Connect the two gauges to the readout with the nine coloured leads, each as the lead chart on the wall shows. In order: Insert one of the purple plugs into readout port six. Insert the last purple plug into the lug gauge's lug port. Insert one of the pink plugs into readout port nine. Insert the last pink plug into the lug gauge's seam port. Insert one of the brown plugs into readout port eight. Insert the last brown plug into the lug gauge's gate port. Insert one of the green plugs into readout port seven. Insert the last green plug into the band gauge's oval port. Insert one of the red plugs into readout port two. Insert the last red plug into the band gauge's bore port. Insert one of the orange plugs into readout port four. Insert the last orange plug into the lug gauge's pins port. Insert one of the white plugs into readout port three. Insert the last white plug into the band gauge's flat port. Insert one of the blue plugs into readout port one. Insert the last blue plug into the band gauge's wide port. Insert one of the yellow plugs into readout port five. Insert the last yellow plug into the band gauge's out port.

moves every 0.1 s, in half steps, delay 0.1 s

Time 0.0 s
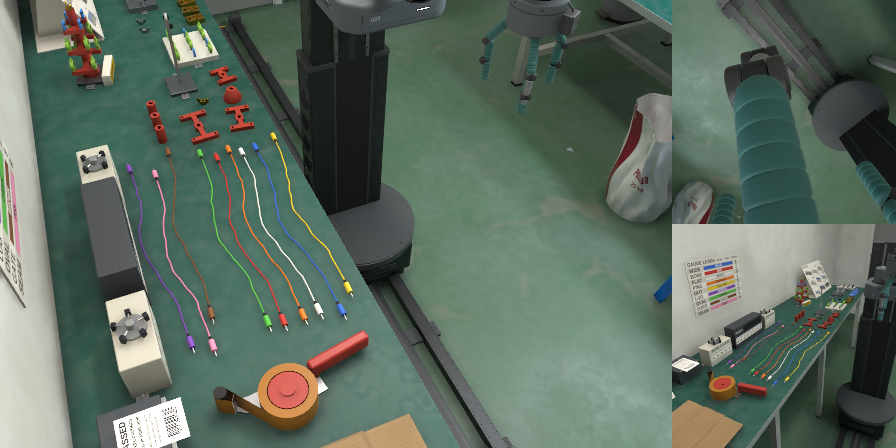C546 R593668507499600501408500461128e568582559

hold
B503500500
B511500500
B522500500
B533500500
B542500501
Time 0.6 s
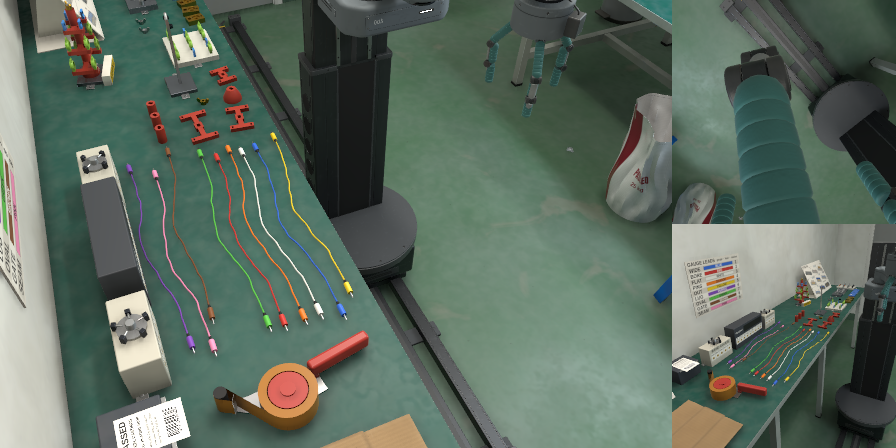C546 R595667502500600500408500461128e570582555

B550500501
B557500500
B562499500
B564499501
B565500501
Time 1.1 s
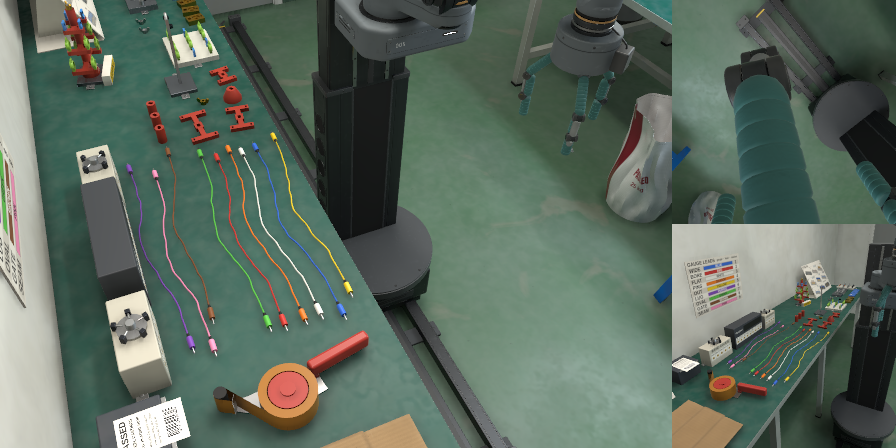C546 R606668477499600500408500461128e581582529

B565500500
B563500500
B559500501
B553499501
B545499500
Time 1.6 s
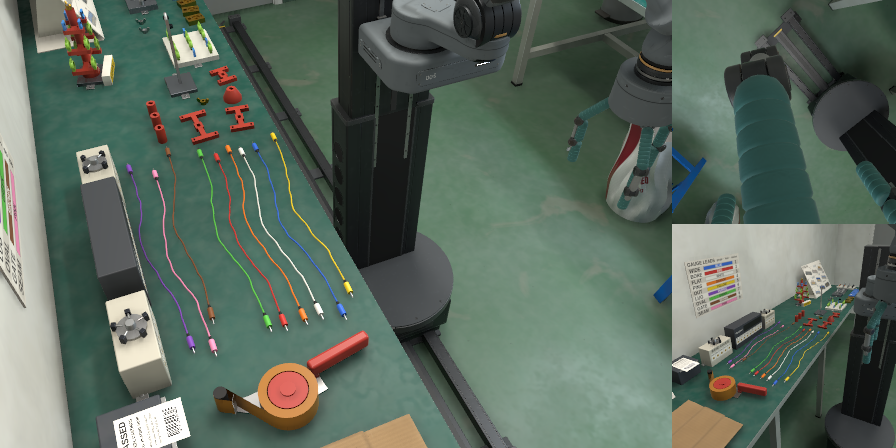C546 R621668442499600501408500461128e595582497

B537500500
B527500500
B516500500
hold
hold
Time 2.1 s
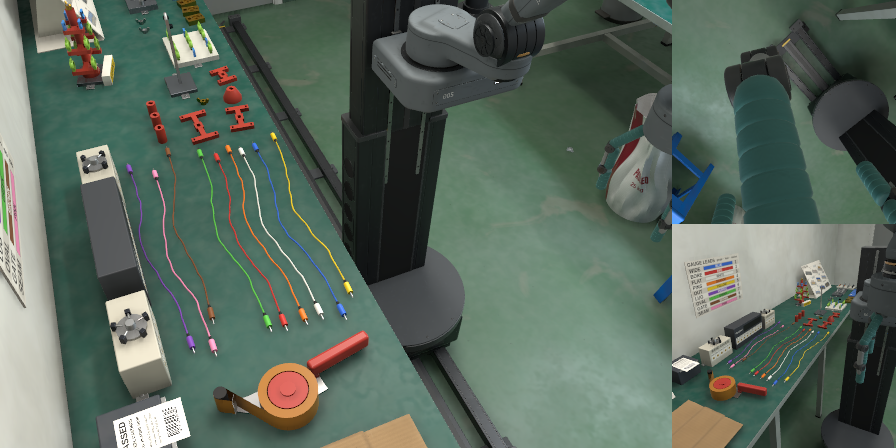C546 R627668427499600501408500461128e602582480

hold
hold
hold
hold
R500508502e500508500
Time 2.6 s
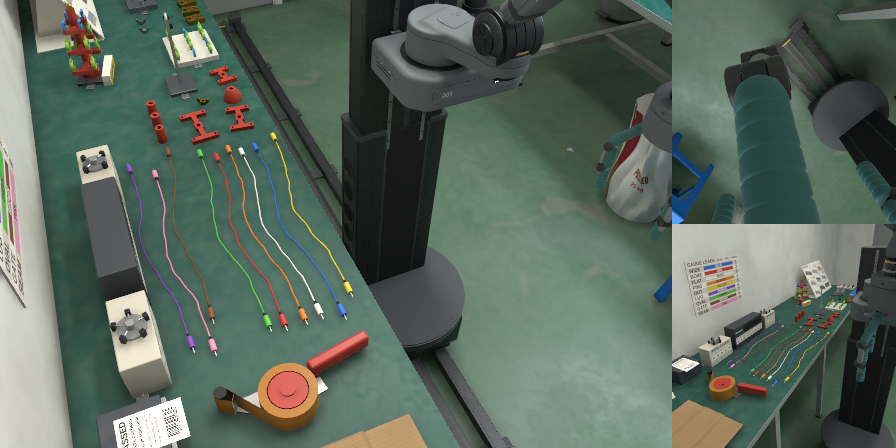C546 R626668428499600501408500461128e602582480

R500520502e500522500
R500534500e500536500
R500546498e500542500
R500556500e502544498
R500550500e502542498
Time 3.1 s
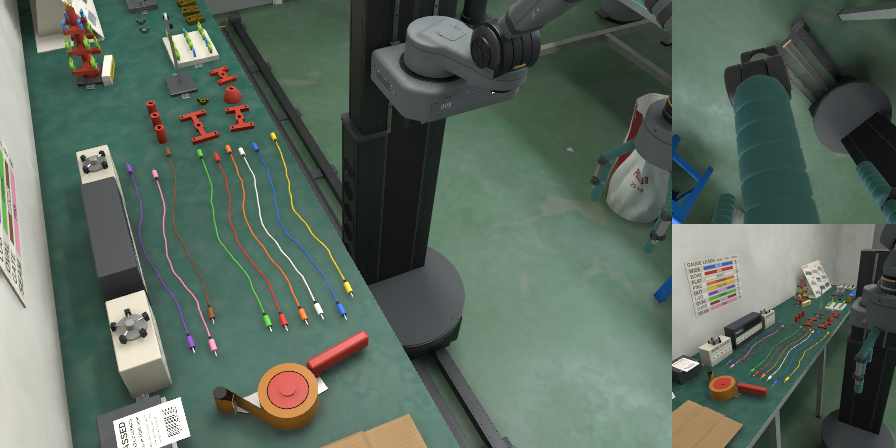C546 R626677428499600501408500461128e602589480

R500540500e500540500
R500538500e500540500
R500538500e500540500
R500538500e500540500
R500540500e500540500
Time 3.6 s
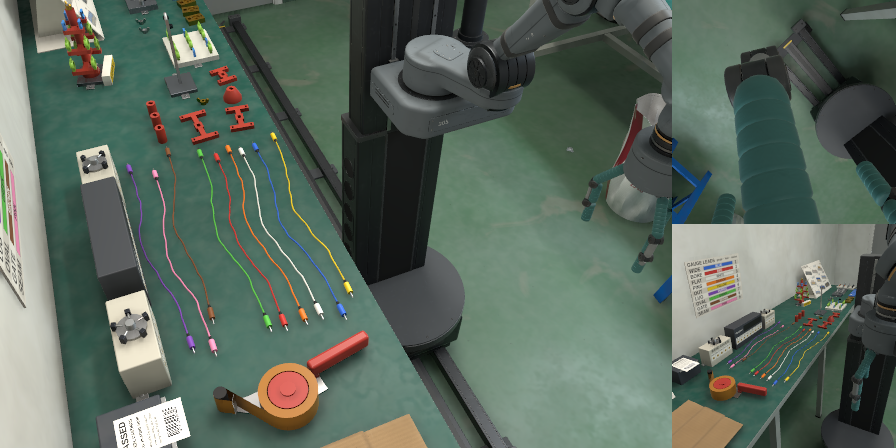C546 R626688428499600501408500461128e602600480

R500540500e500540500
R500540500e500540500
R500538500e500540500
R500530502e498538502
R500516500e498526502
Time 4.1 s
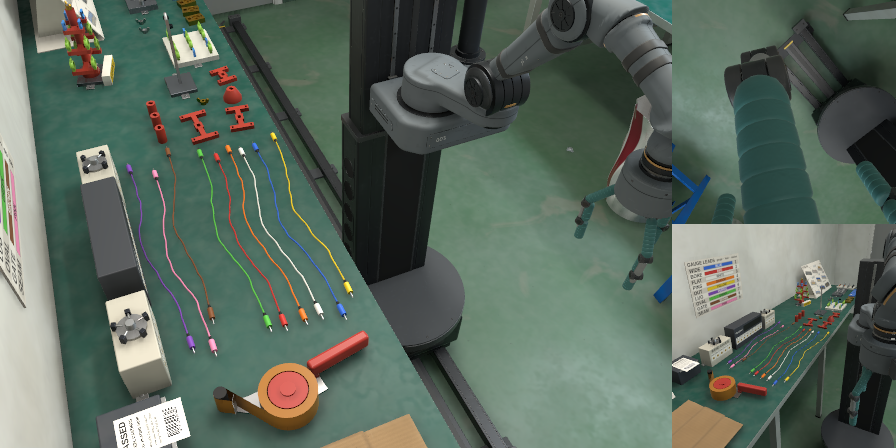C546 R626699428499600501408500461128e602612480

R500504500
hold
hold
hold
hold
R496502498
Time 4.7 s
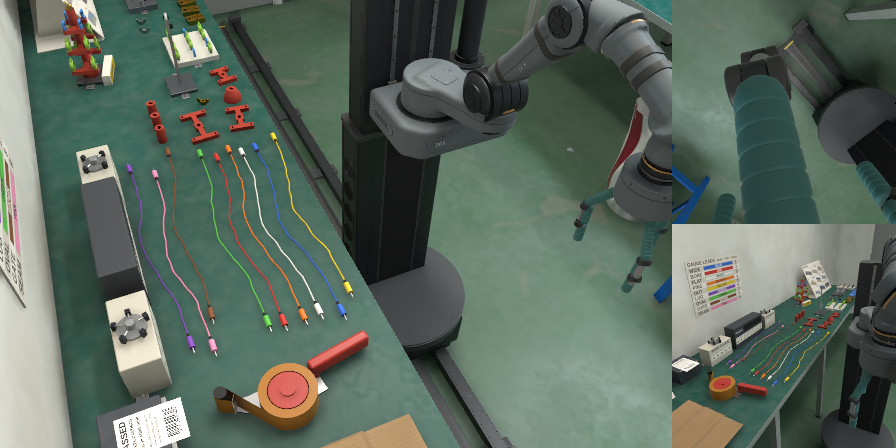C546 R626700428499600501408500461128e602615480

R490502494498504502500
R481504485496510502500
R469506478496514504500
R457508472494518506500
R448510465490522505500
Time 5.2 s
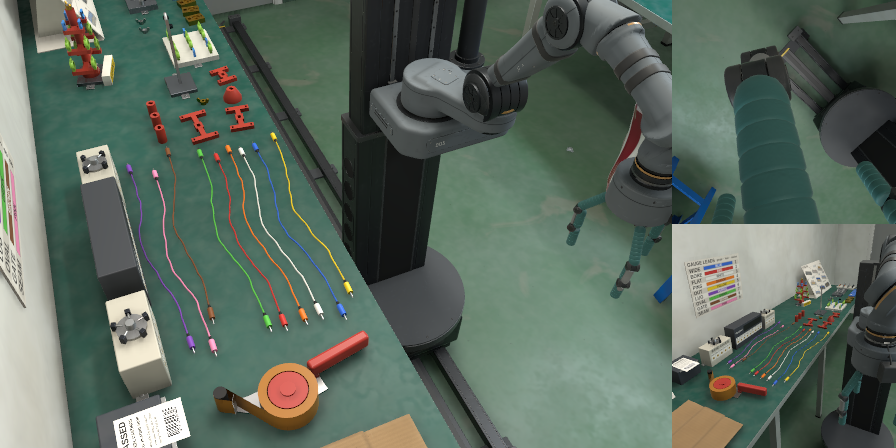C546 R621701424497600498405496468128e601615479

R438512461490528507500
R426512456488532507500
R416512452486534507500e467498486
R406512451482536509500e463496486
R396510451480540509500
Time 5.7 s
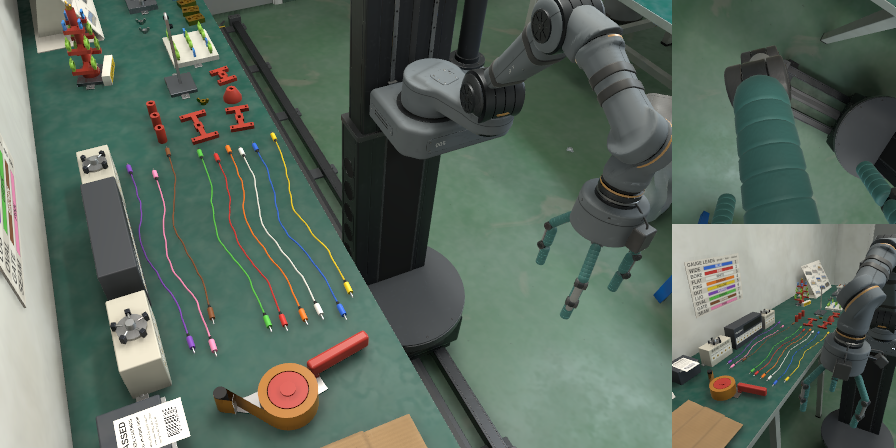C546 R601705412488599488401488498128e595615476

R390510451480544507500
R384510454478546505500
R376510456476546505500e454496490
R372508462474546503500e450494490
R369508468472548501500e450496492
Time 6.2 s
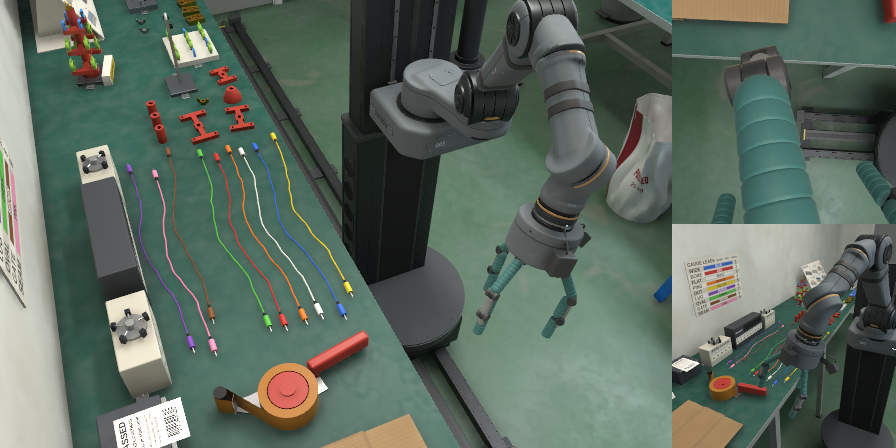C546 R570708400475594476410487542128e584615472

R369508474470548499500e450500494
R371508480468548496500e448500495
R372510488468548494500e444498497
R378510496468546490500e444498499
R384512502469546486500e442498501
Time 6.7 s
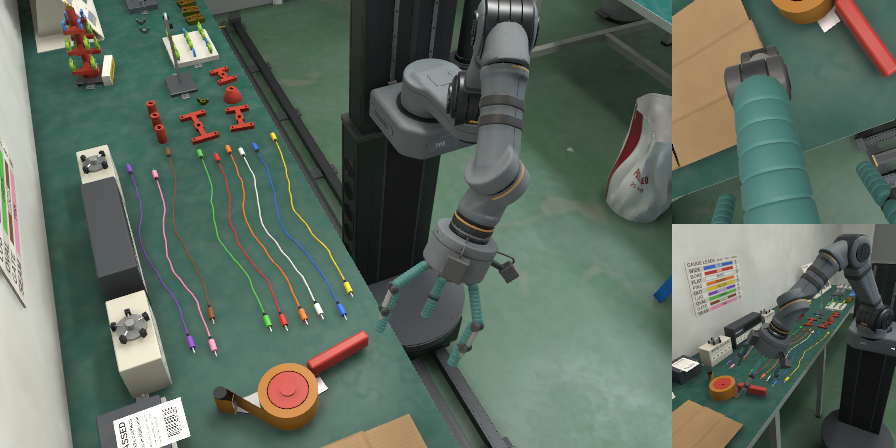C546 R534711394465587465439508579128e569615470

R391514511467546482500e442498505
R399516517467544478500e441500509
R409514522467542472500e439498513
R417508522464538468500e435496519
R425494520462528468500
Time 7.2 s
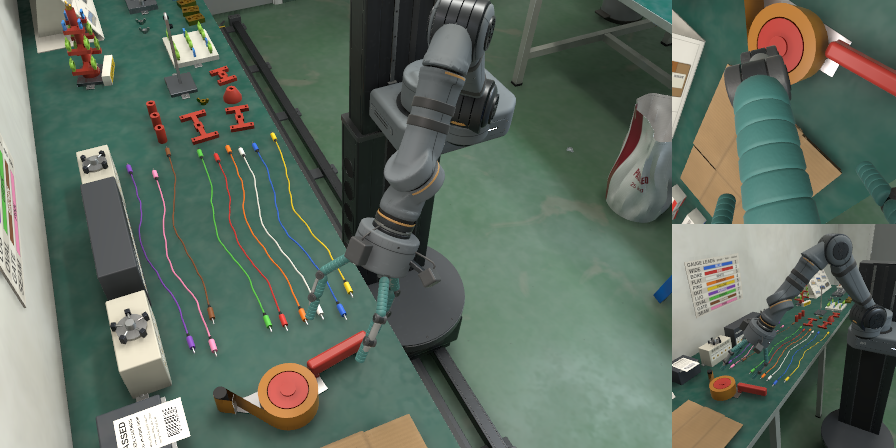C546 R507714397466582453481543588128e553614471

R439474515461514470500
R454454508461502478500e450488542
R466442508463494482500e462490542
R477438513465488484500e462490542
R469444520469486488500
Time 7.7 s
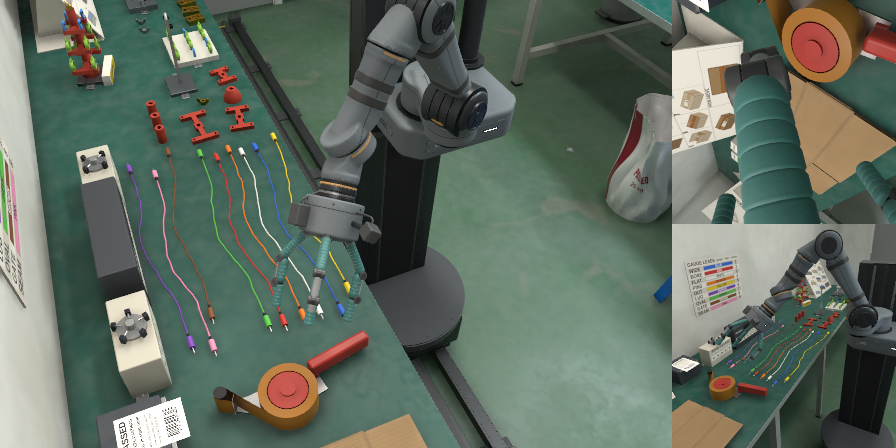C546 R493704401480567429500573568128e538612481

R443466527476484491500
R420494530486482493500
R408518532492484498500
R410530538496488500500e385528516
R418532544498488500500e391526523
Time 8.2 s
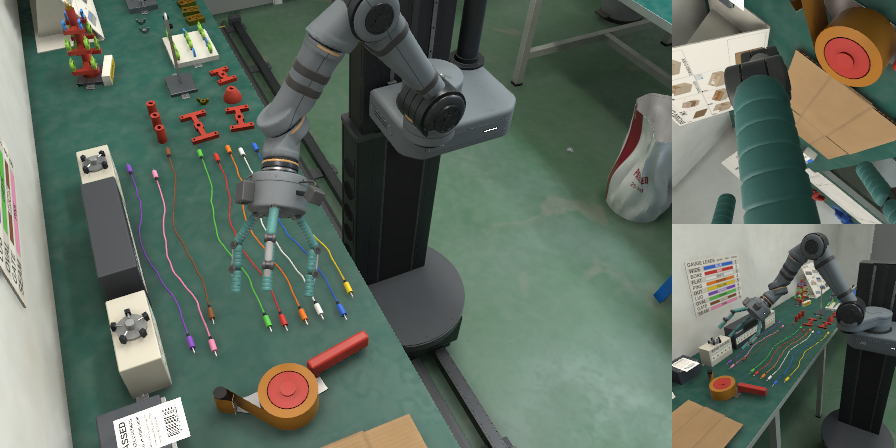C546 R475701409495556417497583556128e517614488

R423530550498490498500e400528529
R431530555498490498500e410530534
R441530557498490498500e418530536
R449528558498492498500e426528538
R455528558498492498500e434526539
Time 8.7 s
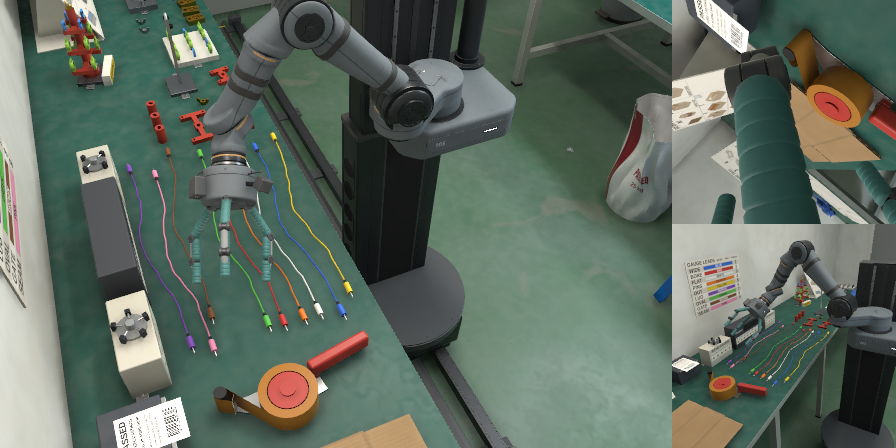C546 R456709423505555417493583555128e490622496

R461524556498492498500e442524539
R467522554498494498500e450522540
R473522551500494498500e456520538
R478518545500496498500
R482516539500496498500
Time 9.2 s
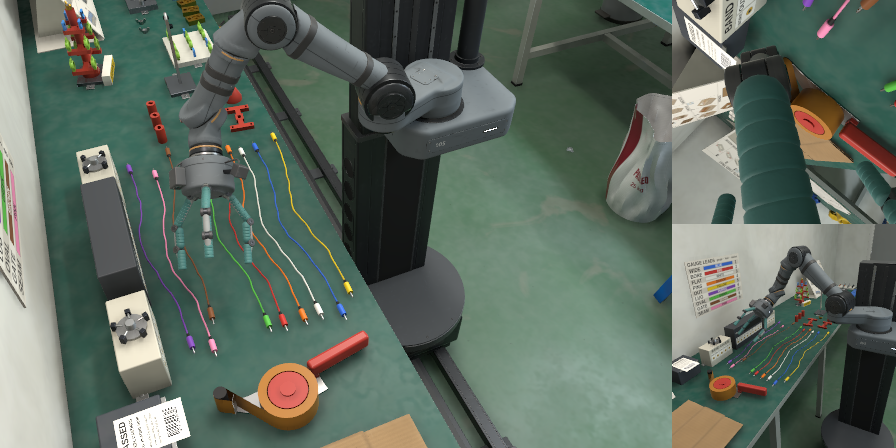C546 R447716438511554417491584553128e475628507

R488514533498496498500
R491510528498496498500
R491508522500498498500
R495506514
hold
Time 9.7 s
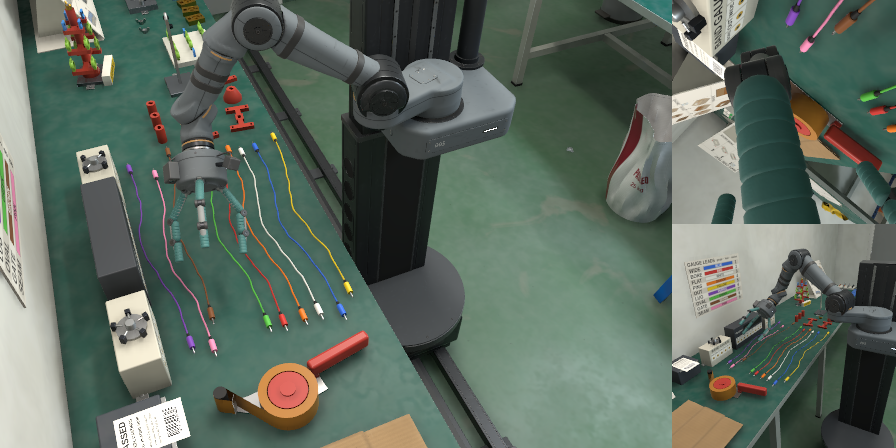C546 R444719446515553416491585552128e469632513

hold
R500500500
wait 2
R498506498500500500460
R496514496500500500460
R490526492500500500460
R487534487500500500460
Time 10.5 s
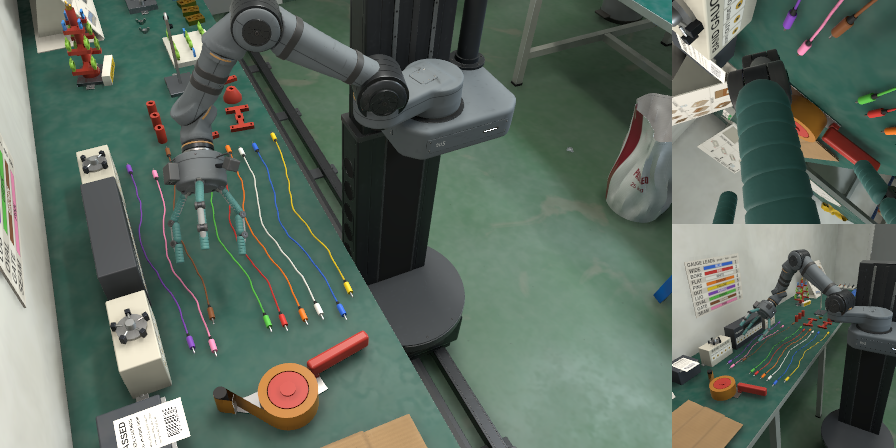C546 R443720446515553417491585552120e468634513

R487540485500500500460
R487542485500500500460
R485542487500500500460
R481542487500502500460
R479538485500502500460
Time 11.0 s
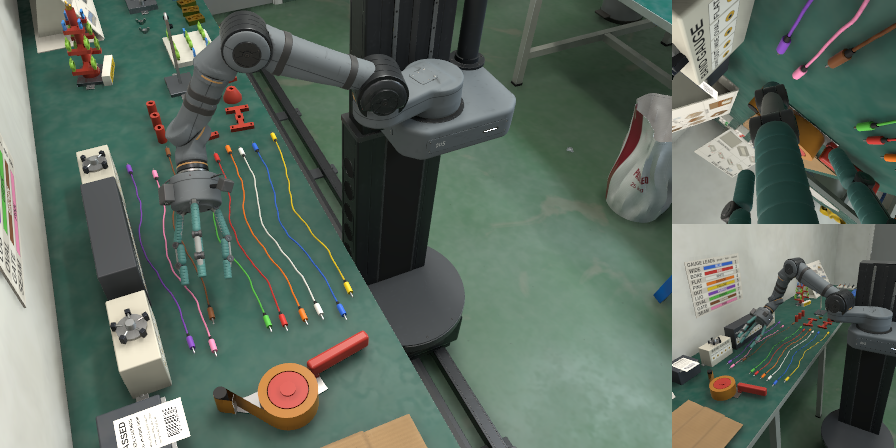C546 R440731442516553417491585552076e462644510

R475536483500502502460
R473534483500502502466
R473532483
R473532483
R475530483
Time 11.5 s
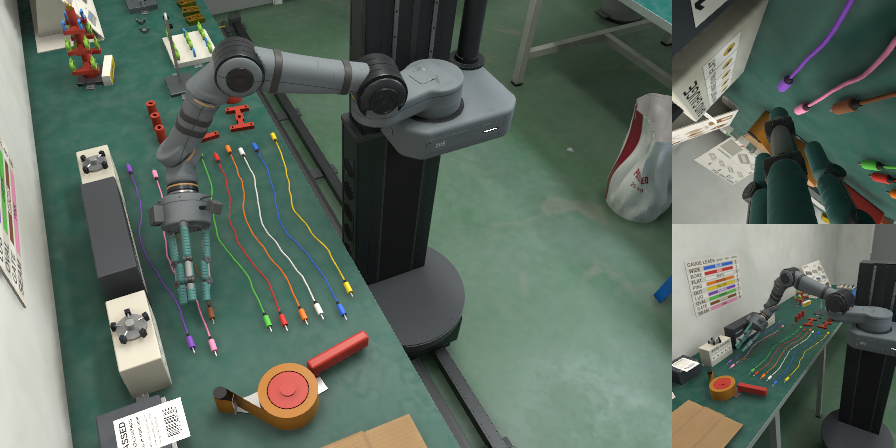C546 R433741437515553416491585552031e457655508

R481522489
R486514493
hold
hold
hold
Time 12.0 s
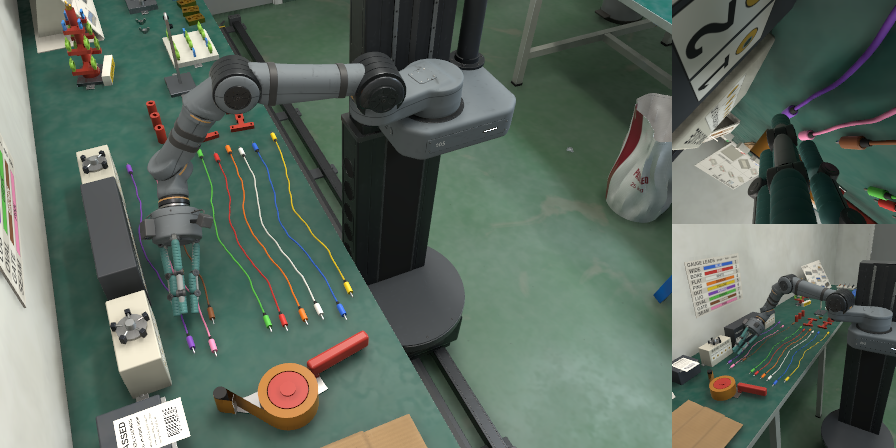C546 R429746435515553416491585552024e455663506

hold
hold
R498500500
hold
hold
hold
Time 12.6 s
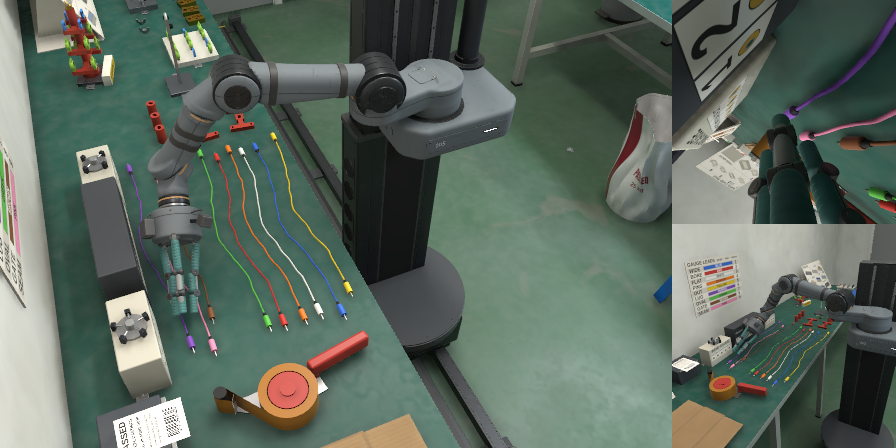C546 R428746435514553416491585552024e455663506

R505508484500498500500
R510516468
R512524459500496500500
R510528458
R508524468
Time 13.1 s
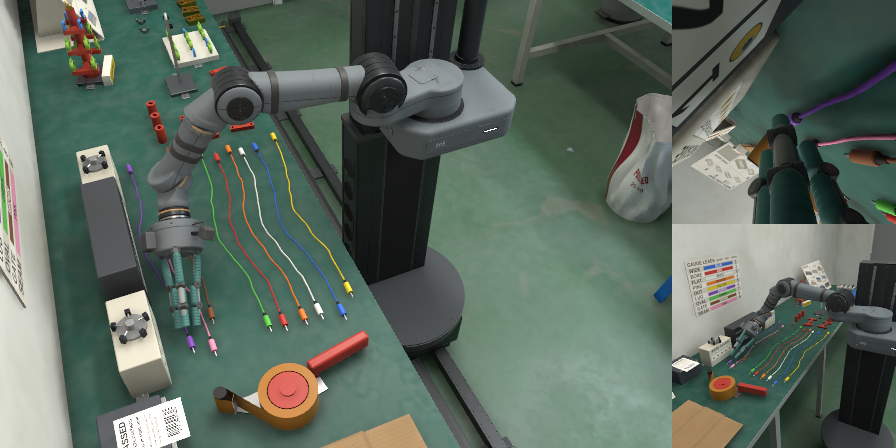C546 R430750428517553417490585552024e456667503

R503516482500500500475
R500512494
R500512500
R500508500
hold
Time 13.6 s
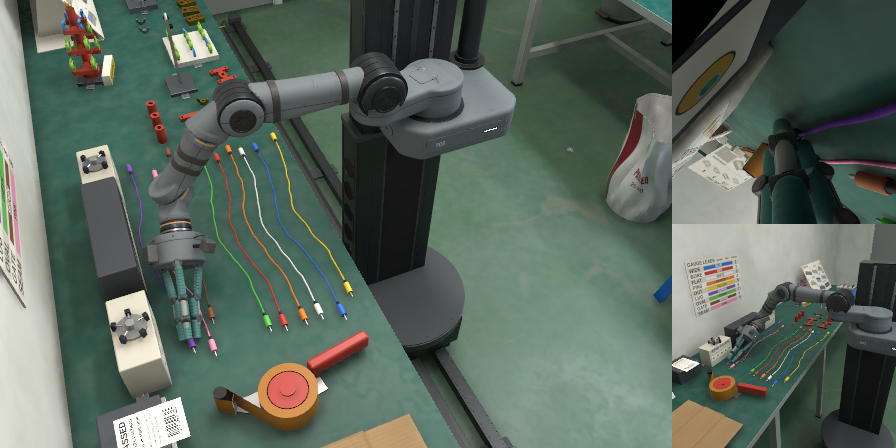C546 R431754424517552417490585551016e456672500

hold
hold
hold
hold
hold
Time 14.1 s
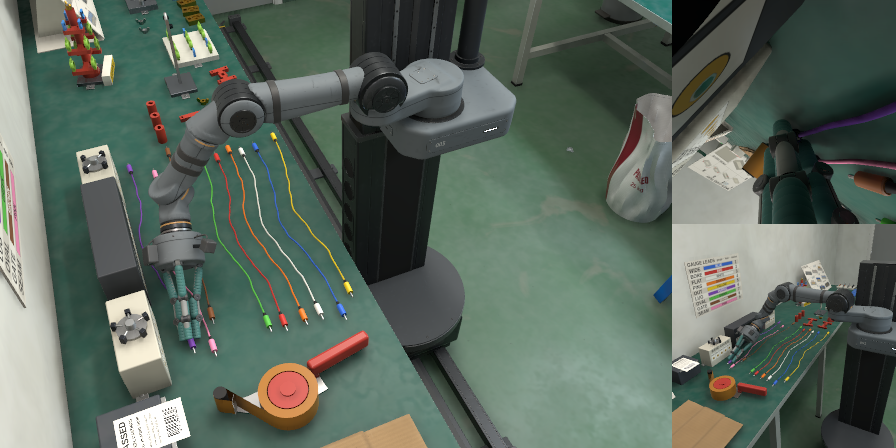C546 R431754424517552417490585551014e456672500

R498494502502502500500
R498482506502506500500
R497458518500514502500
R494436532500526502500
R492430548500538500500
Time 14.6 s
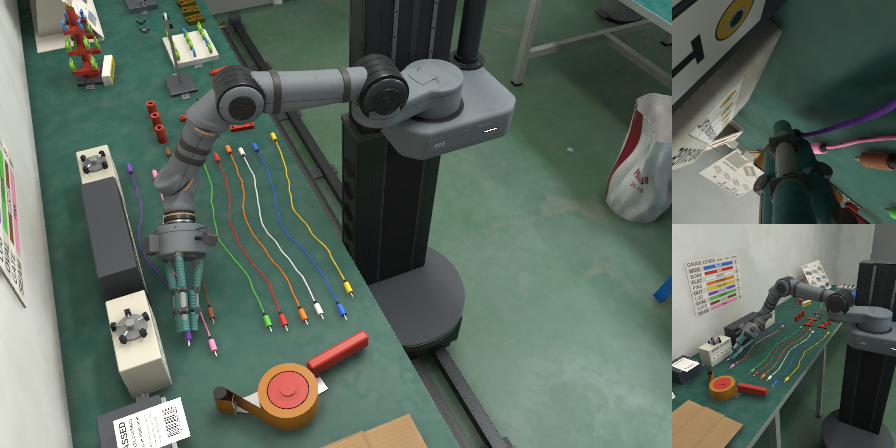C546 R430748427509553416494585552013e457665500

R489436562500546498500
R480454577498550498500
R471474591500550498500
R463490602500552500500
R459498606500554500500
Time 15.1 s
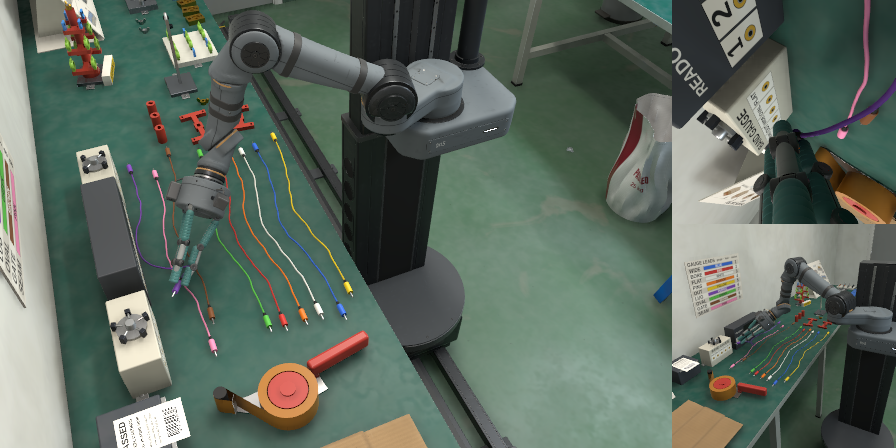C546 R425735448471553420518585550013e467641508

R459502608500554500500
R457502608500556500500
R457502606500556500500
R457504604500554500500
R459510594500554500500
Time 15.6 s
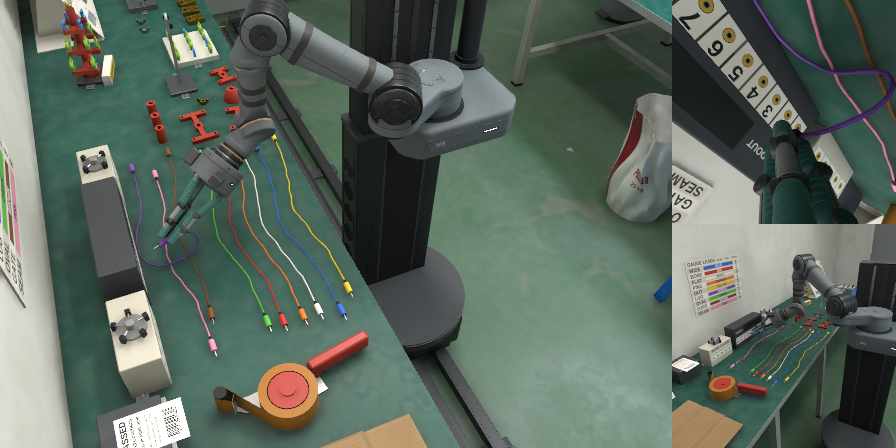C546 R414735477436552444540585534013e472638517

R464520578500556502500
R469530551500554502500
R475536525502550500500
R484532507502540500500
R490522498500526502500
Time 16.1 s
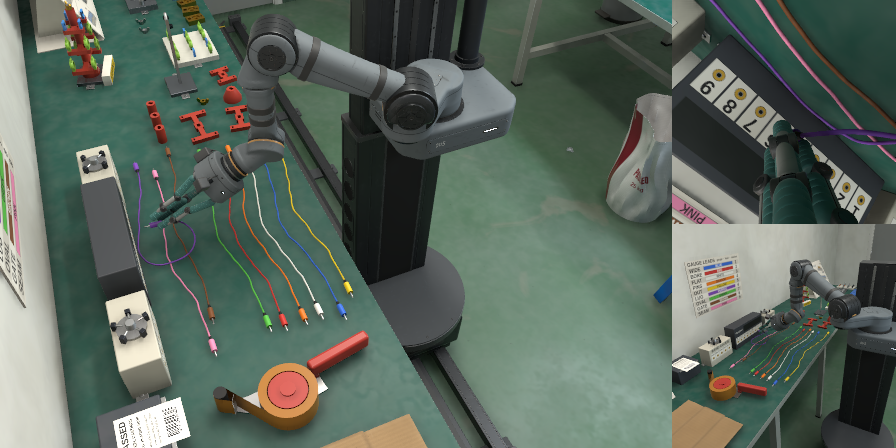C546 R406742491418553479551585513013e475644510

R494510498500514502500
hold
hold
R500500498
R496500496500496496500
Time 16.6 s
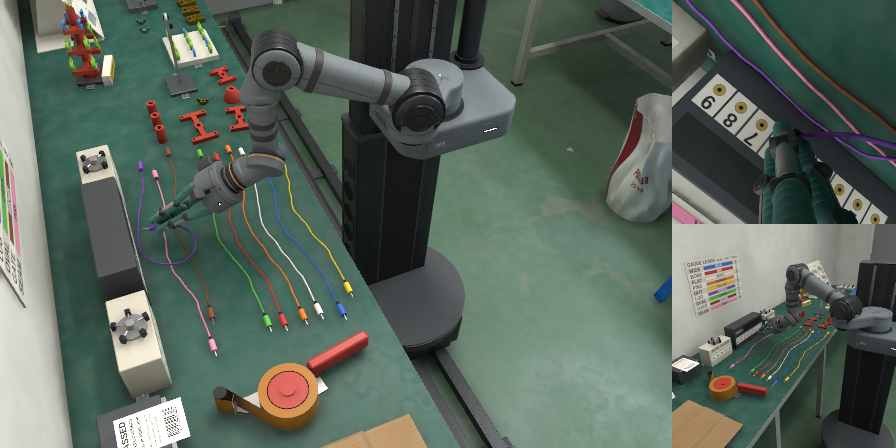C546 R405744491416552487551586508013e477647502

R491502490501486488500
R487502485503480484500
R485500489502486490500
R484498491500494496500
R486498493
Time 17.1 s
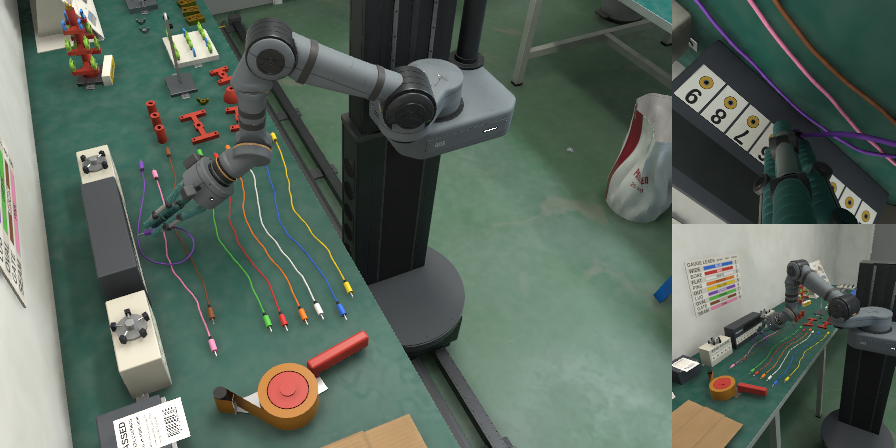C546 R402744489422559479557581515013e475643505

R486500495
R488500495
R492500496
R490498496
R488500495
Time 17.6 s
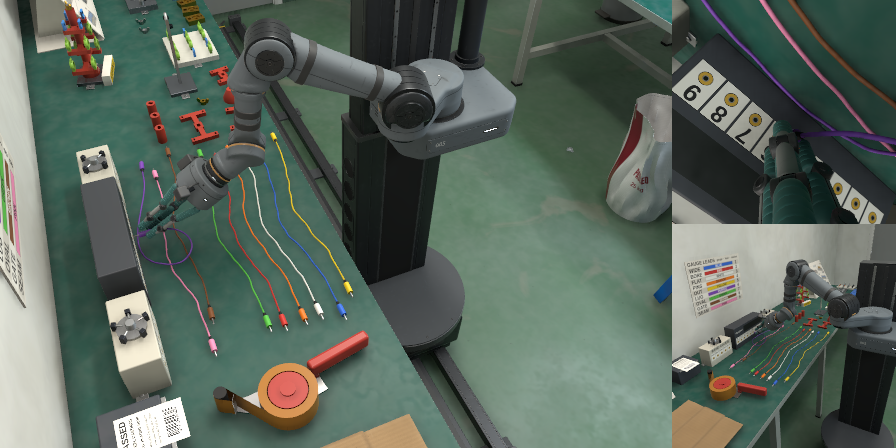C546 R400744487423560479558580515013e474644505

hold
hold
hold
R492498498
R496498500
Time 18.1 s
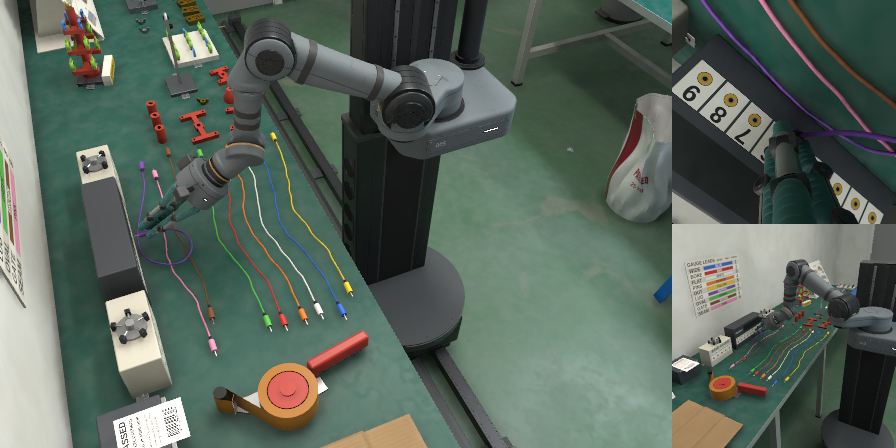C546 R400744487423560479558580515013e474643505

R504498502
R512498507
R516500507
R512500505
hold
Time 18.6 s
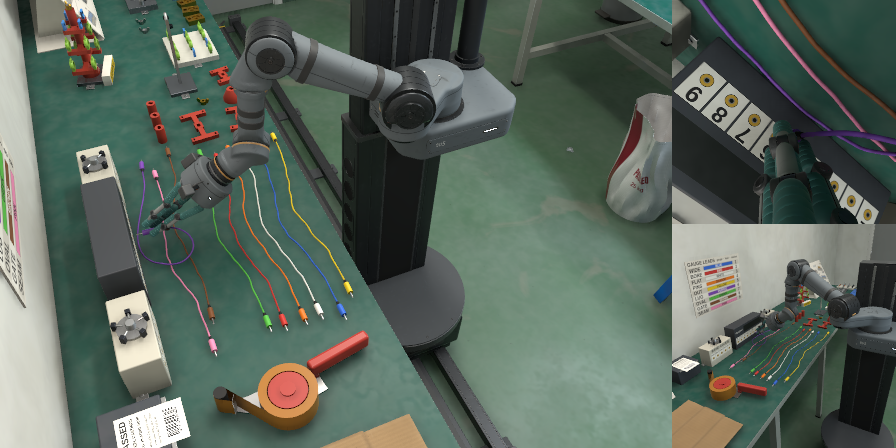C546 R402744489422559479557581515013e474643506

hold
hold
R492500496500498502500
R486498493500496502500
R486498493500496500500
R490498496
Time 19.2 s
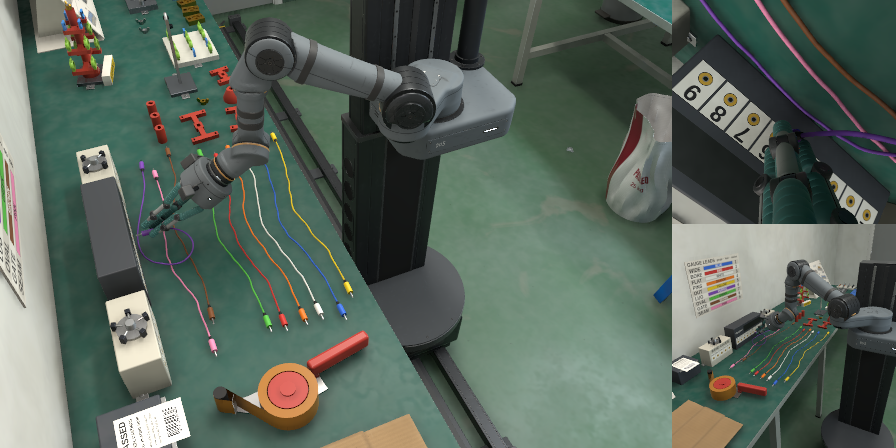C546 R401744488422558478556581516013e474644506

R492500496
R492500496
hold
hold
hold
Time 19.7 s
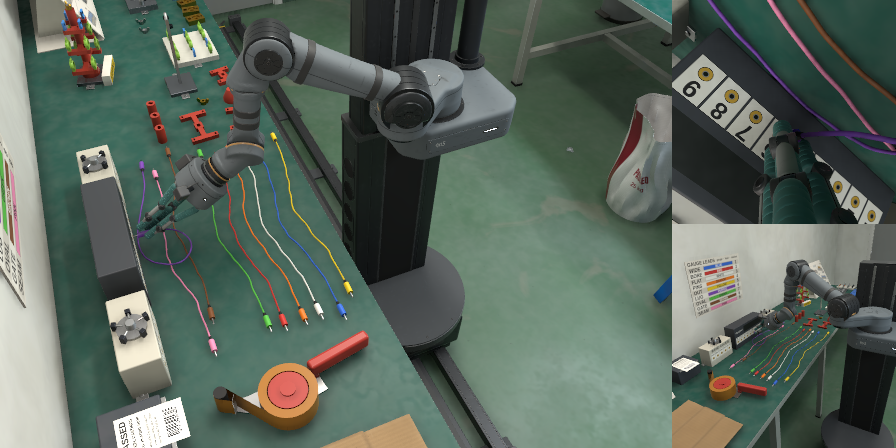C546 R399744487423559477557581517013e473644506

R492498498500494500500
R486498495500488500500
R482496493500488502500
R480496491
R483496489
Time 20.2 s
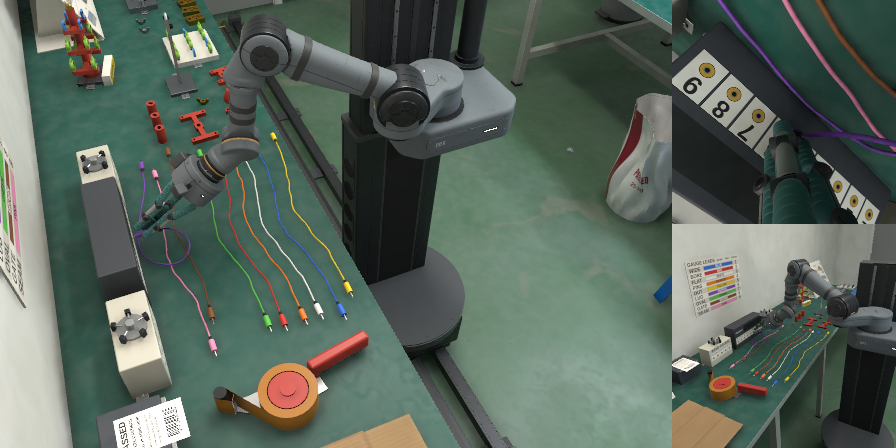C546 R398744487425560472556580521013e472643508

R483496487
hold
R484500491
hold
R490498498
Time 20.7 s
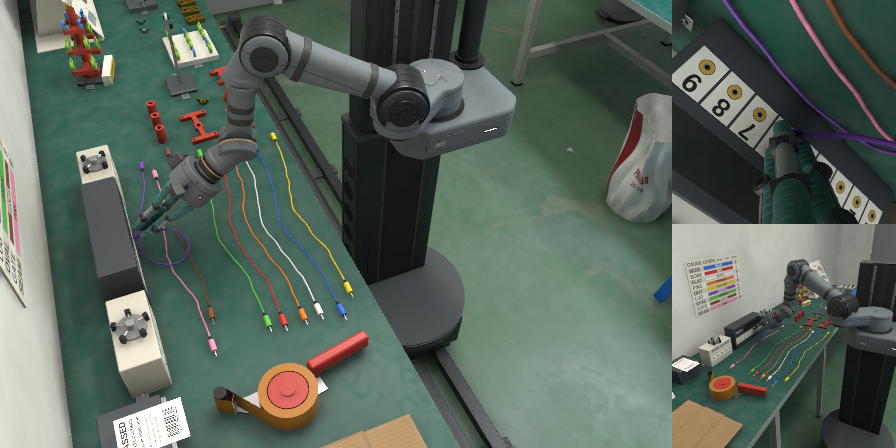C546 R397744486425560472556580521013e471644508

R496500500
R504500502
R506500502
hold
hold
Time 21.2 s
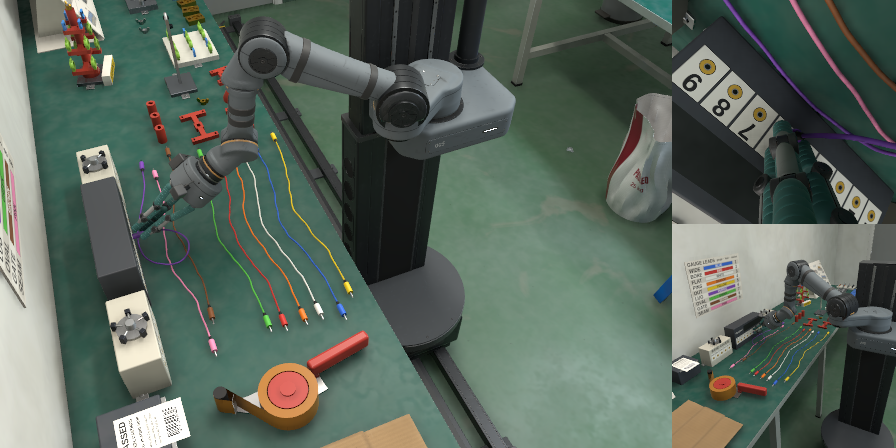C546 R397744486424558472555581521013e471644508

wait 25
R504500500500502498510
R502500500500502498506
hold
hold
R504494502
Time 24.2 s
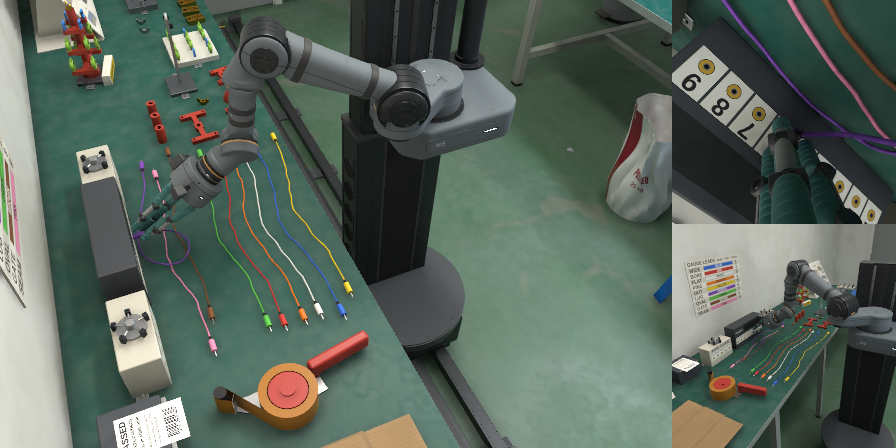C546 R397744486424559472555581520019e471644508

R510484506
R519472517500506500500
R526468531500516502500
R527470551500528502500
R525476569502540502506
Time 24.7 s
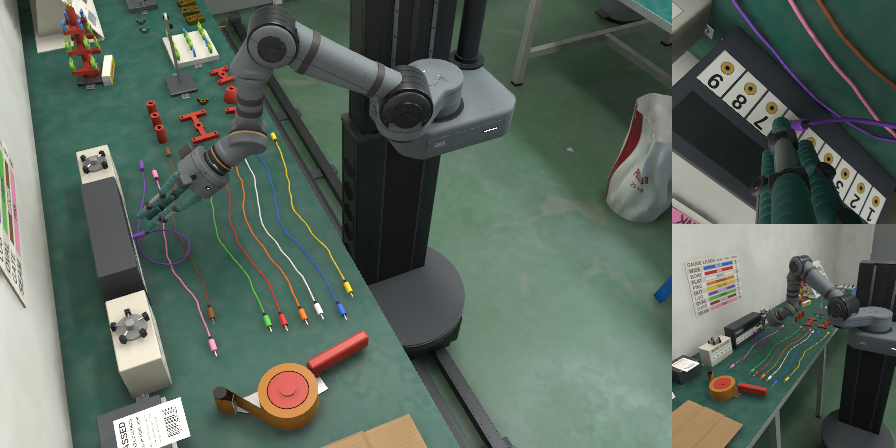C546 R402738491422558479556581515019e476639508

R510484583502548502500
R496492588502554502500
R483496591502554502500
R477500593502554502500
R473502593502556502500
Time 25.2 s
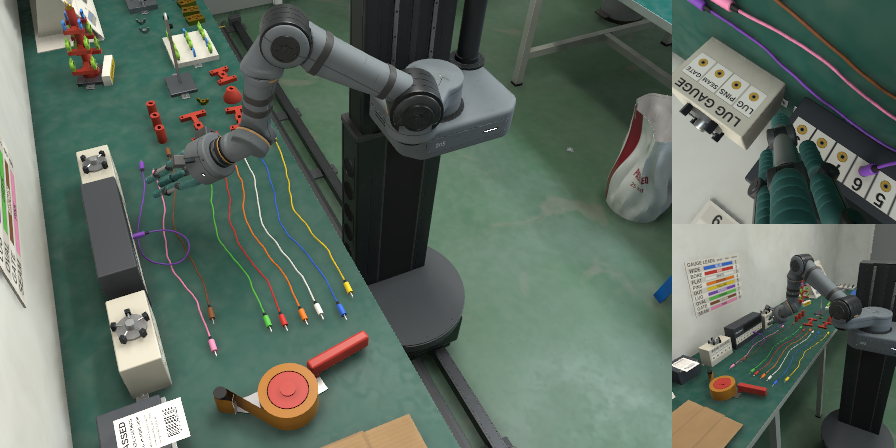C546 R401735514419557516556582490025e482637505

R471502591502556502500
R470508583502554502500
R468514573502554502500
R465526556502554502500
R460536542502554504500
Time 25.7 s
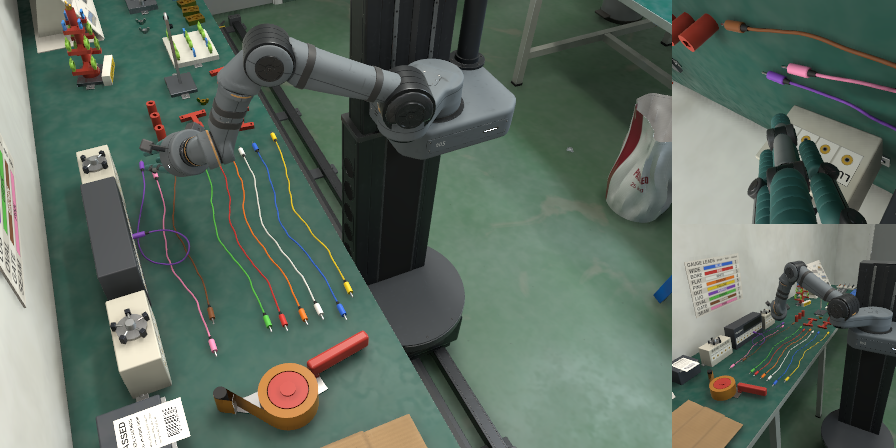C546 R393736537436555554543584466025e473645502

R460542532502552502500
R463542526502546502500e438606501
R471532519500534502500
R483522511498522502500
R494510502
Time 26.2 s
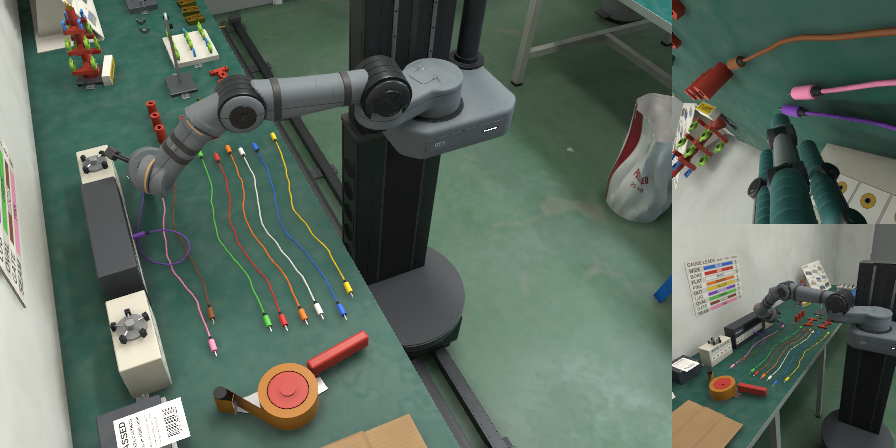C546 R383746545463553576524585453025e458670501

hold
hold
R498500500500500500500
hold
hold
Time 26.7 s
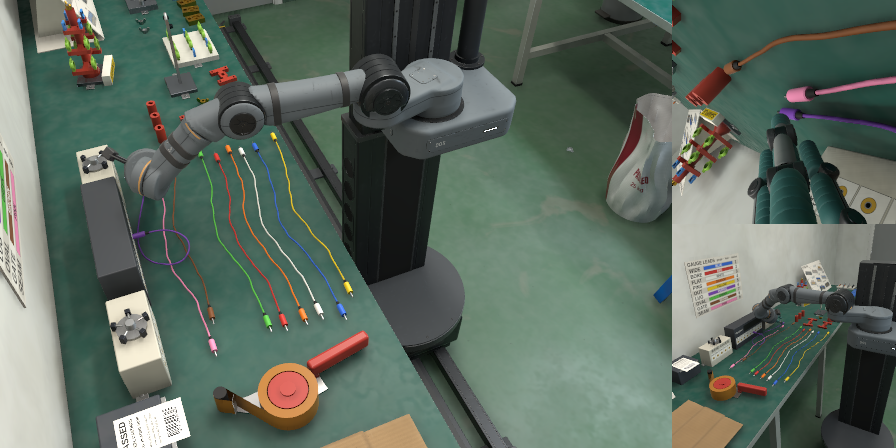C546 R383747545464553577523585452025e457675502

R493508512500498500500
R485516523
R480524533500498500500
R480526531500496500500
R487522523
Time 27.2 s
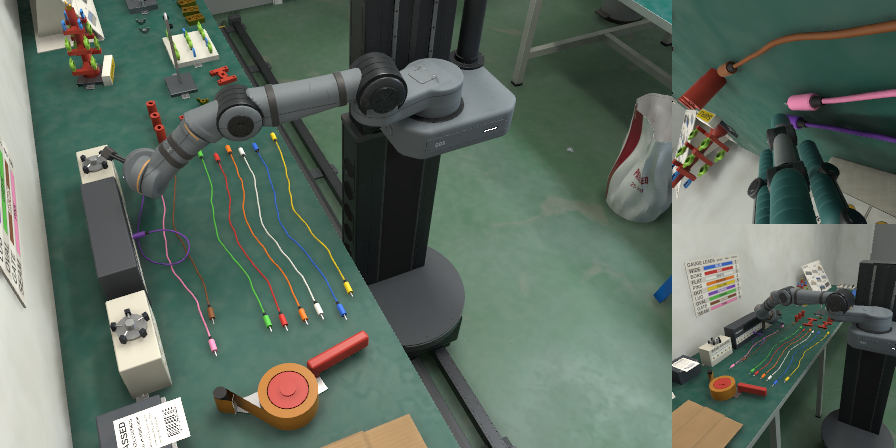C546 R380751550463553576523585452025e455678505

R493516512500498502475
R496514504
R500512502
R500510502
hold
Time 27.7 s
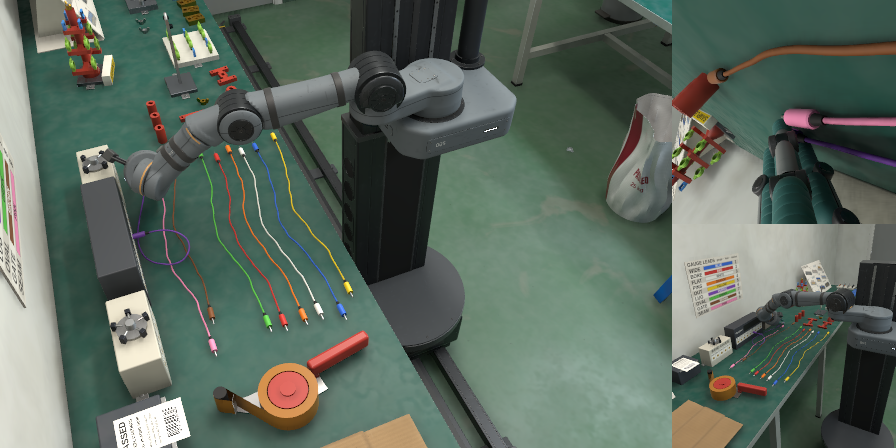C546 R378754552462552576523585453015e454683507

hold
hold
hold
hold
hold
R500500500
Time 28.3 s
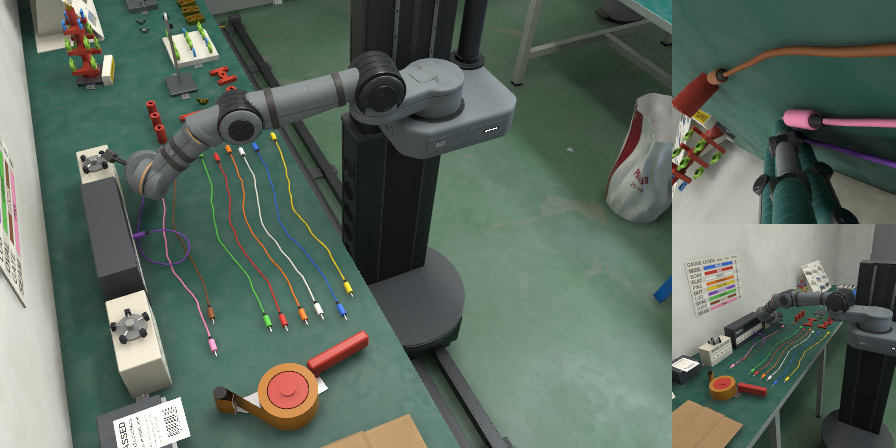C546 R378754552462552576523585453014e454683507

R502488498498498498500
R504470492500488500500
R509456486500478502500
R513454483500466500500
R515456483502458500500
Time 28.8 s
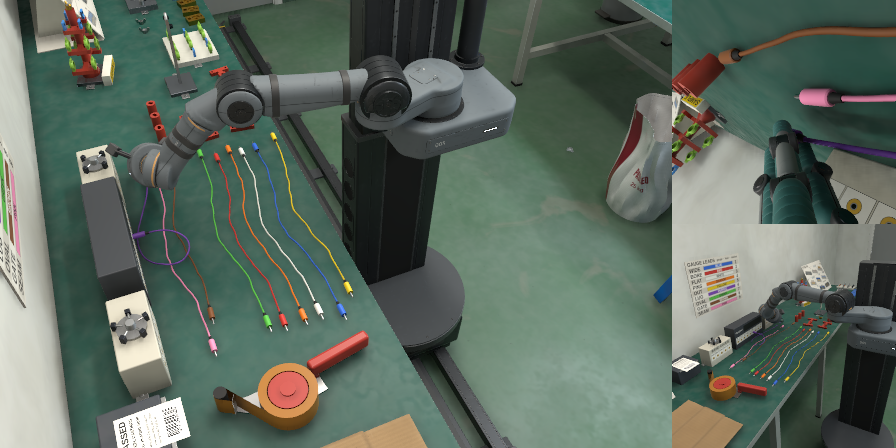C546 R379747550452552570529585456013e456671506

R517458481502452500500
R517460477500450500500
R515466475500450498500
R515474471502450498500e530448540
R516484463502448500500e526460543
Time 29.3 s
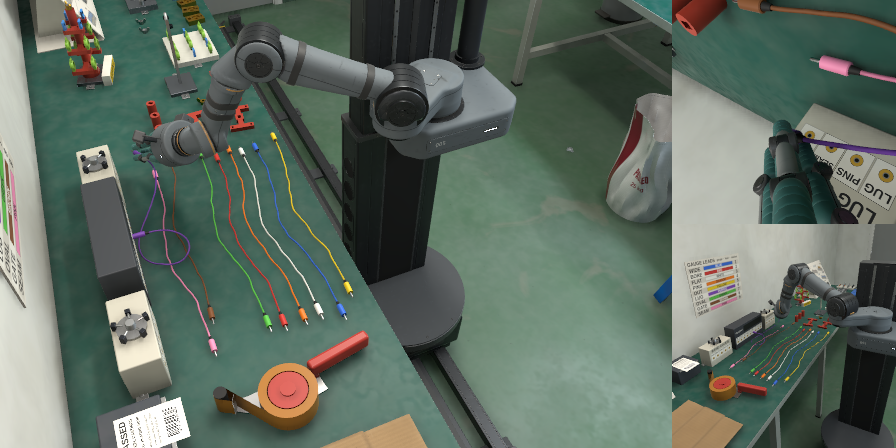C546 R384737544426552542545585474014e469649511

R516494457500448500500e522476545
R514502455500448500500e508488550
R510510456500446502500
R506518462500446502500
R501520470500446500500
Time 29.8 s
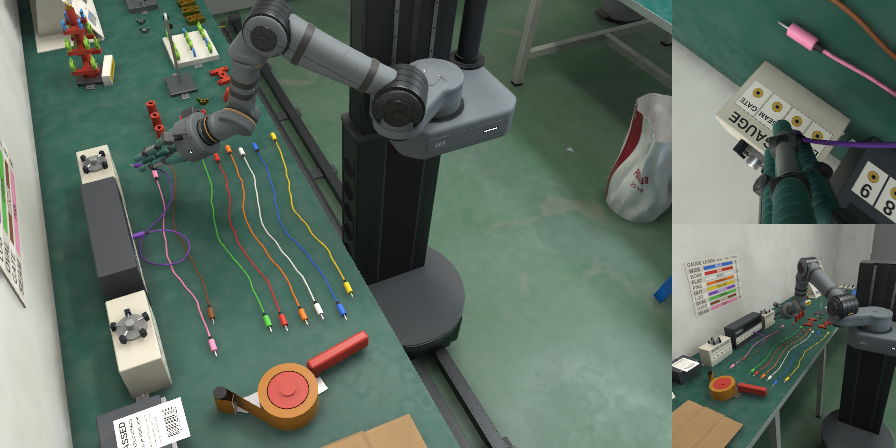C546 R389737532415552504552585498014e473642524

R495522478500446500500
R489524487498446502500
R488524495498448502500
R488522499500452502500
R490516500500464502500
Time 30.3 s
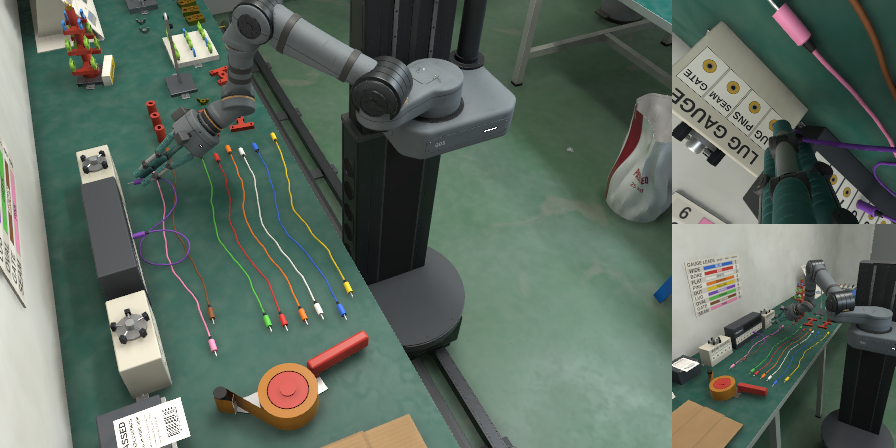C546 R388743528422552465548585521014e466648545

R492510500500478502500
R496504500502488502500
hold
R498500500500500500500
hold
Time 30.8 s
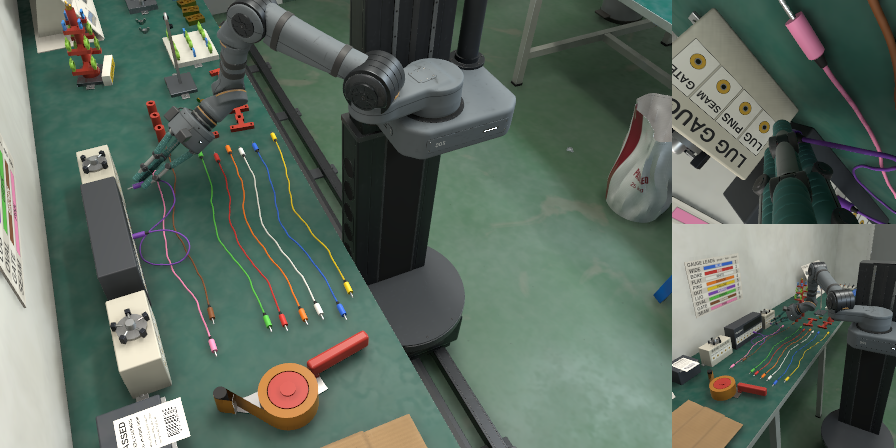C546 R387745528428552454543586528014e461652553

hold
hold
R492498498500510500500
R486498493500520500500
R487500489502516500500
R488500493
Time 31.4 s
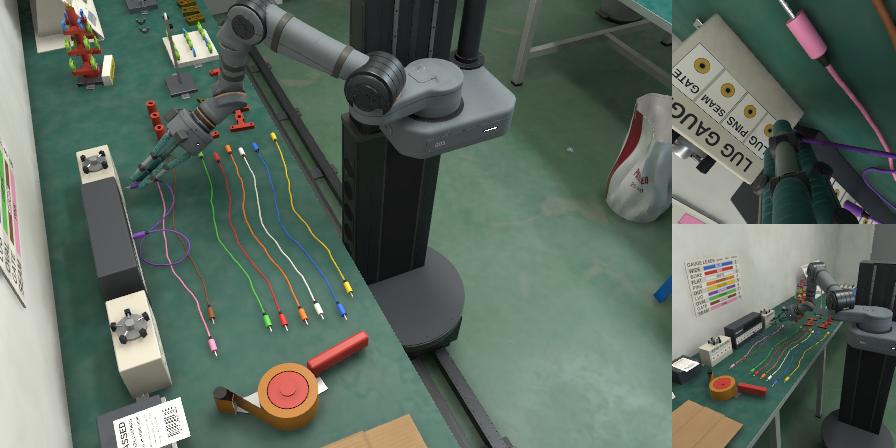C546 R385745527425552459545586524014e462652550

R486500497
R486500495
R486498493500504500500
R484498491500510500500
R480498491
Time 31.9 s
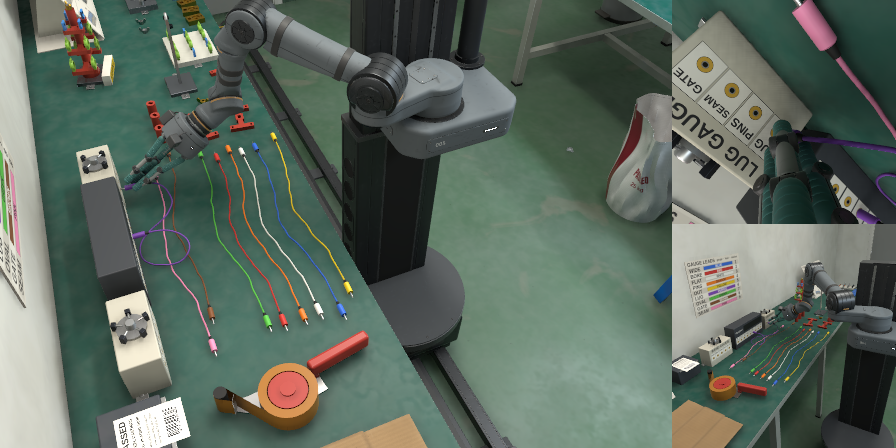C546 R383745526424552462547585523014e461652546

R480496491
R479496489
R479496487
R485500489
R488502491
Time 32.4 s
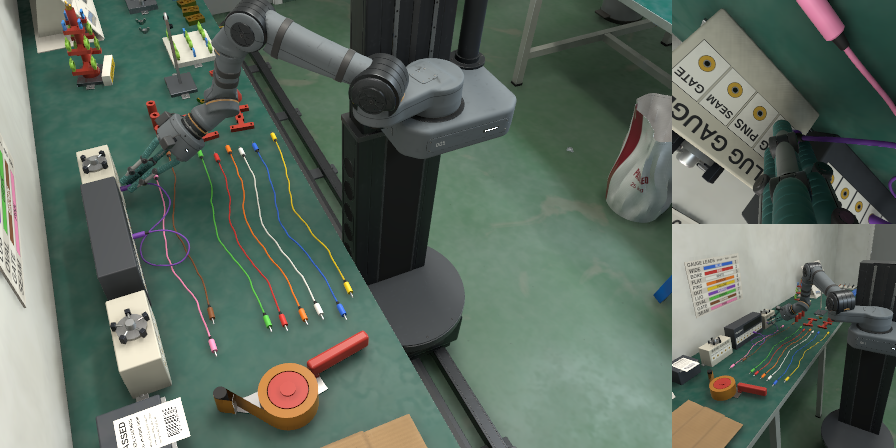C546 R380744525423553465549585522014e461651543

R486502493
hold
R494500498
R500500500
R502500500
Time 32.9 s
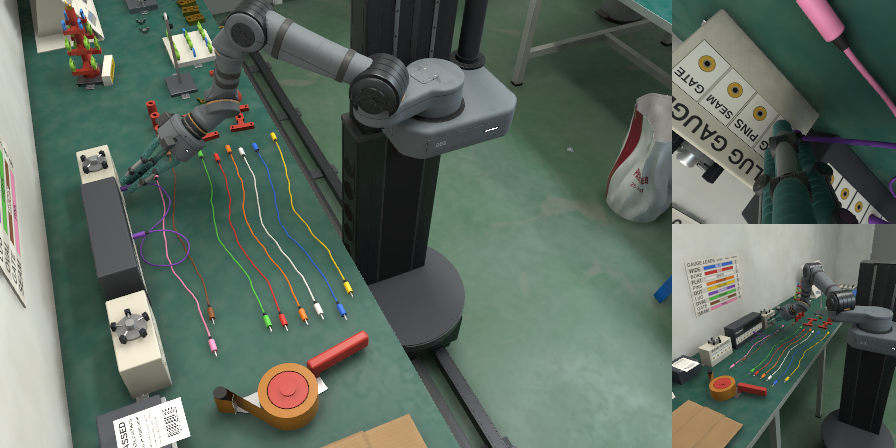C546 R380745525423553465548585522014e461652543

hold
R502500500
hold
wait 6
R502500500500500500510
R500500500500500500505
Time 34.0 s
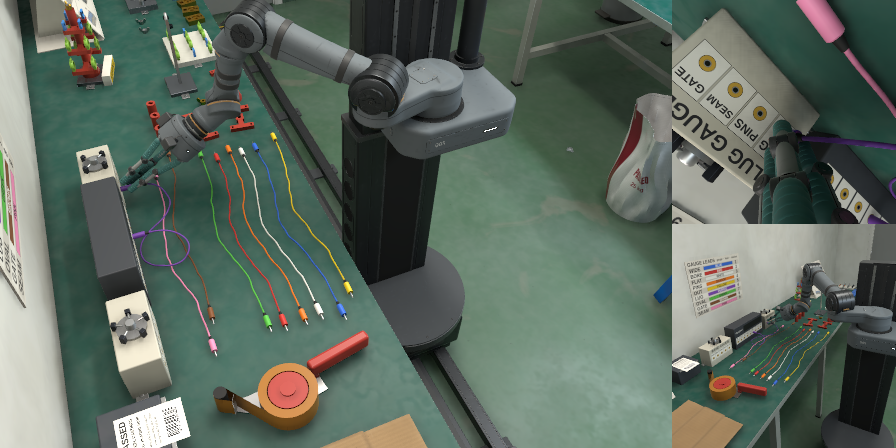C546 R381745525422552465547586522014e461652544

hold
hold
hold
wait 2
R504492502
R512484503
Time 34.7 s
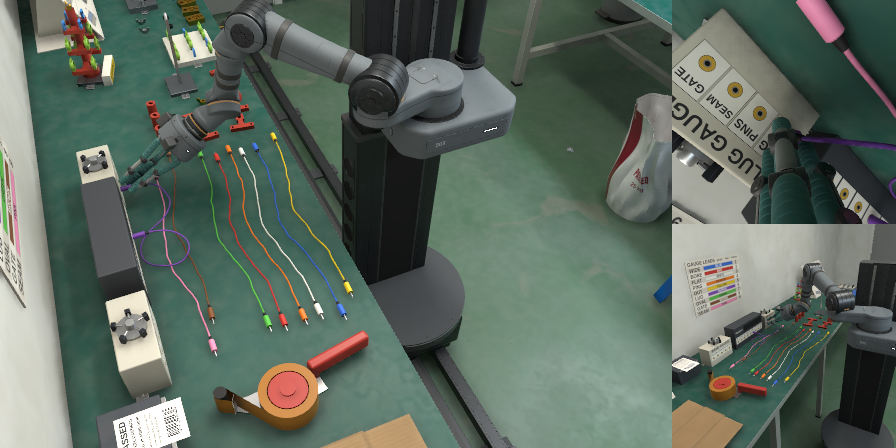C546 R381745525422552465547585522019e461652544

R530470497500494500500
R549462484500484500506
R564466459500472500500
R573474432500460500500
R573486407500452498500
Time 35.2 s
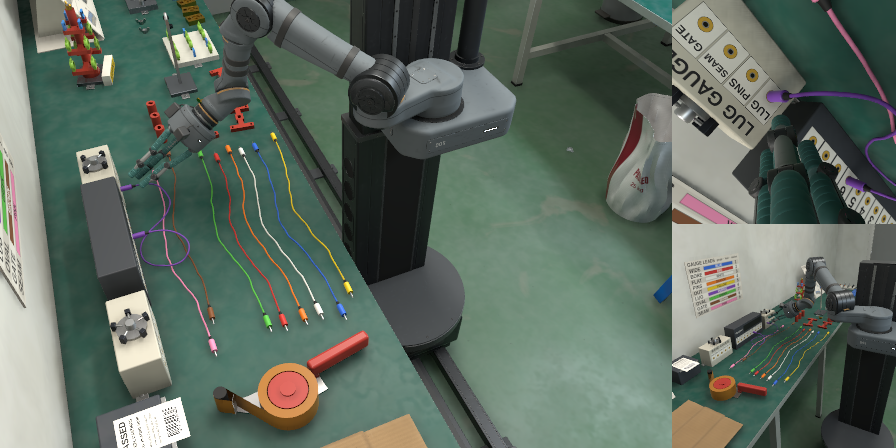C546 R391737521426552456544586527025e466644546

R569496393500448498500
R566500387500448500500
R564500383500448500500
R564500383500448498500
R564502383500448498500
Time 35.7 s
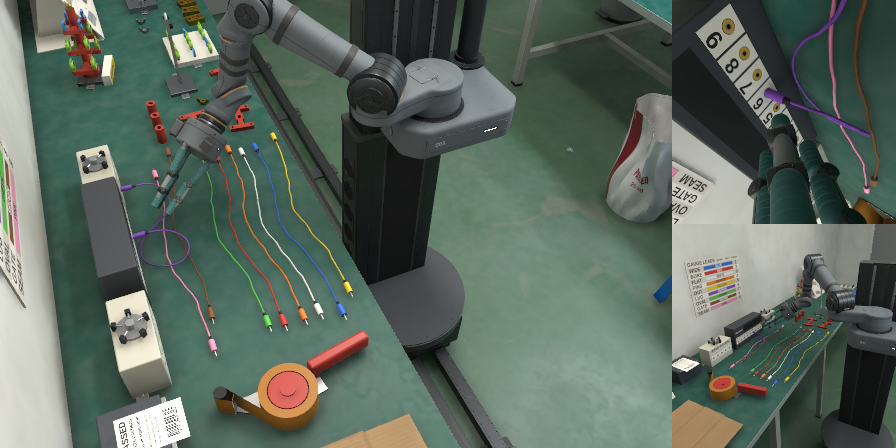C546 R409735493453552429528585545025e464640540

R564502385498448500500
R564500385498448500500
R564500385500450500500
R562502385500450500500
R551510392500450500500
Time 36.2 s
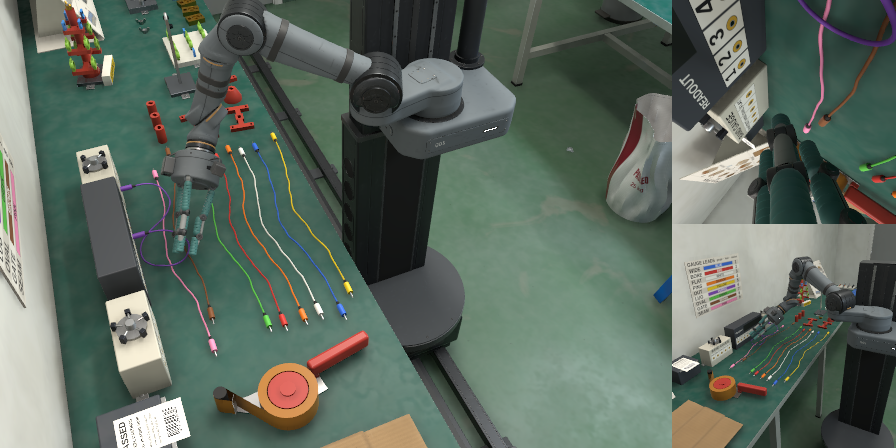C546 R427735462492553415504585553025e460643524

R539522404500452500500
R522534421500456500500
R507542436500460500500
R500540452498468500500
R500532466498478500500
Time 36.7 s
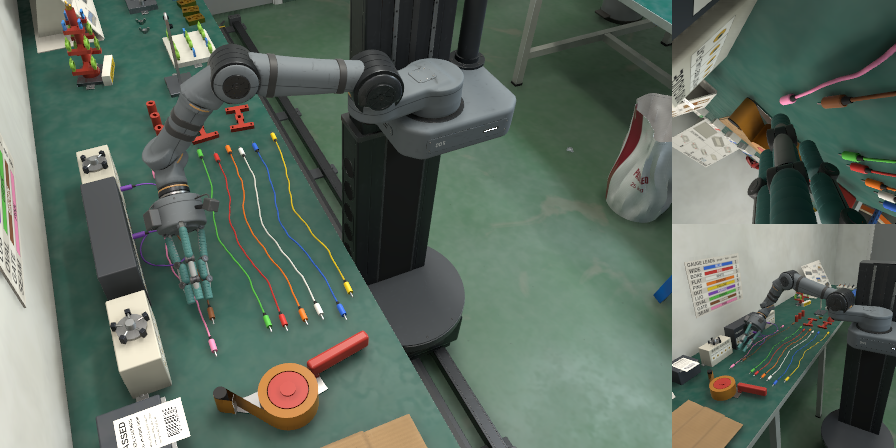C546 R436742437530554421481584550025e455661507

R499520480498488502500
R498508490498496502500
hold
hold
hold
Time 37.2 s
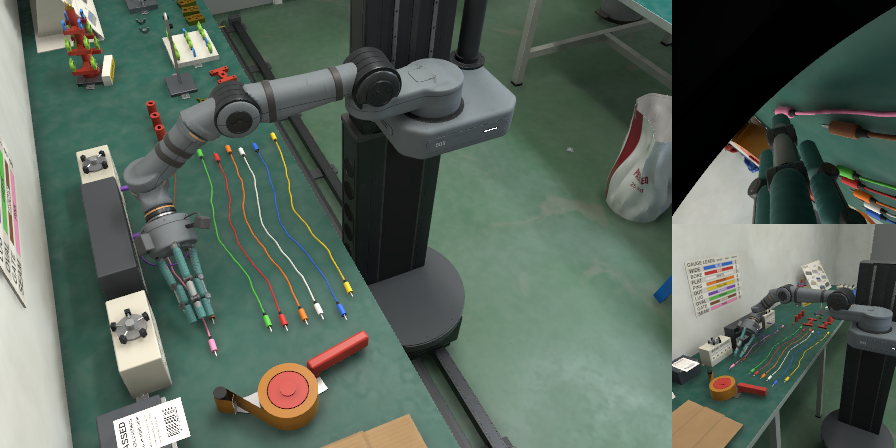C546 R436747432540553425475585547025e454676504

hold
R507506486500504500500
R517514471500508500500
R524522459500508500500
R522526459500508500500
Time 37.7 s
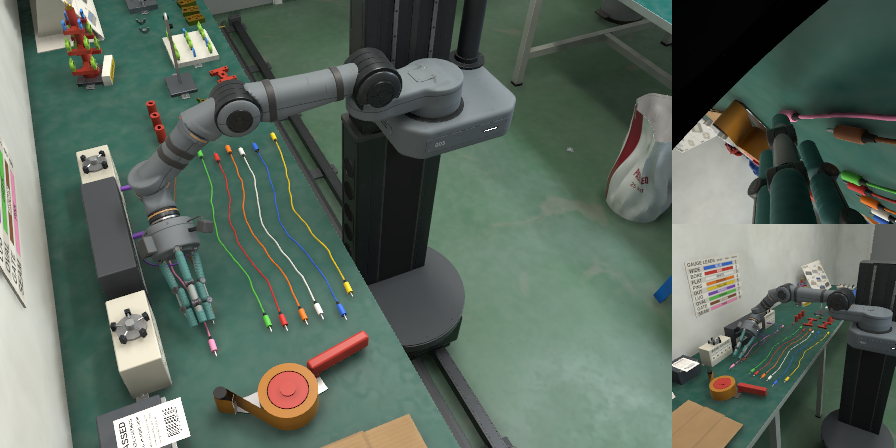C546 R438748429537553424477585547025e455674502

R515524471
R507518484502502500475
R502512494
R500510498
hold
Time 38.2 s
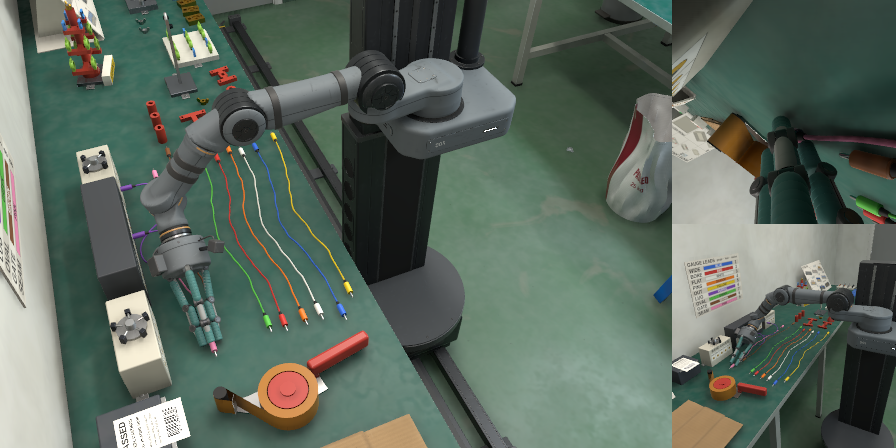C546 R442754422535553423479585549017e457676497

hold
hold
hold
hold
hold
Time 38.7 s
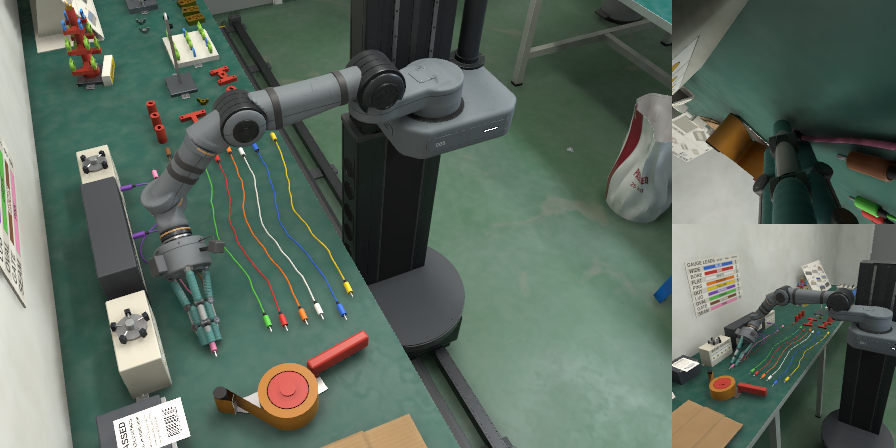C546 R442754422535553423479585548014e457676497

hold
R496494502500502502500
R494480506500504502500
R491452518500512500500
R486432535500524500500
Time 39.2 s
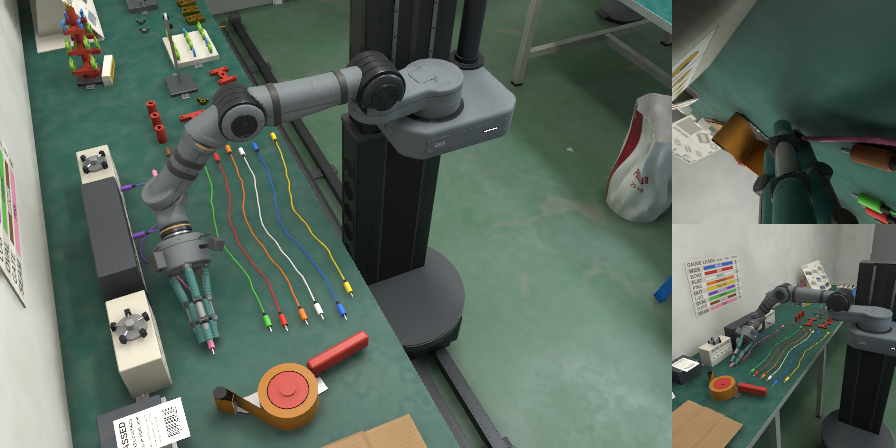C546 R441751423532553422480585549014e457673498

R477426555500534500500
R471436569500540498500
R460458588500542498500
R451480604500544498500
R444494613498544498500
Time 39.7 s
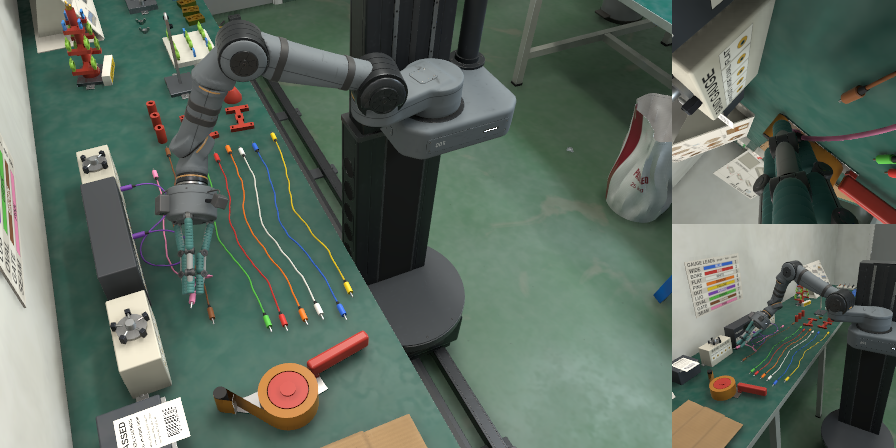C546 R432735442501553415498585553014e460646509

R444500615500546498500
R444502617500546498500
R444502615500546500500
R442500615500546500500
R444500613502548500500
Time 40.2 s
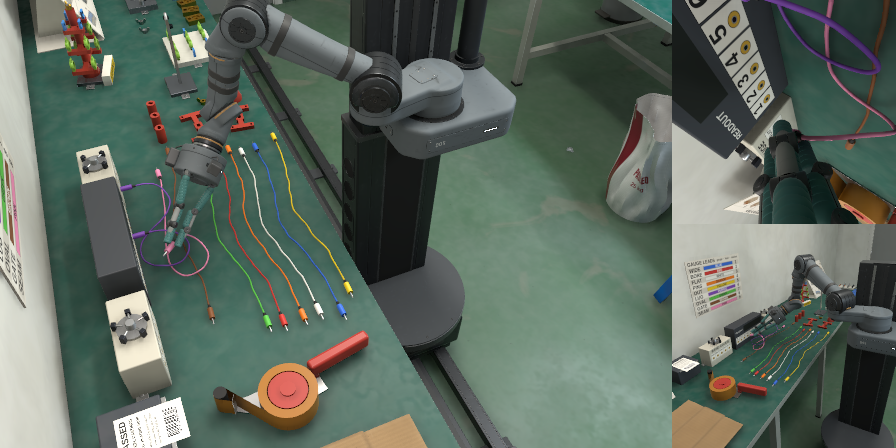C546 R417735474465552422521585548014e461640528

R444502613502548500500
R444502611500546500500
R445510605500546500500
R449518592500546500500
R457530560500546500500
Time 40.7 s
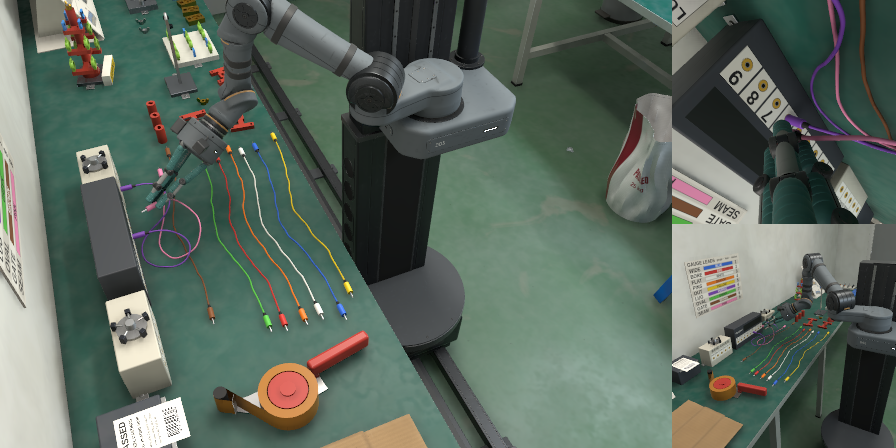C546 R401736504436553444540585534014e464640541

R466540530502544500500
R480536509502534500500
R488524499502522500500
R494512498
R500504496500504500500
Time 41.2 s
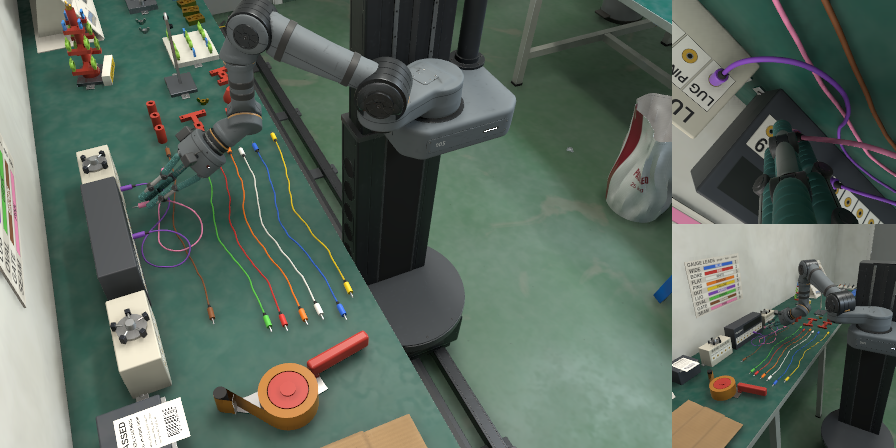C546 R395744510422553466549585521014e464647534

R500500496
hold
hold
R494498496
R491498490
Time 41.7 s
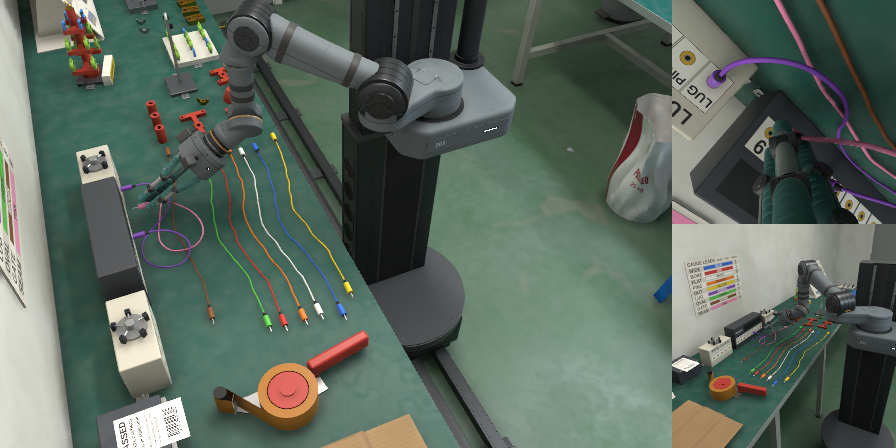C546 R395745510422553467549585520014e464647532

R489498489
R488498493
R488500495
R486500495
R486500493
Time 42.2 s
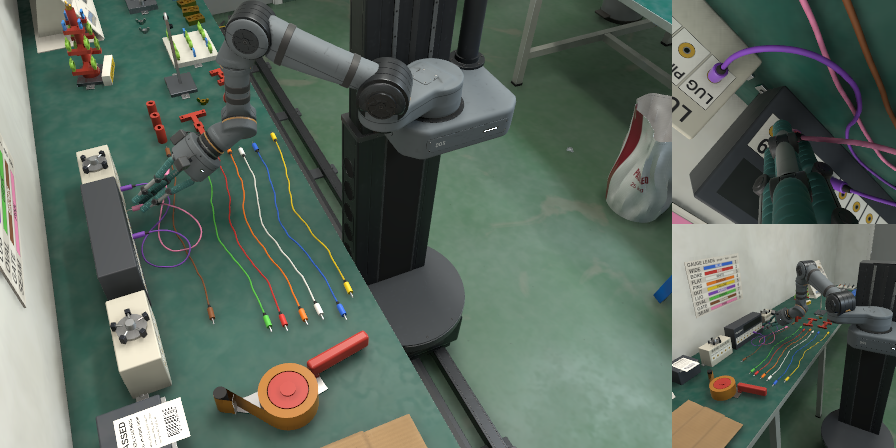C546 R391744508422553467549585520014e463647530

R486498491
R483498489
R479496489
R483496487500500502500
R483496487
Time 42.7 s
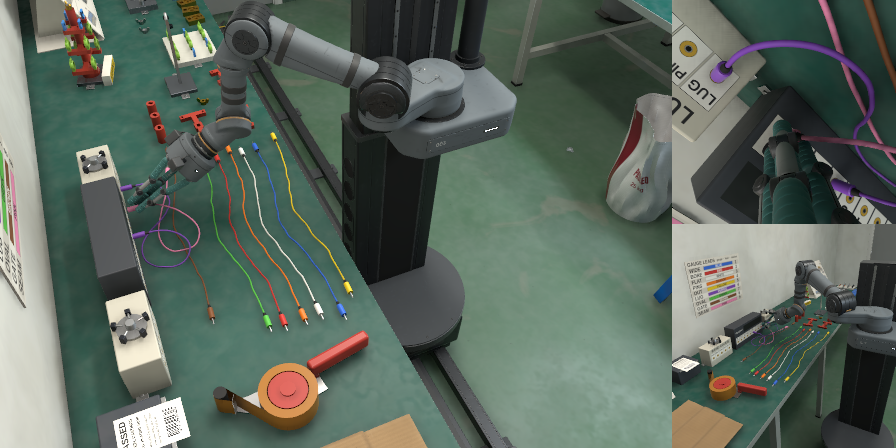C546 R389744507423554468550584521014e462647529

R485498487
R491500490
R488500491
R490500494
R496500496
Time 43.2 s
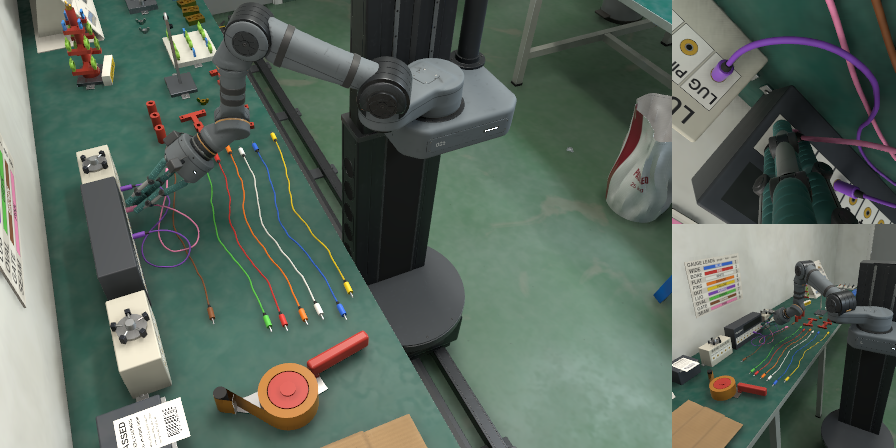C546 R388744507422554468550584520014e462648528

R502500498
R504500500
hold
hold
hold
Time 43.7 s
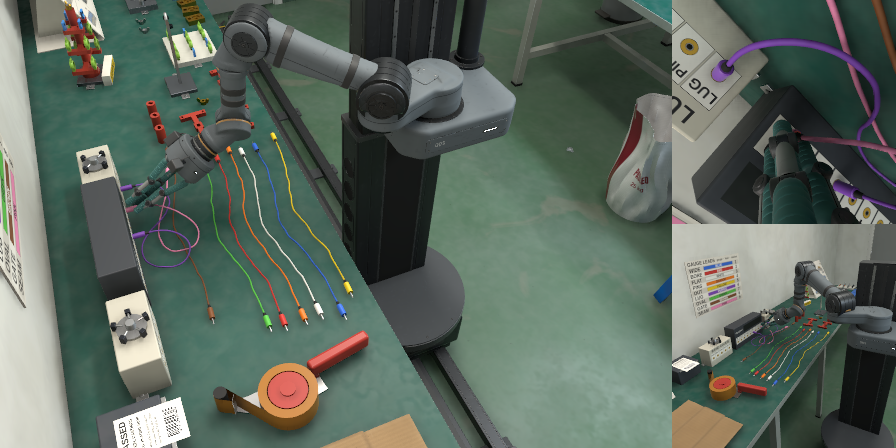C546 R388744507422553468549585520014e462648529

hold
hold
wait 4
R502500500500500500510
R500500500500500500505
hold
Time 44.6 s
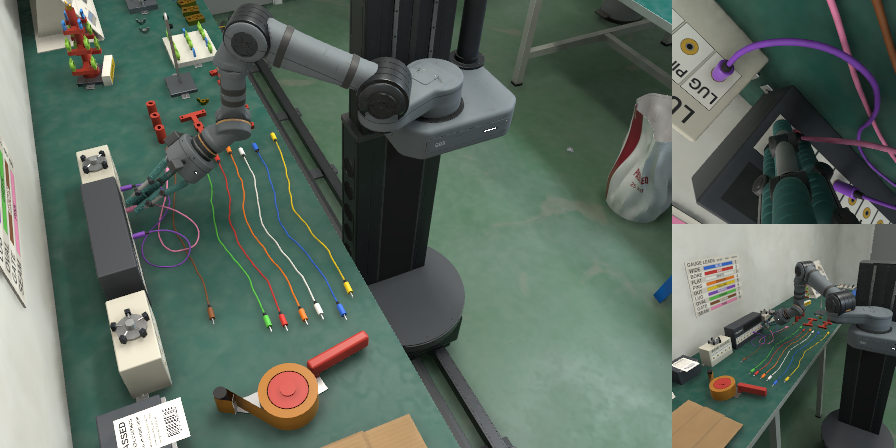C546 R389744507421553468549585520017e462648529

R500498500
R506492502
R512484505
R517474511500506500500
R521470519500516500500
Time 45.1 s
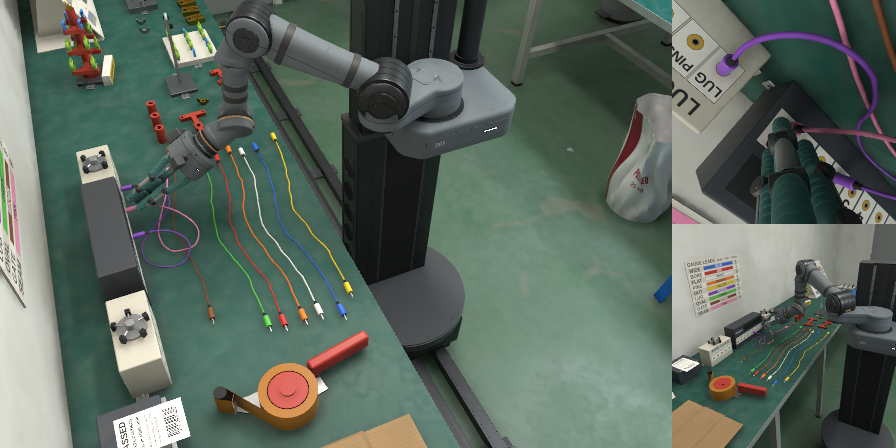C546 R390742508421553468549585520019e463646529

R521474525500532500500
R519480529500544500500
R518486531500550500500
R516492537500554500506
R514498539502556500500e518500427
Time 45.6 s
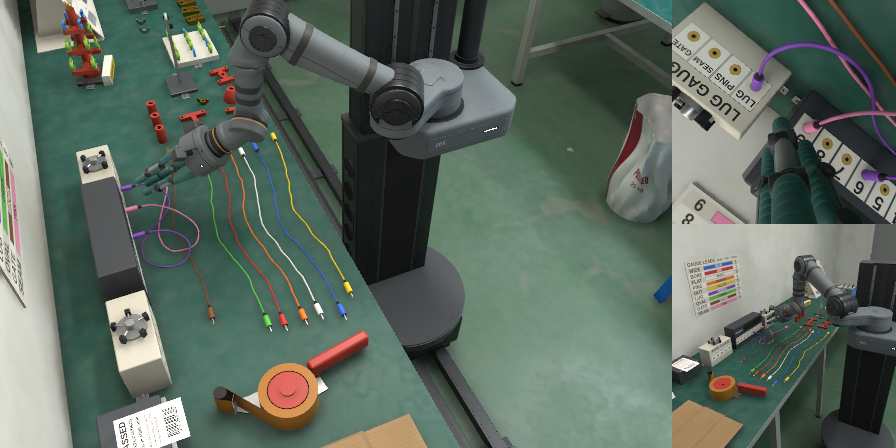C546 R396736515415553496553585502019e472639519

R512504537502558500500e512508424
R510512537500558500500
R510514535500556500500
R510516535502556500500
R508518532502556500500
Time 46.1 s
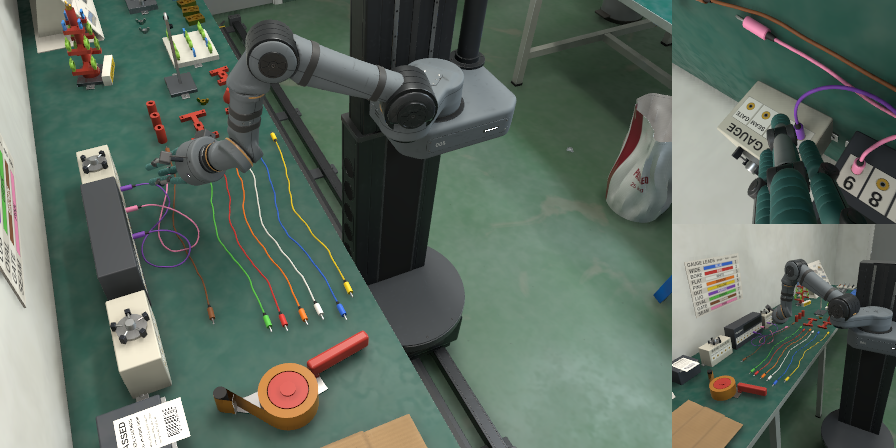C546 R398738526424553539547585475025e475642502

R505520528500556500500
R503520526500556500500
R501520524500556498500
R499522522500556498500
R497522520500552500500
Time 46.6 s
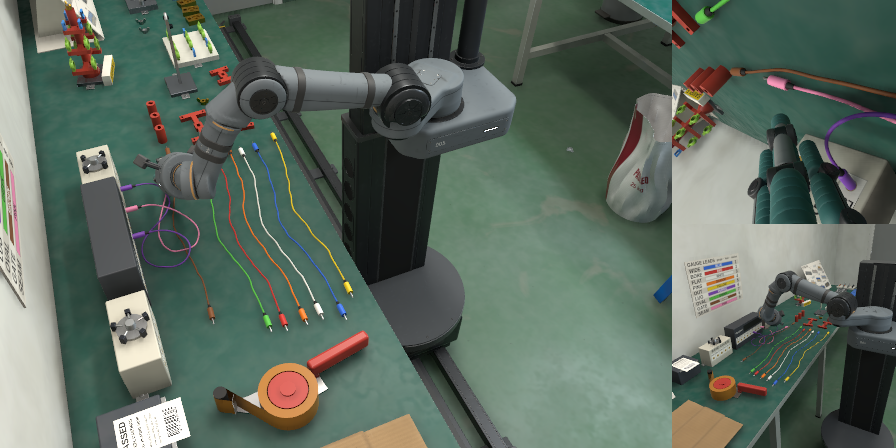C546 R398742533454553572528585456025e469655492

R499520518498548500500
R499516514498536500500
R500510510498522502500
R500504504500510502500
hold
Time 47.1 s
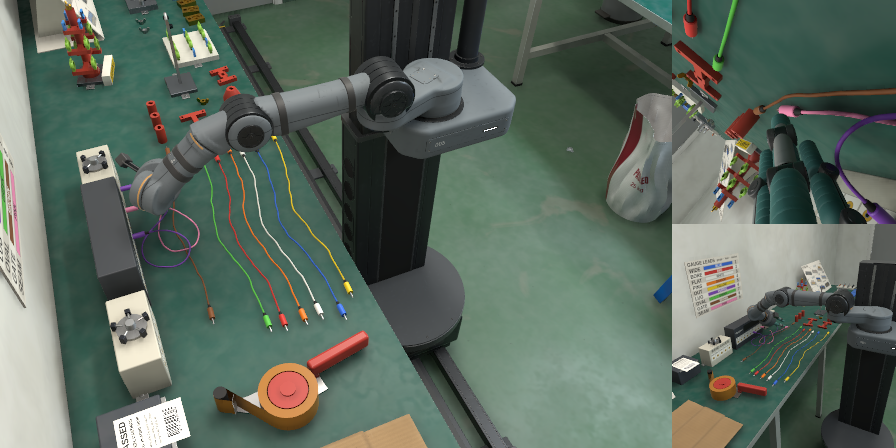C546 R398746537481553582512585448025e460676494

hold
R500500500500500500500
hold
hold
R495508512
R493516526
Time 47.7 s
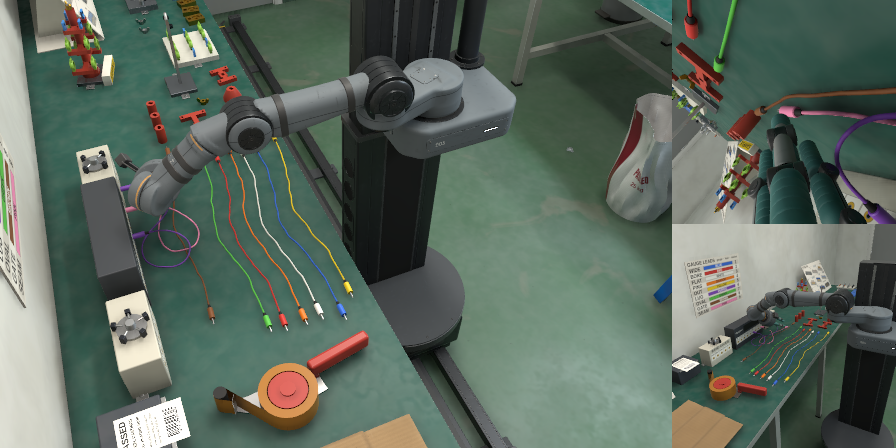C546 R398746537481553583512585448025e460678494

R492524536
R492526536
R495522524
R495516512500498502475
R498514504
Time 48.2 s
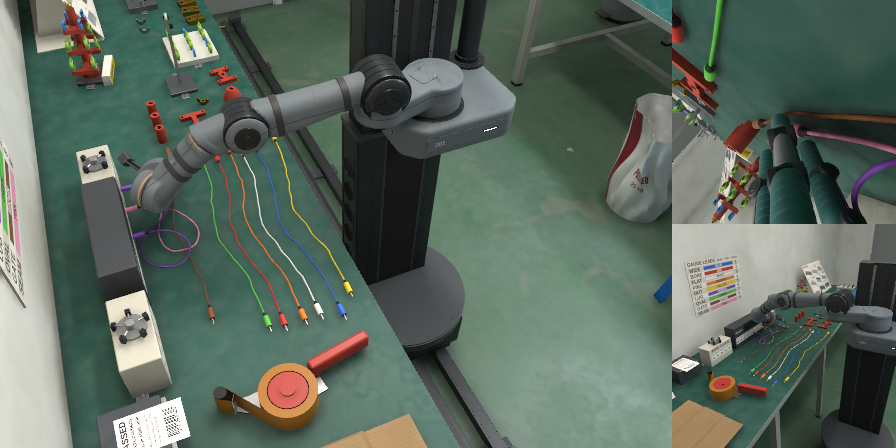C546 R396752545481553583512585448025e458682499

R498512504
R496512504
hold
R496508502498500500500
hold
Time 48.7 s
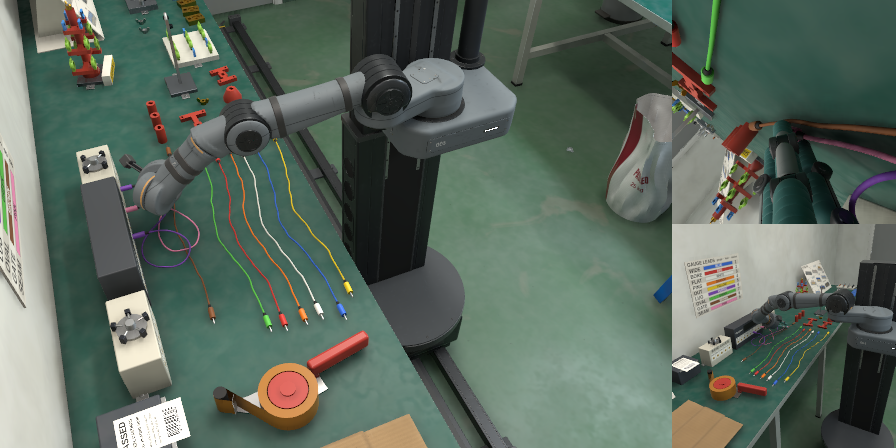C546 R397753545481552583512585449013e458683499

hold
hold
hold
R500498502
R504486502
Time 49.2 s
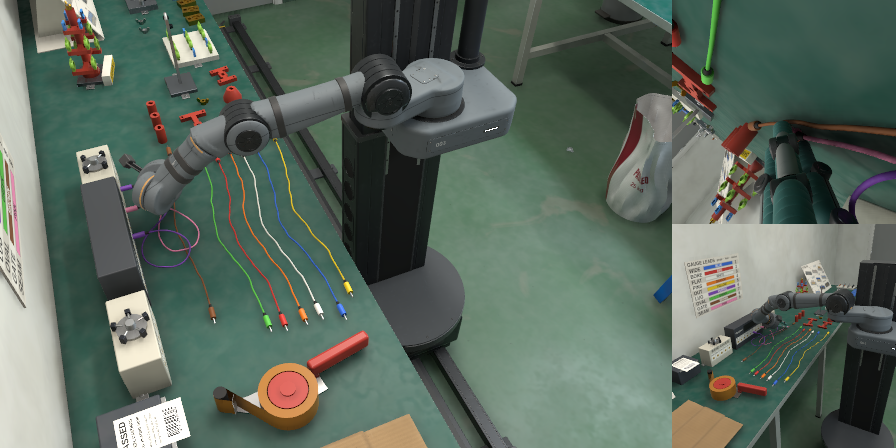C546 R397753545481553583512585449012e458683499

R510460502e502440494
R516436501
R512430501500494500500
R504436500502484500500
R492452500502470500500
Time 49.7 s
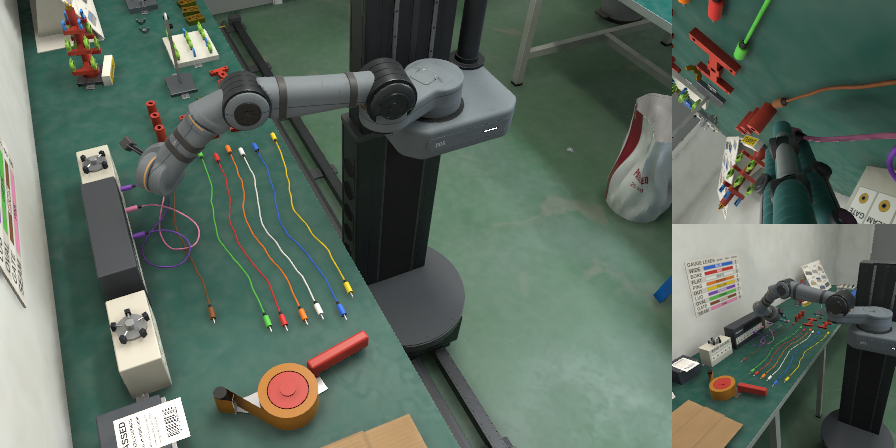C546 R399740546477553581514585449012e460667498

R482470497502460500500
R476482495500454500500
R474488493500450500500
R472494493500448500500
R470498491500448500500e512464541
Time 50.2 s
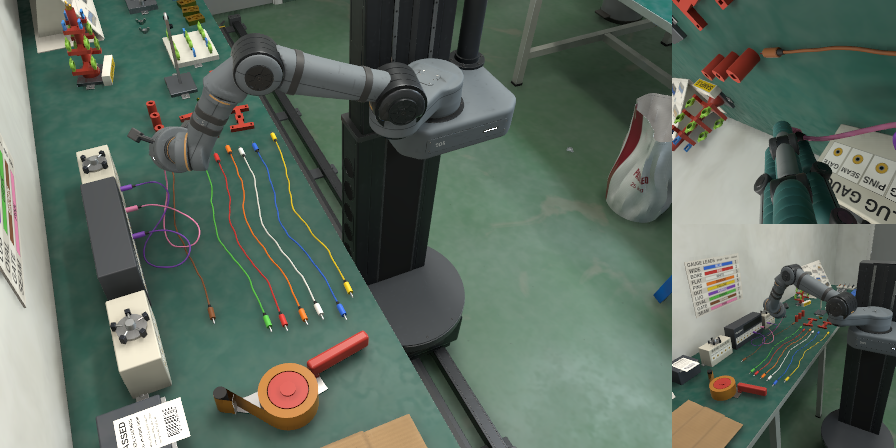C546 R393733544446552566533585459012e468649501

R470504491500448500500e508474548
R470508495500448500500
R474512495500446500500
R476514495500446500500
R478516497498446502500
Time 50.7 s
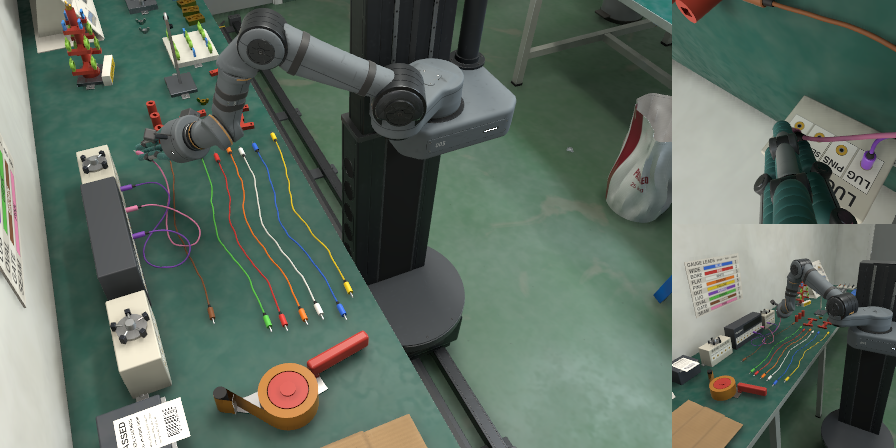C546 R387736542422553534549585480012e470643514

R480516497498446502500
R486518499498446500500
R488516499500446500500
R488516499500444502500
R488514499498444502500
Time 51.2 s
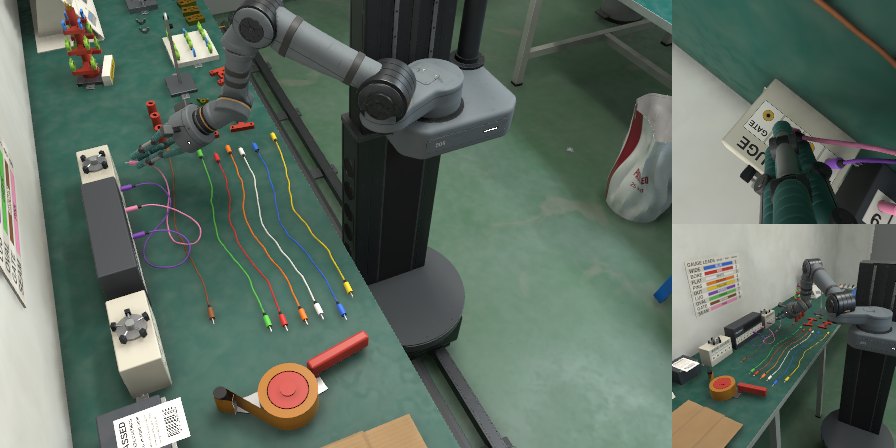C546 R383741541416553493553585505012e467646537

R490514502498448502500
R492512502498452502500
R492508502500464502500
R494504502500476500500
R496502500500488500500
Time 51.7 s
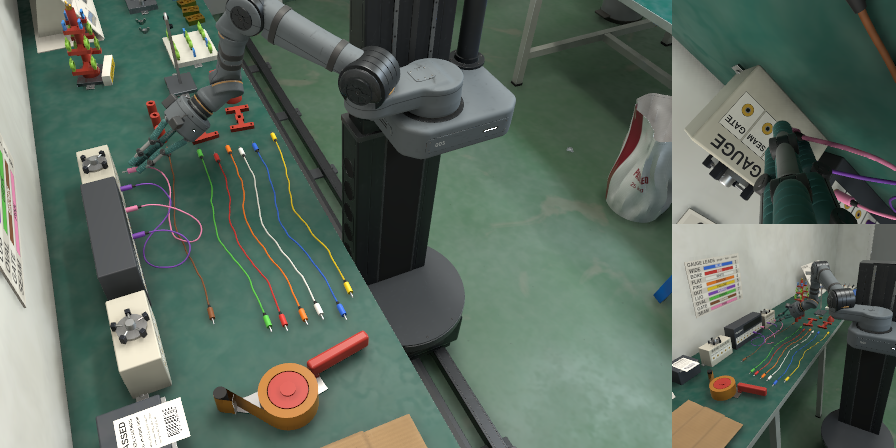C546 R382744542425553460547585525012e460651559

hold
R498498500500500502500
hold
hold
R494498500
R488496497
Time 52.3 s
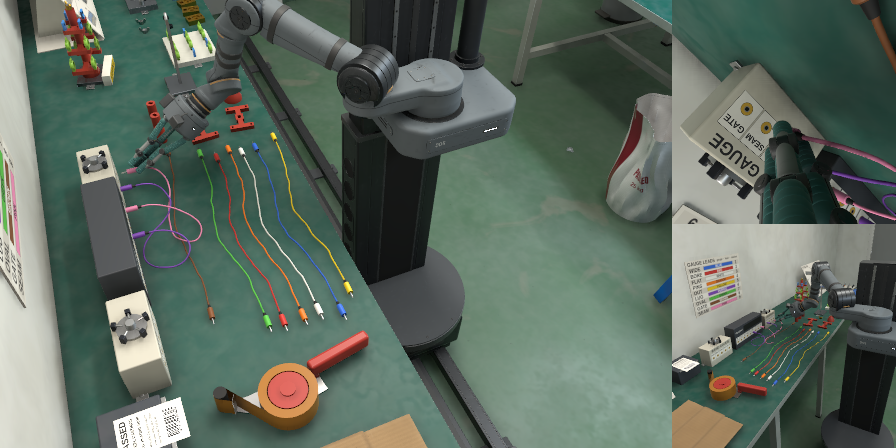C546 R381744542426553457545585526012e459652562

R486498495500498500500
R486500495
R486500495
R486498495500502500500
R486498493500510500500
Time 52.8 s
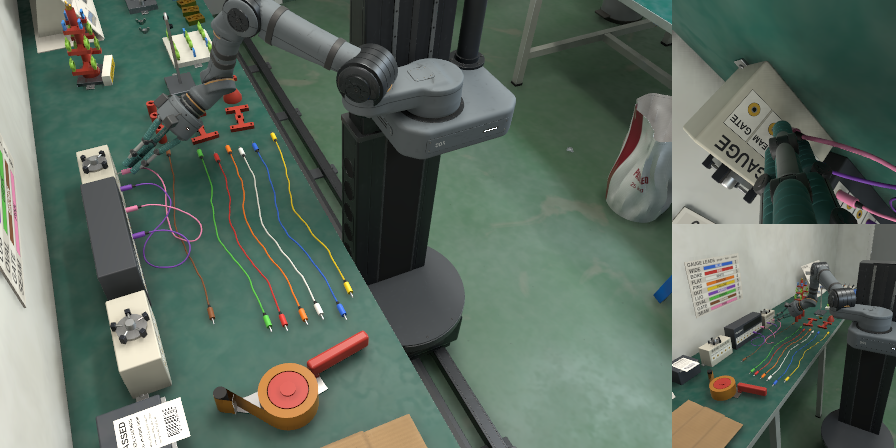C546 R378744540427552457545585527012e458653561

R482498491500516502500
R480498491500514502500
R478496491
R477496489
R479498489
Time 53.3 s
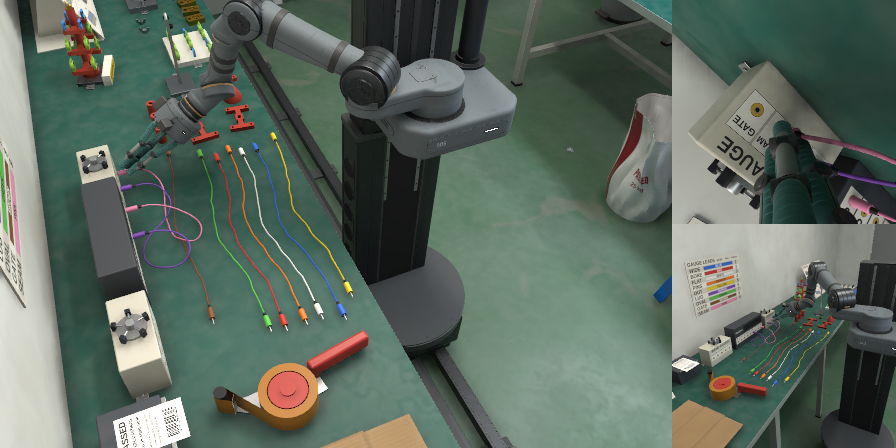C546 R376744539424554463549584523012e458652556

R485498489
R485500489
R482500491
R484500493
R490500498
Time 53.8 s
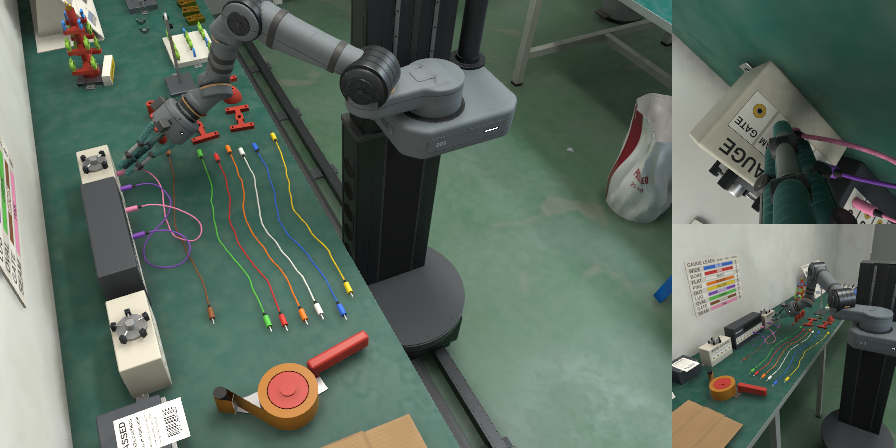C546 R375744539424554463549584523012e458653556

R496500500
R498500500
hold
hold
R500500502
R502500502
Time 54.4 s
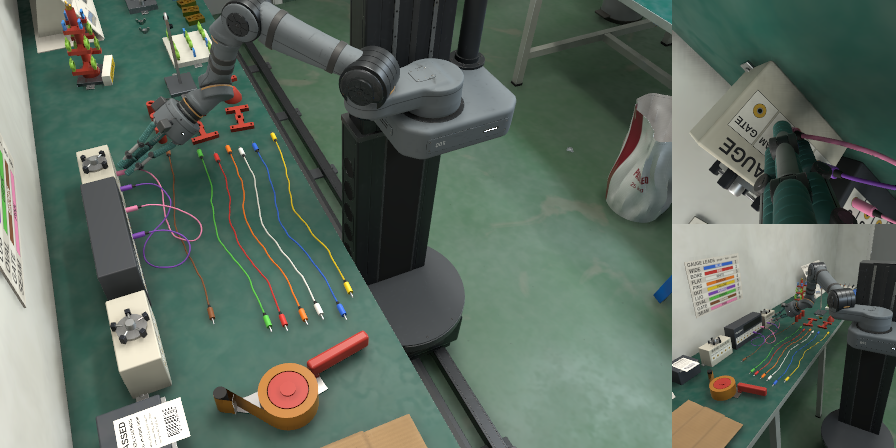C546 R375744539423553463547585523012e458653556

R496498498
R490496494
R486494491
R485494489
R485496487
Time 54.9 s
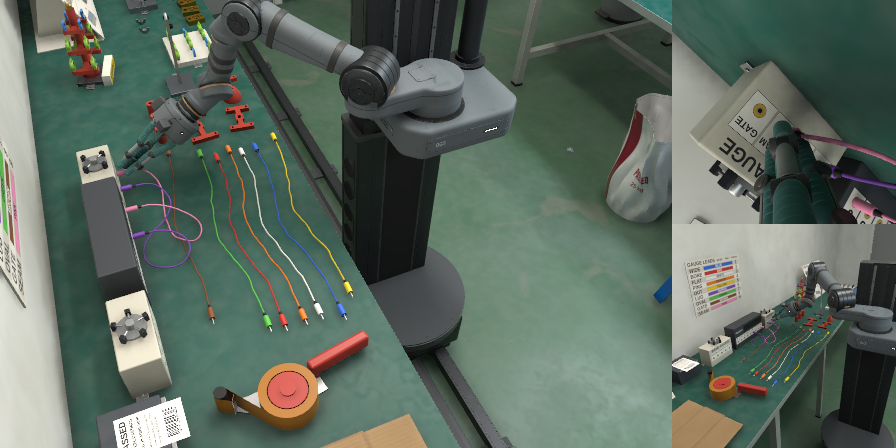C546 R375744539424554463549584523012e458652556

hold
R485498487
R485500487
R485502489
R483502489
R482502491
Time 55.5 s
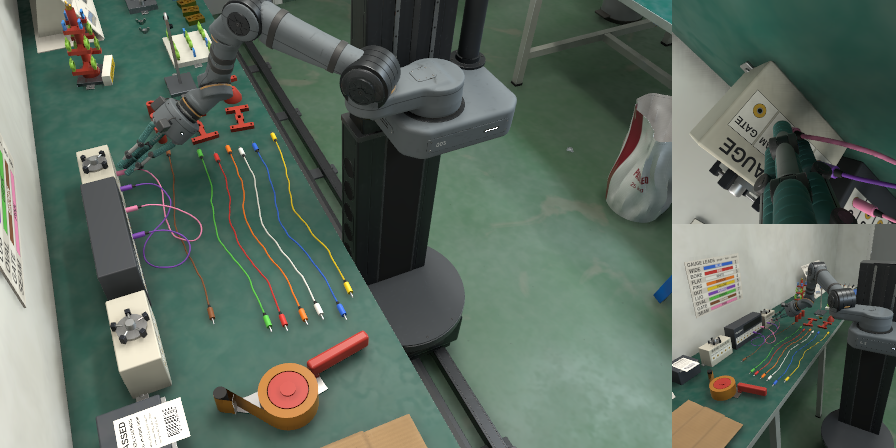C546 R375744539424553463548585522012e458653555

R482502493
R482500493
R482498493
R482496493
hold
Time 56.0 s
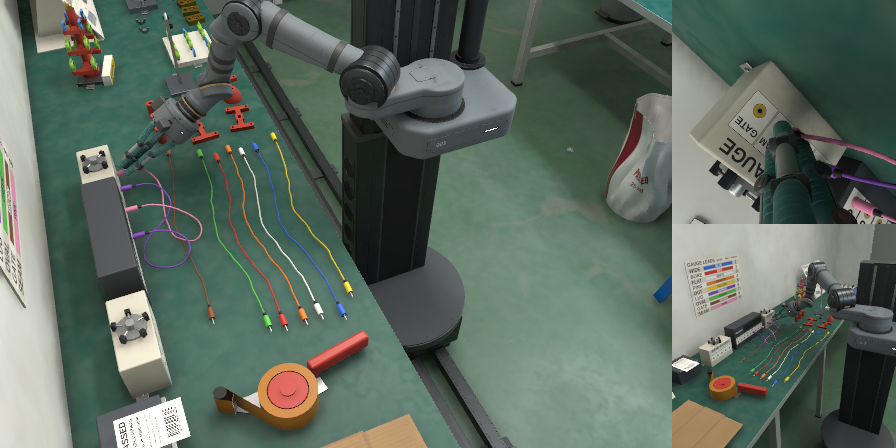C546 R375744539424554463549584523012e458653556

R486496491
R490498494
R494500496
R498500500
hold
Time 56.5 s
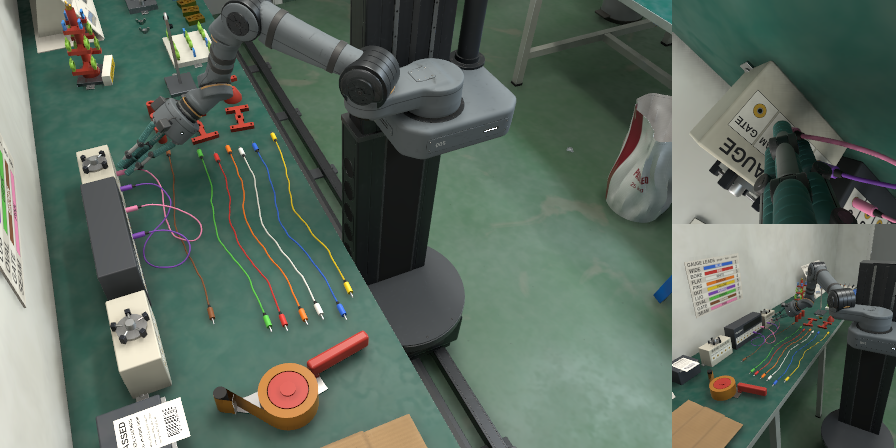C546 R375744539424553463548585523012e458653556

hold
R498500500
hold
R498500500500500500510
R498500500500500500509
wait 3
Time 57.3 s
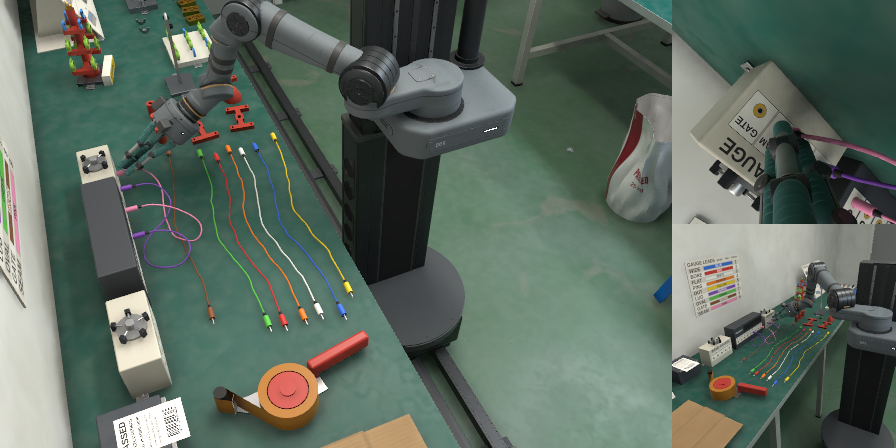C546 R375744539424553463548585523013e458653556

R500500500
hold
hold
hold
R506500502500502500500
R514500507500506500500
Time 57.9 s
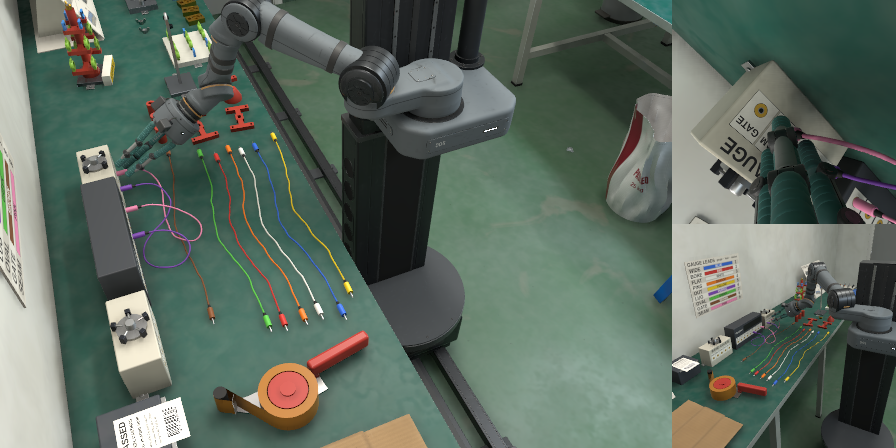C546 R375744539423553463547585523021e458653556

R518500507502508500500
R518500507502506500500
R512500505500504498500
hold
R500500500500500500500
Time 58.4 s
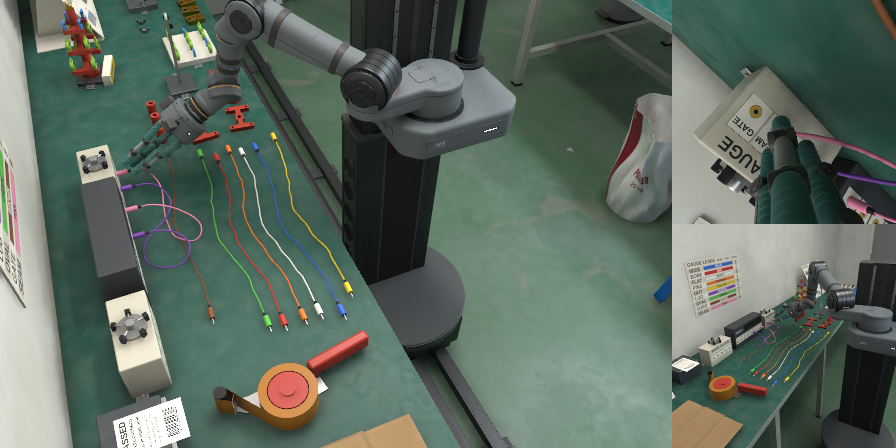C546 R379744541422553467549585521021e460651555

hold
R500500500500500500497
hold
hold
hold
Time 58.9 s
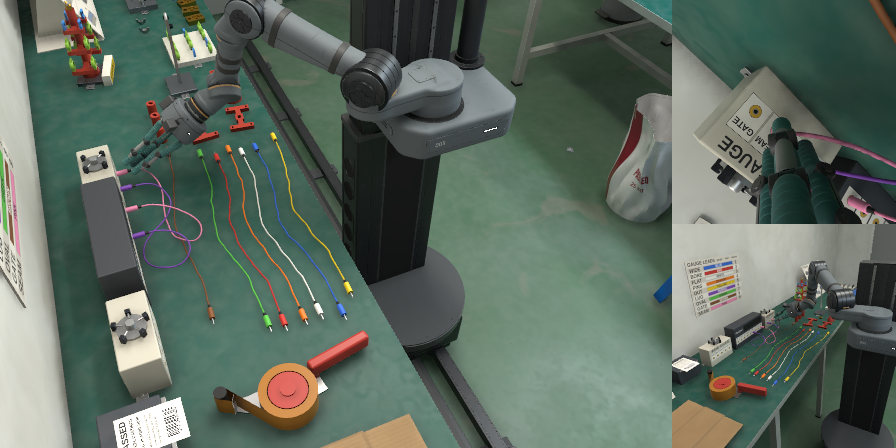C546 R379744541422553467549585521018e460651555

hold
R504494502
R510486502
R522472493500494500500
R535464478500486500506
R547468450500474500500
R554478423500464500500
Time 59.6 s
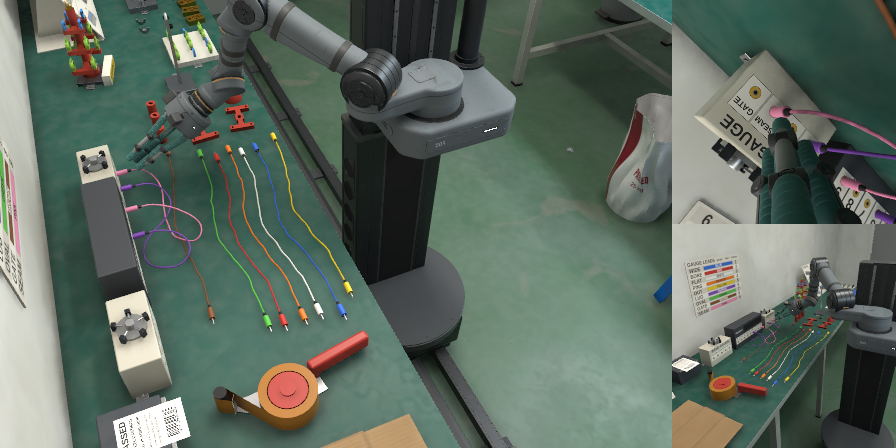C546 R384738539423553464548585523018e463645555

R559488403500456500500
R561496393498452500500
R564500389498450500500
R564500389500448498500
R564500389500450498500
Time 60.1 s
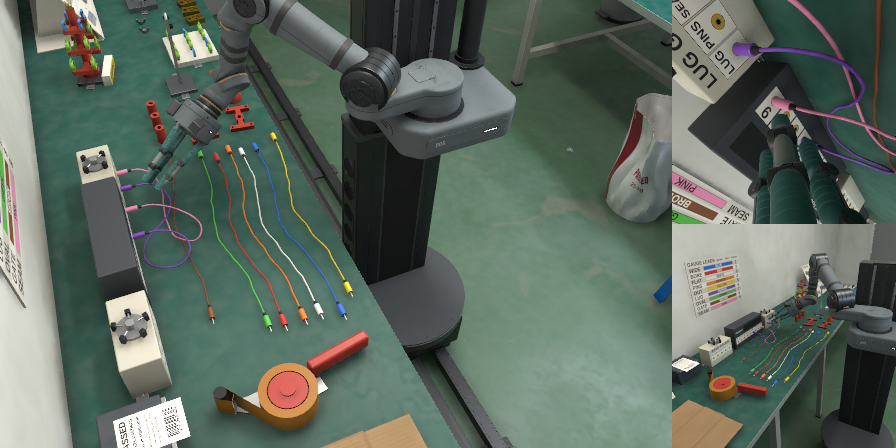C546 R400735514443553437535585539024e463641552

R562500389500450500500
R564502389498450500500
R564500389498450500500
R561500391500452500500
R559502393500452500500
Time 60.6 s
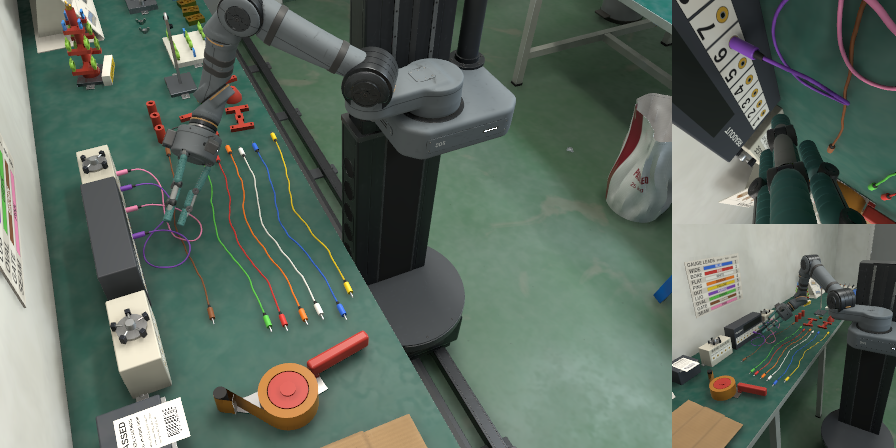C546 R417735484477553418514585551024e459642540

R555514403500452500500
R546526414500454500500
R538538428498456500500
R529546441498458500500
R520540459500468500500
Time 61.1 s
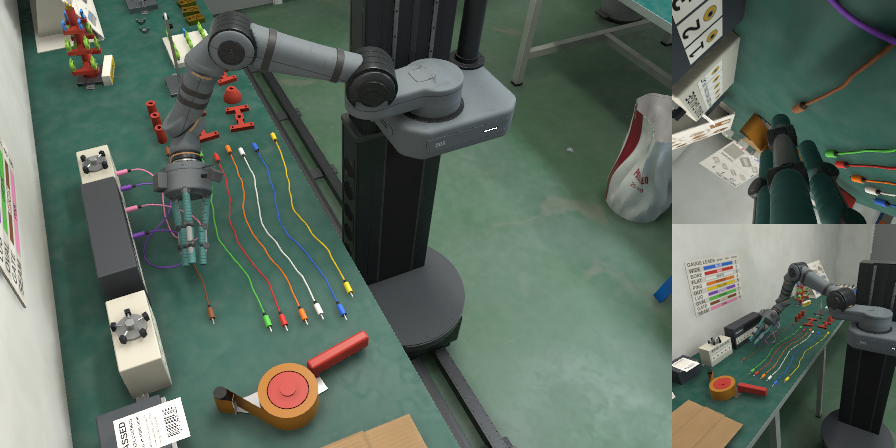C546 R431740459515553417490585552024e453652523

R511528475500480500500
R505512488500490502500
hold
R498500500
hold
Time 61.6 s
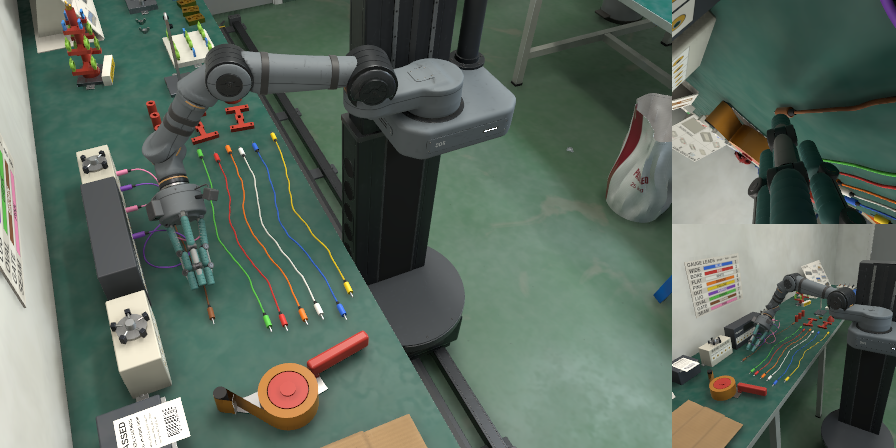C546 R434747452530553421481585550024e451663518

R500500498
R507506484
R513514471500502500500
R518522459
R516526457500502500500
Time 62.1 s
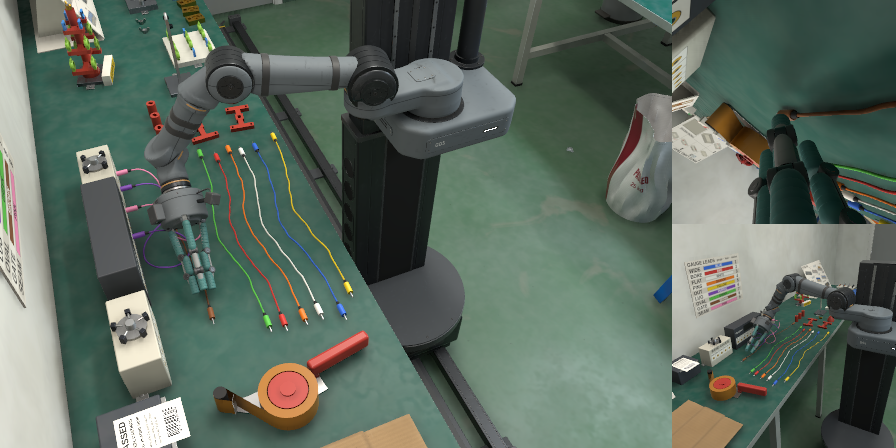C546 R435748449530553421481585550024e451664516

R512522467
R507518482500500500475
R500514494
R498510498
hold
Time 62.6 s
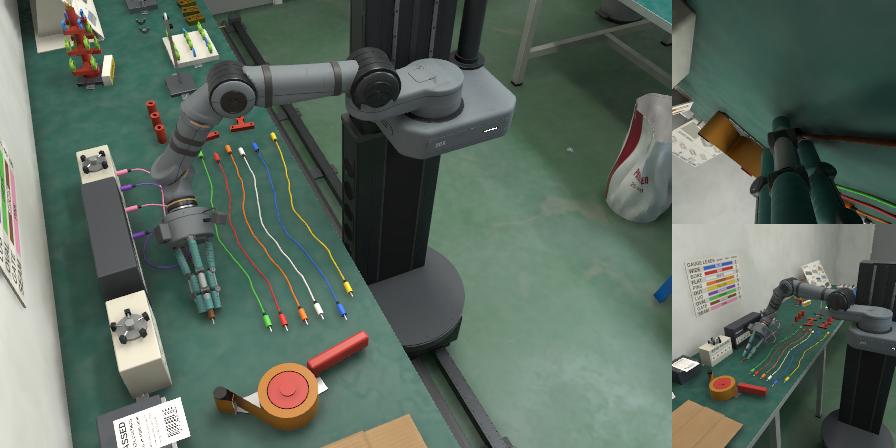C546 R438754442530553421482585550017e452668510

hold
hold
hold
hold
hold
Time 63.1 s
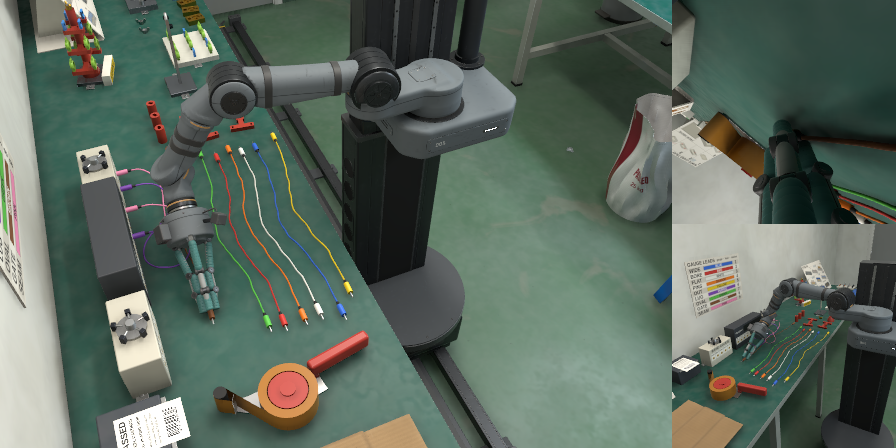C546 R438754442529553420482585550014e452669510

hold
R498494502500502500500
R496482506500504500500
R491458516500512500500
R487440527500524500500
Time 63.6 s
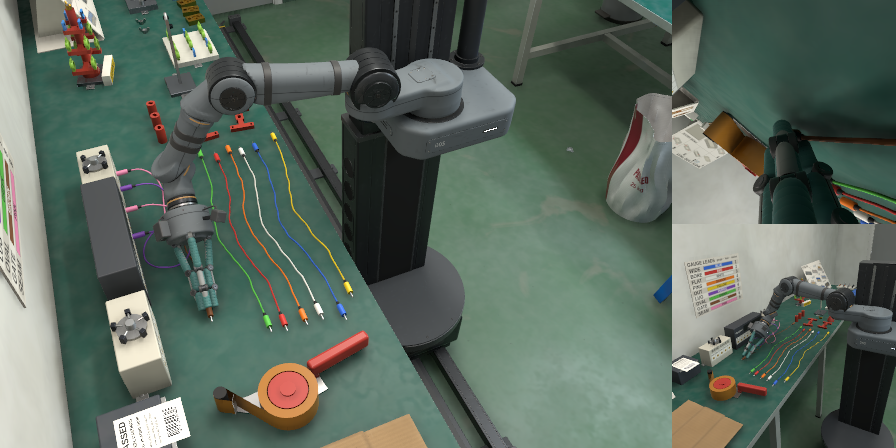C546 R437751443527553420483585550014e452666511

R478432543500536500500
R469434555500544500500
R460452570500548498500
R454474584498548498500
R445490593498548500500
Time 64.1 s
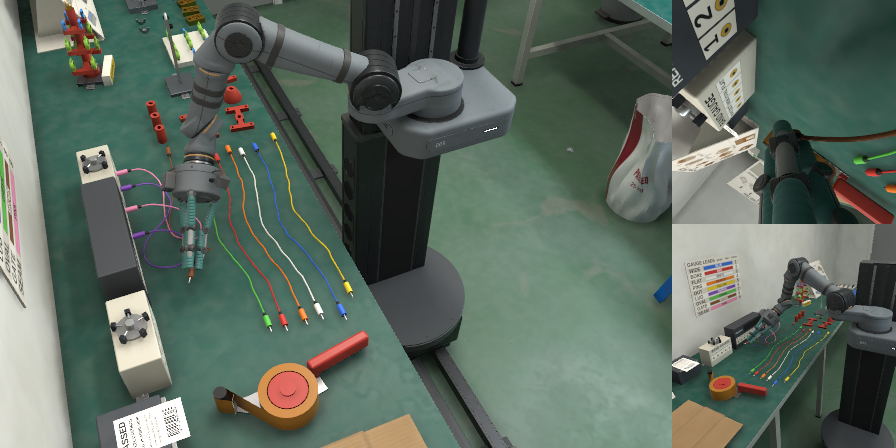C546 R429736458494553416504585553013e458644520

R439498597500550500500
R439502597500552498500
R441502597500552500500
R439502597500552500500
R439502595500552500500e521498519
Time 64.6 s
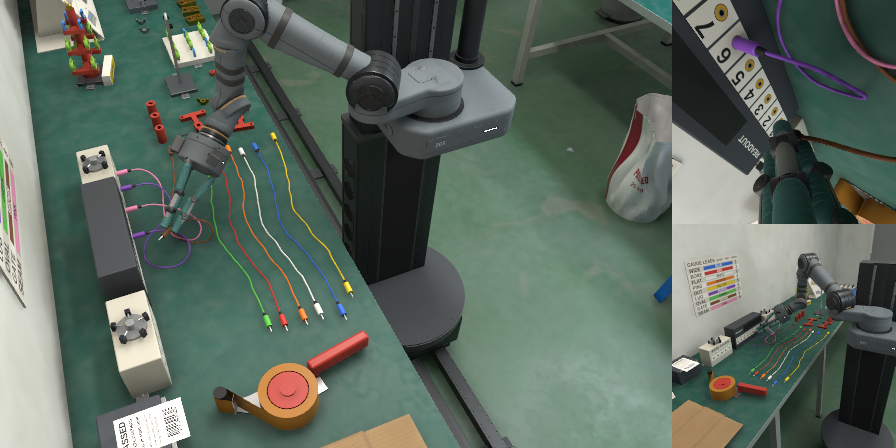C546 R413735484455552428528585544014e462639535

R444510585502552500500
R453520570502552500500
R462532544500550500500
R471540523500546500500
R480532505502536500500
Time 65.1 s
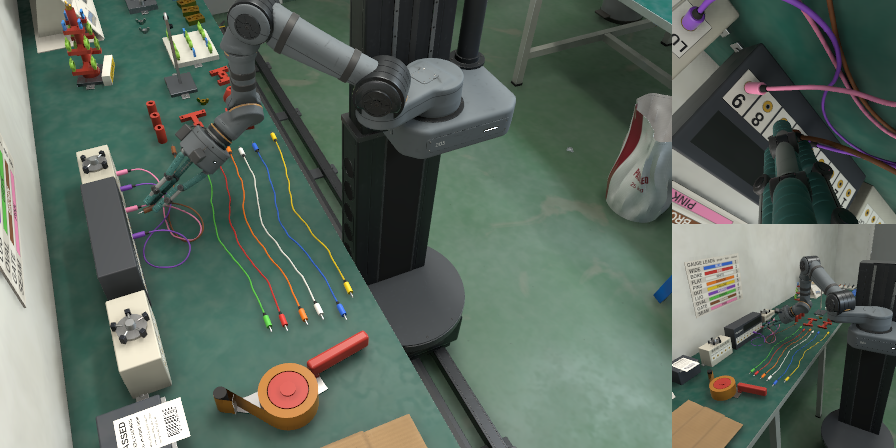C546 R400740503427552456545585526014e465642535

R490522496502524500500
R496510494
hold
R498500498500500500500
R500500498
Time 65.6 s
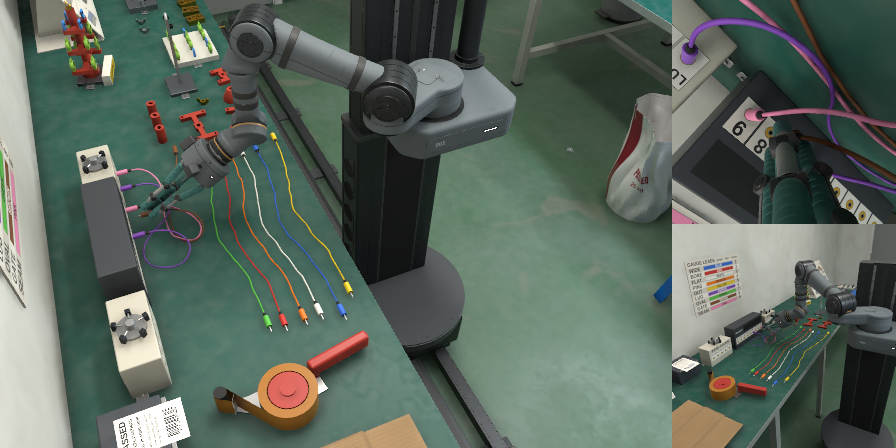C546 R398744503422553467549585520013e465647526

hold
hold
hold
R494500498500502500500
R488500493
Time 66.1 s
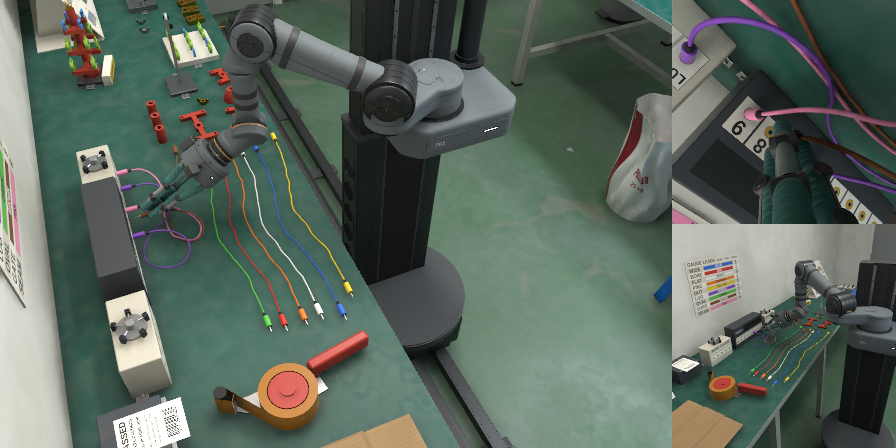C546 R398744503422553468549585520014e465647526

R486500491500502500500
R488500495
R488498495
R486498495
R486500493
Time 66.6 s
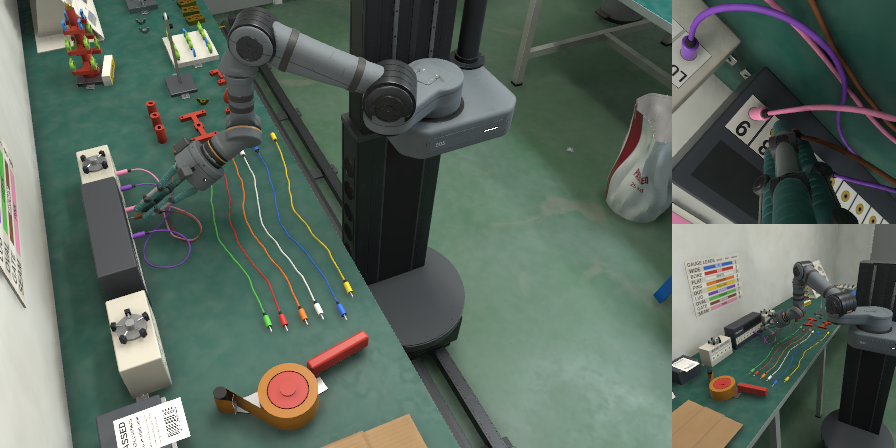C546 R394744501421553469549585519014e465647523

R486498493
R482498493
R478496491
R480496491
R483496489
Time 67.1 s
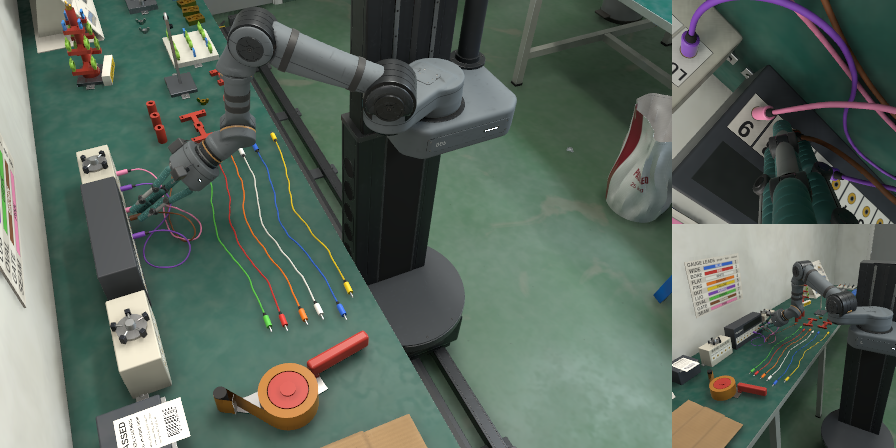C546 R392744500422554469551584519014e465647522

R484500491
hold
R488500493
R488500495
R496500498
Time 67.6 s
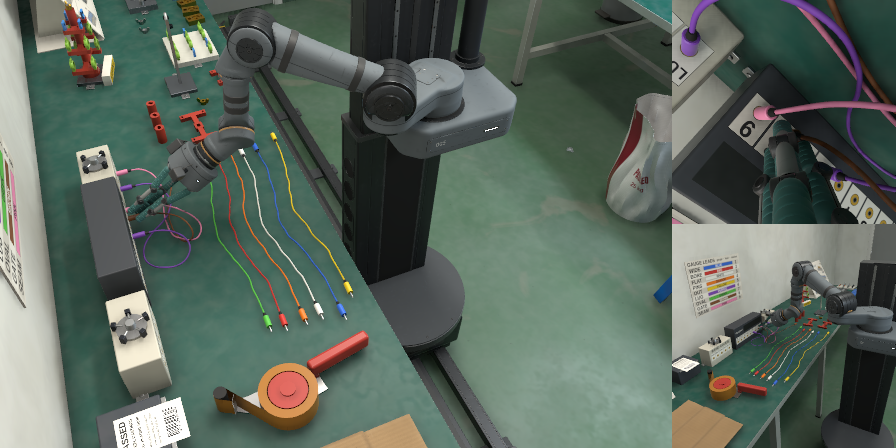C546 R391744500422554469550584519014e464647522

R502502500
R504500502
hold
R504500502500500500500
hold
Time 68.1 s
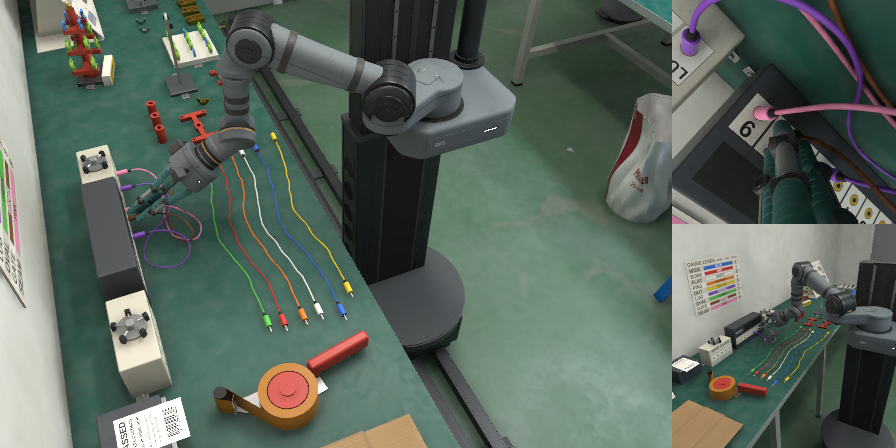C546 R391744500421553468549585519014e464648522

hold
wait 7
R502500500500500500510
R500500500500500500505
hold
R500498500
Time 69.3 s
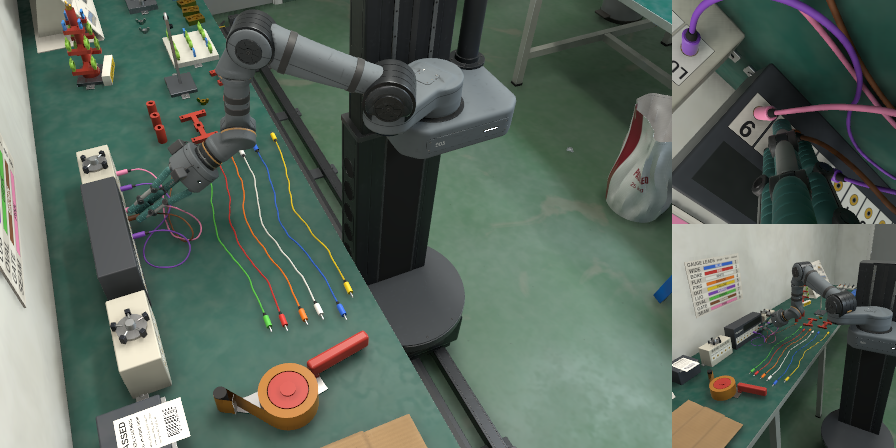C546 R391744500421552468549585519018e464648522

R506492502
R512484505
R515474515500508500500
R517468529500516500500
R516468545500530500500
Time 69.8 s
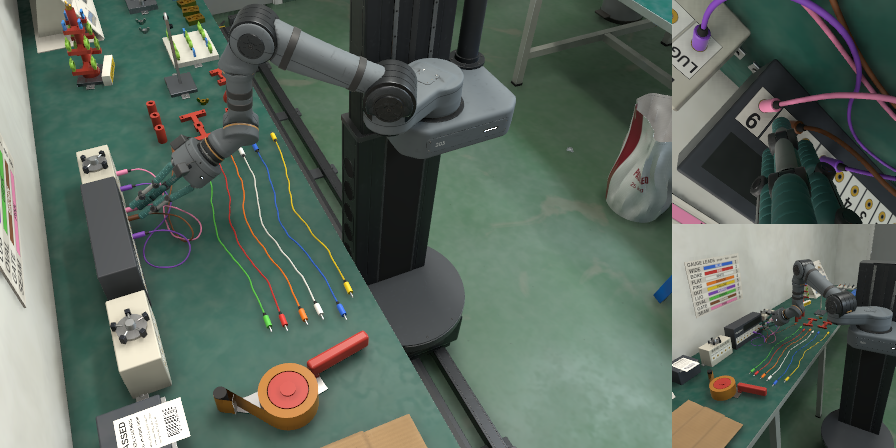C546 R394741502420552470549585518019e467645522

R511474559500542500506
R509484567500548500500
R506494572500552498500
R506498576500556498500
R506500578502556500500
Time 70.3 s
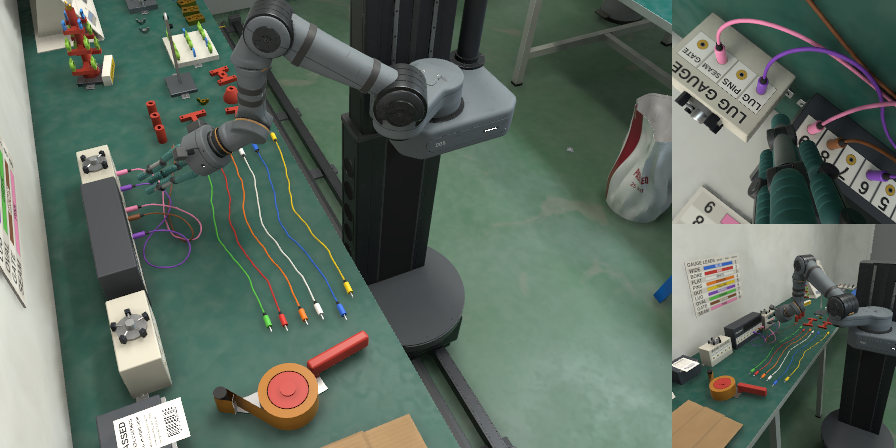C546 R396735517415553501553585499025e474639516

R506500576502556500500
R506500574500556500500
R506502574500556500500
R506504572502554500500
R505510566502554500500
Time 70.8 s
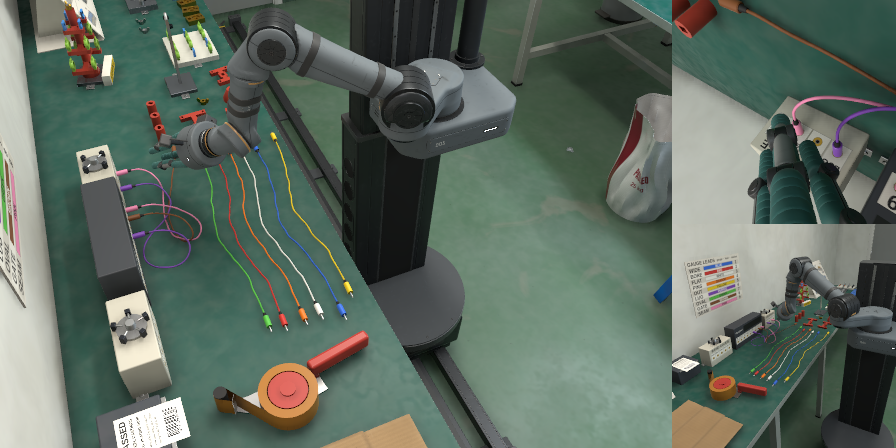C546 R398735538426553542546585473025e475641508

R503518558500556500500
R504528550500556500500
R502536542500554500500
R502538538500552500500
R502536532500546500500
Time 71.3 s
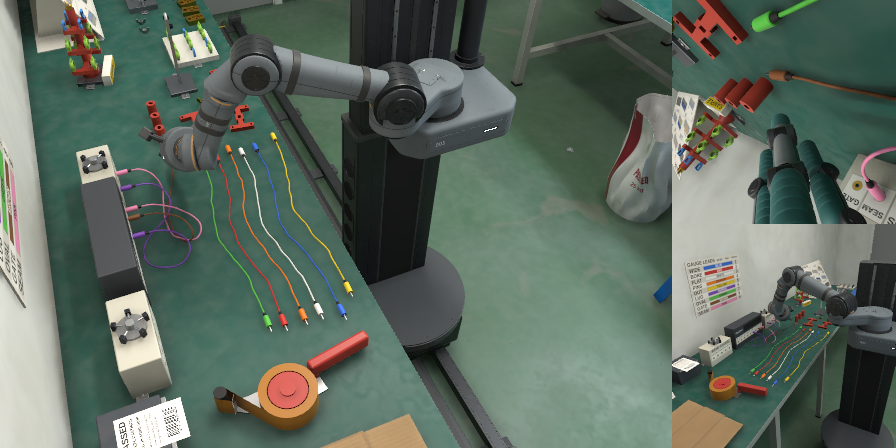C546 R398740554456553573527585455025e465653505

R503528524500534500500
R503518516498522500500
R502508508498510500500
hold
R500500498500500500500
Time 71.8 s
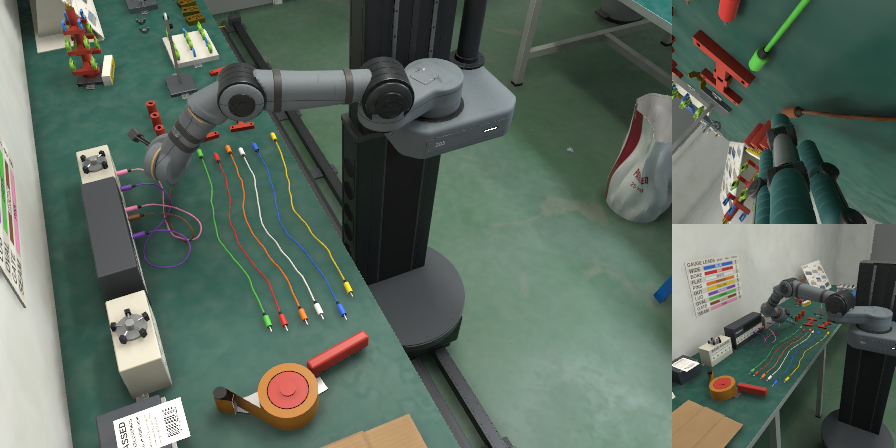C546 R399746560479553582513585449025e458667507

hold
hold
R495506514
R491516524500498500500
R488524531500496500500
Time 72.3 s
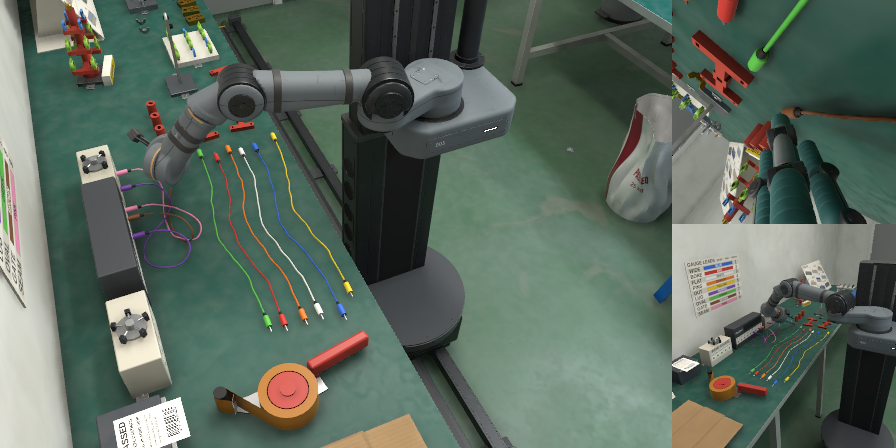C546 R399747560479553582513585449025e457668507

R491528530
R493522522
R495516512500498500475
R498510506
R500510502
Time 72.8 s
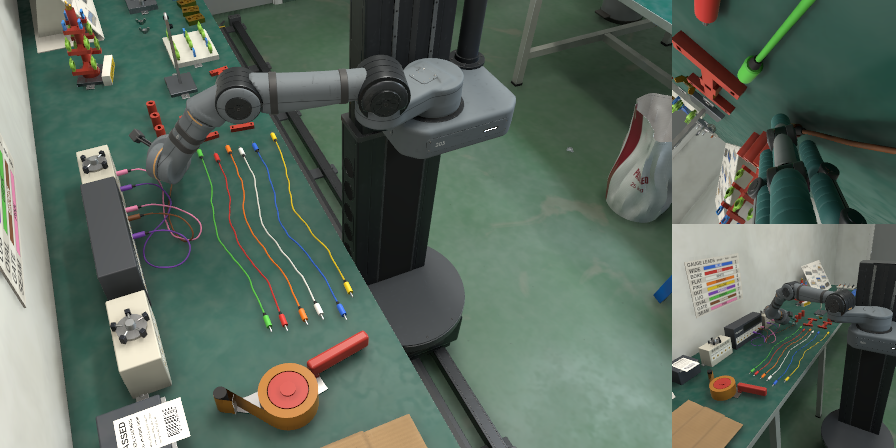C546 R396753567478553582514585449024e455673512

hold
hold
hold
hold
hold
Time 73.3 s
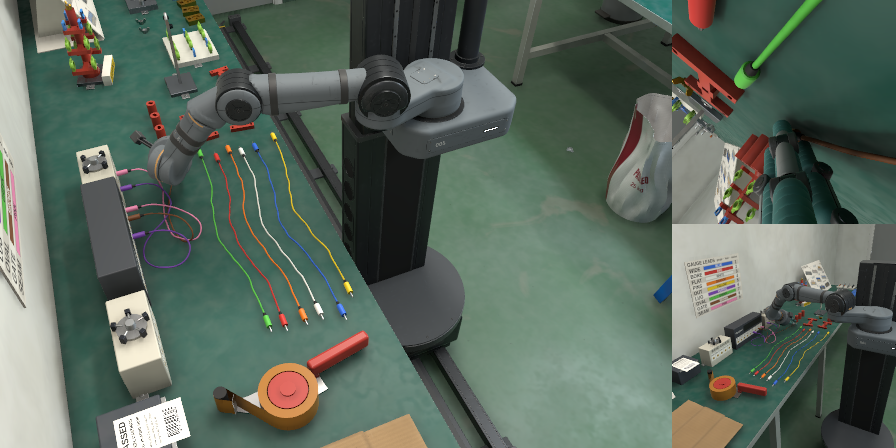C546 R396754567477553582514585449013e455674512

hold
hold
R504492500
R508480498
R514456501
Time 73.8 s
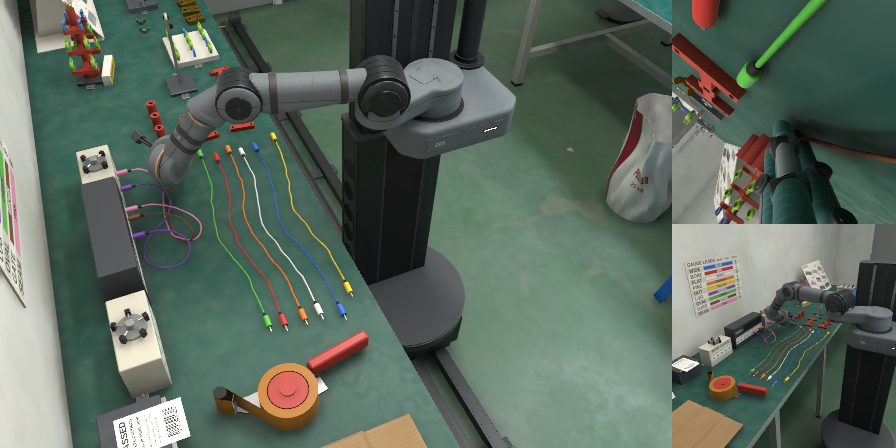C546 R397753567477553582515585449013e456673512

R516436501
R510430498500494500500
R500436494500484500500e524428499
R489454485502470500500e524432501
R479472479502458500500e526444505
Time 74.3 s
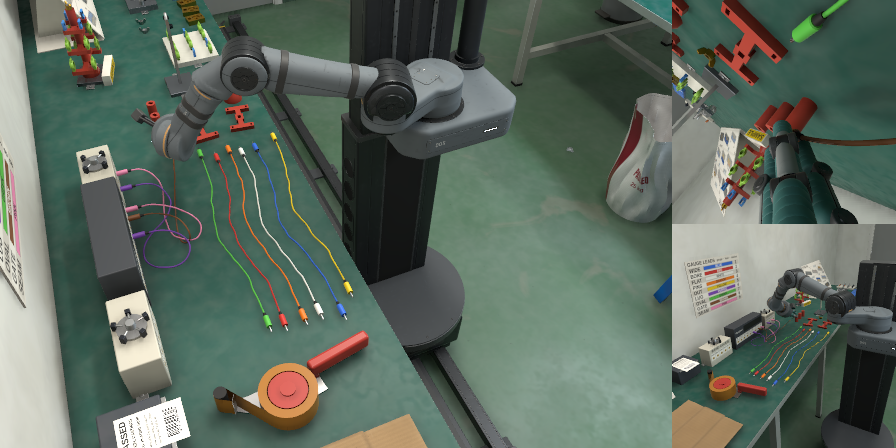C546 R398737566469553579519585450013e461656511

R471484473502450500500e530458509
R469490470500448500500e531466518
R470494468500448500500
R468498468498448500500
R466502468498446500500
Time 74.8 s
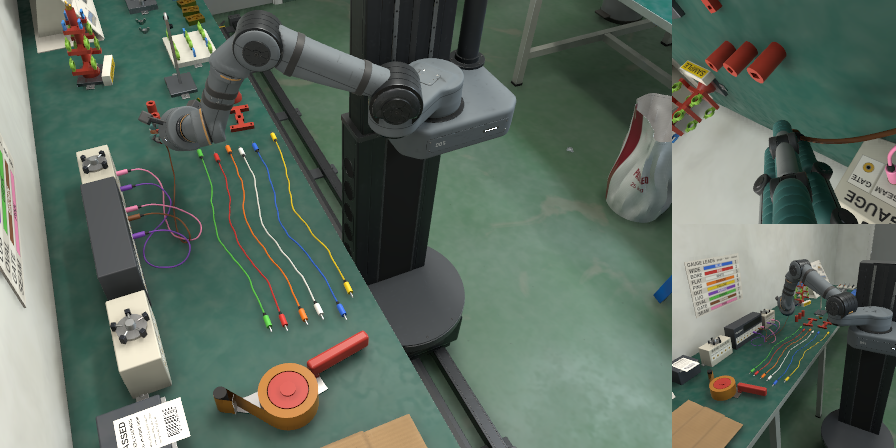C546 R391733558437552557539585465013e468644515

R466508468500446500500
R469512472500446502500
R473518477498446502500
R477520483498446500500
R477522485500444500500e476512589
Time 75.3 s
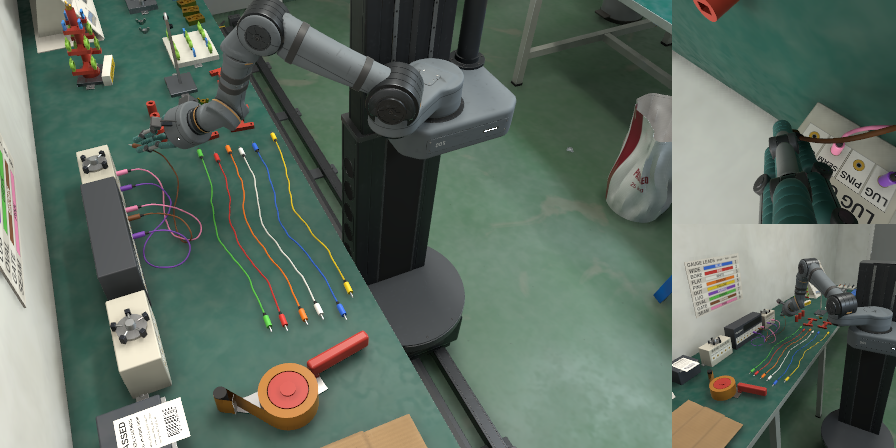C546 R383737550417553520551585488013e470644528

R482524491498444500500e467516602
R484522495498444500500e469522605
R488520499498446502500
R490520500498452502500
R492514502498464502500
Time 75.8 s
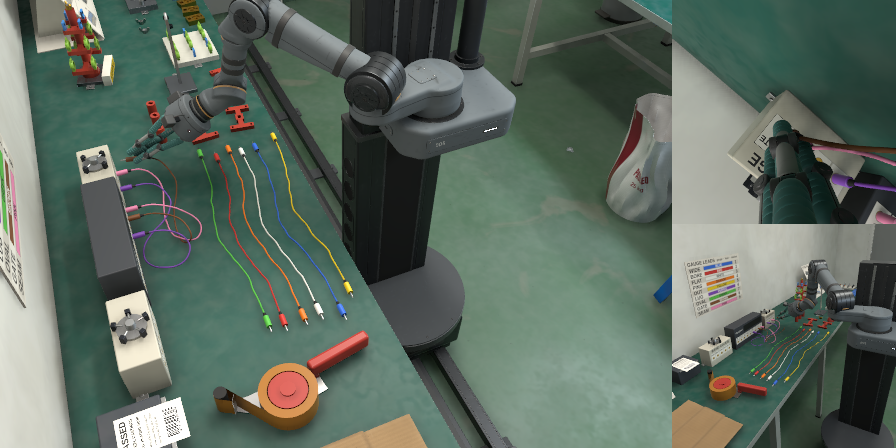C546 R380743548418553479551585513013e463649552

R494508502500476500500
R498504502500488500500
hold
hold
hold
hold
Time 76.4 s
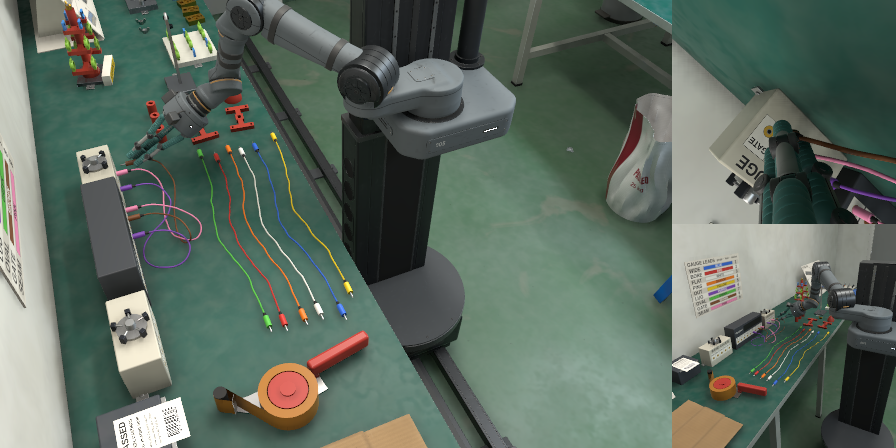C546 R379745548422553466548585520013e460652562

R494498500500494500500
R490498498502490502500
R488500497
R488500495500498500500
R488498493
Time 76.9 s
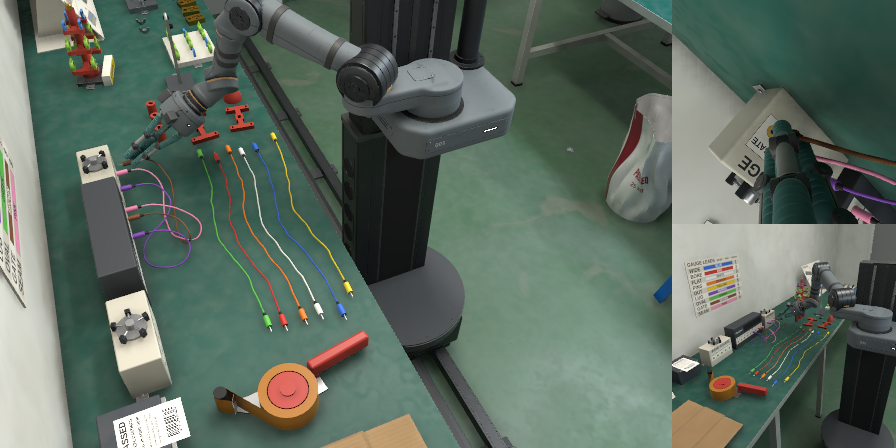C546 R377744548423552463547585523013e459653563

R488500493
R486500493500504500500
R484498491500506500500
R483496489500506502500
R481496489
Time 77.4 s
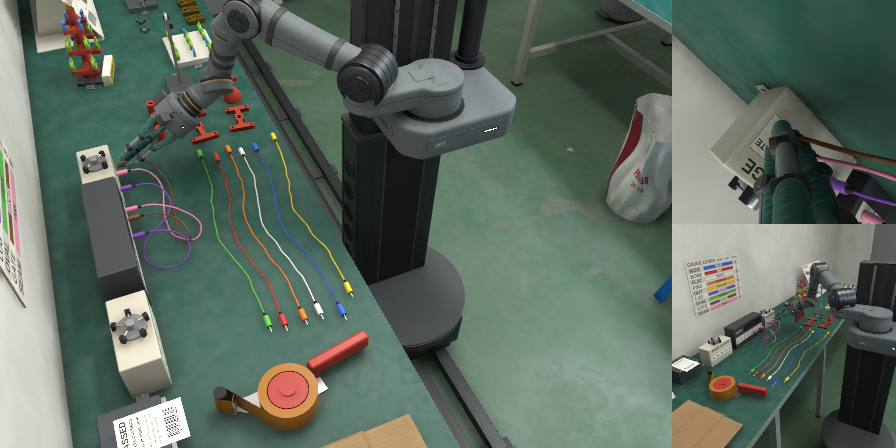C546 R374744546423553465548585522013e458654561

R481496489
R483496487
R485500489
hold
R488500493
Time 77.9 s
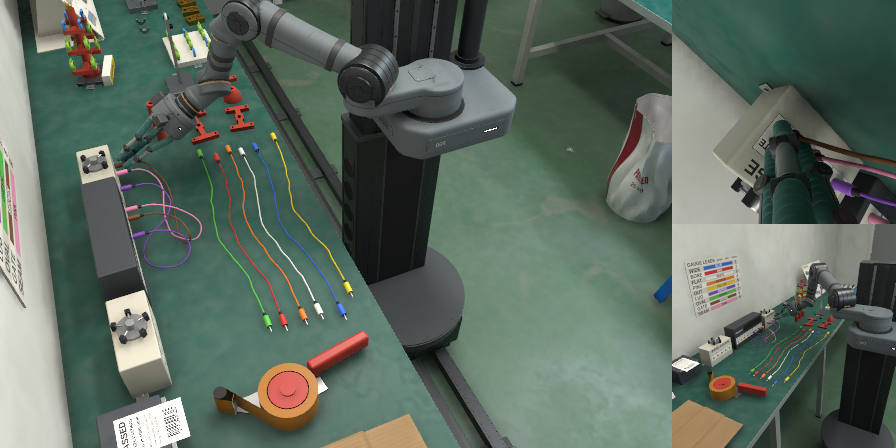C546 R373744546422553466548585521013e457654559

R488500495
R494500500
R502500502
hold
R502500502500500500500
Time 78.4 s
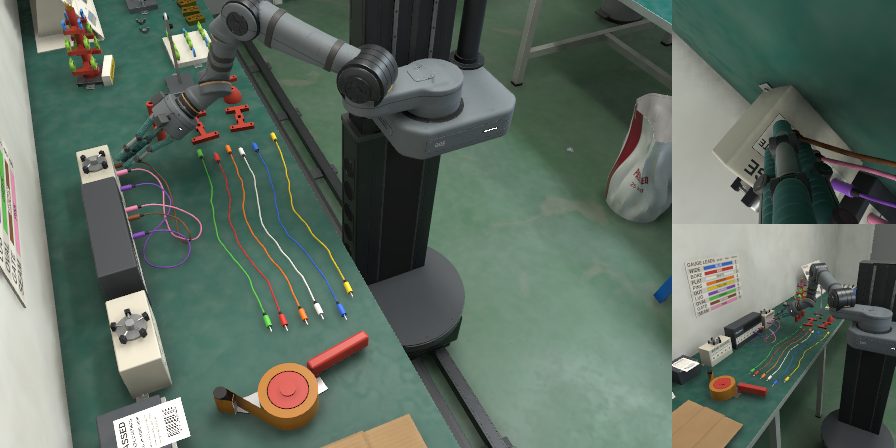C546 R373744546422552466547585521013e458654560

hold
hold
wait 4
R502500502500500500510
R500500500500500500506
hold
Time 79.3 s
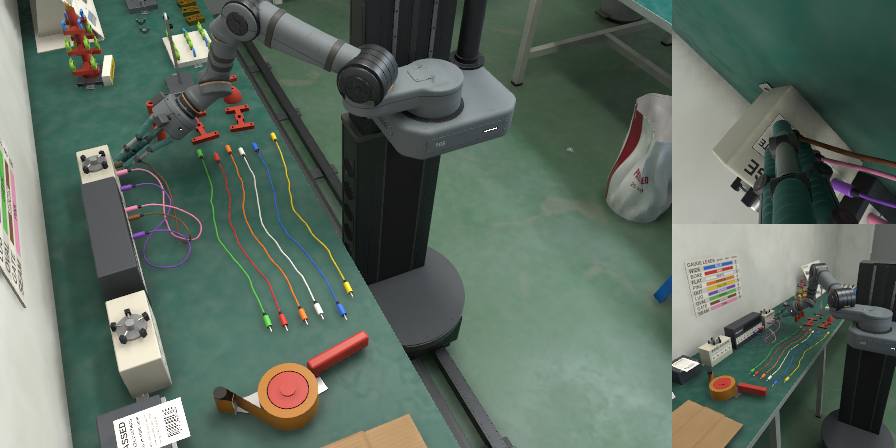C546 R373744546422552465547586521013e458655560

R500498500
R504492500
R512482505500502500500
R524472507500508500500
R534468510500518500500
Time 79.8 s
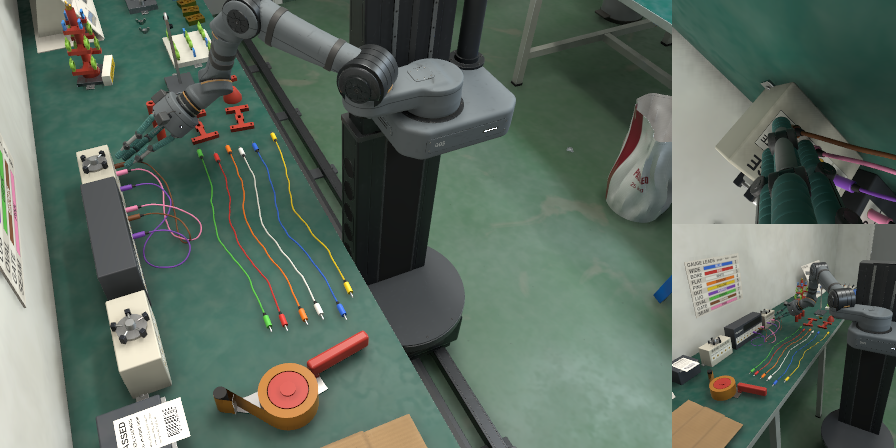C546 R374742547422552466547585521019e459652560

R542470508500532500500
R546478508500544500505
R550488508500550498500
R552496511500554498500
R554502511500558498500
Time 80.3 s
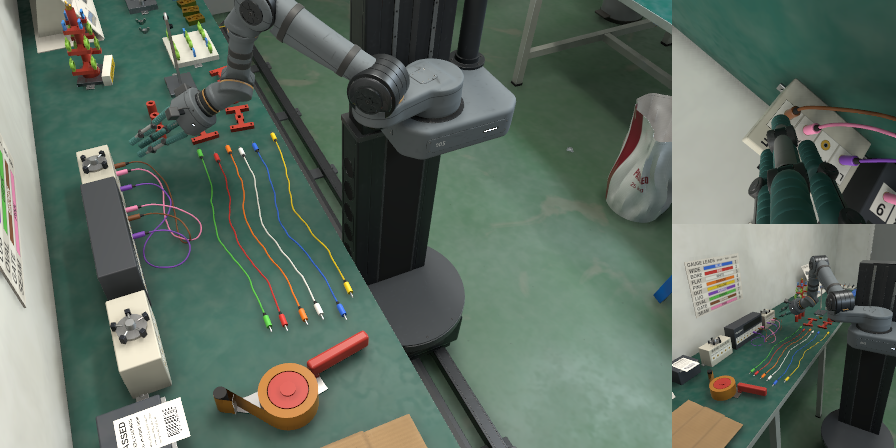C546 R385735549415552492552585505024e468642547

R554508511500558500500
R554510511502558500500
R553510513502558498500
R550512510500558498500
R546514508500558498500
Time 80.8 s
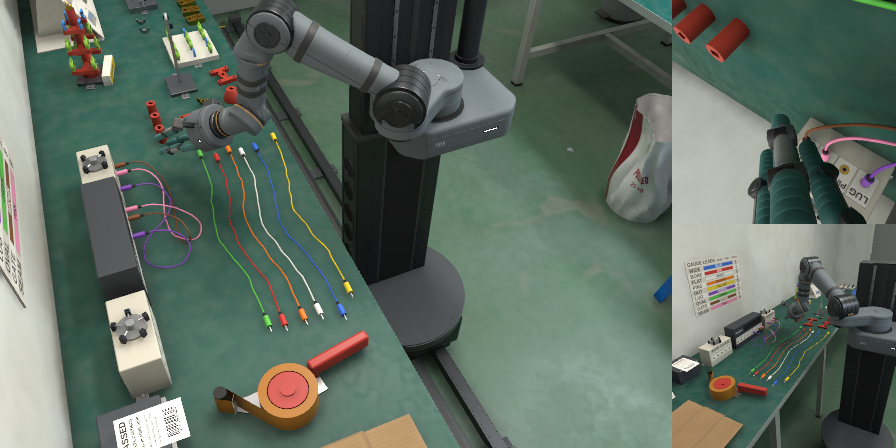C546 R399737552422552535547585478024e475642523

R542518506500558498500
R536520504502558500500
R532524504502558500500
R532526504500558498500
R530524505500554498500
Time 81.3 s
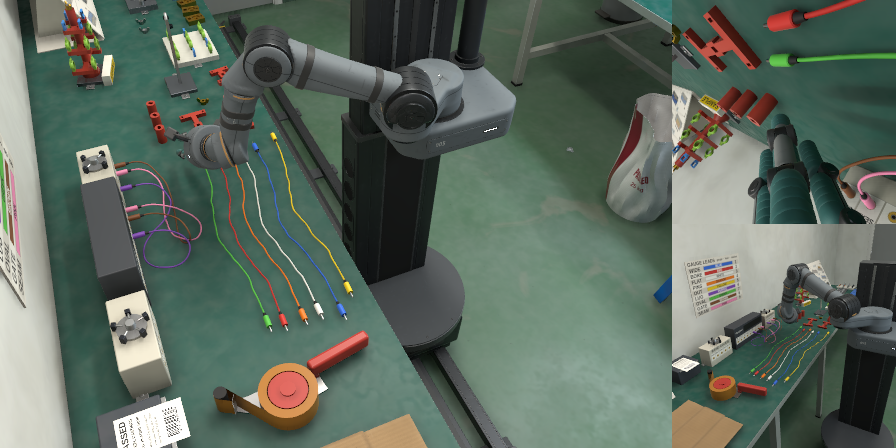C546 R410741554450552569530585457024e472649506

R528522503500550500500
R522518501500538500500
R514512501498524500500
R508506502498512500500
R502502500500504500500
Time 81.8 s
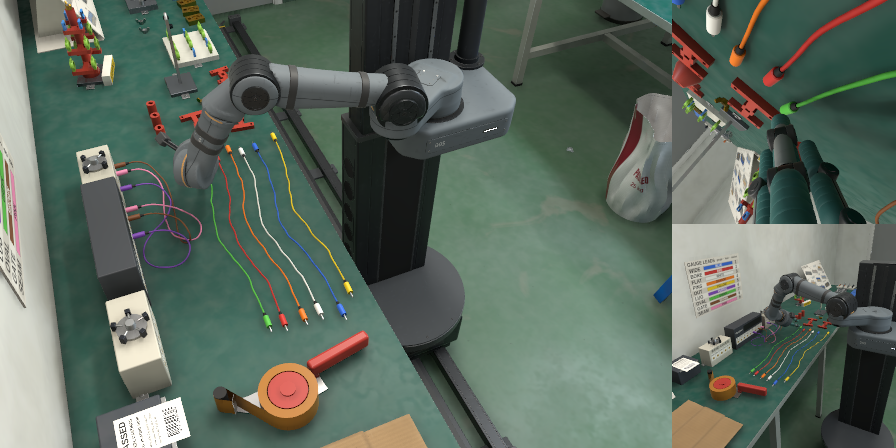C546 R416746555481553583512585448024e465660501

hold
hold
R497506516500488500500
R495514528500478500500
R496522534500476500500
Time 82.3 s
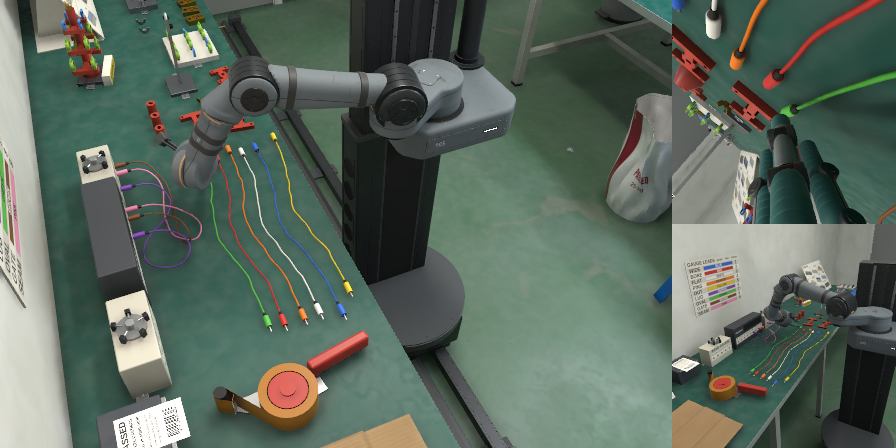C546 R416747557480553582513585449024e465660502

R495526530500478500500
R495524522500486500500
R495518512500494500475
R498512506
R500508502
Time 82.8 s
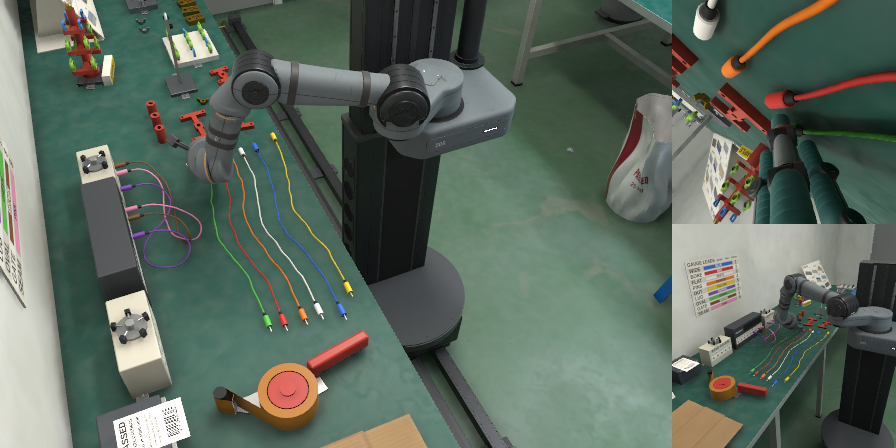C546 R415753563468553578521585451024e466661507

hold
hold
hold
hold
R500502500
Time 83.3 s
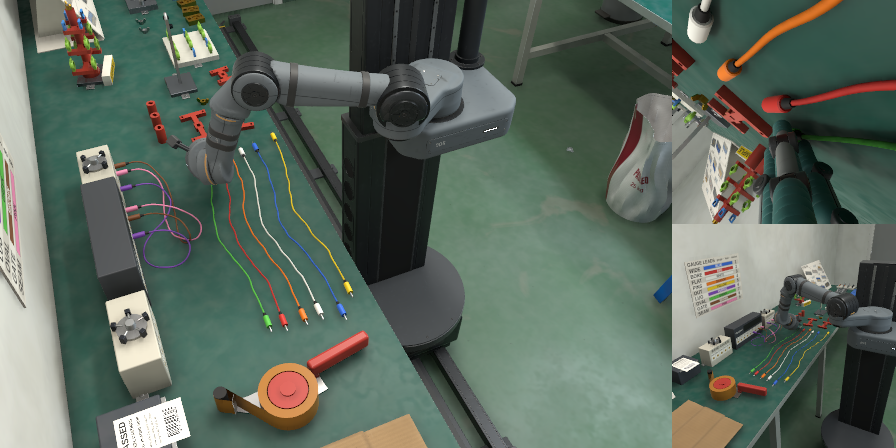C546 R415754564467553578520585451013e465662508

hold
hold
hold
R500492496
R500480492500496500500
R499458482500486500500
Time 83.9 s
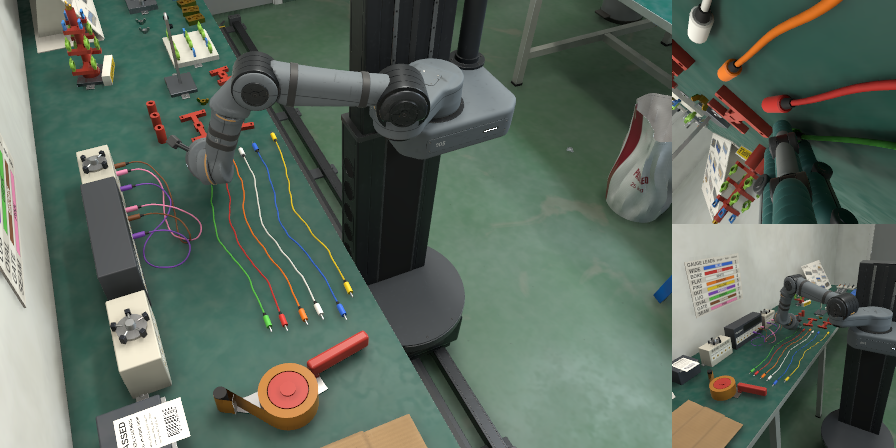C546 R415753563467553578521585451013e466661507

R497440472500476500500
R494432458500464500500e544424494
R491436443500454502500e550428496
R488454425500450502500e548446492
R484474411500448500500e536464492
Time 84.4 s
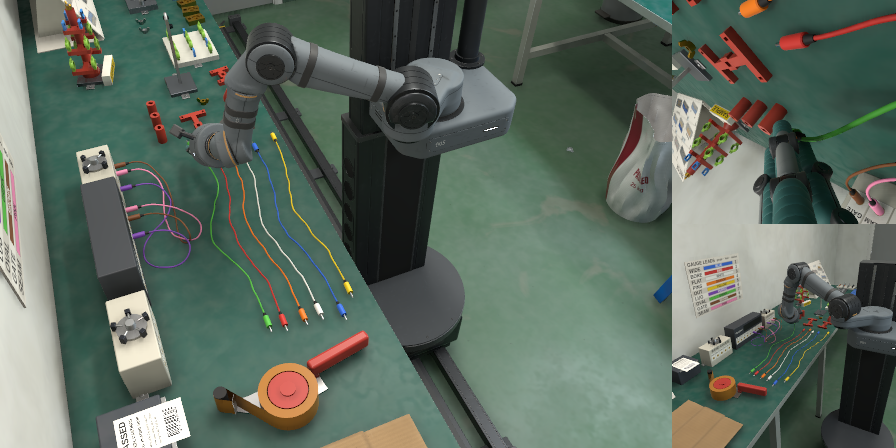C546 R413738554447553566533585458013e476644506

R481488399502448500500
R479498395502446500500
R479500393500446500500
R477500393498446500500
R477502395500446500500
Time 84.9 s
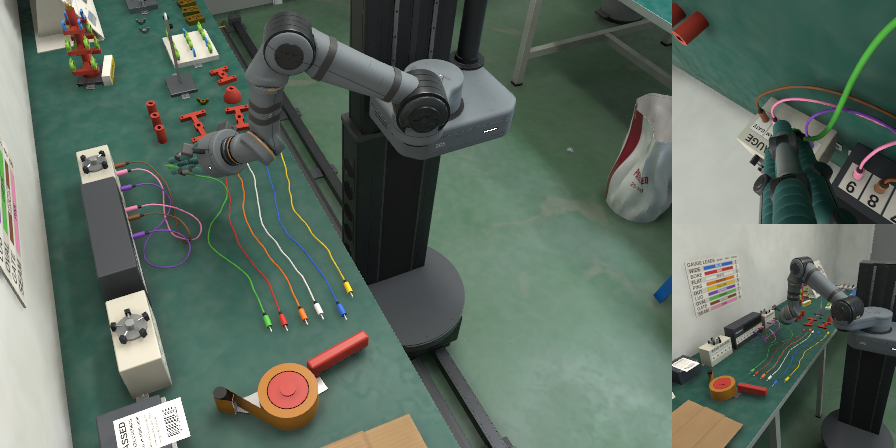C546 R409735526422552533548585480013e483639503

R477504397500446500500
R479512407498446500500
R478522421498446500500
R477532447498446500500
R480536469500450500500e443534567
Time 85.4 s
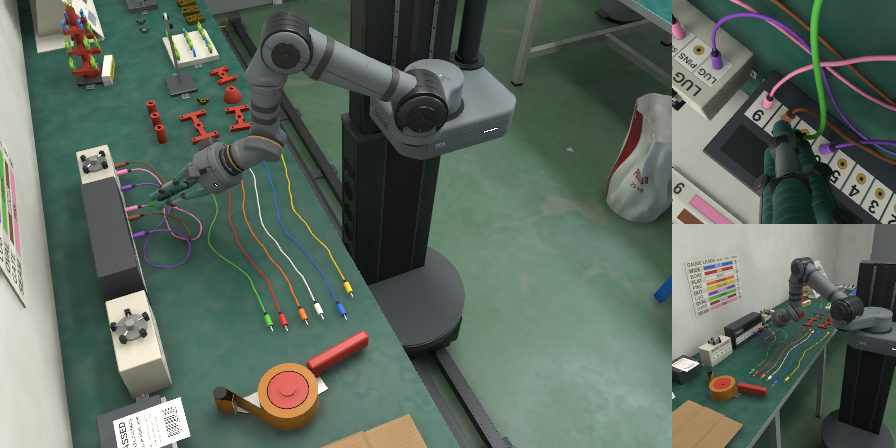C546 R404738500415553492553585505013e481641506

R485530487498462502500e451528562
R488520497498476502500
R494512502500488500500
hold
hold
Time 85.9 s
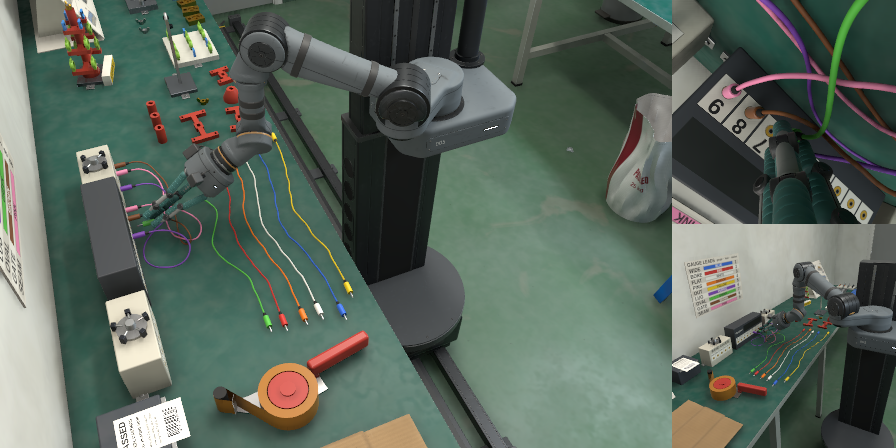C546 R401744496421552467549585520013e471647519

hold
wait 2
R494498500
R488498497500502500500
R486500495
R488500495
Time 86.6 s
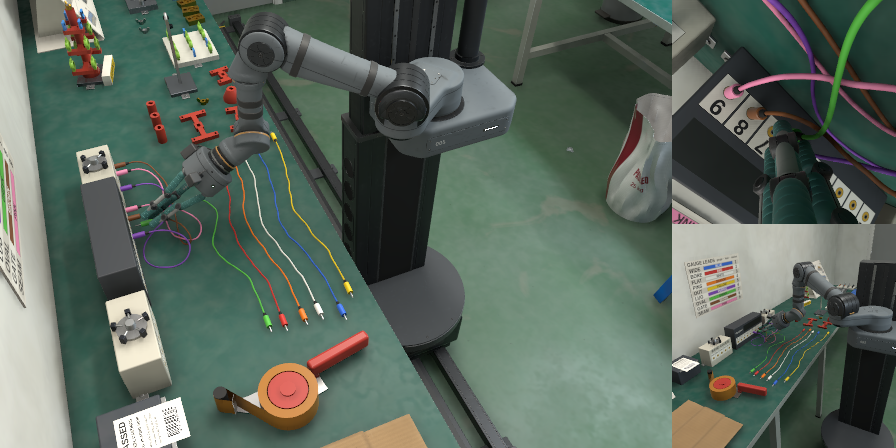C546 R399744495421553468549585520013e471647518

R488500495
R486500495
R486498493
R482498495
R480496495
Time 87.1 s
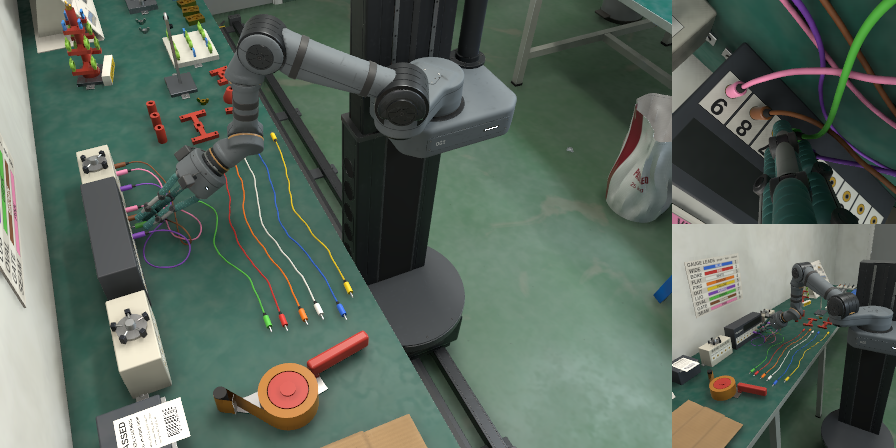C546 R396744494422553468549585520013e470648517

R478494495
R478494493
R480496491
hold
R488500495
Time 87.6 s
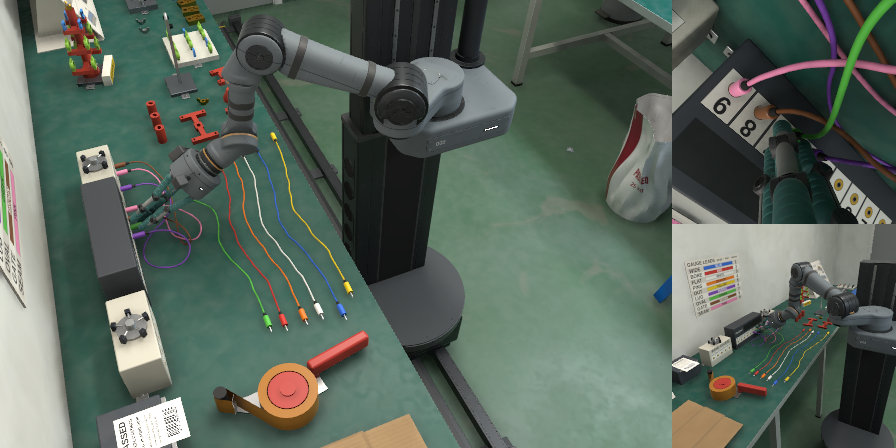C546 R394744493422554469550584520013e469647516

R486500497
hold
R494500502
R500500502
R502500502
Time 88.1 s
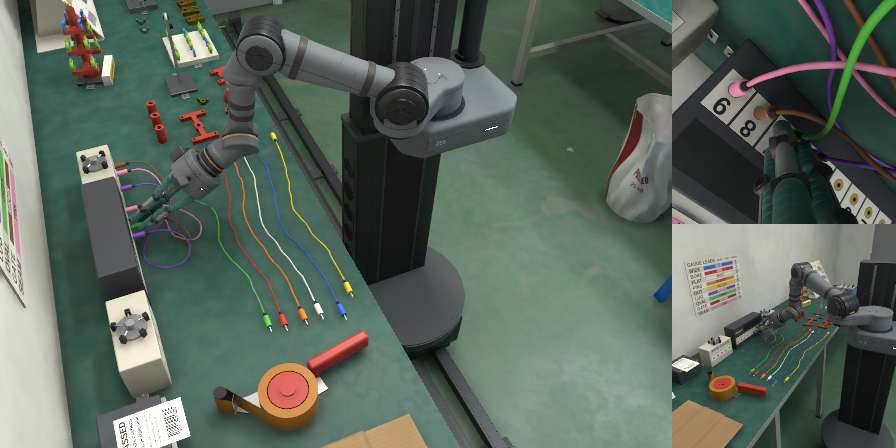C546 R394744493422553468550585520013e469648516

hold
R502500504
hold
hold
hold
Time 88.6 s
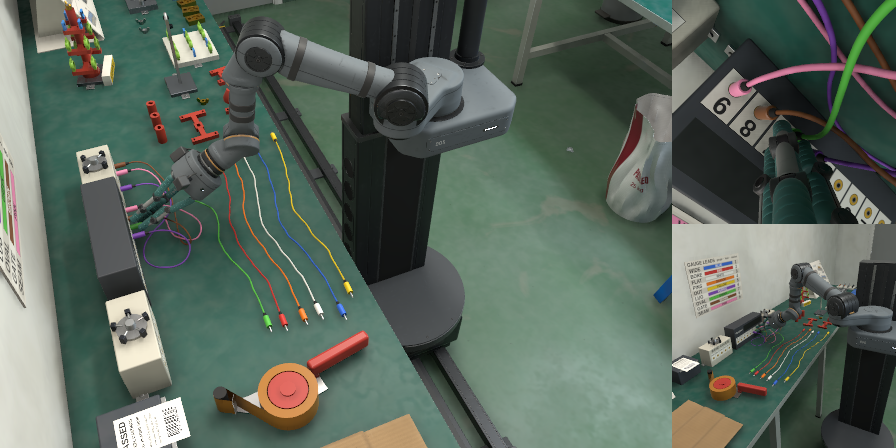C546 R394744493421552468549585520013e469648516

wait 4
R502500502500500500510
R500500502500500500506
hold
R500498500
R504490502
R512482503
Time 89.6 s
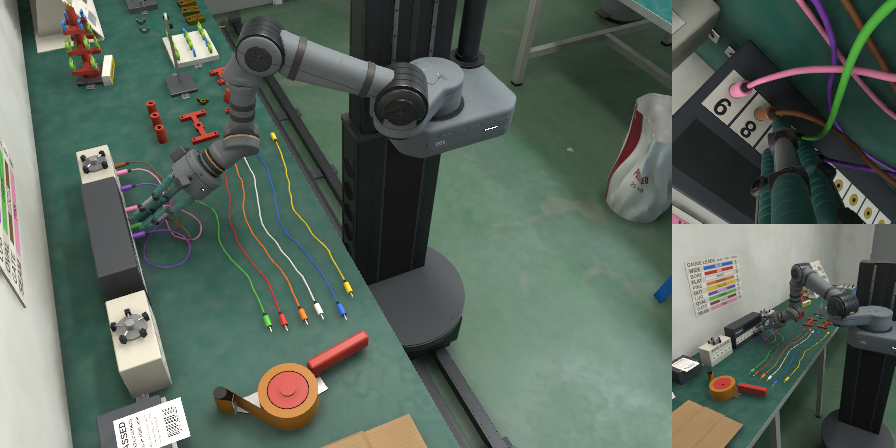C546 R394744493421552468549585520019e469648516

R530472495500492500500
R545464484500482500505
R564468467500468500500
R579476450500454500500
R585488438500446500500
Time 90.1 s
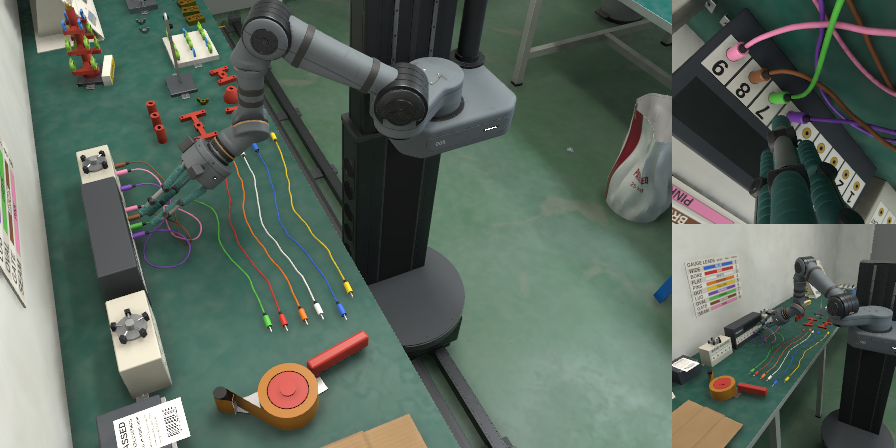C546 R404737490426552458545585526024e473640520

R589498434500444498500
R591502432500444498500
R594502431500442500500
R594500431498442500500
R591502432498442498500
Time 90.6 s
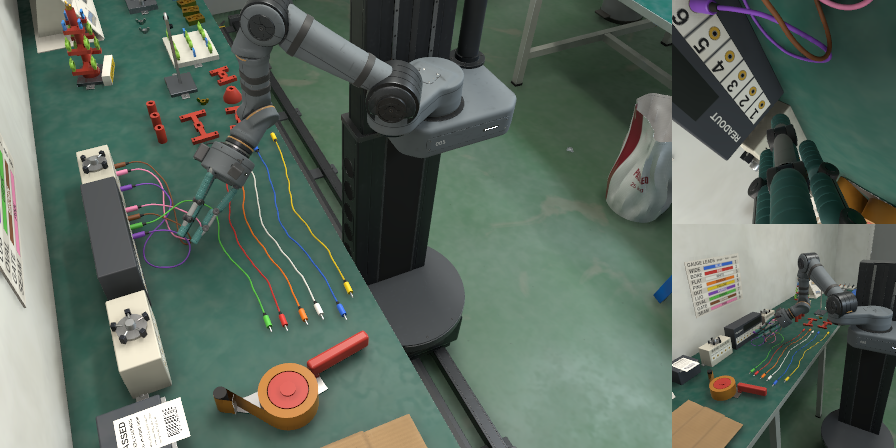C546 R428735473455553428527585546024e472637525

R591504432500442498500
R589506432500442498500
R581516438500442498500
R569528447500444500500
R554540459500446500500
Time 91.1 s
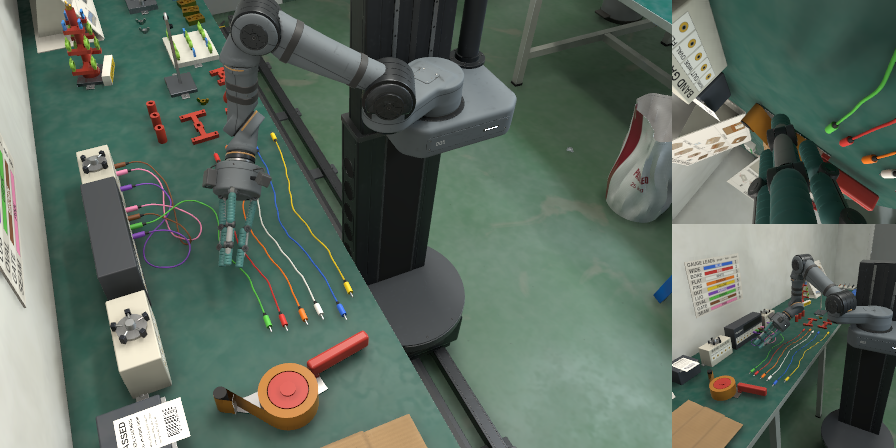C546 R452736455498553415501585553024e467640518

R544546466500450500500
R533538476500464500500
R521526485500478500500
R510512495500490500500
R502502498
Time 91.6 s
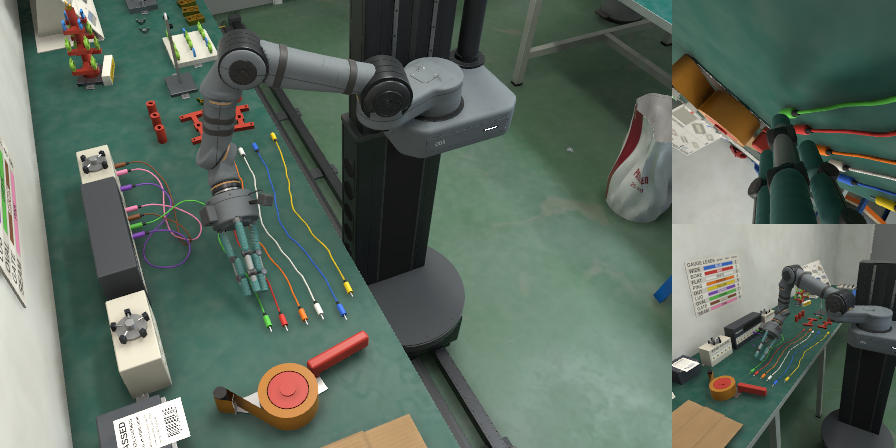C546 R463746447531553421481585549024e460652509

hold
hold
R507508484
R514514469
R520522457
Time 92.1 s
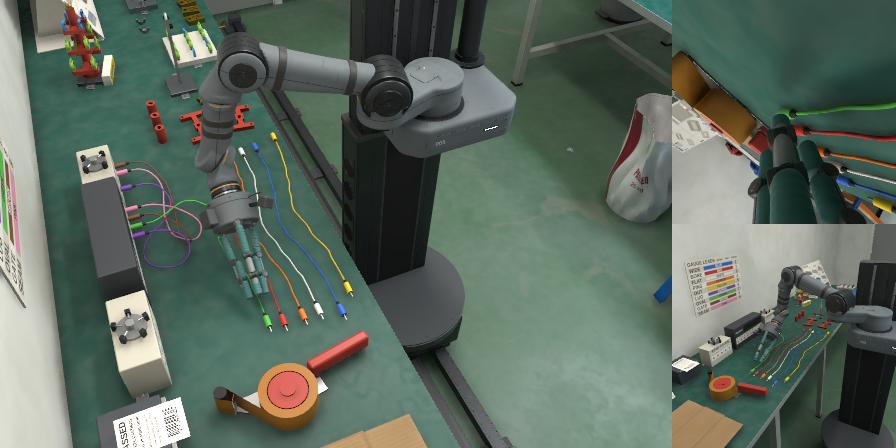C546 R464747446532553421480585549024e460653508

R518526457
R514524469
R507518482500502500475
R502512494
R498510498
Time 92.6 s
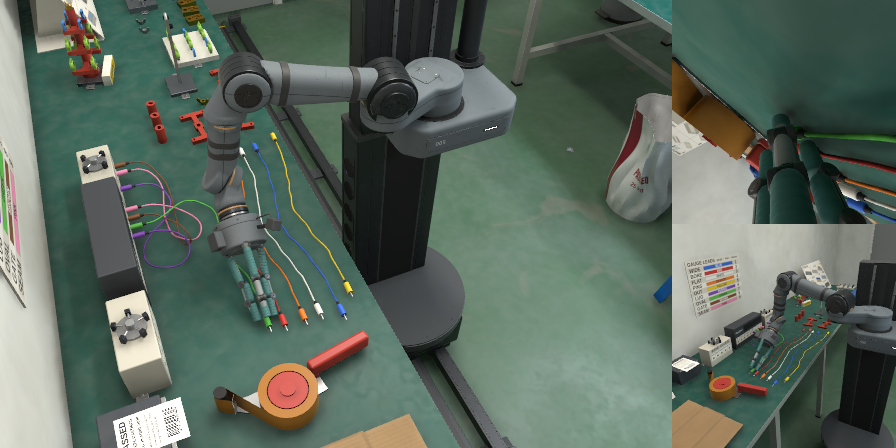C546 R468753437532553421480585549024e462658500

R496508498
hold
hold
hold
hold
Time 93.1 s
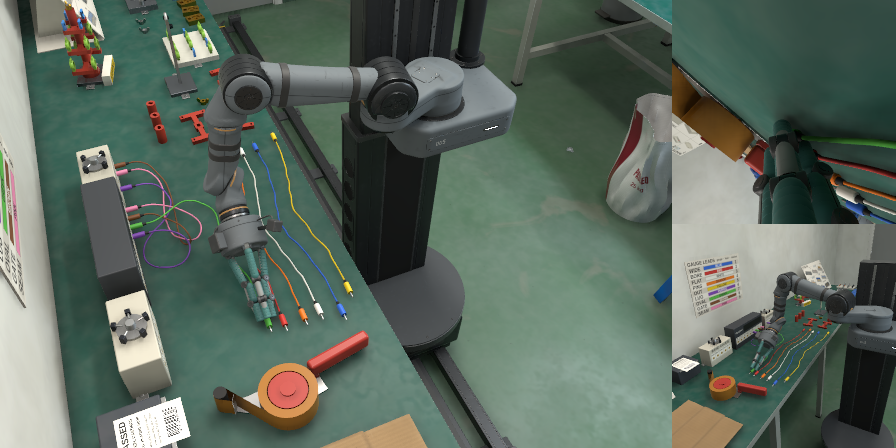C546 R468754437532552421481585549014e461659500

hold
hold
R496496500
R494484500502504502500
R490466502500512502500
R484450503500524500500
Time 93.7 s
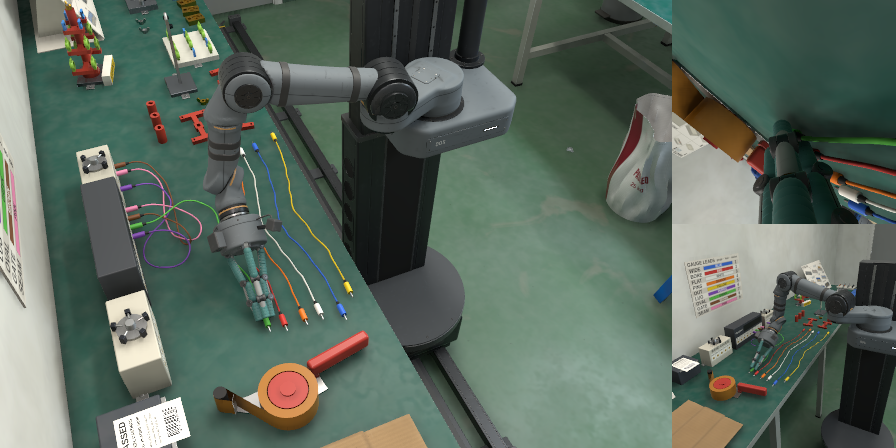C546 R467753436531553421481585550014e462656500

R476444501498536500500
R468446496498546500500
R462454494498550500500
R456462492500550500500
R444474491498550500500
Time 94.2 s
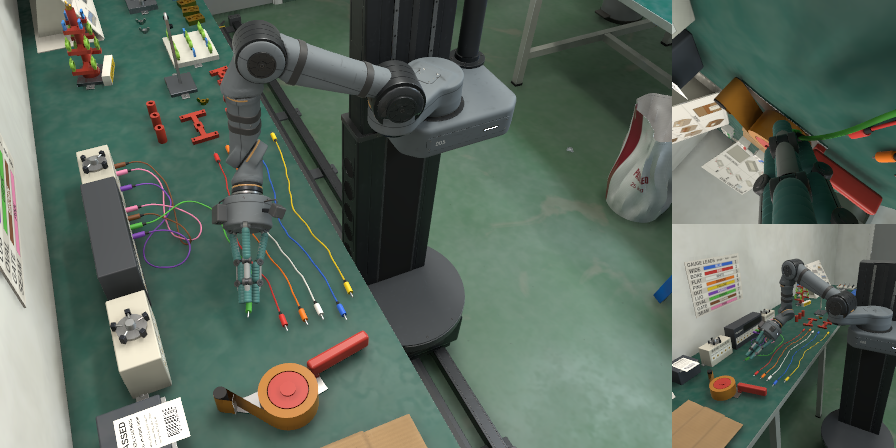C546 R460739436500553415499585553013e471641501

R434486489498552500500
R428496488500552500500
R428500488500552500500
R432504489500554502500
R436510489500554502500
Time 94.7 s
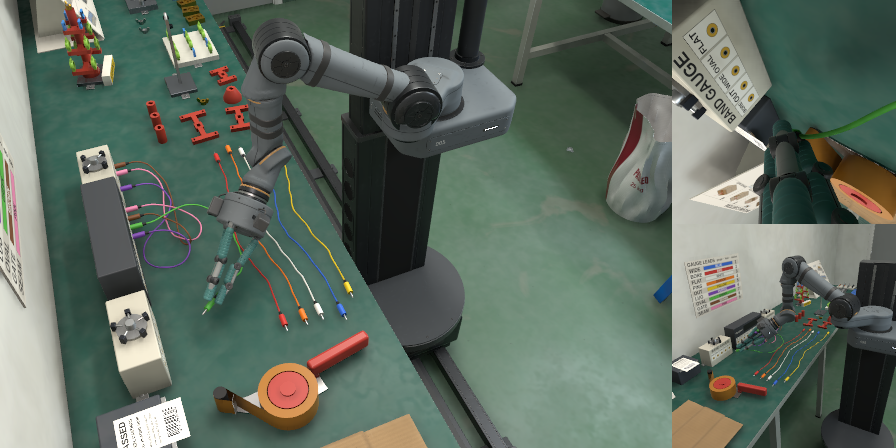C546 R443735433462553424524585547014e481638493

R448518489500554502500
R460524490500554502500
R474528491500552500500
R485530489500548500500
R492524492500536502500
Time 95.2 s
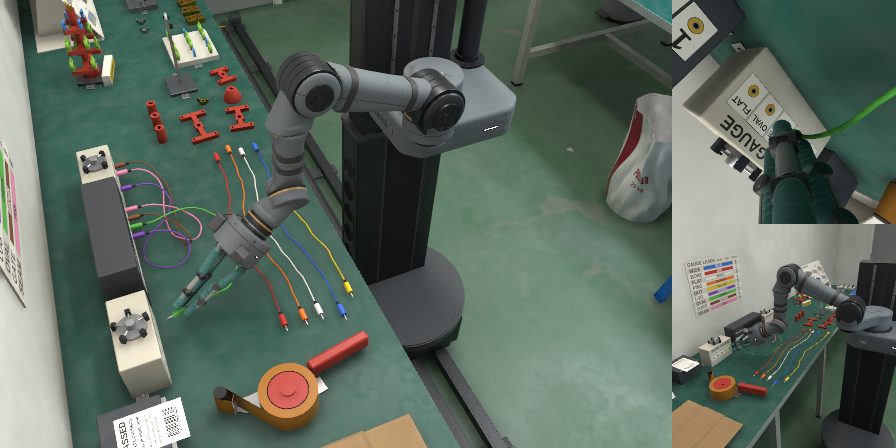C546 R430740431430552451543585530014e494644475

R496516494500524502500
R498506496500512500500
hold
R500500498
hold
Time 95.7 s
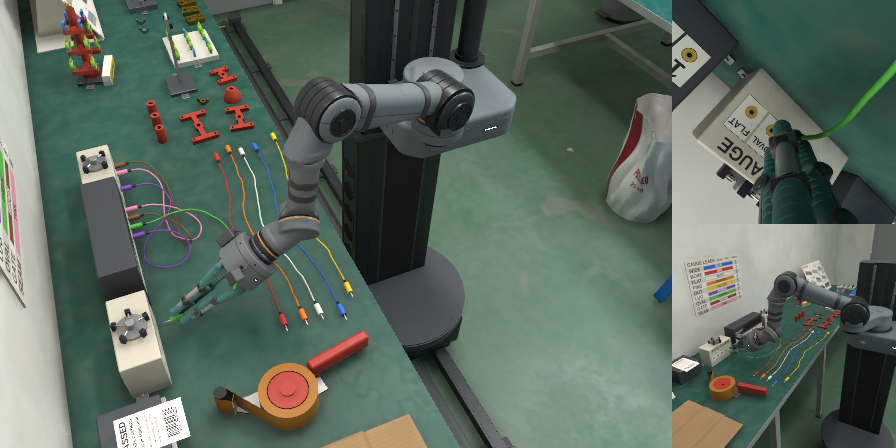C546 R429744430422552466548585521014e501649466

hold
hold
R494500498
R488502495
R486502493
R486500493
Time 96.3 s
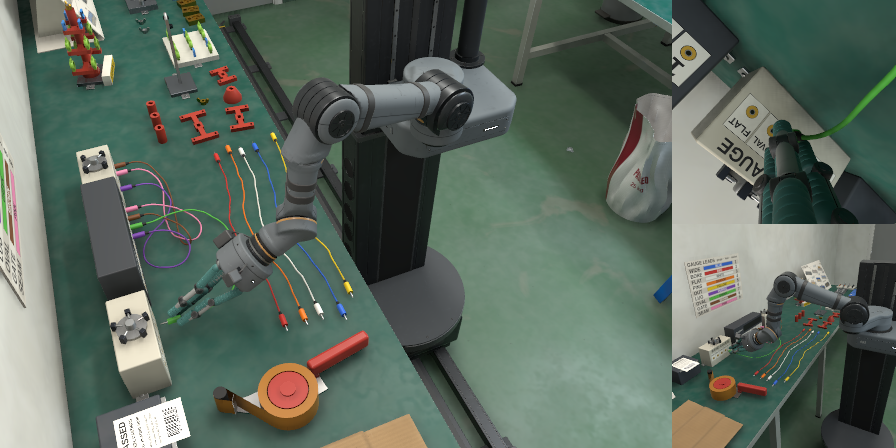C546 R427744429422552466548585521014e500649466

R488500493
R488500495
R486500495
R484498493
R480496493
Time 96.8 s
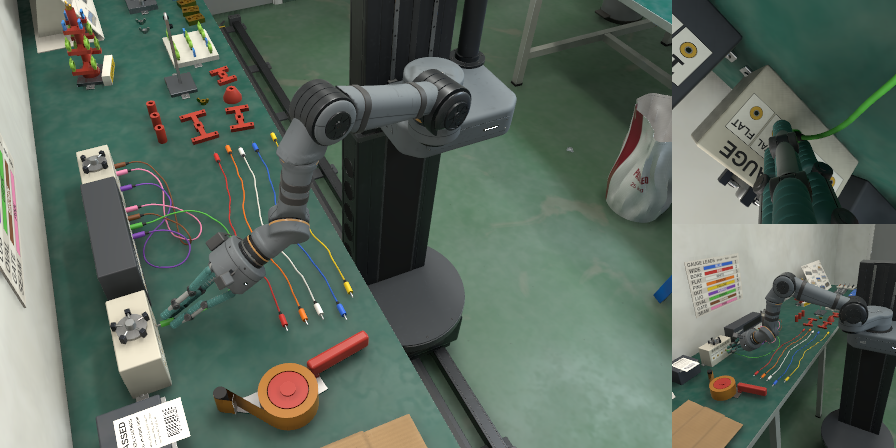C546 R424744428422553466548585521014e499650466

R478494493
R480494493
R480494491
R482496491
R486498493
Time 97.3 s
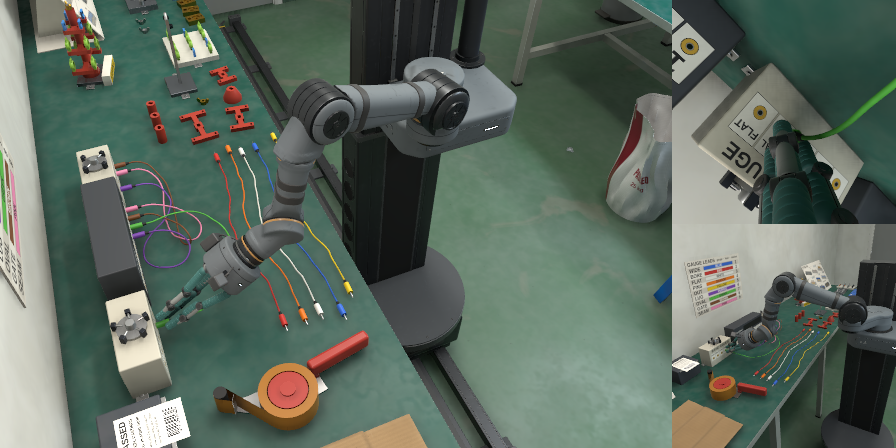C546 R422744427423554466549584522014e498650466

R488498497
R488498499
R496498500
R502500500
R504500502
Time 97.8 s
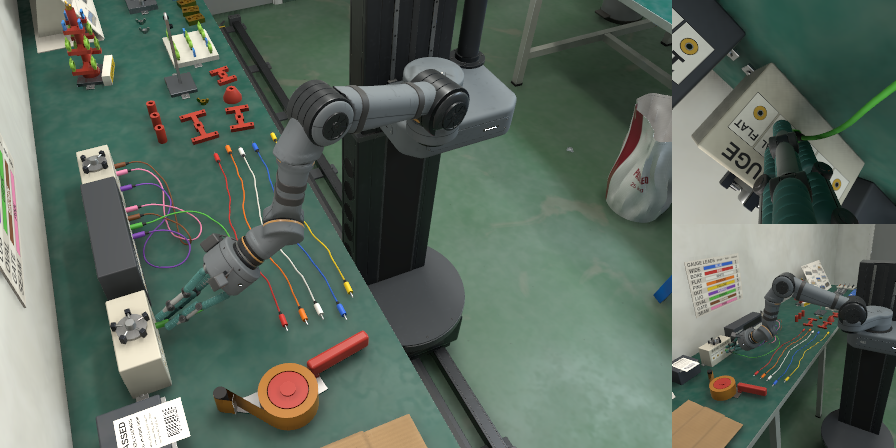C546 R422744427422553466548585521014e498650466

hold
hold
hold
hold
hold
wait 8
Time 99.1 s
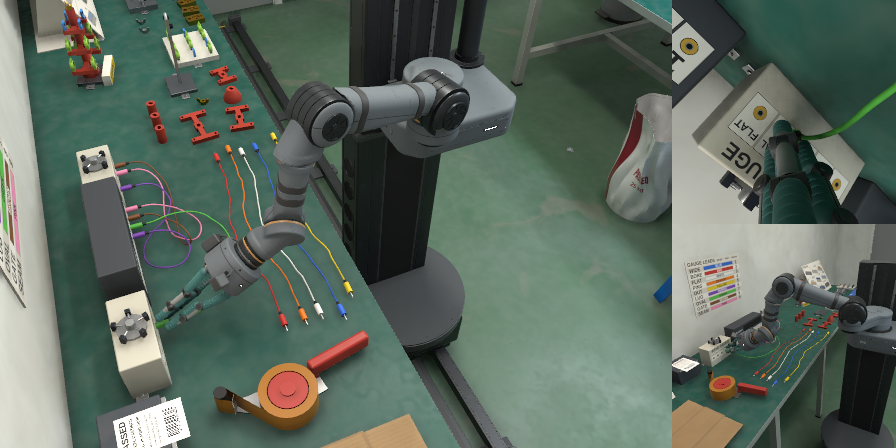C546 R422744427422552465547586521013e498651466

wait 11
R504498500500500500510
R502500500500500500505
R500500500
hold
R500498500
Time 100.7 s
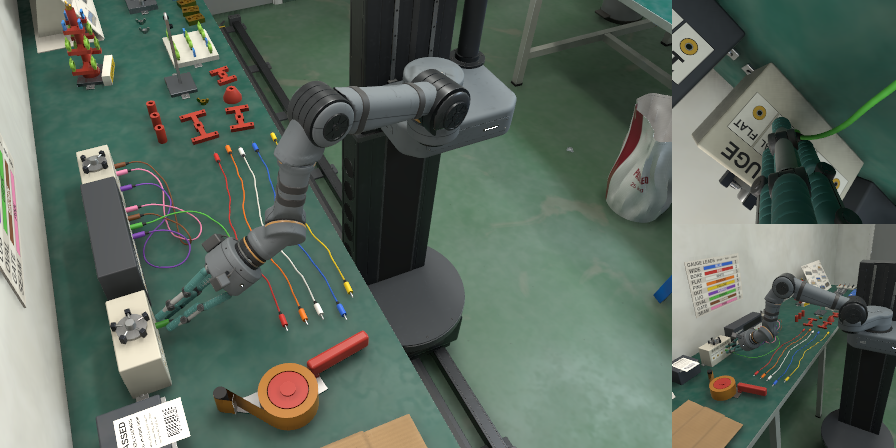C546 R422744427422552465547586521019e498651466

R504490502
R510482506500502500500
R517470525500508500500
R520464547500514500506
R514466579500526500500
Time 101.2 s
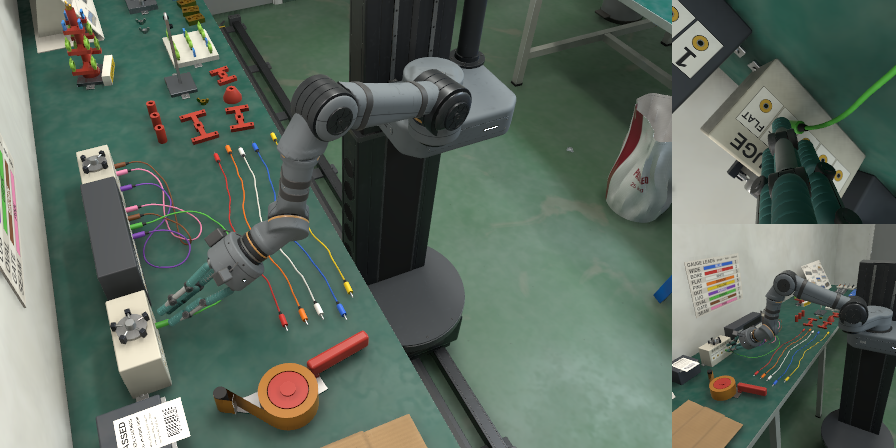C546 R424740429421552467548586520019e500647467

R509476607500538500500
R506490622500546498500
R506498628502550500500
R504500630502550500500
R506500630500550500500
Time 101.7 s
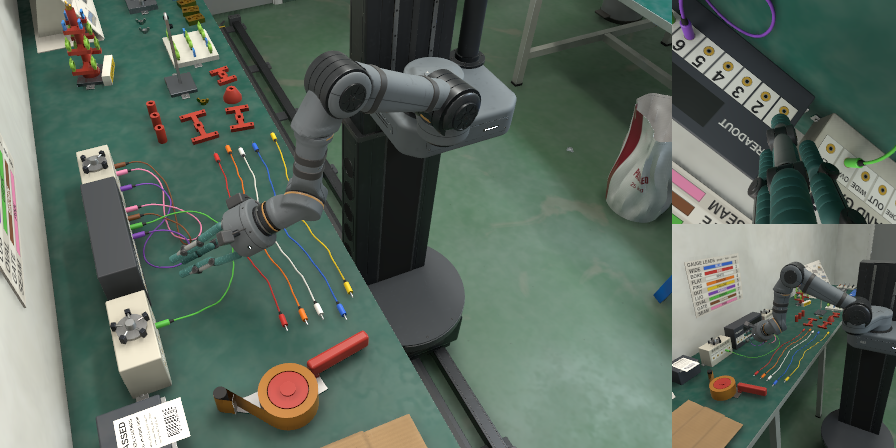C546 R427735457415552495552585502025e505640471

R505502632500550500500
R503502632502550500500
R503502632502550500500
R503502632502548498500
R505502632500550498500
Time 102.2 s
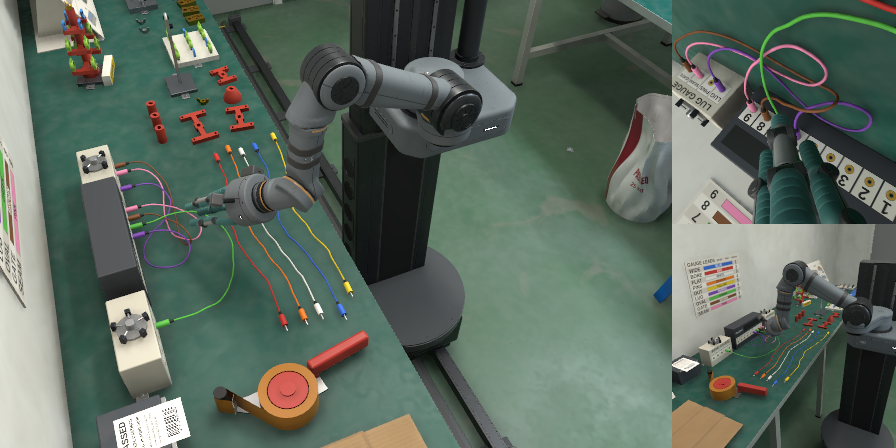C546 R428735492421552532548585479025e502640477

R503502632500550500500
R504502630502548500500
R504502628502548500500
R504512618500548500500e438516541
R503524606500548500500e432532537
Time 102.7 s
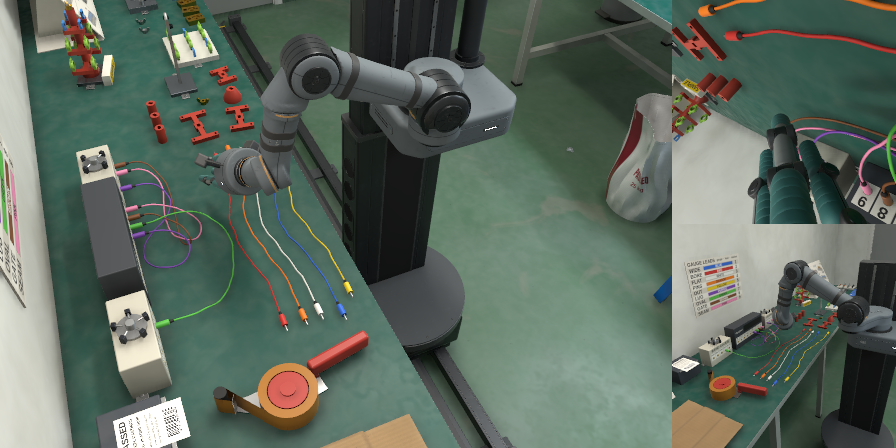C546 R429735528444553564535585460025e491641487

R500540588500546500500
R501546566500542500500
R502542546500532500500
R501528528500520500500
R501512514
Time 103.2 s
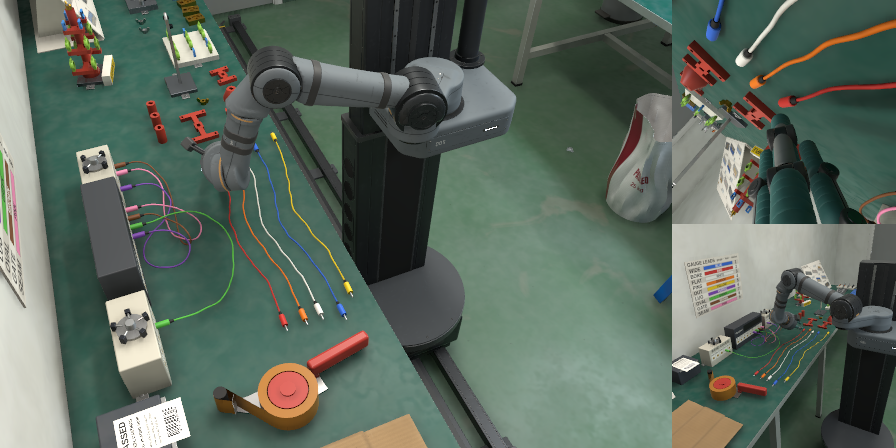C546 R429745550473553580516585450025e475653496

hold
R500500500500500500500
hold
hold
R497506514500494500500
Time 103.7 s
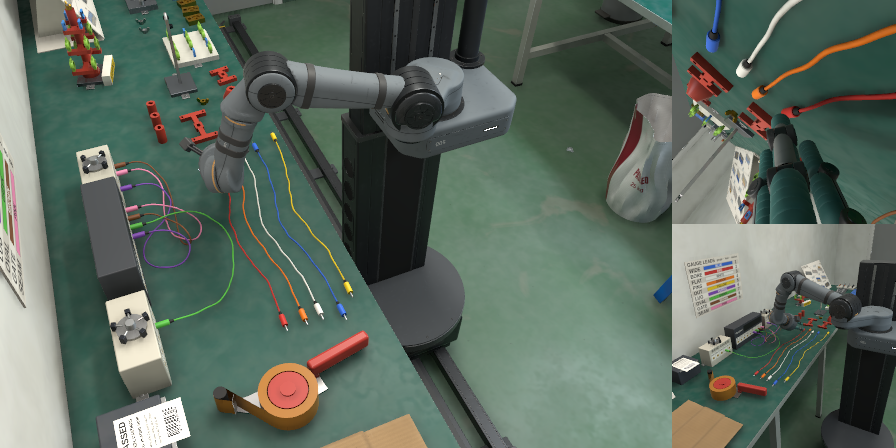C546 R429747551477553582515585449025e473655496

R493514526500488500500
R490522532500486500500
R490526532500488500500
R493522522500492500500
R495518512500498500475
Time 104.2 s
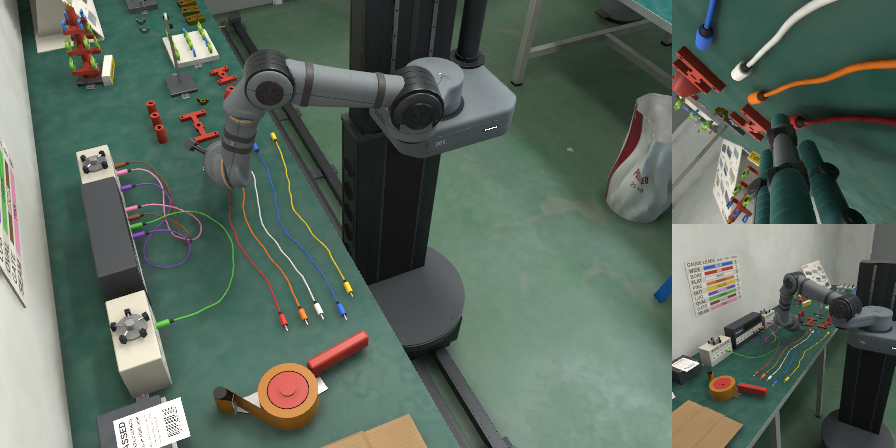C546 R427751558470553579519585451025e473657502

R498512504
R498508502
R500504500
hold
hold
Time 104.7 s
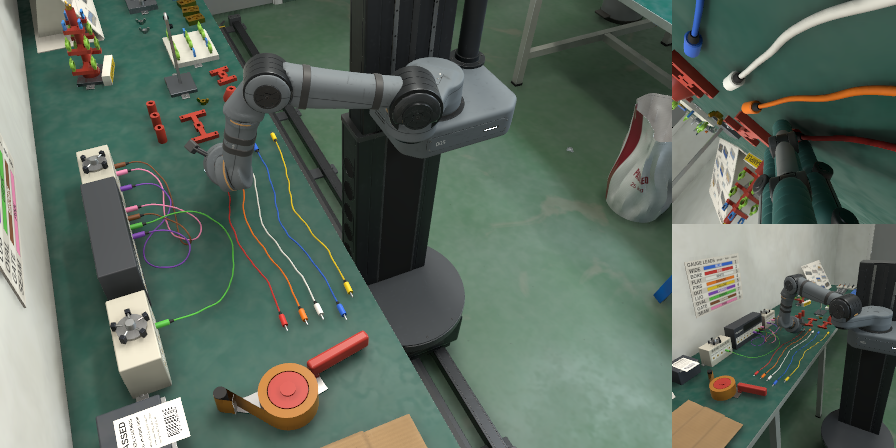C546 R427754559469553579520585451014e472660503

hold
hold
hold
hold
R500492498498498500500
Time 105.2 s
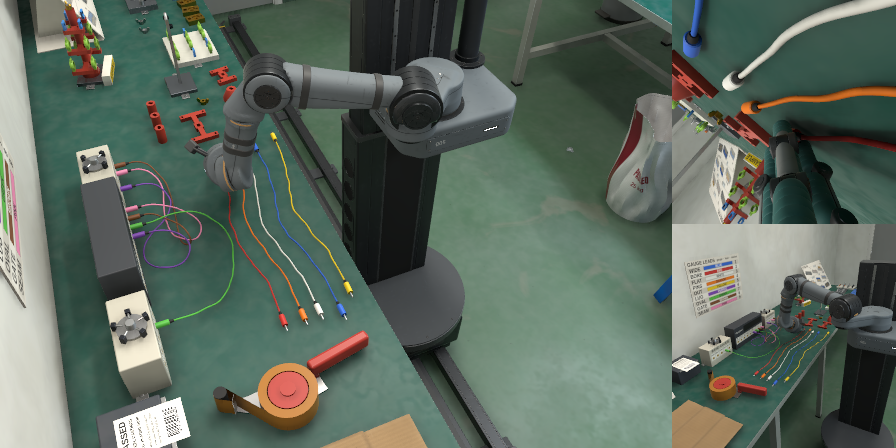C546 R426754559469553579520585451013e472660503

R500478492498496500500
R501454480500488500500
R500434464502478500500
R499428444500468500500
R496436426500460500500
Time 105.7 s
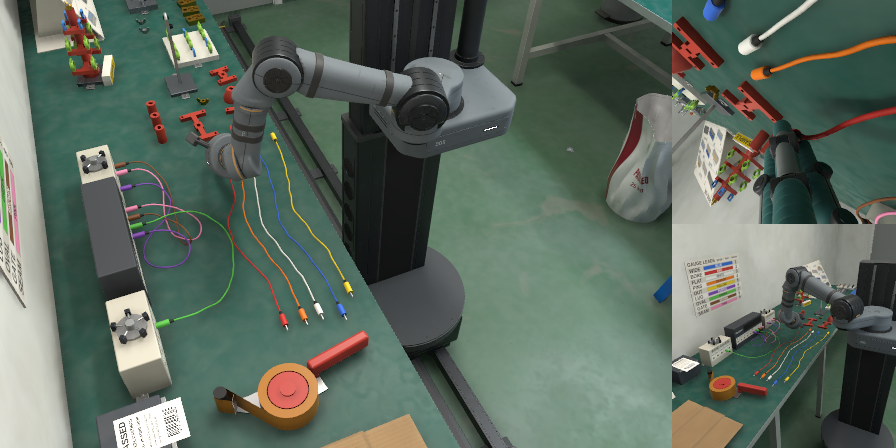C546 R426743553458553574526585454013e477650502

R491458405502456500500
R489482389502454500500
R488494379502454500500
R488498375500454502500
R488500373498452500500
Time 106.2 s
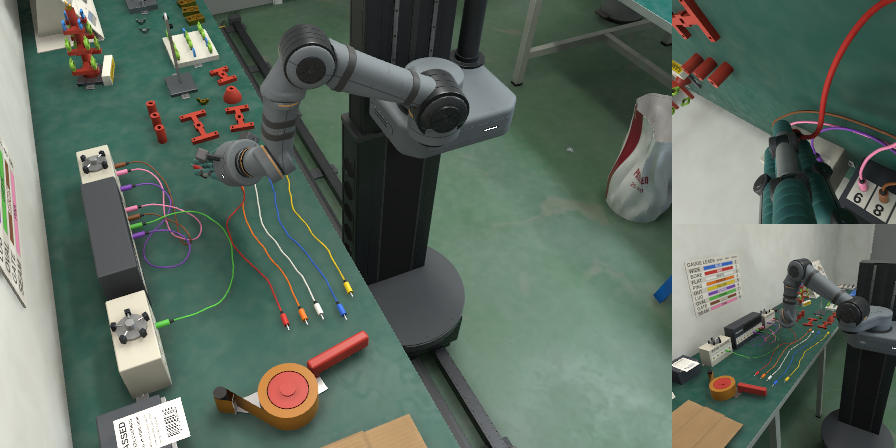C546 R424735524431552550543585469013e492640493

R486502373498450500500
R486500373500452500500e513494475
R486500373500452500500
R484500375498452500500
R486502377498452500500
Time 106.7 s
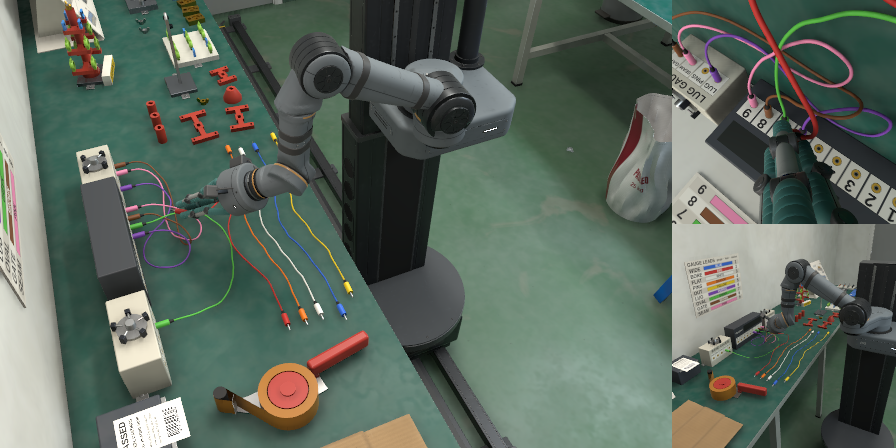C546 R421735490416552516552585491013e498639484

R488510385500452500500
R483518397500452500500
R480530425498454500500
R480538455498456500500
R485534479498466500500
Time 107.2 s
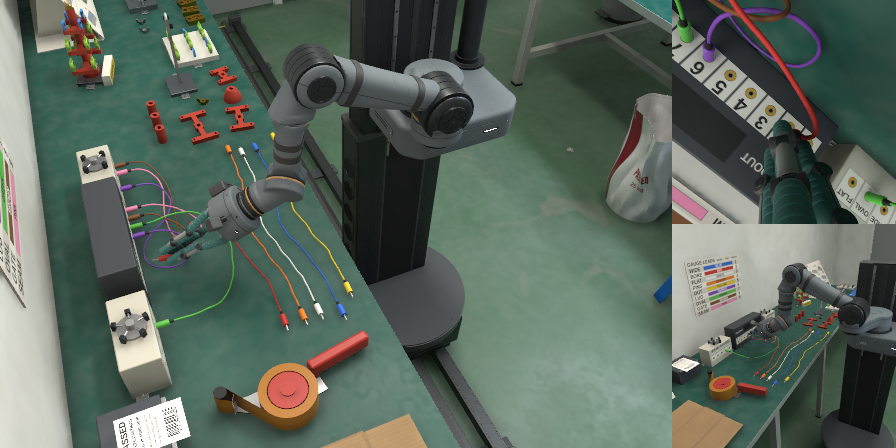C546 R417740463417552480551585513013e494643483

R488524493498478500500
R492512500500488500500
hold
hold
hold
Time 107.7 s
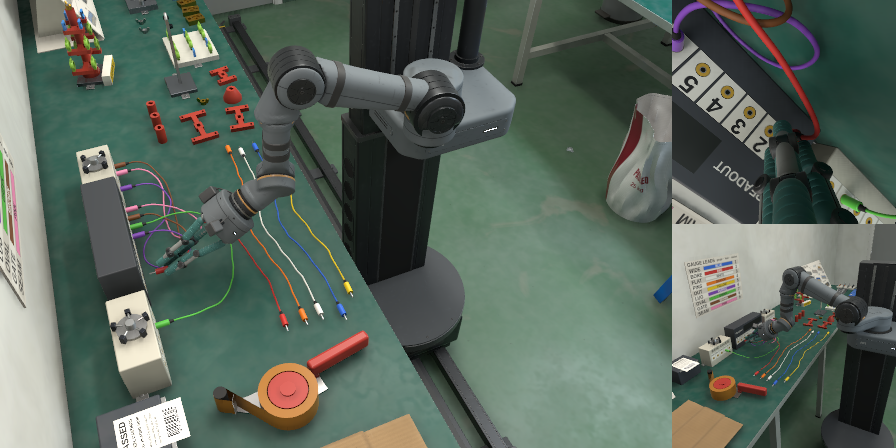C546 R415744461421552467548585520013e487648489

R500500502
hold
R500500502
R500500502
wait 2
R494500500
R488500497
R486500495
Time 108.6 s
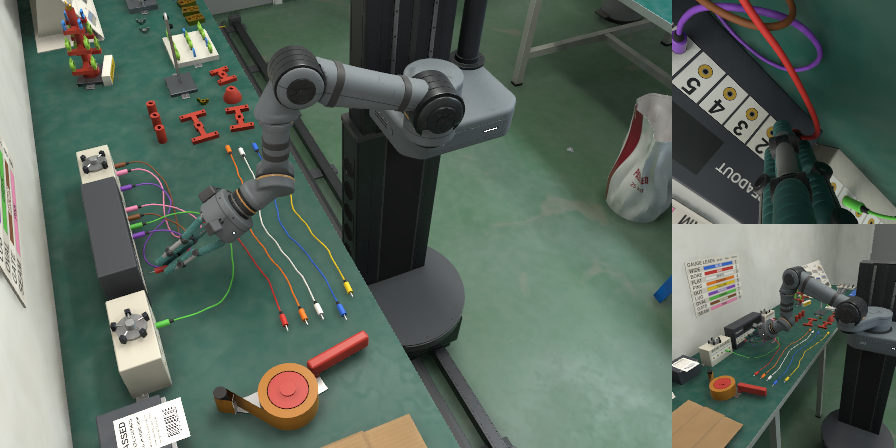C546 R414744461421552468548585520013e486648489

R488500493
R488500493
R488500495
R486498495
R480498493
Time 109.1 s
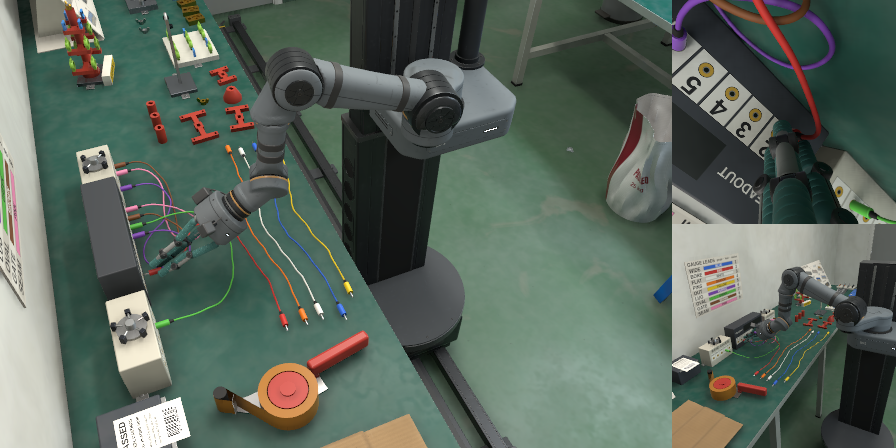C546 R412745460421553468549585520013e485649489

R474496491
R469494488
R467492484
R465492482
R471500489
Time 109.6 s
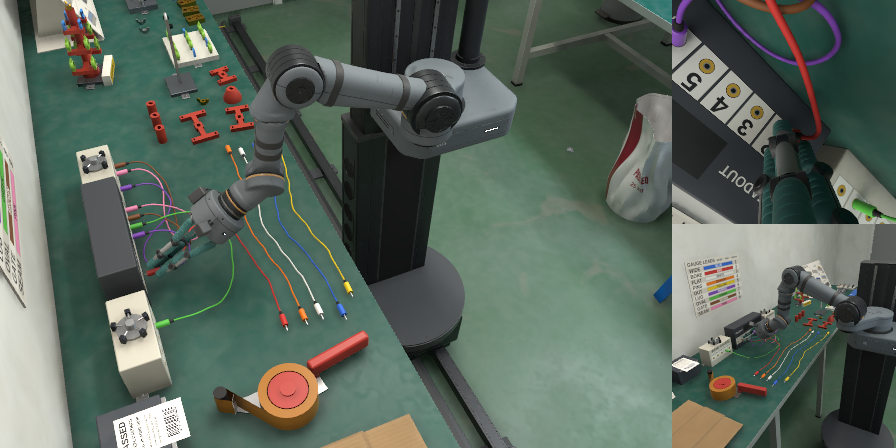C546 R410744459423555468550584521014e485648488

R482500493
R488498499
hold
R496500502
R502500504
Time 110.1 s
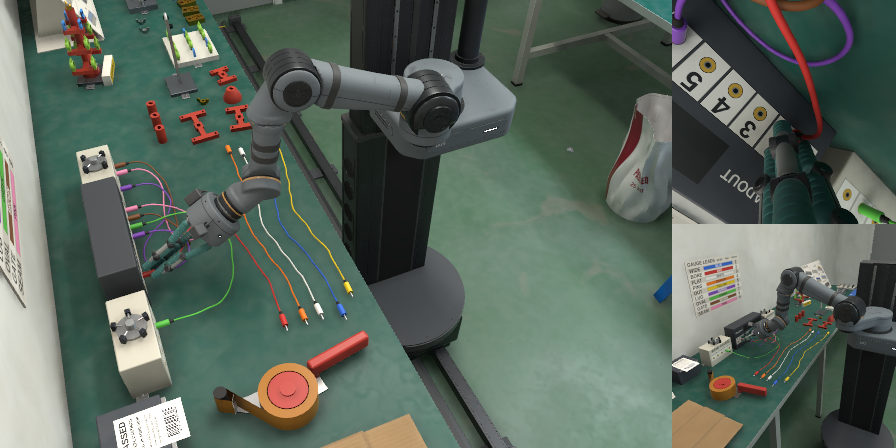C546 R409744459422553468549585521013e484649488

R504500504
hold
R504500504
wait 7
R502500502500500498510
R502500502500500498506
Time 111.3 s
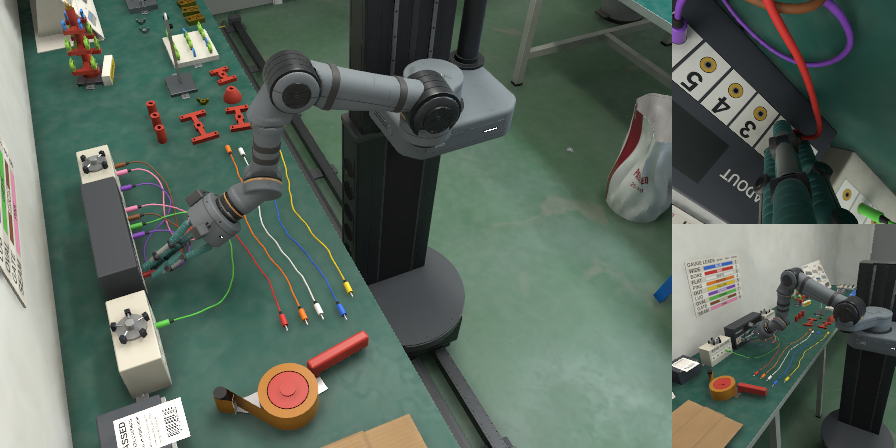C546 R409744459421552467548585520013e485649488

hold
hold
R504492500
R512482503
R528470503500492500500
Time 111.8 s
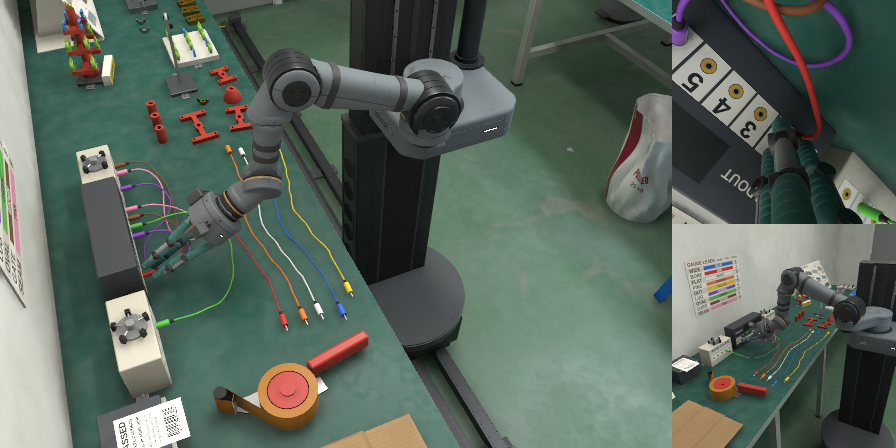C546 R409744459422553467549585520019e485648489

R542464502500482500505
R558468497500468500500
R571476489500454500500e487468557
R579486484500448500500e475478561
R583496482500444500500
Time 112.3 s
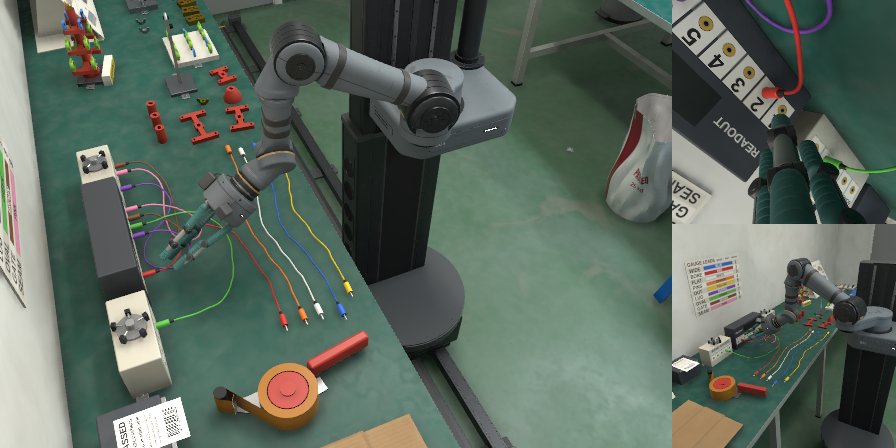C546 R422736459431553451543585531024e487639497

R587500480500442498500
R587500480498442498500
R587502478498442498500
R585502480500442500500
R581506482500442500500
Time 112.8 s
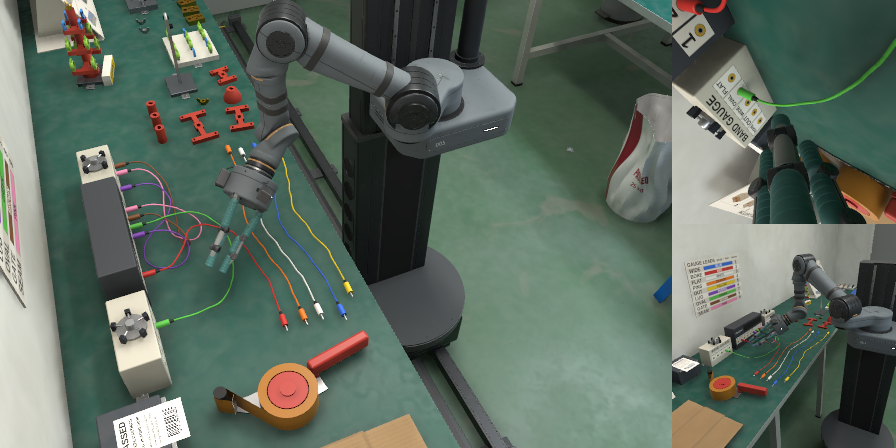C546 R445735454464553423522585548024e479637510

R575512482500442498500
R563524485500442498500
R553536489500442498500
R545540490500444498500
R540540492500450500500
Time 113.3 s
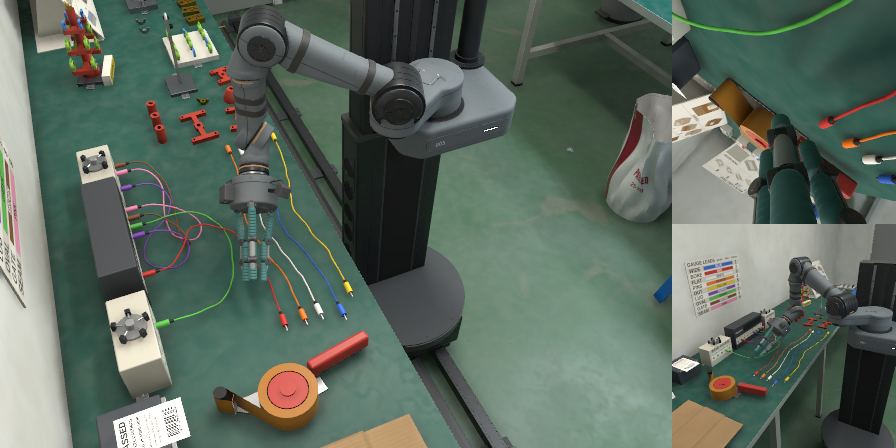C546 R464740449508553416495585553024e469642512

R530530493500464500500
R520518495500476500500
R510508498
hold
hold
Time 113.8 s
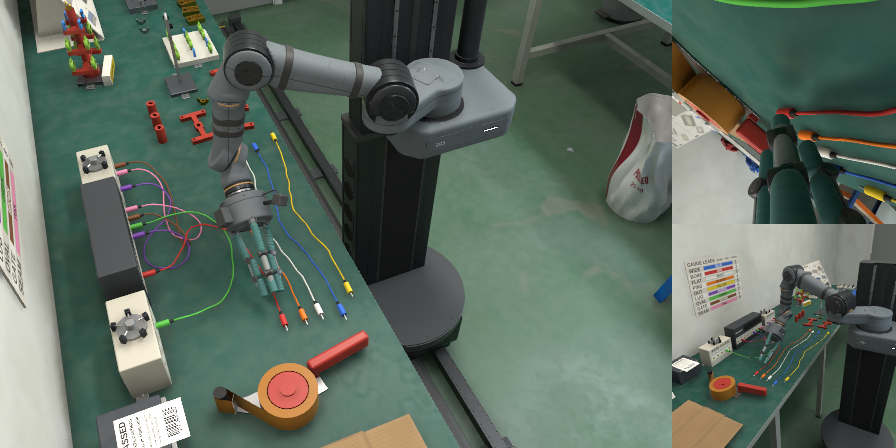C546 R471747448533553422479585548024e463651508

R498500500500500500500
hold
hold
hold
hold
R500500498
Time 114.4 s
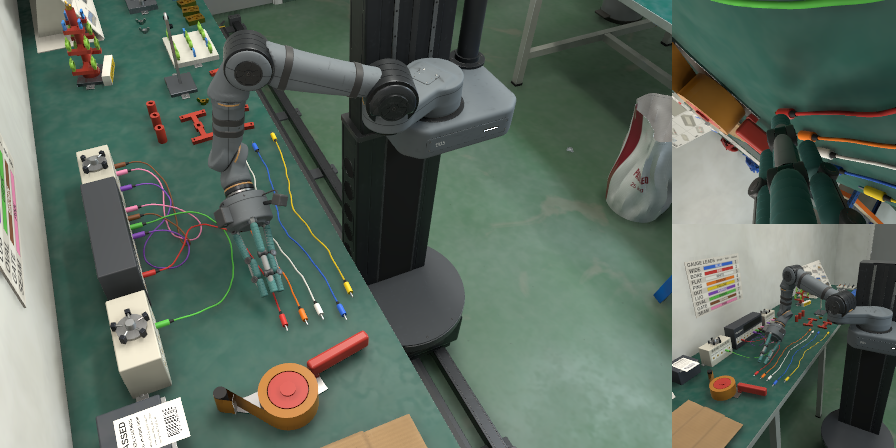C546 R471747448533553422480585549024e463651508

hold
R500500498
hold
hold
R509506484
R518514469500502500500
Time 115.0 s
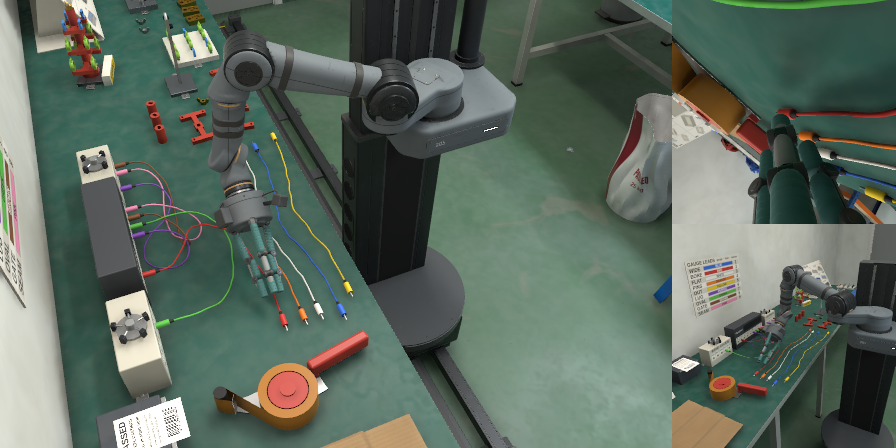C546 R471747447533553422480585549024e463651508

R522522457500504500500
R520526459
R515524471
R507518484500502500475
R502512494
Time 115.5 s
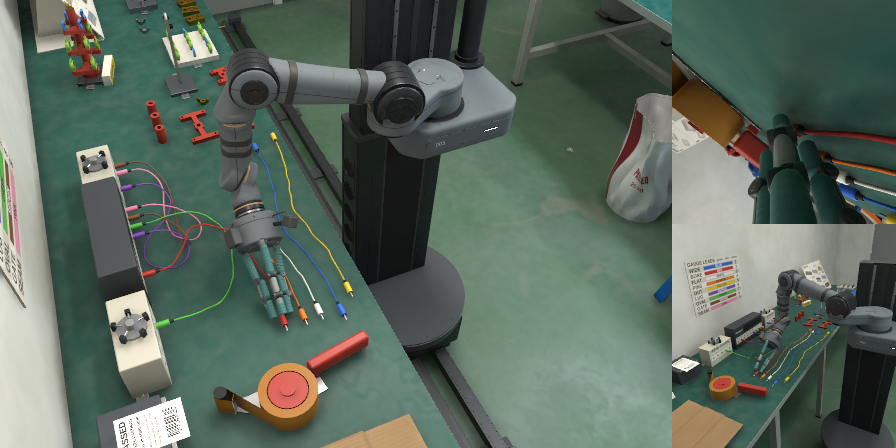C546 R476753438532553421481585549024e465655500

R500508498
R500506498
hold
hold
hold
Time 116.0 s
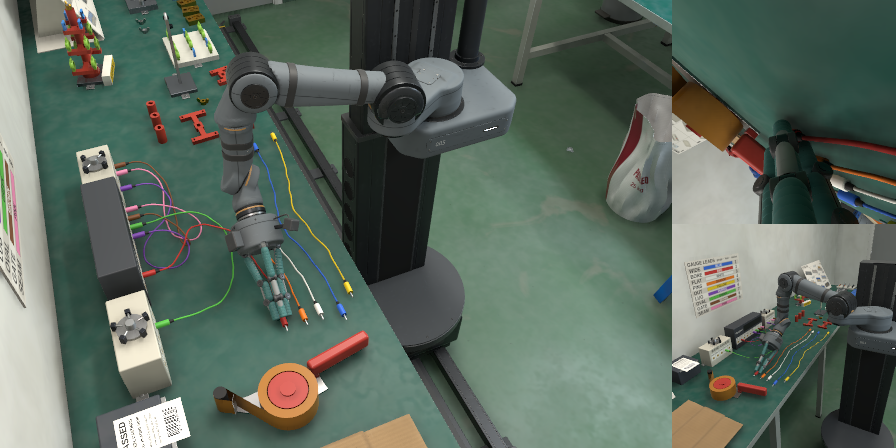C546 R476754437531552421481585549014e465657499

hold
hold
hold
R498496500
R496484500502504500500
R490464498502514500500
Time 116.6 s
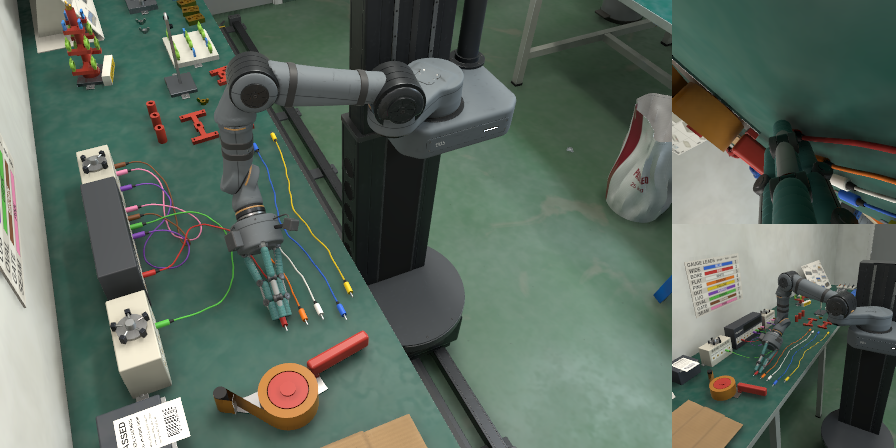C546 R476753437531553421481585549014e465657499

R484448495500524500500
R479440485498536500500
R471442477498544500500
R463452470498548500500
R454464466498552500500e564464467
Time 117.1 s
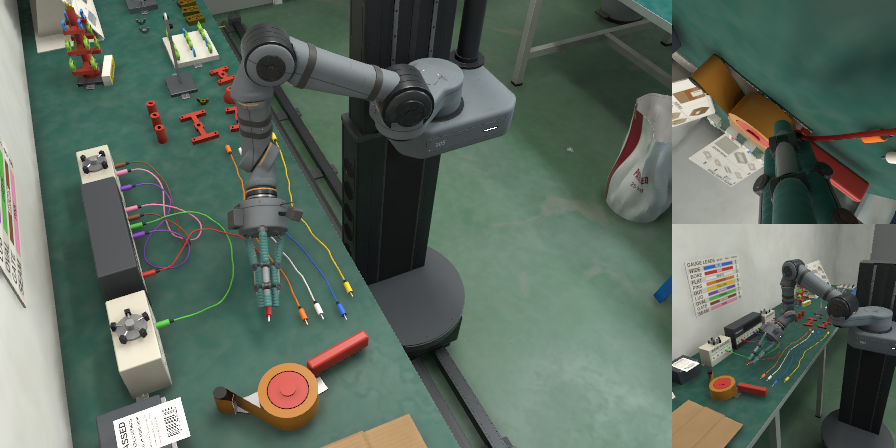C546 R470739433505553415497585553014e474642499

R444478459500552502500e568482453
R436492453500552502500e563494441
R432498449498554502500e561506431
R430498449498554502500e560506425
R434502451500554502500e562514421
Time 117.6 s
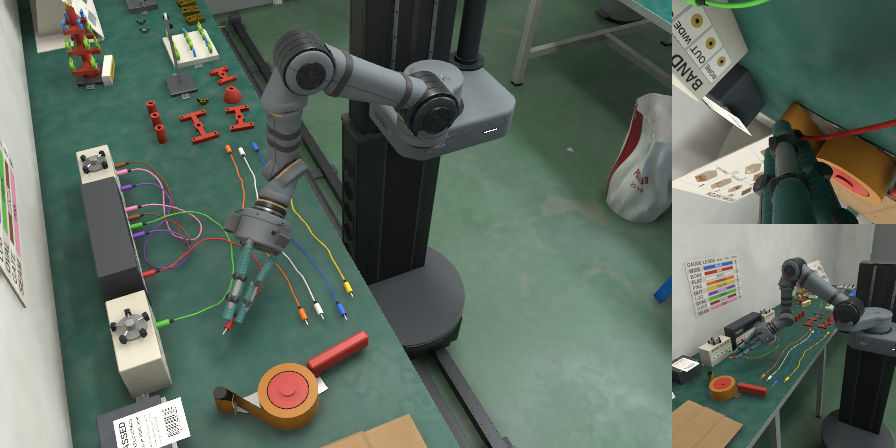C546 R454735421464552423522585548013e490638486

R438508453500554500500
R448518457500554502500
R460526466500554502500
R473530477500552502500
R483530485500548502500
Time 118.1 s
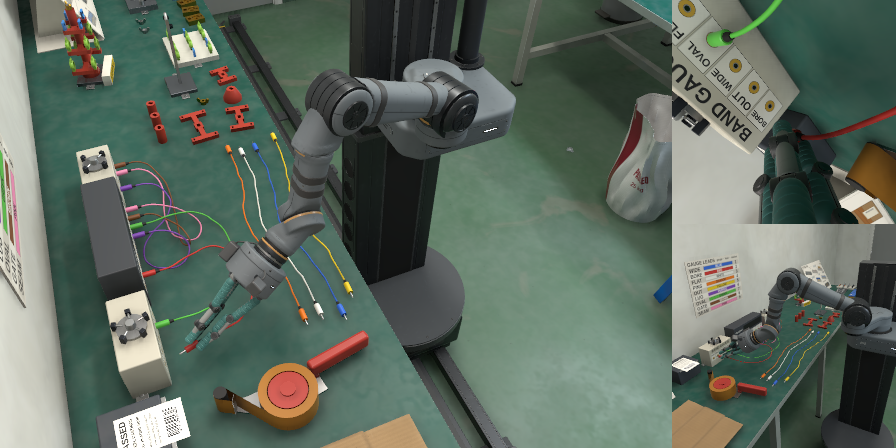C546 R439739411432552448542585531013e505645466

R491526490500536500500
R496518494500524500500
R500510496500512500500
hold
hold
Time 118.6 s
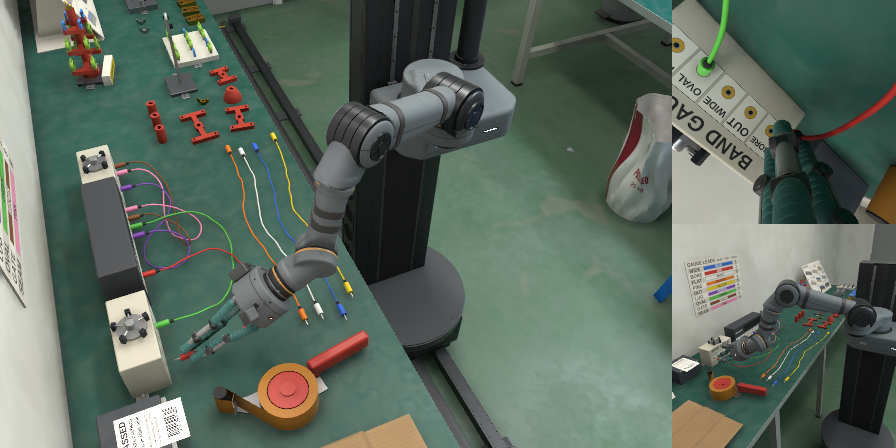C546 R437744409422552466548585520014e514654455

R498500500
hold
hold
R494500498
R488500495
R486500495500498500500
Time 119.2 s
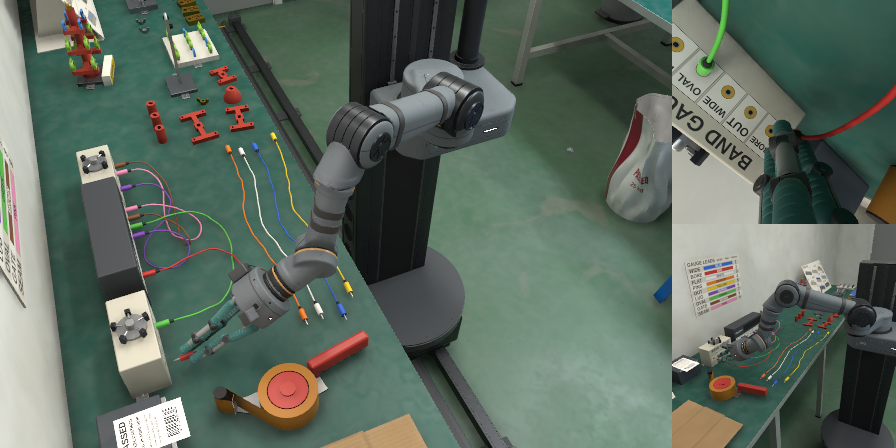C546 R437744409422552466548585520014e514654455

R486500495
R488500495
R488500493
R486498493
R484498495
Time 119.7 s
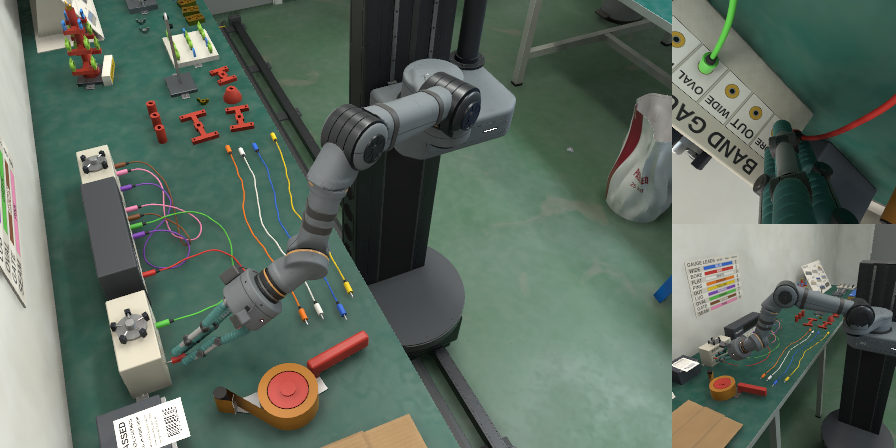C546 R433744407422552466548585521014e512655455

R478496495
R476496495
R478494495
R480496493
R480498493
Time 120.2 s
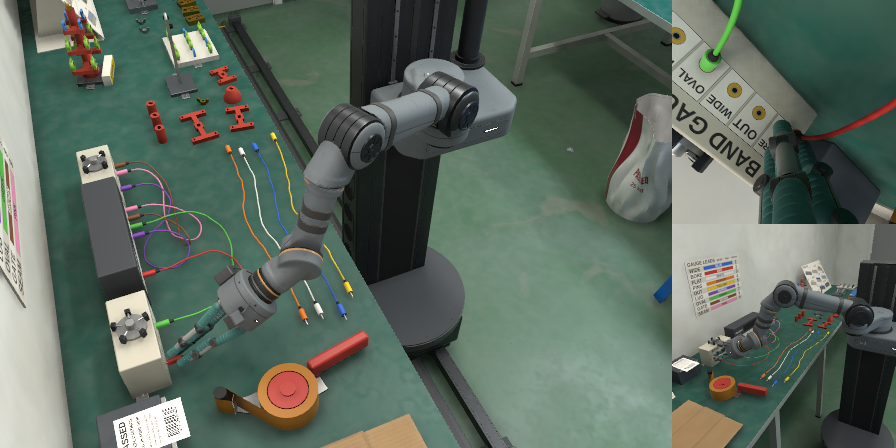C546 R432744407423554466549584522014e510655455

hold
R486500499
hold
R494500502
R502500502
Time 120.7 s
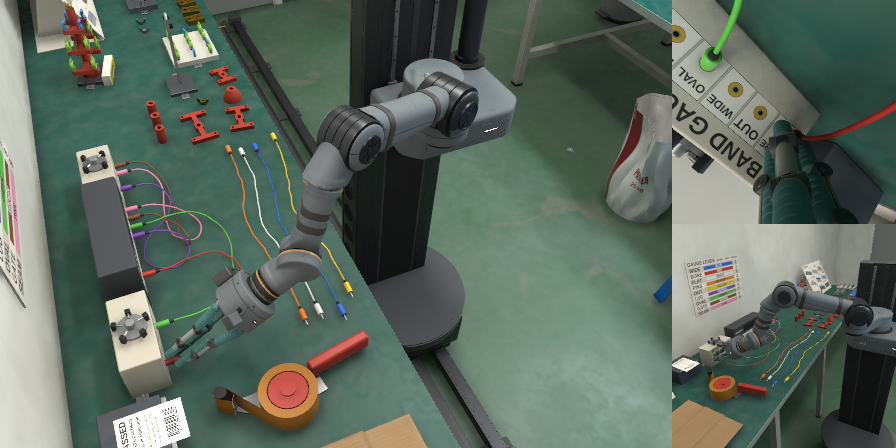C546 R431744406422553465548585521014e510656455

hold
R502500502
hold
hold
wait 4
R502500500500502500510
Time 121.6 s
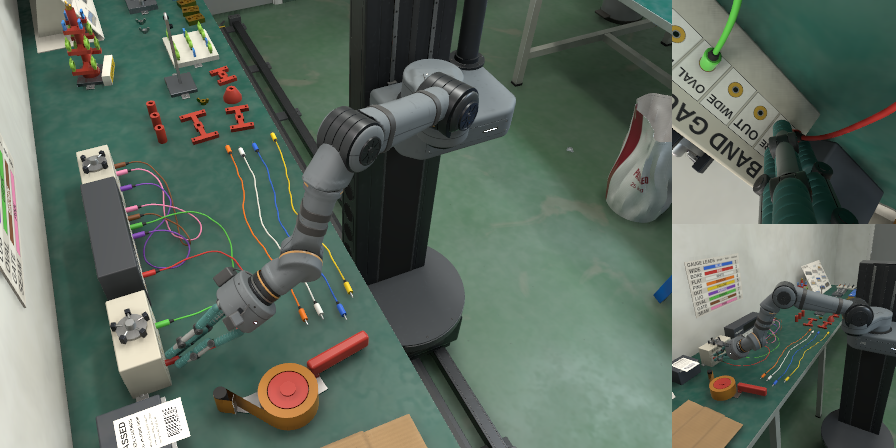C546 R431744406422552465547586521014e510656455

R500500500500502500505
hold
R500498500
R504492502
R512484505500498500500
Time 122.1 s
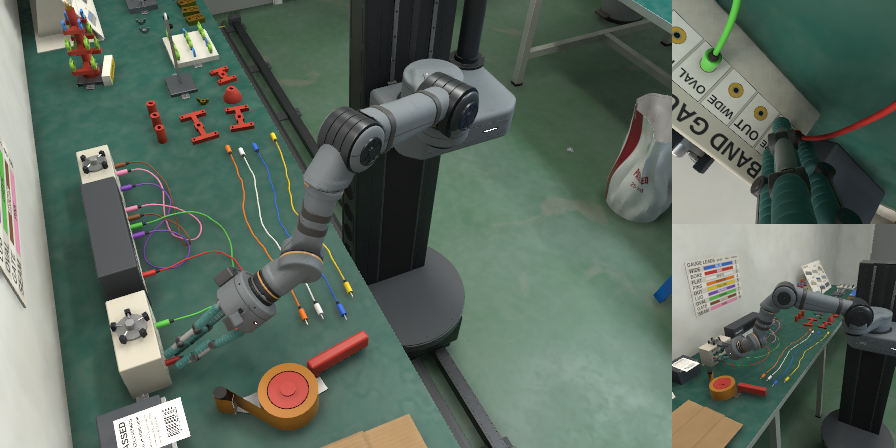C546 R431744406422552466548586520019e510656455

R523472513500492500500
R535464526502484500506
R548466542502470500500
R557474553500458500500
R563488559500450500500
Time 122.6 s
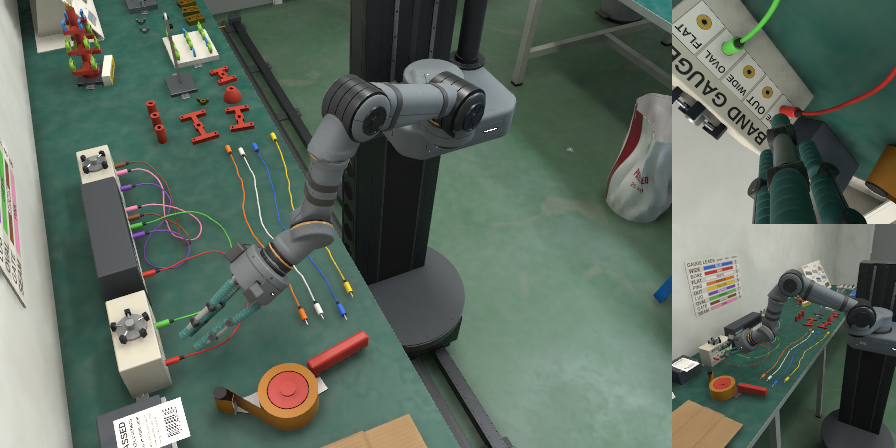C546 R440736414428552454543586529025e512645462

R567498559500446498500
R569502559500446498500e428476589
R571502562500444498500
R571502562500444498500
R569502561500444498500
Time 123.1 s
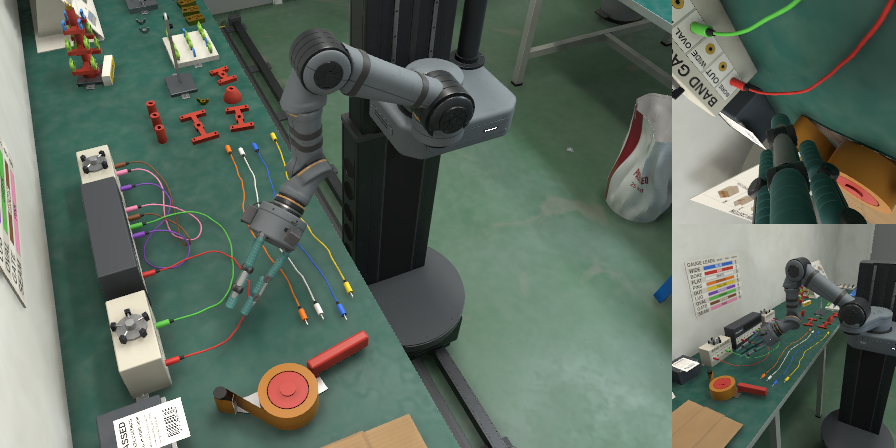C546 R459735430458553426525585546025e498637485

R567506559500444498500
R561512555500444498500
R552524547500442498500
R544534540500442498500
R536542536502446498500
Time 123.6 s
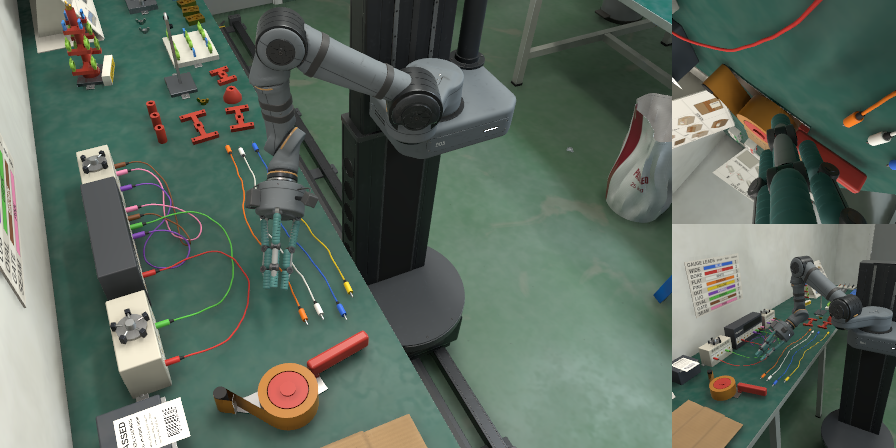C546 R475738444500553415499585553025e480639507

R530542532502452500500
R525532523502462500500
R515520515502476498500
R508510506500488500500
hold
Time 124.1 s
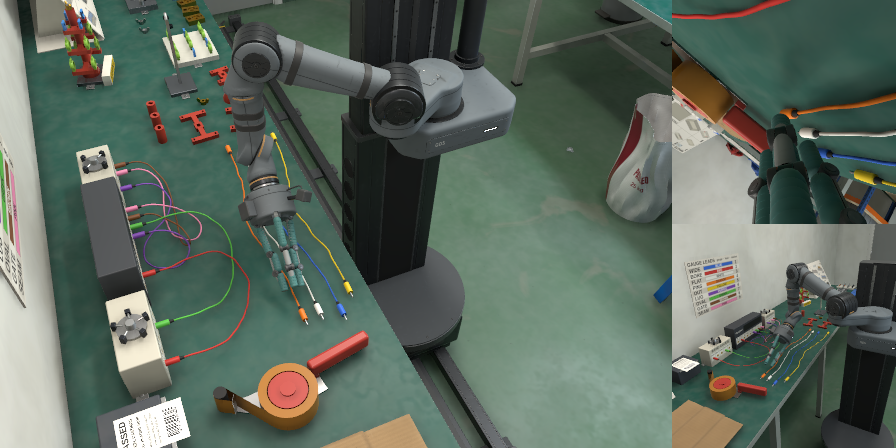C546 R482746451529553420482585550025e468648511

hold
hold
R507508484502498500500
R514516469500494500500
R518522457500492500500
R516524457500492500500
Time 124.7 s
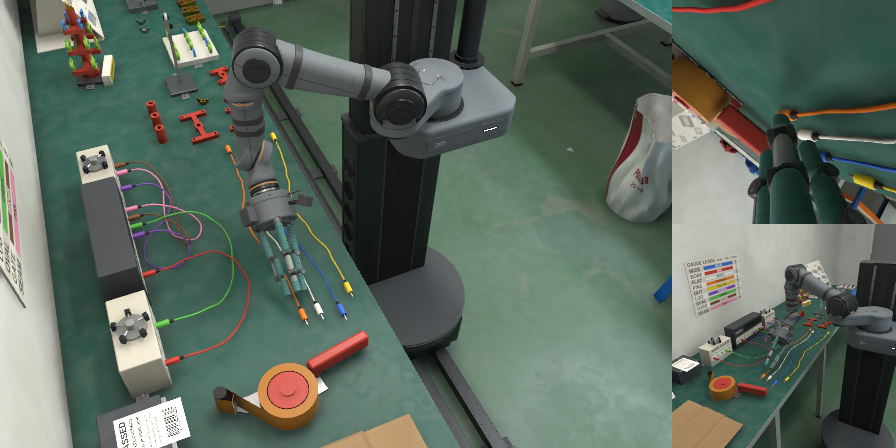C546 R483748448532553421480585549025e467650507

R512522469
R507518484500500500475
R502514494
R502510498
hold
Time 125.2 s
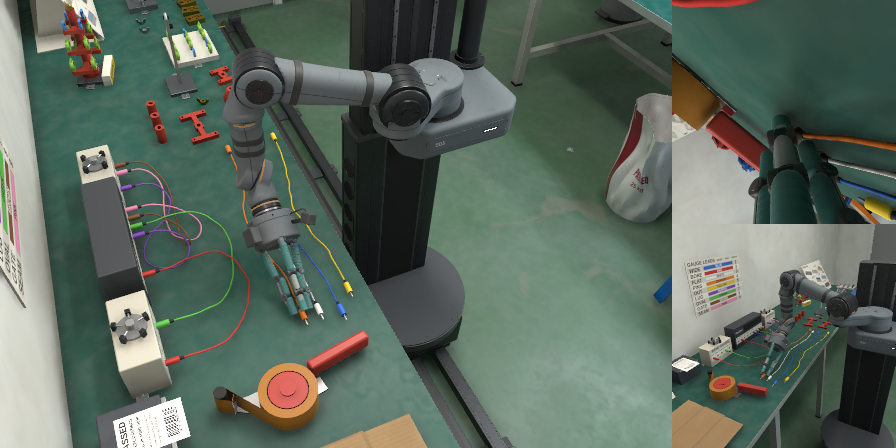C546 R486753441535553422479585548021e468656500

hold
hold
hold
hold
hold
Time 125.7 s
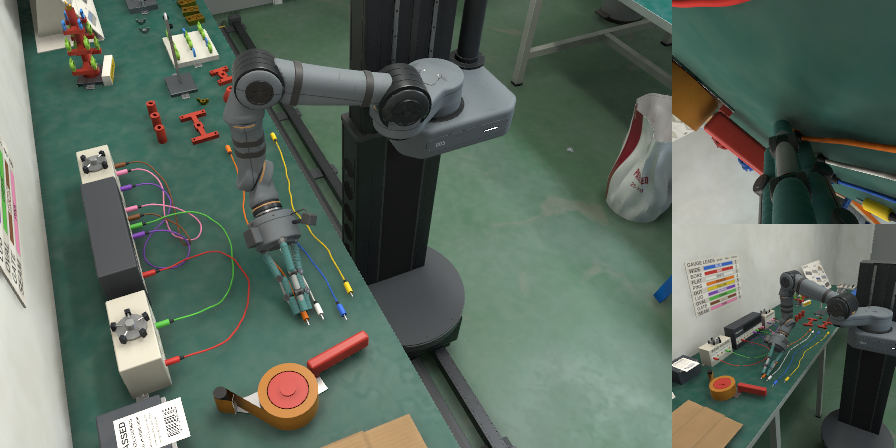C546 R487754441535553422479585548014e467656500

hold
R496494500
R492480502500504502500
R483454511500514500500
R471434521500526500500
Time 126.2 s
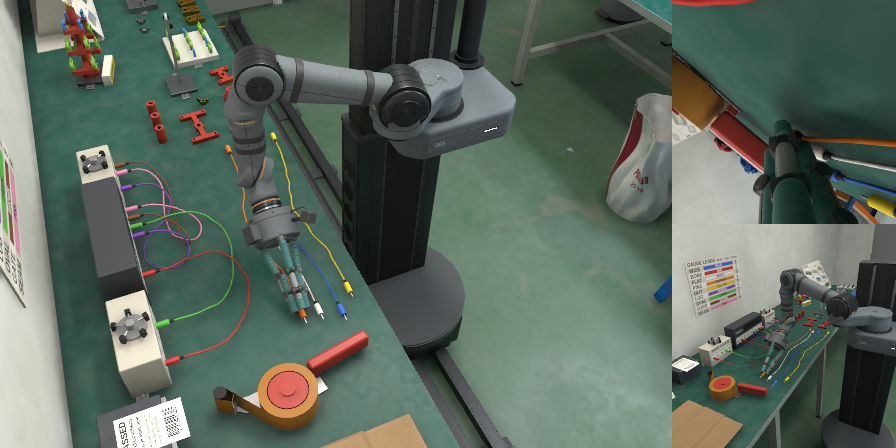C546 R485751441532553422479585549013e468654500

R453430528498538500500
R436438533498546498500
R416458542498550498500e528460549
R399478549498552500500
R391492553498552500500
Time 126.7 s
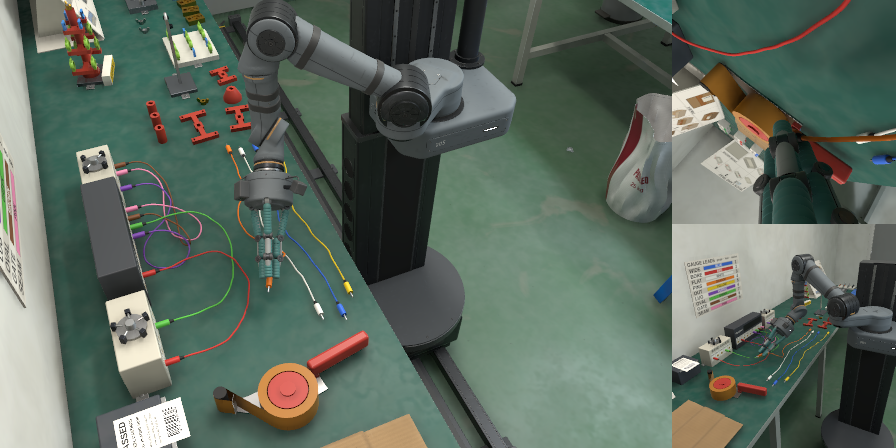C546 R468735450499553415501585553013e476638512

R385498554500552500500
R383500556500554502500
R385500556500556502500
R387500555500554502500
R389502553500554500500
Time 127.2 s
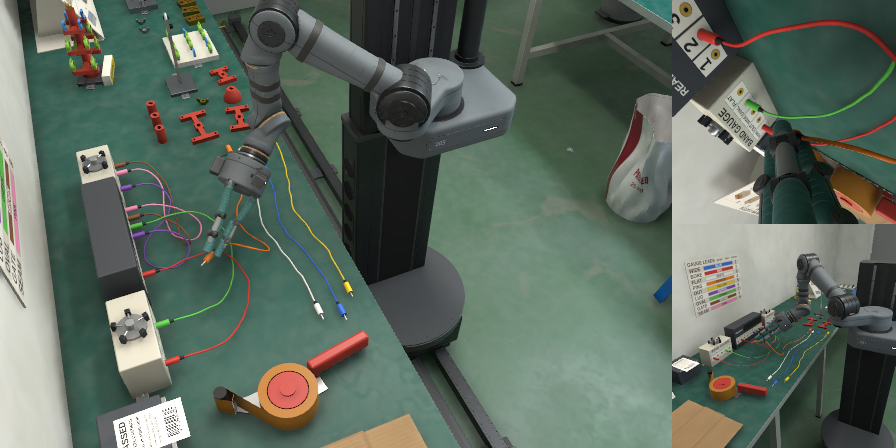C546 R437735465458552426526585545013e477638519

R393510549500554500500
R404518541502554502500
R427530526502552502500
R451538512500550500500
R474534501500538500500
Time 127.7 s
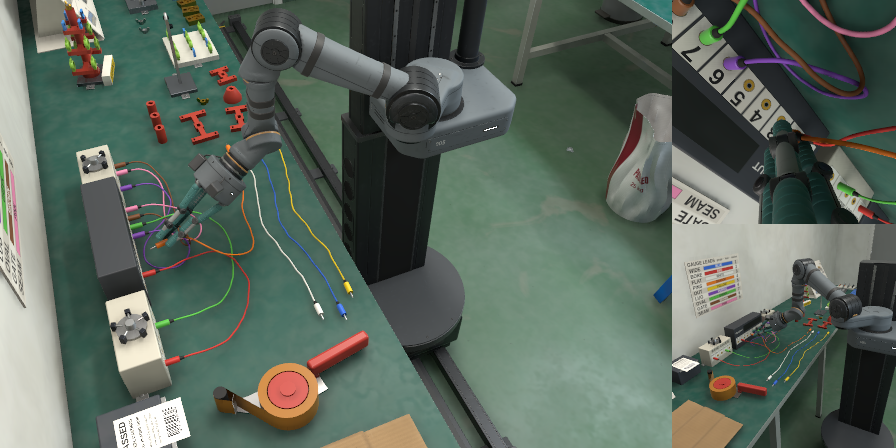C546 R412740476429552453544585528013e477642512

R490526496502526500500
R498514496
hold
R500500498500500500500
hold
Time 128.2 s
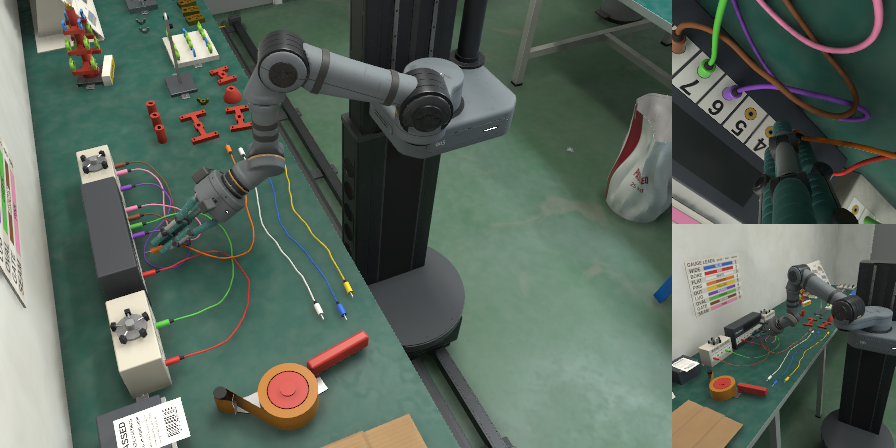C546 R410744476422552466548585521013e480648502

hold
R494500496500502500500
R488500493
R488500491
R488500495
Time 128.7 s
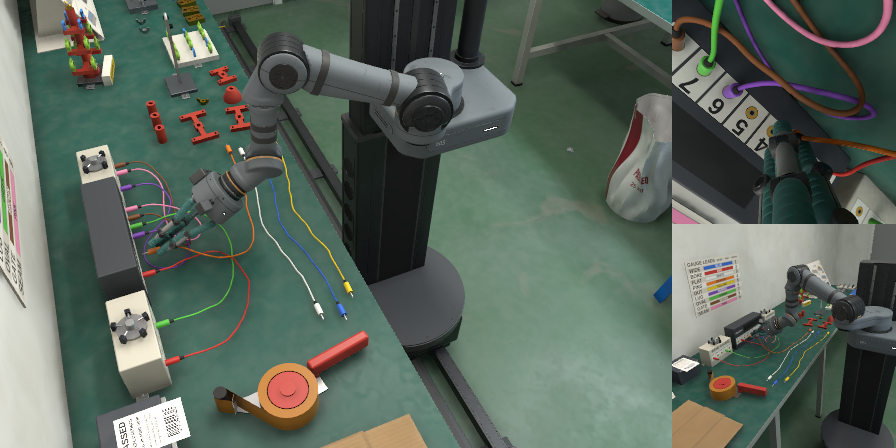C546 R408744474422552466548585520013e480648501

R486500497
R486500495
R486498493
R484498493
R480496493
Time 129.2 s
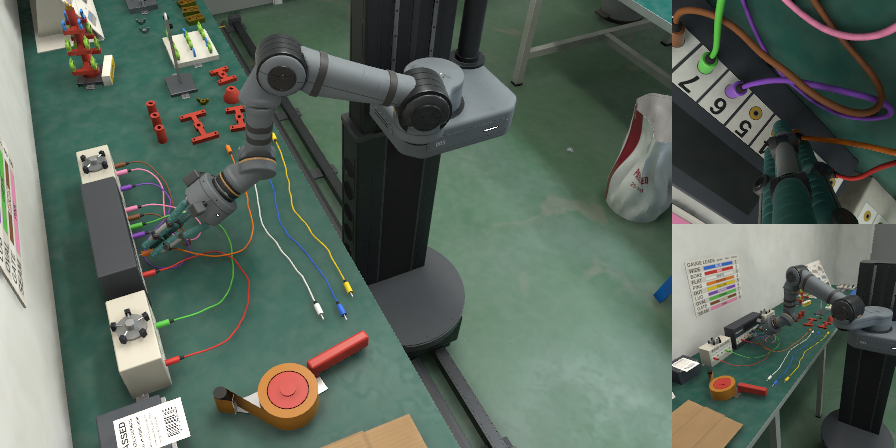C546 R405744473422553467549585521013e479648500

R480494493
R480494491
hold
R482496491
R488500493
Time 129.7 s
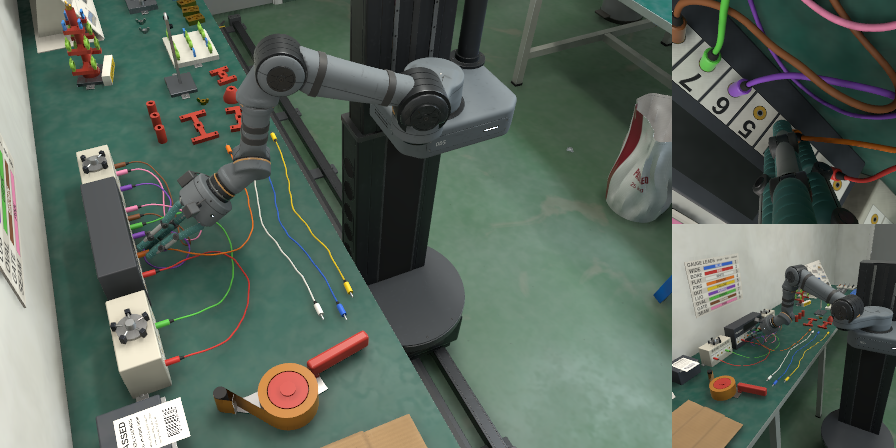C546 R403744472422554467550584521013e478648499

R488498495
R488498497
R496500500
R502500502
R504500502
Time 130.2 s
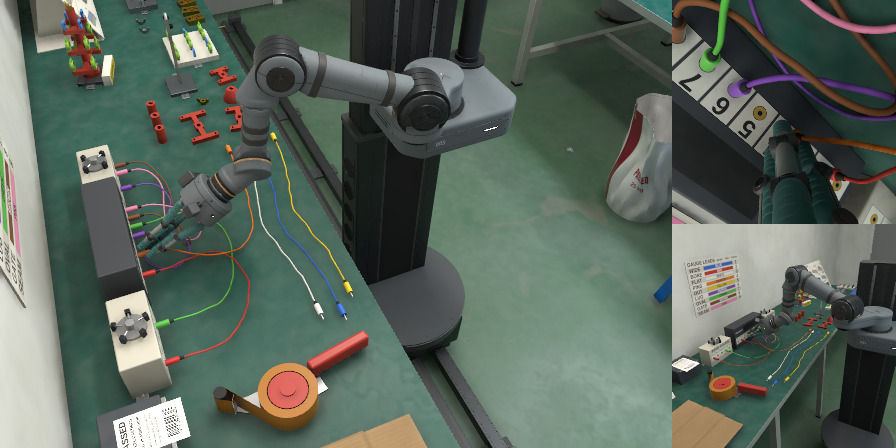C546 R403744472422553466549585521013e478649500

hold
hold
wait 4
R502500500500500500510
R500500500500500500505
hold
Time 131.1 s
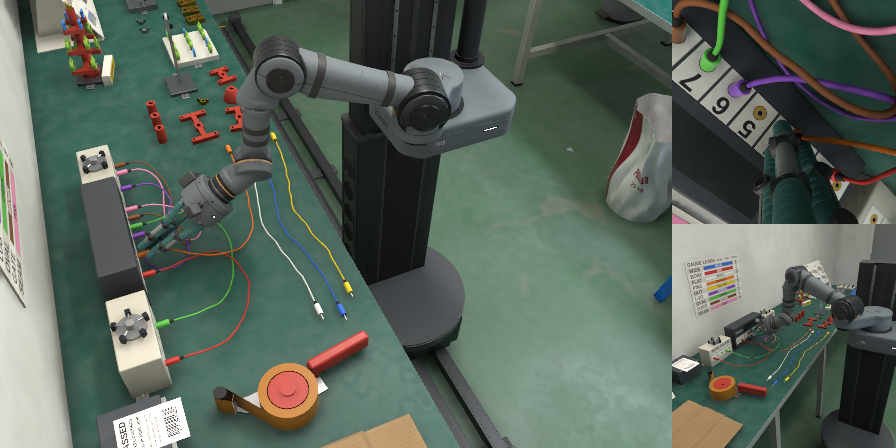C546 R403744472422552466548585520014e478649500

R500498500
R506490502
R514482507500502500500
R523470523500510500500
R530462544500518500506
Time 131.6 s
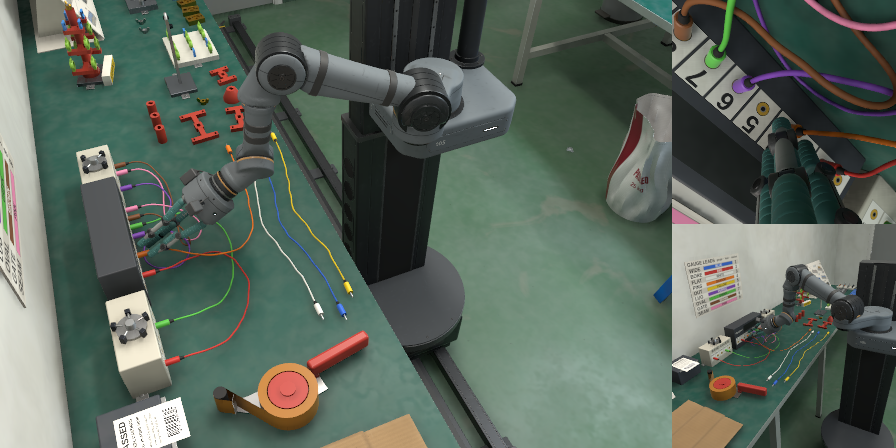C546 R404742473421552467548585520019e480647500

R536466572500532500500
R539476598500546500500
R541488612500554500500
R542498616500558498500
R542502618502558498500
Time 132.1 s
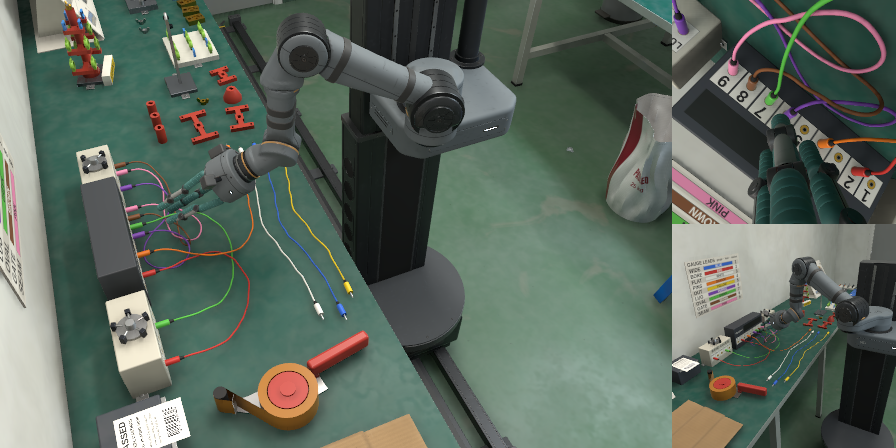C546 R414735494415552494552585503025e490639500

R542502618502558500500
R542502620502558500500
R544502620500558500500
R542502620500560500500
R540504618502560498500
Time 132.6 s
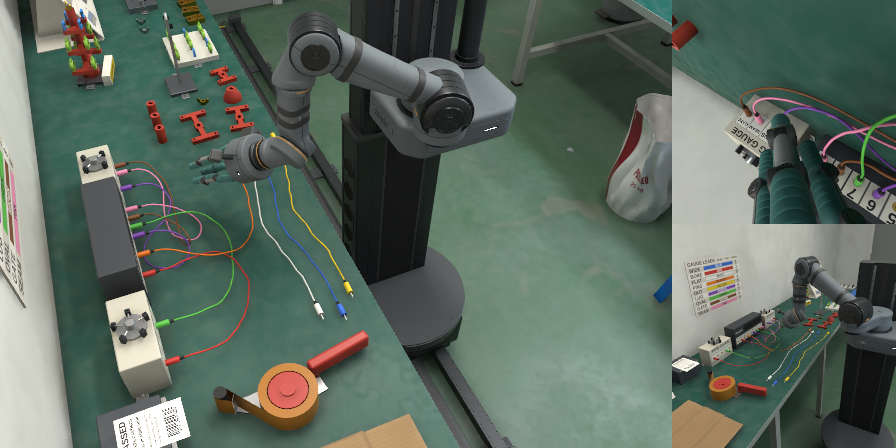C546 R425735526423553537547585476025e494638500

R539514608502558498500
R533526596500558500500e452528508
R526540579500556500500
R519548563502552498500
R516540543502540500500
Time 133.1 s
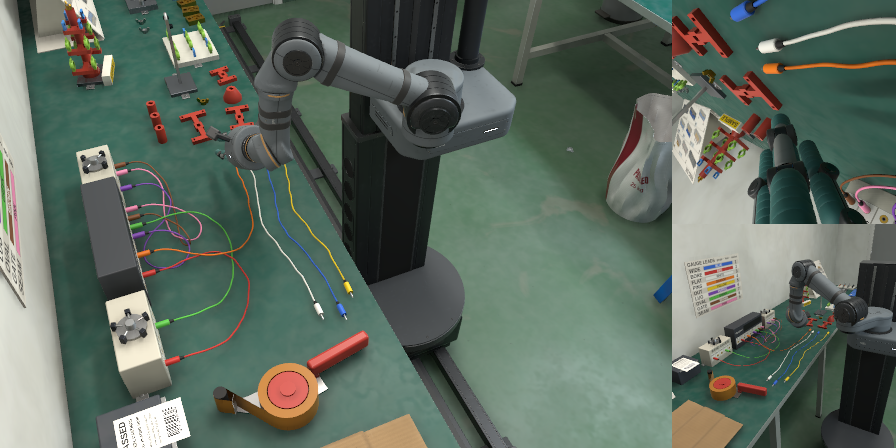C546 R434740554453553570529585455025e485644503

R511528527500526500500
R505514512500512500500
R502504504
hold
hold
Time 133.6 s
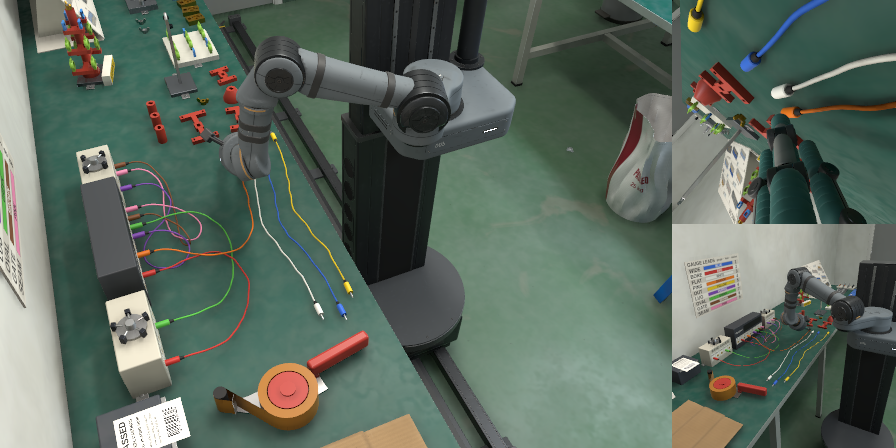C546 R437747560469553579519585451025e478651503

R493508512500498500500
R489516523500496500500
R486524531498496500500
R486526531498496500500
R491522524
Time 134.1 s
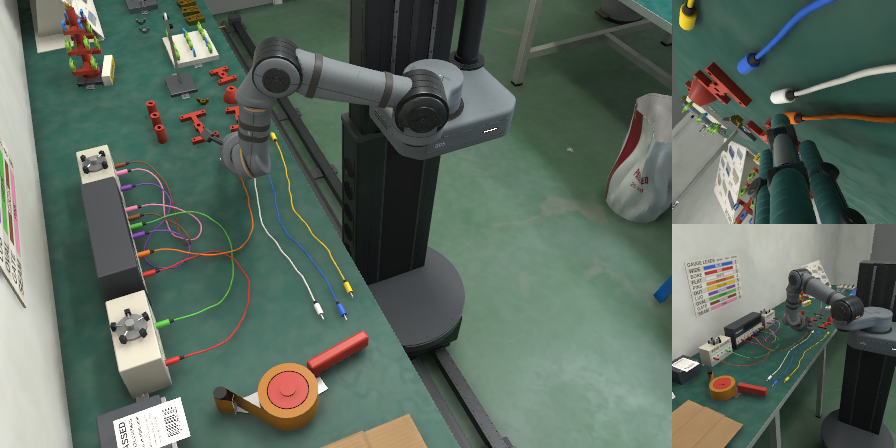C546 R435750564468553578520585451025e476654507

R495516512500498500475
R500512504
R500508502
hold
hold
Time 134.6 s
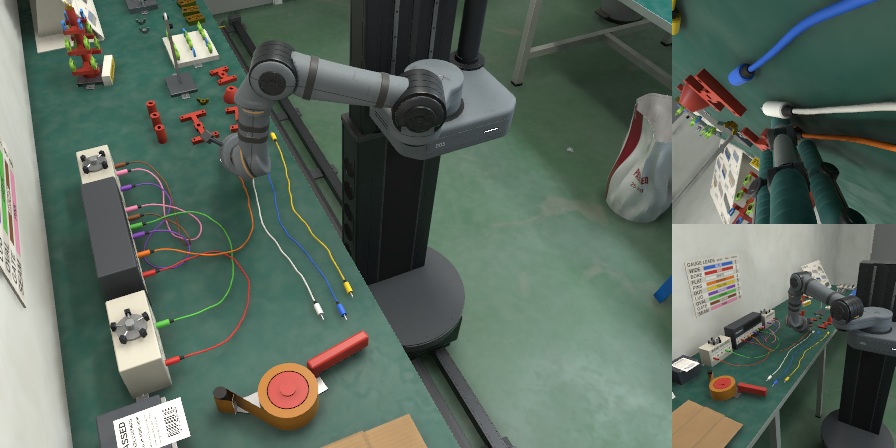C546 R434753568467553578521585452024e475657510

R500508502
R500506502
hold
hold
hold
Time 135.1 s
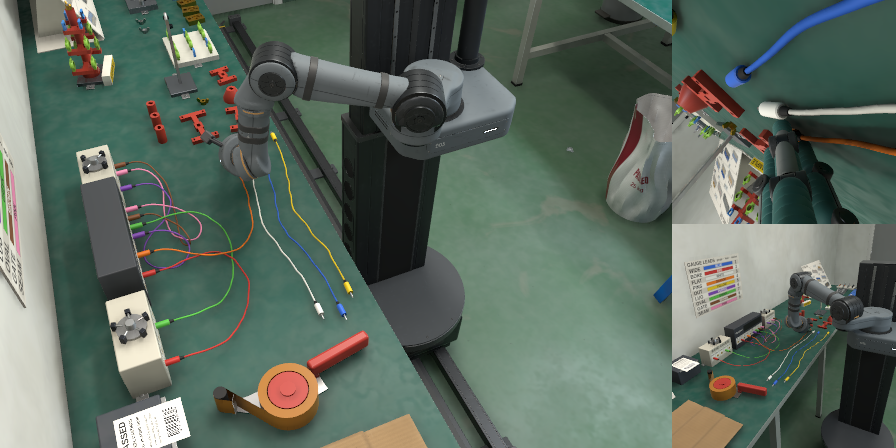C546 R433754568467553578521585451014e475658510

hold
hold
R502492500500500500500
R500480496500496500500
R491460490500486500500
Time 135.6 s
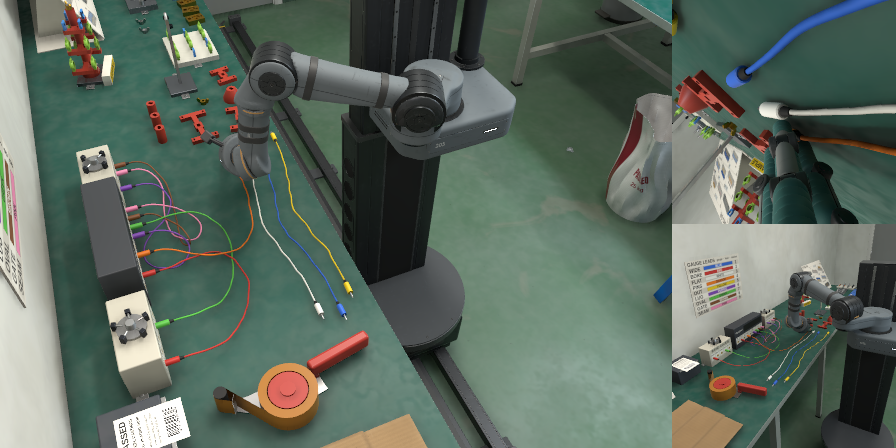C546 R434753568467553578521585451014e475657510

R483444483500476500500
R473436479500462500500
R461438474500452500500
R450452465500448500500
R438468459500446500500
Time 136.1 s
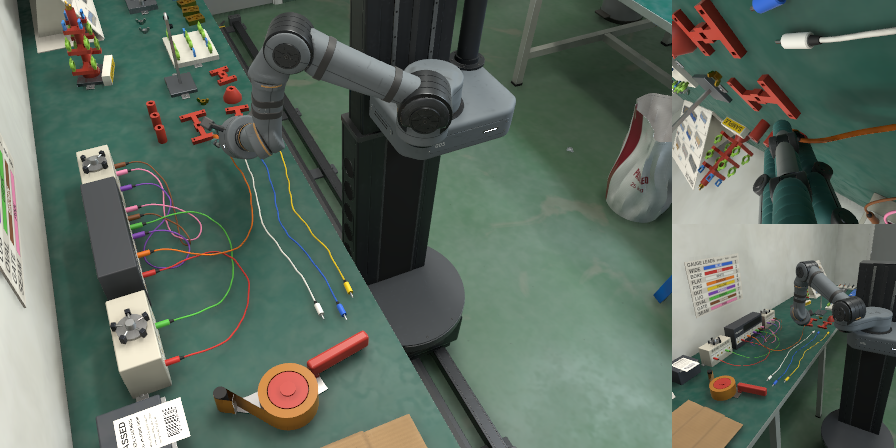C546 R428739563446553565534585459014e484643513

R426486450500446502500
R420496448500446502500e488500539
R419500446500444500500e480504543
R417500444498444500500e472506549
R419502446498444500500e467508550
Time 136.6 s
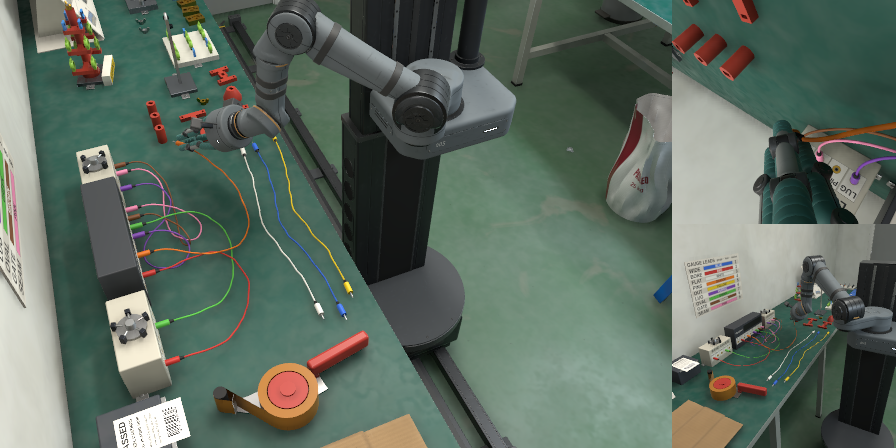C546 R408735549422553532549585481013e485639522

R420506450498444500500
R430514456498444500500
R444524465498444502500
R457532476498446502500
R471536487498450500500
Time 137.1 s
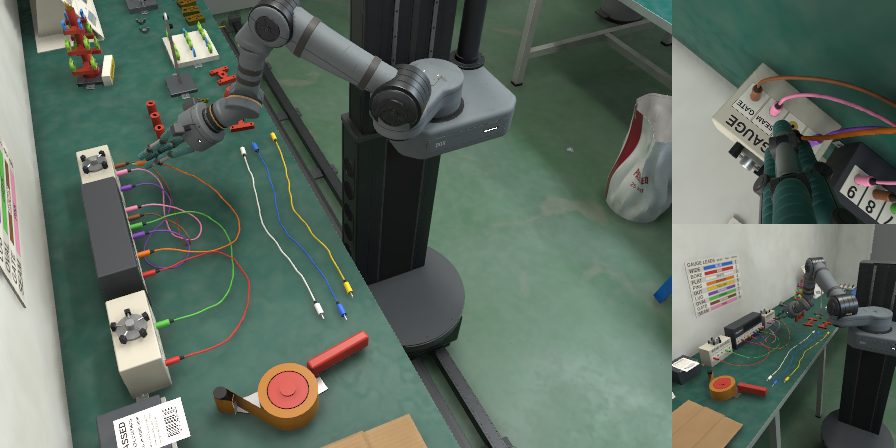C546 R389738537416553490553585507013e474644536

R484530495500462500500
R492520500500474500500
R496508498
hold
hold
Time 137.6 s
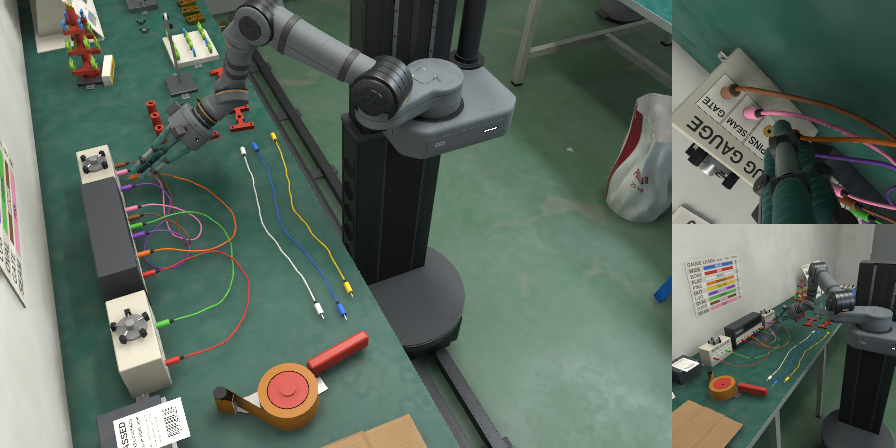C546 R385744535423553465549585522014e466652549

hold
hold
hold
R494502500500498500500
R488502497500496502500
R486500495
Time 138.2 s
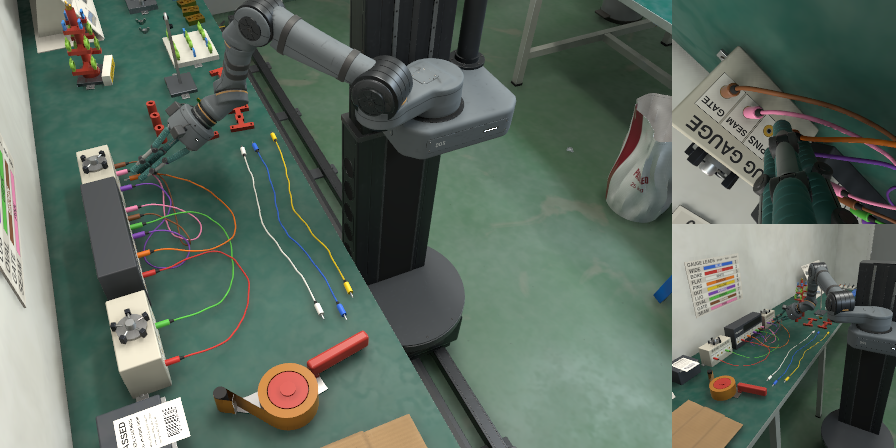C546 R384744535423553465549585522014e465652550

R486500495500498500500
R488500495
R488500493
R486500493
R484498493
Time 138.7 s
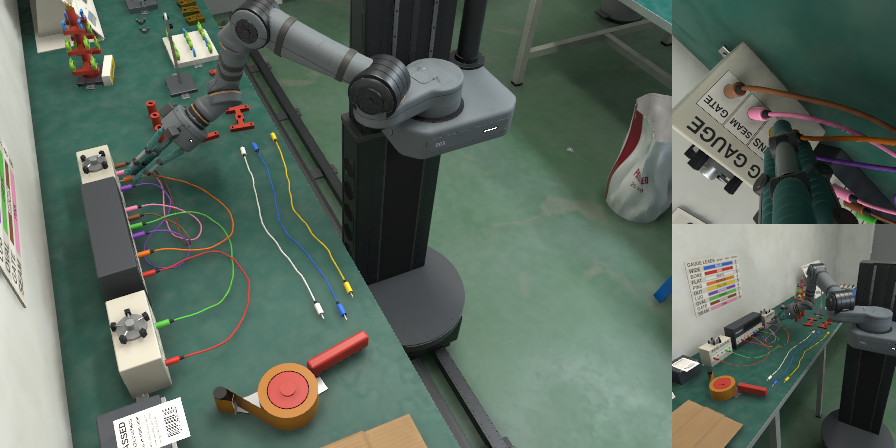C546 R381744533423553464548585523014e463653549

R480498491
R481496489
R481496489
R481498487
R487500489
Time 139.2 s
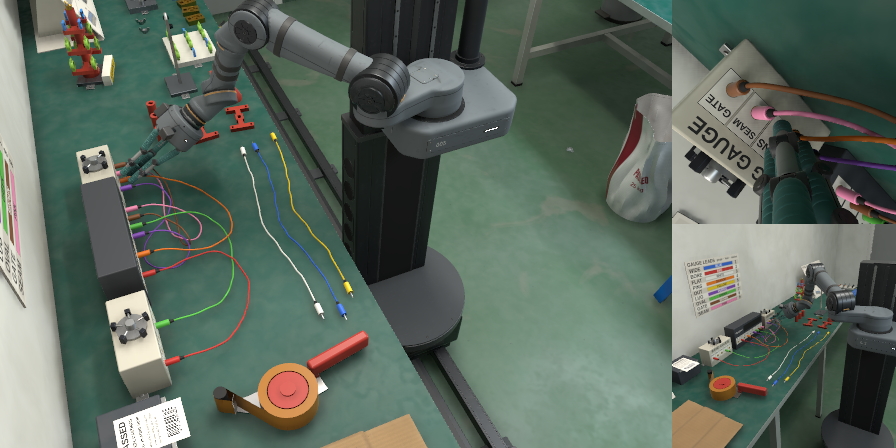C546 R378744532424554464549584523014e462653548

R488502491
hold
R488500495
R494500498
R500500502
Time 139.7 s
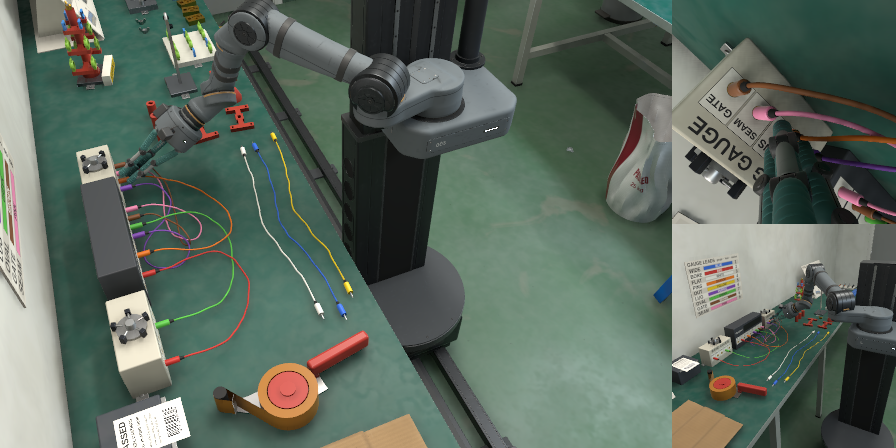C546 R378744532424554464549584523014e462653548

R502500502
hold
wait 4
R502500502
R502500502500500500510
R500500500500500500505
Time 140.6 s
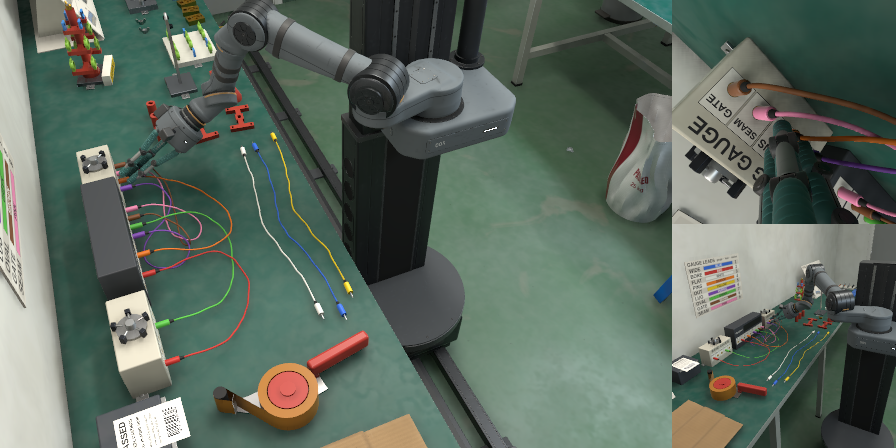C546 R378744532423553464548585523014e462654548

hold
hold
hold
R504492500
R512484505500502500500
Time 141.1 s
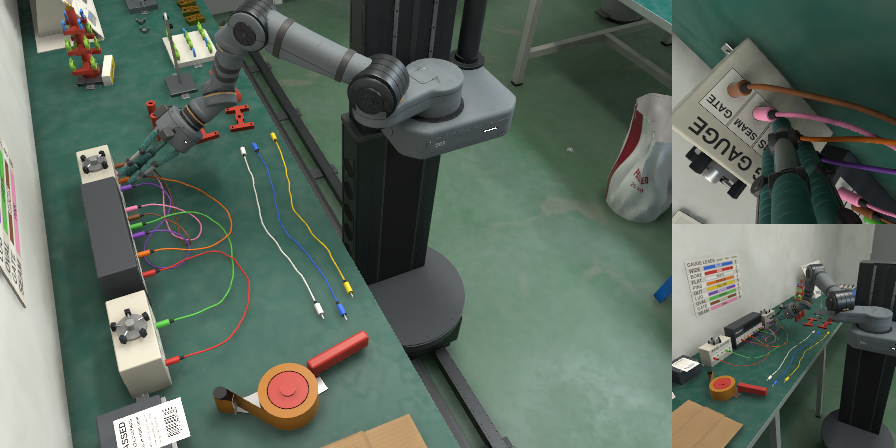C546 R378744532423553464548585523019e462654548

R526474509500508500500
R537466514500514500506
R553466519500526500500
R567474525498538500500
R577484528500546500500
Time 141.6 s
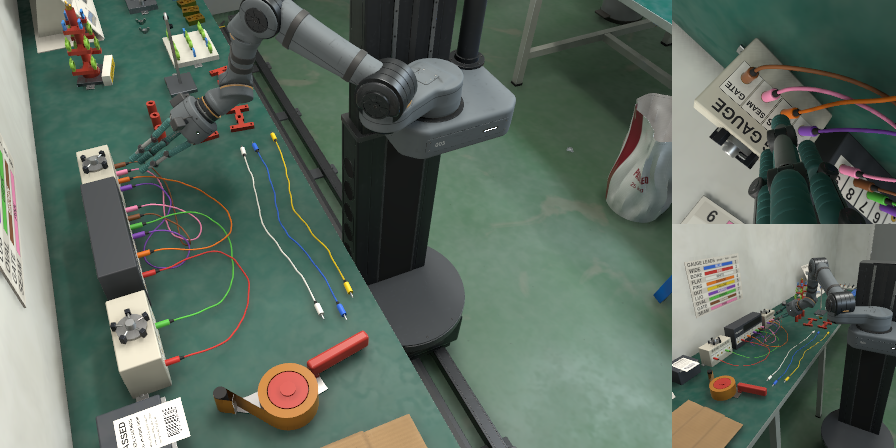C546 R389736536418553476550585515025e470645545

R581492530500552500500
R583498530500554498500
R583502532500554498500
R583502532502552498500
R583504532502554498500
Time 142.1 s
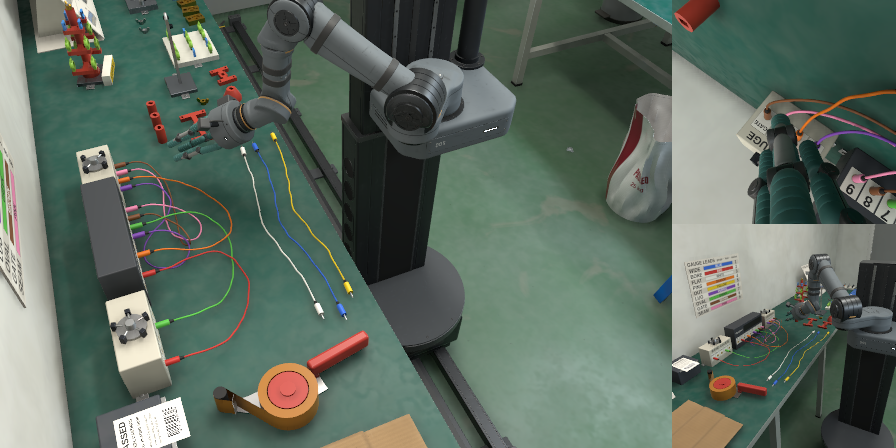C546 R411735544416553515552585490025e485638530

R583502532502554500500
R583502532500554500500
R579508532500554500500
R569516527502556498500
R559526521502556498500
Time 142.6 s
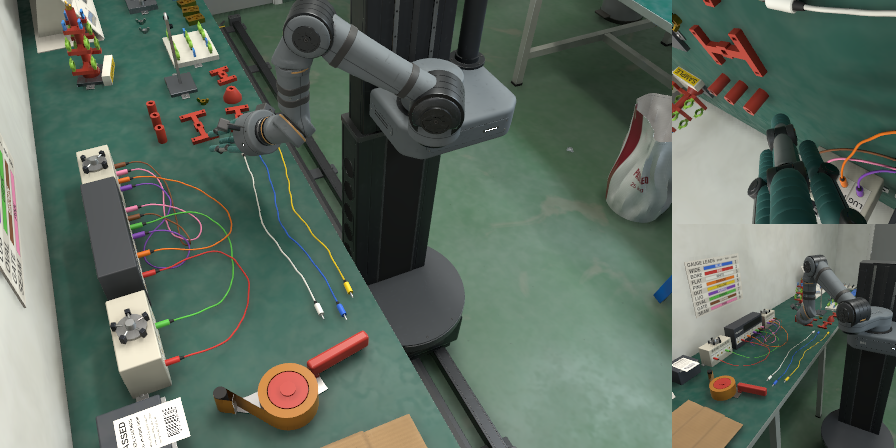C546 R432736553433553552541585467025e493638515

R549536516500554500500
R543540514500552500500
R537540514500546498500
R528530509500536498500
R518520505500524500500
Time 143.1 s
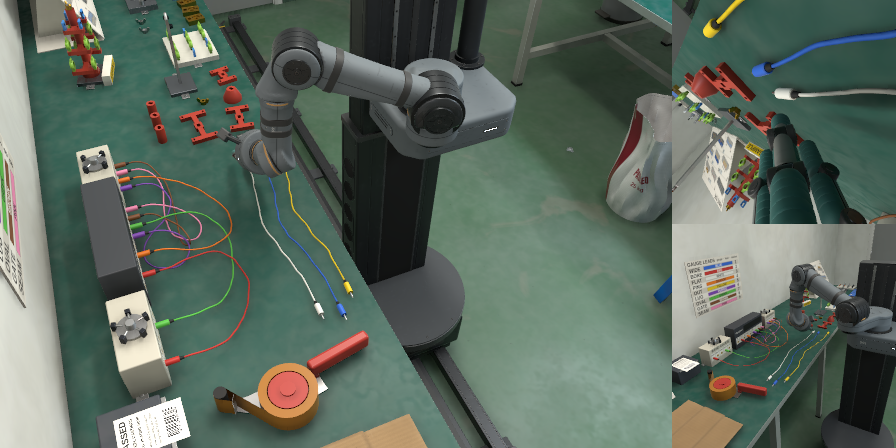C546 R444745557463553576523585452025e486647503

hold
R502502500
hold
hold
R495508514500504500500
R491518526500508500500
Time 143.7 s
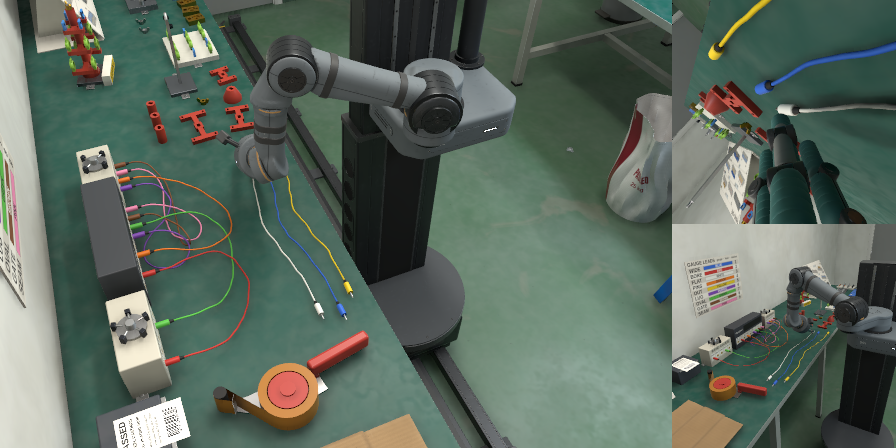C546 R446746558469553579519585450025e484650501

R488526533500510500500
R488526531500508500500
R491522524500504500500
R495516512500500500475
R498512504
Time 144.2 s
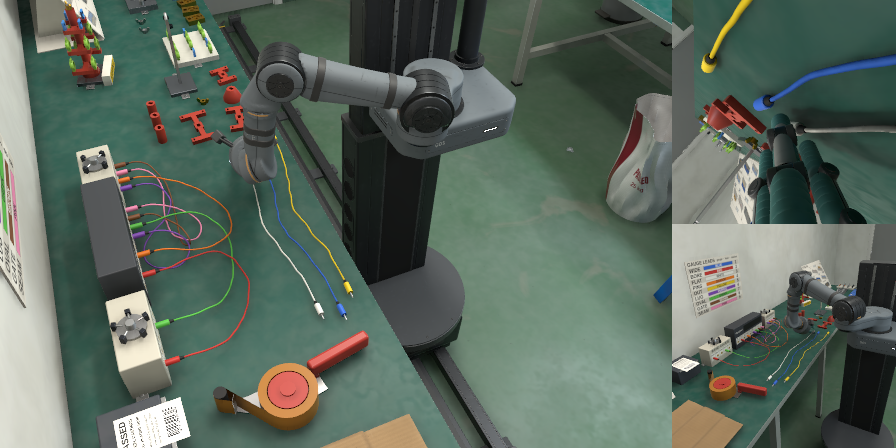C546 R443752565475553581516585449025e478656506

R498508502
R500506502
hold
hold
hold
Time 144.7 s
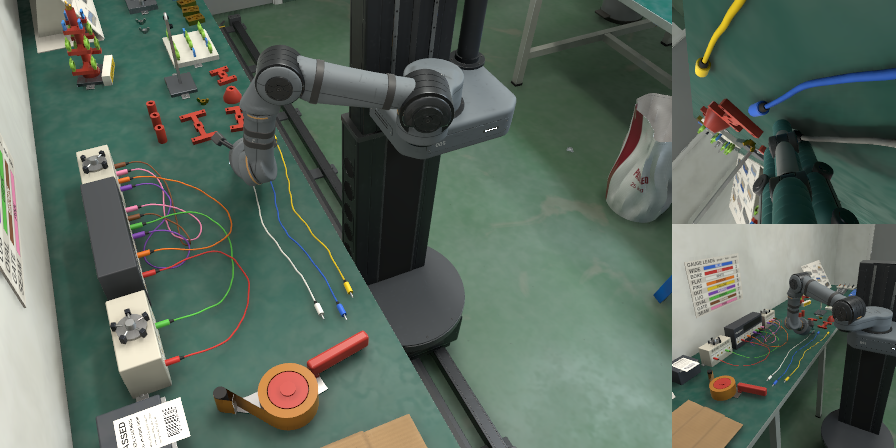C546 R443754566474553581516585450014e478658506

hold
hold
hold
R500492498
R500478494500496500500e502474498
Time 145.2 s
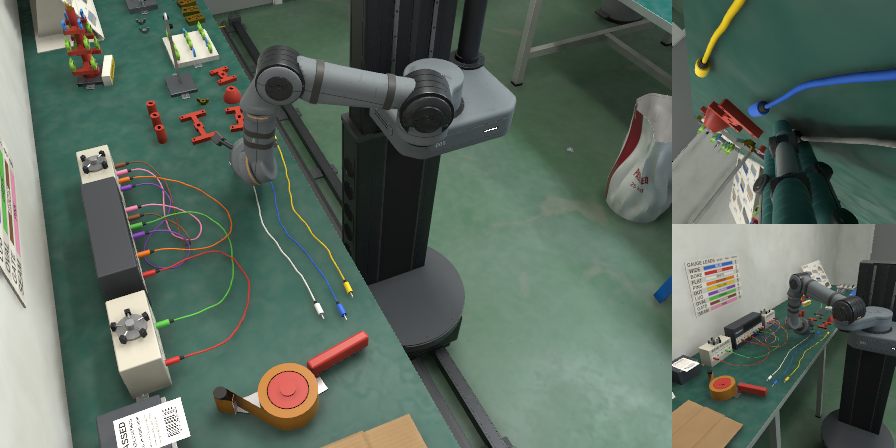C546 R443754566474553581516585450013e478658506

R497452480500486500500
R494432464500476500500
R489428443500466500500
R480436425502458500500
R471460404502454500500
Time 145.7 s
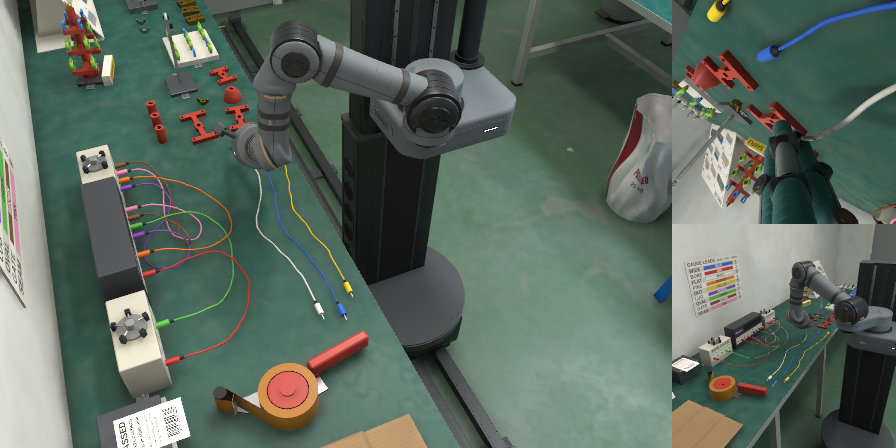C546 R441739555457553573527585454013e486644503

R465482388502452500500
R464494380500452500500
R464500376500452500500
R462500376498450500500
R460500376498448500500
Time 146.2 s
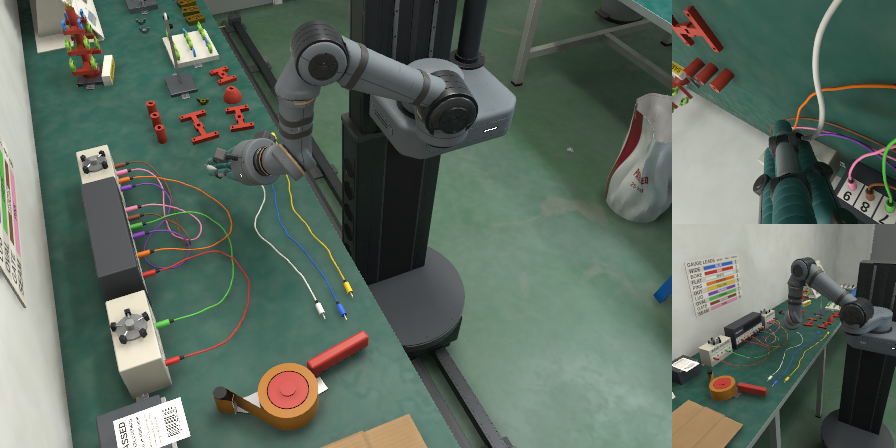C546 R432735524430553548544585471013e497638493

R462500376498448500500
R462500374498450502500
R460500374500450500500e491502486
R460502378500450500500
R462508386498450500500
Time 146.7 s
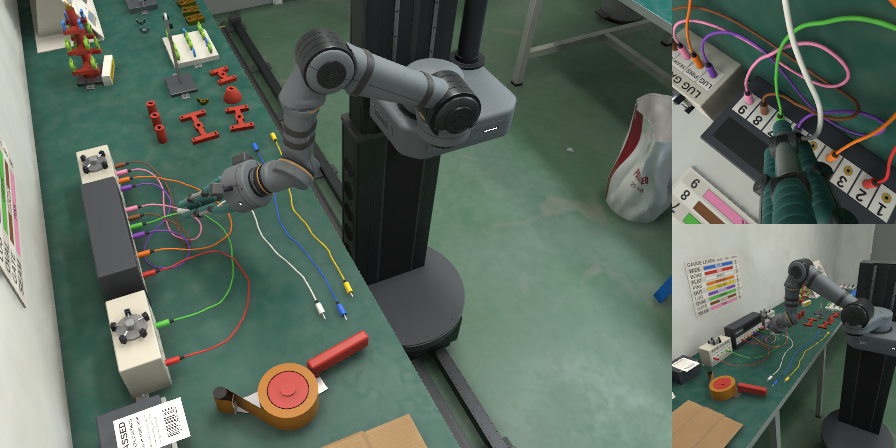C546 R422735490416553511552585494013e499639487

R465516398498450500500
R468530424498450500500
R472542453498454500500
R479536479498464500500
R486524495498476500500
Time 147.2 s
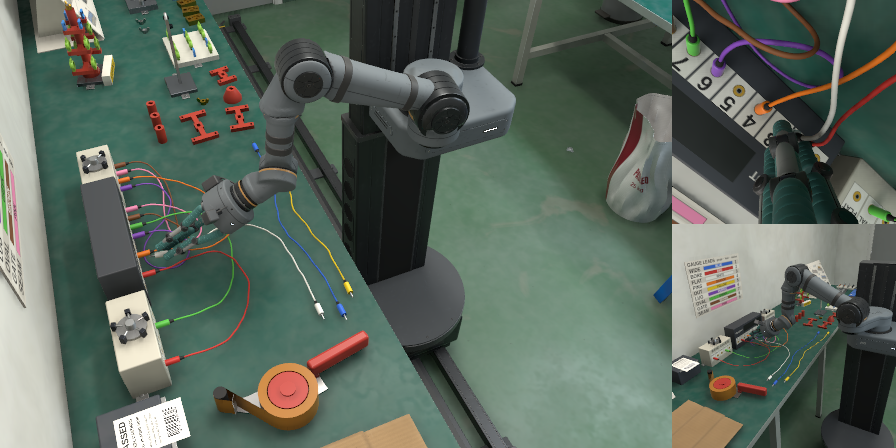C546 R414742468419553475550585516013e490645490

R494512502
R496504502500496500500
hold
hold
R500500502
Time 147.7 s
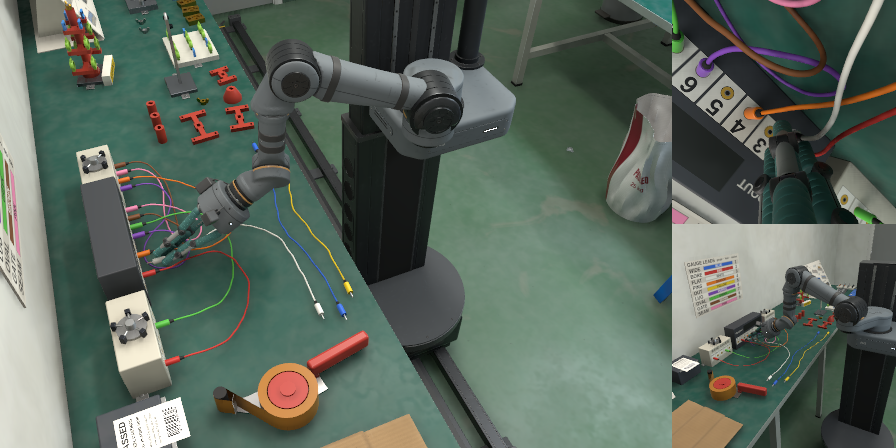C546 R412745468421553468549585520014e485648495

hold
R500500502
R500500502
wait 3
R494500498
R490500496
R488500495
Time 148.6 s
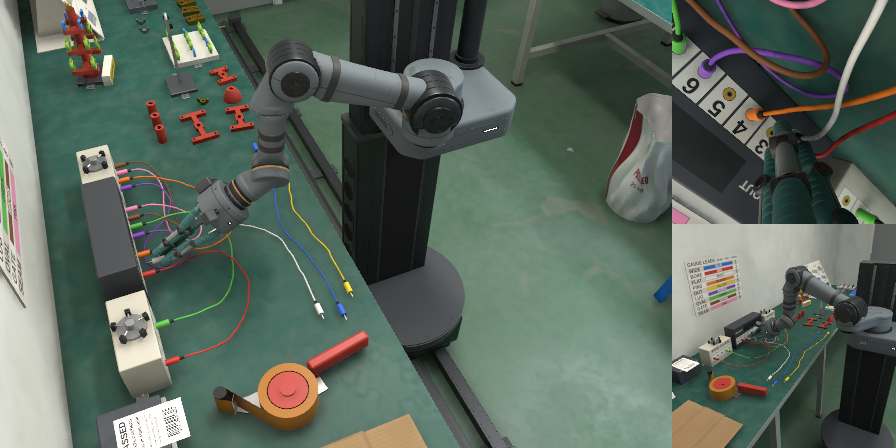C546 R412744468421552468548585520014e485648495

R488500495
R486500495
R486500495
R488500495
R482498493
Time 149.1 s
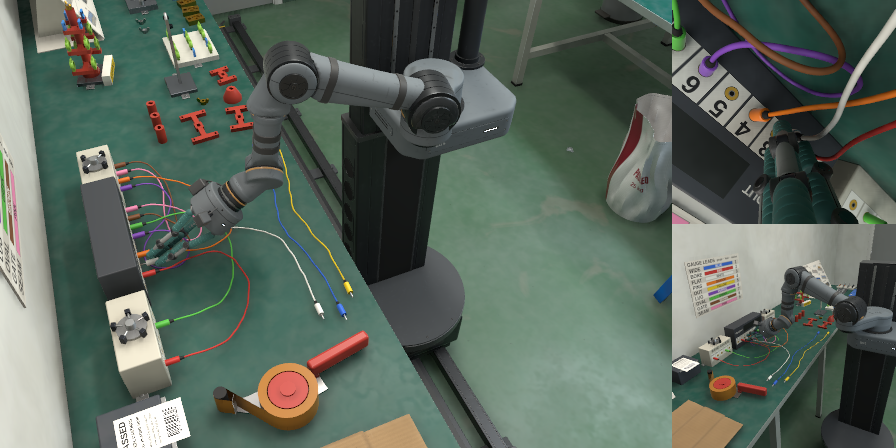C546 R409745467421553468549585520014e484649494

R478496495
R478494493
R480494493
R480494491
R482496491
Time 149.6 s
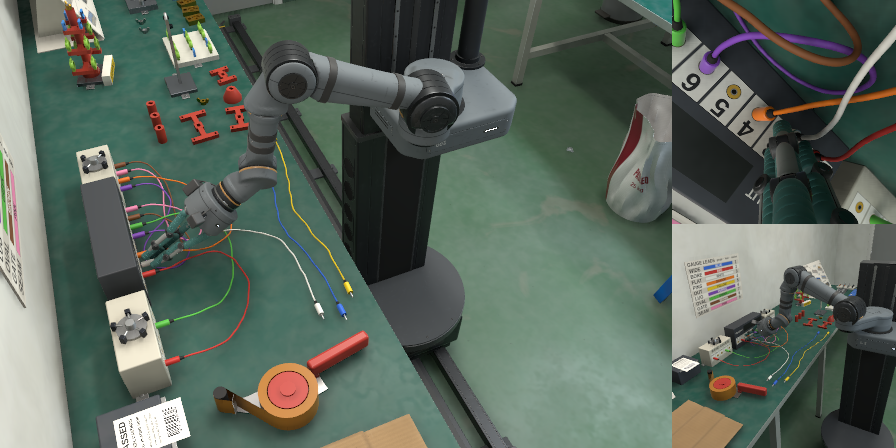C546 R406744466422554468550584520013e483648494

R488500495
R488500497
R488500499
R496500502
R502500502
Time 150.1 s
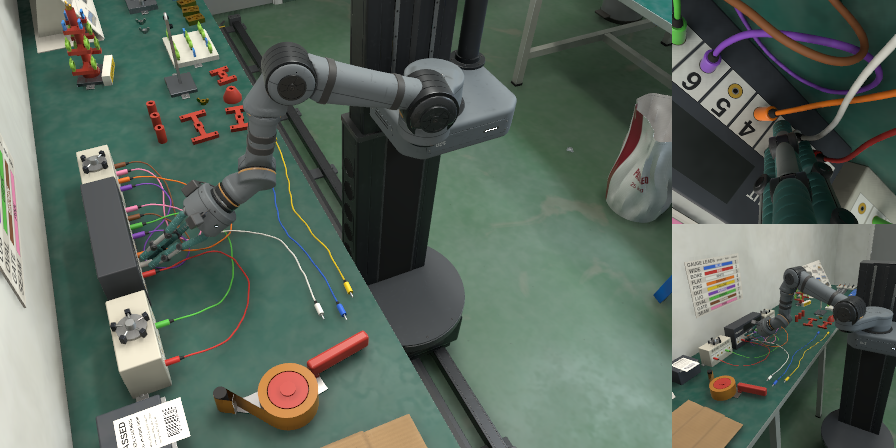C546 R406744466422553468549585520013e482649493

R504500504
R504500504
hold
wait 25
R502500502500500498510
R502500502500500498506
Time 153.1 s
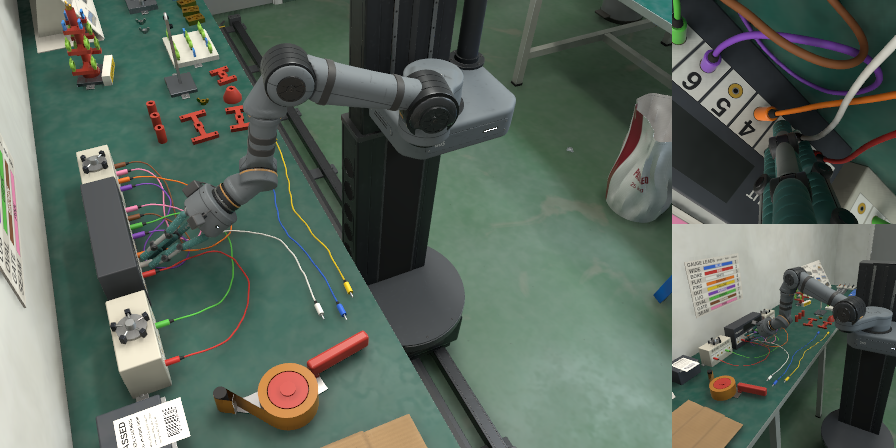C546 R406744466421552467548585520013e483650494

hold
hold
R504492502
R512482505
R532470504500492500500
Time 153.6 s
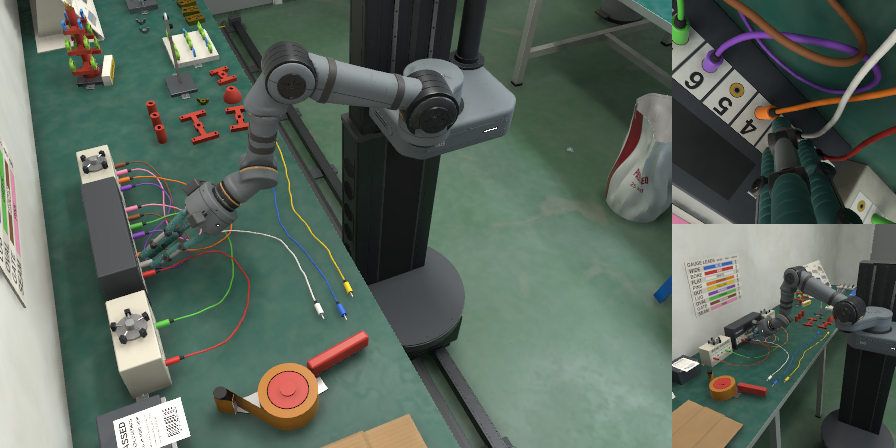C546 R407743466422553468549585520019e483649494

R550462500500482500505
R572466494500468500500
R593476487500456500500
R605488483500448500500
R611496481500444500500
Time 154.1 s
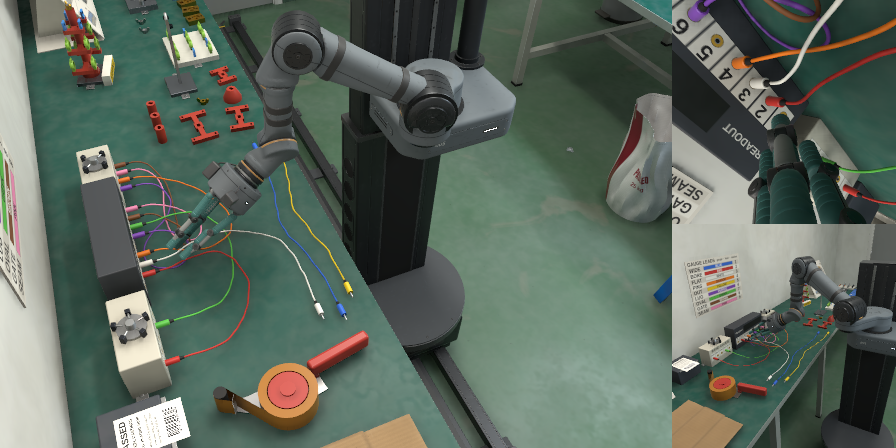C546 R425735465433553449542585533024e487639502

R611500479498442500500
R611502479498442498500
R613502480500442498500
R613502480500442500500
R611504479500442498500
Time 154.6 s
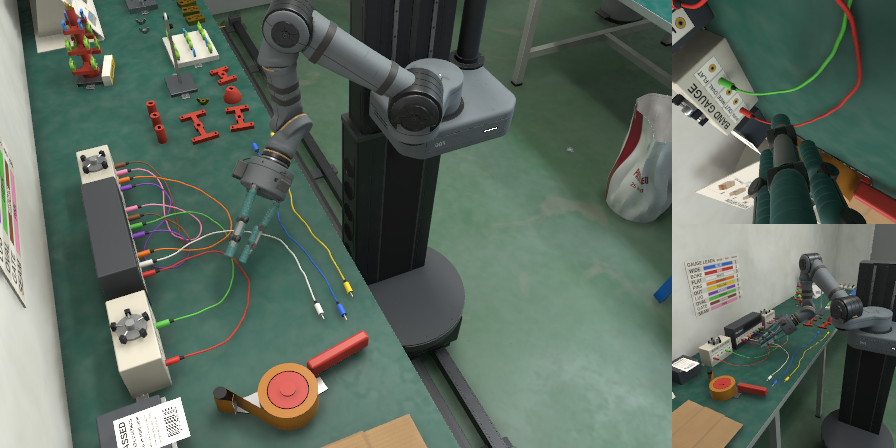C546 R456735460467553422520585549024e483636517

R609506479500442498500
R599516481500442498500
R585530484500442498500
R569542487500444498500
R557546491500450498500
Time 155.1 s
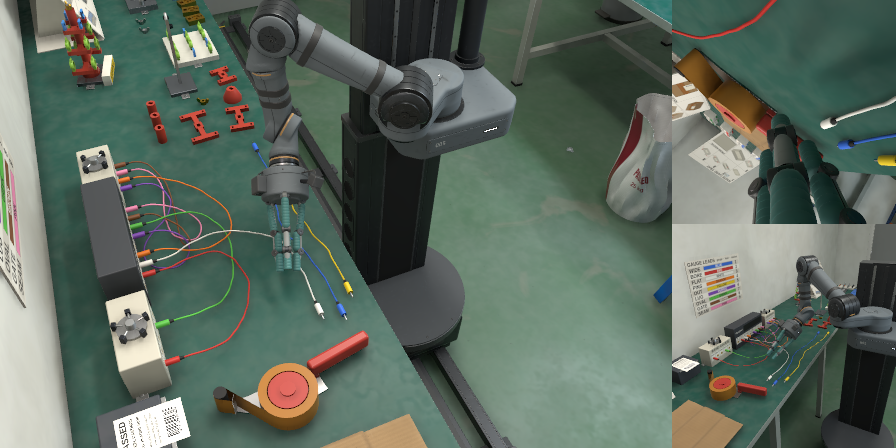C546 R482739455511553416493585552024e476640518

R540538492500462500500
R526524495502476500500
R514512499502488500500
hold
hold
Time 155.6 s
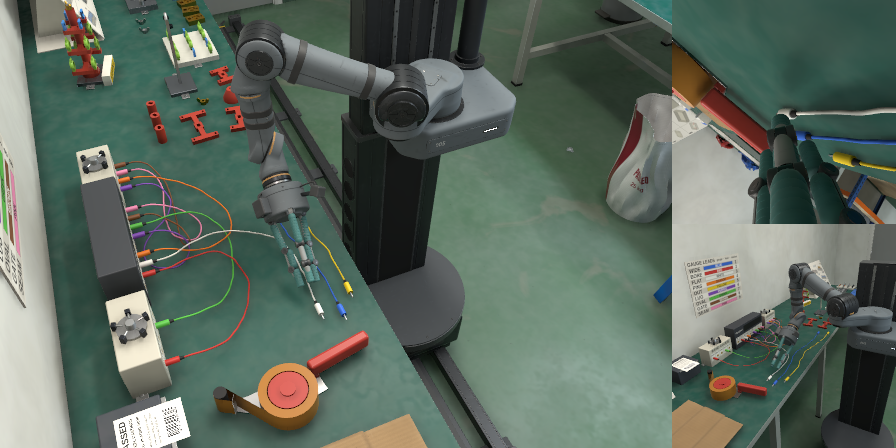C546 R490747454532553421480585549024e469648513

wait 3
R500500498
hold
R500498498
hold
R500500500
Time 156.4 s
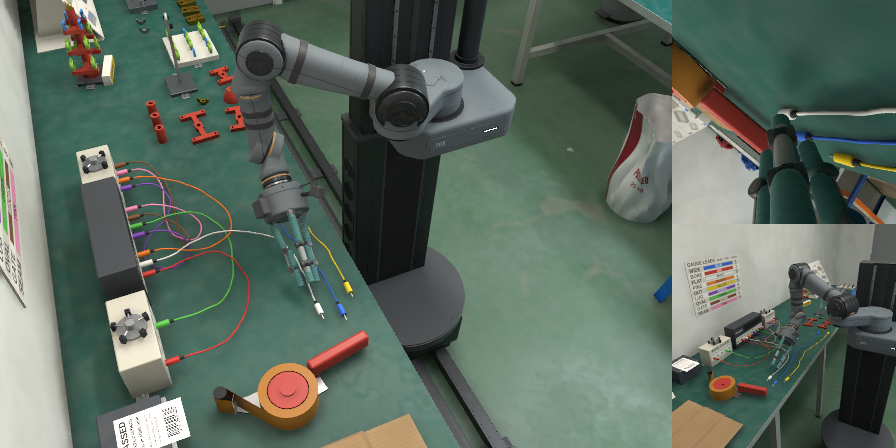C546 R489746454532553421480585549024e469648512

hold
R502504492500498500500
R511510477500496500500
R518518465500496500500
R520526457500496500500
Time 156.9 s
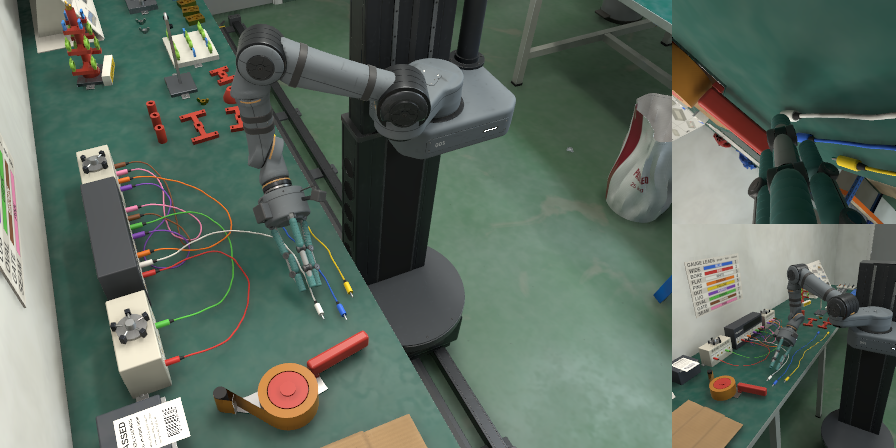C546 R491748451533553422480585549024e470649510

R516526465
R511520477
R504514490500500502475
R500512498
hold
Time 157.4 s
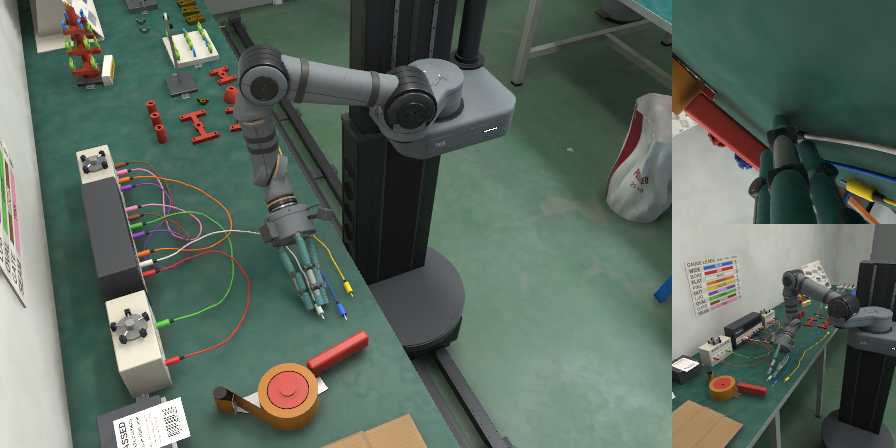C546 R495753444535553423478585548020e470655502

R496506498
hold
hold
hold
hold
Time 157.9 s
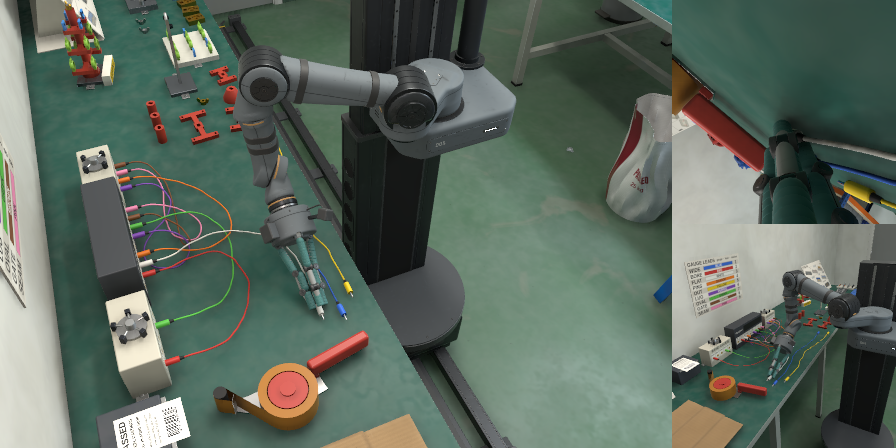C546 R495754444535553423478585548014e470656502

hold
hold
R494496500
R492482500500504500500
R486460501500512500500
R474442503500524500500
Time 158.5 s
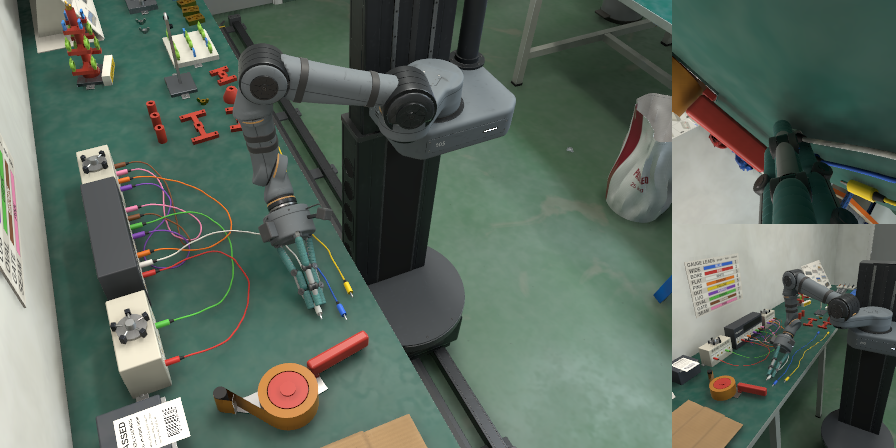C546 R494752444534553422479585549013e471654502

R460434500500536500500
R446436497498544500500
R428452494498548500500
R412472492498550500500
R400488489498552500500
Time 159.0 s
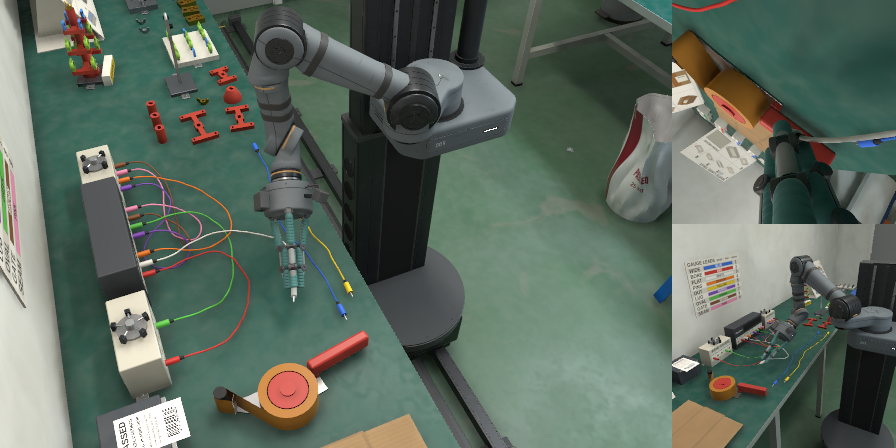C546 R481736444505554416496584554013e480638506

R390496491498554500500
R388500490498554502500
R390500491498554502500
R392502489500554502500
R395504487500554500500
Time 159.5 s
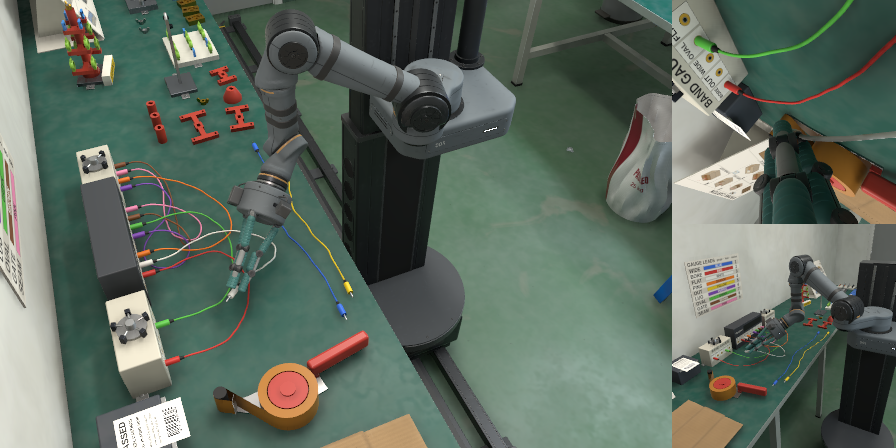C546 R452735441465553423522585548013e485637499

R405512487500554500500
R416522490500552502500
R440532489502550502500
R462538490502548500500
R480532491500538500500
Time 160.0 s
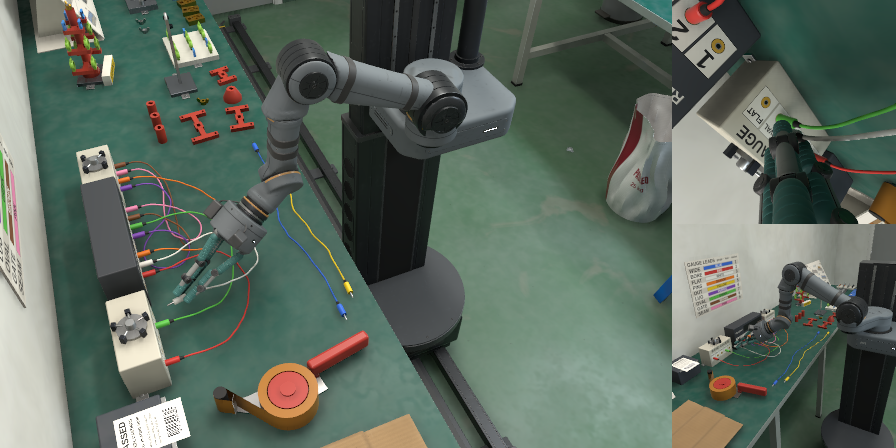C546 R428739438433553447542585532013e492643483

R492522494500524502500
R498512496
R500504498502504500500
hold
hold
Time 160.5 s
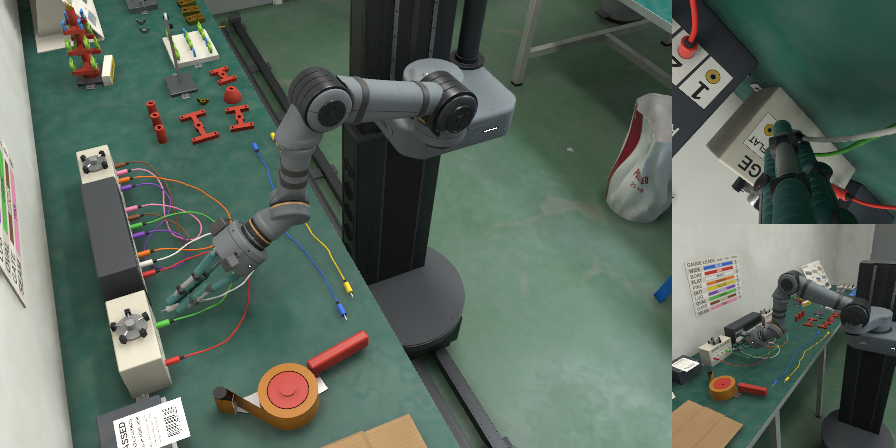C546 R425744437424552462547585524013e497649474

hold
R494500498498498500500
R490500496
R488500493500498500500
R486500493
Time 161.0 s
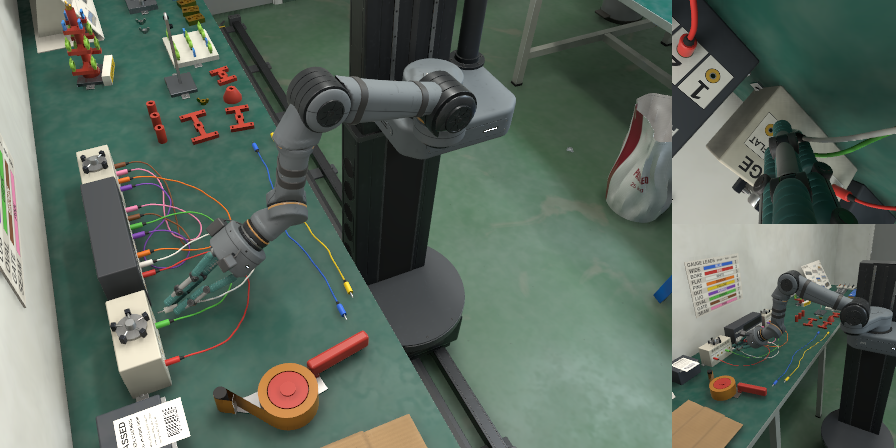C546 R424744436424552461547585524013e497649474

R486500495
R486500497
R486498495500504500500
R486498495500510500500
R480496493
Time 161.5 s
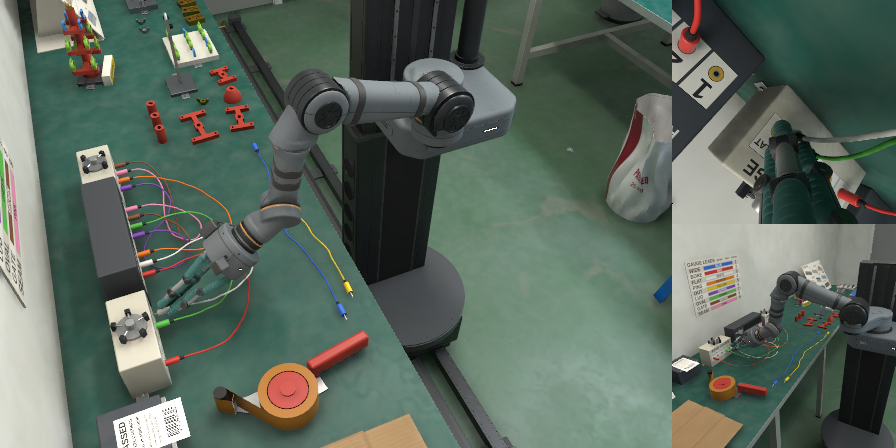C546 R421744434424553463548585523013e496650473

R478496495
R480494495
R478496493
hold
R480498495
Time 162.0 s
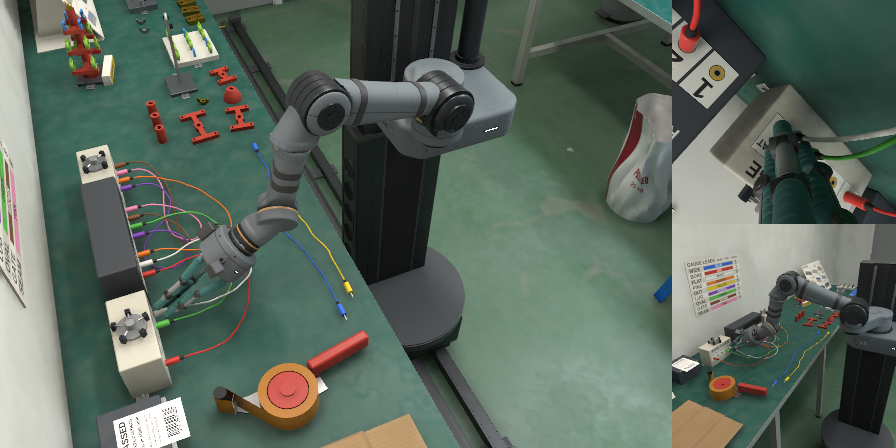C546 R420744434424554465549584523013e496650472

hold
R488498499
R494500502
R502500502
R504500502
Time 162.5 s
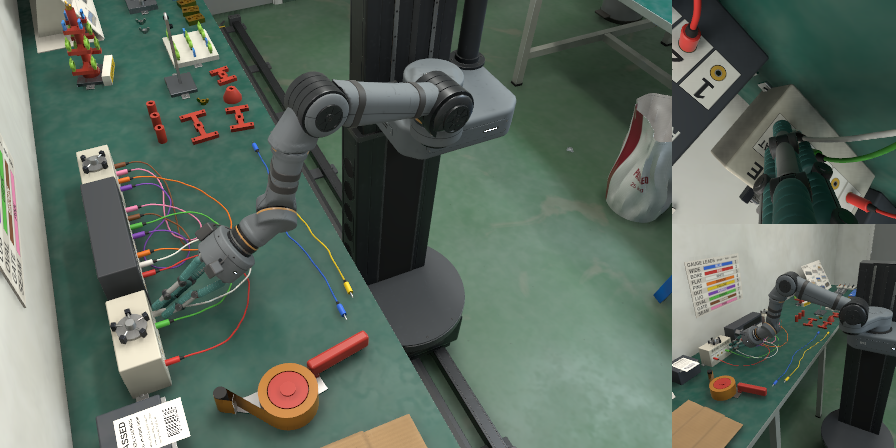C546 R419744434423553464548585522013e496651472

hold
hold
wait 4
R502500502500502500510
R500500500500502500506
hold
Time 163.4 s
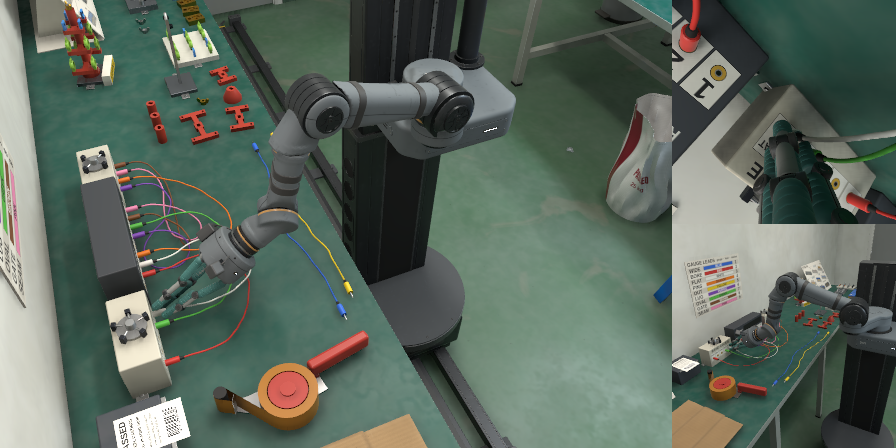C546 R419744434422552465548585522015e496651472

R502500500
R506494502
R512484507
R519470521500504500500
R524462541500512500505
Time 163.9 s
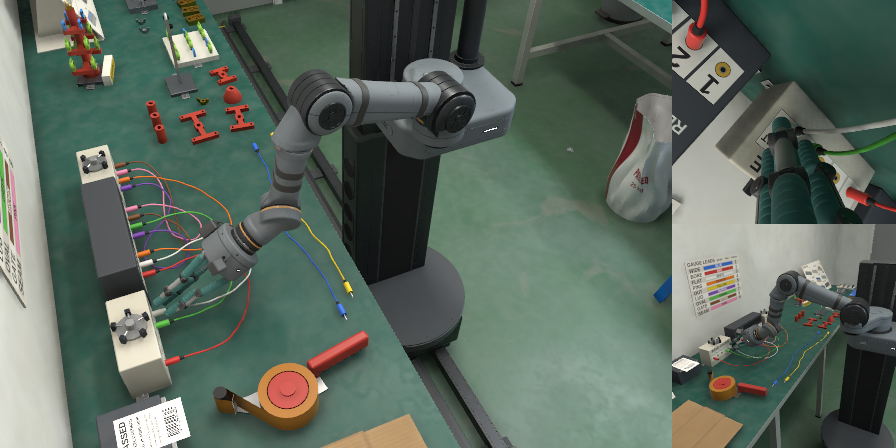C546 R421742435422552465548585522019e497649472

R529466569500524500500
R531474596500534500500
R531486612500540500500
R530496620500544500500
R530500622500546500500
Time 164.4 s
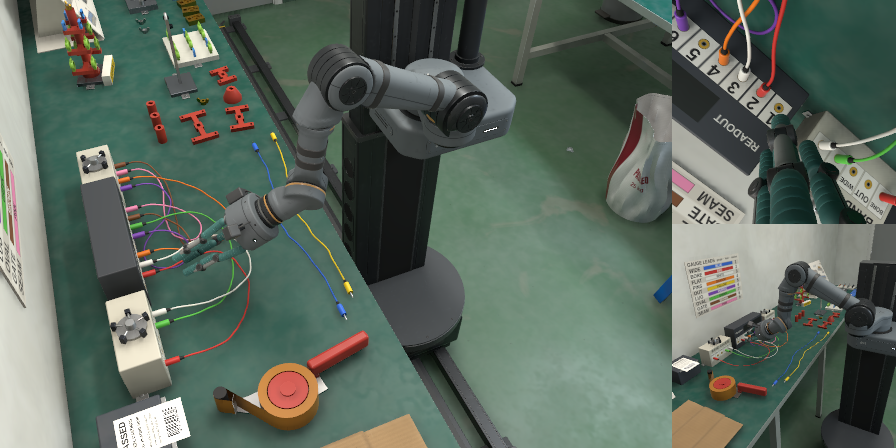C546 R429735458416552486552585508024e506640476

R530500624502546500500
R530502624502544500500
R532502624502544500500
R532502624500546500500
R532502626500546498500
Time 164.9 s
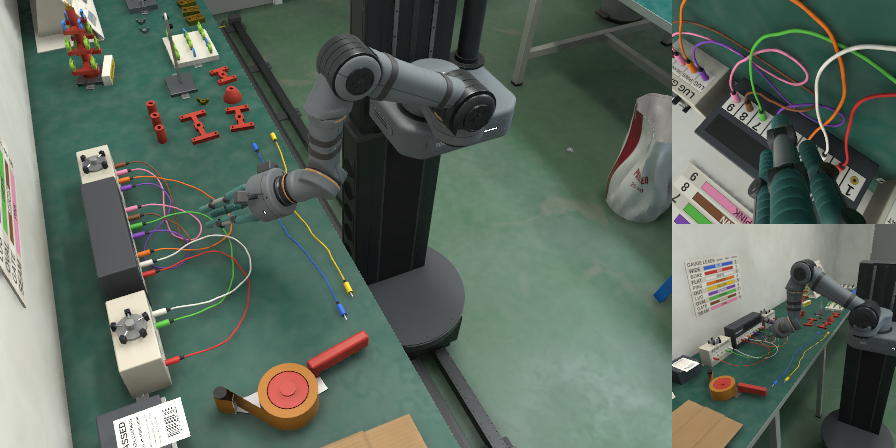C546 R437735491417553520551585487024e510638481

R530502624502544498500
R530502624502544500500
R530500624502546500500
R530500626500546500500
R530502624500546500500e462502540
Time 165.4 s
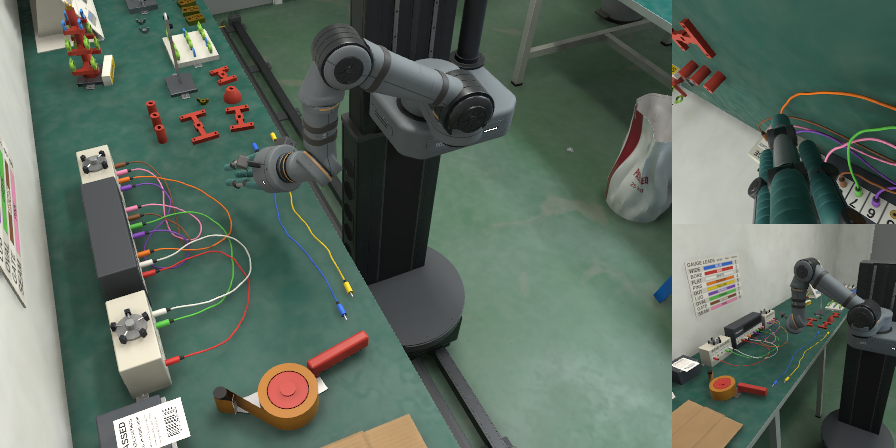C546 R445735524432553551542585468024e507637488

R530504622502544500500
R527514609502544500500
R525526597500544500500
R520540579500542498500
R513548561500538500500
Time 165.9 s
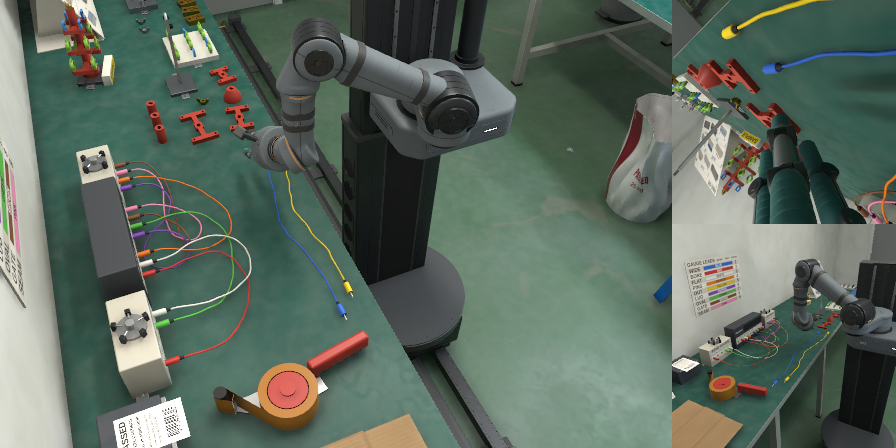C546 R452739554458553574526585454024e496640500

R508540540500528500500
R507524526500518500500
R505512512500508500500
R502504504
hold
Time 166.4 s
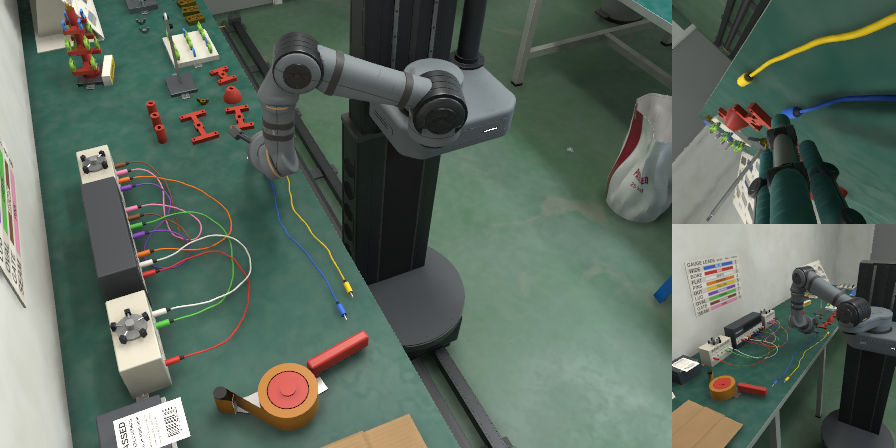C546 R454747562473553580517585450024e487649503

hold
R495508512500494500500
R491516526500490500500
R488524533500488500500
R486526531500488500500
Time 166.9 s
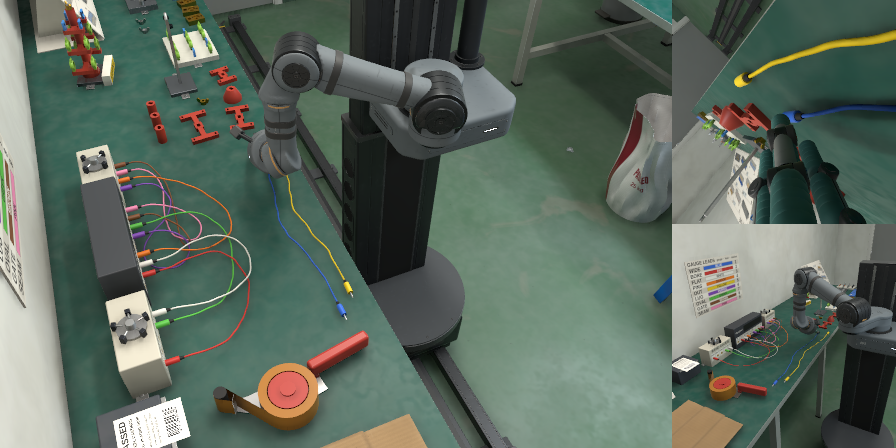C546 R453749566470553579519585451024e486651506

R491522524
R495516514500498500475
R496510506
R500508502
R500506500
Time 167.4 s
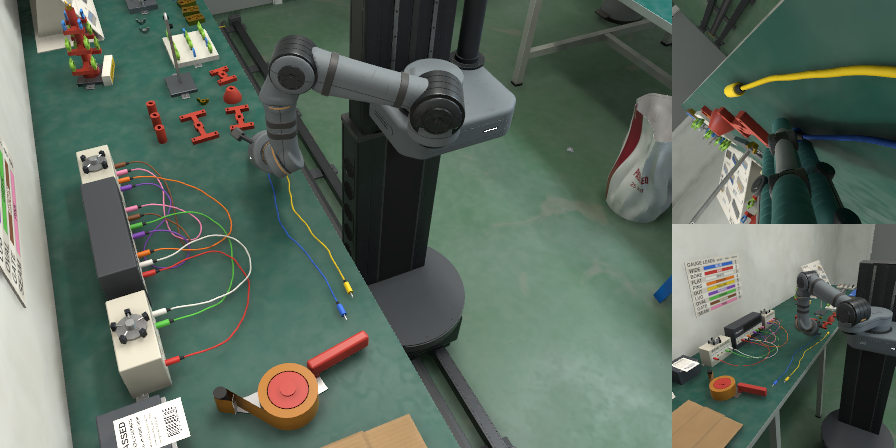C546 R451754570466553578521585452015e484656512

hold
hold
hold
hold
hold
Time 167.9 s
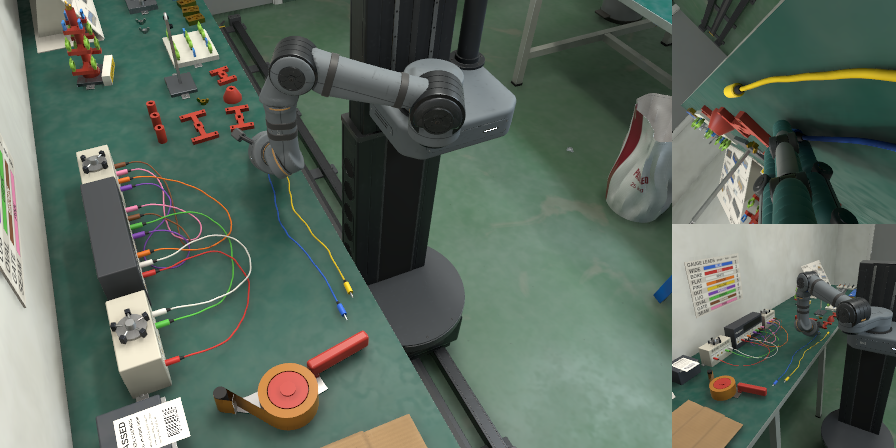C546 R451754570466552578521585452013e484656512

hold
R500494496
R500480492498498500500
R499456482500490500500
R496438468500482500500
R490430449500474500500
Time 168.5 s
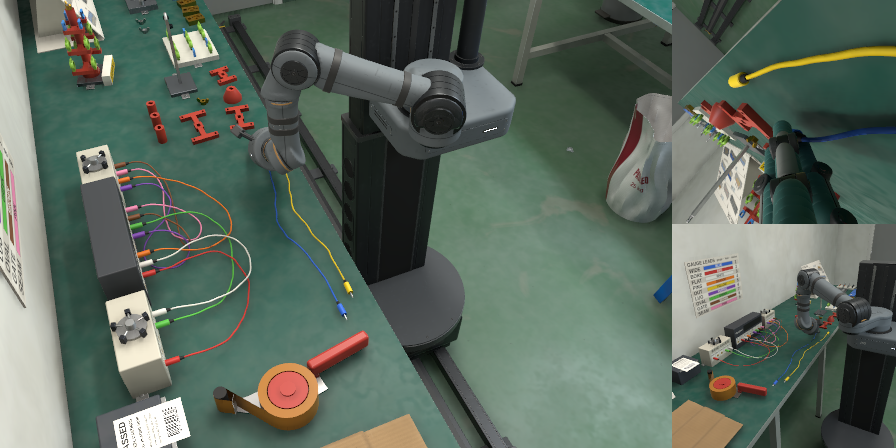C546 R451749568463553576523585452012e487651511

R483436435502468500500
R478456417502466500500
R473476399500464500500
R468490386500462500500e522492451
R466498382500462502500e516500453
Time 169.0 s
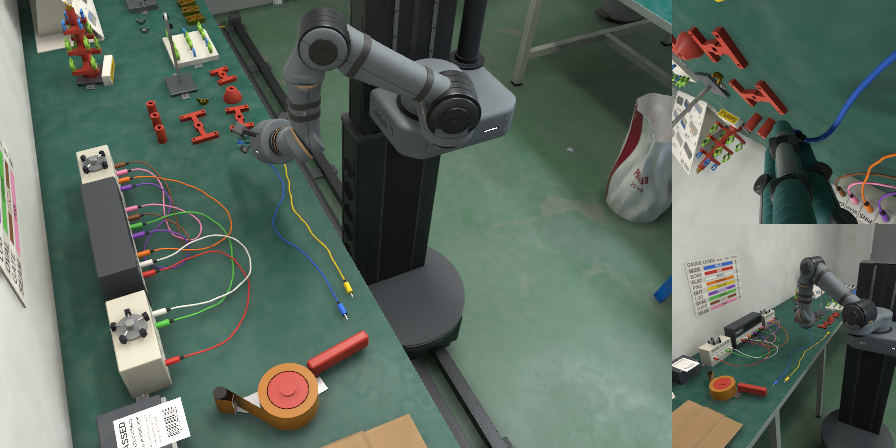C546 R446735548443553562536585461012e499638503

R468502382500462500500e518502457
R468500382500460500500e516500463
R468498380500460500500
R466500382498460500500
R466500382498460500500
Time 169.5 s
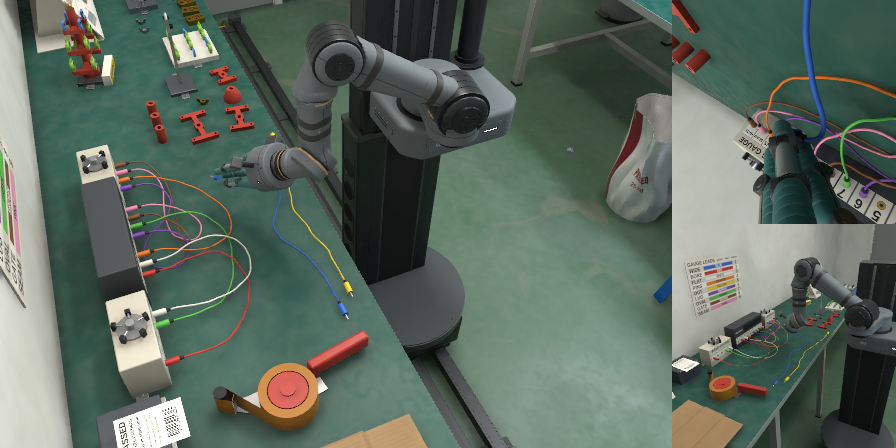C546 R437735516424552538547585477014e504638490

R466500382498460500500
R468500382500460500500
R466500382500460500500
R466500384498462500500
R466502386498462500500
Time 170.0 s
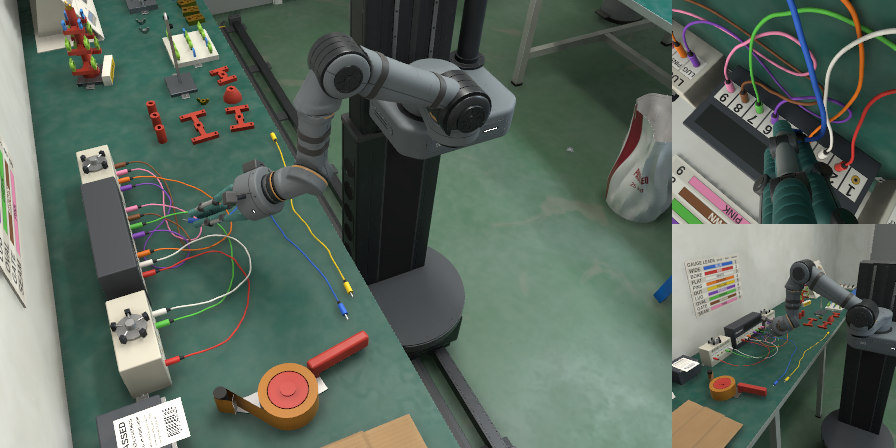C546 R428735483415552508552585496013e505639483

R467510394498460500500
R468518408498460500500
R471530436498462500500
R476538461500466500500
R483532483498474500500e453528526
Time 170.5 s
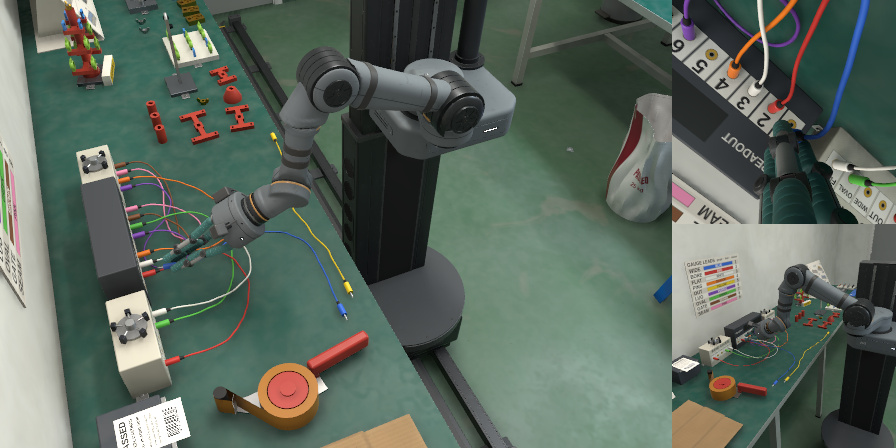C546 R420739457418553479551585514013e499644481

R488522495498482500500e459520522
R494512502
hold
R500502502500500500500
hold
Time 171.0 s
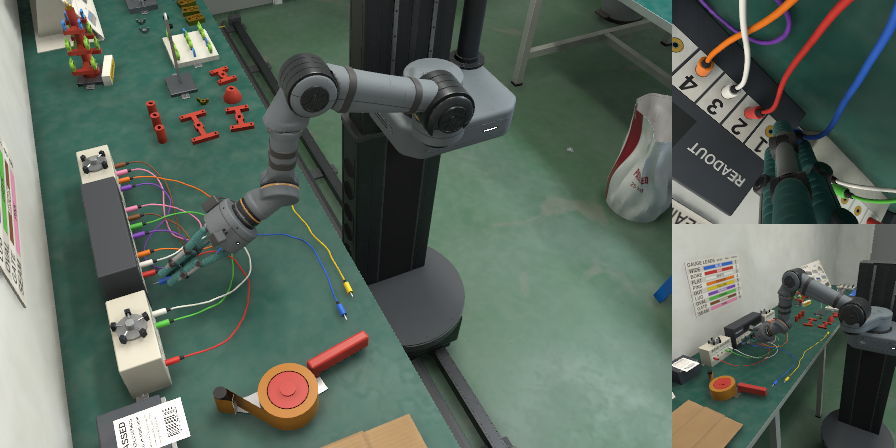C546 R418745454421552467548585520013e492649484

hold
R494500500
R488500497
R486500495
R486500495
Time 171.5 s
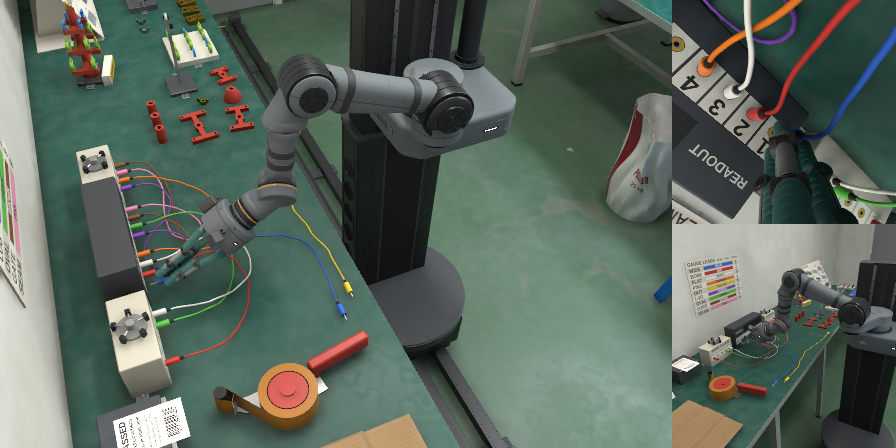C546 R416745454421552467548585520013e491649484

R488500495
R488498495
R486498493
R482500493
R480498495
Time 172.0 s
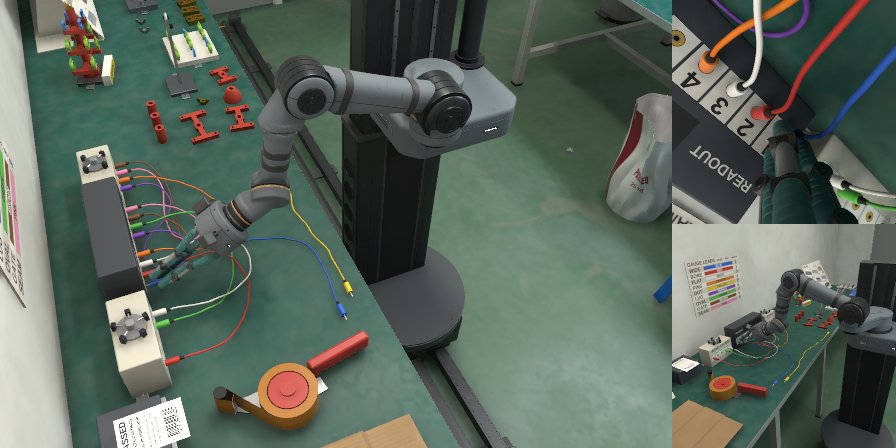C546 R413744452422553467548585520013e490650484

R480496495
R480496493
R480496491
R482498491
R488500495
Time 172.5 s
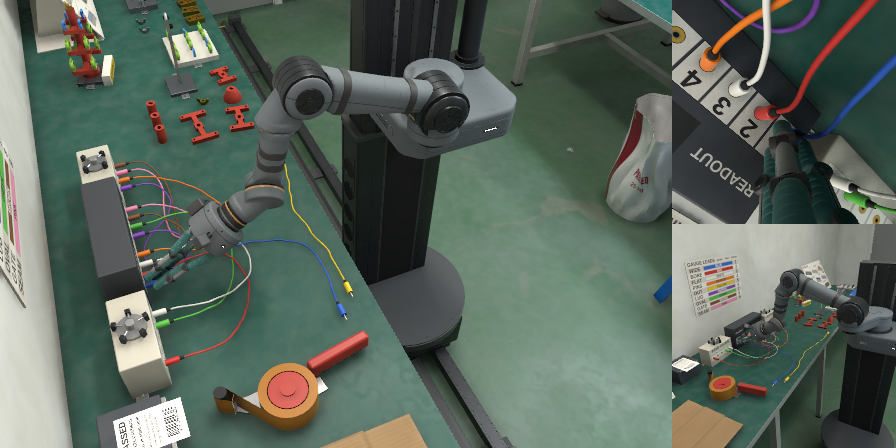C546 R411744451422554467550584521014e489650483

R486500497
R488500499
R494500500
R502500502
R504500502500502502500
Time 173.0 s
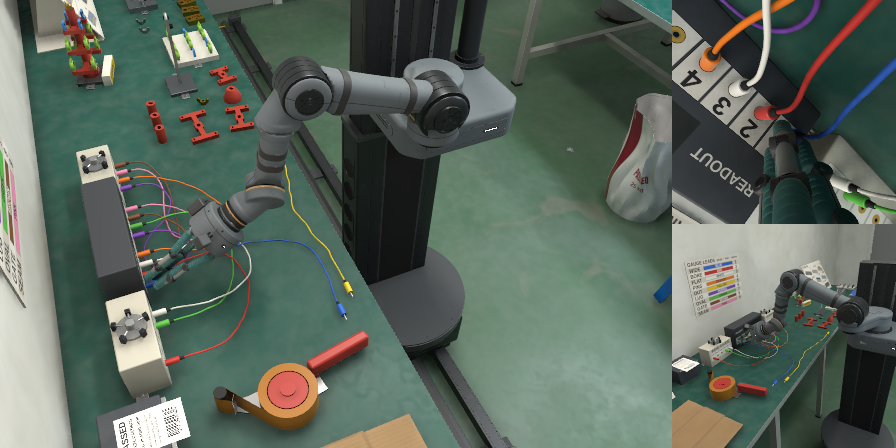C546 R411744452422553467549585520014e489650484

hold
hold
hold
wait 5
R502500502500500500510
R500500500500500500505
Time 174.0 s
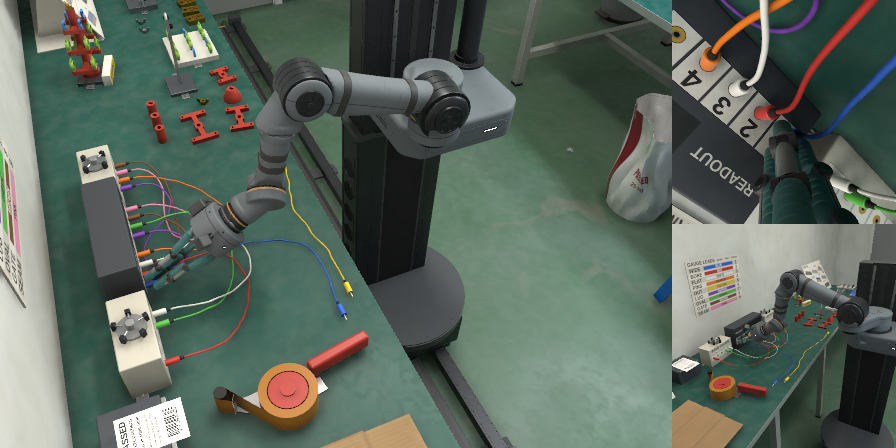C546 R411744452421552467548585520014e490650483

hold
R500500500
R504494502
R512486505
R526472505500494500500
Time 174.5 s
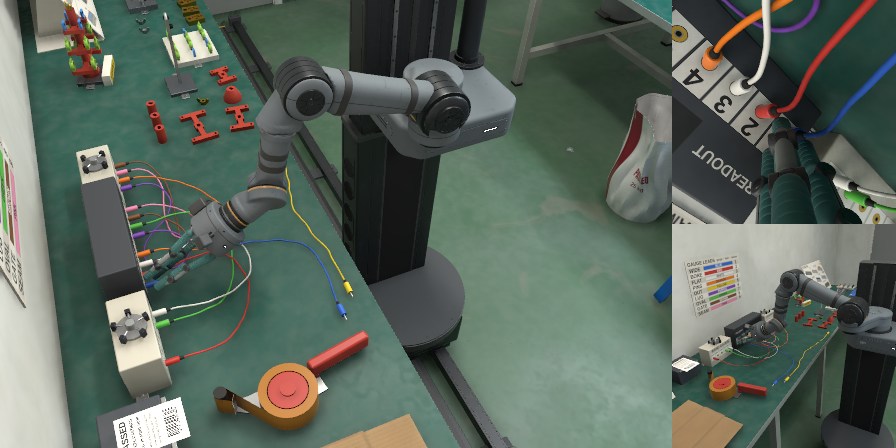C546 R412743452421552467548585520019e490650483

R544464506500486500506
R566466507500474500500
R584474504500462500500
R596486501500454500500
R604496499500450498500
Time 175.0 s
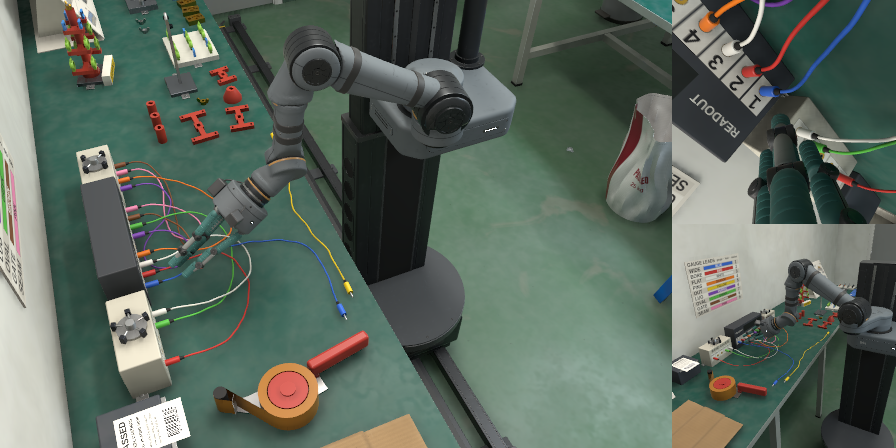C546 R429735454430552451542585531025e494640492

R608498499500448498500
R608500499500446500500
R608502499500446500500
R608502497500446498500
R608502497498446498500
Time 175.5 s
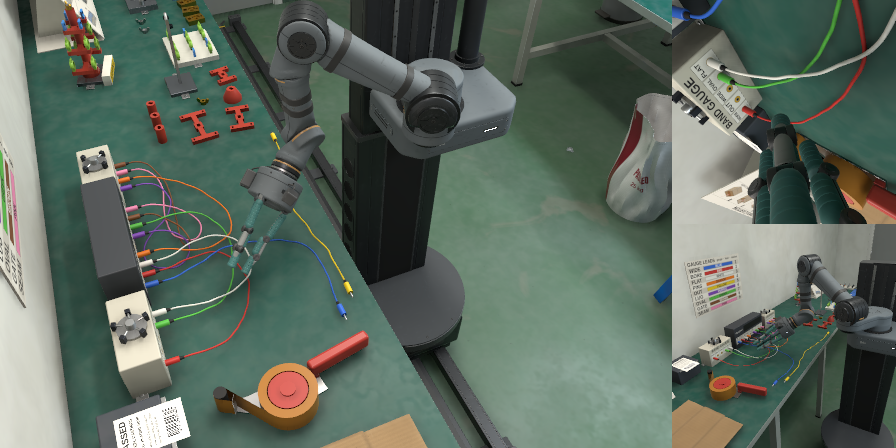C546 R458735454460553425523585547025e490637508

R608502499500446498500e486502535
R606504499500446498500e491502524
R602508499500446498500e483506515
R590520498500446498500
R578532498502448498500
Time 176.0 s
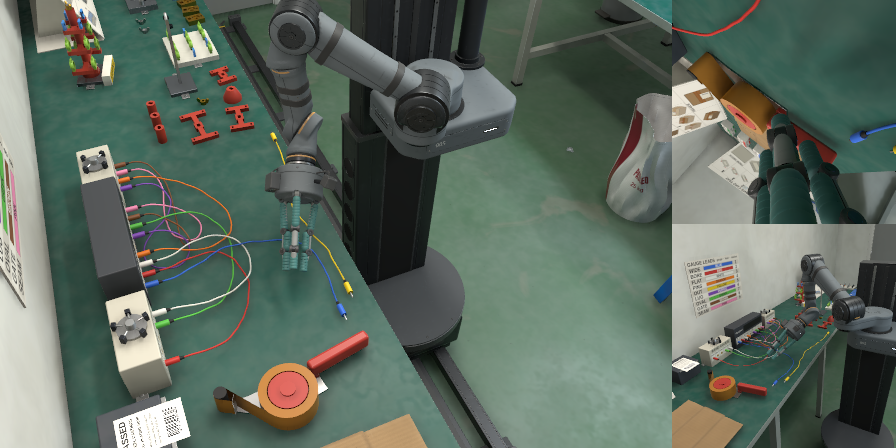C546 R486736454500553415499585553025e486637517

R564542499502450498500
R552544501502454498500
R536534500500464500500
R524522499500478500500
R512512501502490500500
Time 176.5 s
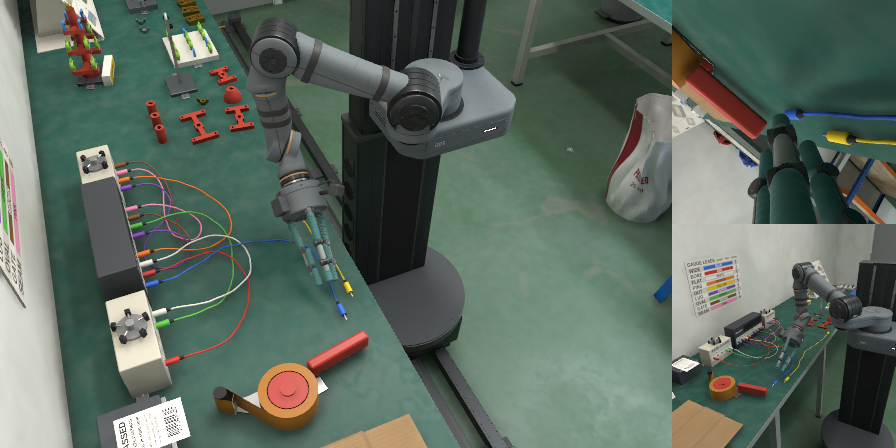C546 R500746453533552422479585548025e476647512

R504504500
hold
hold
R509506484
R515514471500502500500
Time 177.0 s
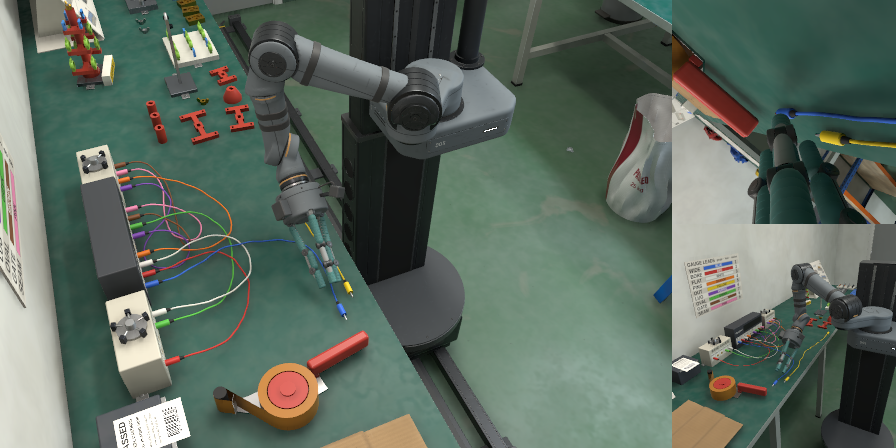C546 R501747453535553423478585548025e476648511

R522522461500504500500
R520526461
R513524473
R507518484500502500475
R502512494
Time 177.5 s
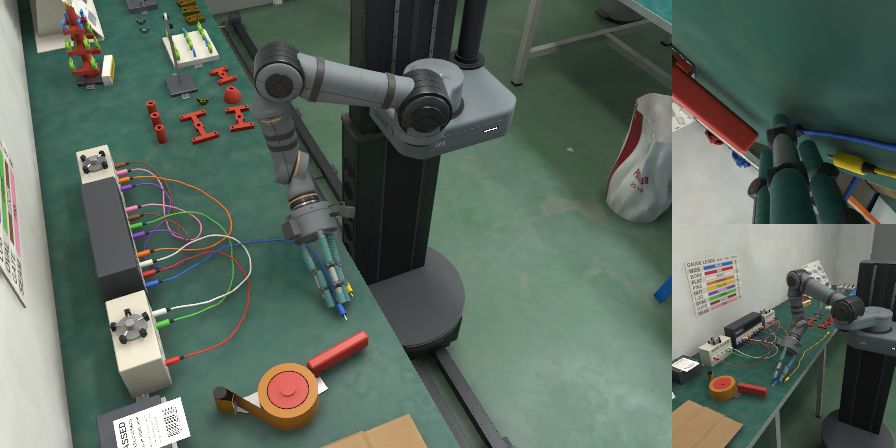C546 R506753444534553422479585549025e478654502

R500508500
hold
hold
hold
hold
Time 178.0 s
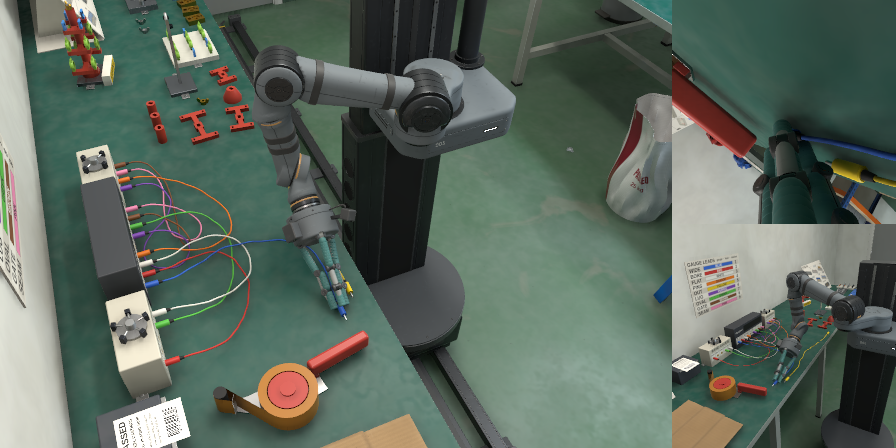C546 R506754444534553422479585548014e477655502

hold
R500504498
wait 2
R498494500
R494482502500502500500
R486458501500512500500
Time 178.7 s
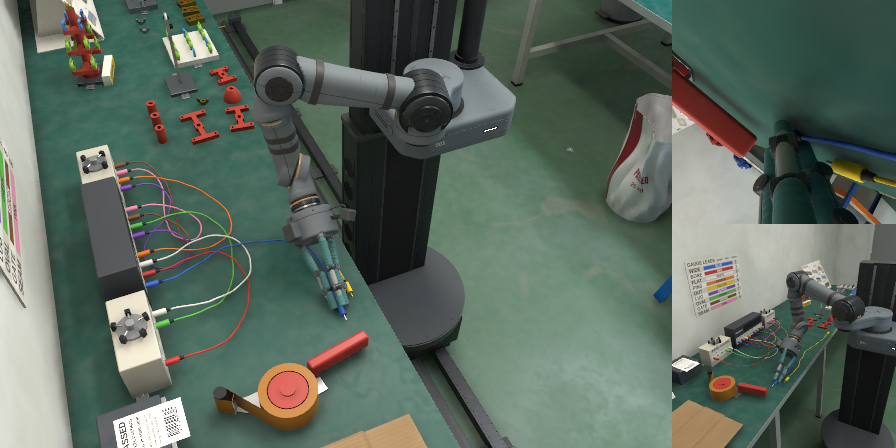C546 R506753444533553422479585549014e478655502

R472438499500524500500
R456432492500536500500
R439436483498546500500
R419454476496552500500
R403474473496552500500
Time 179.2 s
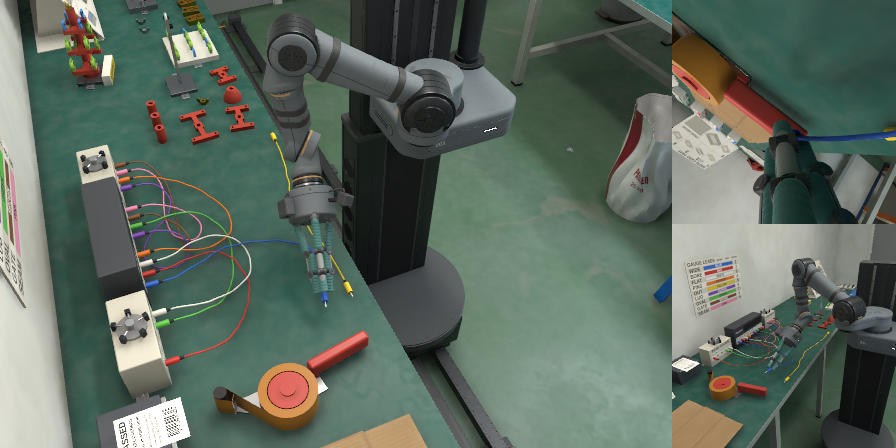C546 R496738442512554417493584553013e486639504

R391490471498552502500
R385498468500554502500
R385500468500556502500
R385500468498556502500
R385500468498556502500
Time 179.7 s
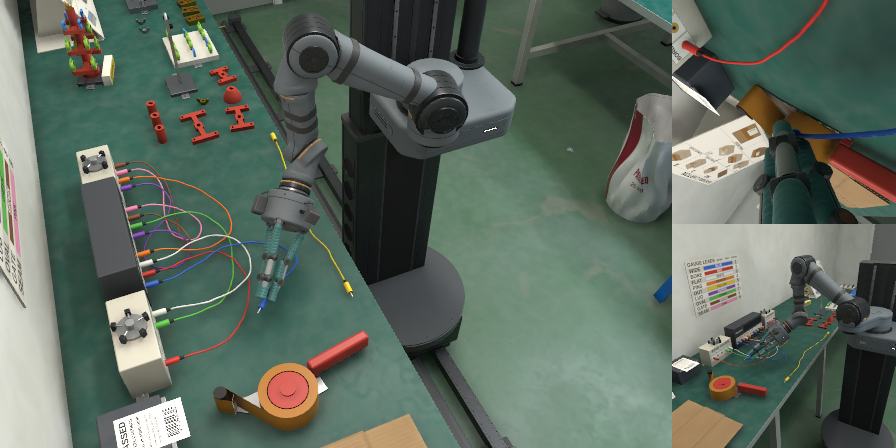C546 R467735434471553421519585550013e494636494

R388502466500554502500
R397510469500554502500
R409518471500556500500
R433530477500554500500
R457538482500548502500
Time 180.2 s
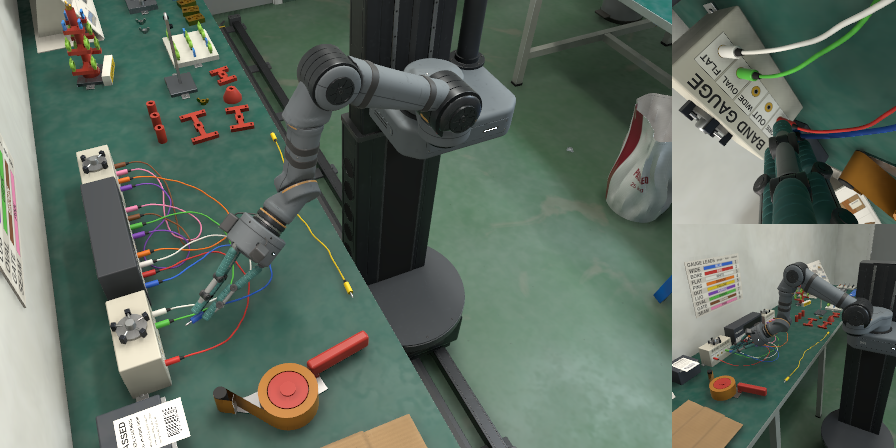C546 R438737426436553444540585534013e502642476

R479532489502536502500
R492524494502524500500
R498514496500512500500
hold
hold
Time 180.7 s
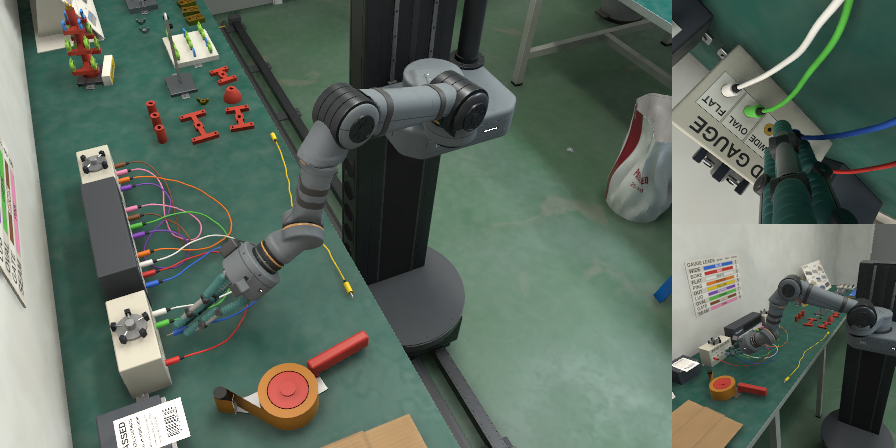C546 R432744423423553464548585522013e508651464

hold
hold
R494500498
R488500495
R486500495
R488500495
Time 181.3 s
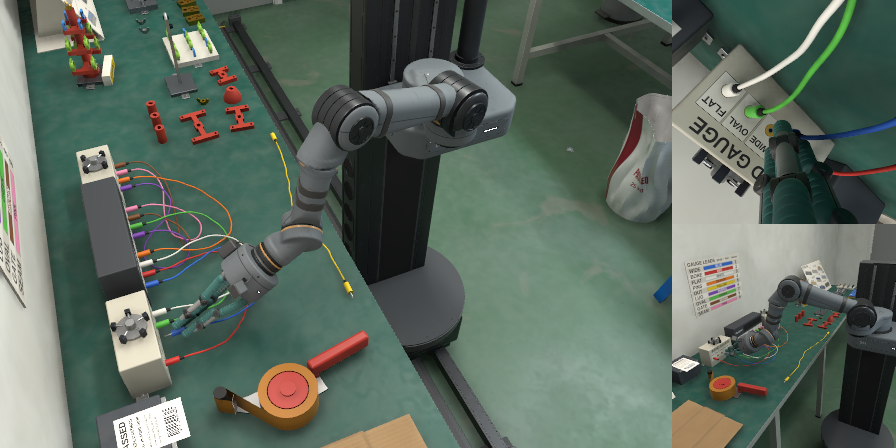C546 R431744422423552465548585522013e508652464

R490500494
R488500493
R484498495
R484498495
R480496493
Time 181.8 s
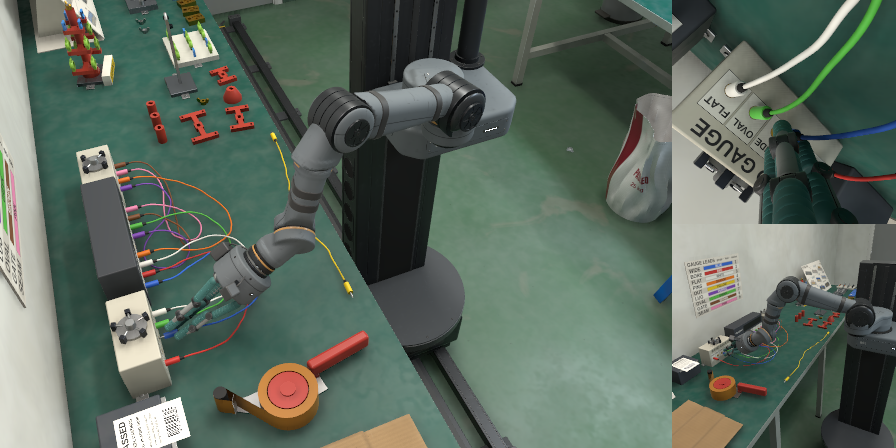C546 R427744421423553465548585522013e506653464

R478494493
R480494493
R480494491
R482496491
R488500495
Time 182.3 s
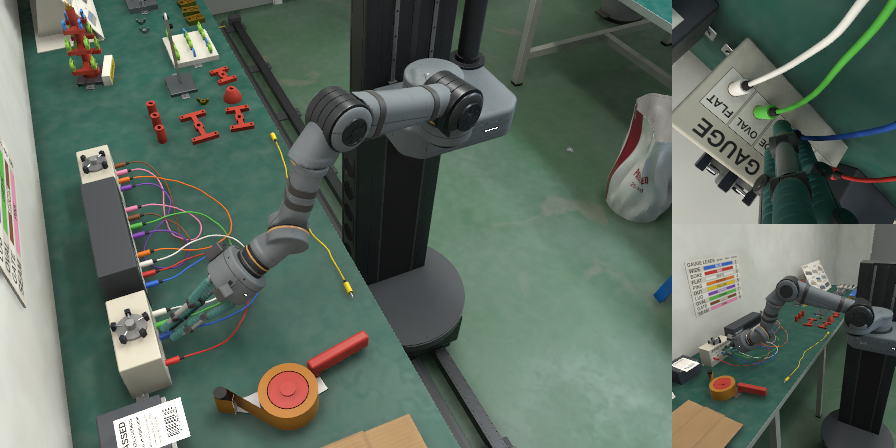C546 R425744420424554465549584523014e505653464

R488498497
hold
R496498500
R502500500
R504500500
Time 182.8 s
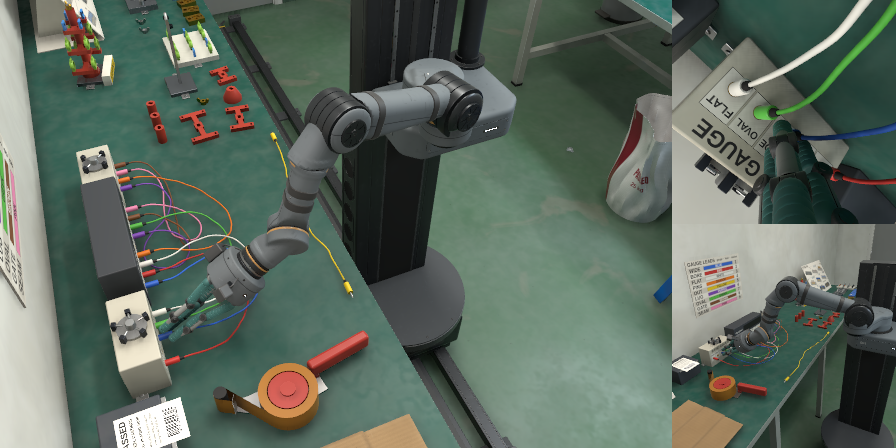C546 R425744420423553465548585522014e505653464

hold
hold
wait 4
R502500500500498500510
R500500500500498500505
hold
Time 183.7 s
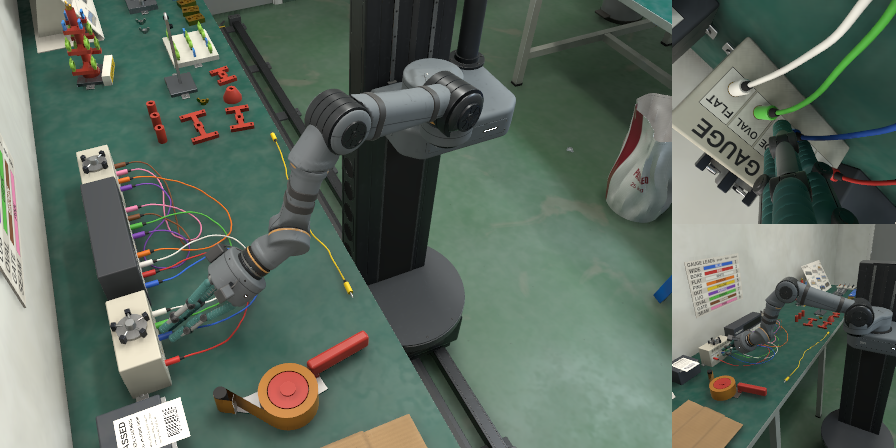C546 R425744420423552464547585522015e505654464

R500498500
R504492502
R510484506500502500500
R519474521500506500500
R526464539500510500506
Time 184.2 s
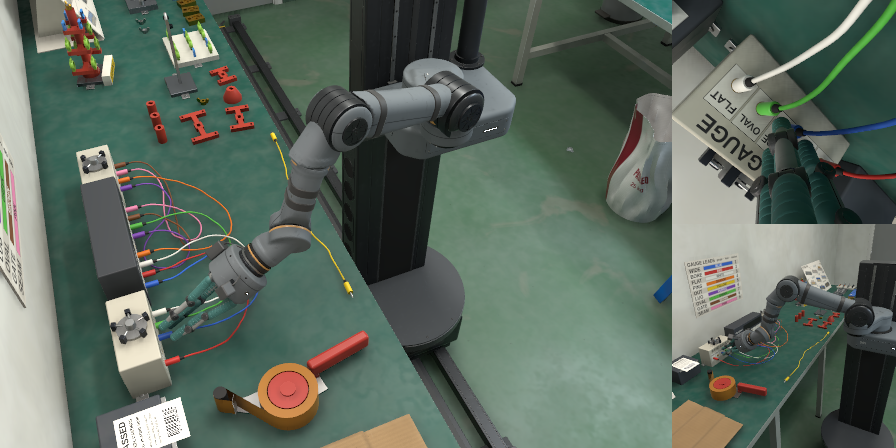C546 R426743421423552464548585522019e506652465

R529466567500520500500
R527474593500528500500
R529486610502534500500
R528496618502538500500
R530500620500540500500
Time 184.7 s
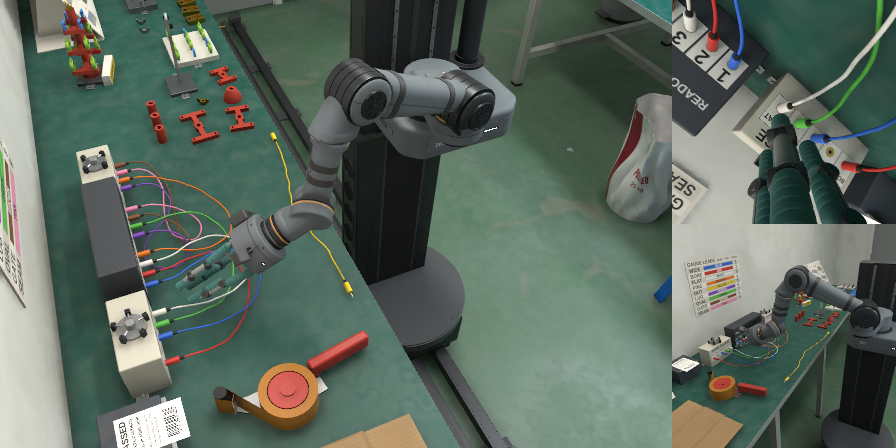C546 R434735441417553480551585512025e514642470

R530500622500540500500
R530502622502540500500
R528502622502540500500
R528502622502540500500
R528500624502540500500
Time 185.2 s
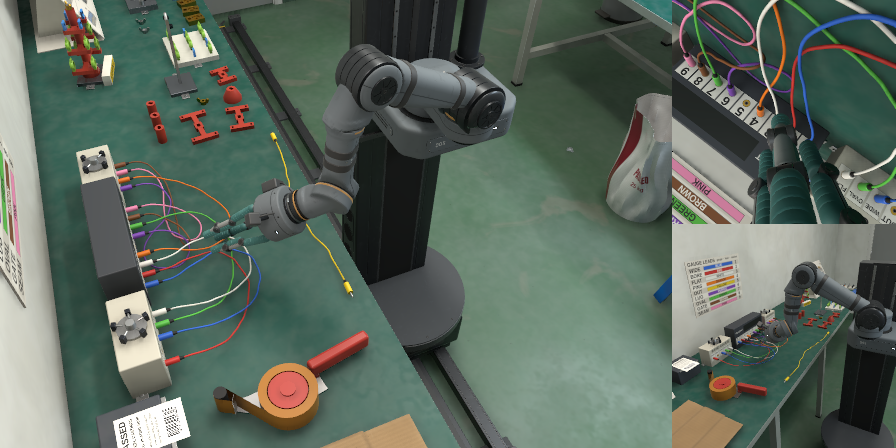C546 R442735473416553509552585493025e518639475

R530500622502538500500
R530502624502538500500
R530502624500540500500
R528500622500540500500
R528500622502540500500
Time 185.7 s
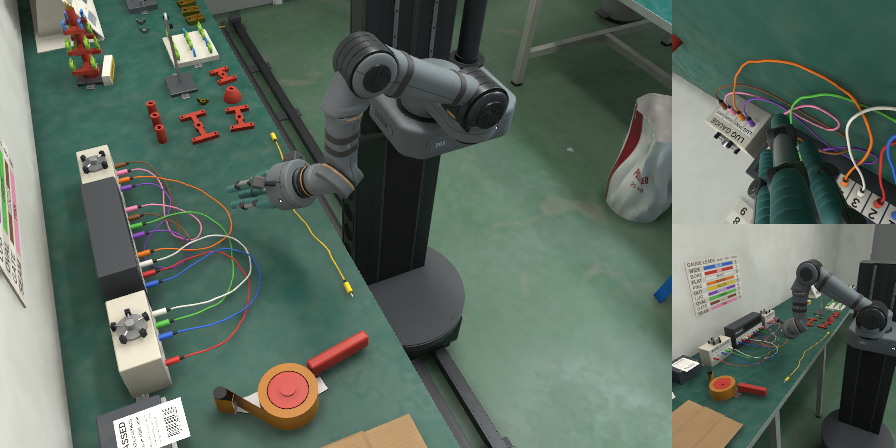C546 R450735506424553538547585476025e516638483

R528500622502540500500
R530502622500538500500e464498542
R530500622500538500500
R528500620502538498500
R528504616502538498500
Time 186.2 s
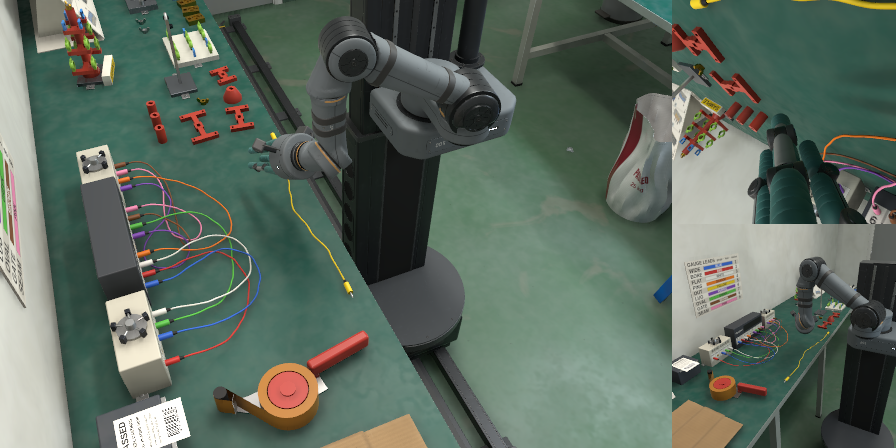C546 R457735539442553562536585461025e508637495

R525516605500538500500
R521528593500538500500
R516538577502536500500
R513544559502532500500
R510538539500522500500
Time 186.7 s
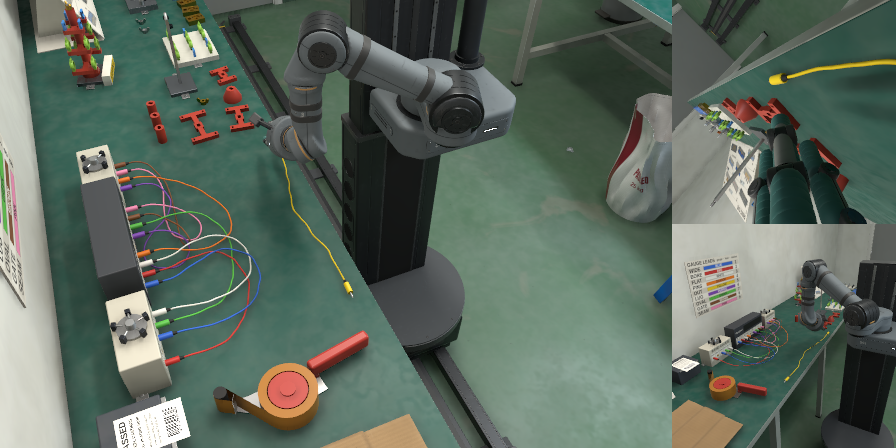C546 R463741566468553578520585451025e497643508

R507526524500514500500
R503512512500508500500
hold
hold
hold
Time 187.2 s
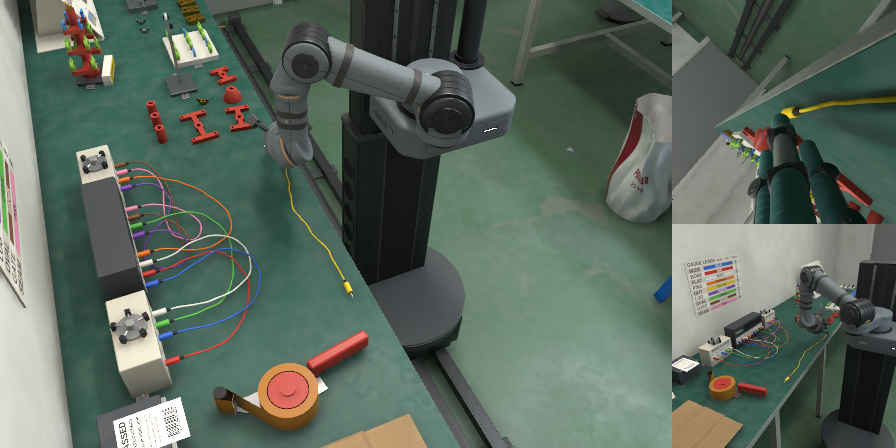C546 R465747573478553582514585449025e491649511

R495508512500492500500
R493516526500486500500
R492522534500486500500
R490526534500488500500
R491522524
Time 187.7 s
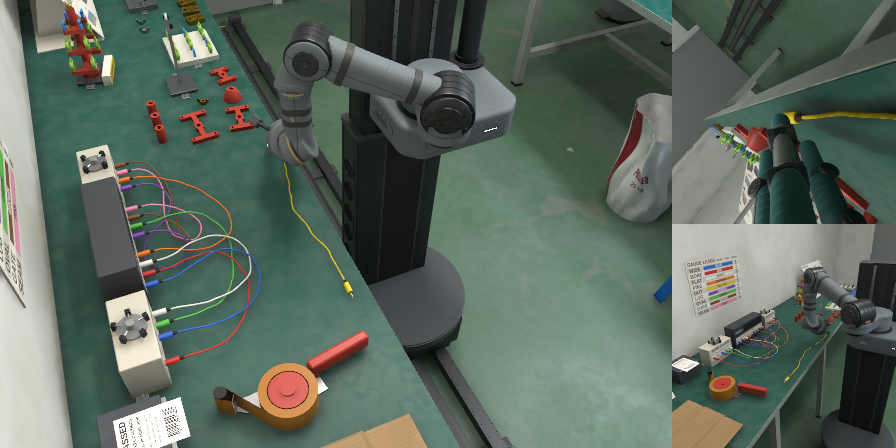C546 R464750577472553580518585450025e492652517

R495516514500498502475
R498512506
R500510502
hold
hold
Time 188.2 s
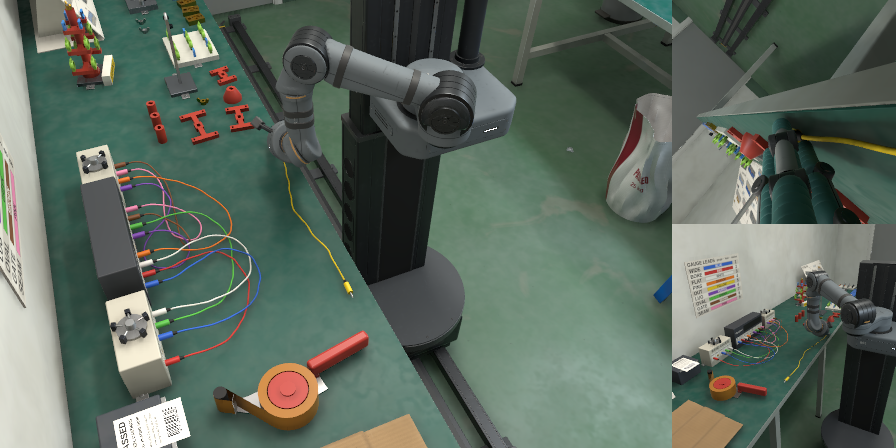C546 R463754581469552580519585451015e491656521

hold
hold
hold
hold
hold
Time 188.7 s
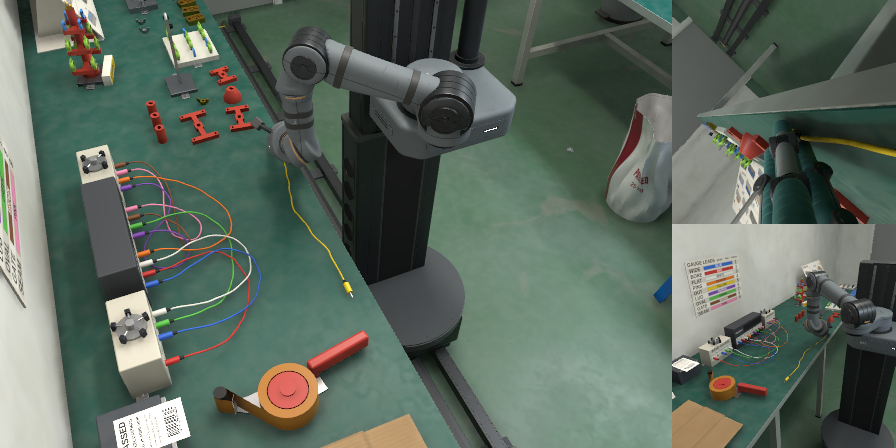C546 R463754581470552580519585451013e491656521

R498492496498498500500
R498478492498496500500
R495454482500488500500
R488434467500480500500
R476430451500470500500
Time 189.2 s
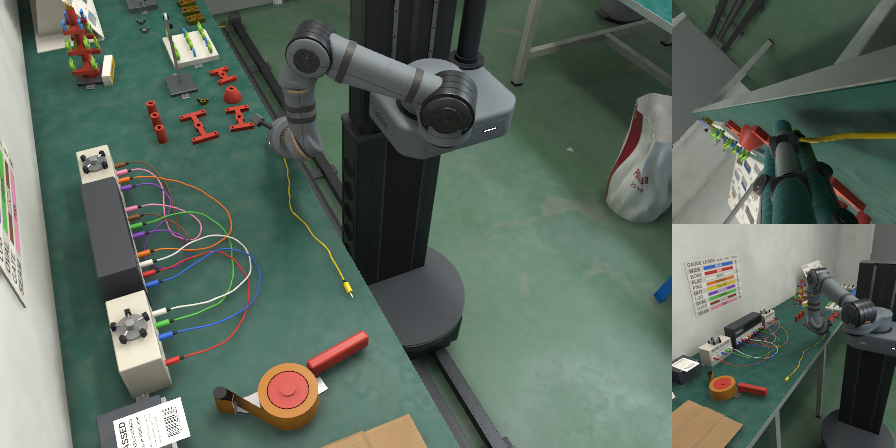C546 R462749579466553578521585451014e494651520

R465436436502464500500
R454458418502460500500
R445480401500458500500
R441494393500458500500e506496462
R437498389500458500500
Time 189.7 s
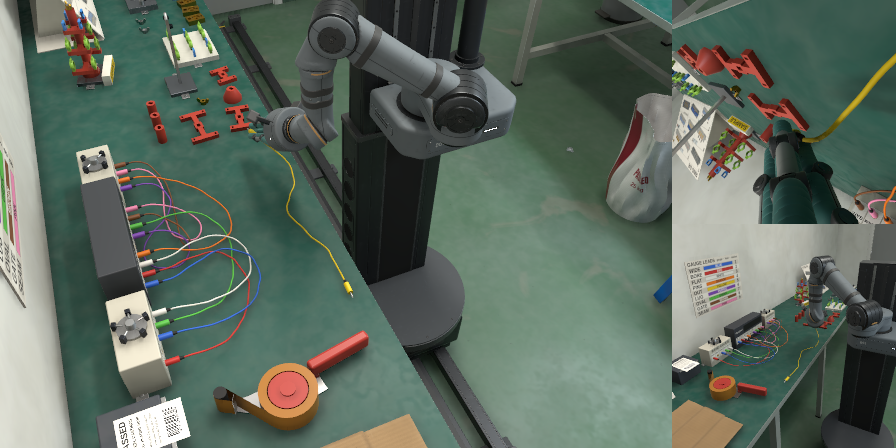C546 R452735559442553562536585461013e504637513

R435500389500458500500
R437500389500456502500
R439500389498454502500
R437500389498456500500
R435500389500456500500
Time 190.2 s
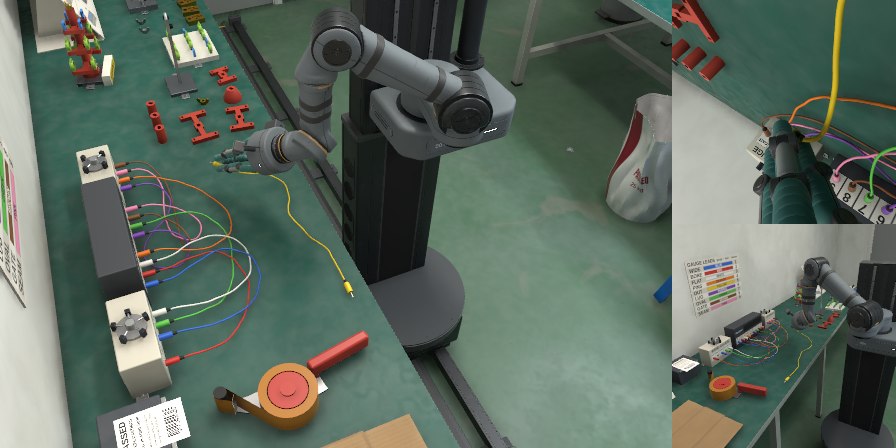C546 R435735529422552534548585479013e504638504

R437500391500456500500
R437500391498456500500
R437502393498456500500e468508492
R441508399498456500500
R444518411498456500500
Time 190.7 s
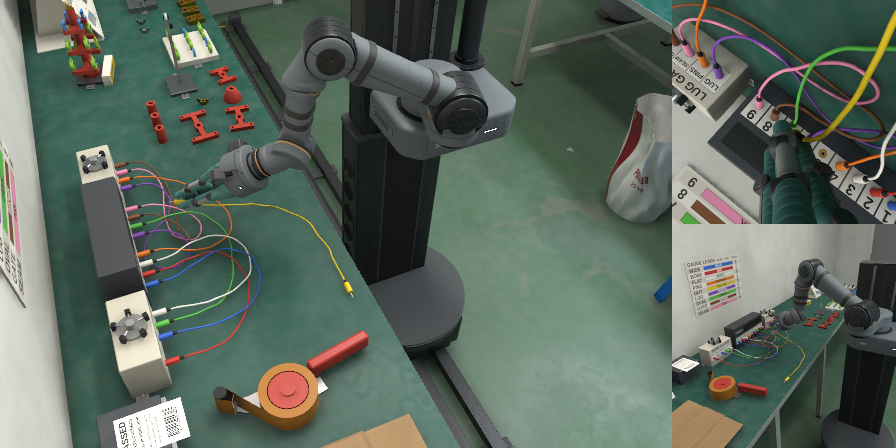C546 R418735498415552502552585500013e500640499

R455532436498458500500
R466540460500462500500
R477534481498470502500
R488524495498480500500
R496512502500490500500
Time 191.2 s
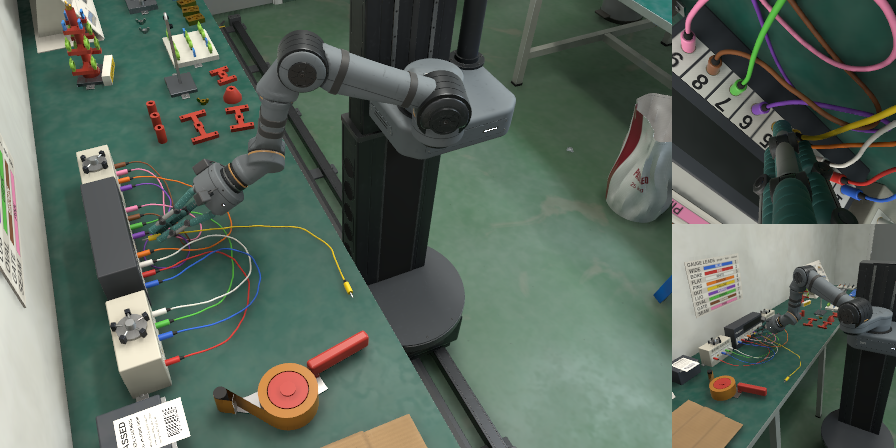C546 R407743482419552472549585518013e488649504

R498504502500496500500
hold
hold
hold
hold
R500500502
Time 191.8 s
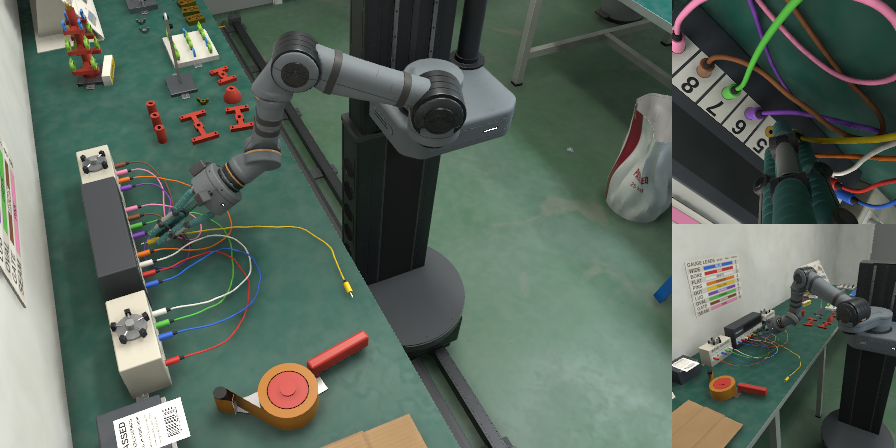C546 R407744482421552468548585520013e486650506

hold
R500500502
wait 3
R494500498
R490500496
R488502495
R486500495
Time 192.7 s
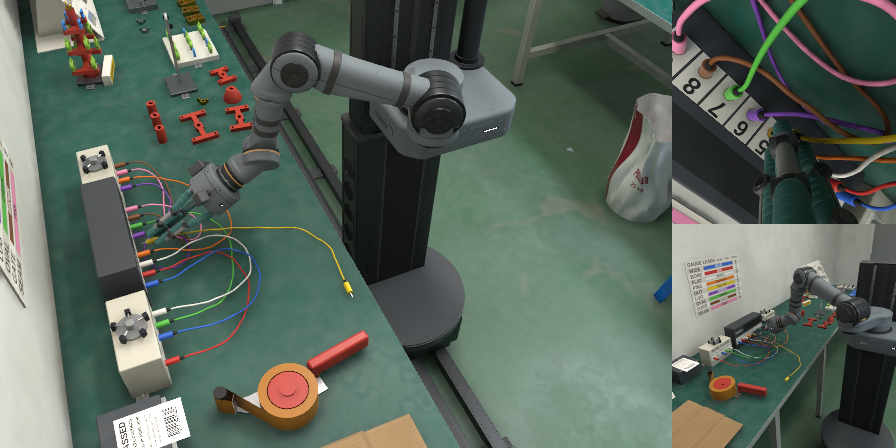C546 R405745482421552468548585520013e485651506

R486500495
R488500493
R488498493
R482496491
R475494489
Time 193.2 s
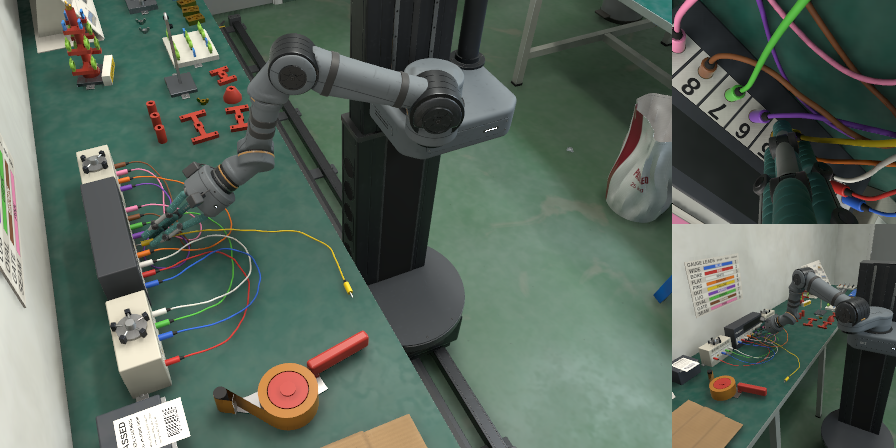C546 R403745481421553469549585520013e484651505

R469494486
R467494484
R465494482
hold
R465494482
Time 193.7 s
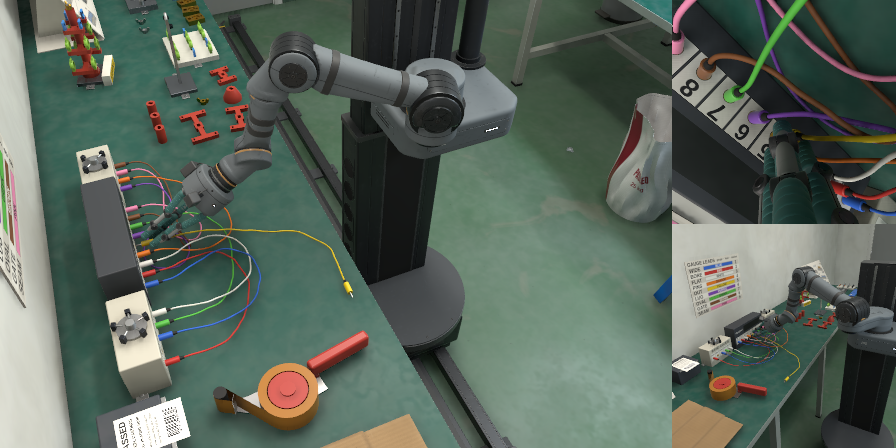C546 R403745481423555469552583520014e484650504

R465494486
R465492488
R472492491
R480492493
hold
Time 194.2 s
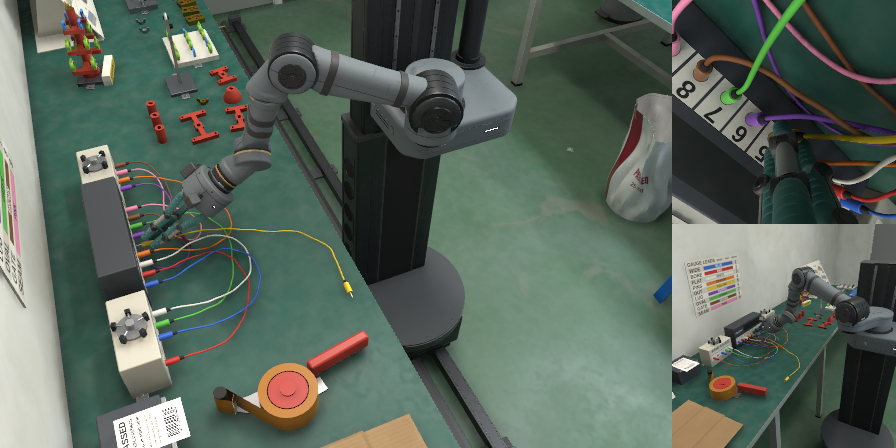C546 R403746481423555469552583520014e483651504

hold
R480490493498498506500
R482490493
R486492495
R494492498
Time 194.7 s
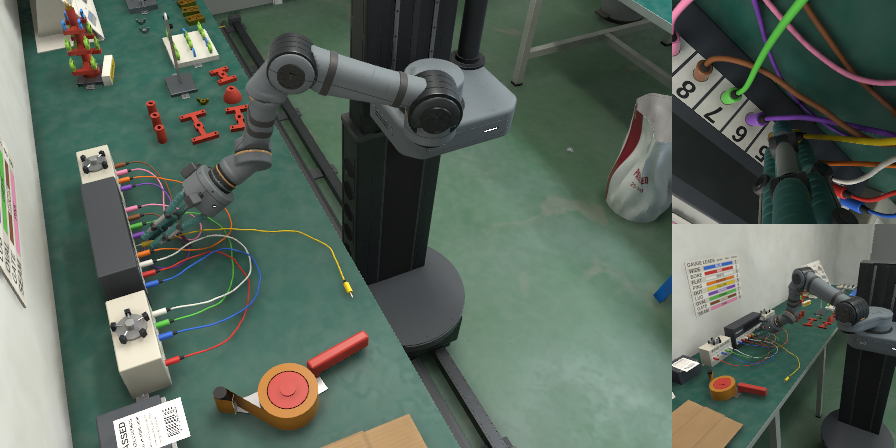C546 R403746481423555468551584520014e483651505

R504492502
R514496507
R518500509
R516500507
hold
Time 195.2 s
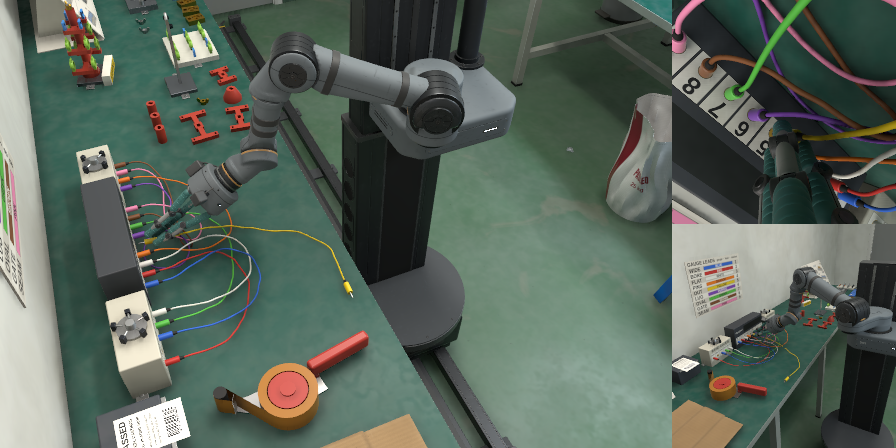C546 R405745482421552467548585519014e485651506

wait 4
R500500498
hold
hold
hold
R496498498500496500500
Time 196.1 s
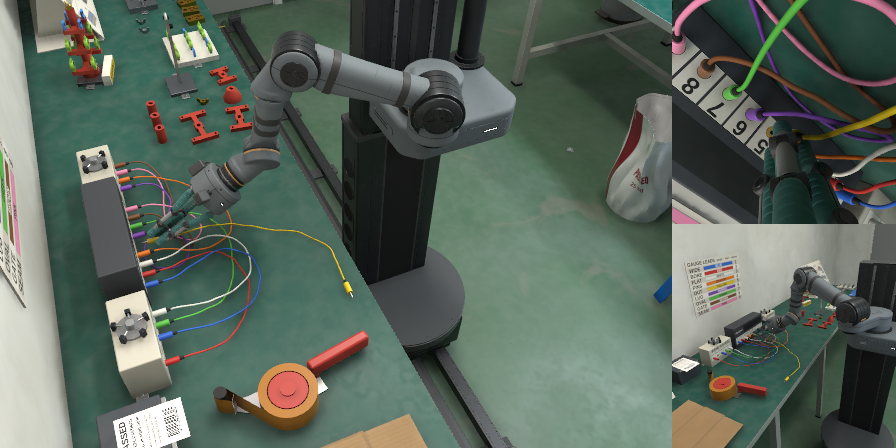C546 R406745482421552467548585520014e485650506

R492498496502494500500
R488498495
R488498495500498500500
R490500496
R492500496
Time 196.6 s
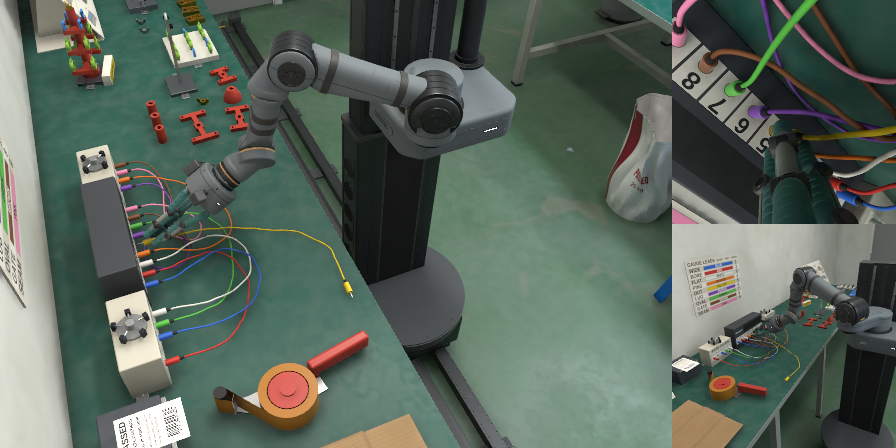C546 R404744481422552465548585522014e484650507

R492500496
R492500498
R490500498
hold
hold
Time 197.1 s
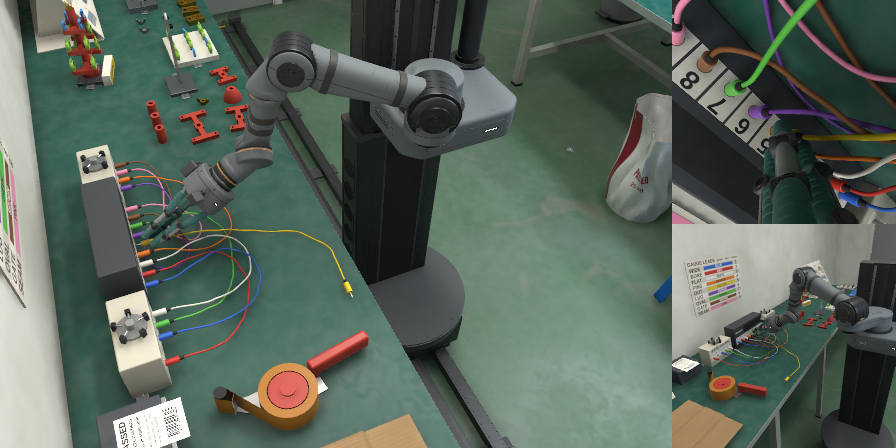C546 R403744480423553465548585522014e483651506

hold
R494500498
R500500500
R508500502
R514498507
R516498509
R512500505
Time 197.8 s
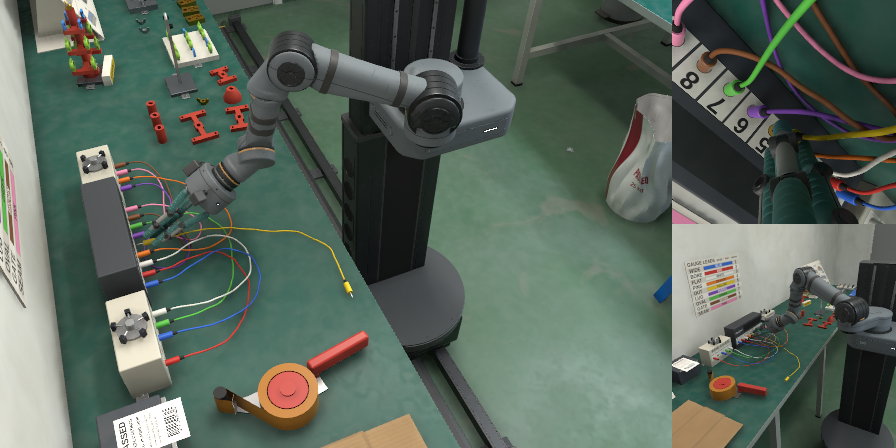C546 R405744481422552465548585522014e484650507

hold
hold
hold
R496504500
R494506498500498500500
R490504498
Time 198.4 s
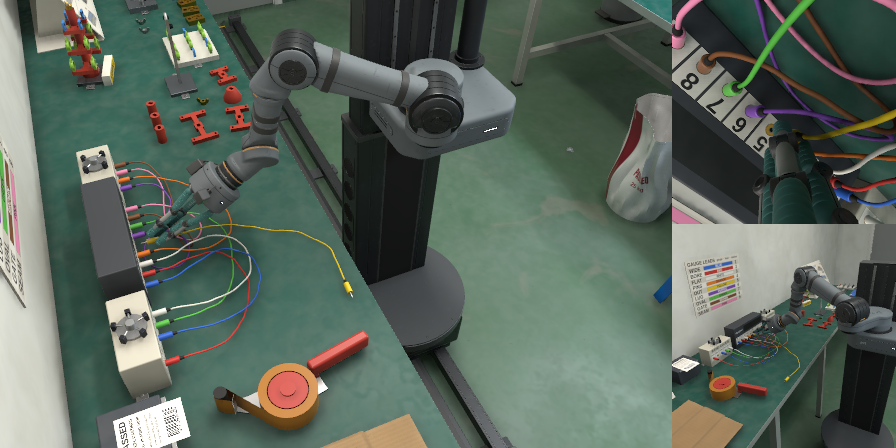C546 R406744482422552465548585522014e485650507

R488502495
R490500496
R492500496
R492500498
R492500498
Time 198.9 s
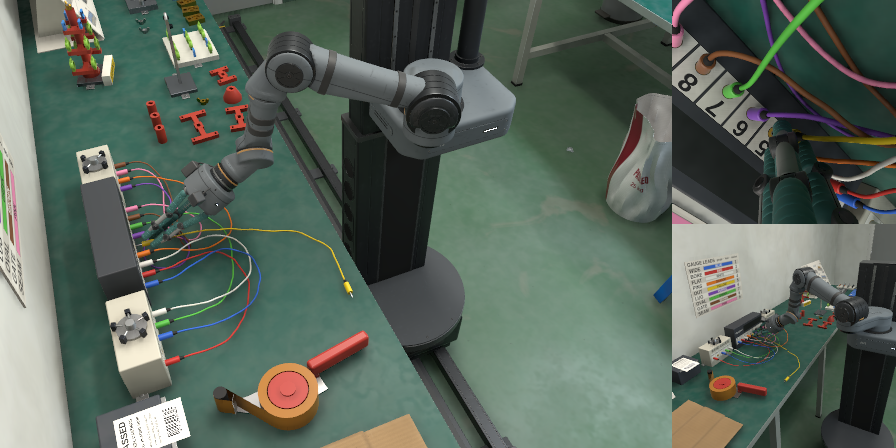C546 R403745481423552465548585522014e483651507

hold
hold
hold
R492498496
R488498493
R482496493
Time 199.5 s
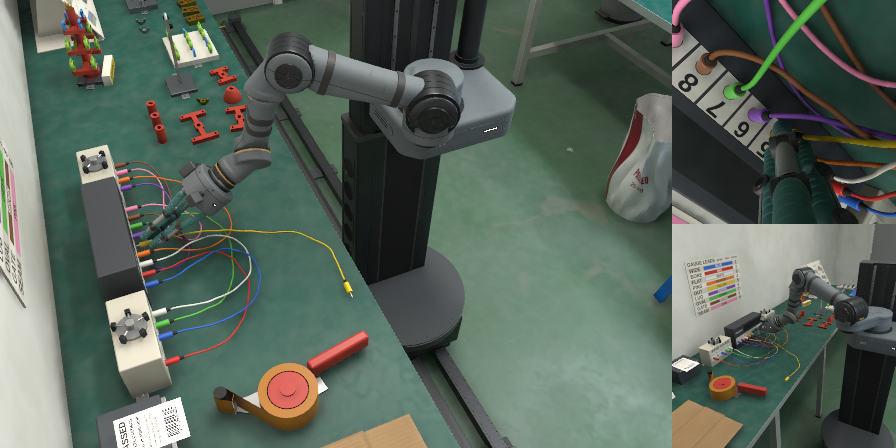C546 R402745480423553465548585522014e483651507

R478496491
R480494491
R481496489
R481498489
R485500489
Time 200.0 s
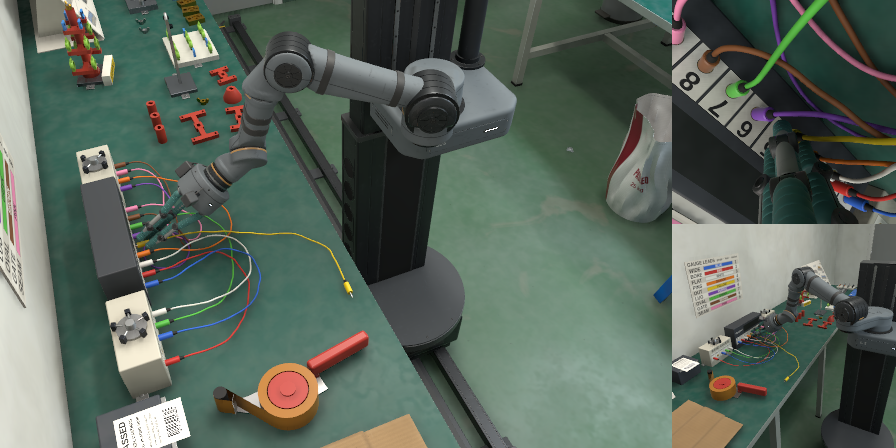C546 R401745480424554465549584522014e482651506

R482500491
R484500493
R490502498
R498502498
hold
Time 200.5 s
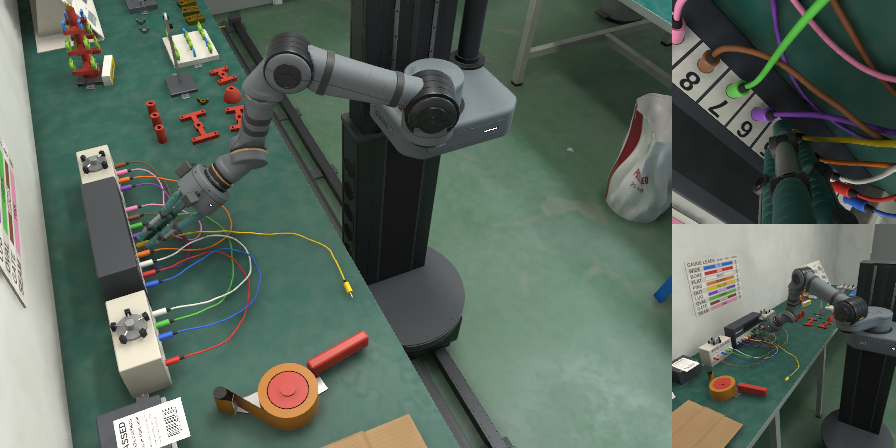C546 R401745480423553465548585522014e482651506

hold
R498502500
R500502500
R502502500
R502500500
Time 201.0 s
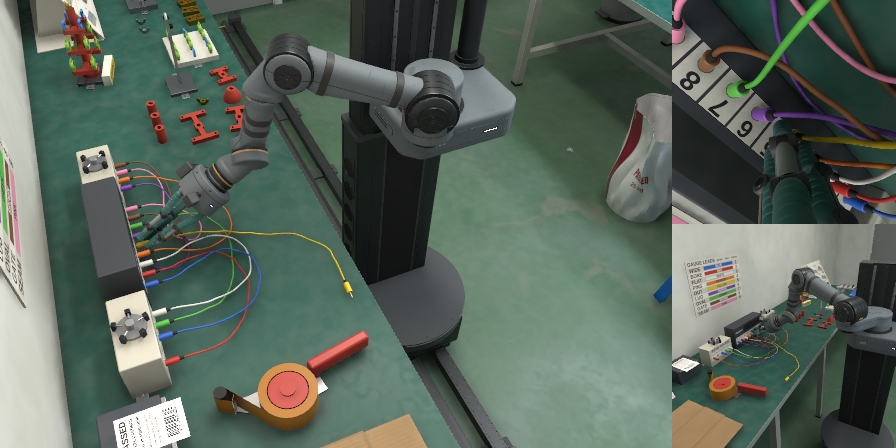C546 R401745480423552465548585522014e482652506

R496498498
R490496494
R486496491
R485496489
hold
R485498489
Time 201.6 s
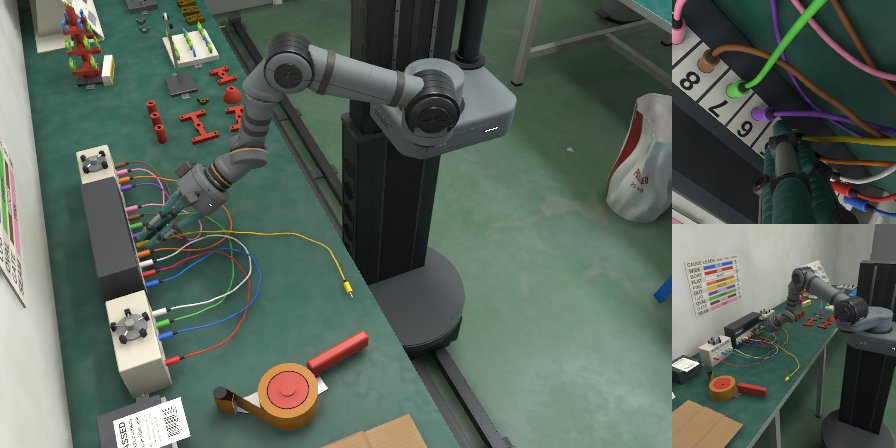C546 R401745480423554465549584522014e482651506

R488500491
R490502492
R490502494
R490504496
hold
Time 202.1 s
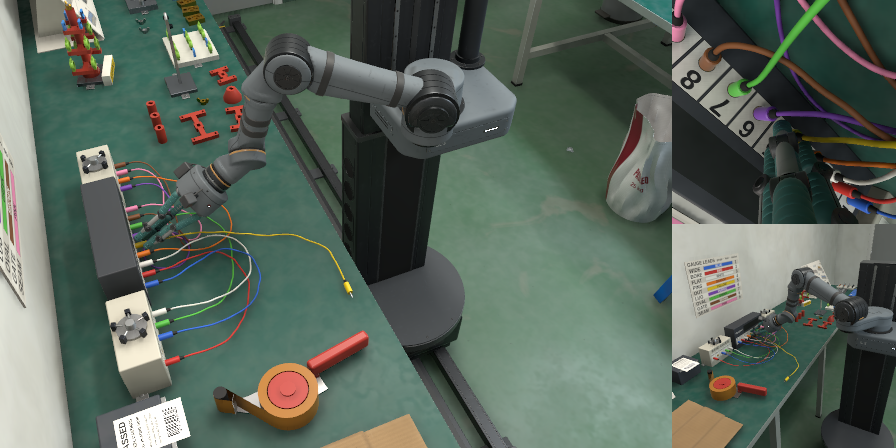C546 R400745479423553465548585522014e482652506

R488502497
R488500497
hold
R488498497
R490496498
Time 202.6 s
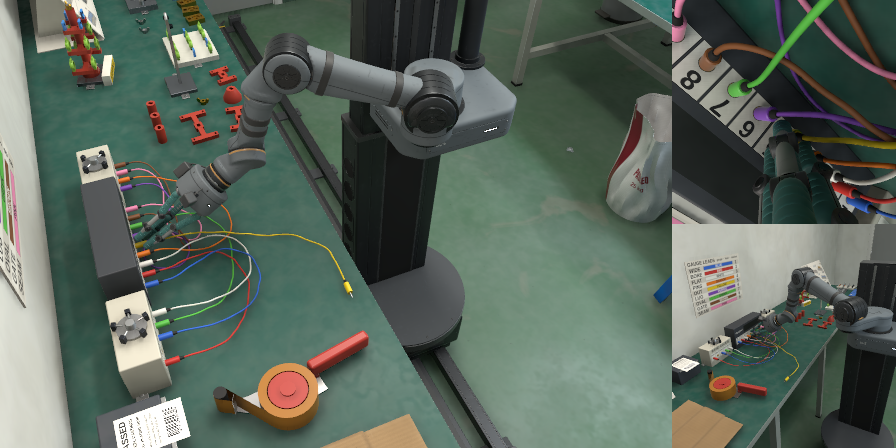C546 R400745479423553465548585522014e481652506

R494498498
R498500498
R502502500
R506502502
hold
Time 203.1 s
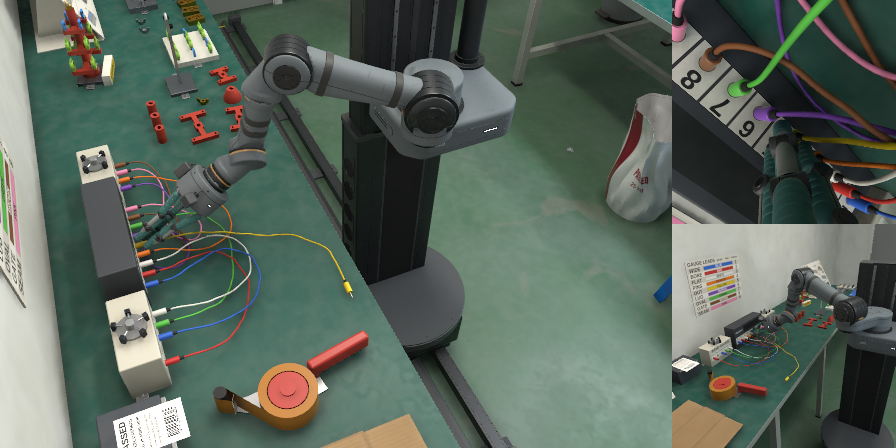C546 R400745479423553465548585522014e482652506

R506502502
hold
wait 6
R504502502500500498510
R502502500500500498505
hold
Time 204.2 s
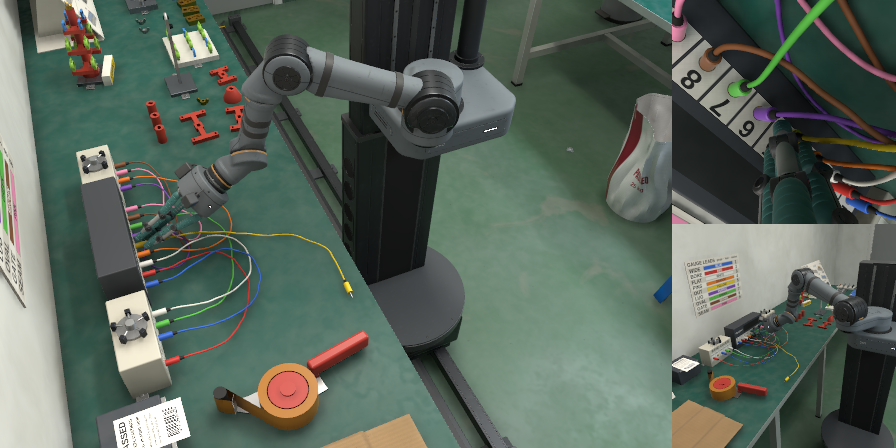C546 R400745479422552465547585522015e482652506

R500498500
R504492502
R512484505
R530470503500494500500
R550462502500486500506
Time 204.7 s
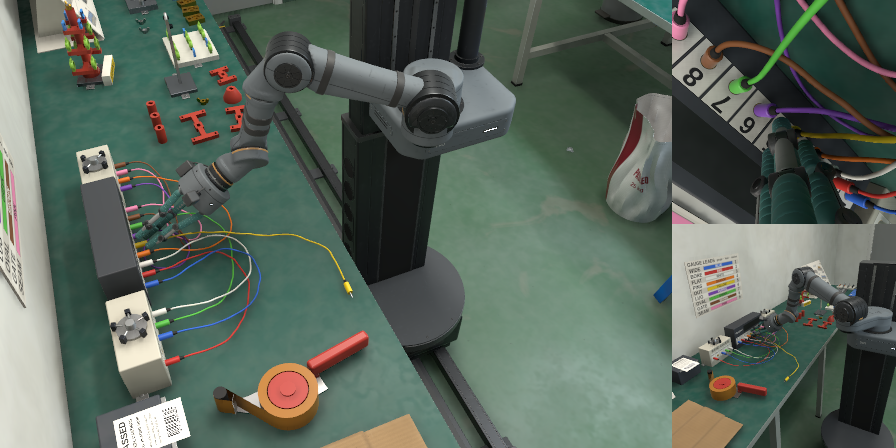C546 R401743480423553465548585522019e483650506

R576464498500474500500
R599474491500464500500
R615486488500458500500
R621496484500454500500
R623500484500452498500
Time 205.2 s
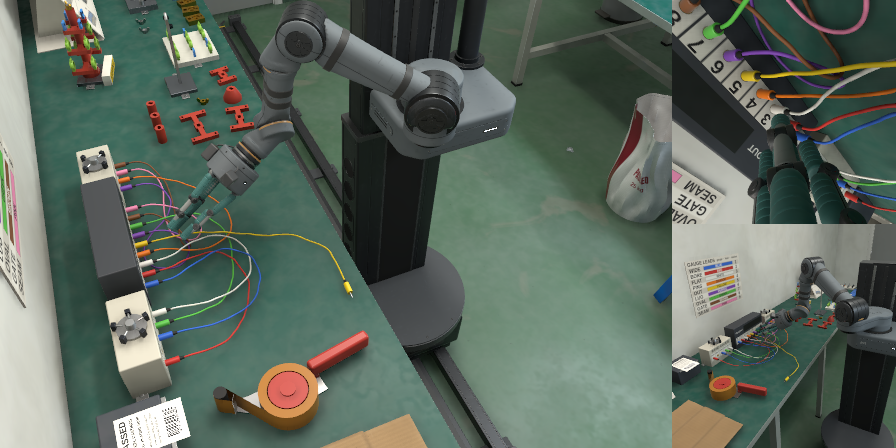C546 R424735479434553447540585534025e489639516

R623502484500450498500
R625502482498450498500
R625502482498452498500
R625502484500452498500
R625502482500450498500
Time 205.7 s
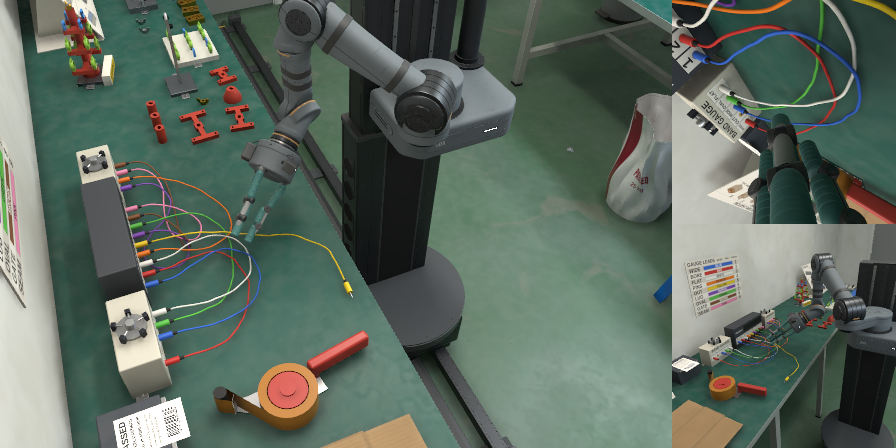C546 R457735475462553424523585547025e491637529

R623502482500450498500
R621504484500452498500e504502510
R613516486500452498500e498512502
R601528485500452498500
R581540488502452498500
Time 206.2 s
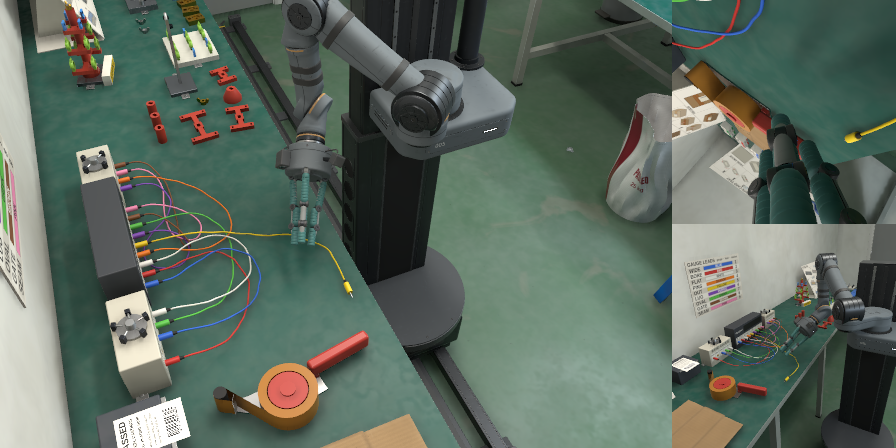C546 R490736471497552415501585552025e492638534

R563548491502456498500
R544542494502468500500
R528526495502478500500
R514512499
hold
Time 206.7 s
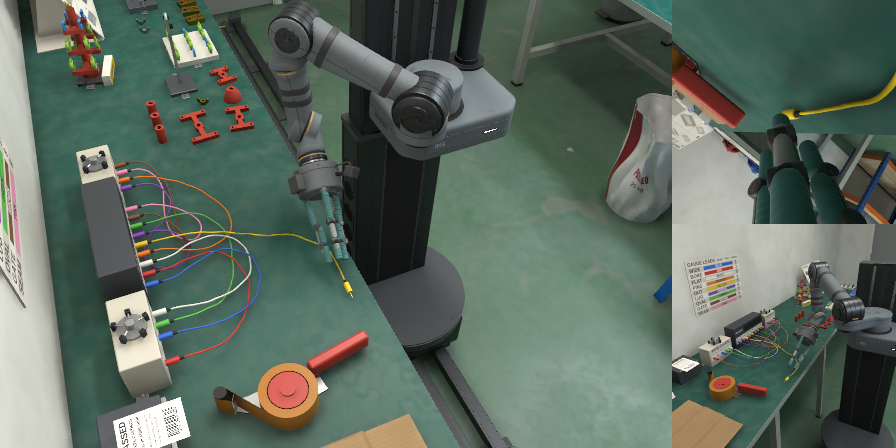C546 R505746469526553419484585550025e484647529

R502500500500500500500
hold
R500502496
R505508484500498500500
R512514469500496500500
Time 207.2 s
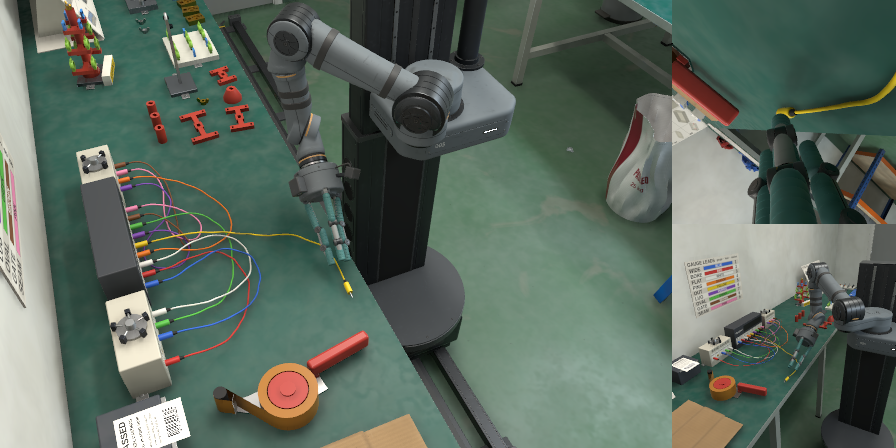C546 R506746468527553420483585550025e484648529

R516522457500496500500
R516526457500496500500
R511522471
R505518484500500500475
R502514494
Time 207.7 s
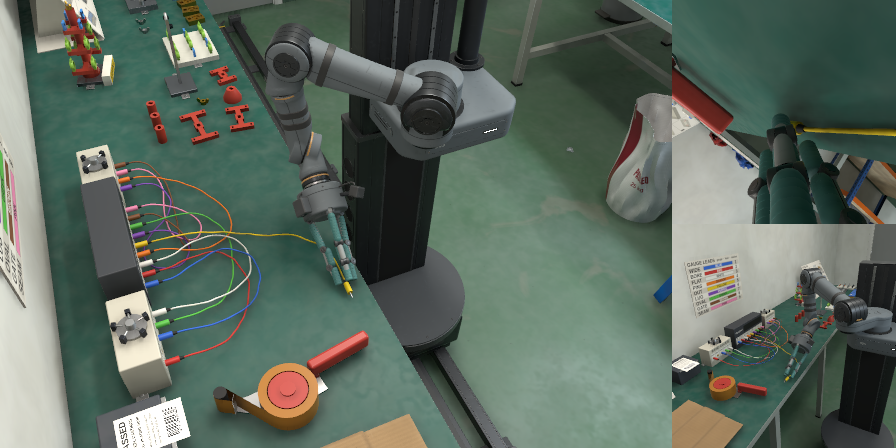C546 R509752459530553421482585549025e483654519

R500510498
hold
Re508500494
hold
hold
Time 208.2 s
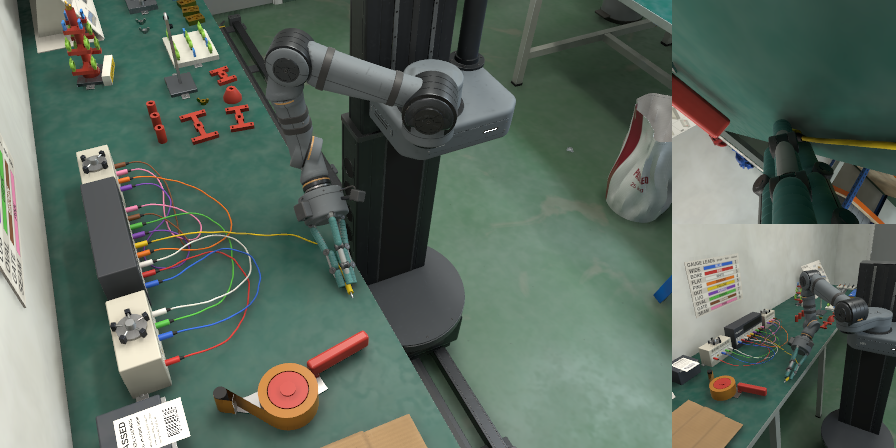C546 R510754458531552421482585549014e483656518

hold
hold
hold
R496494498
R492480498502506502500
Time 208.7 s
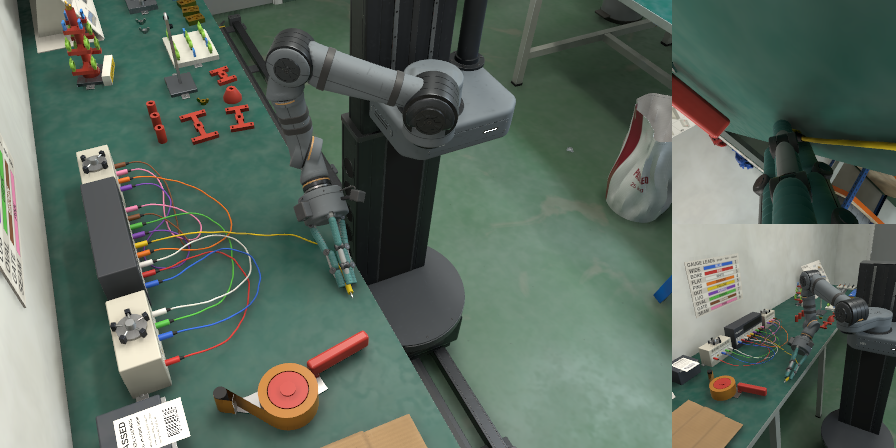C546 R510754458531552421482585549014e483656518

R484454495500514500500
R472434491498524500500
R453430478498536500500e544432494
R436436465498544500500e553442479
R418458452498548500500
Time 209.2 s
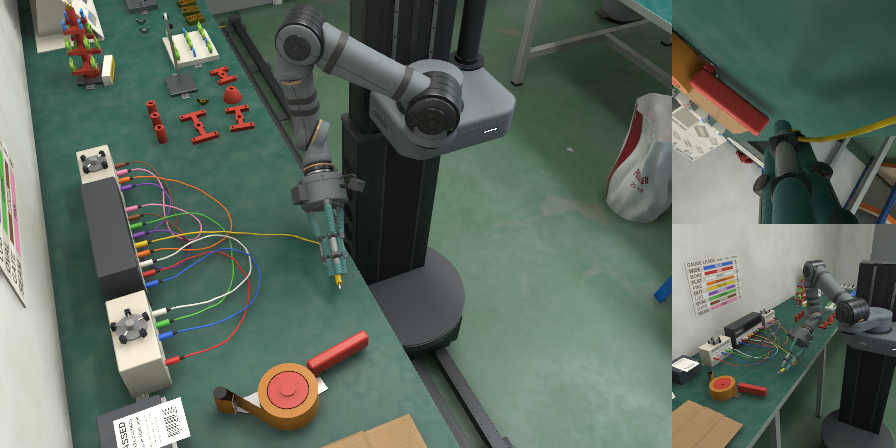C546 R503741455515554417491584553014e490642517

R401480445498550502500
R391492441496550502500
R389496438496552502500
R387498436498552502500
R387500436500552502500
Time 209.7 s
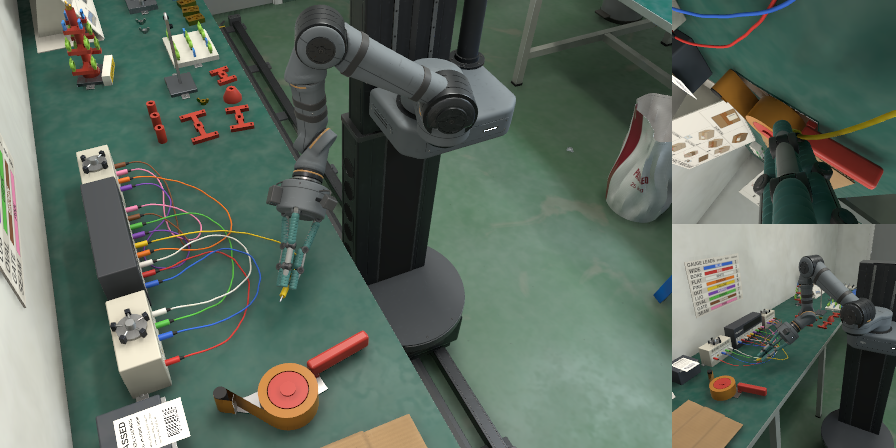C546 R477735440478553418515585551013e498637501

R387500436500552502500
R387500436500554504500
R395506439500554502500
R409514445500552502500
R430528458500550502500
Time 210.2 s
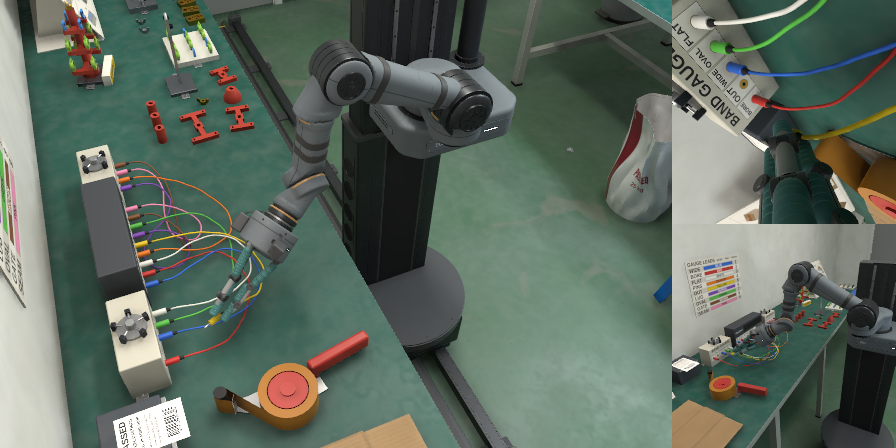C546 R446736423443553438536585539014e507641479

R453538472500546502500
R477534483500536502500
R490526492500524502500
R496514496500512500500
hold
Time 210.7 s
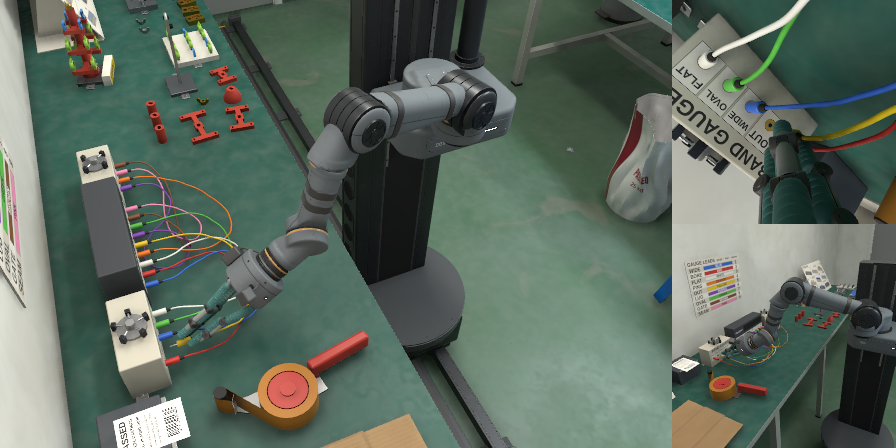C546 R435744416424552462546585524014e513653463

R500502500
hold
hold
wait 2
R496500498500498500500
R490500496
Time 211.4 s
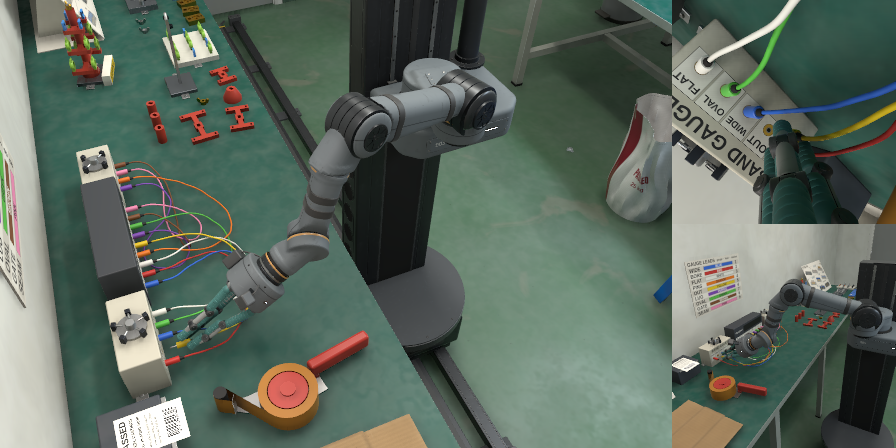C546 R435744416423552463547585523014e513654462

R486500495498498500500
R486500495
R488500495
R488500495
R486498495500504500500
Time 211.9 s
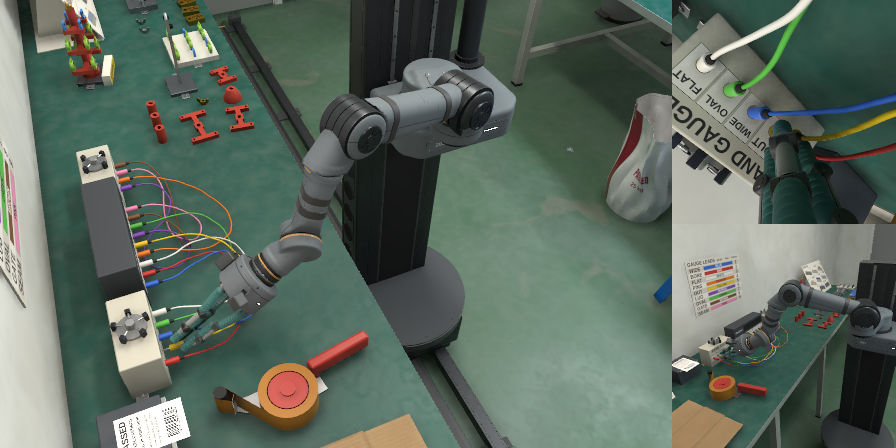C546 R431745415424552462547585523014e511655463

R484498495500508500500
R480496495
R476494495
R480494495
R480494493500502504500
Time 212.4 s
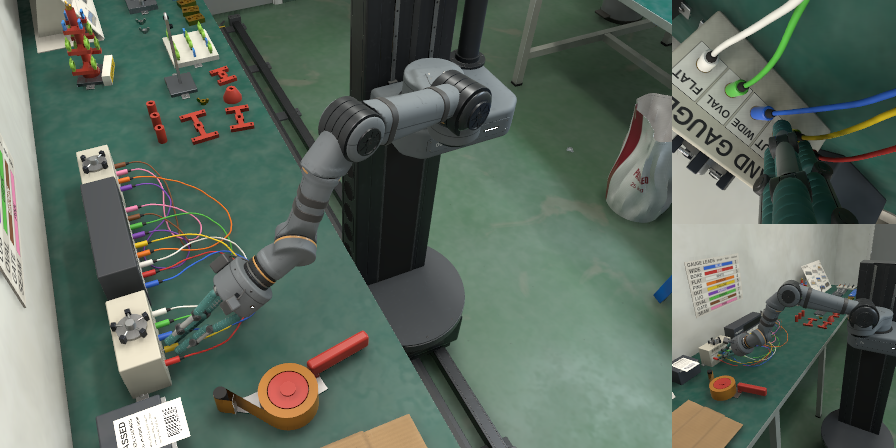C546 R429744413424554464549584522014e510656461

hold
R480498495
R480498497
R480498499
R488498499
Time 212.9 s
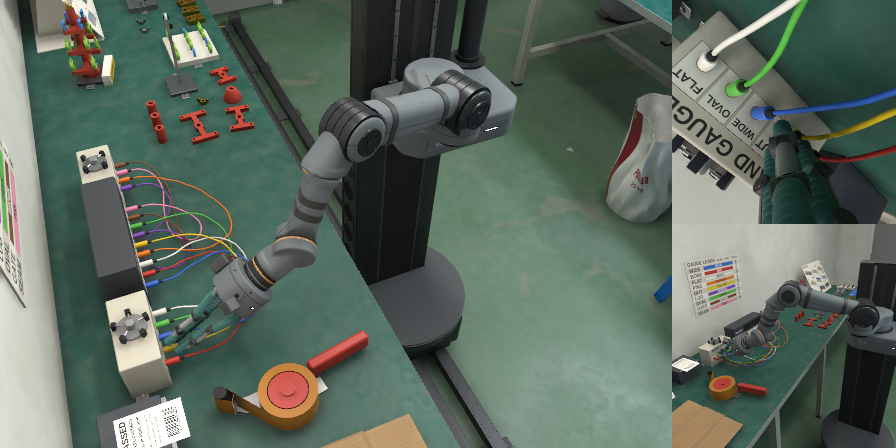C546 R429745413423554465549584522014e510656461

R496500500
R498500500
hold
hold
R500500502
R500498502
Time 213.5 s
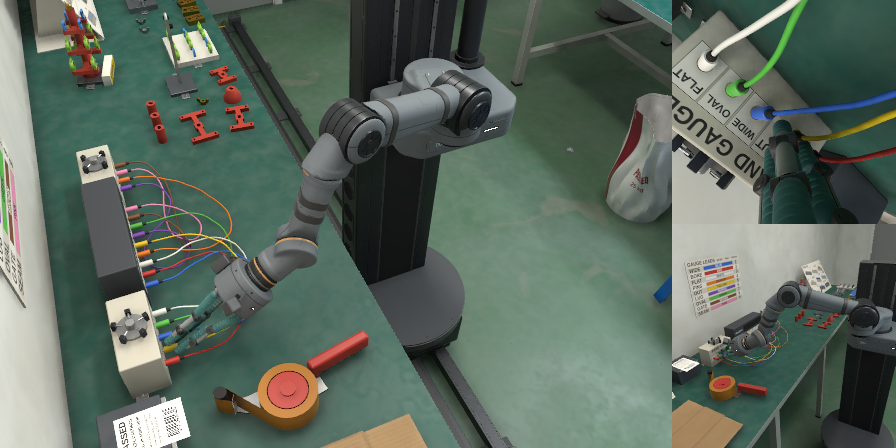C546 R429745413423553465548585522014e511656461

R494496502
R488494501
R484492497
R480492495
hold
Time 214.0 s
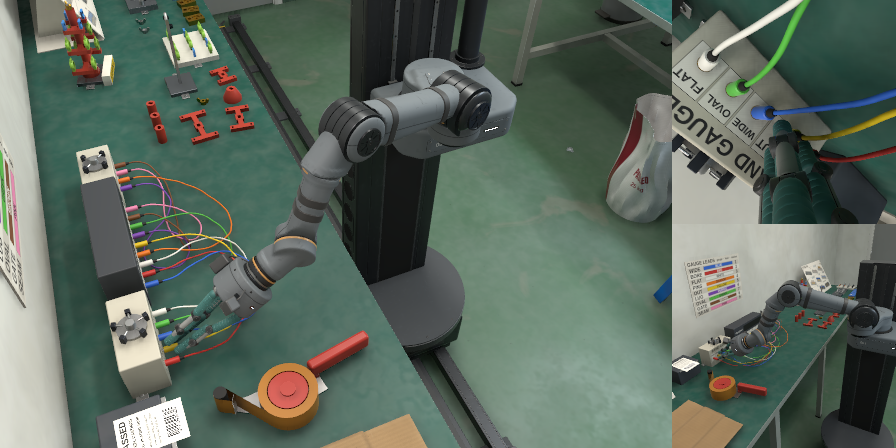C546 R429744413423554465549584523014e510656461

R482496493
R488498495
R488500497
hold
R486502499
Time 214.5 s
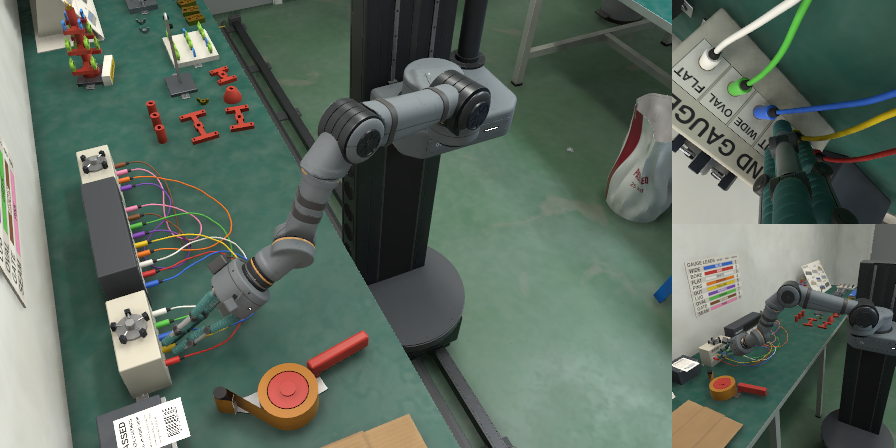C546 R428744413423553465548585522014e510656461

R486500501
hold
R486498503
hold
R486496503
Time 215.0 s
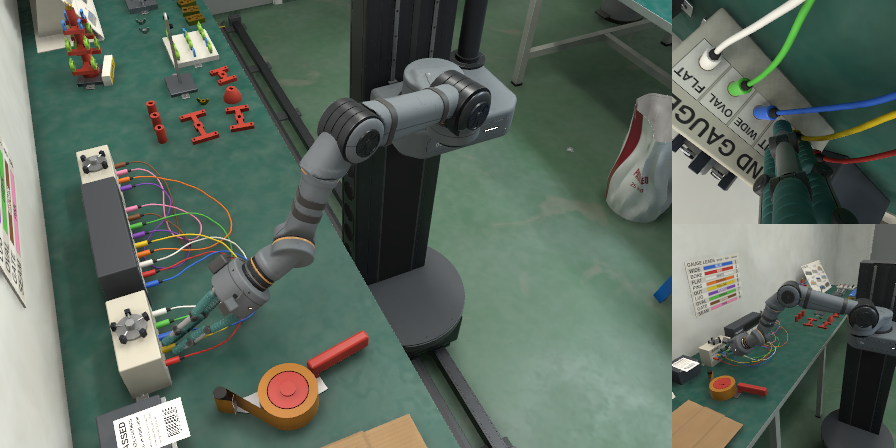C546 R428744413423553464548585522014e510656461

R486494501
R490496502
R496498502
R500500502
R504502502
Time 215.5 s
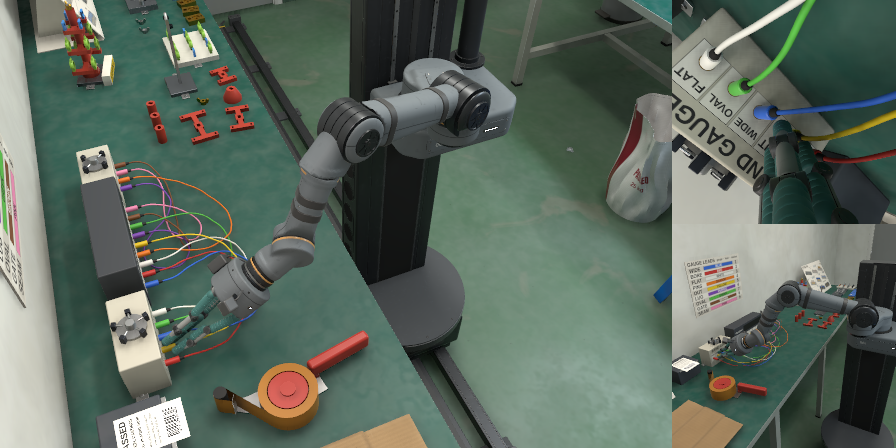C546 R428744413423553464548585522014e510656461

hold
hold
hold
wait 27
R502500502500500500510
R502500500500500500505
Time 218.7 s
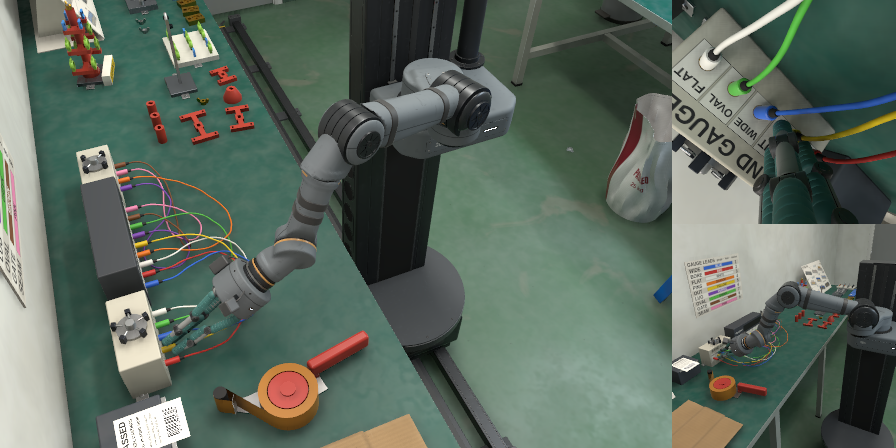C546 R428744413422552464547586521014e511657461

hold
hold
R504492502
R512480505
R524460509
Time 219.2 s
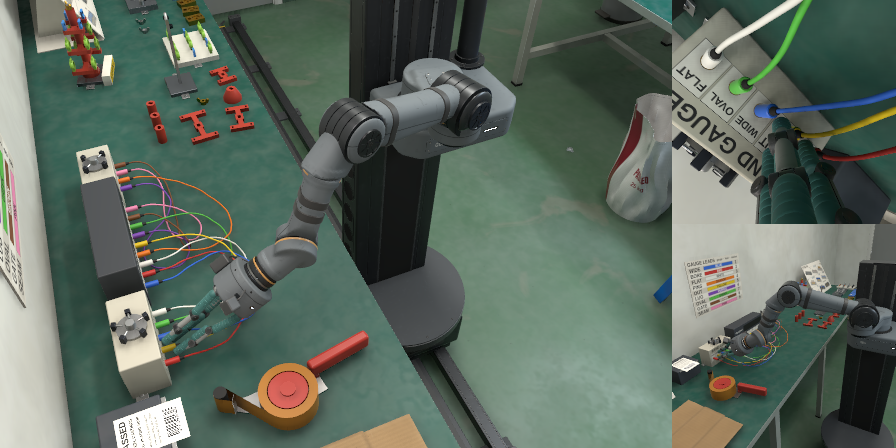C546 R429743413422552464547586521019e511656461

R533440514500500500540
R539420518500502500540
R543406520500502500539
R547400518
R547400520
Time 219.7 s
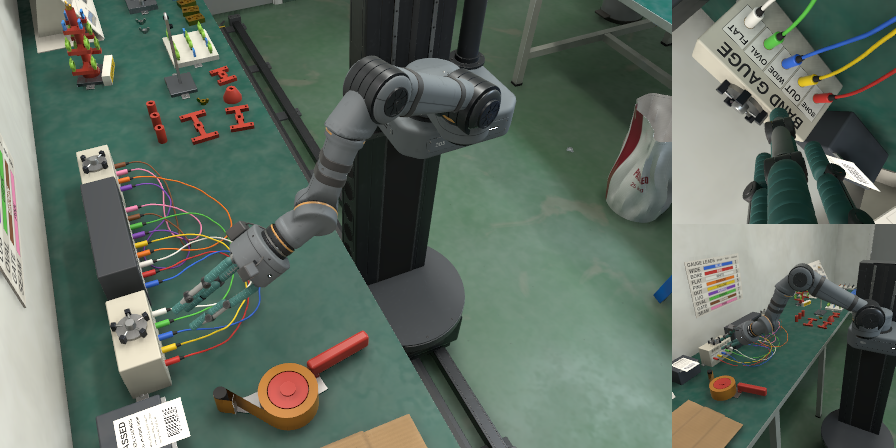C546 R439723418422551464547586521040e521639466

R545402520
R541410518
R531432514
R520456509
R510480502
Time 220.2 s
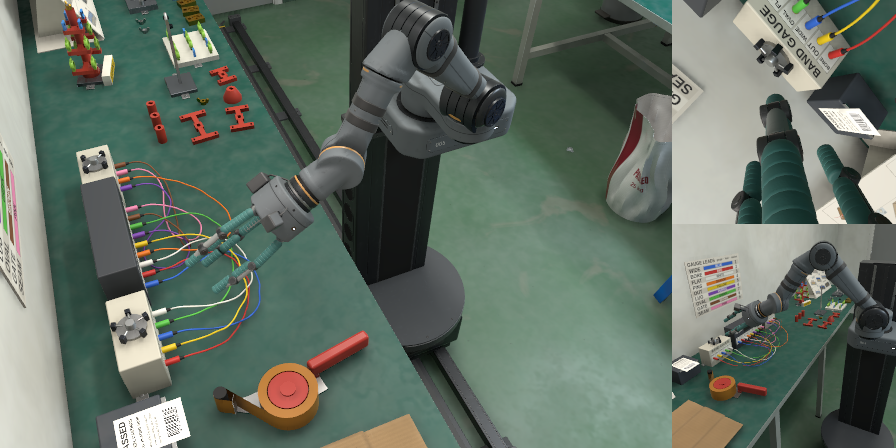C546 R450700422422551464547586521059e537620476

R502494500
hold
hold
hold
hold
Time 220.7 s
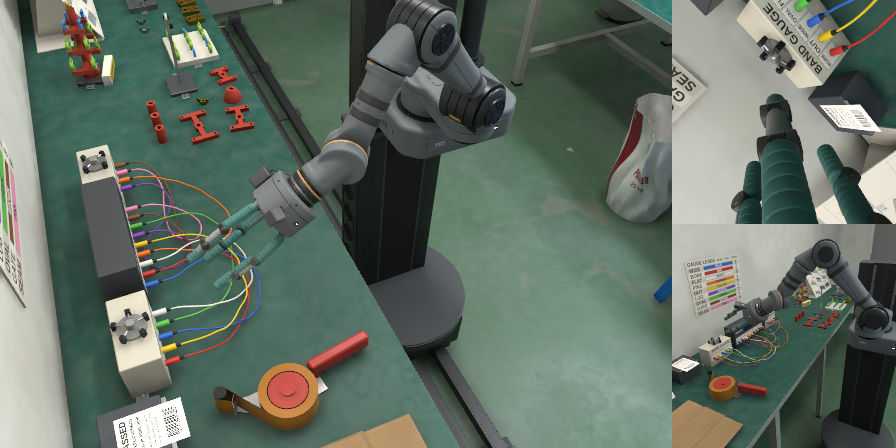C546 R450699422422552465547586521059e538618477

hold
hold
hold
hold
hold
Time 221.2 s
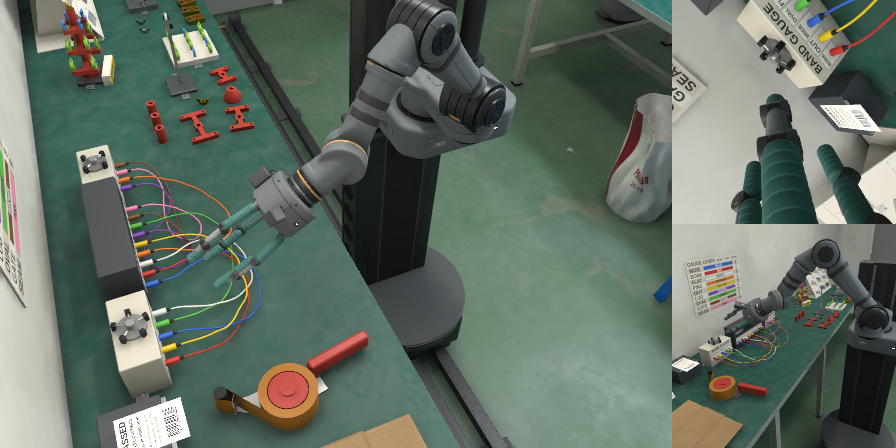C546 R450699422422552465547586521059e538618477

done
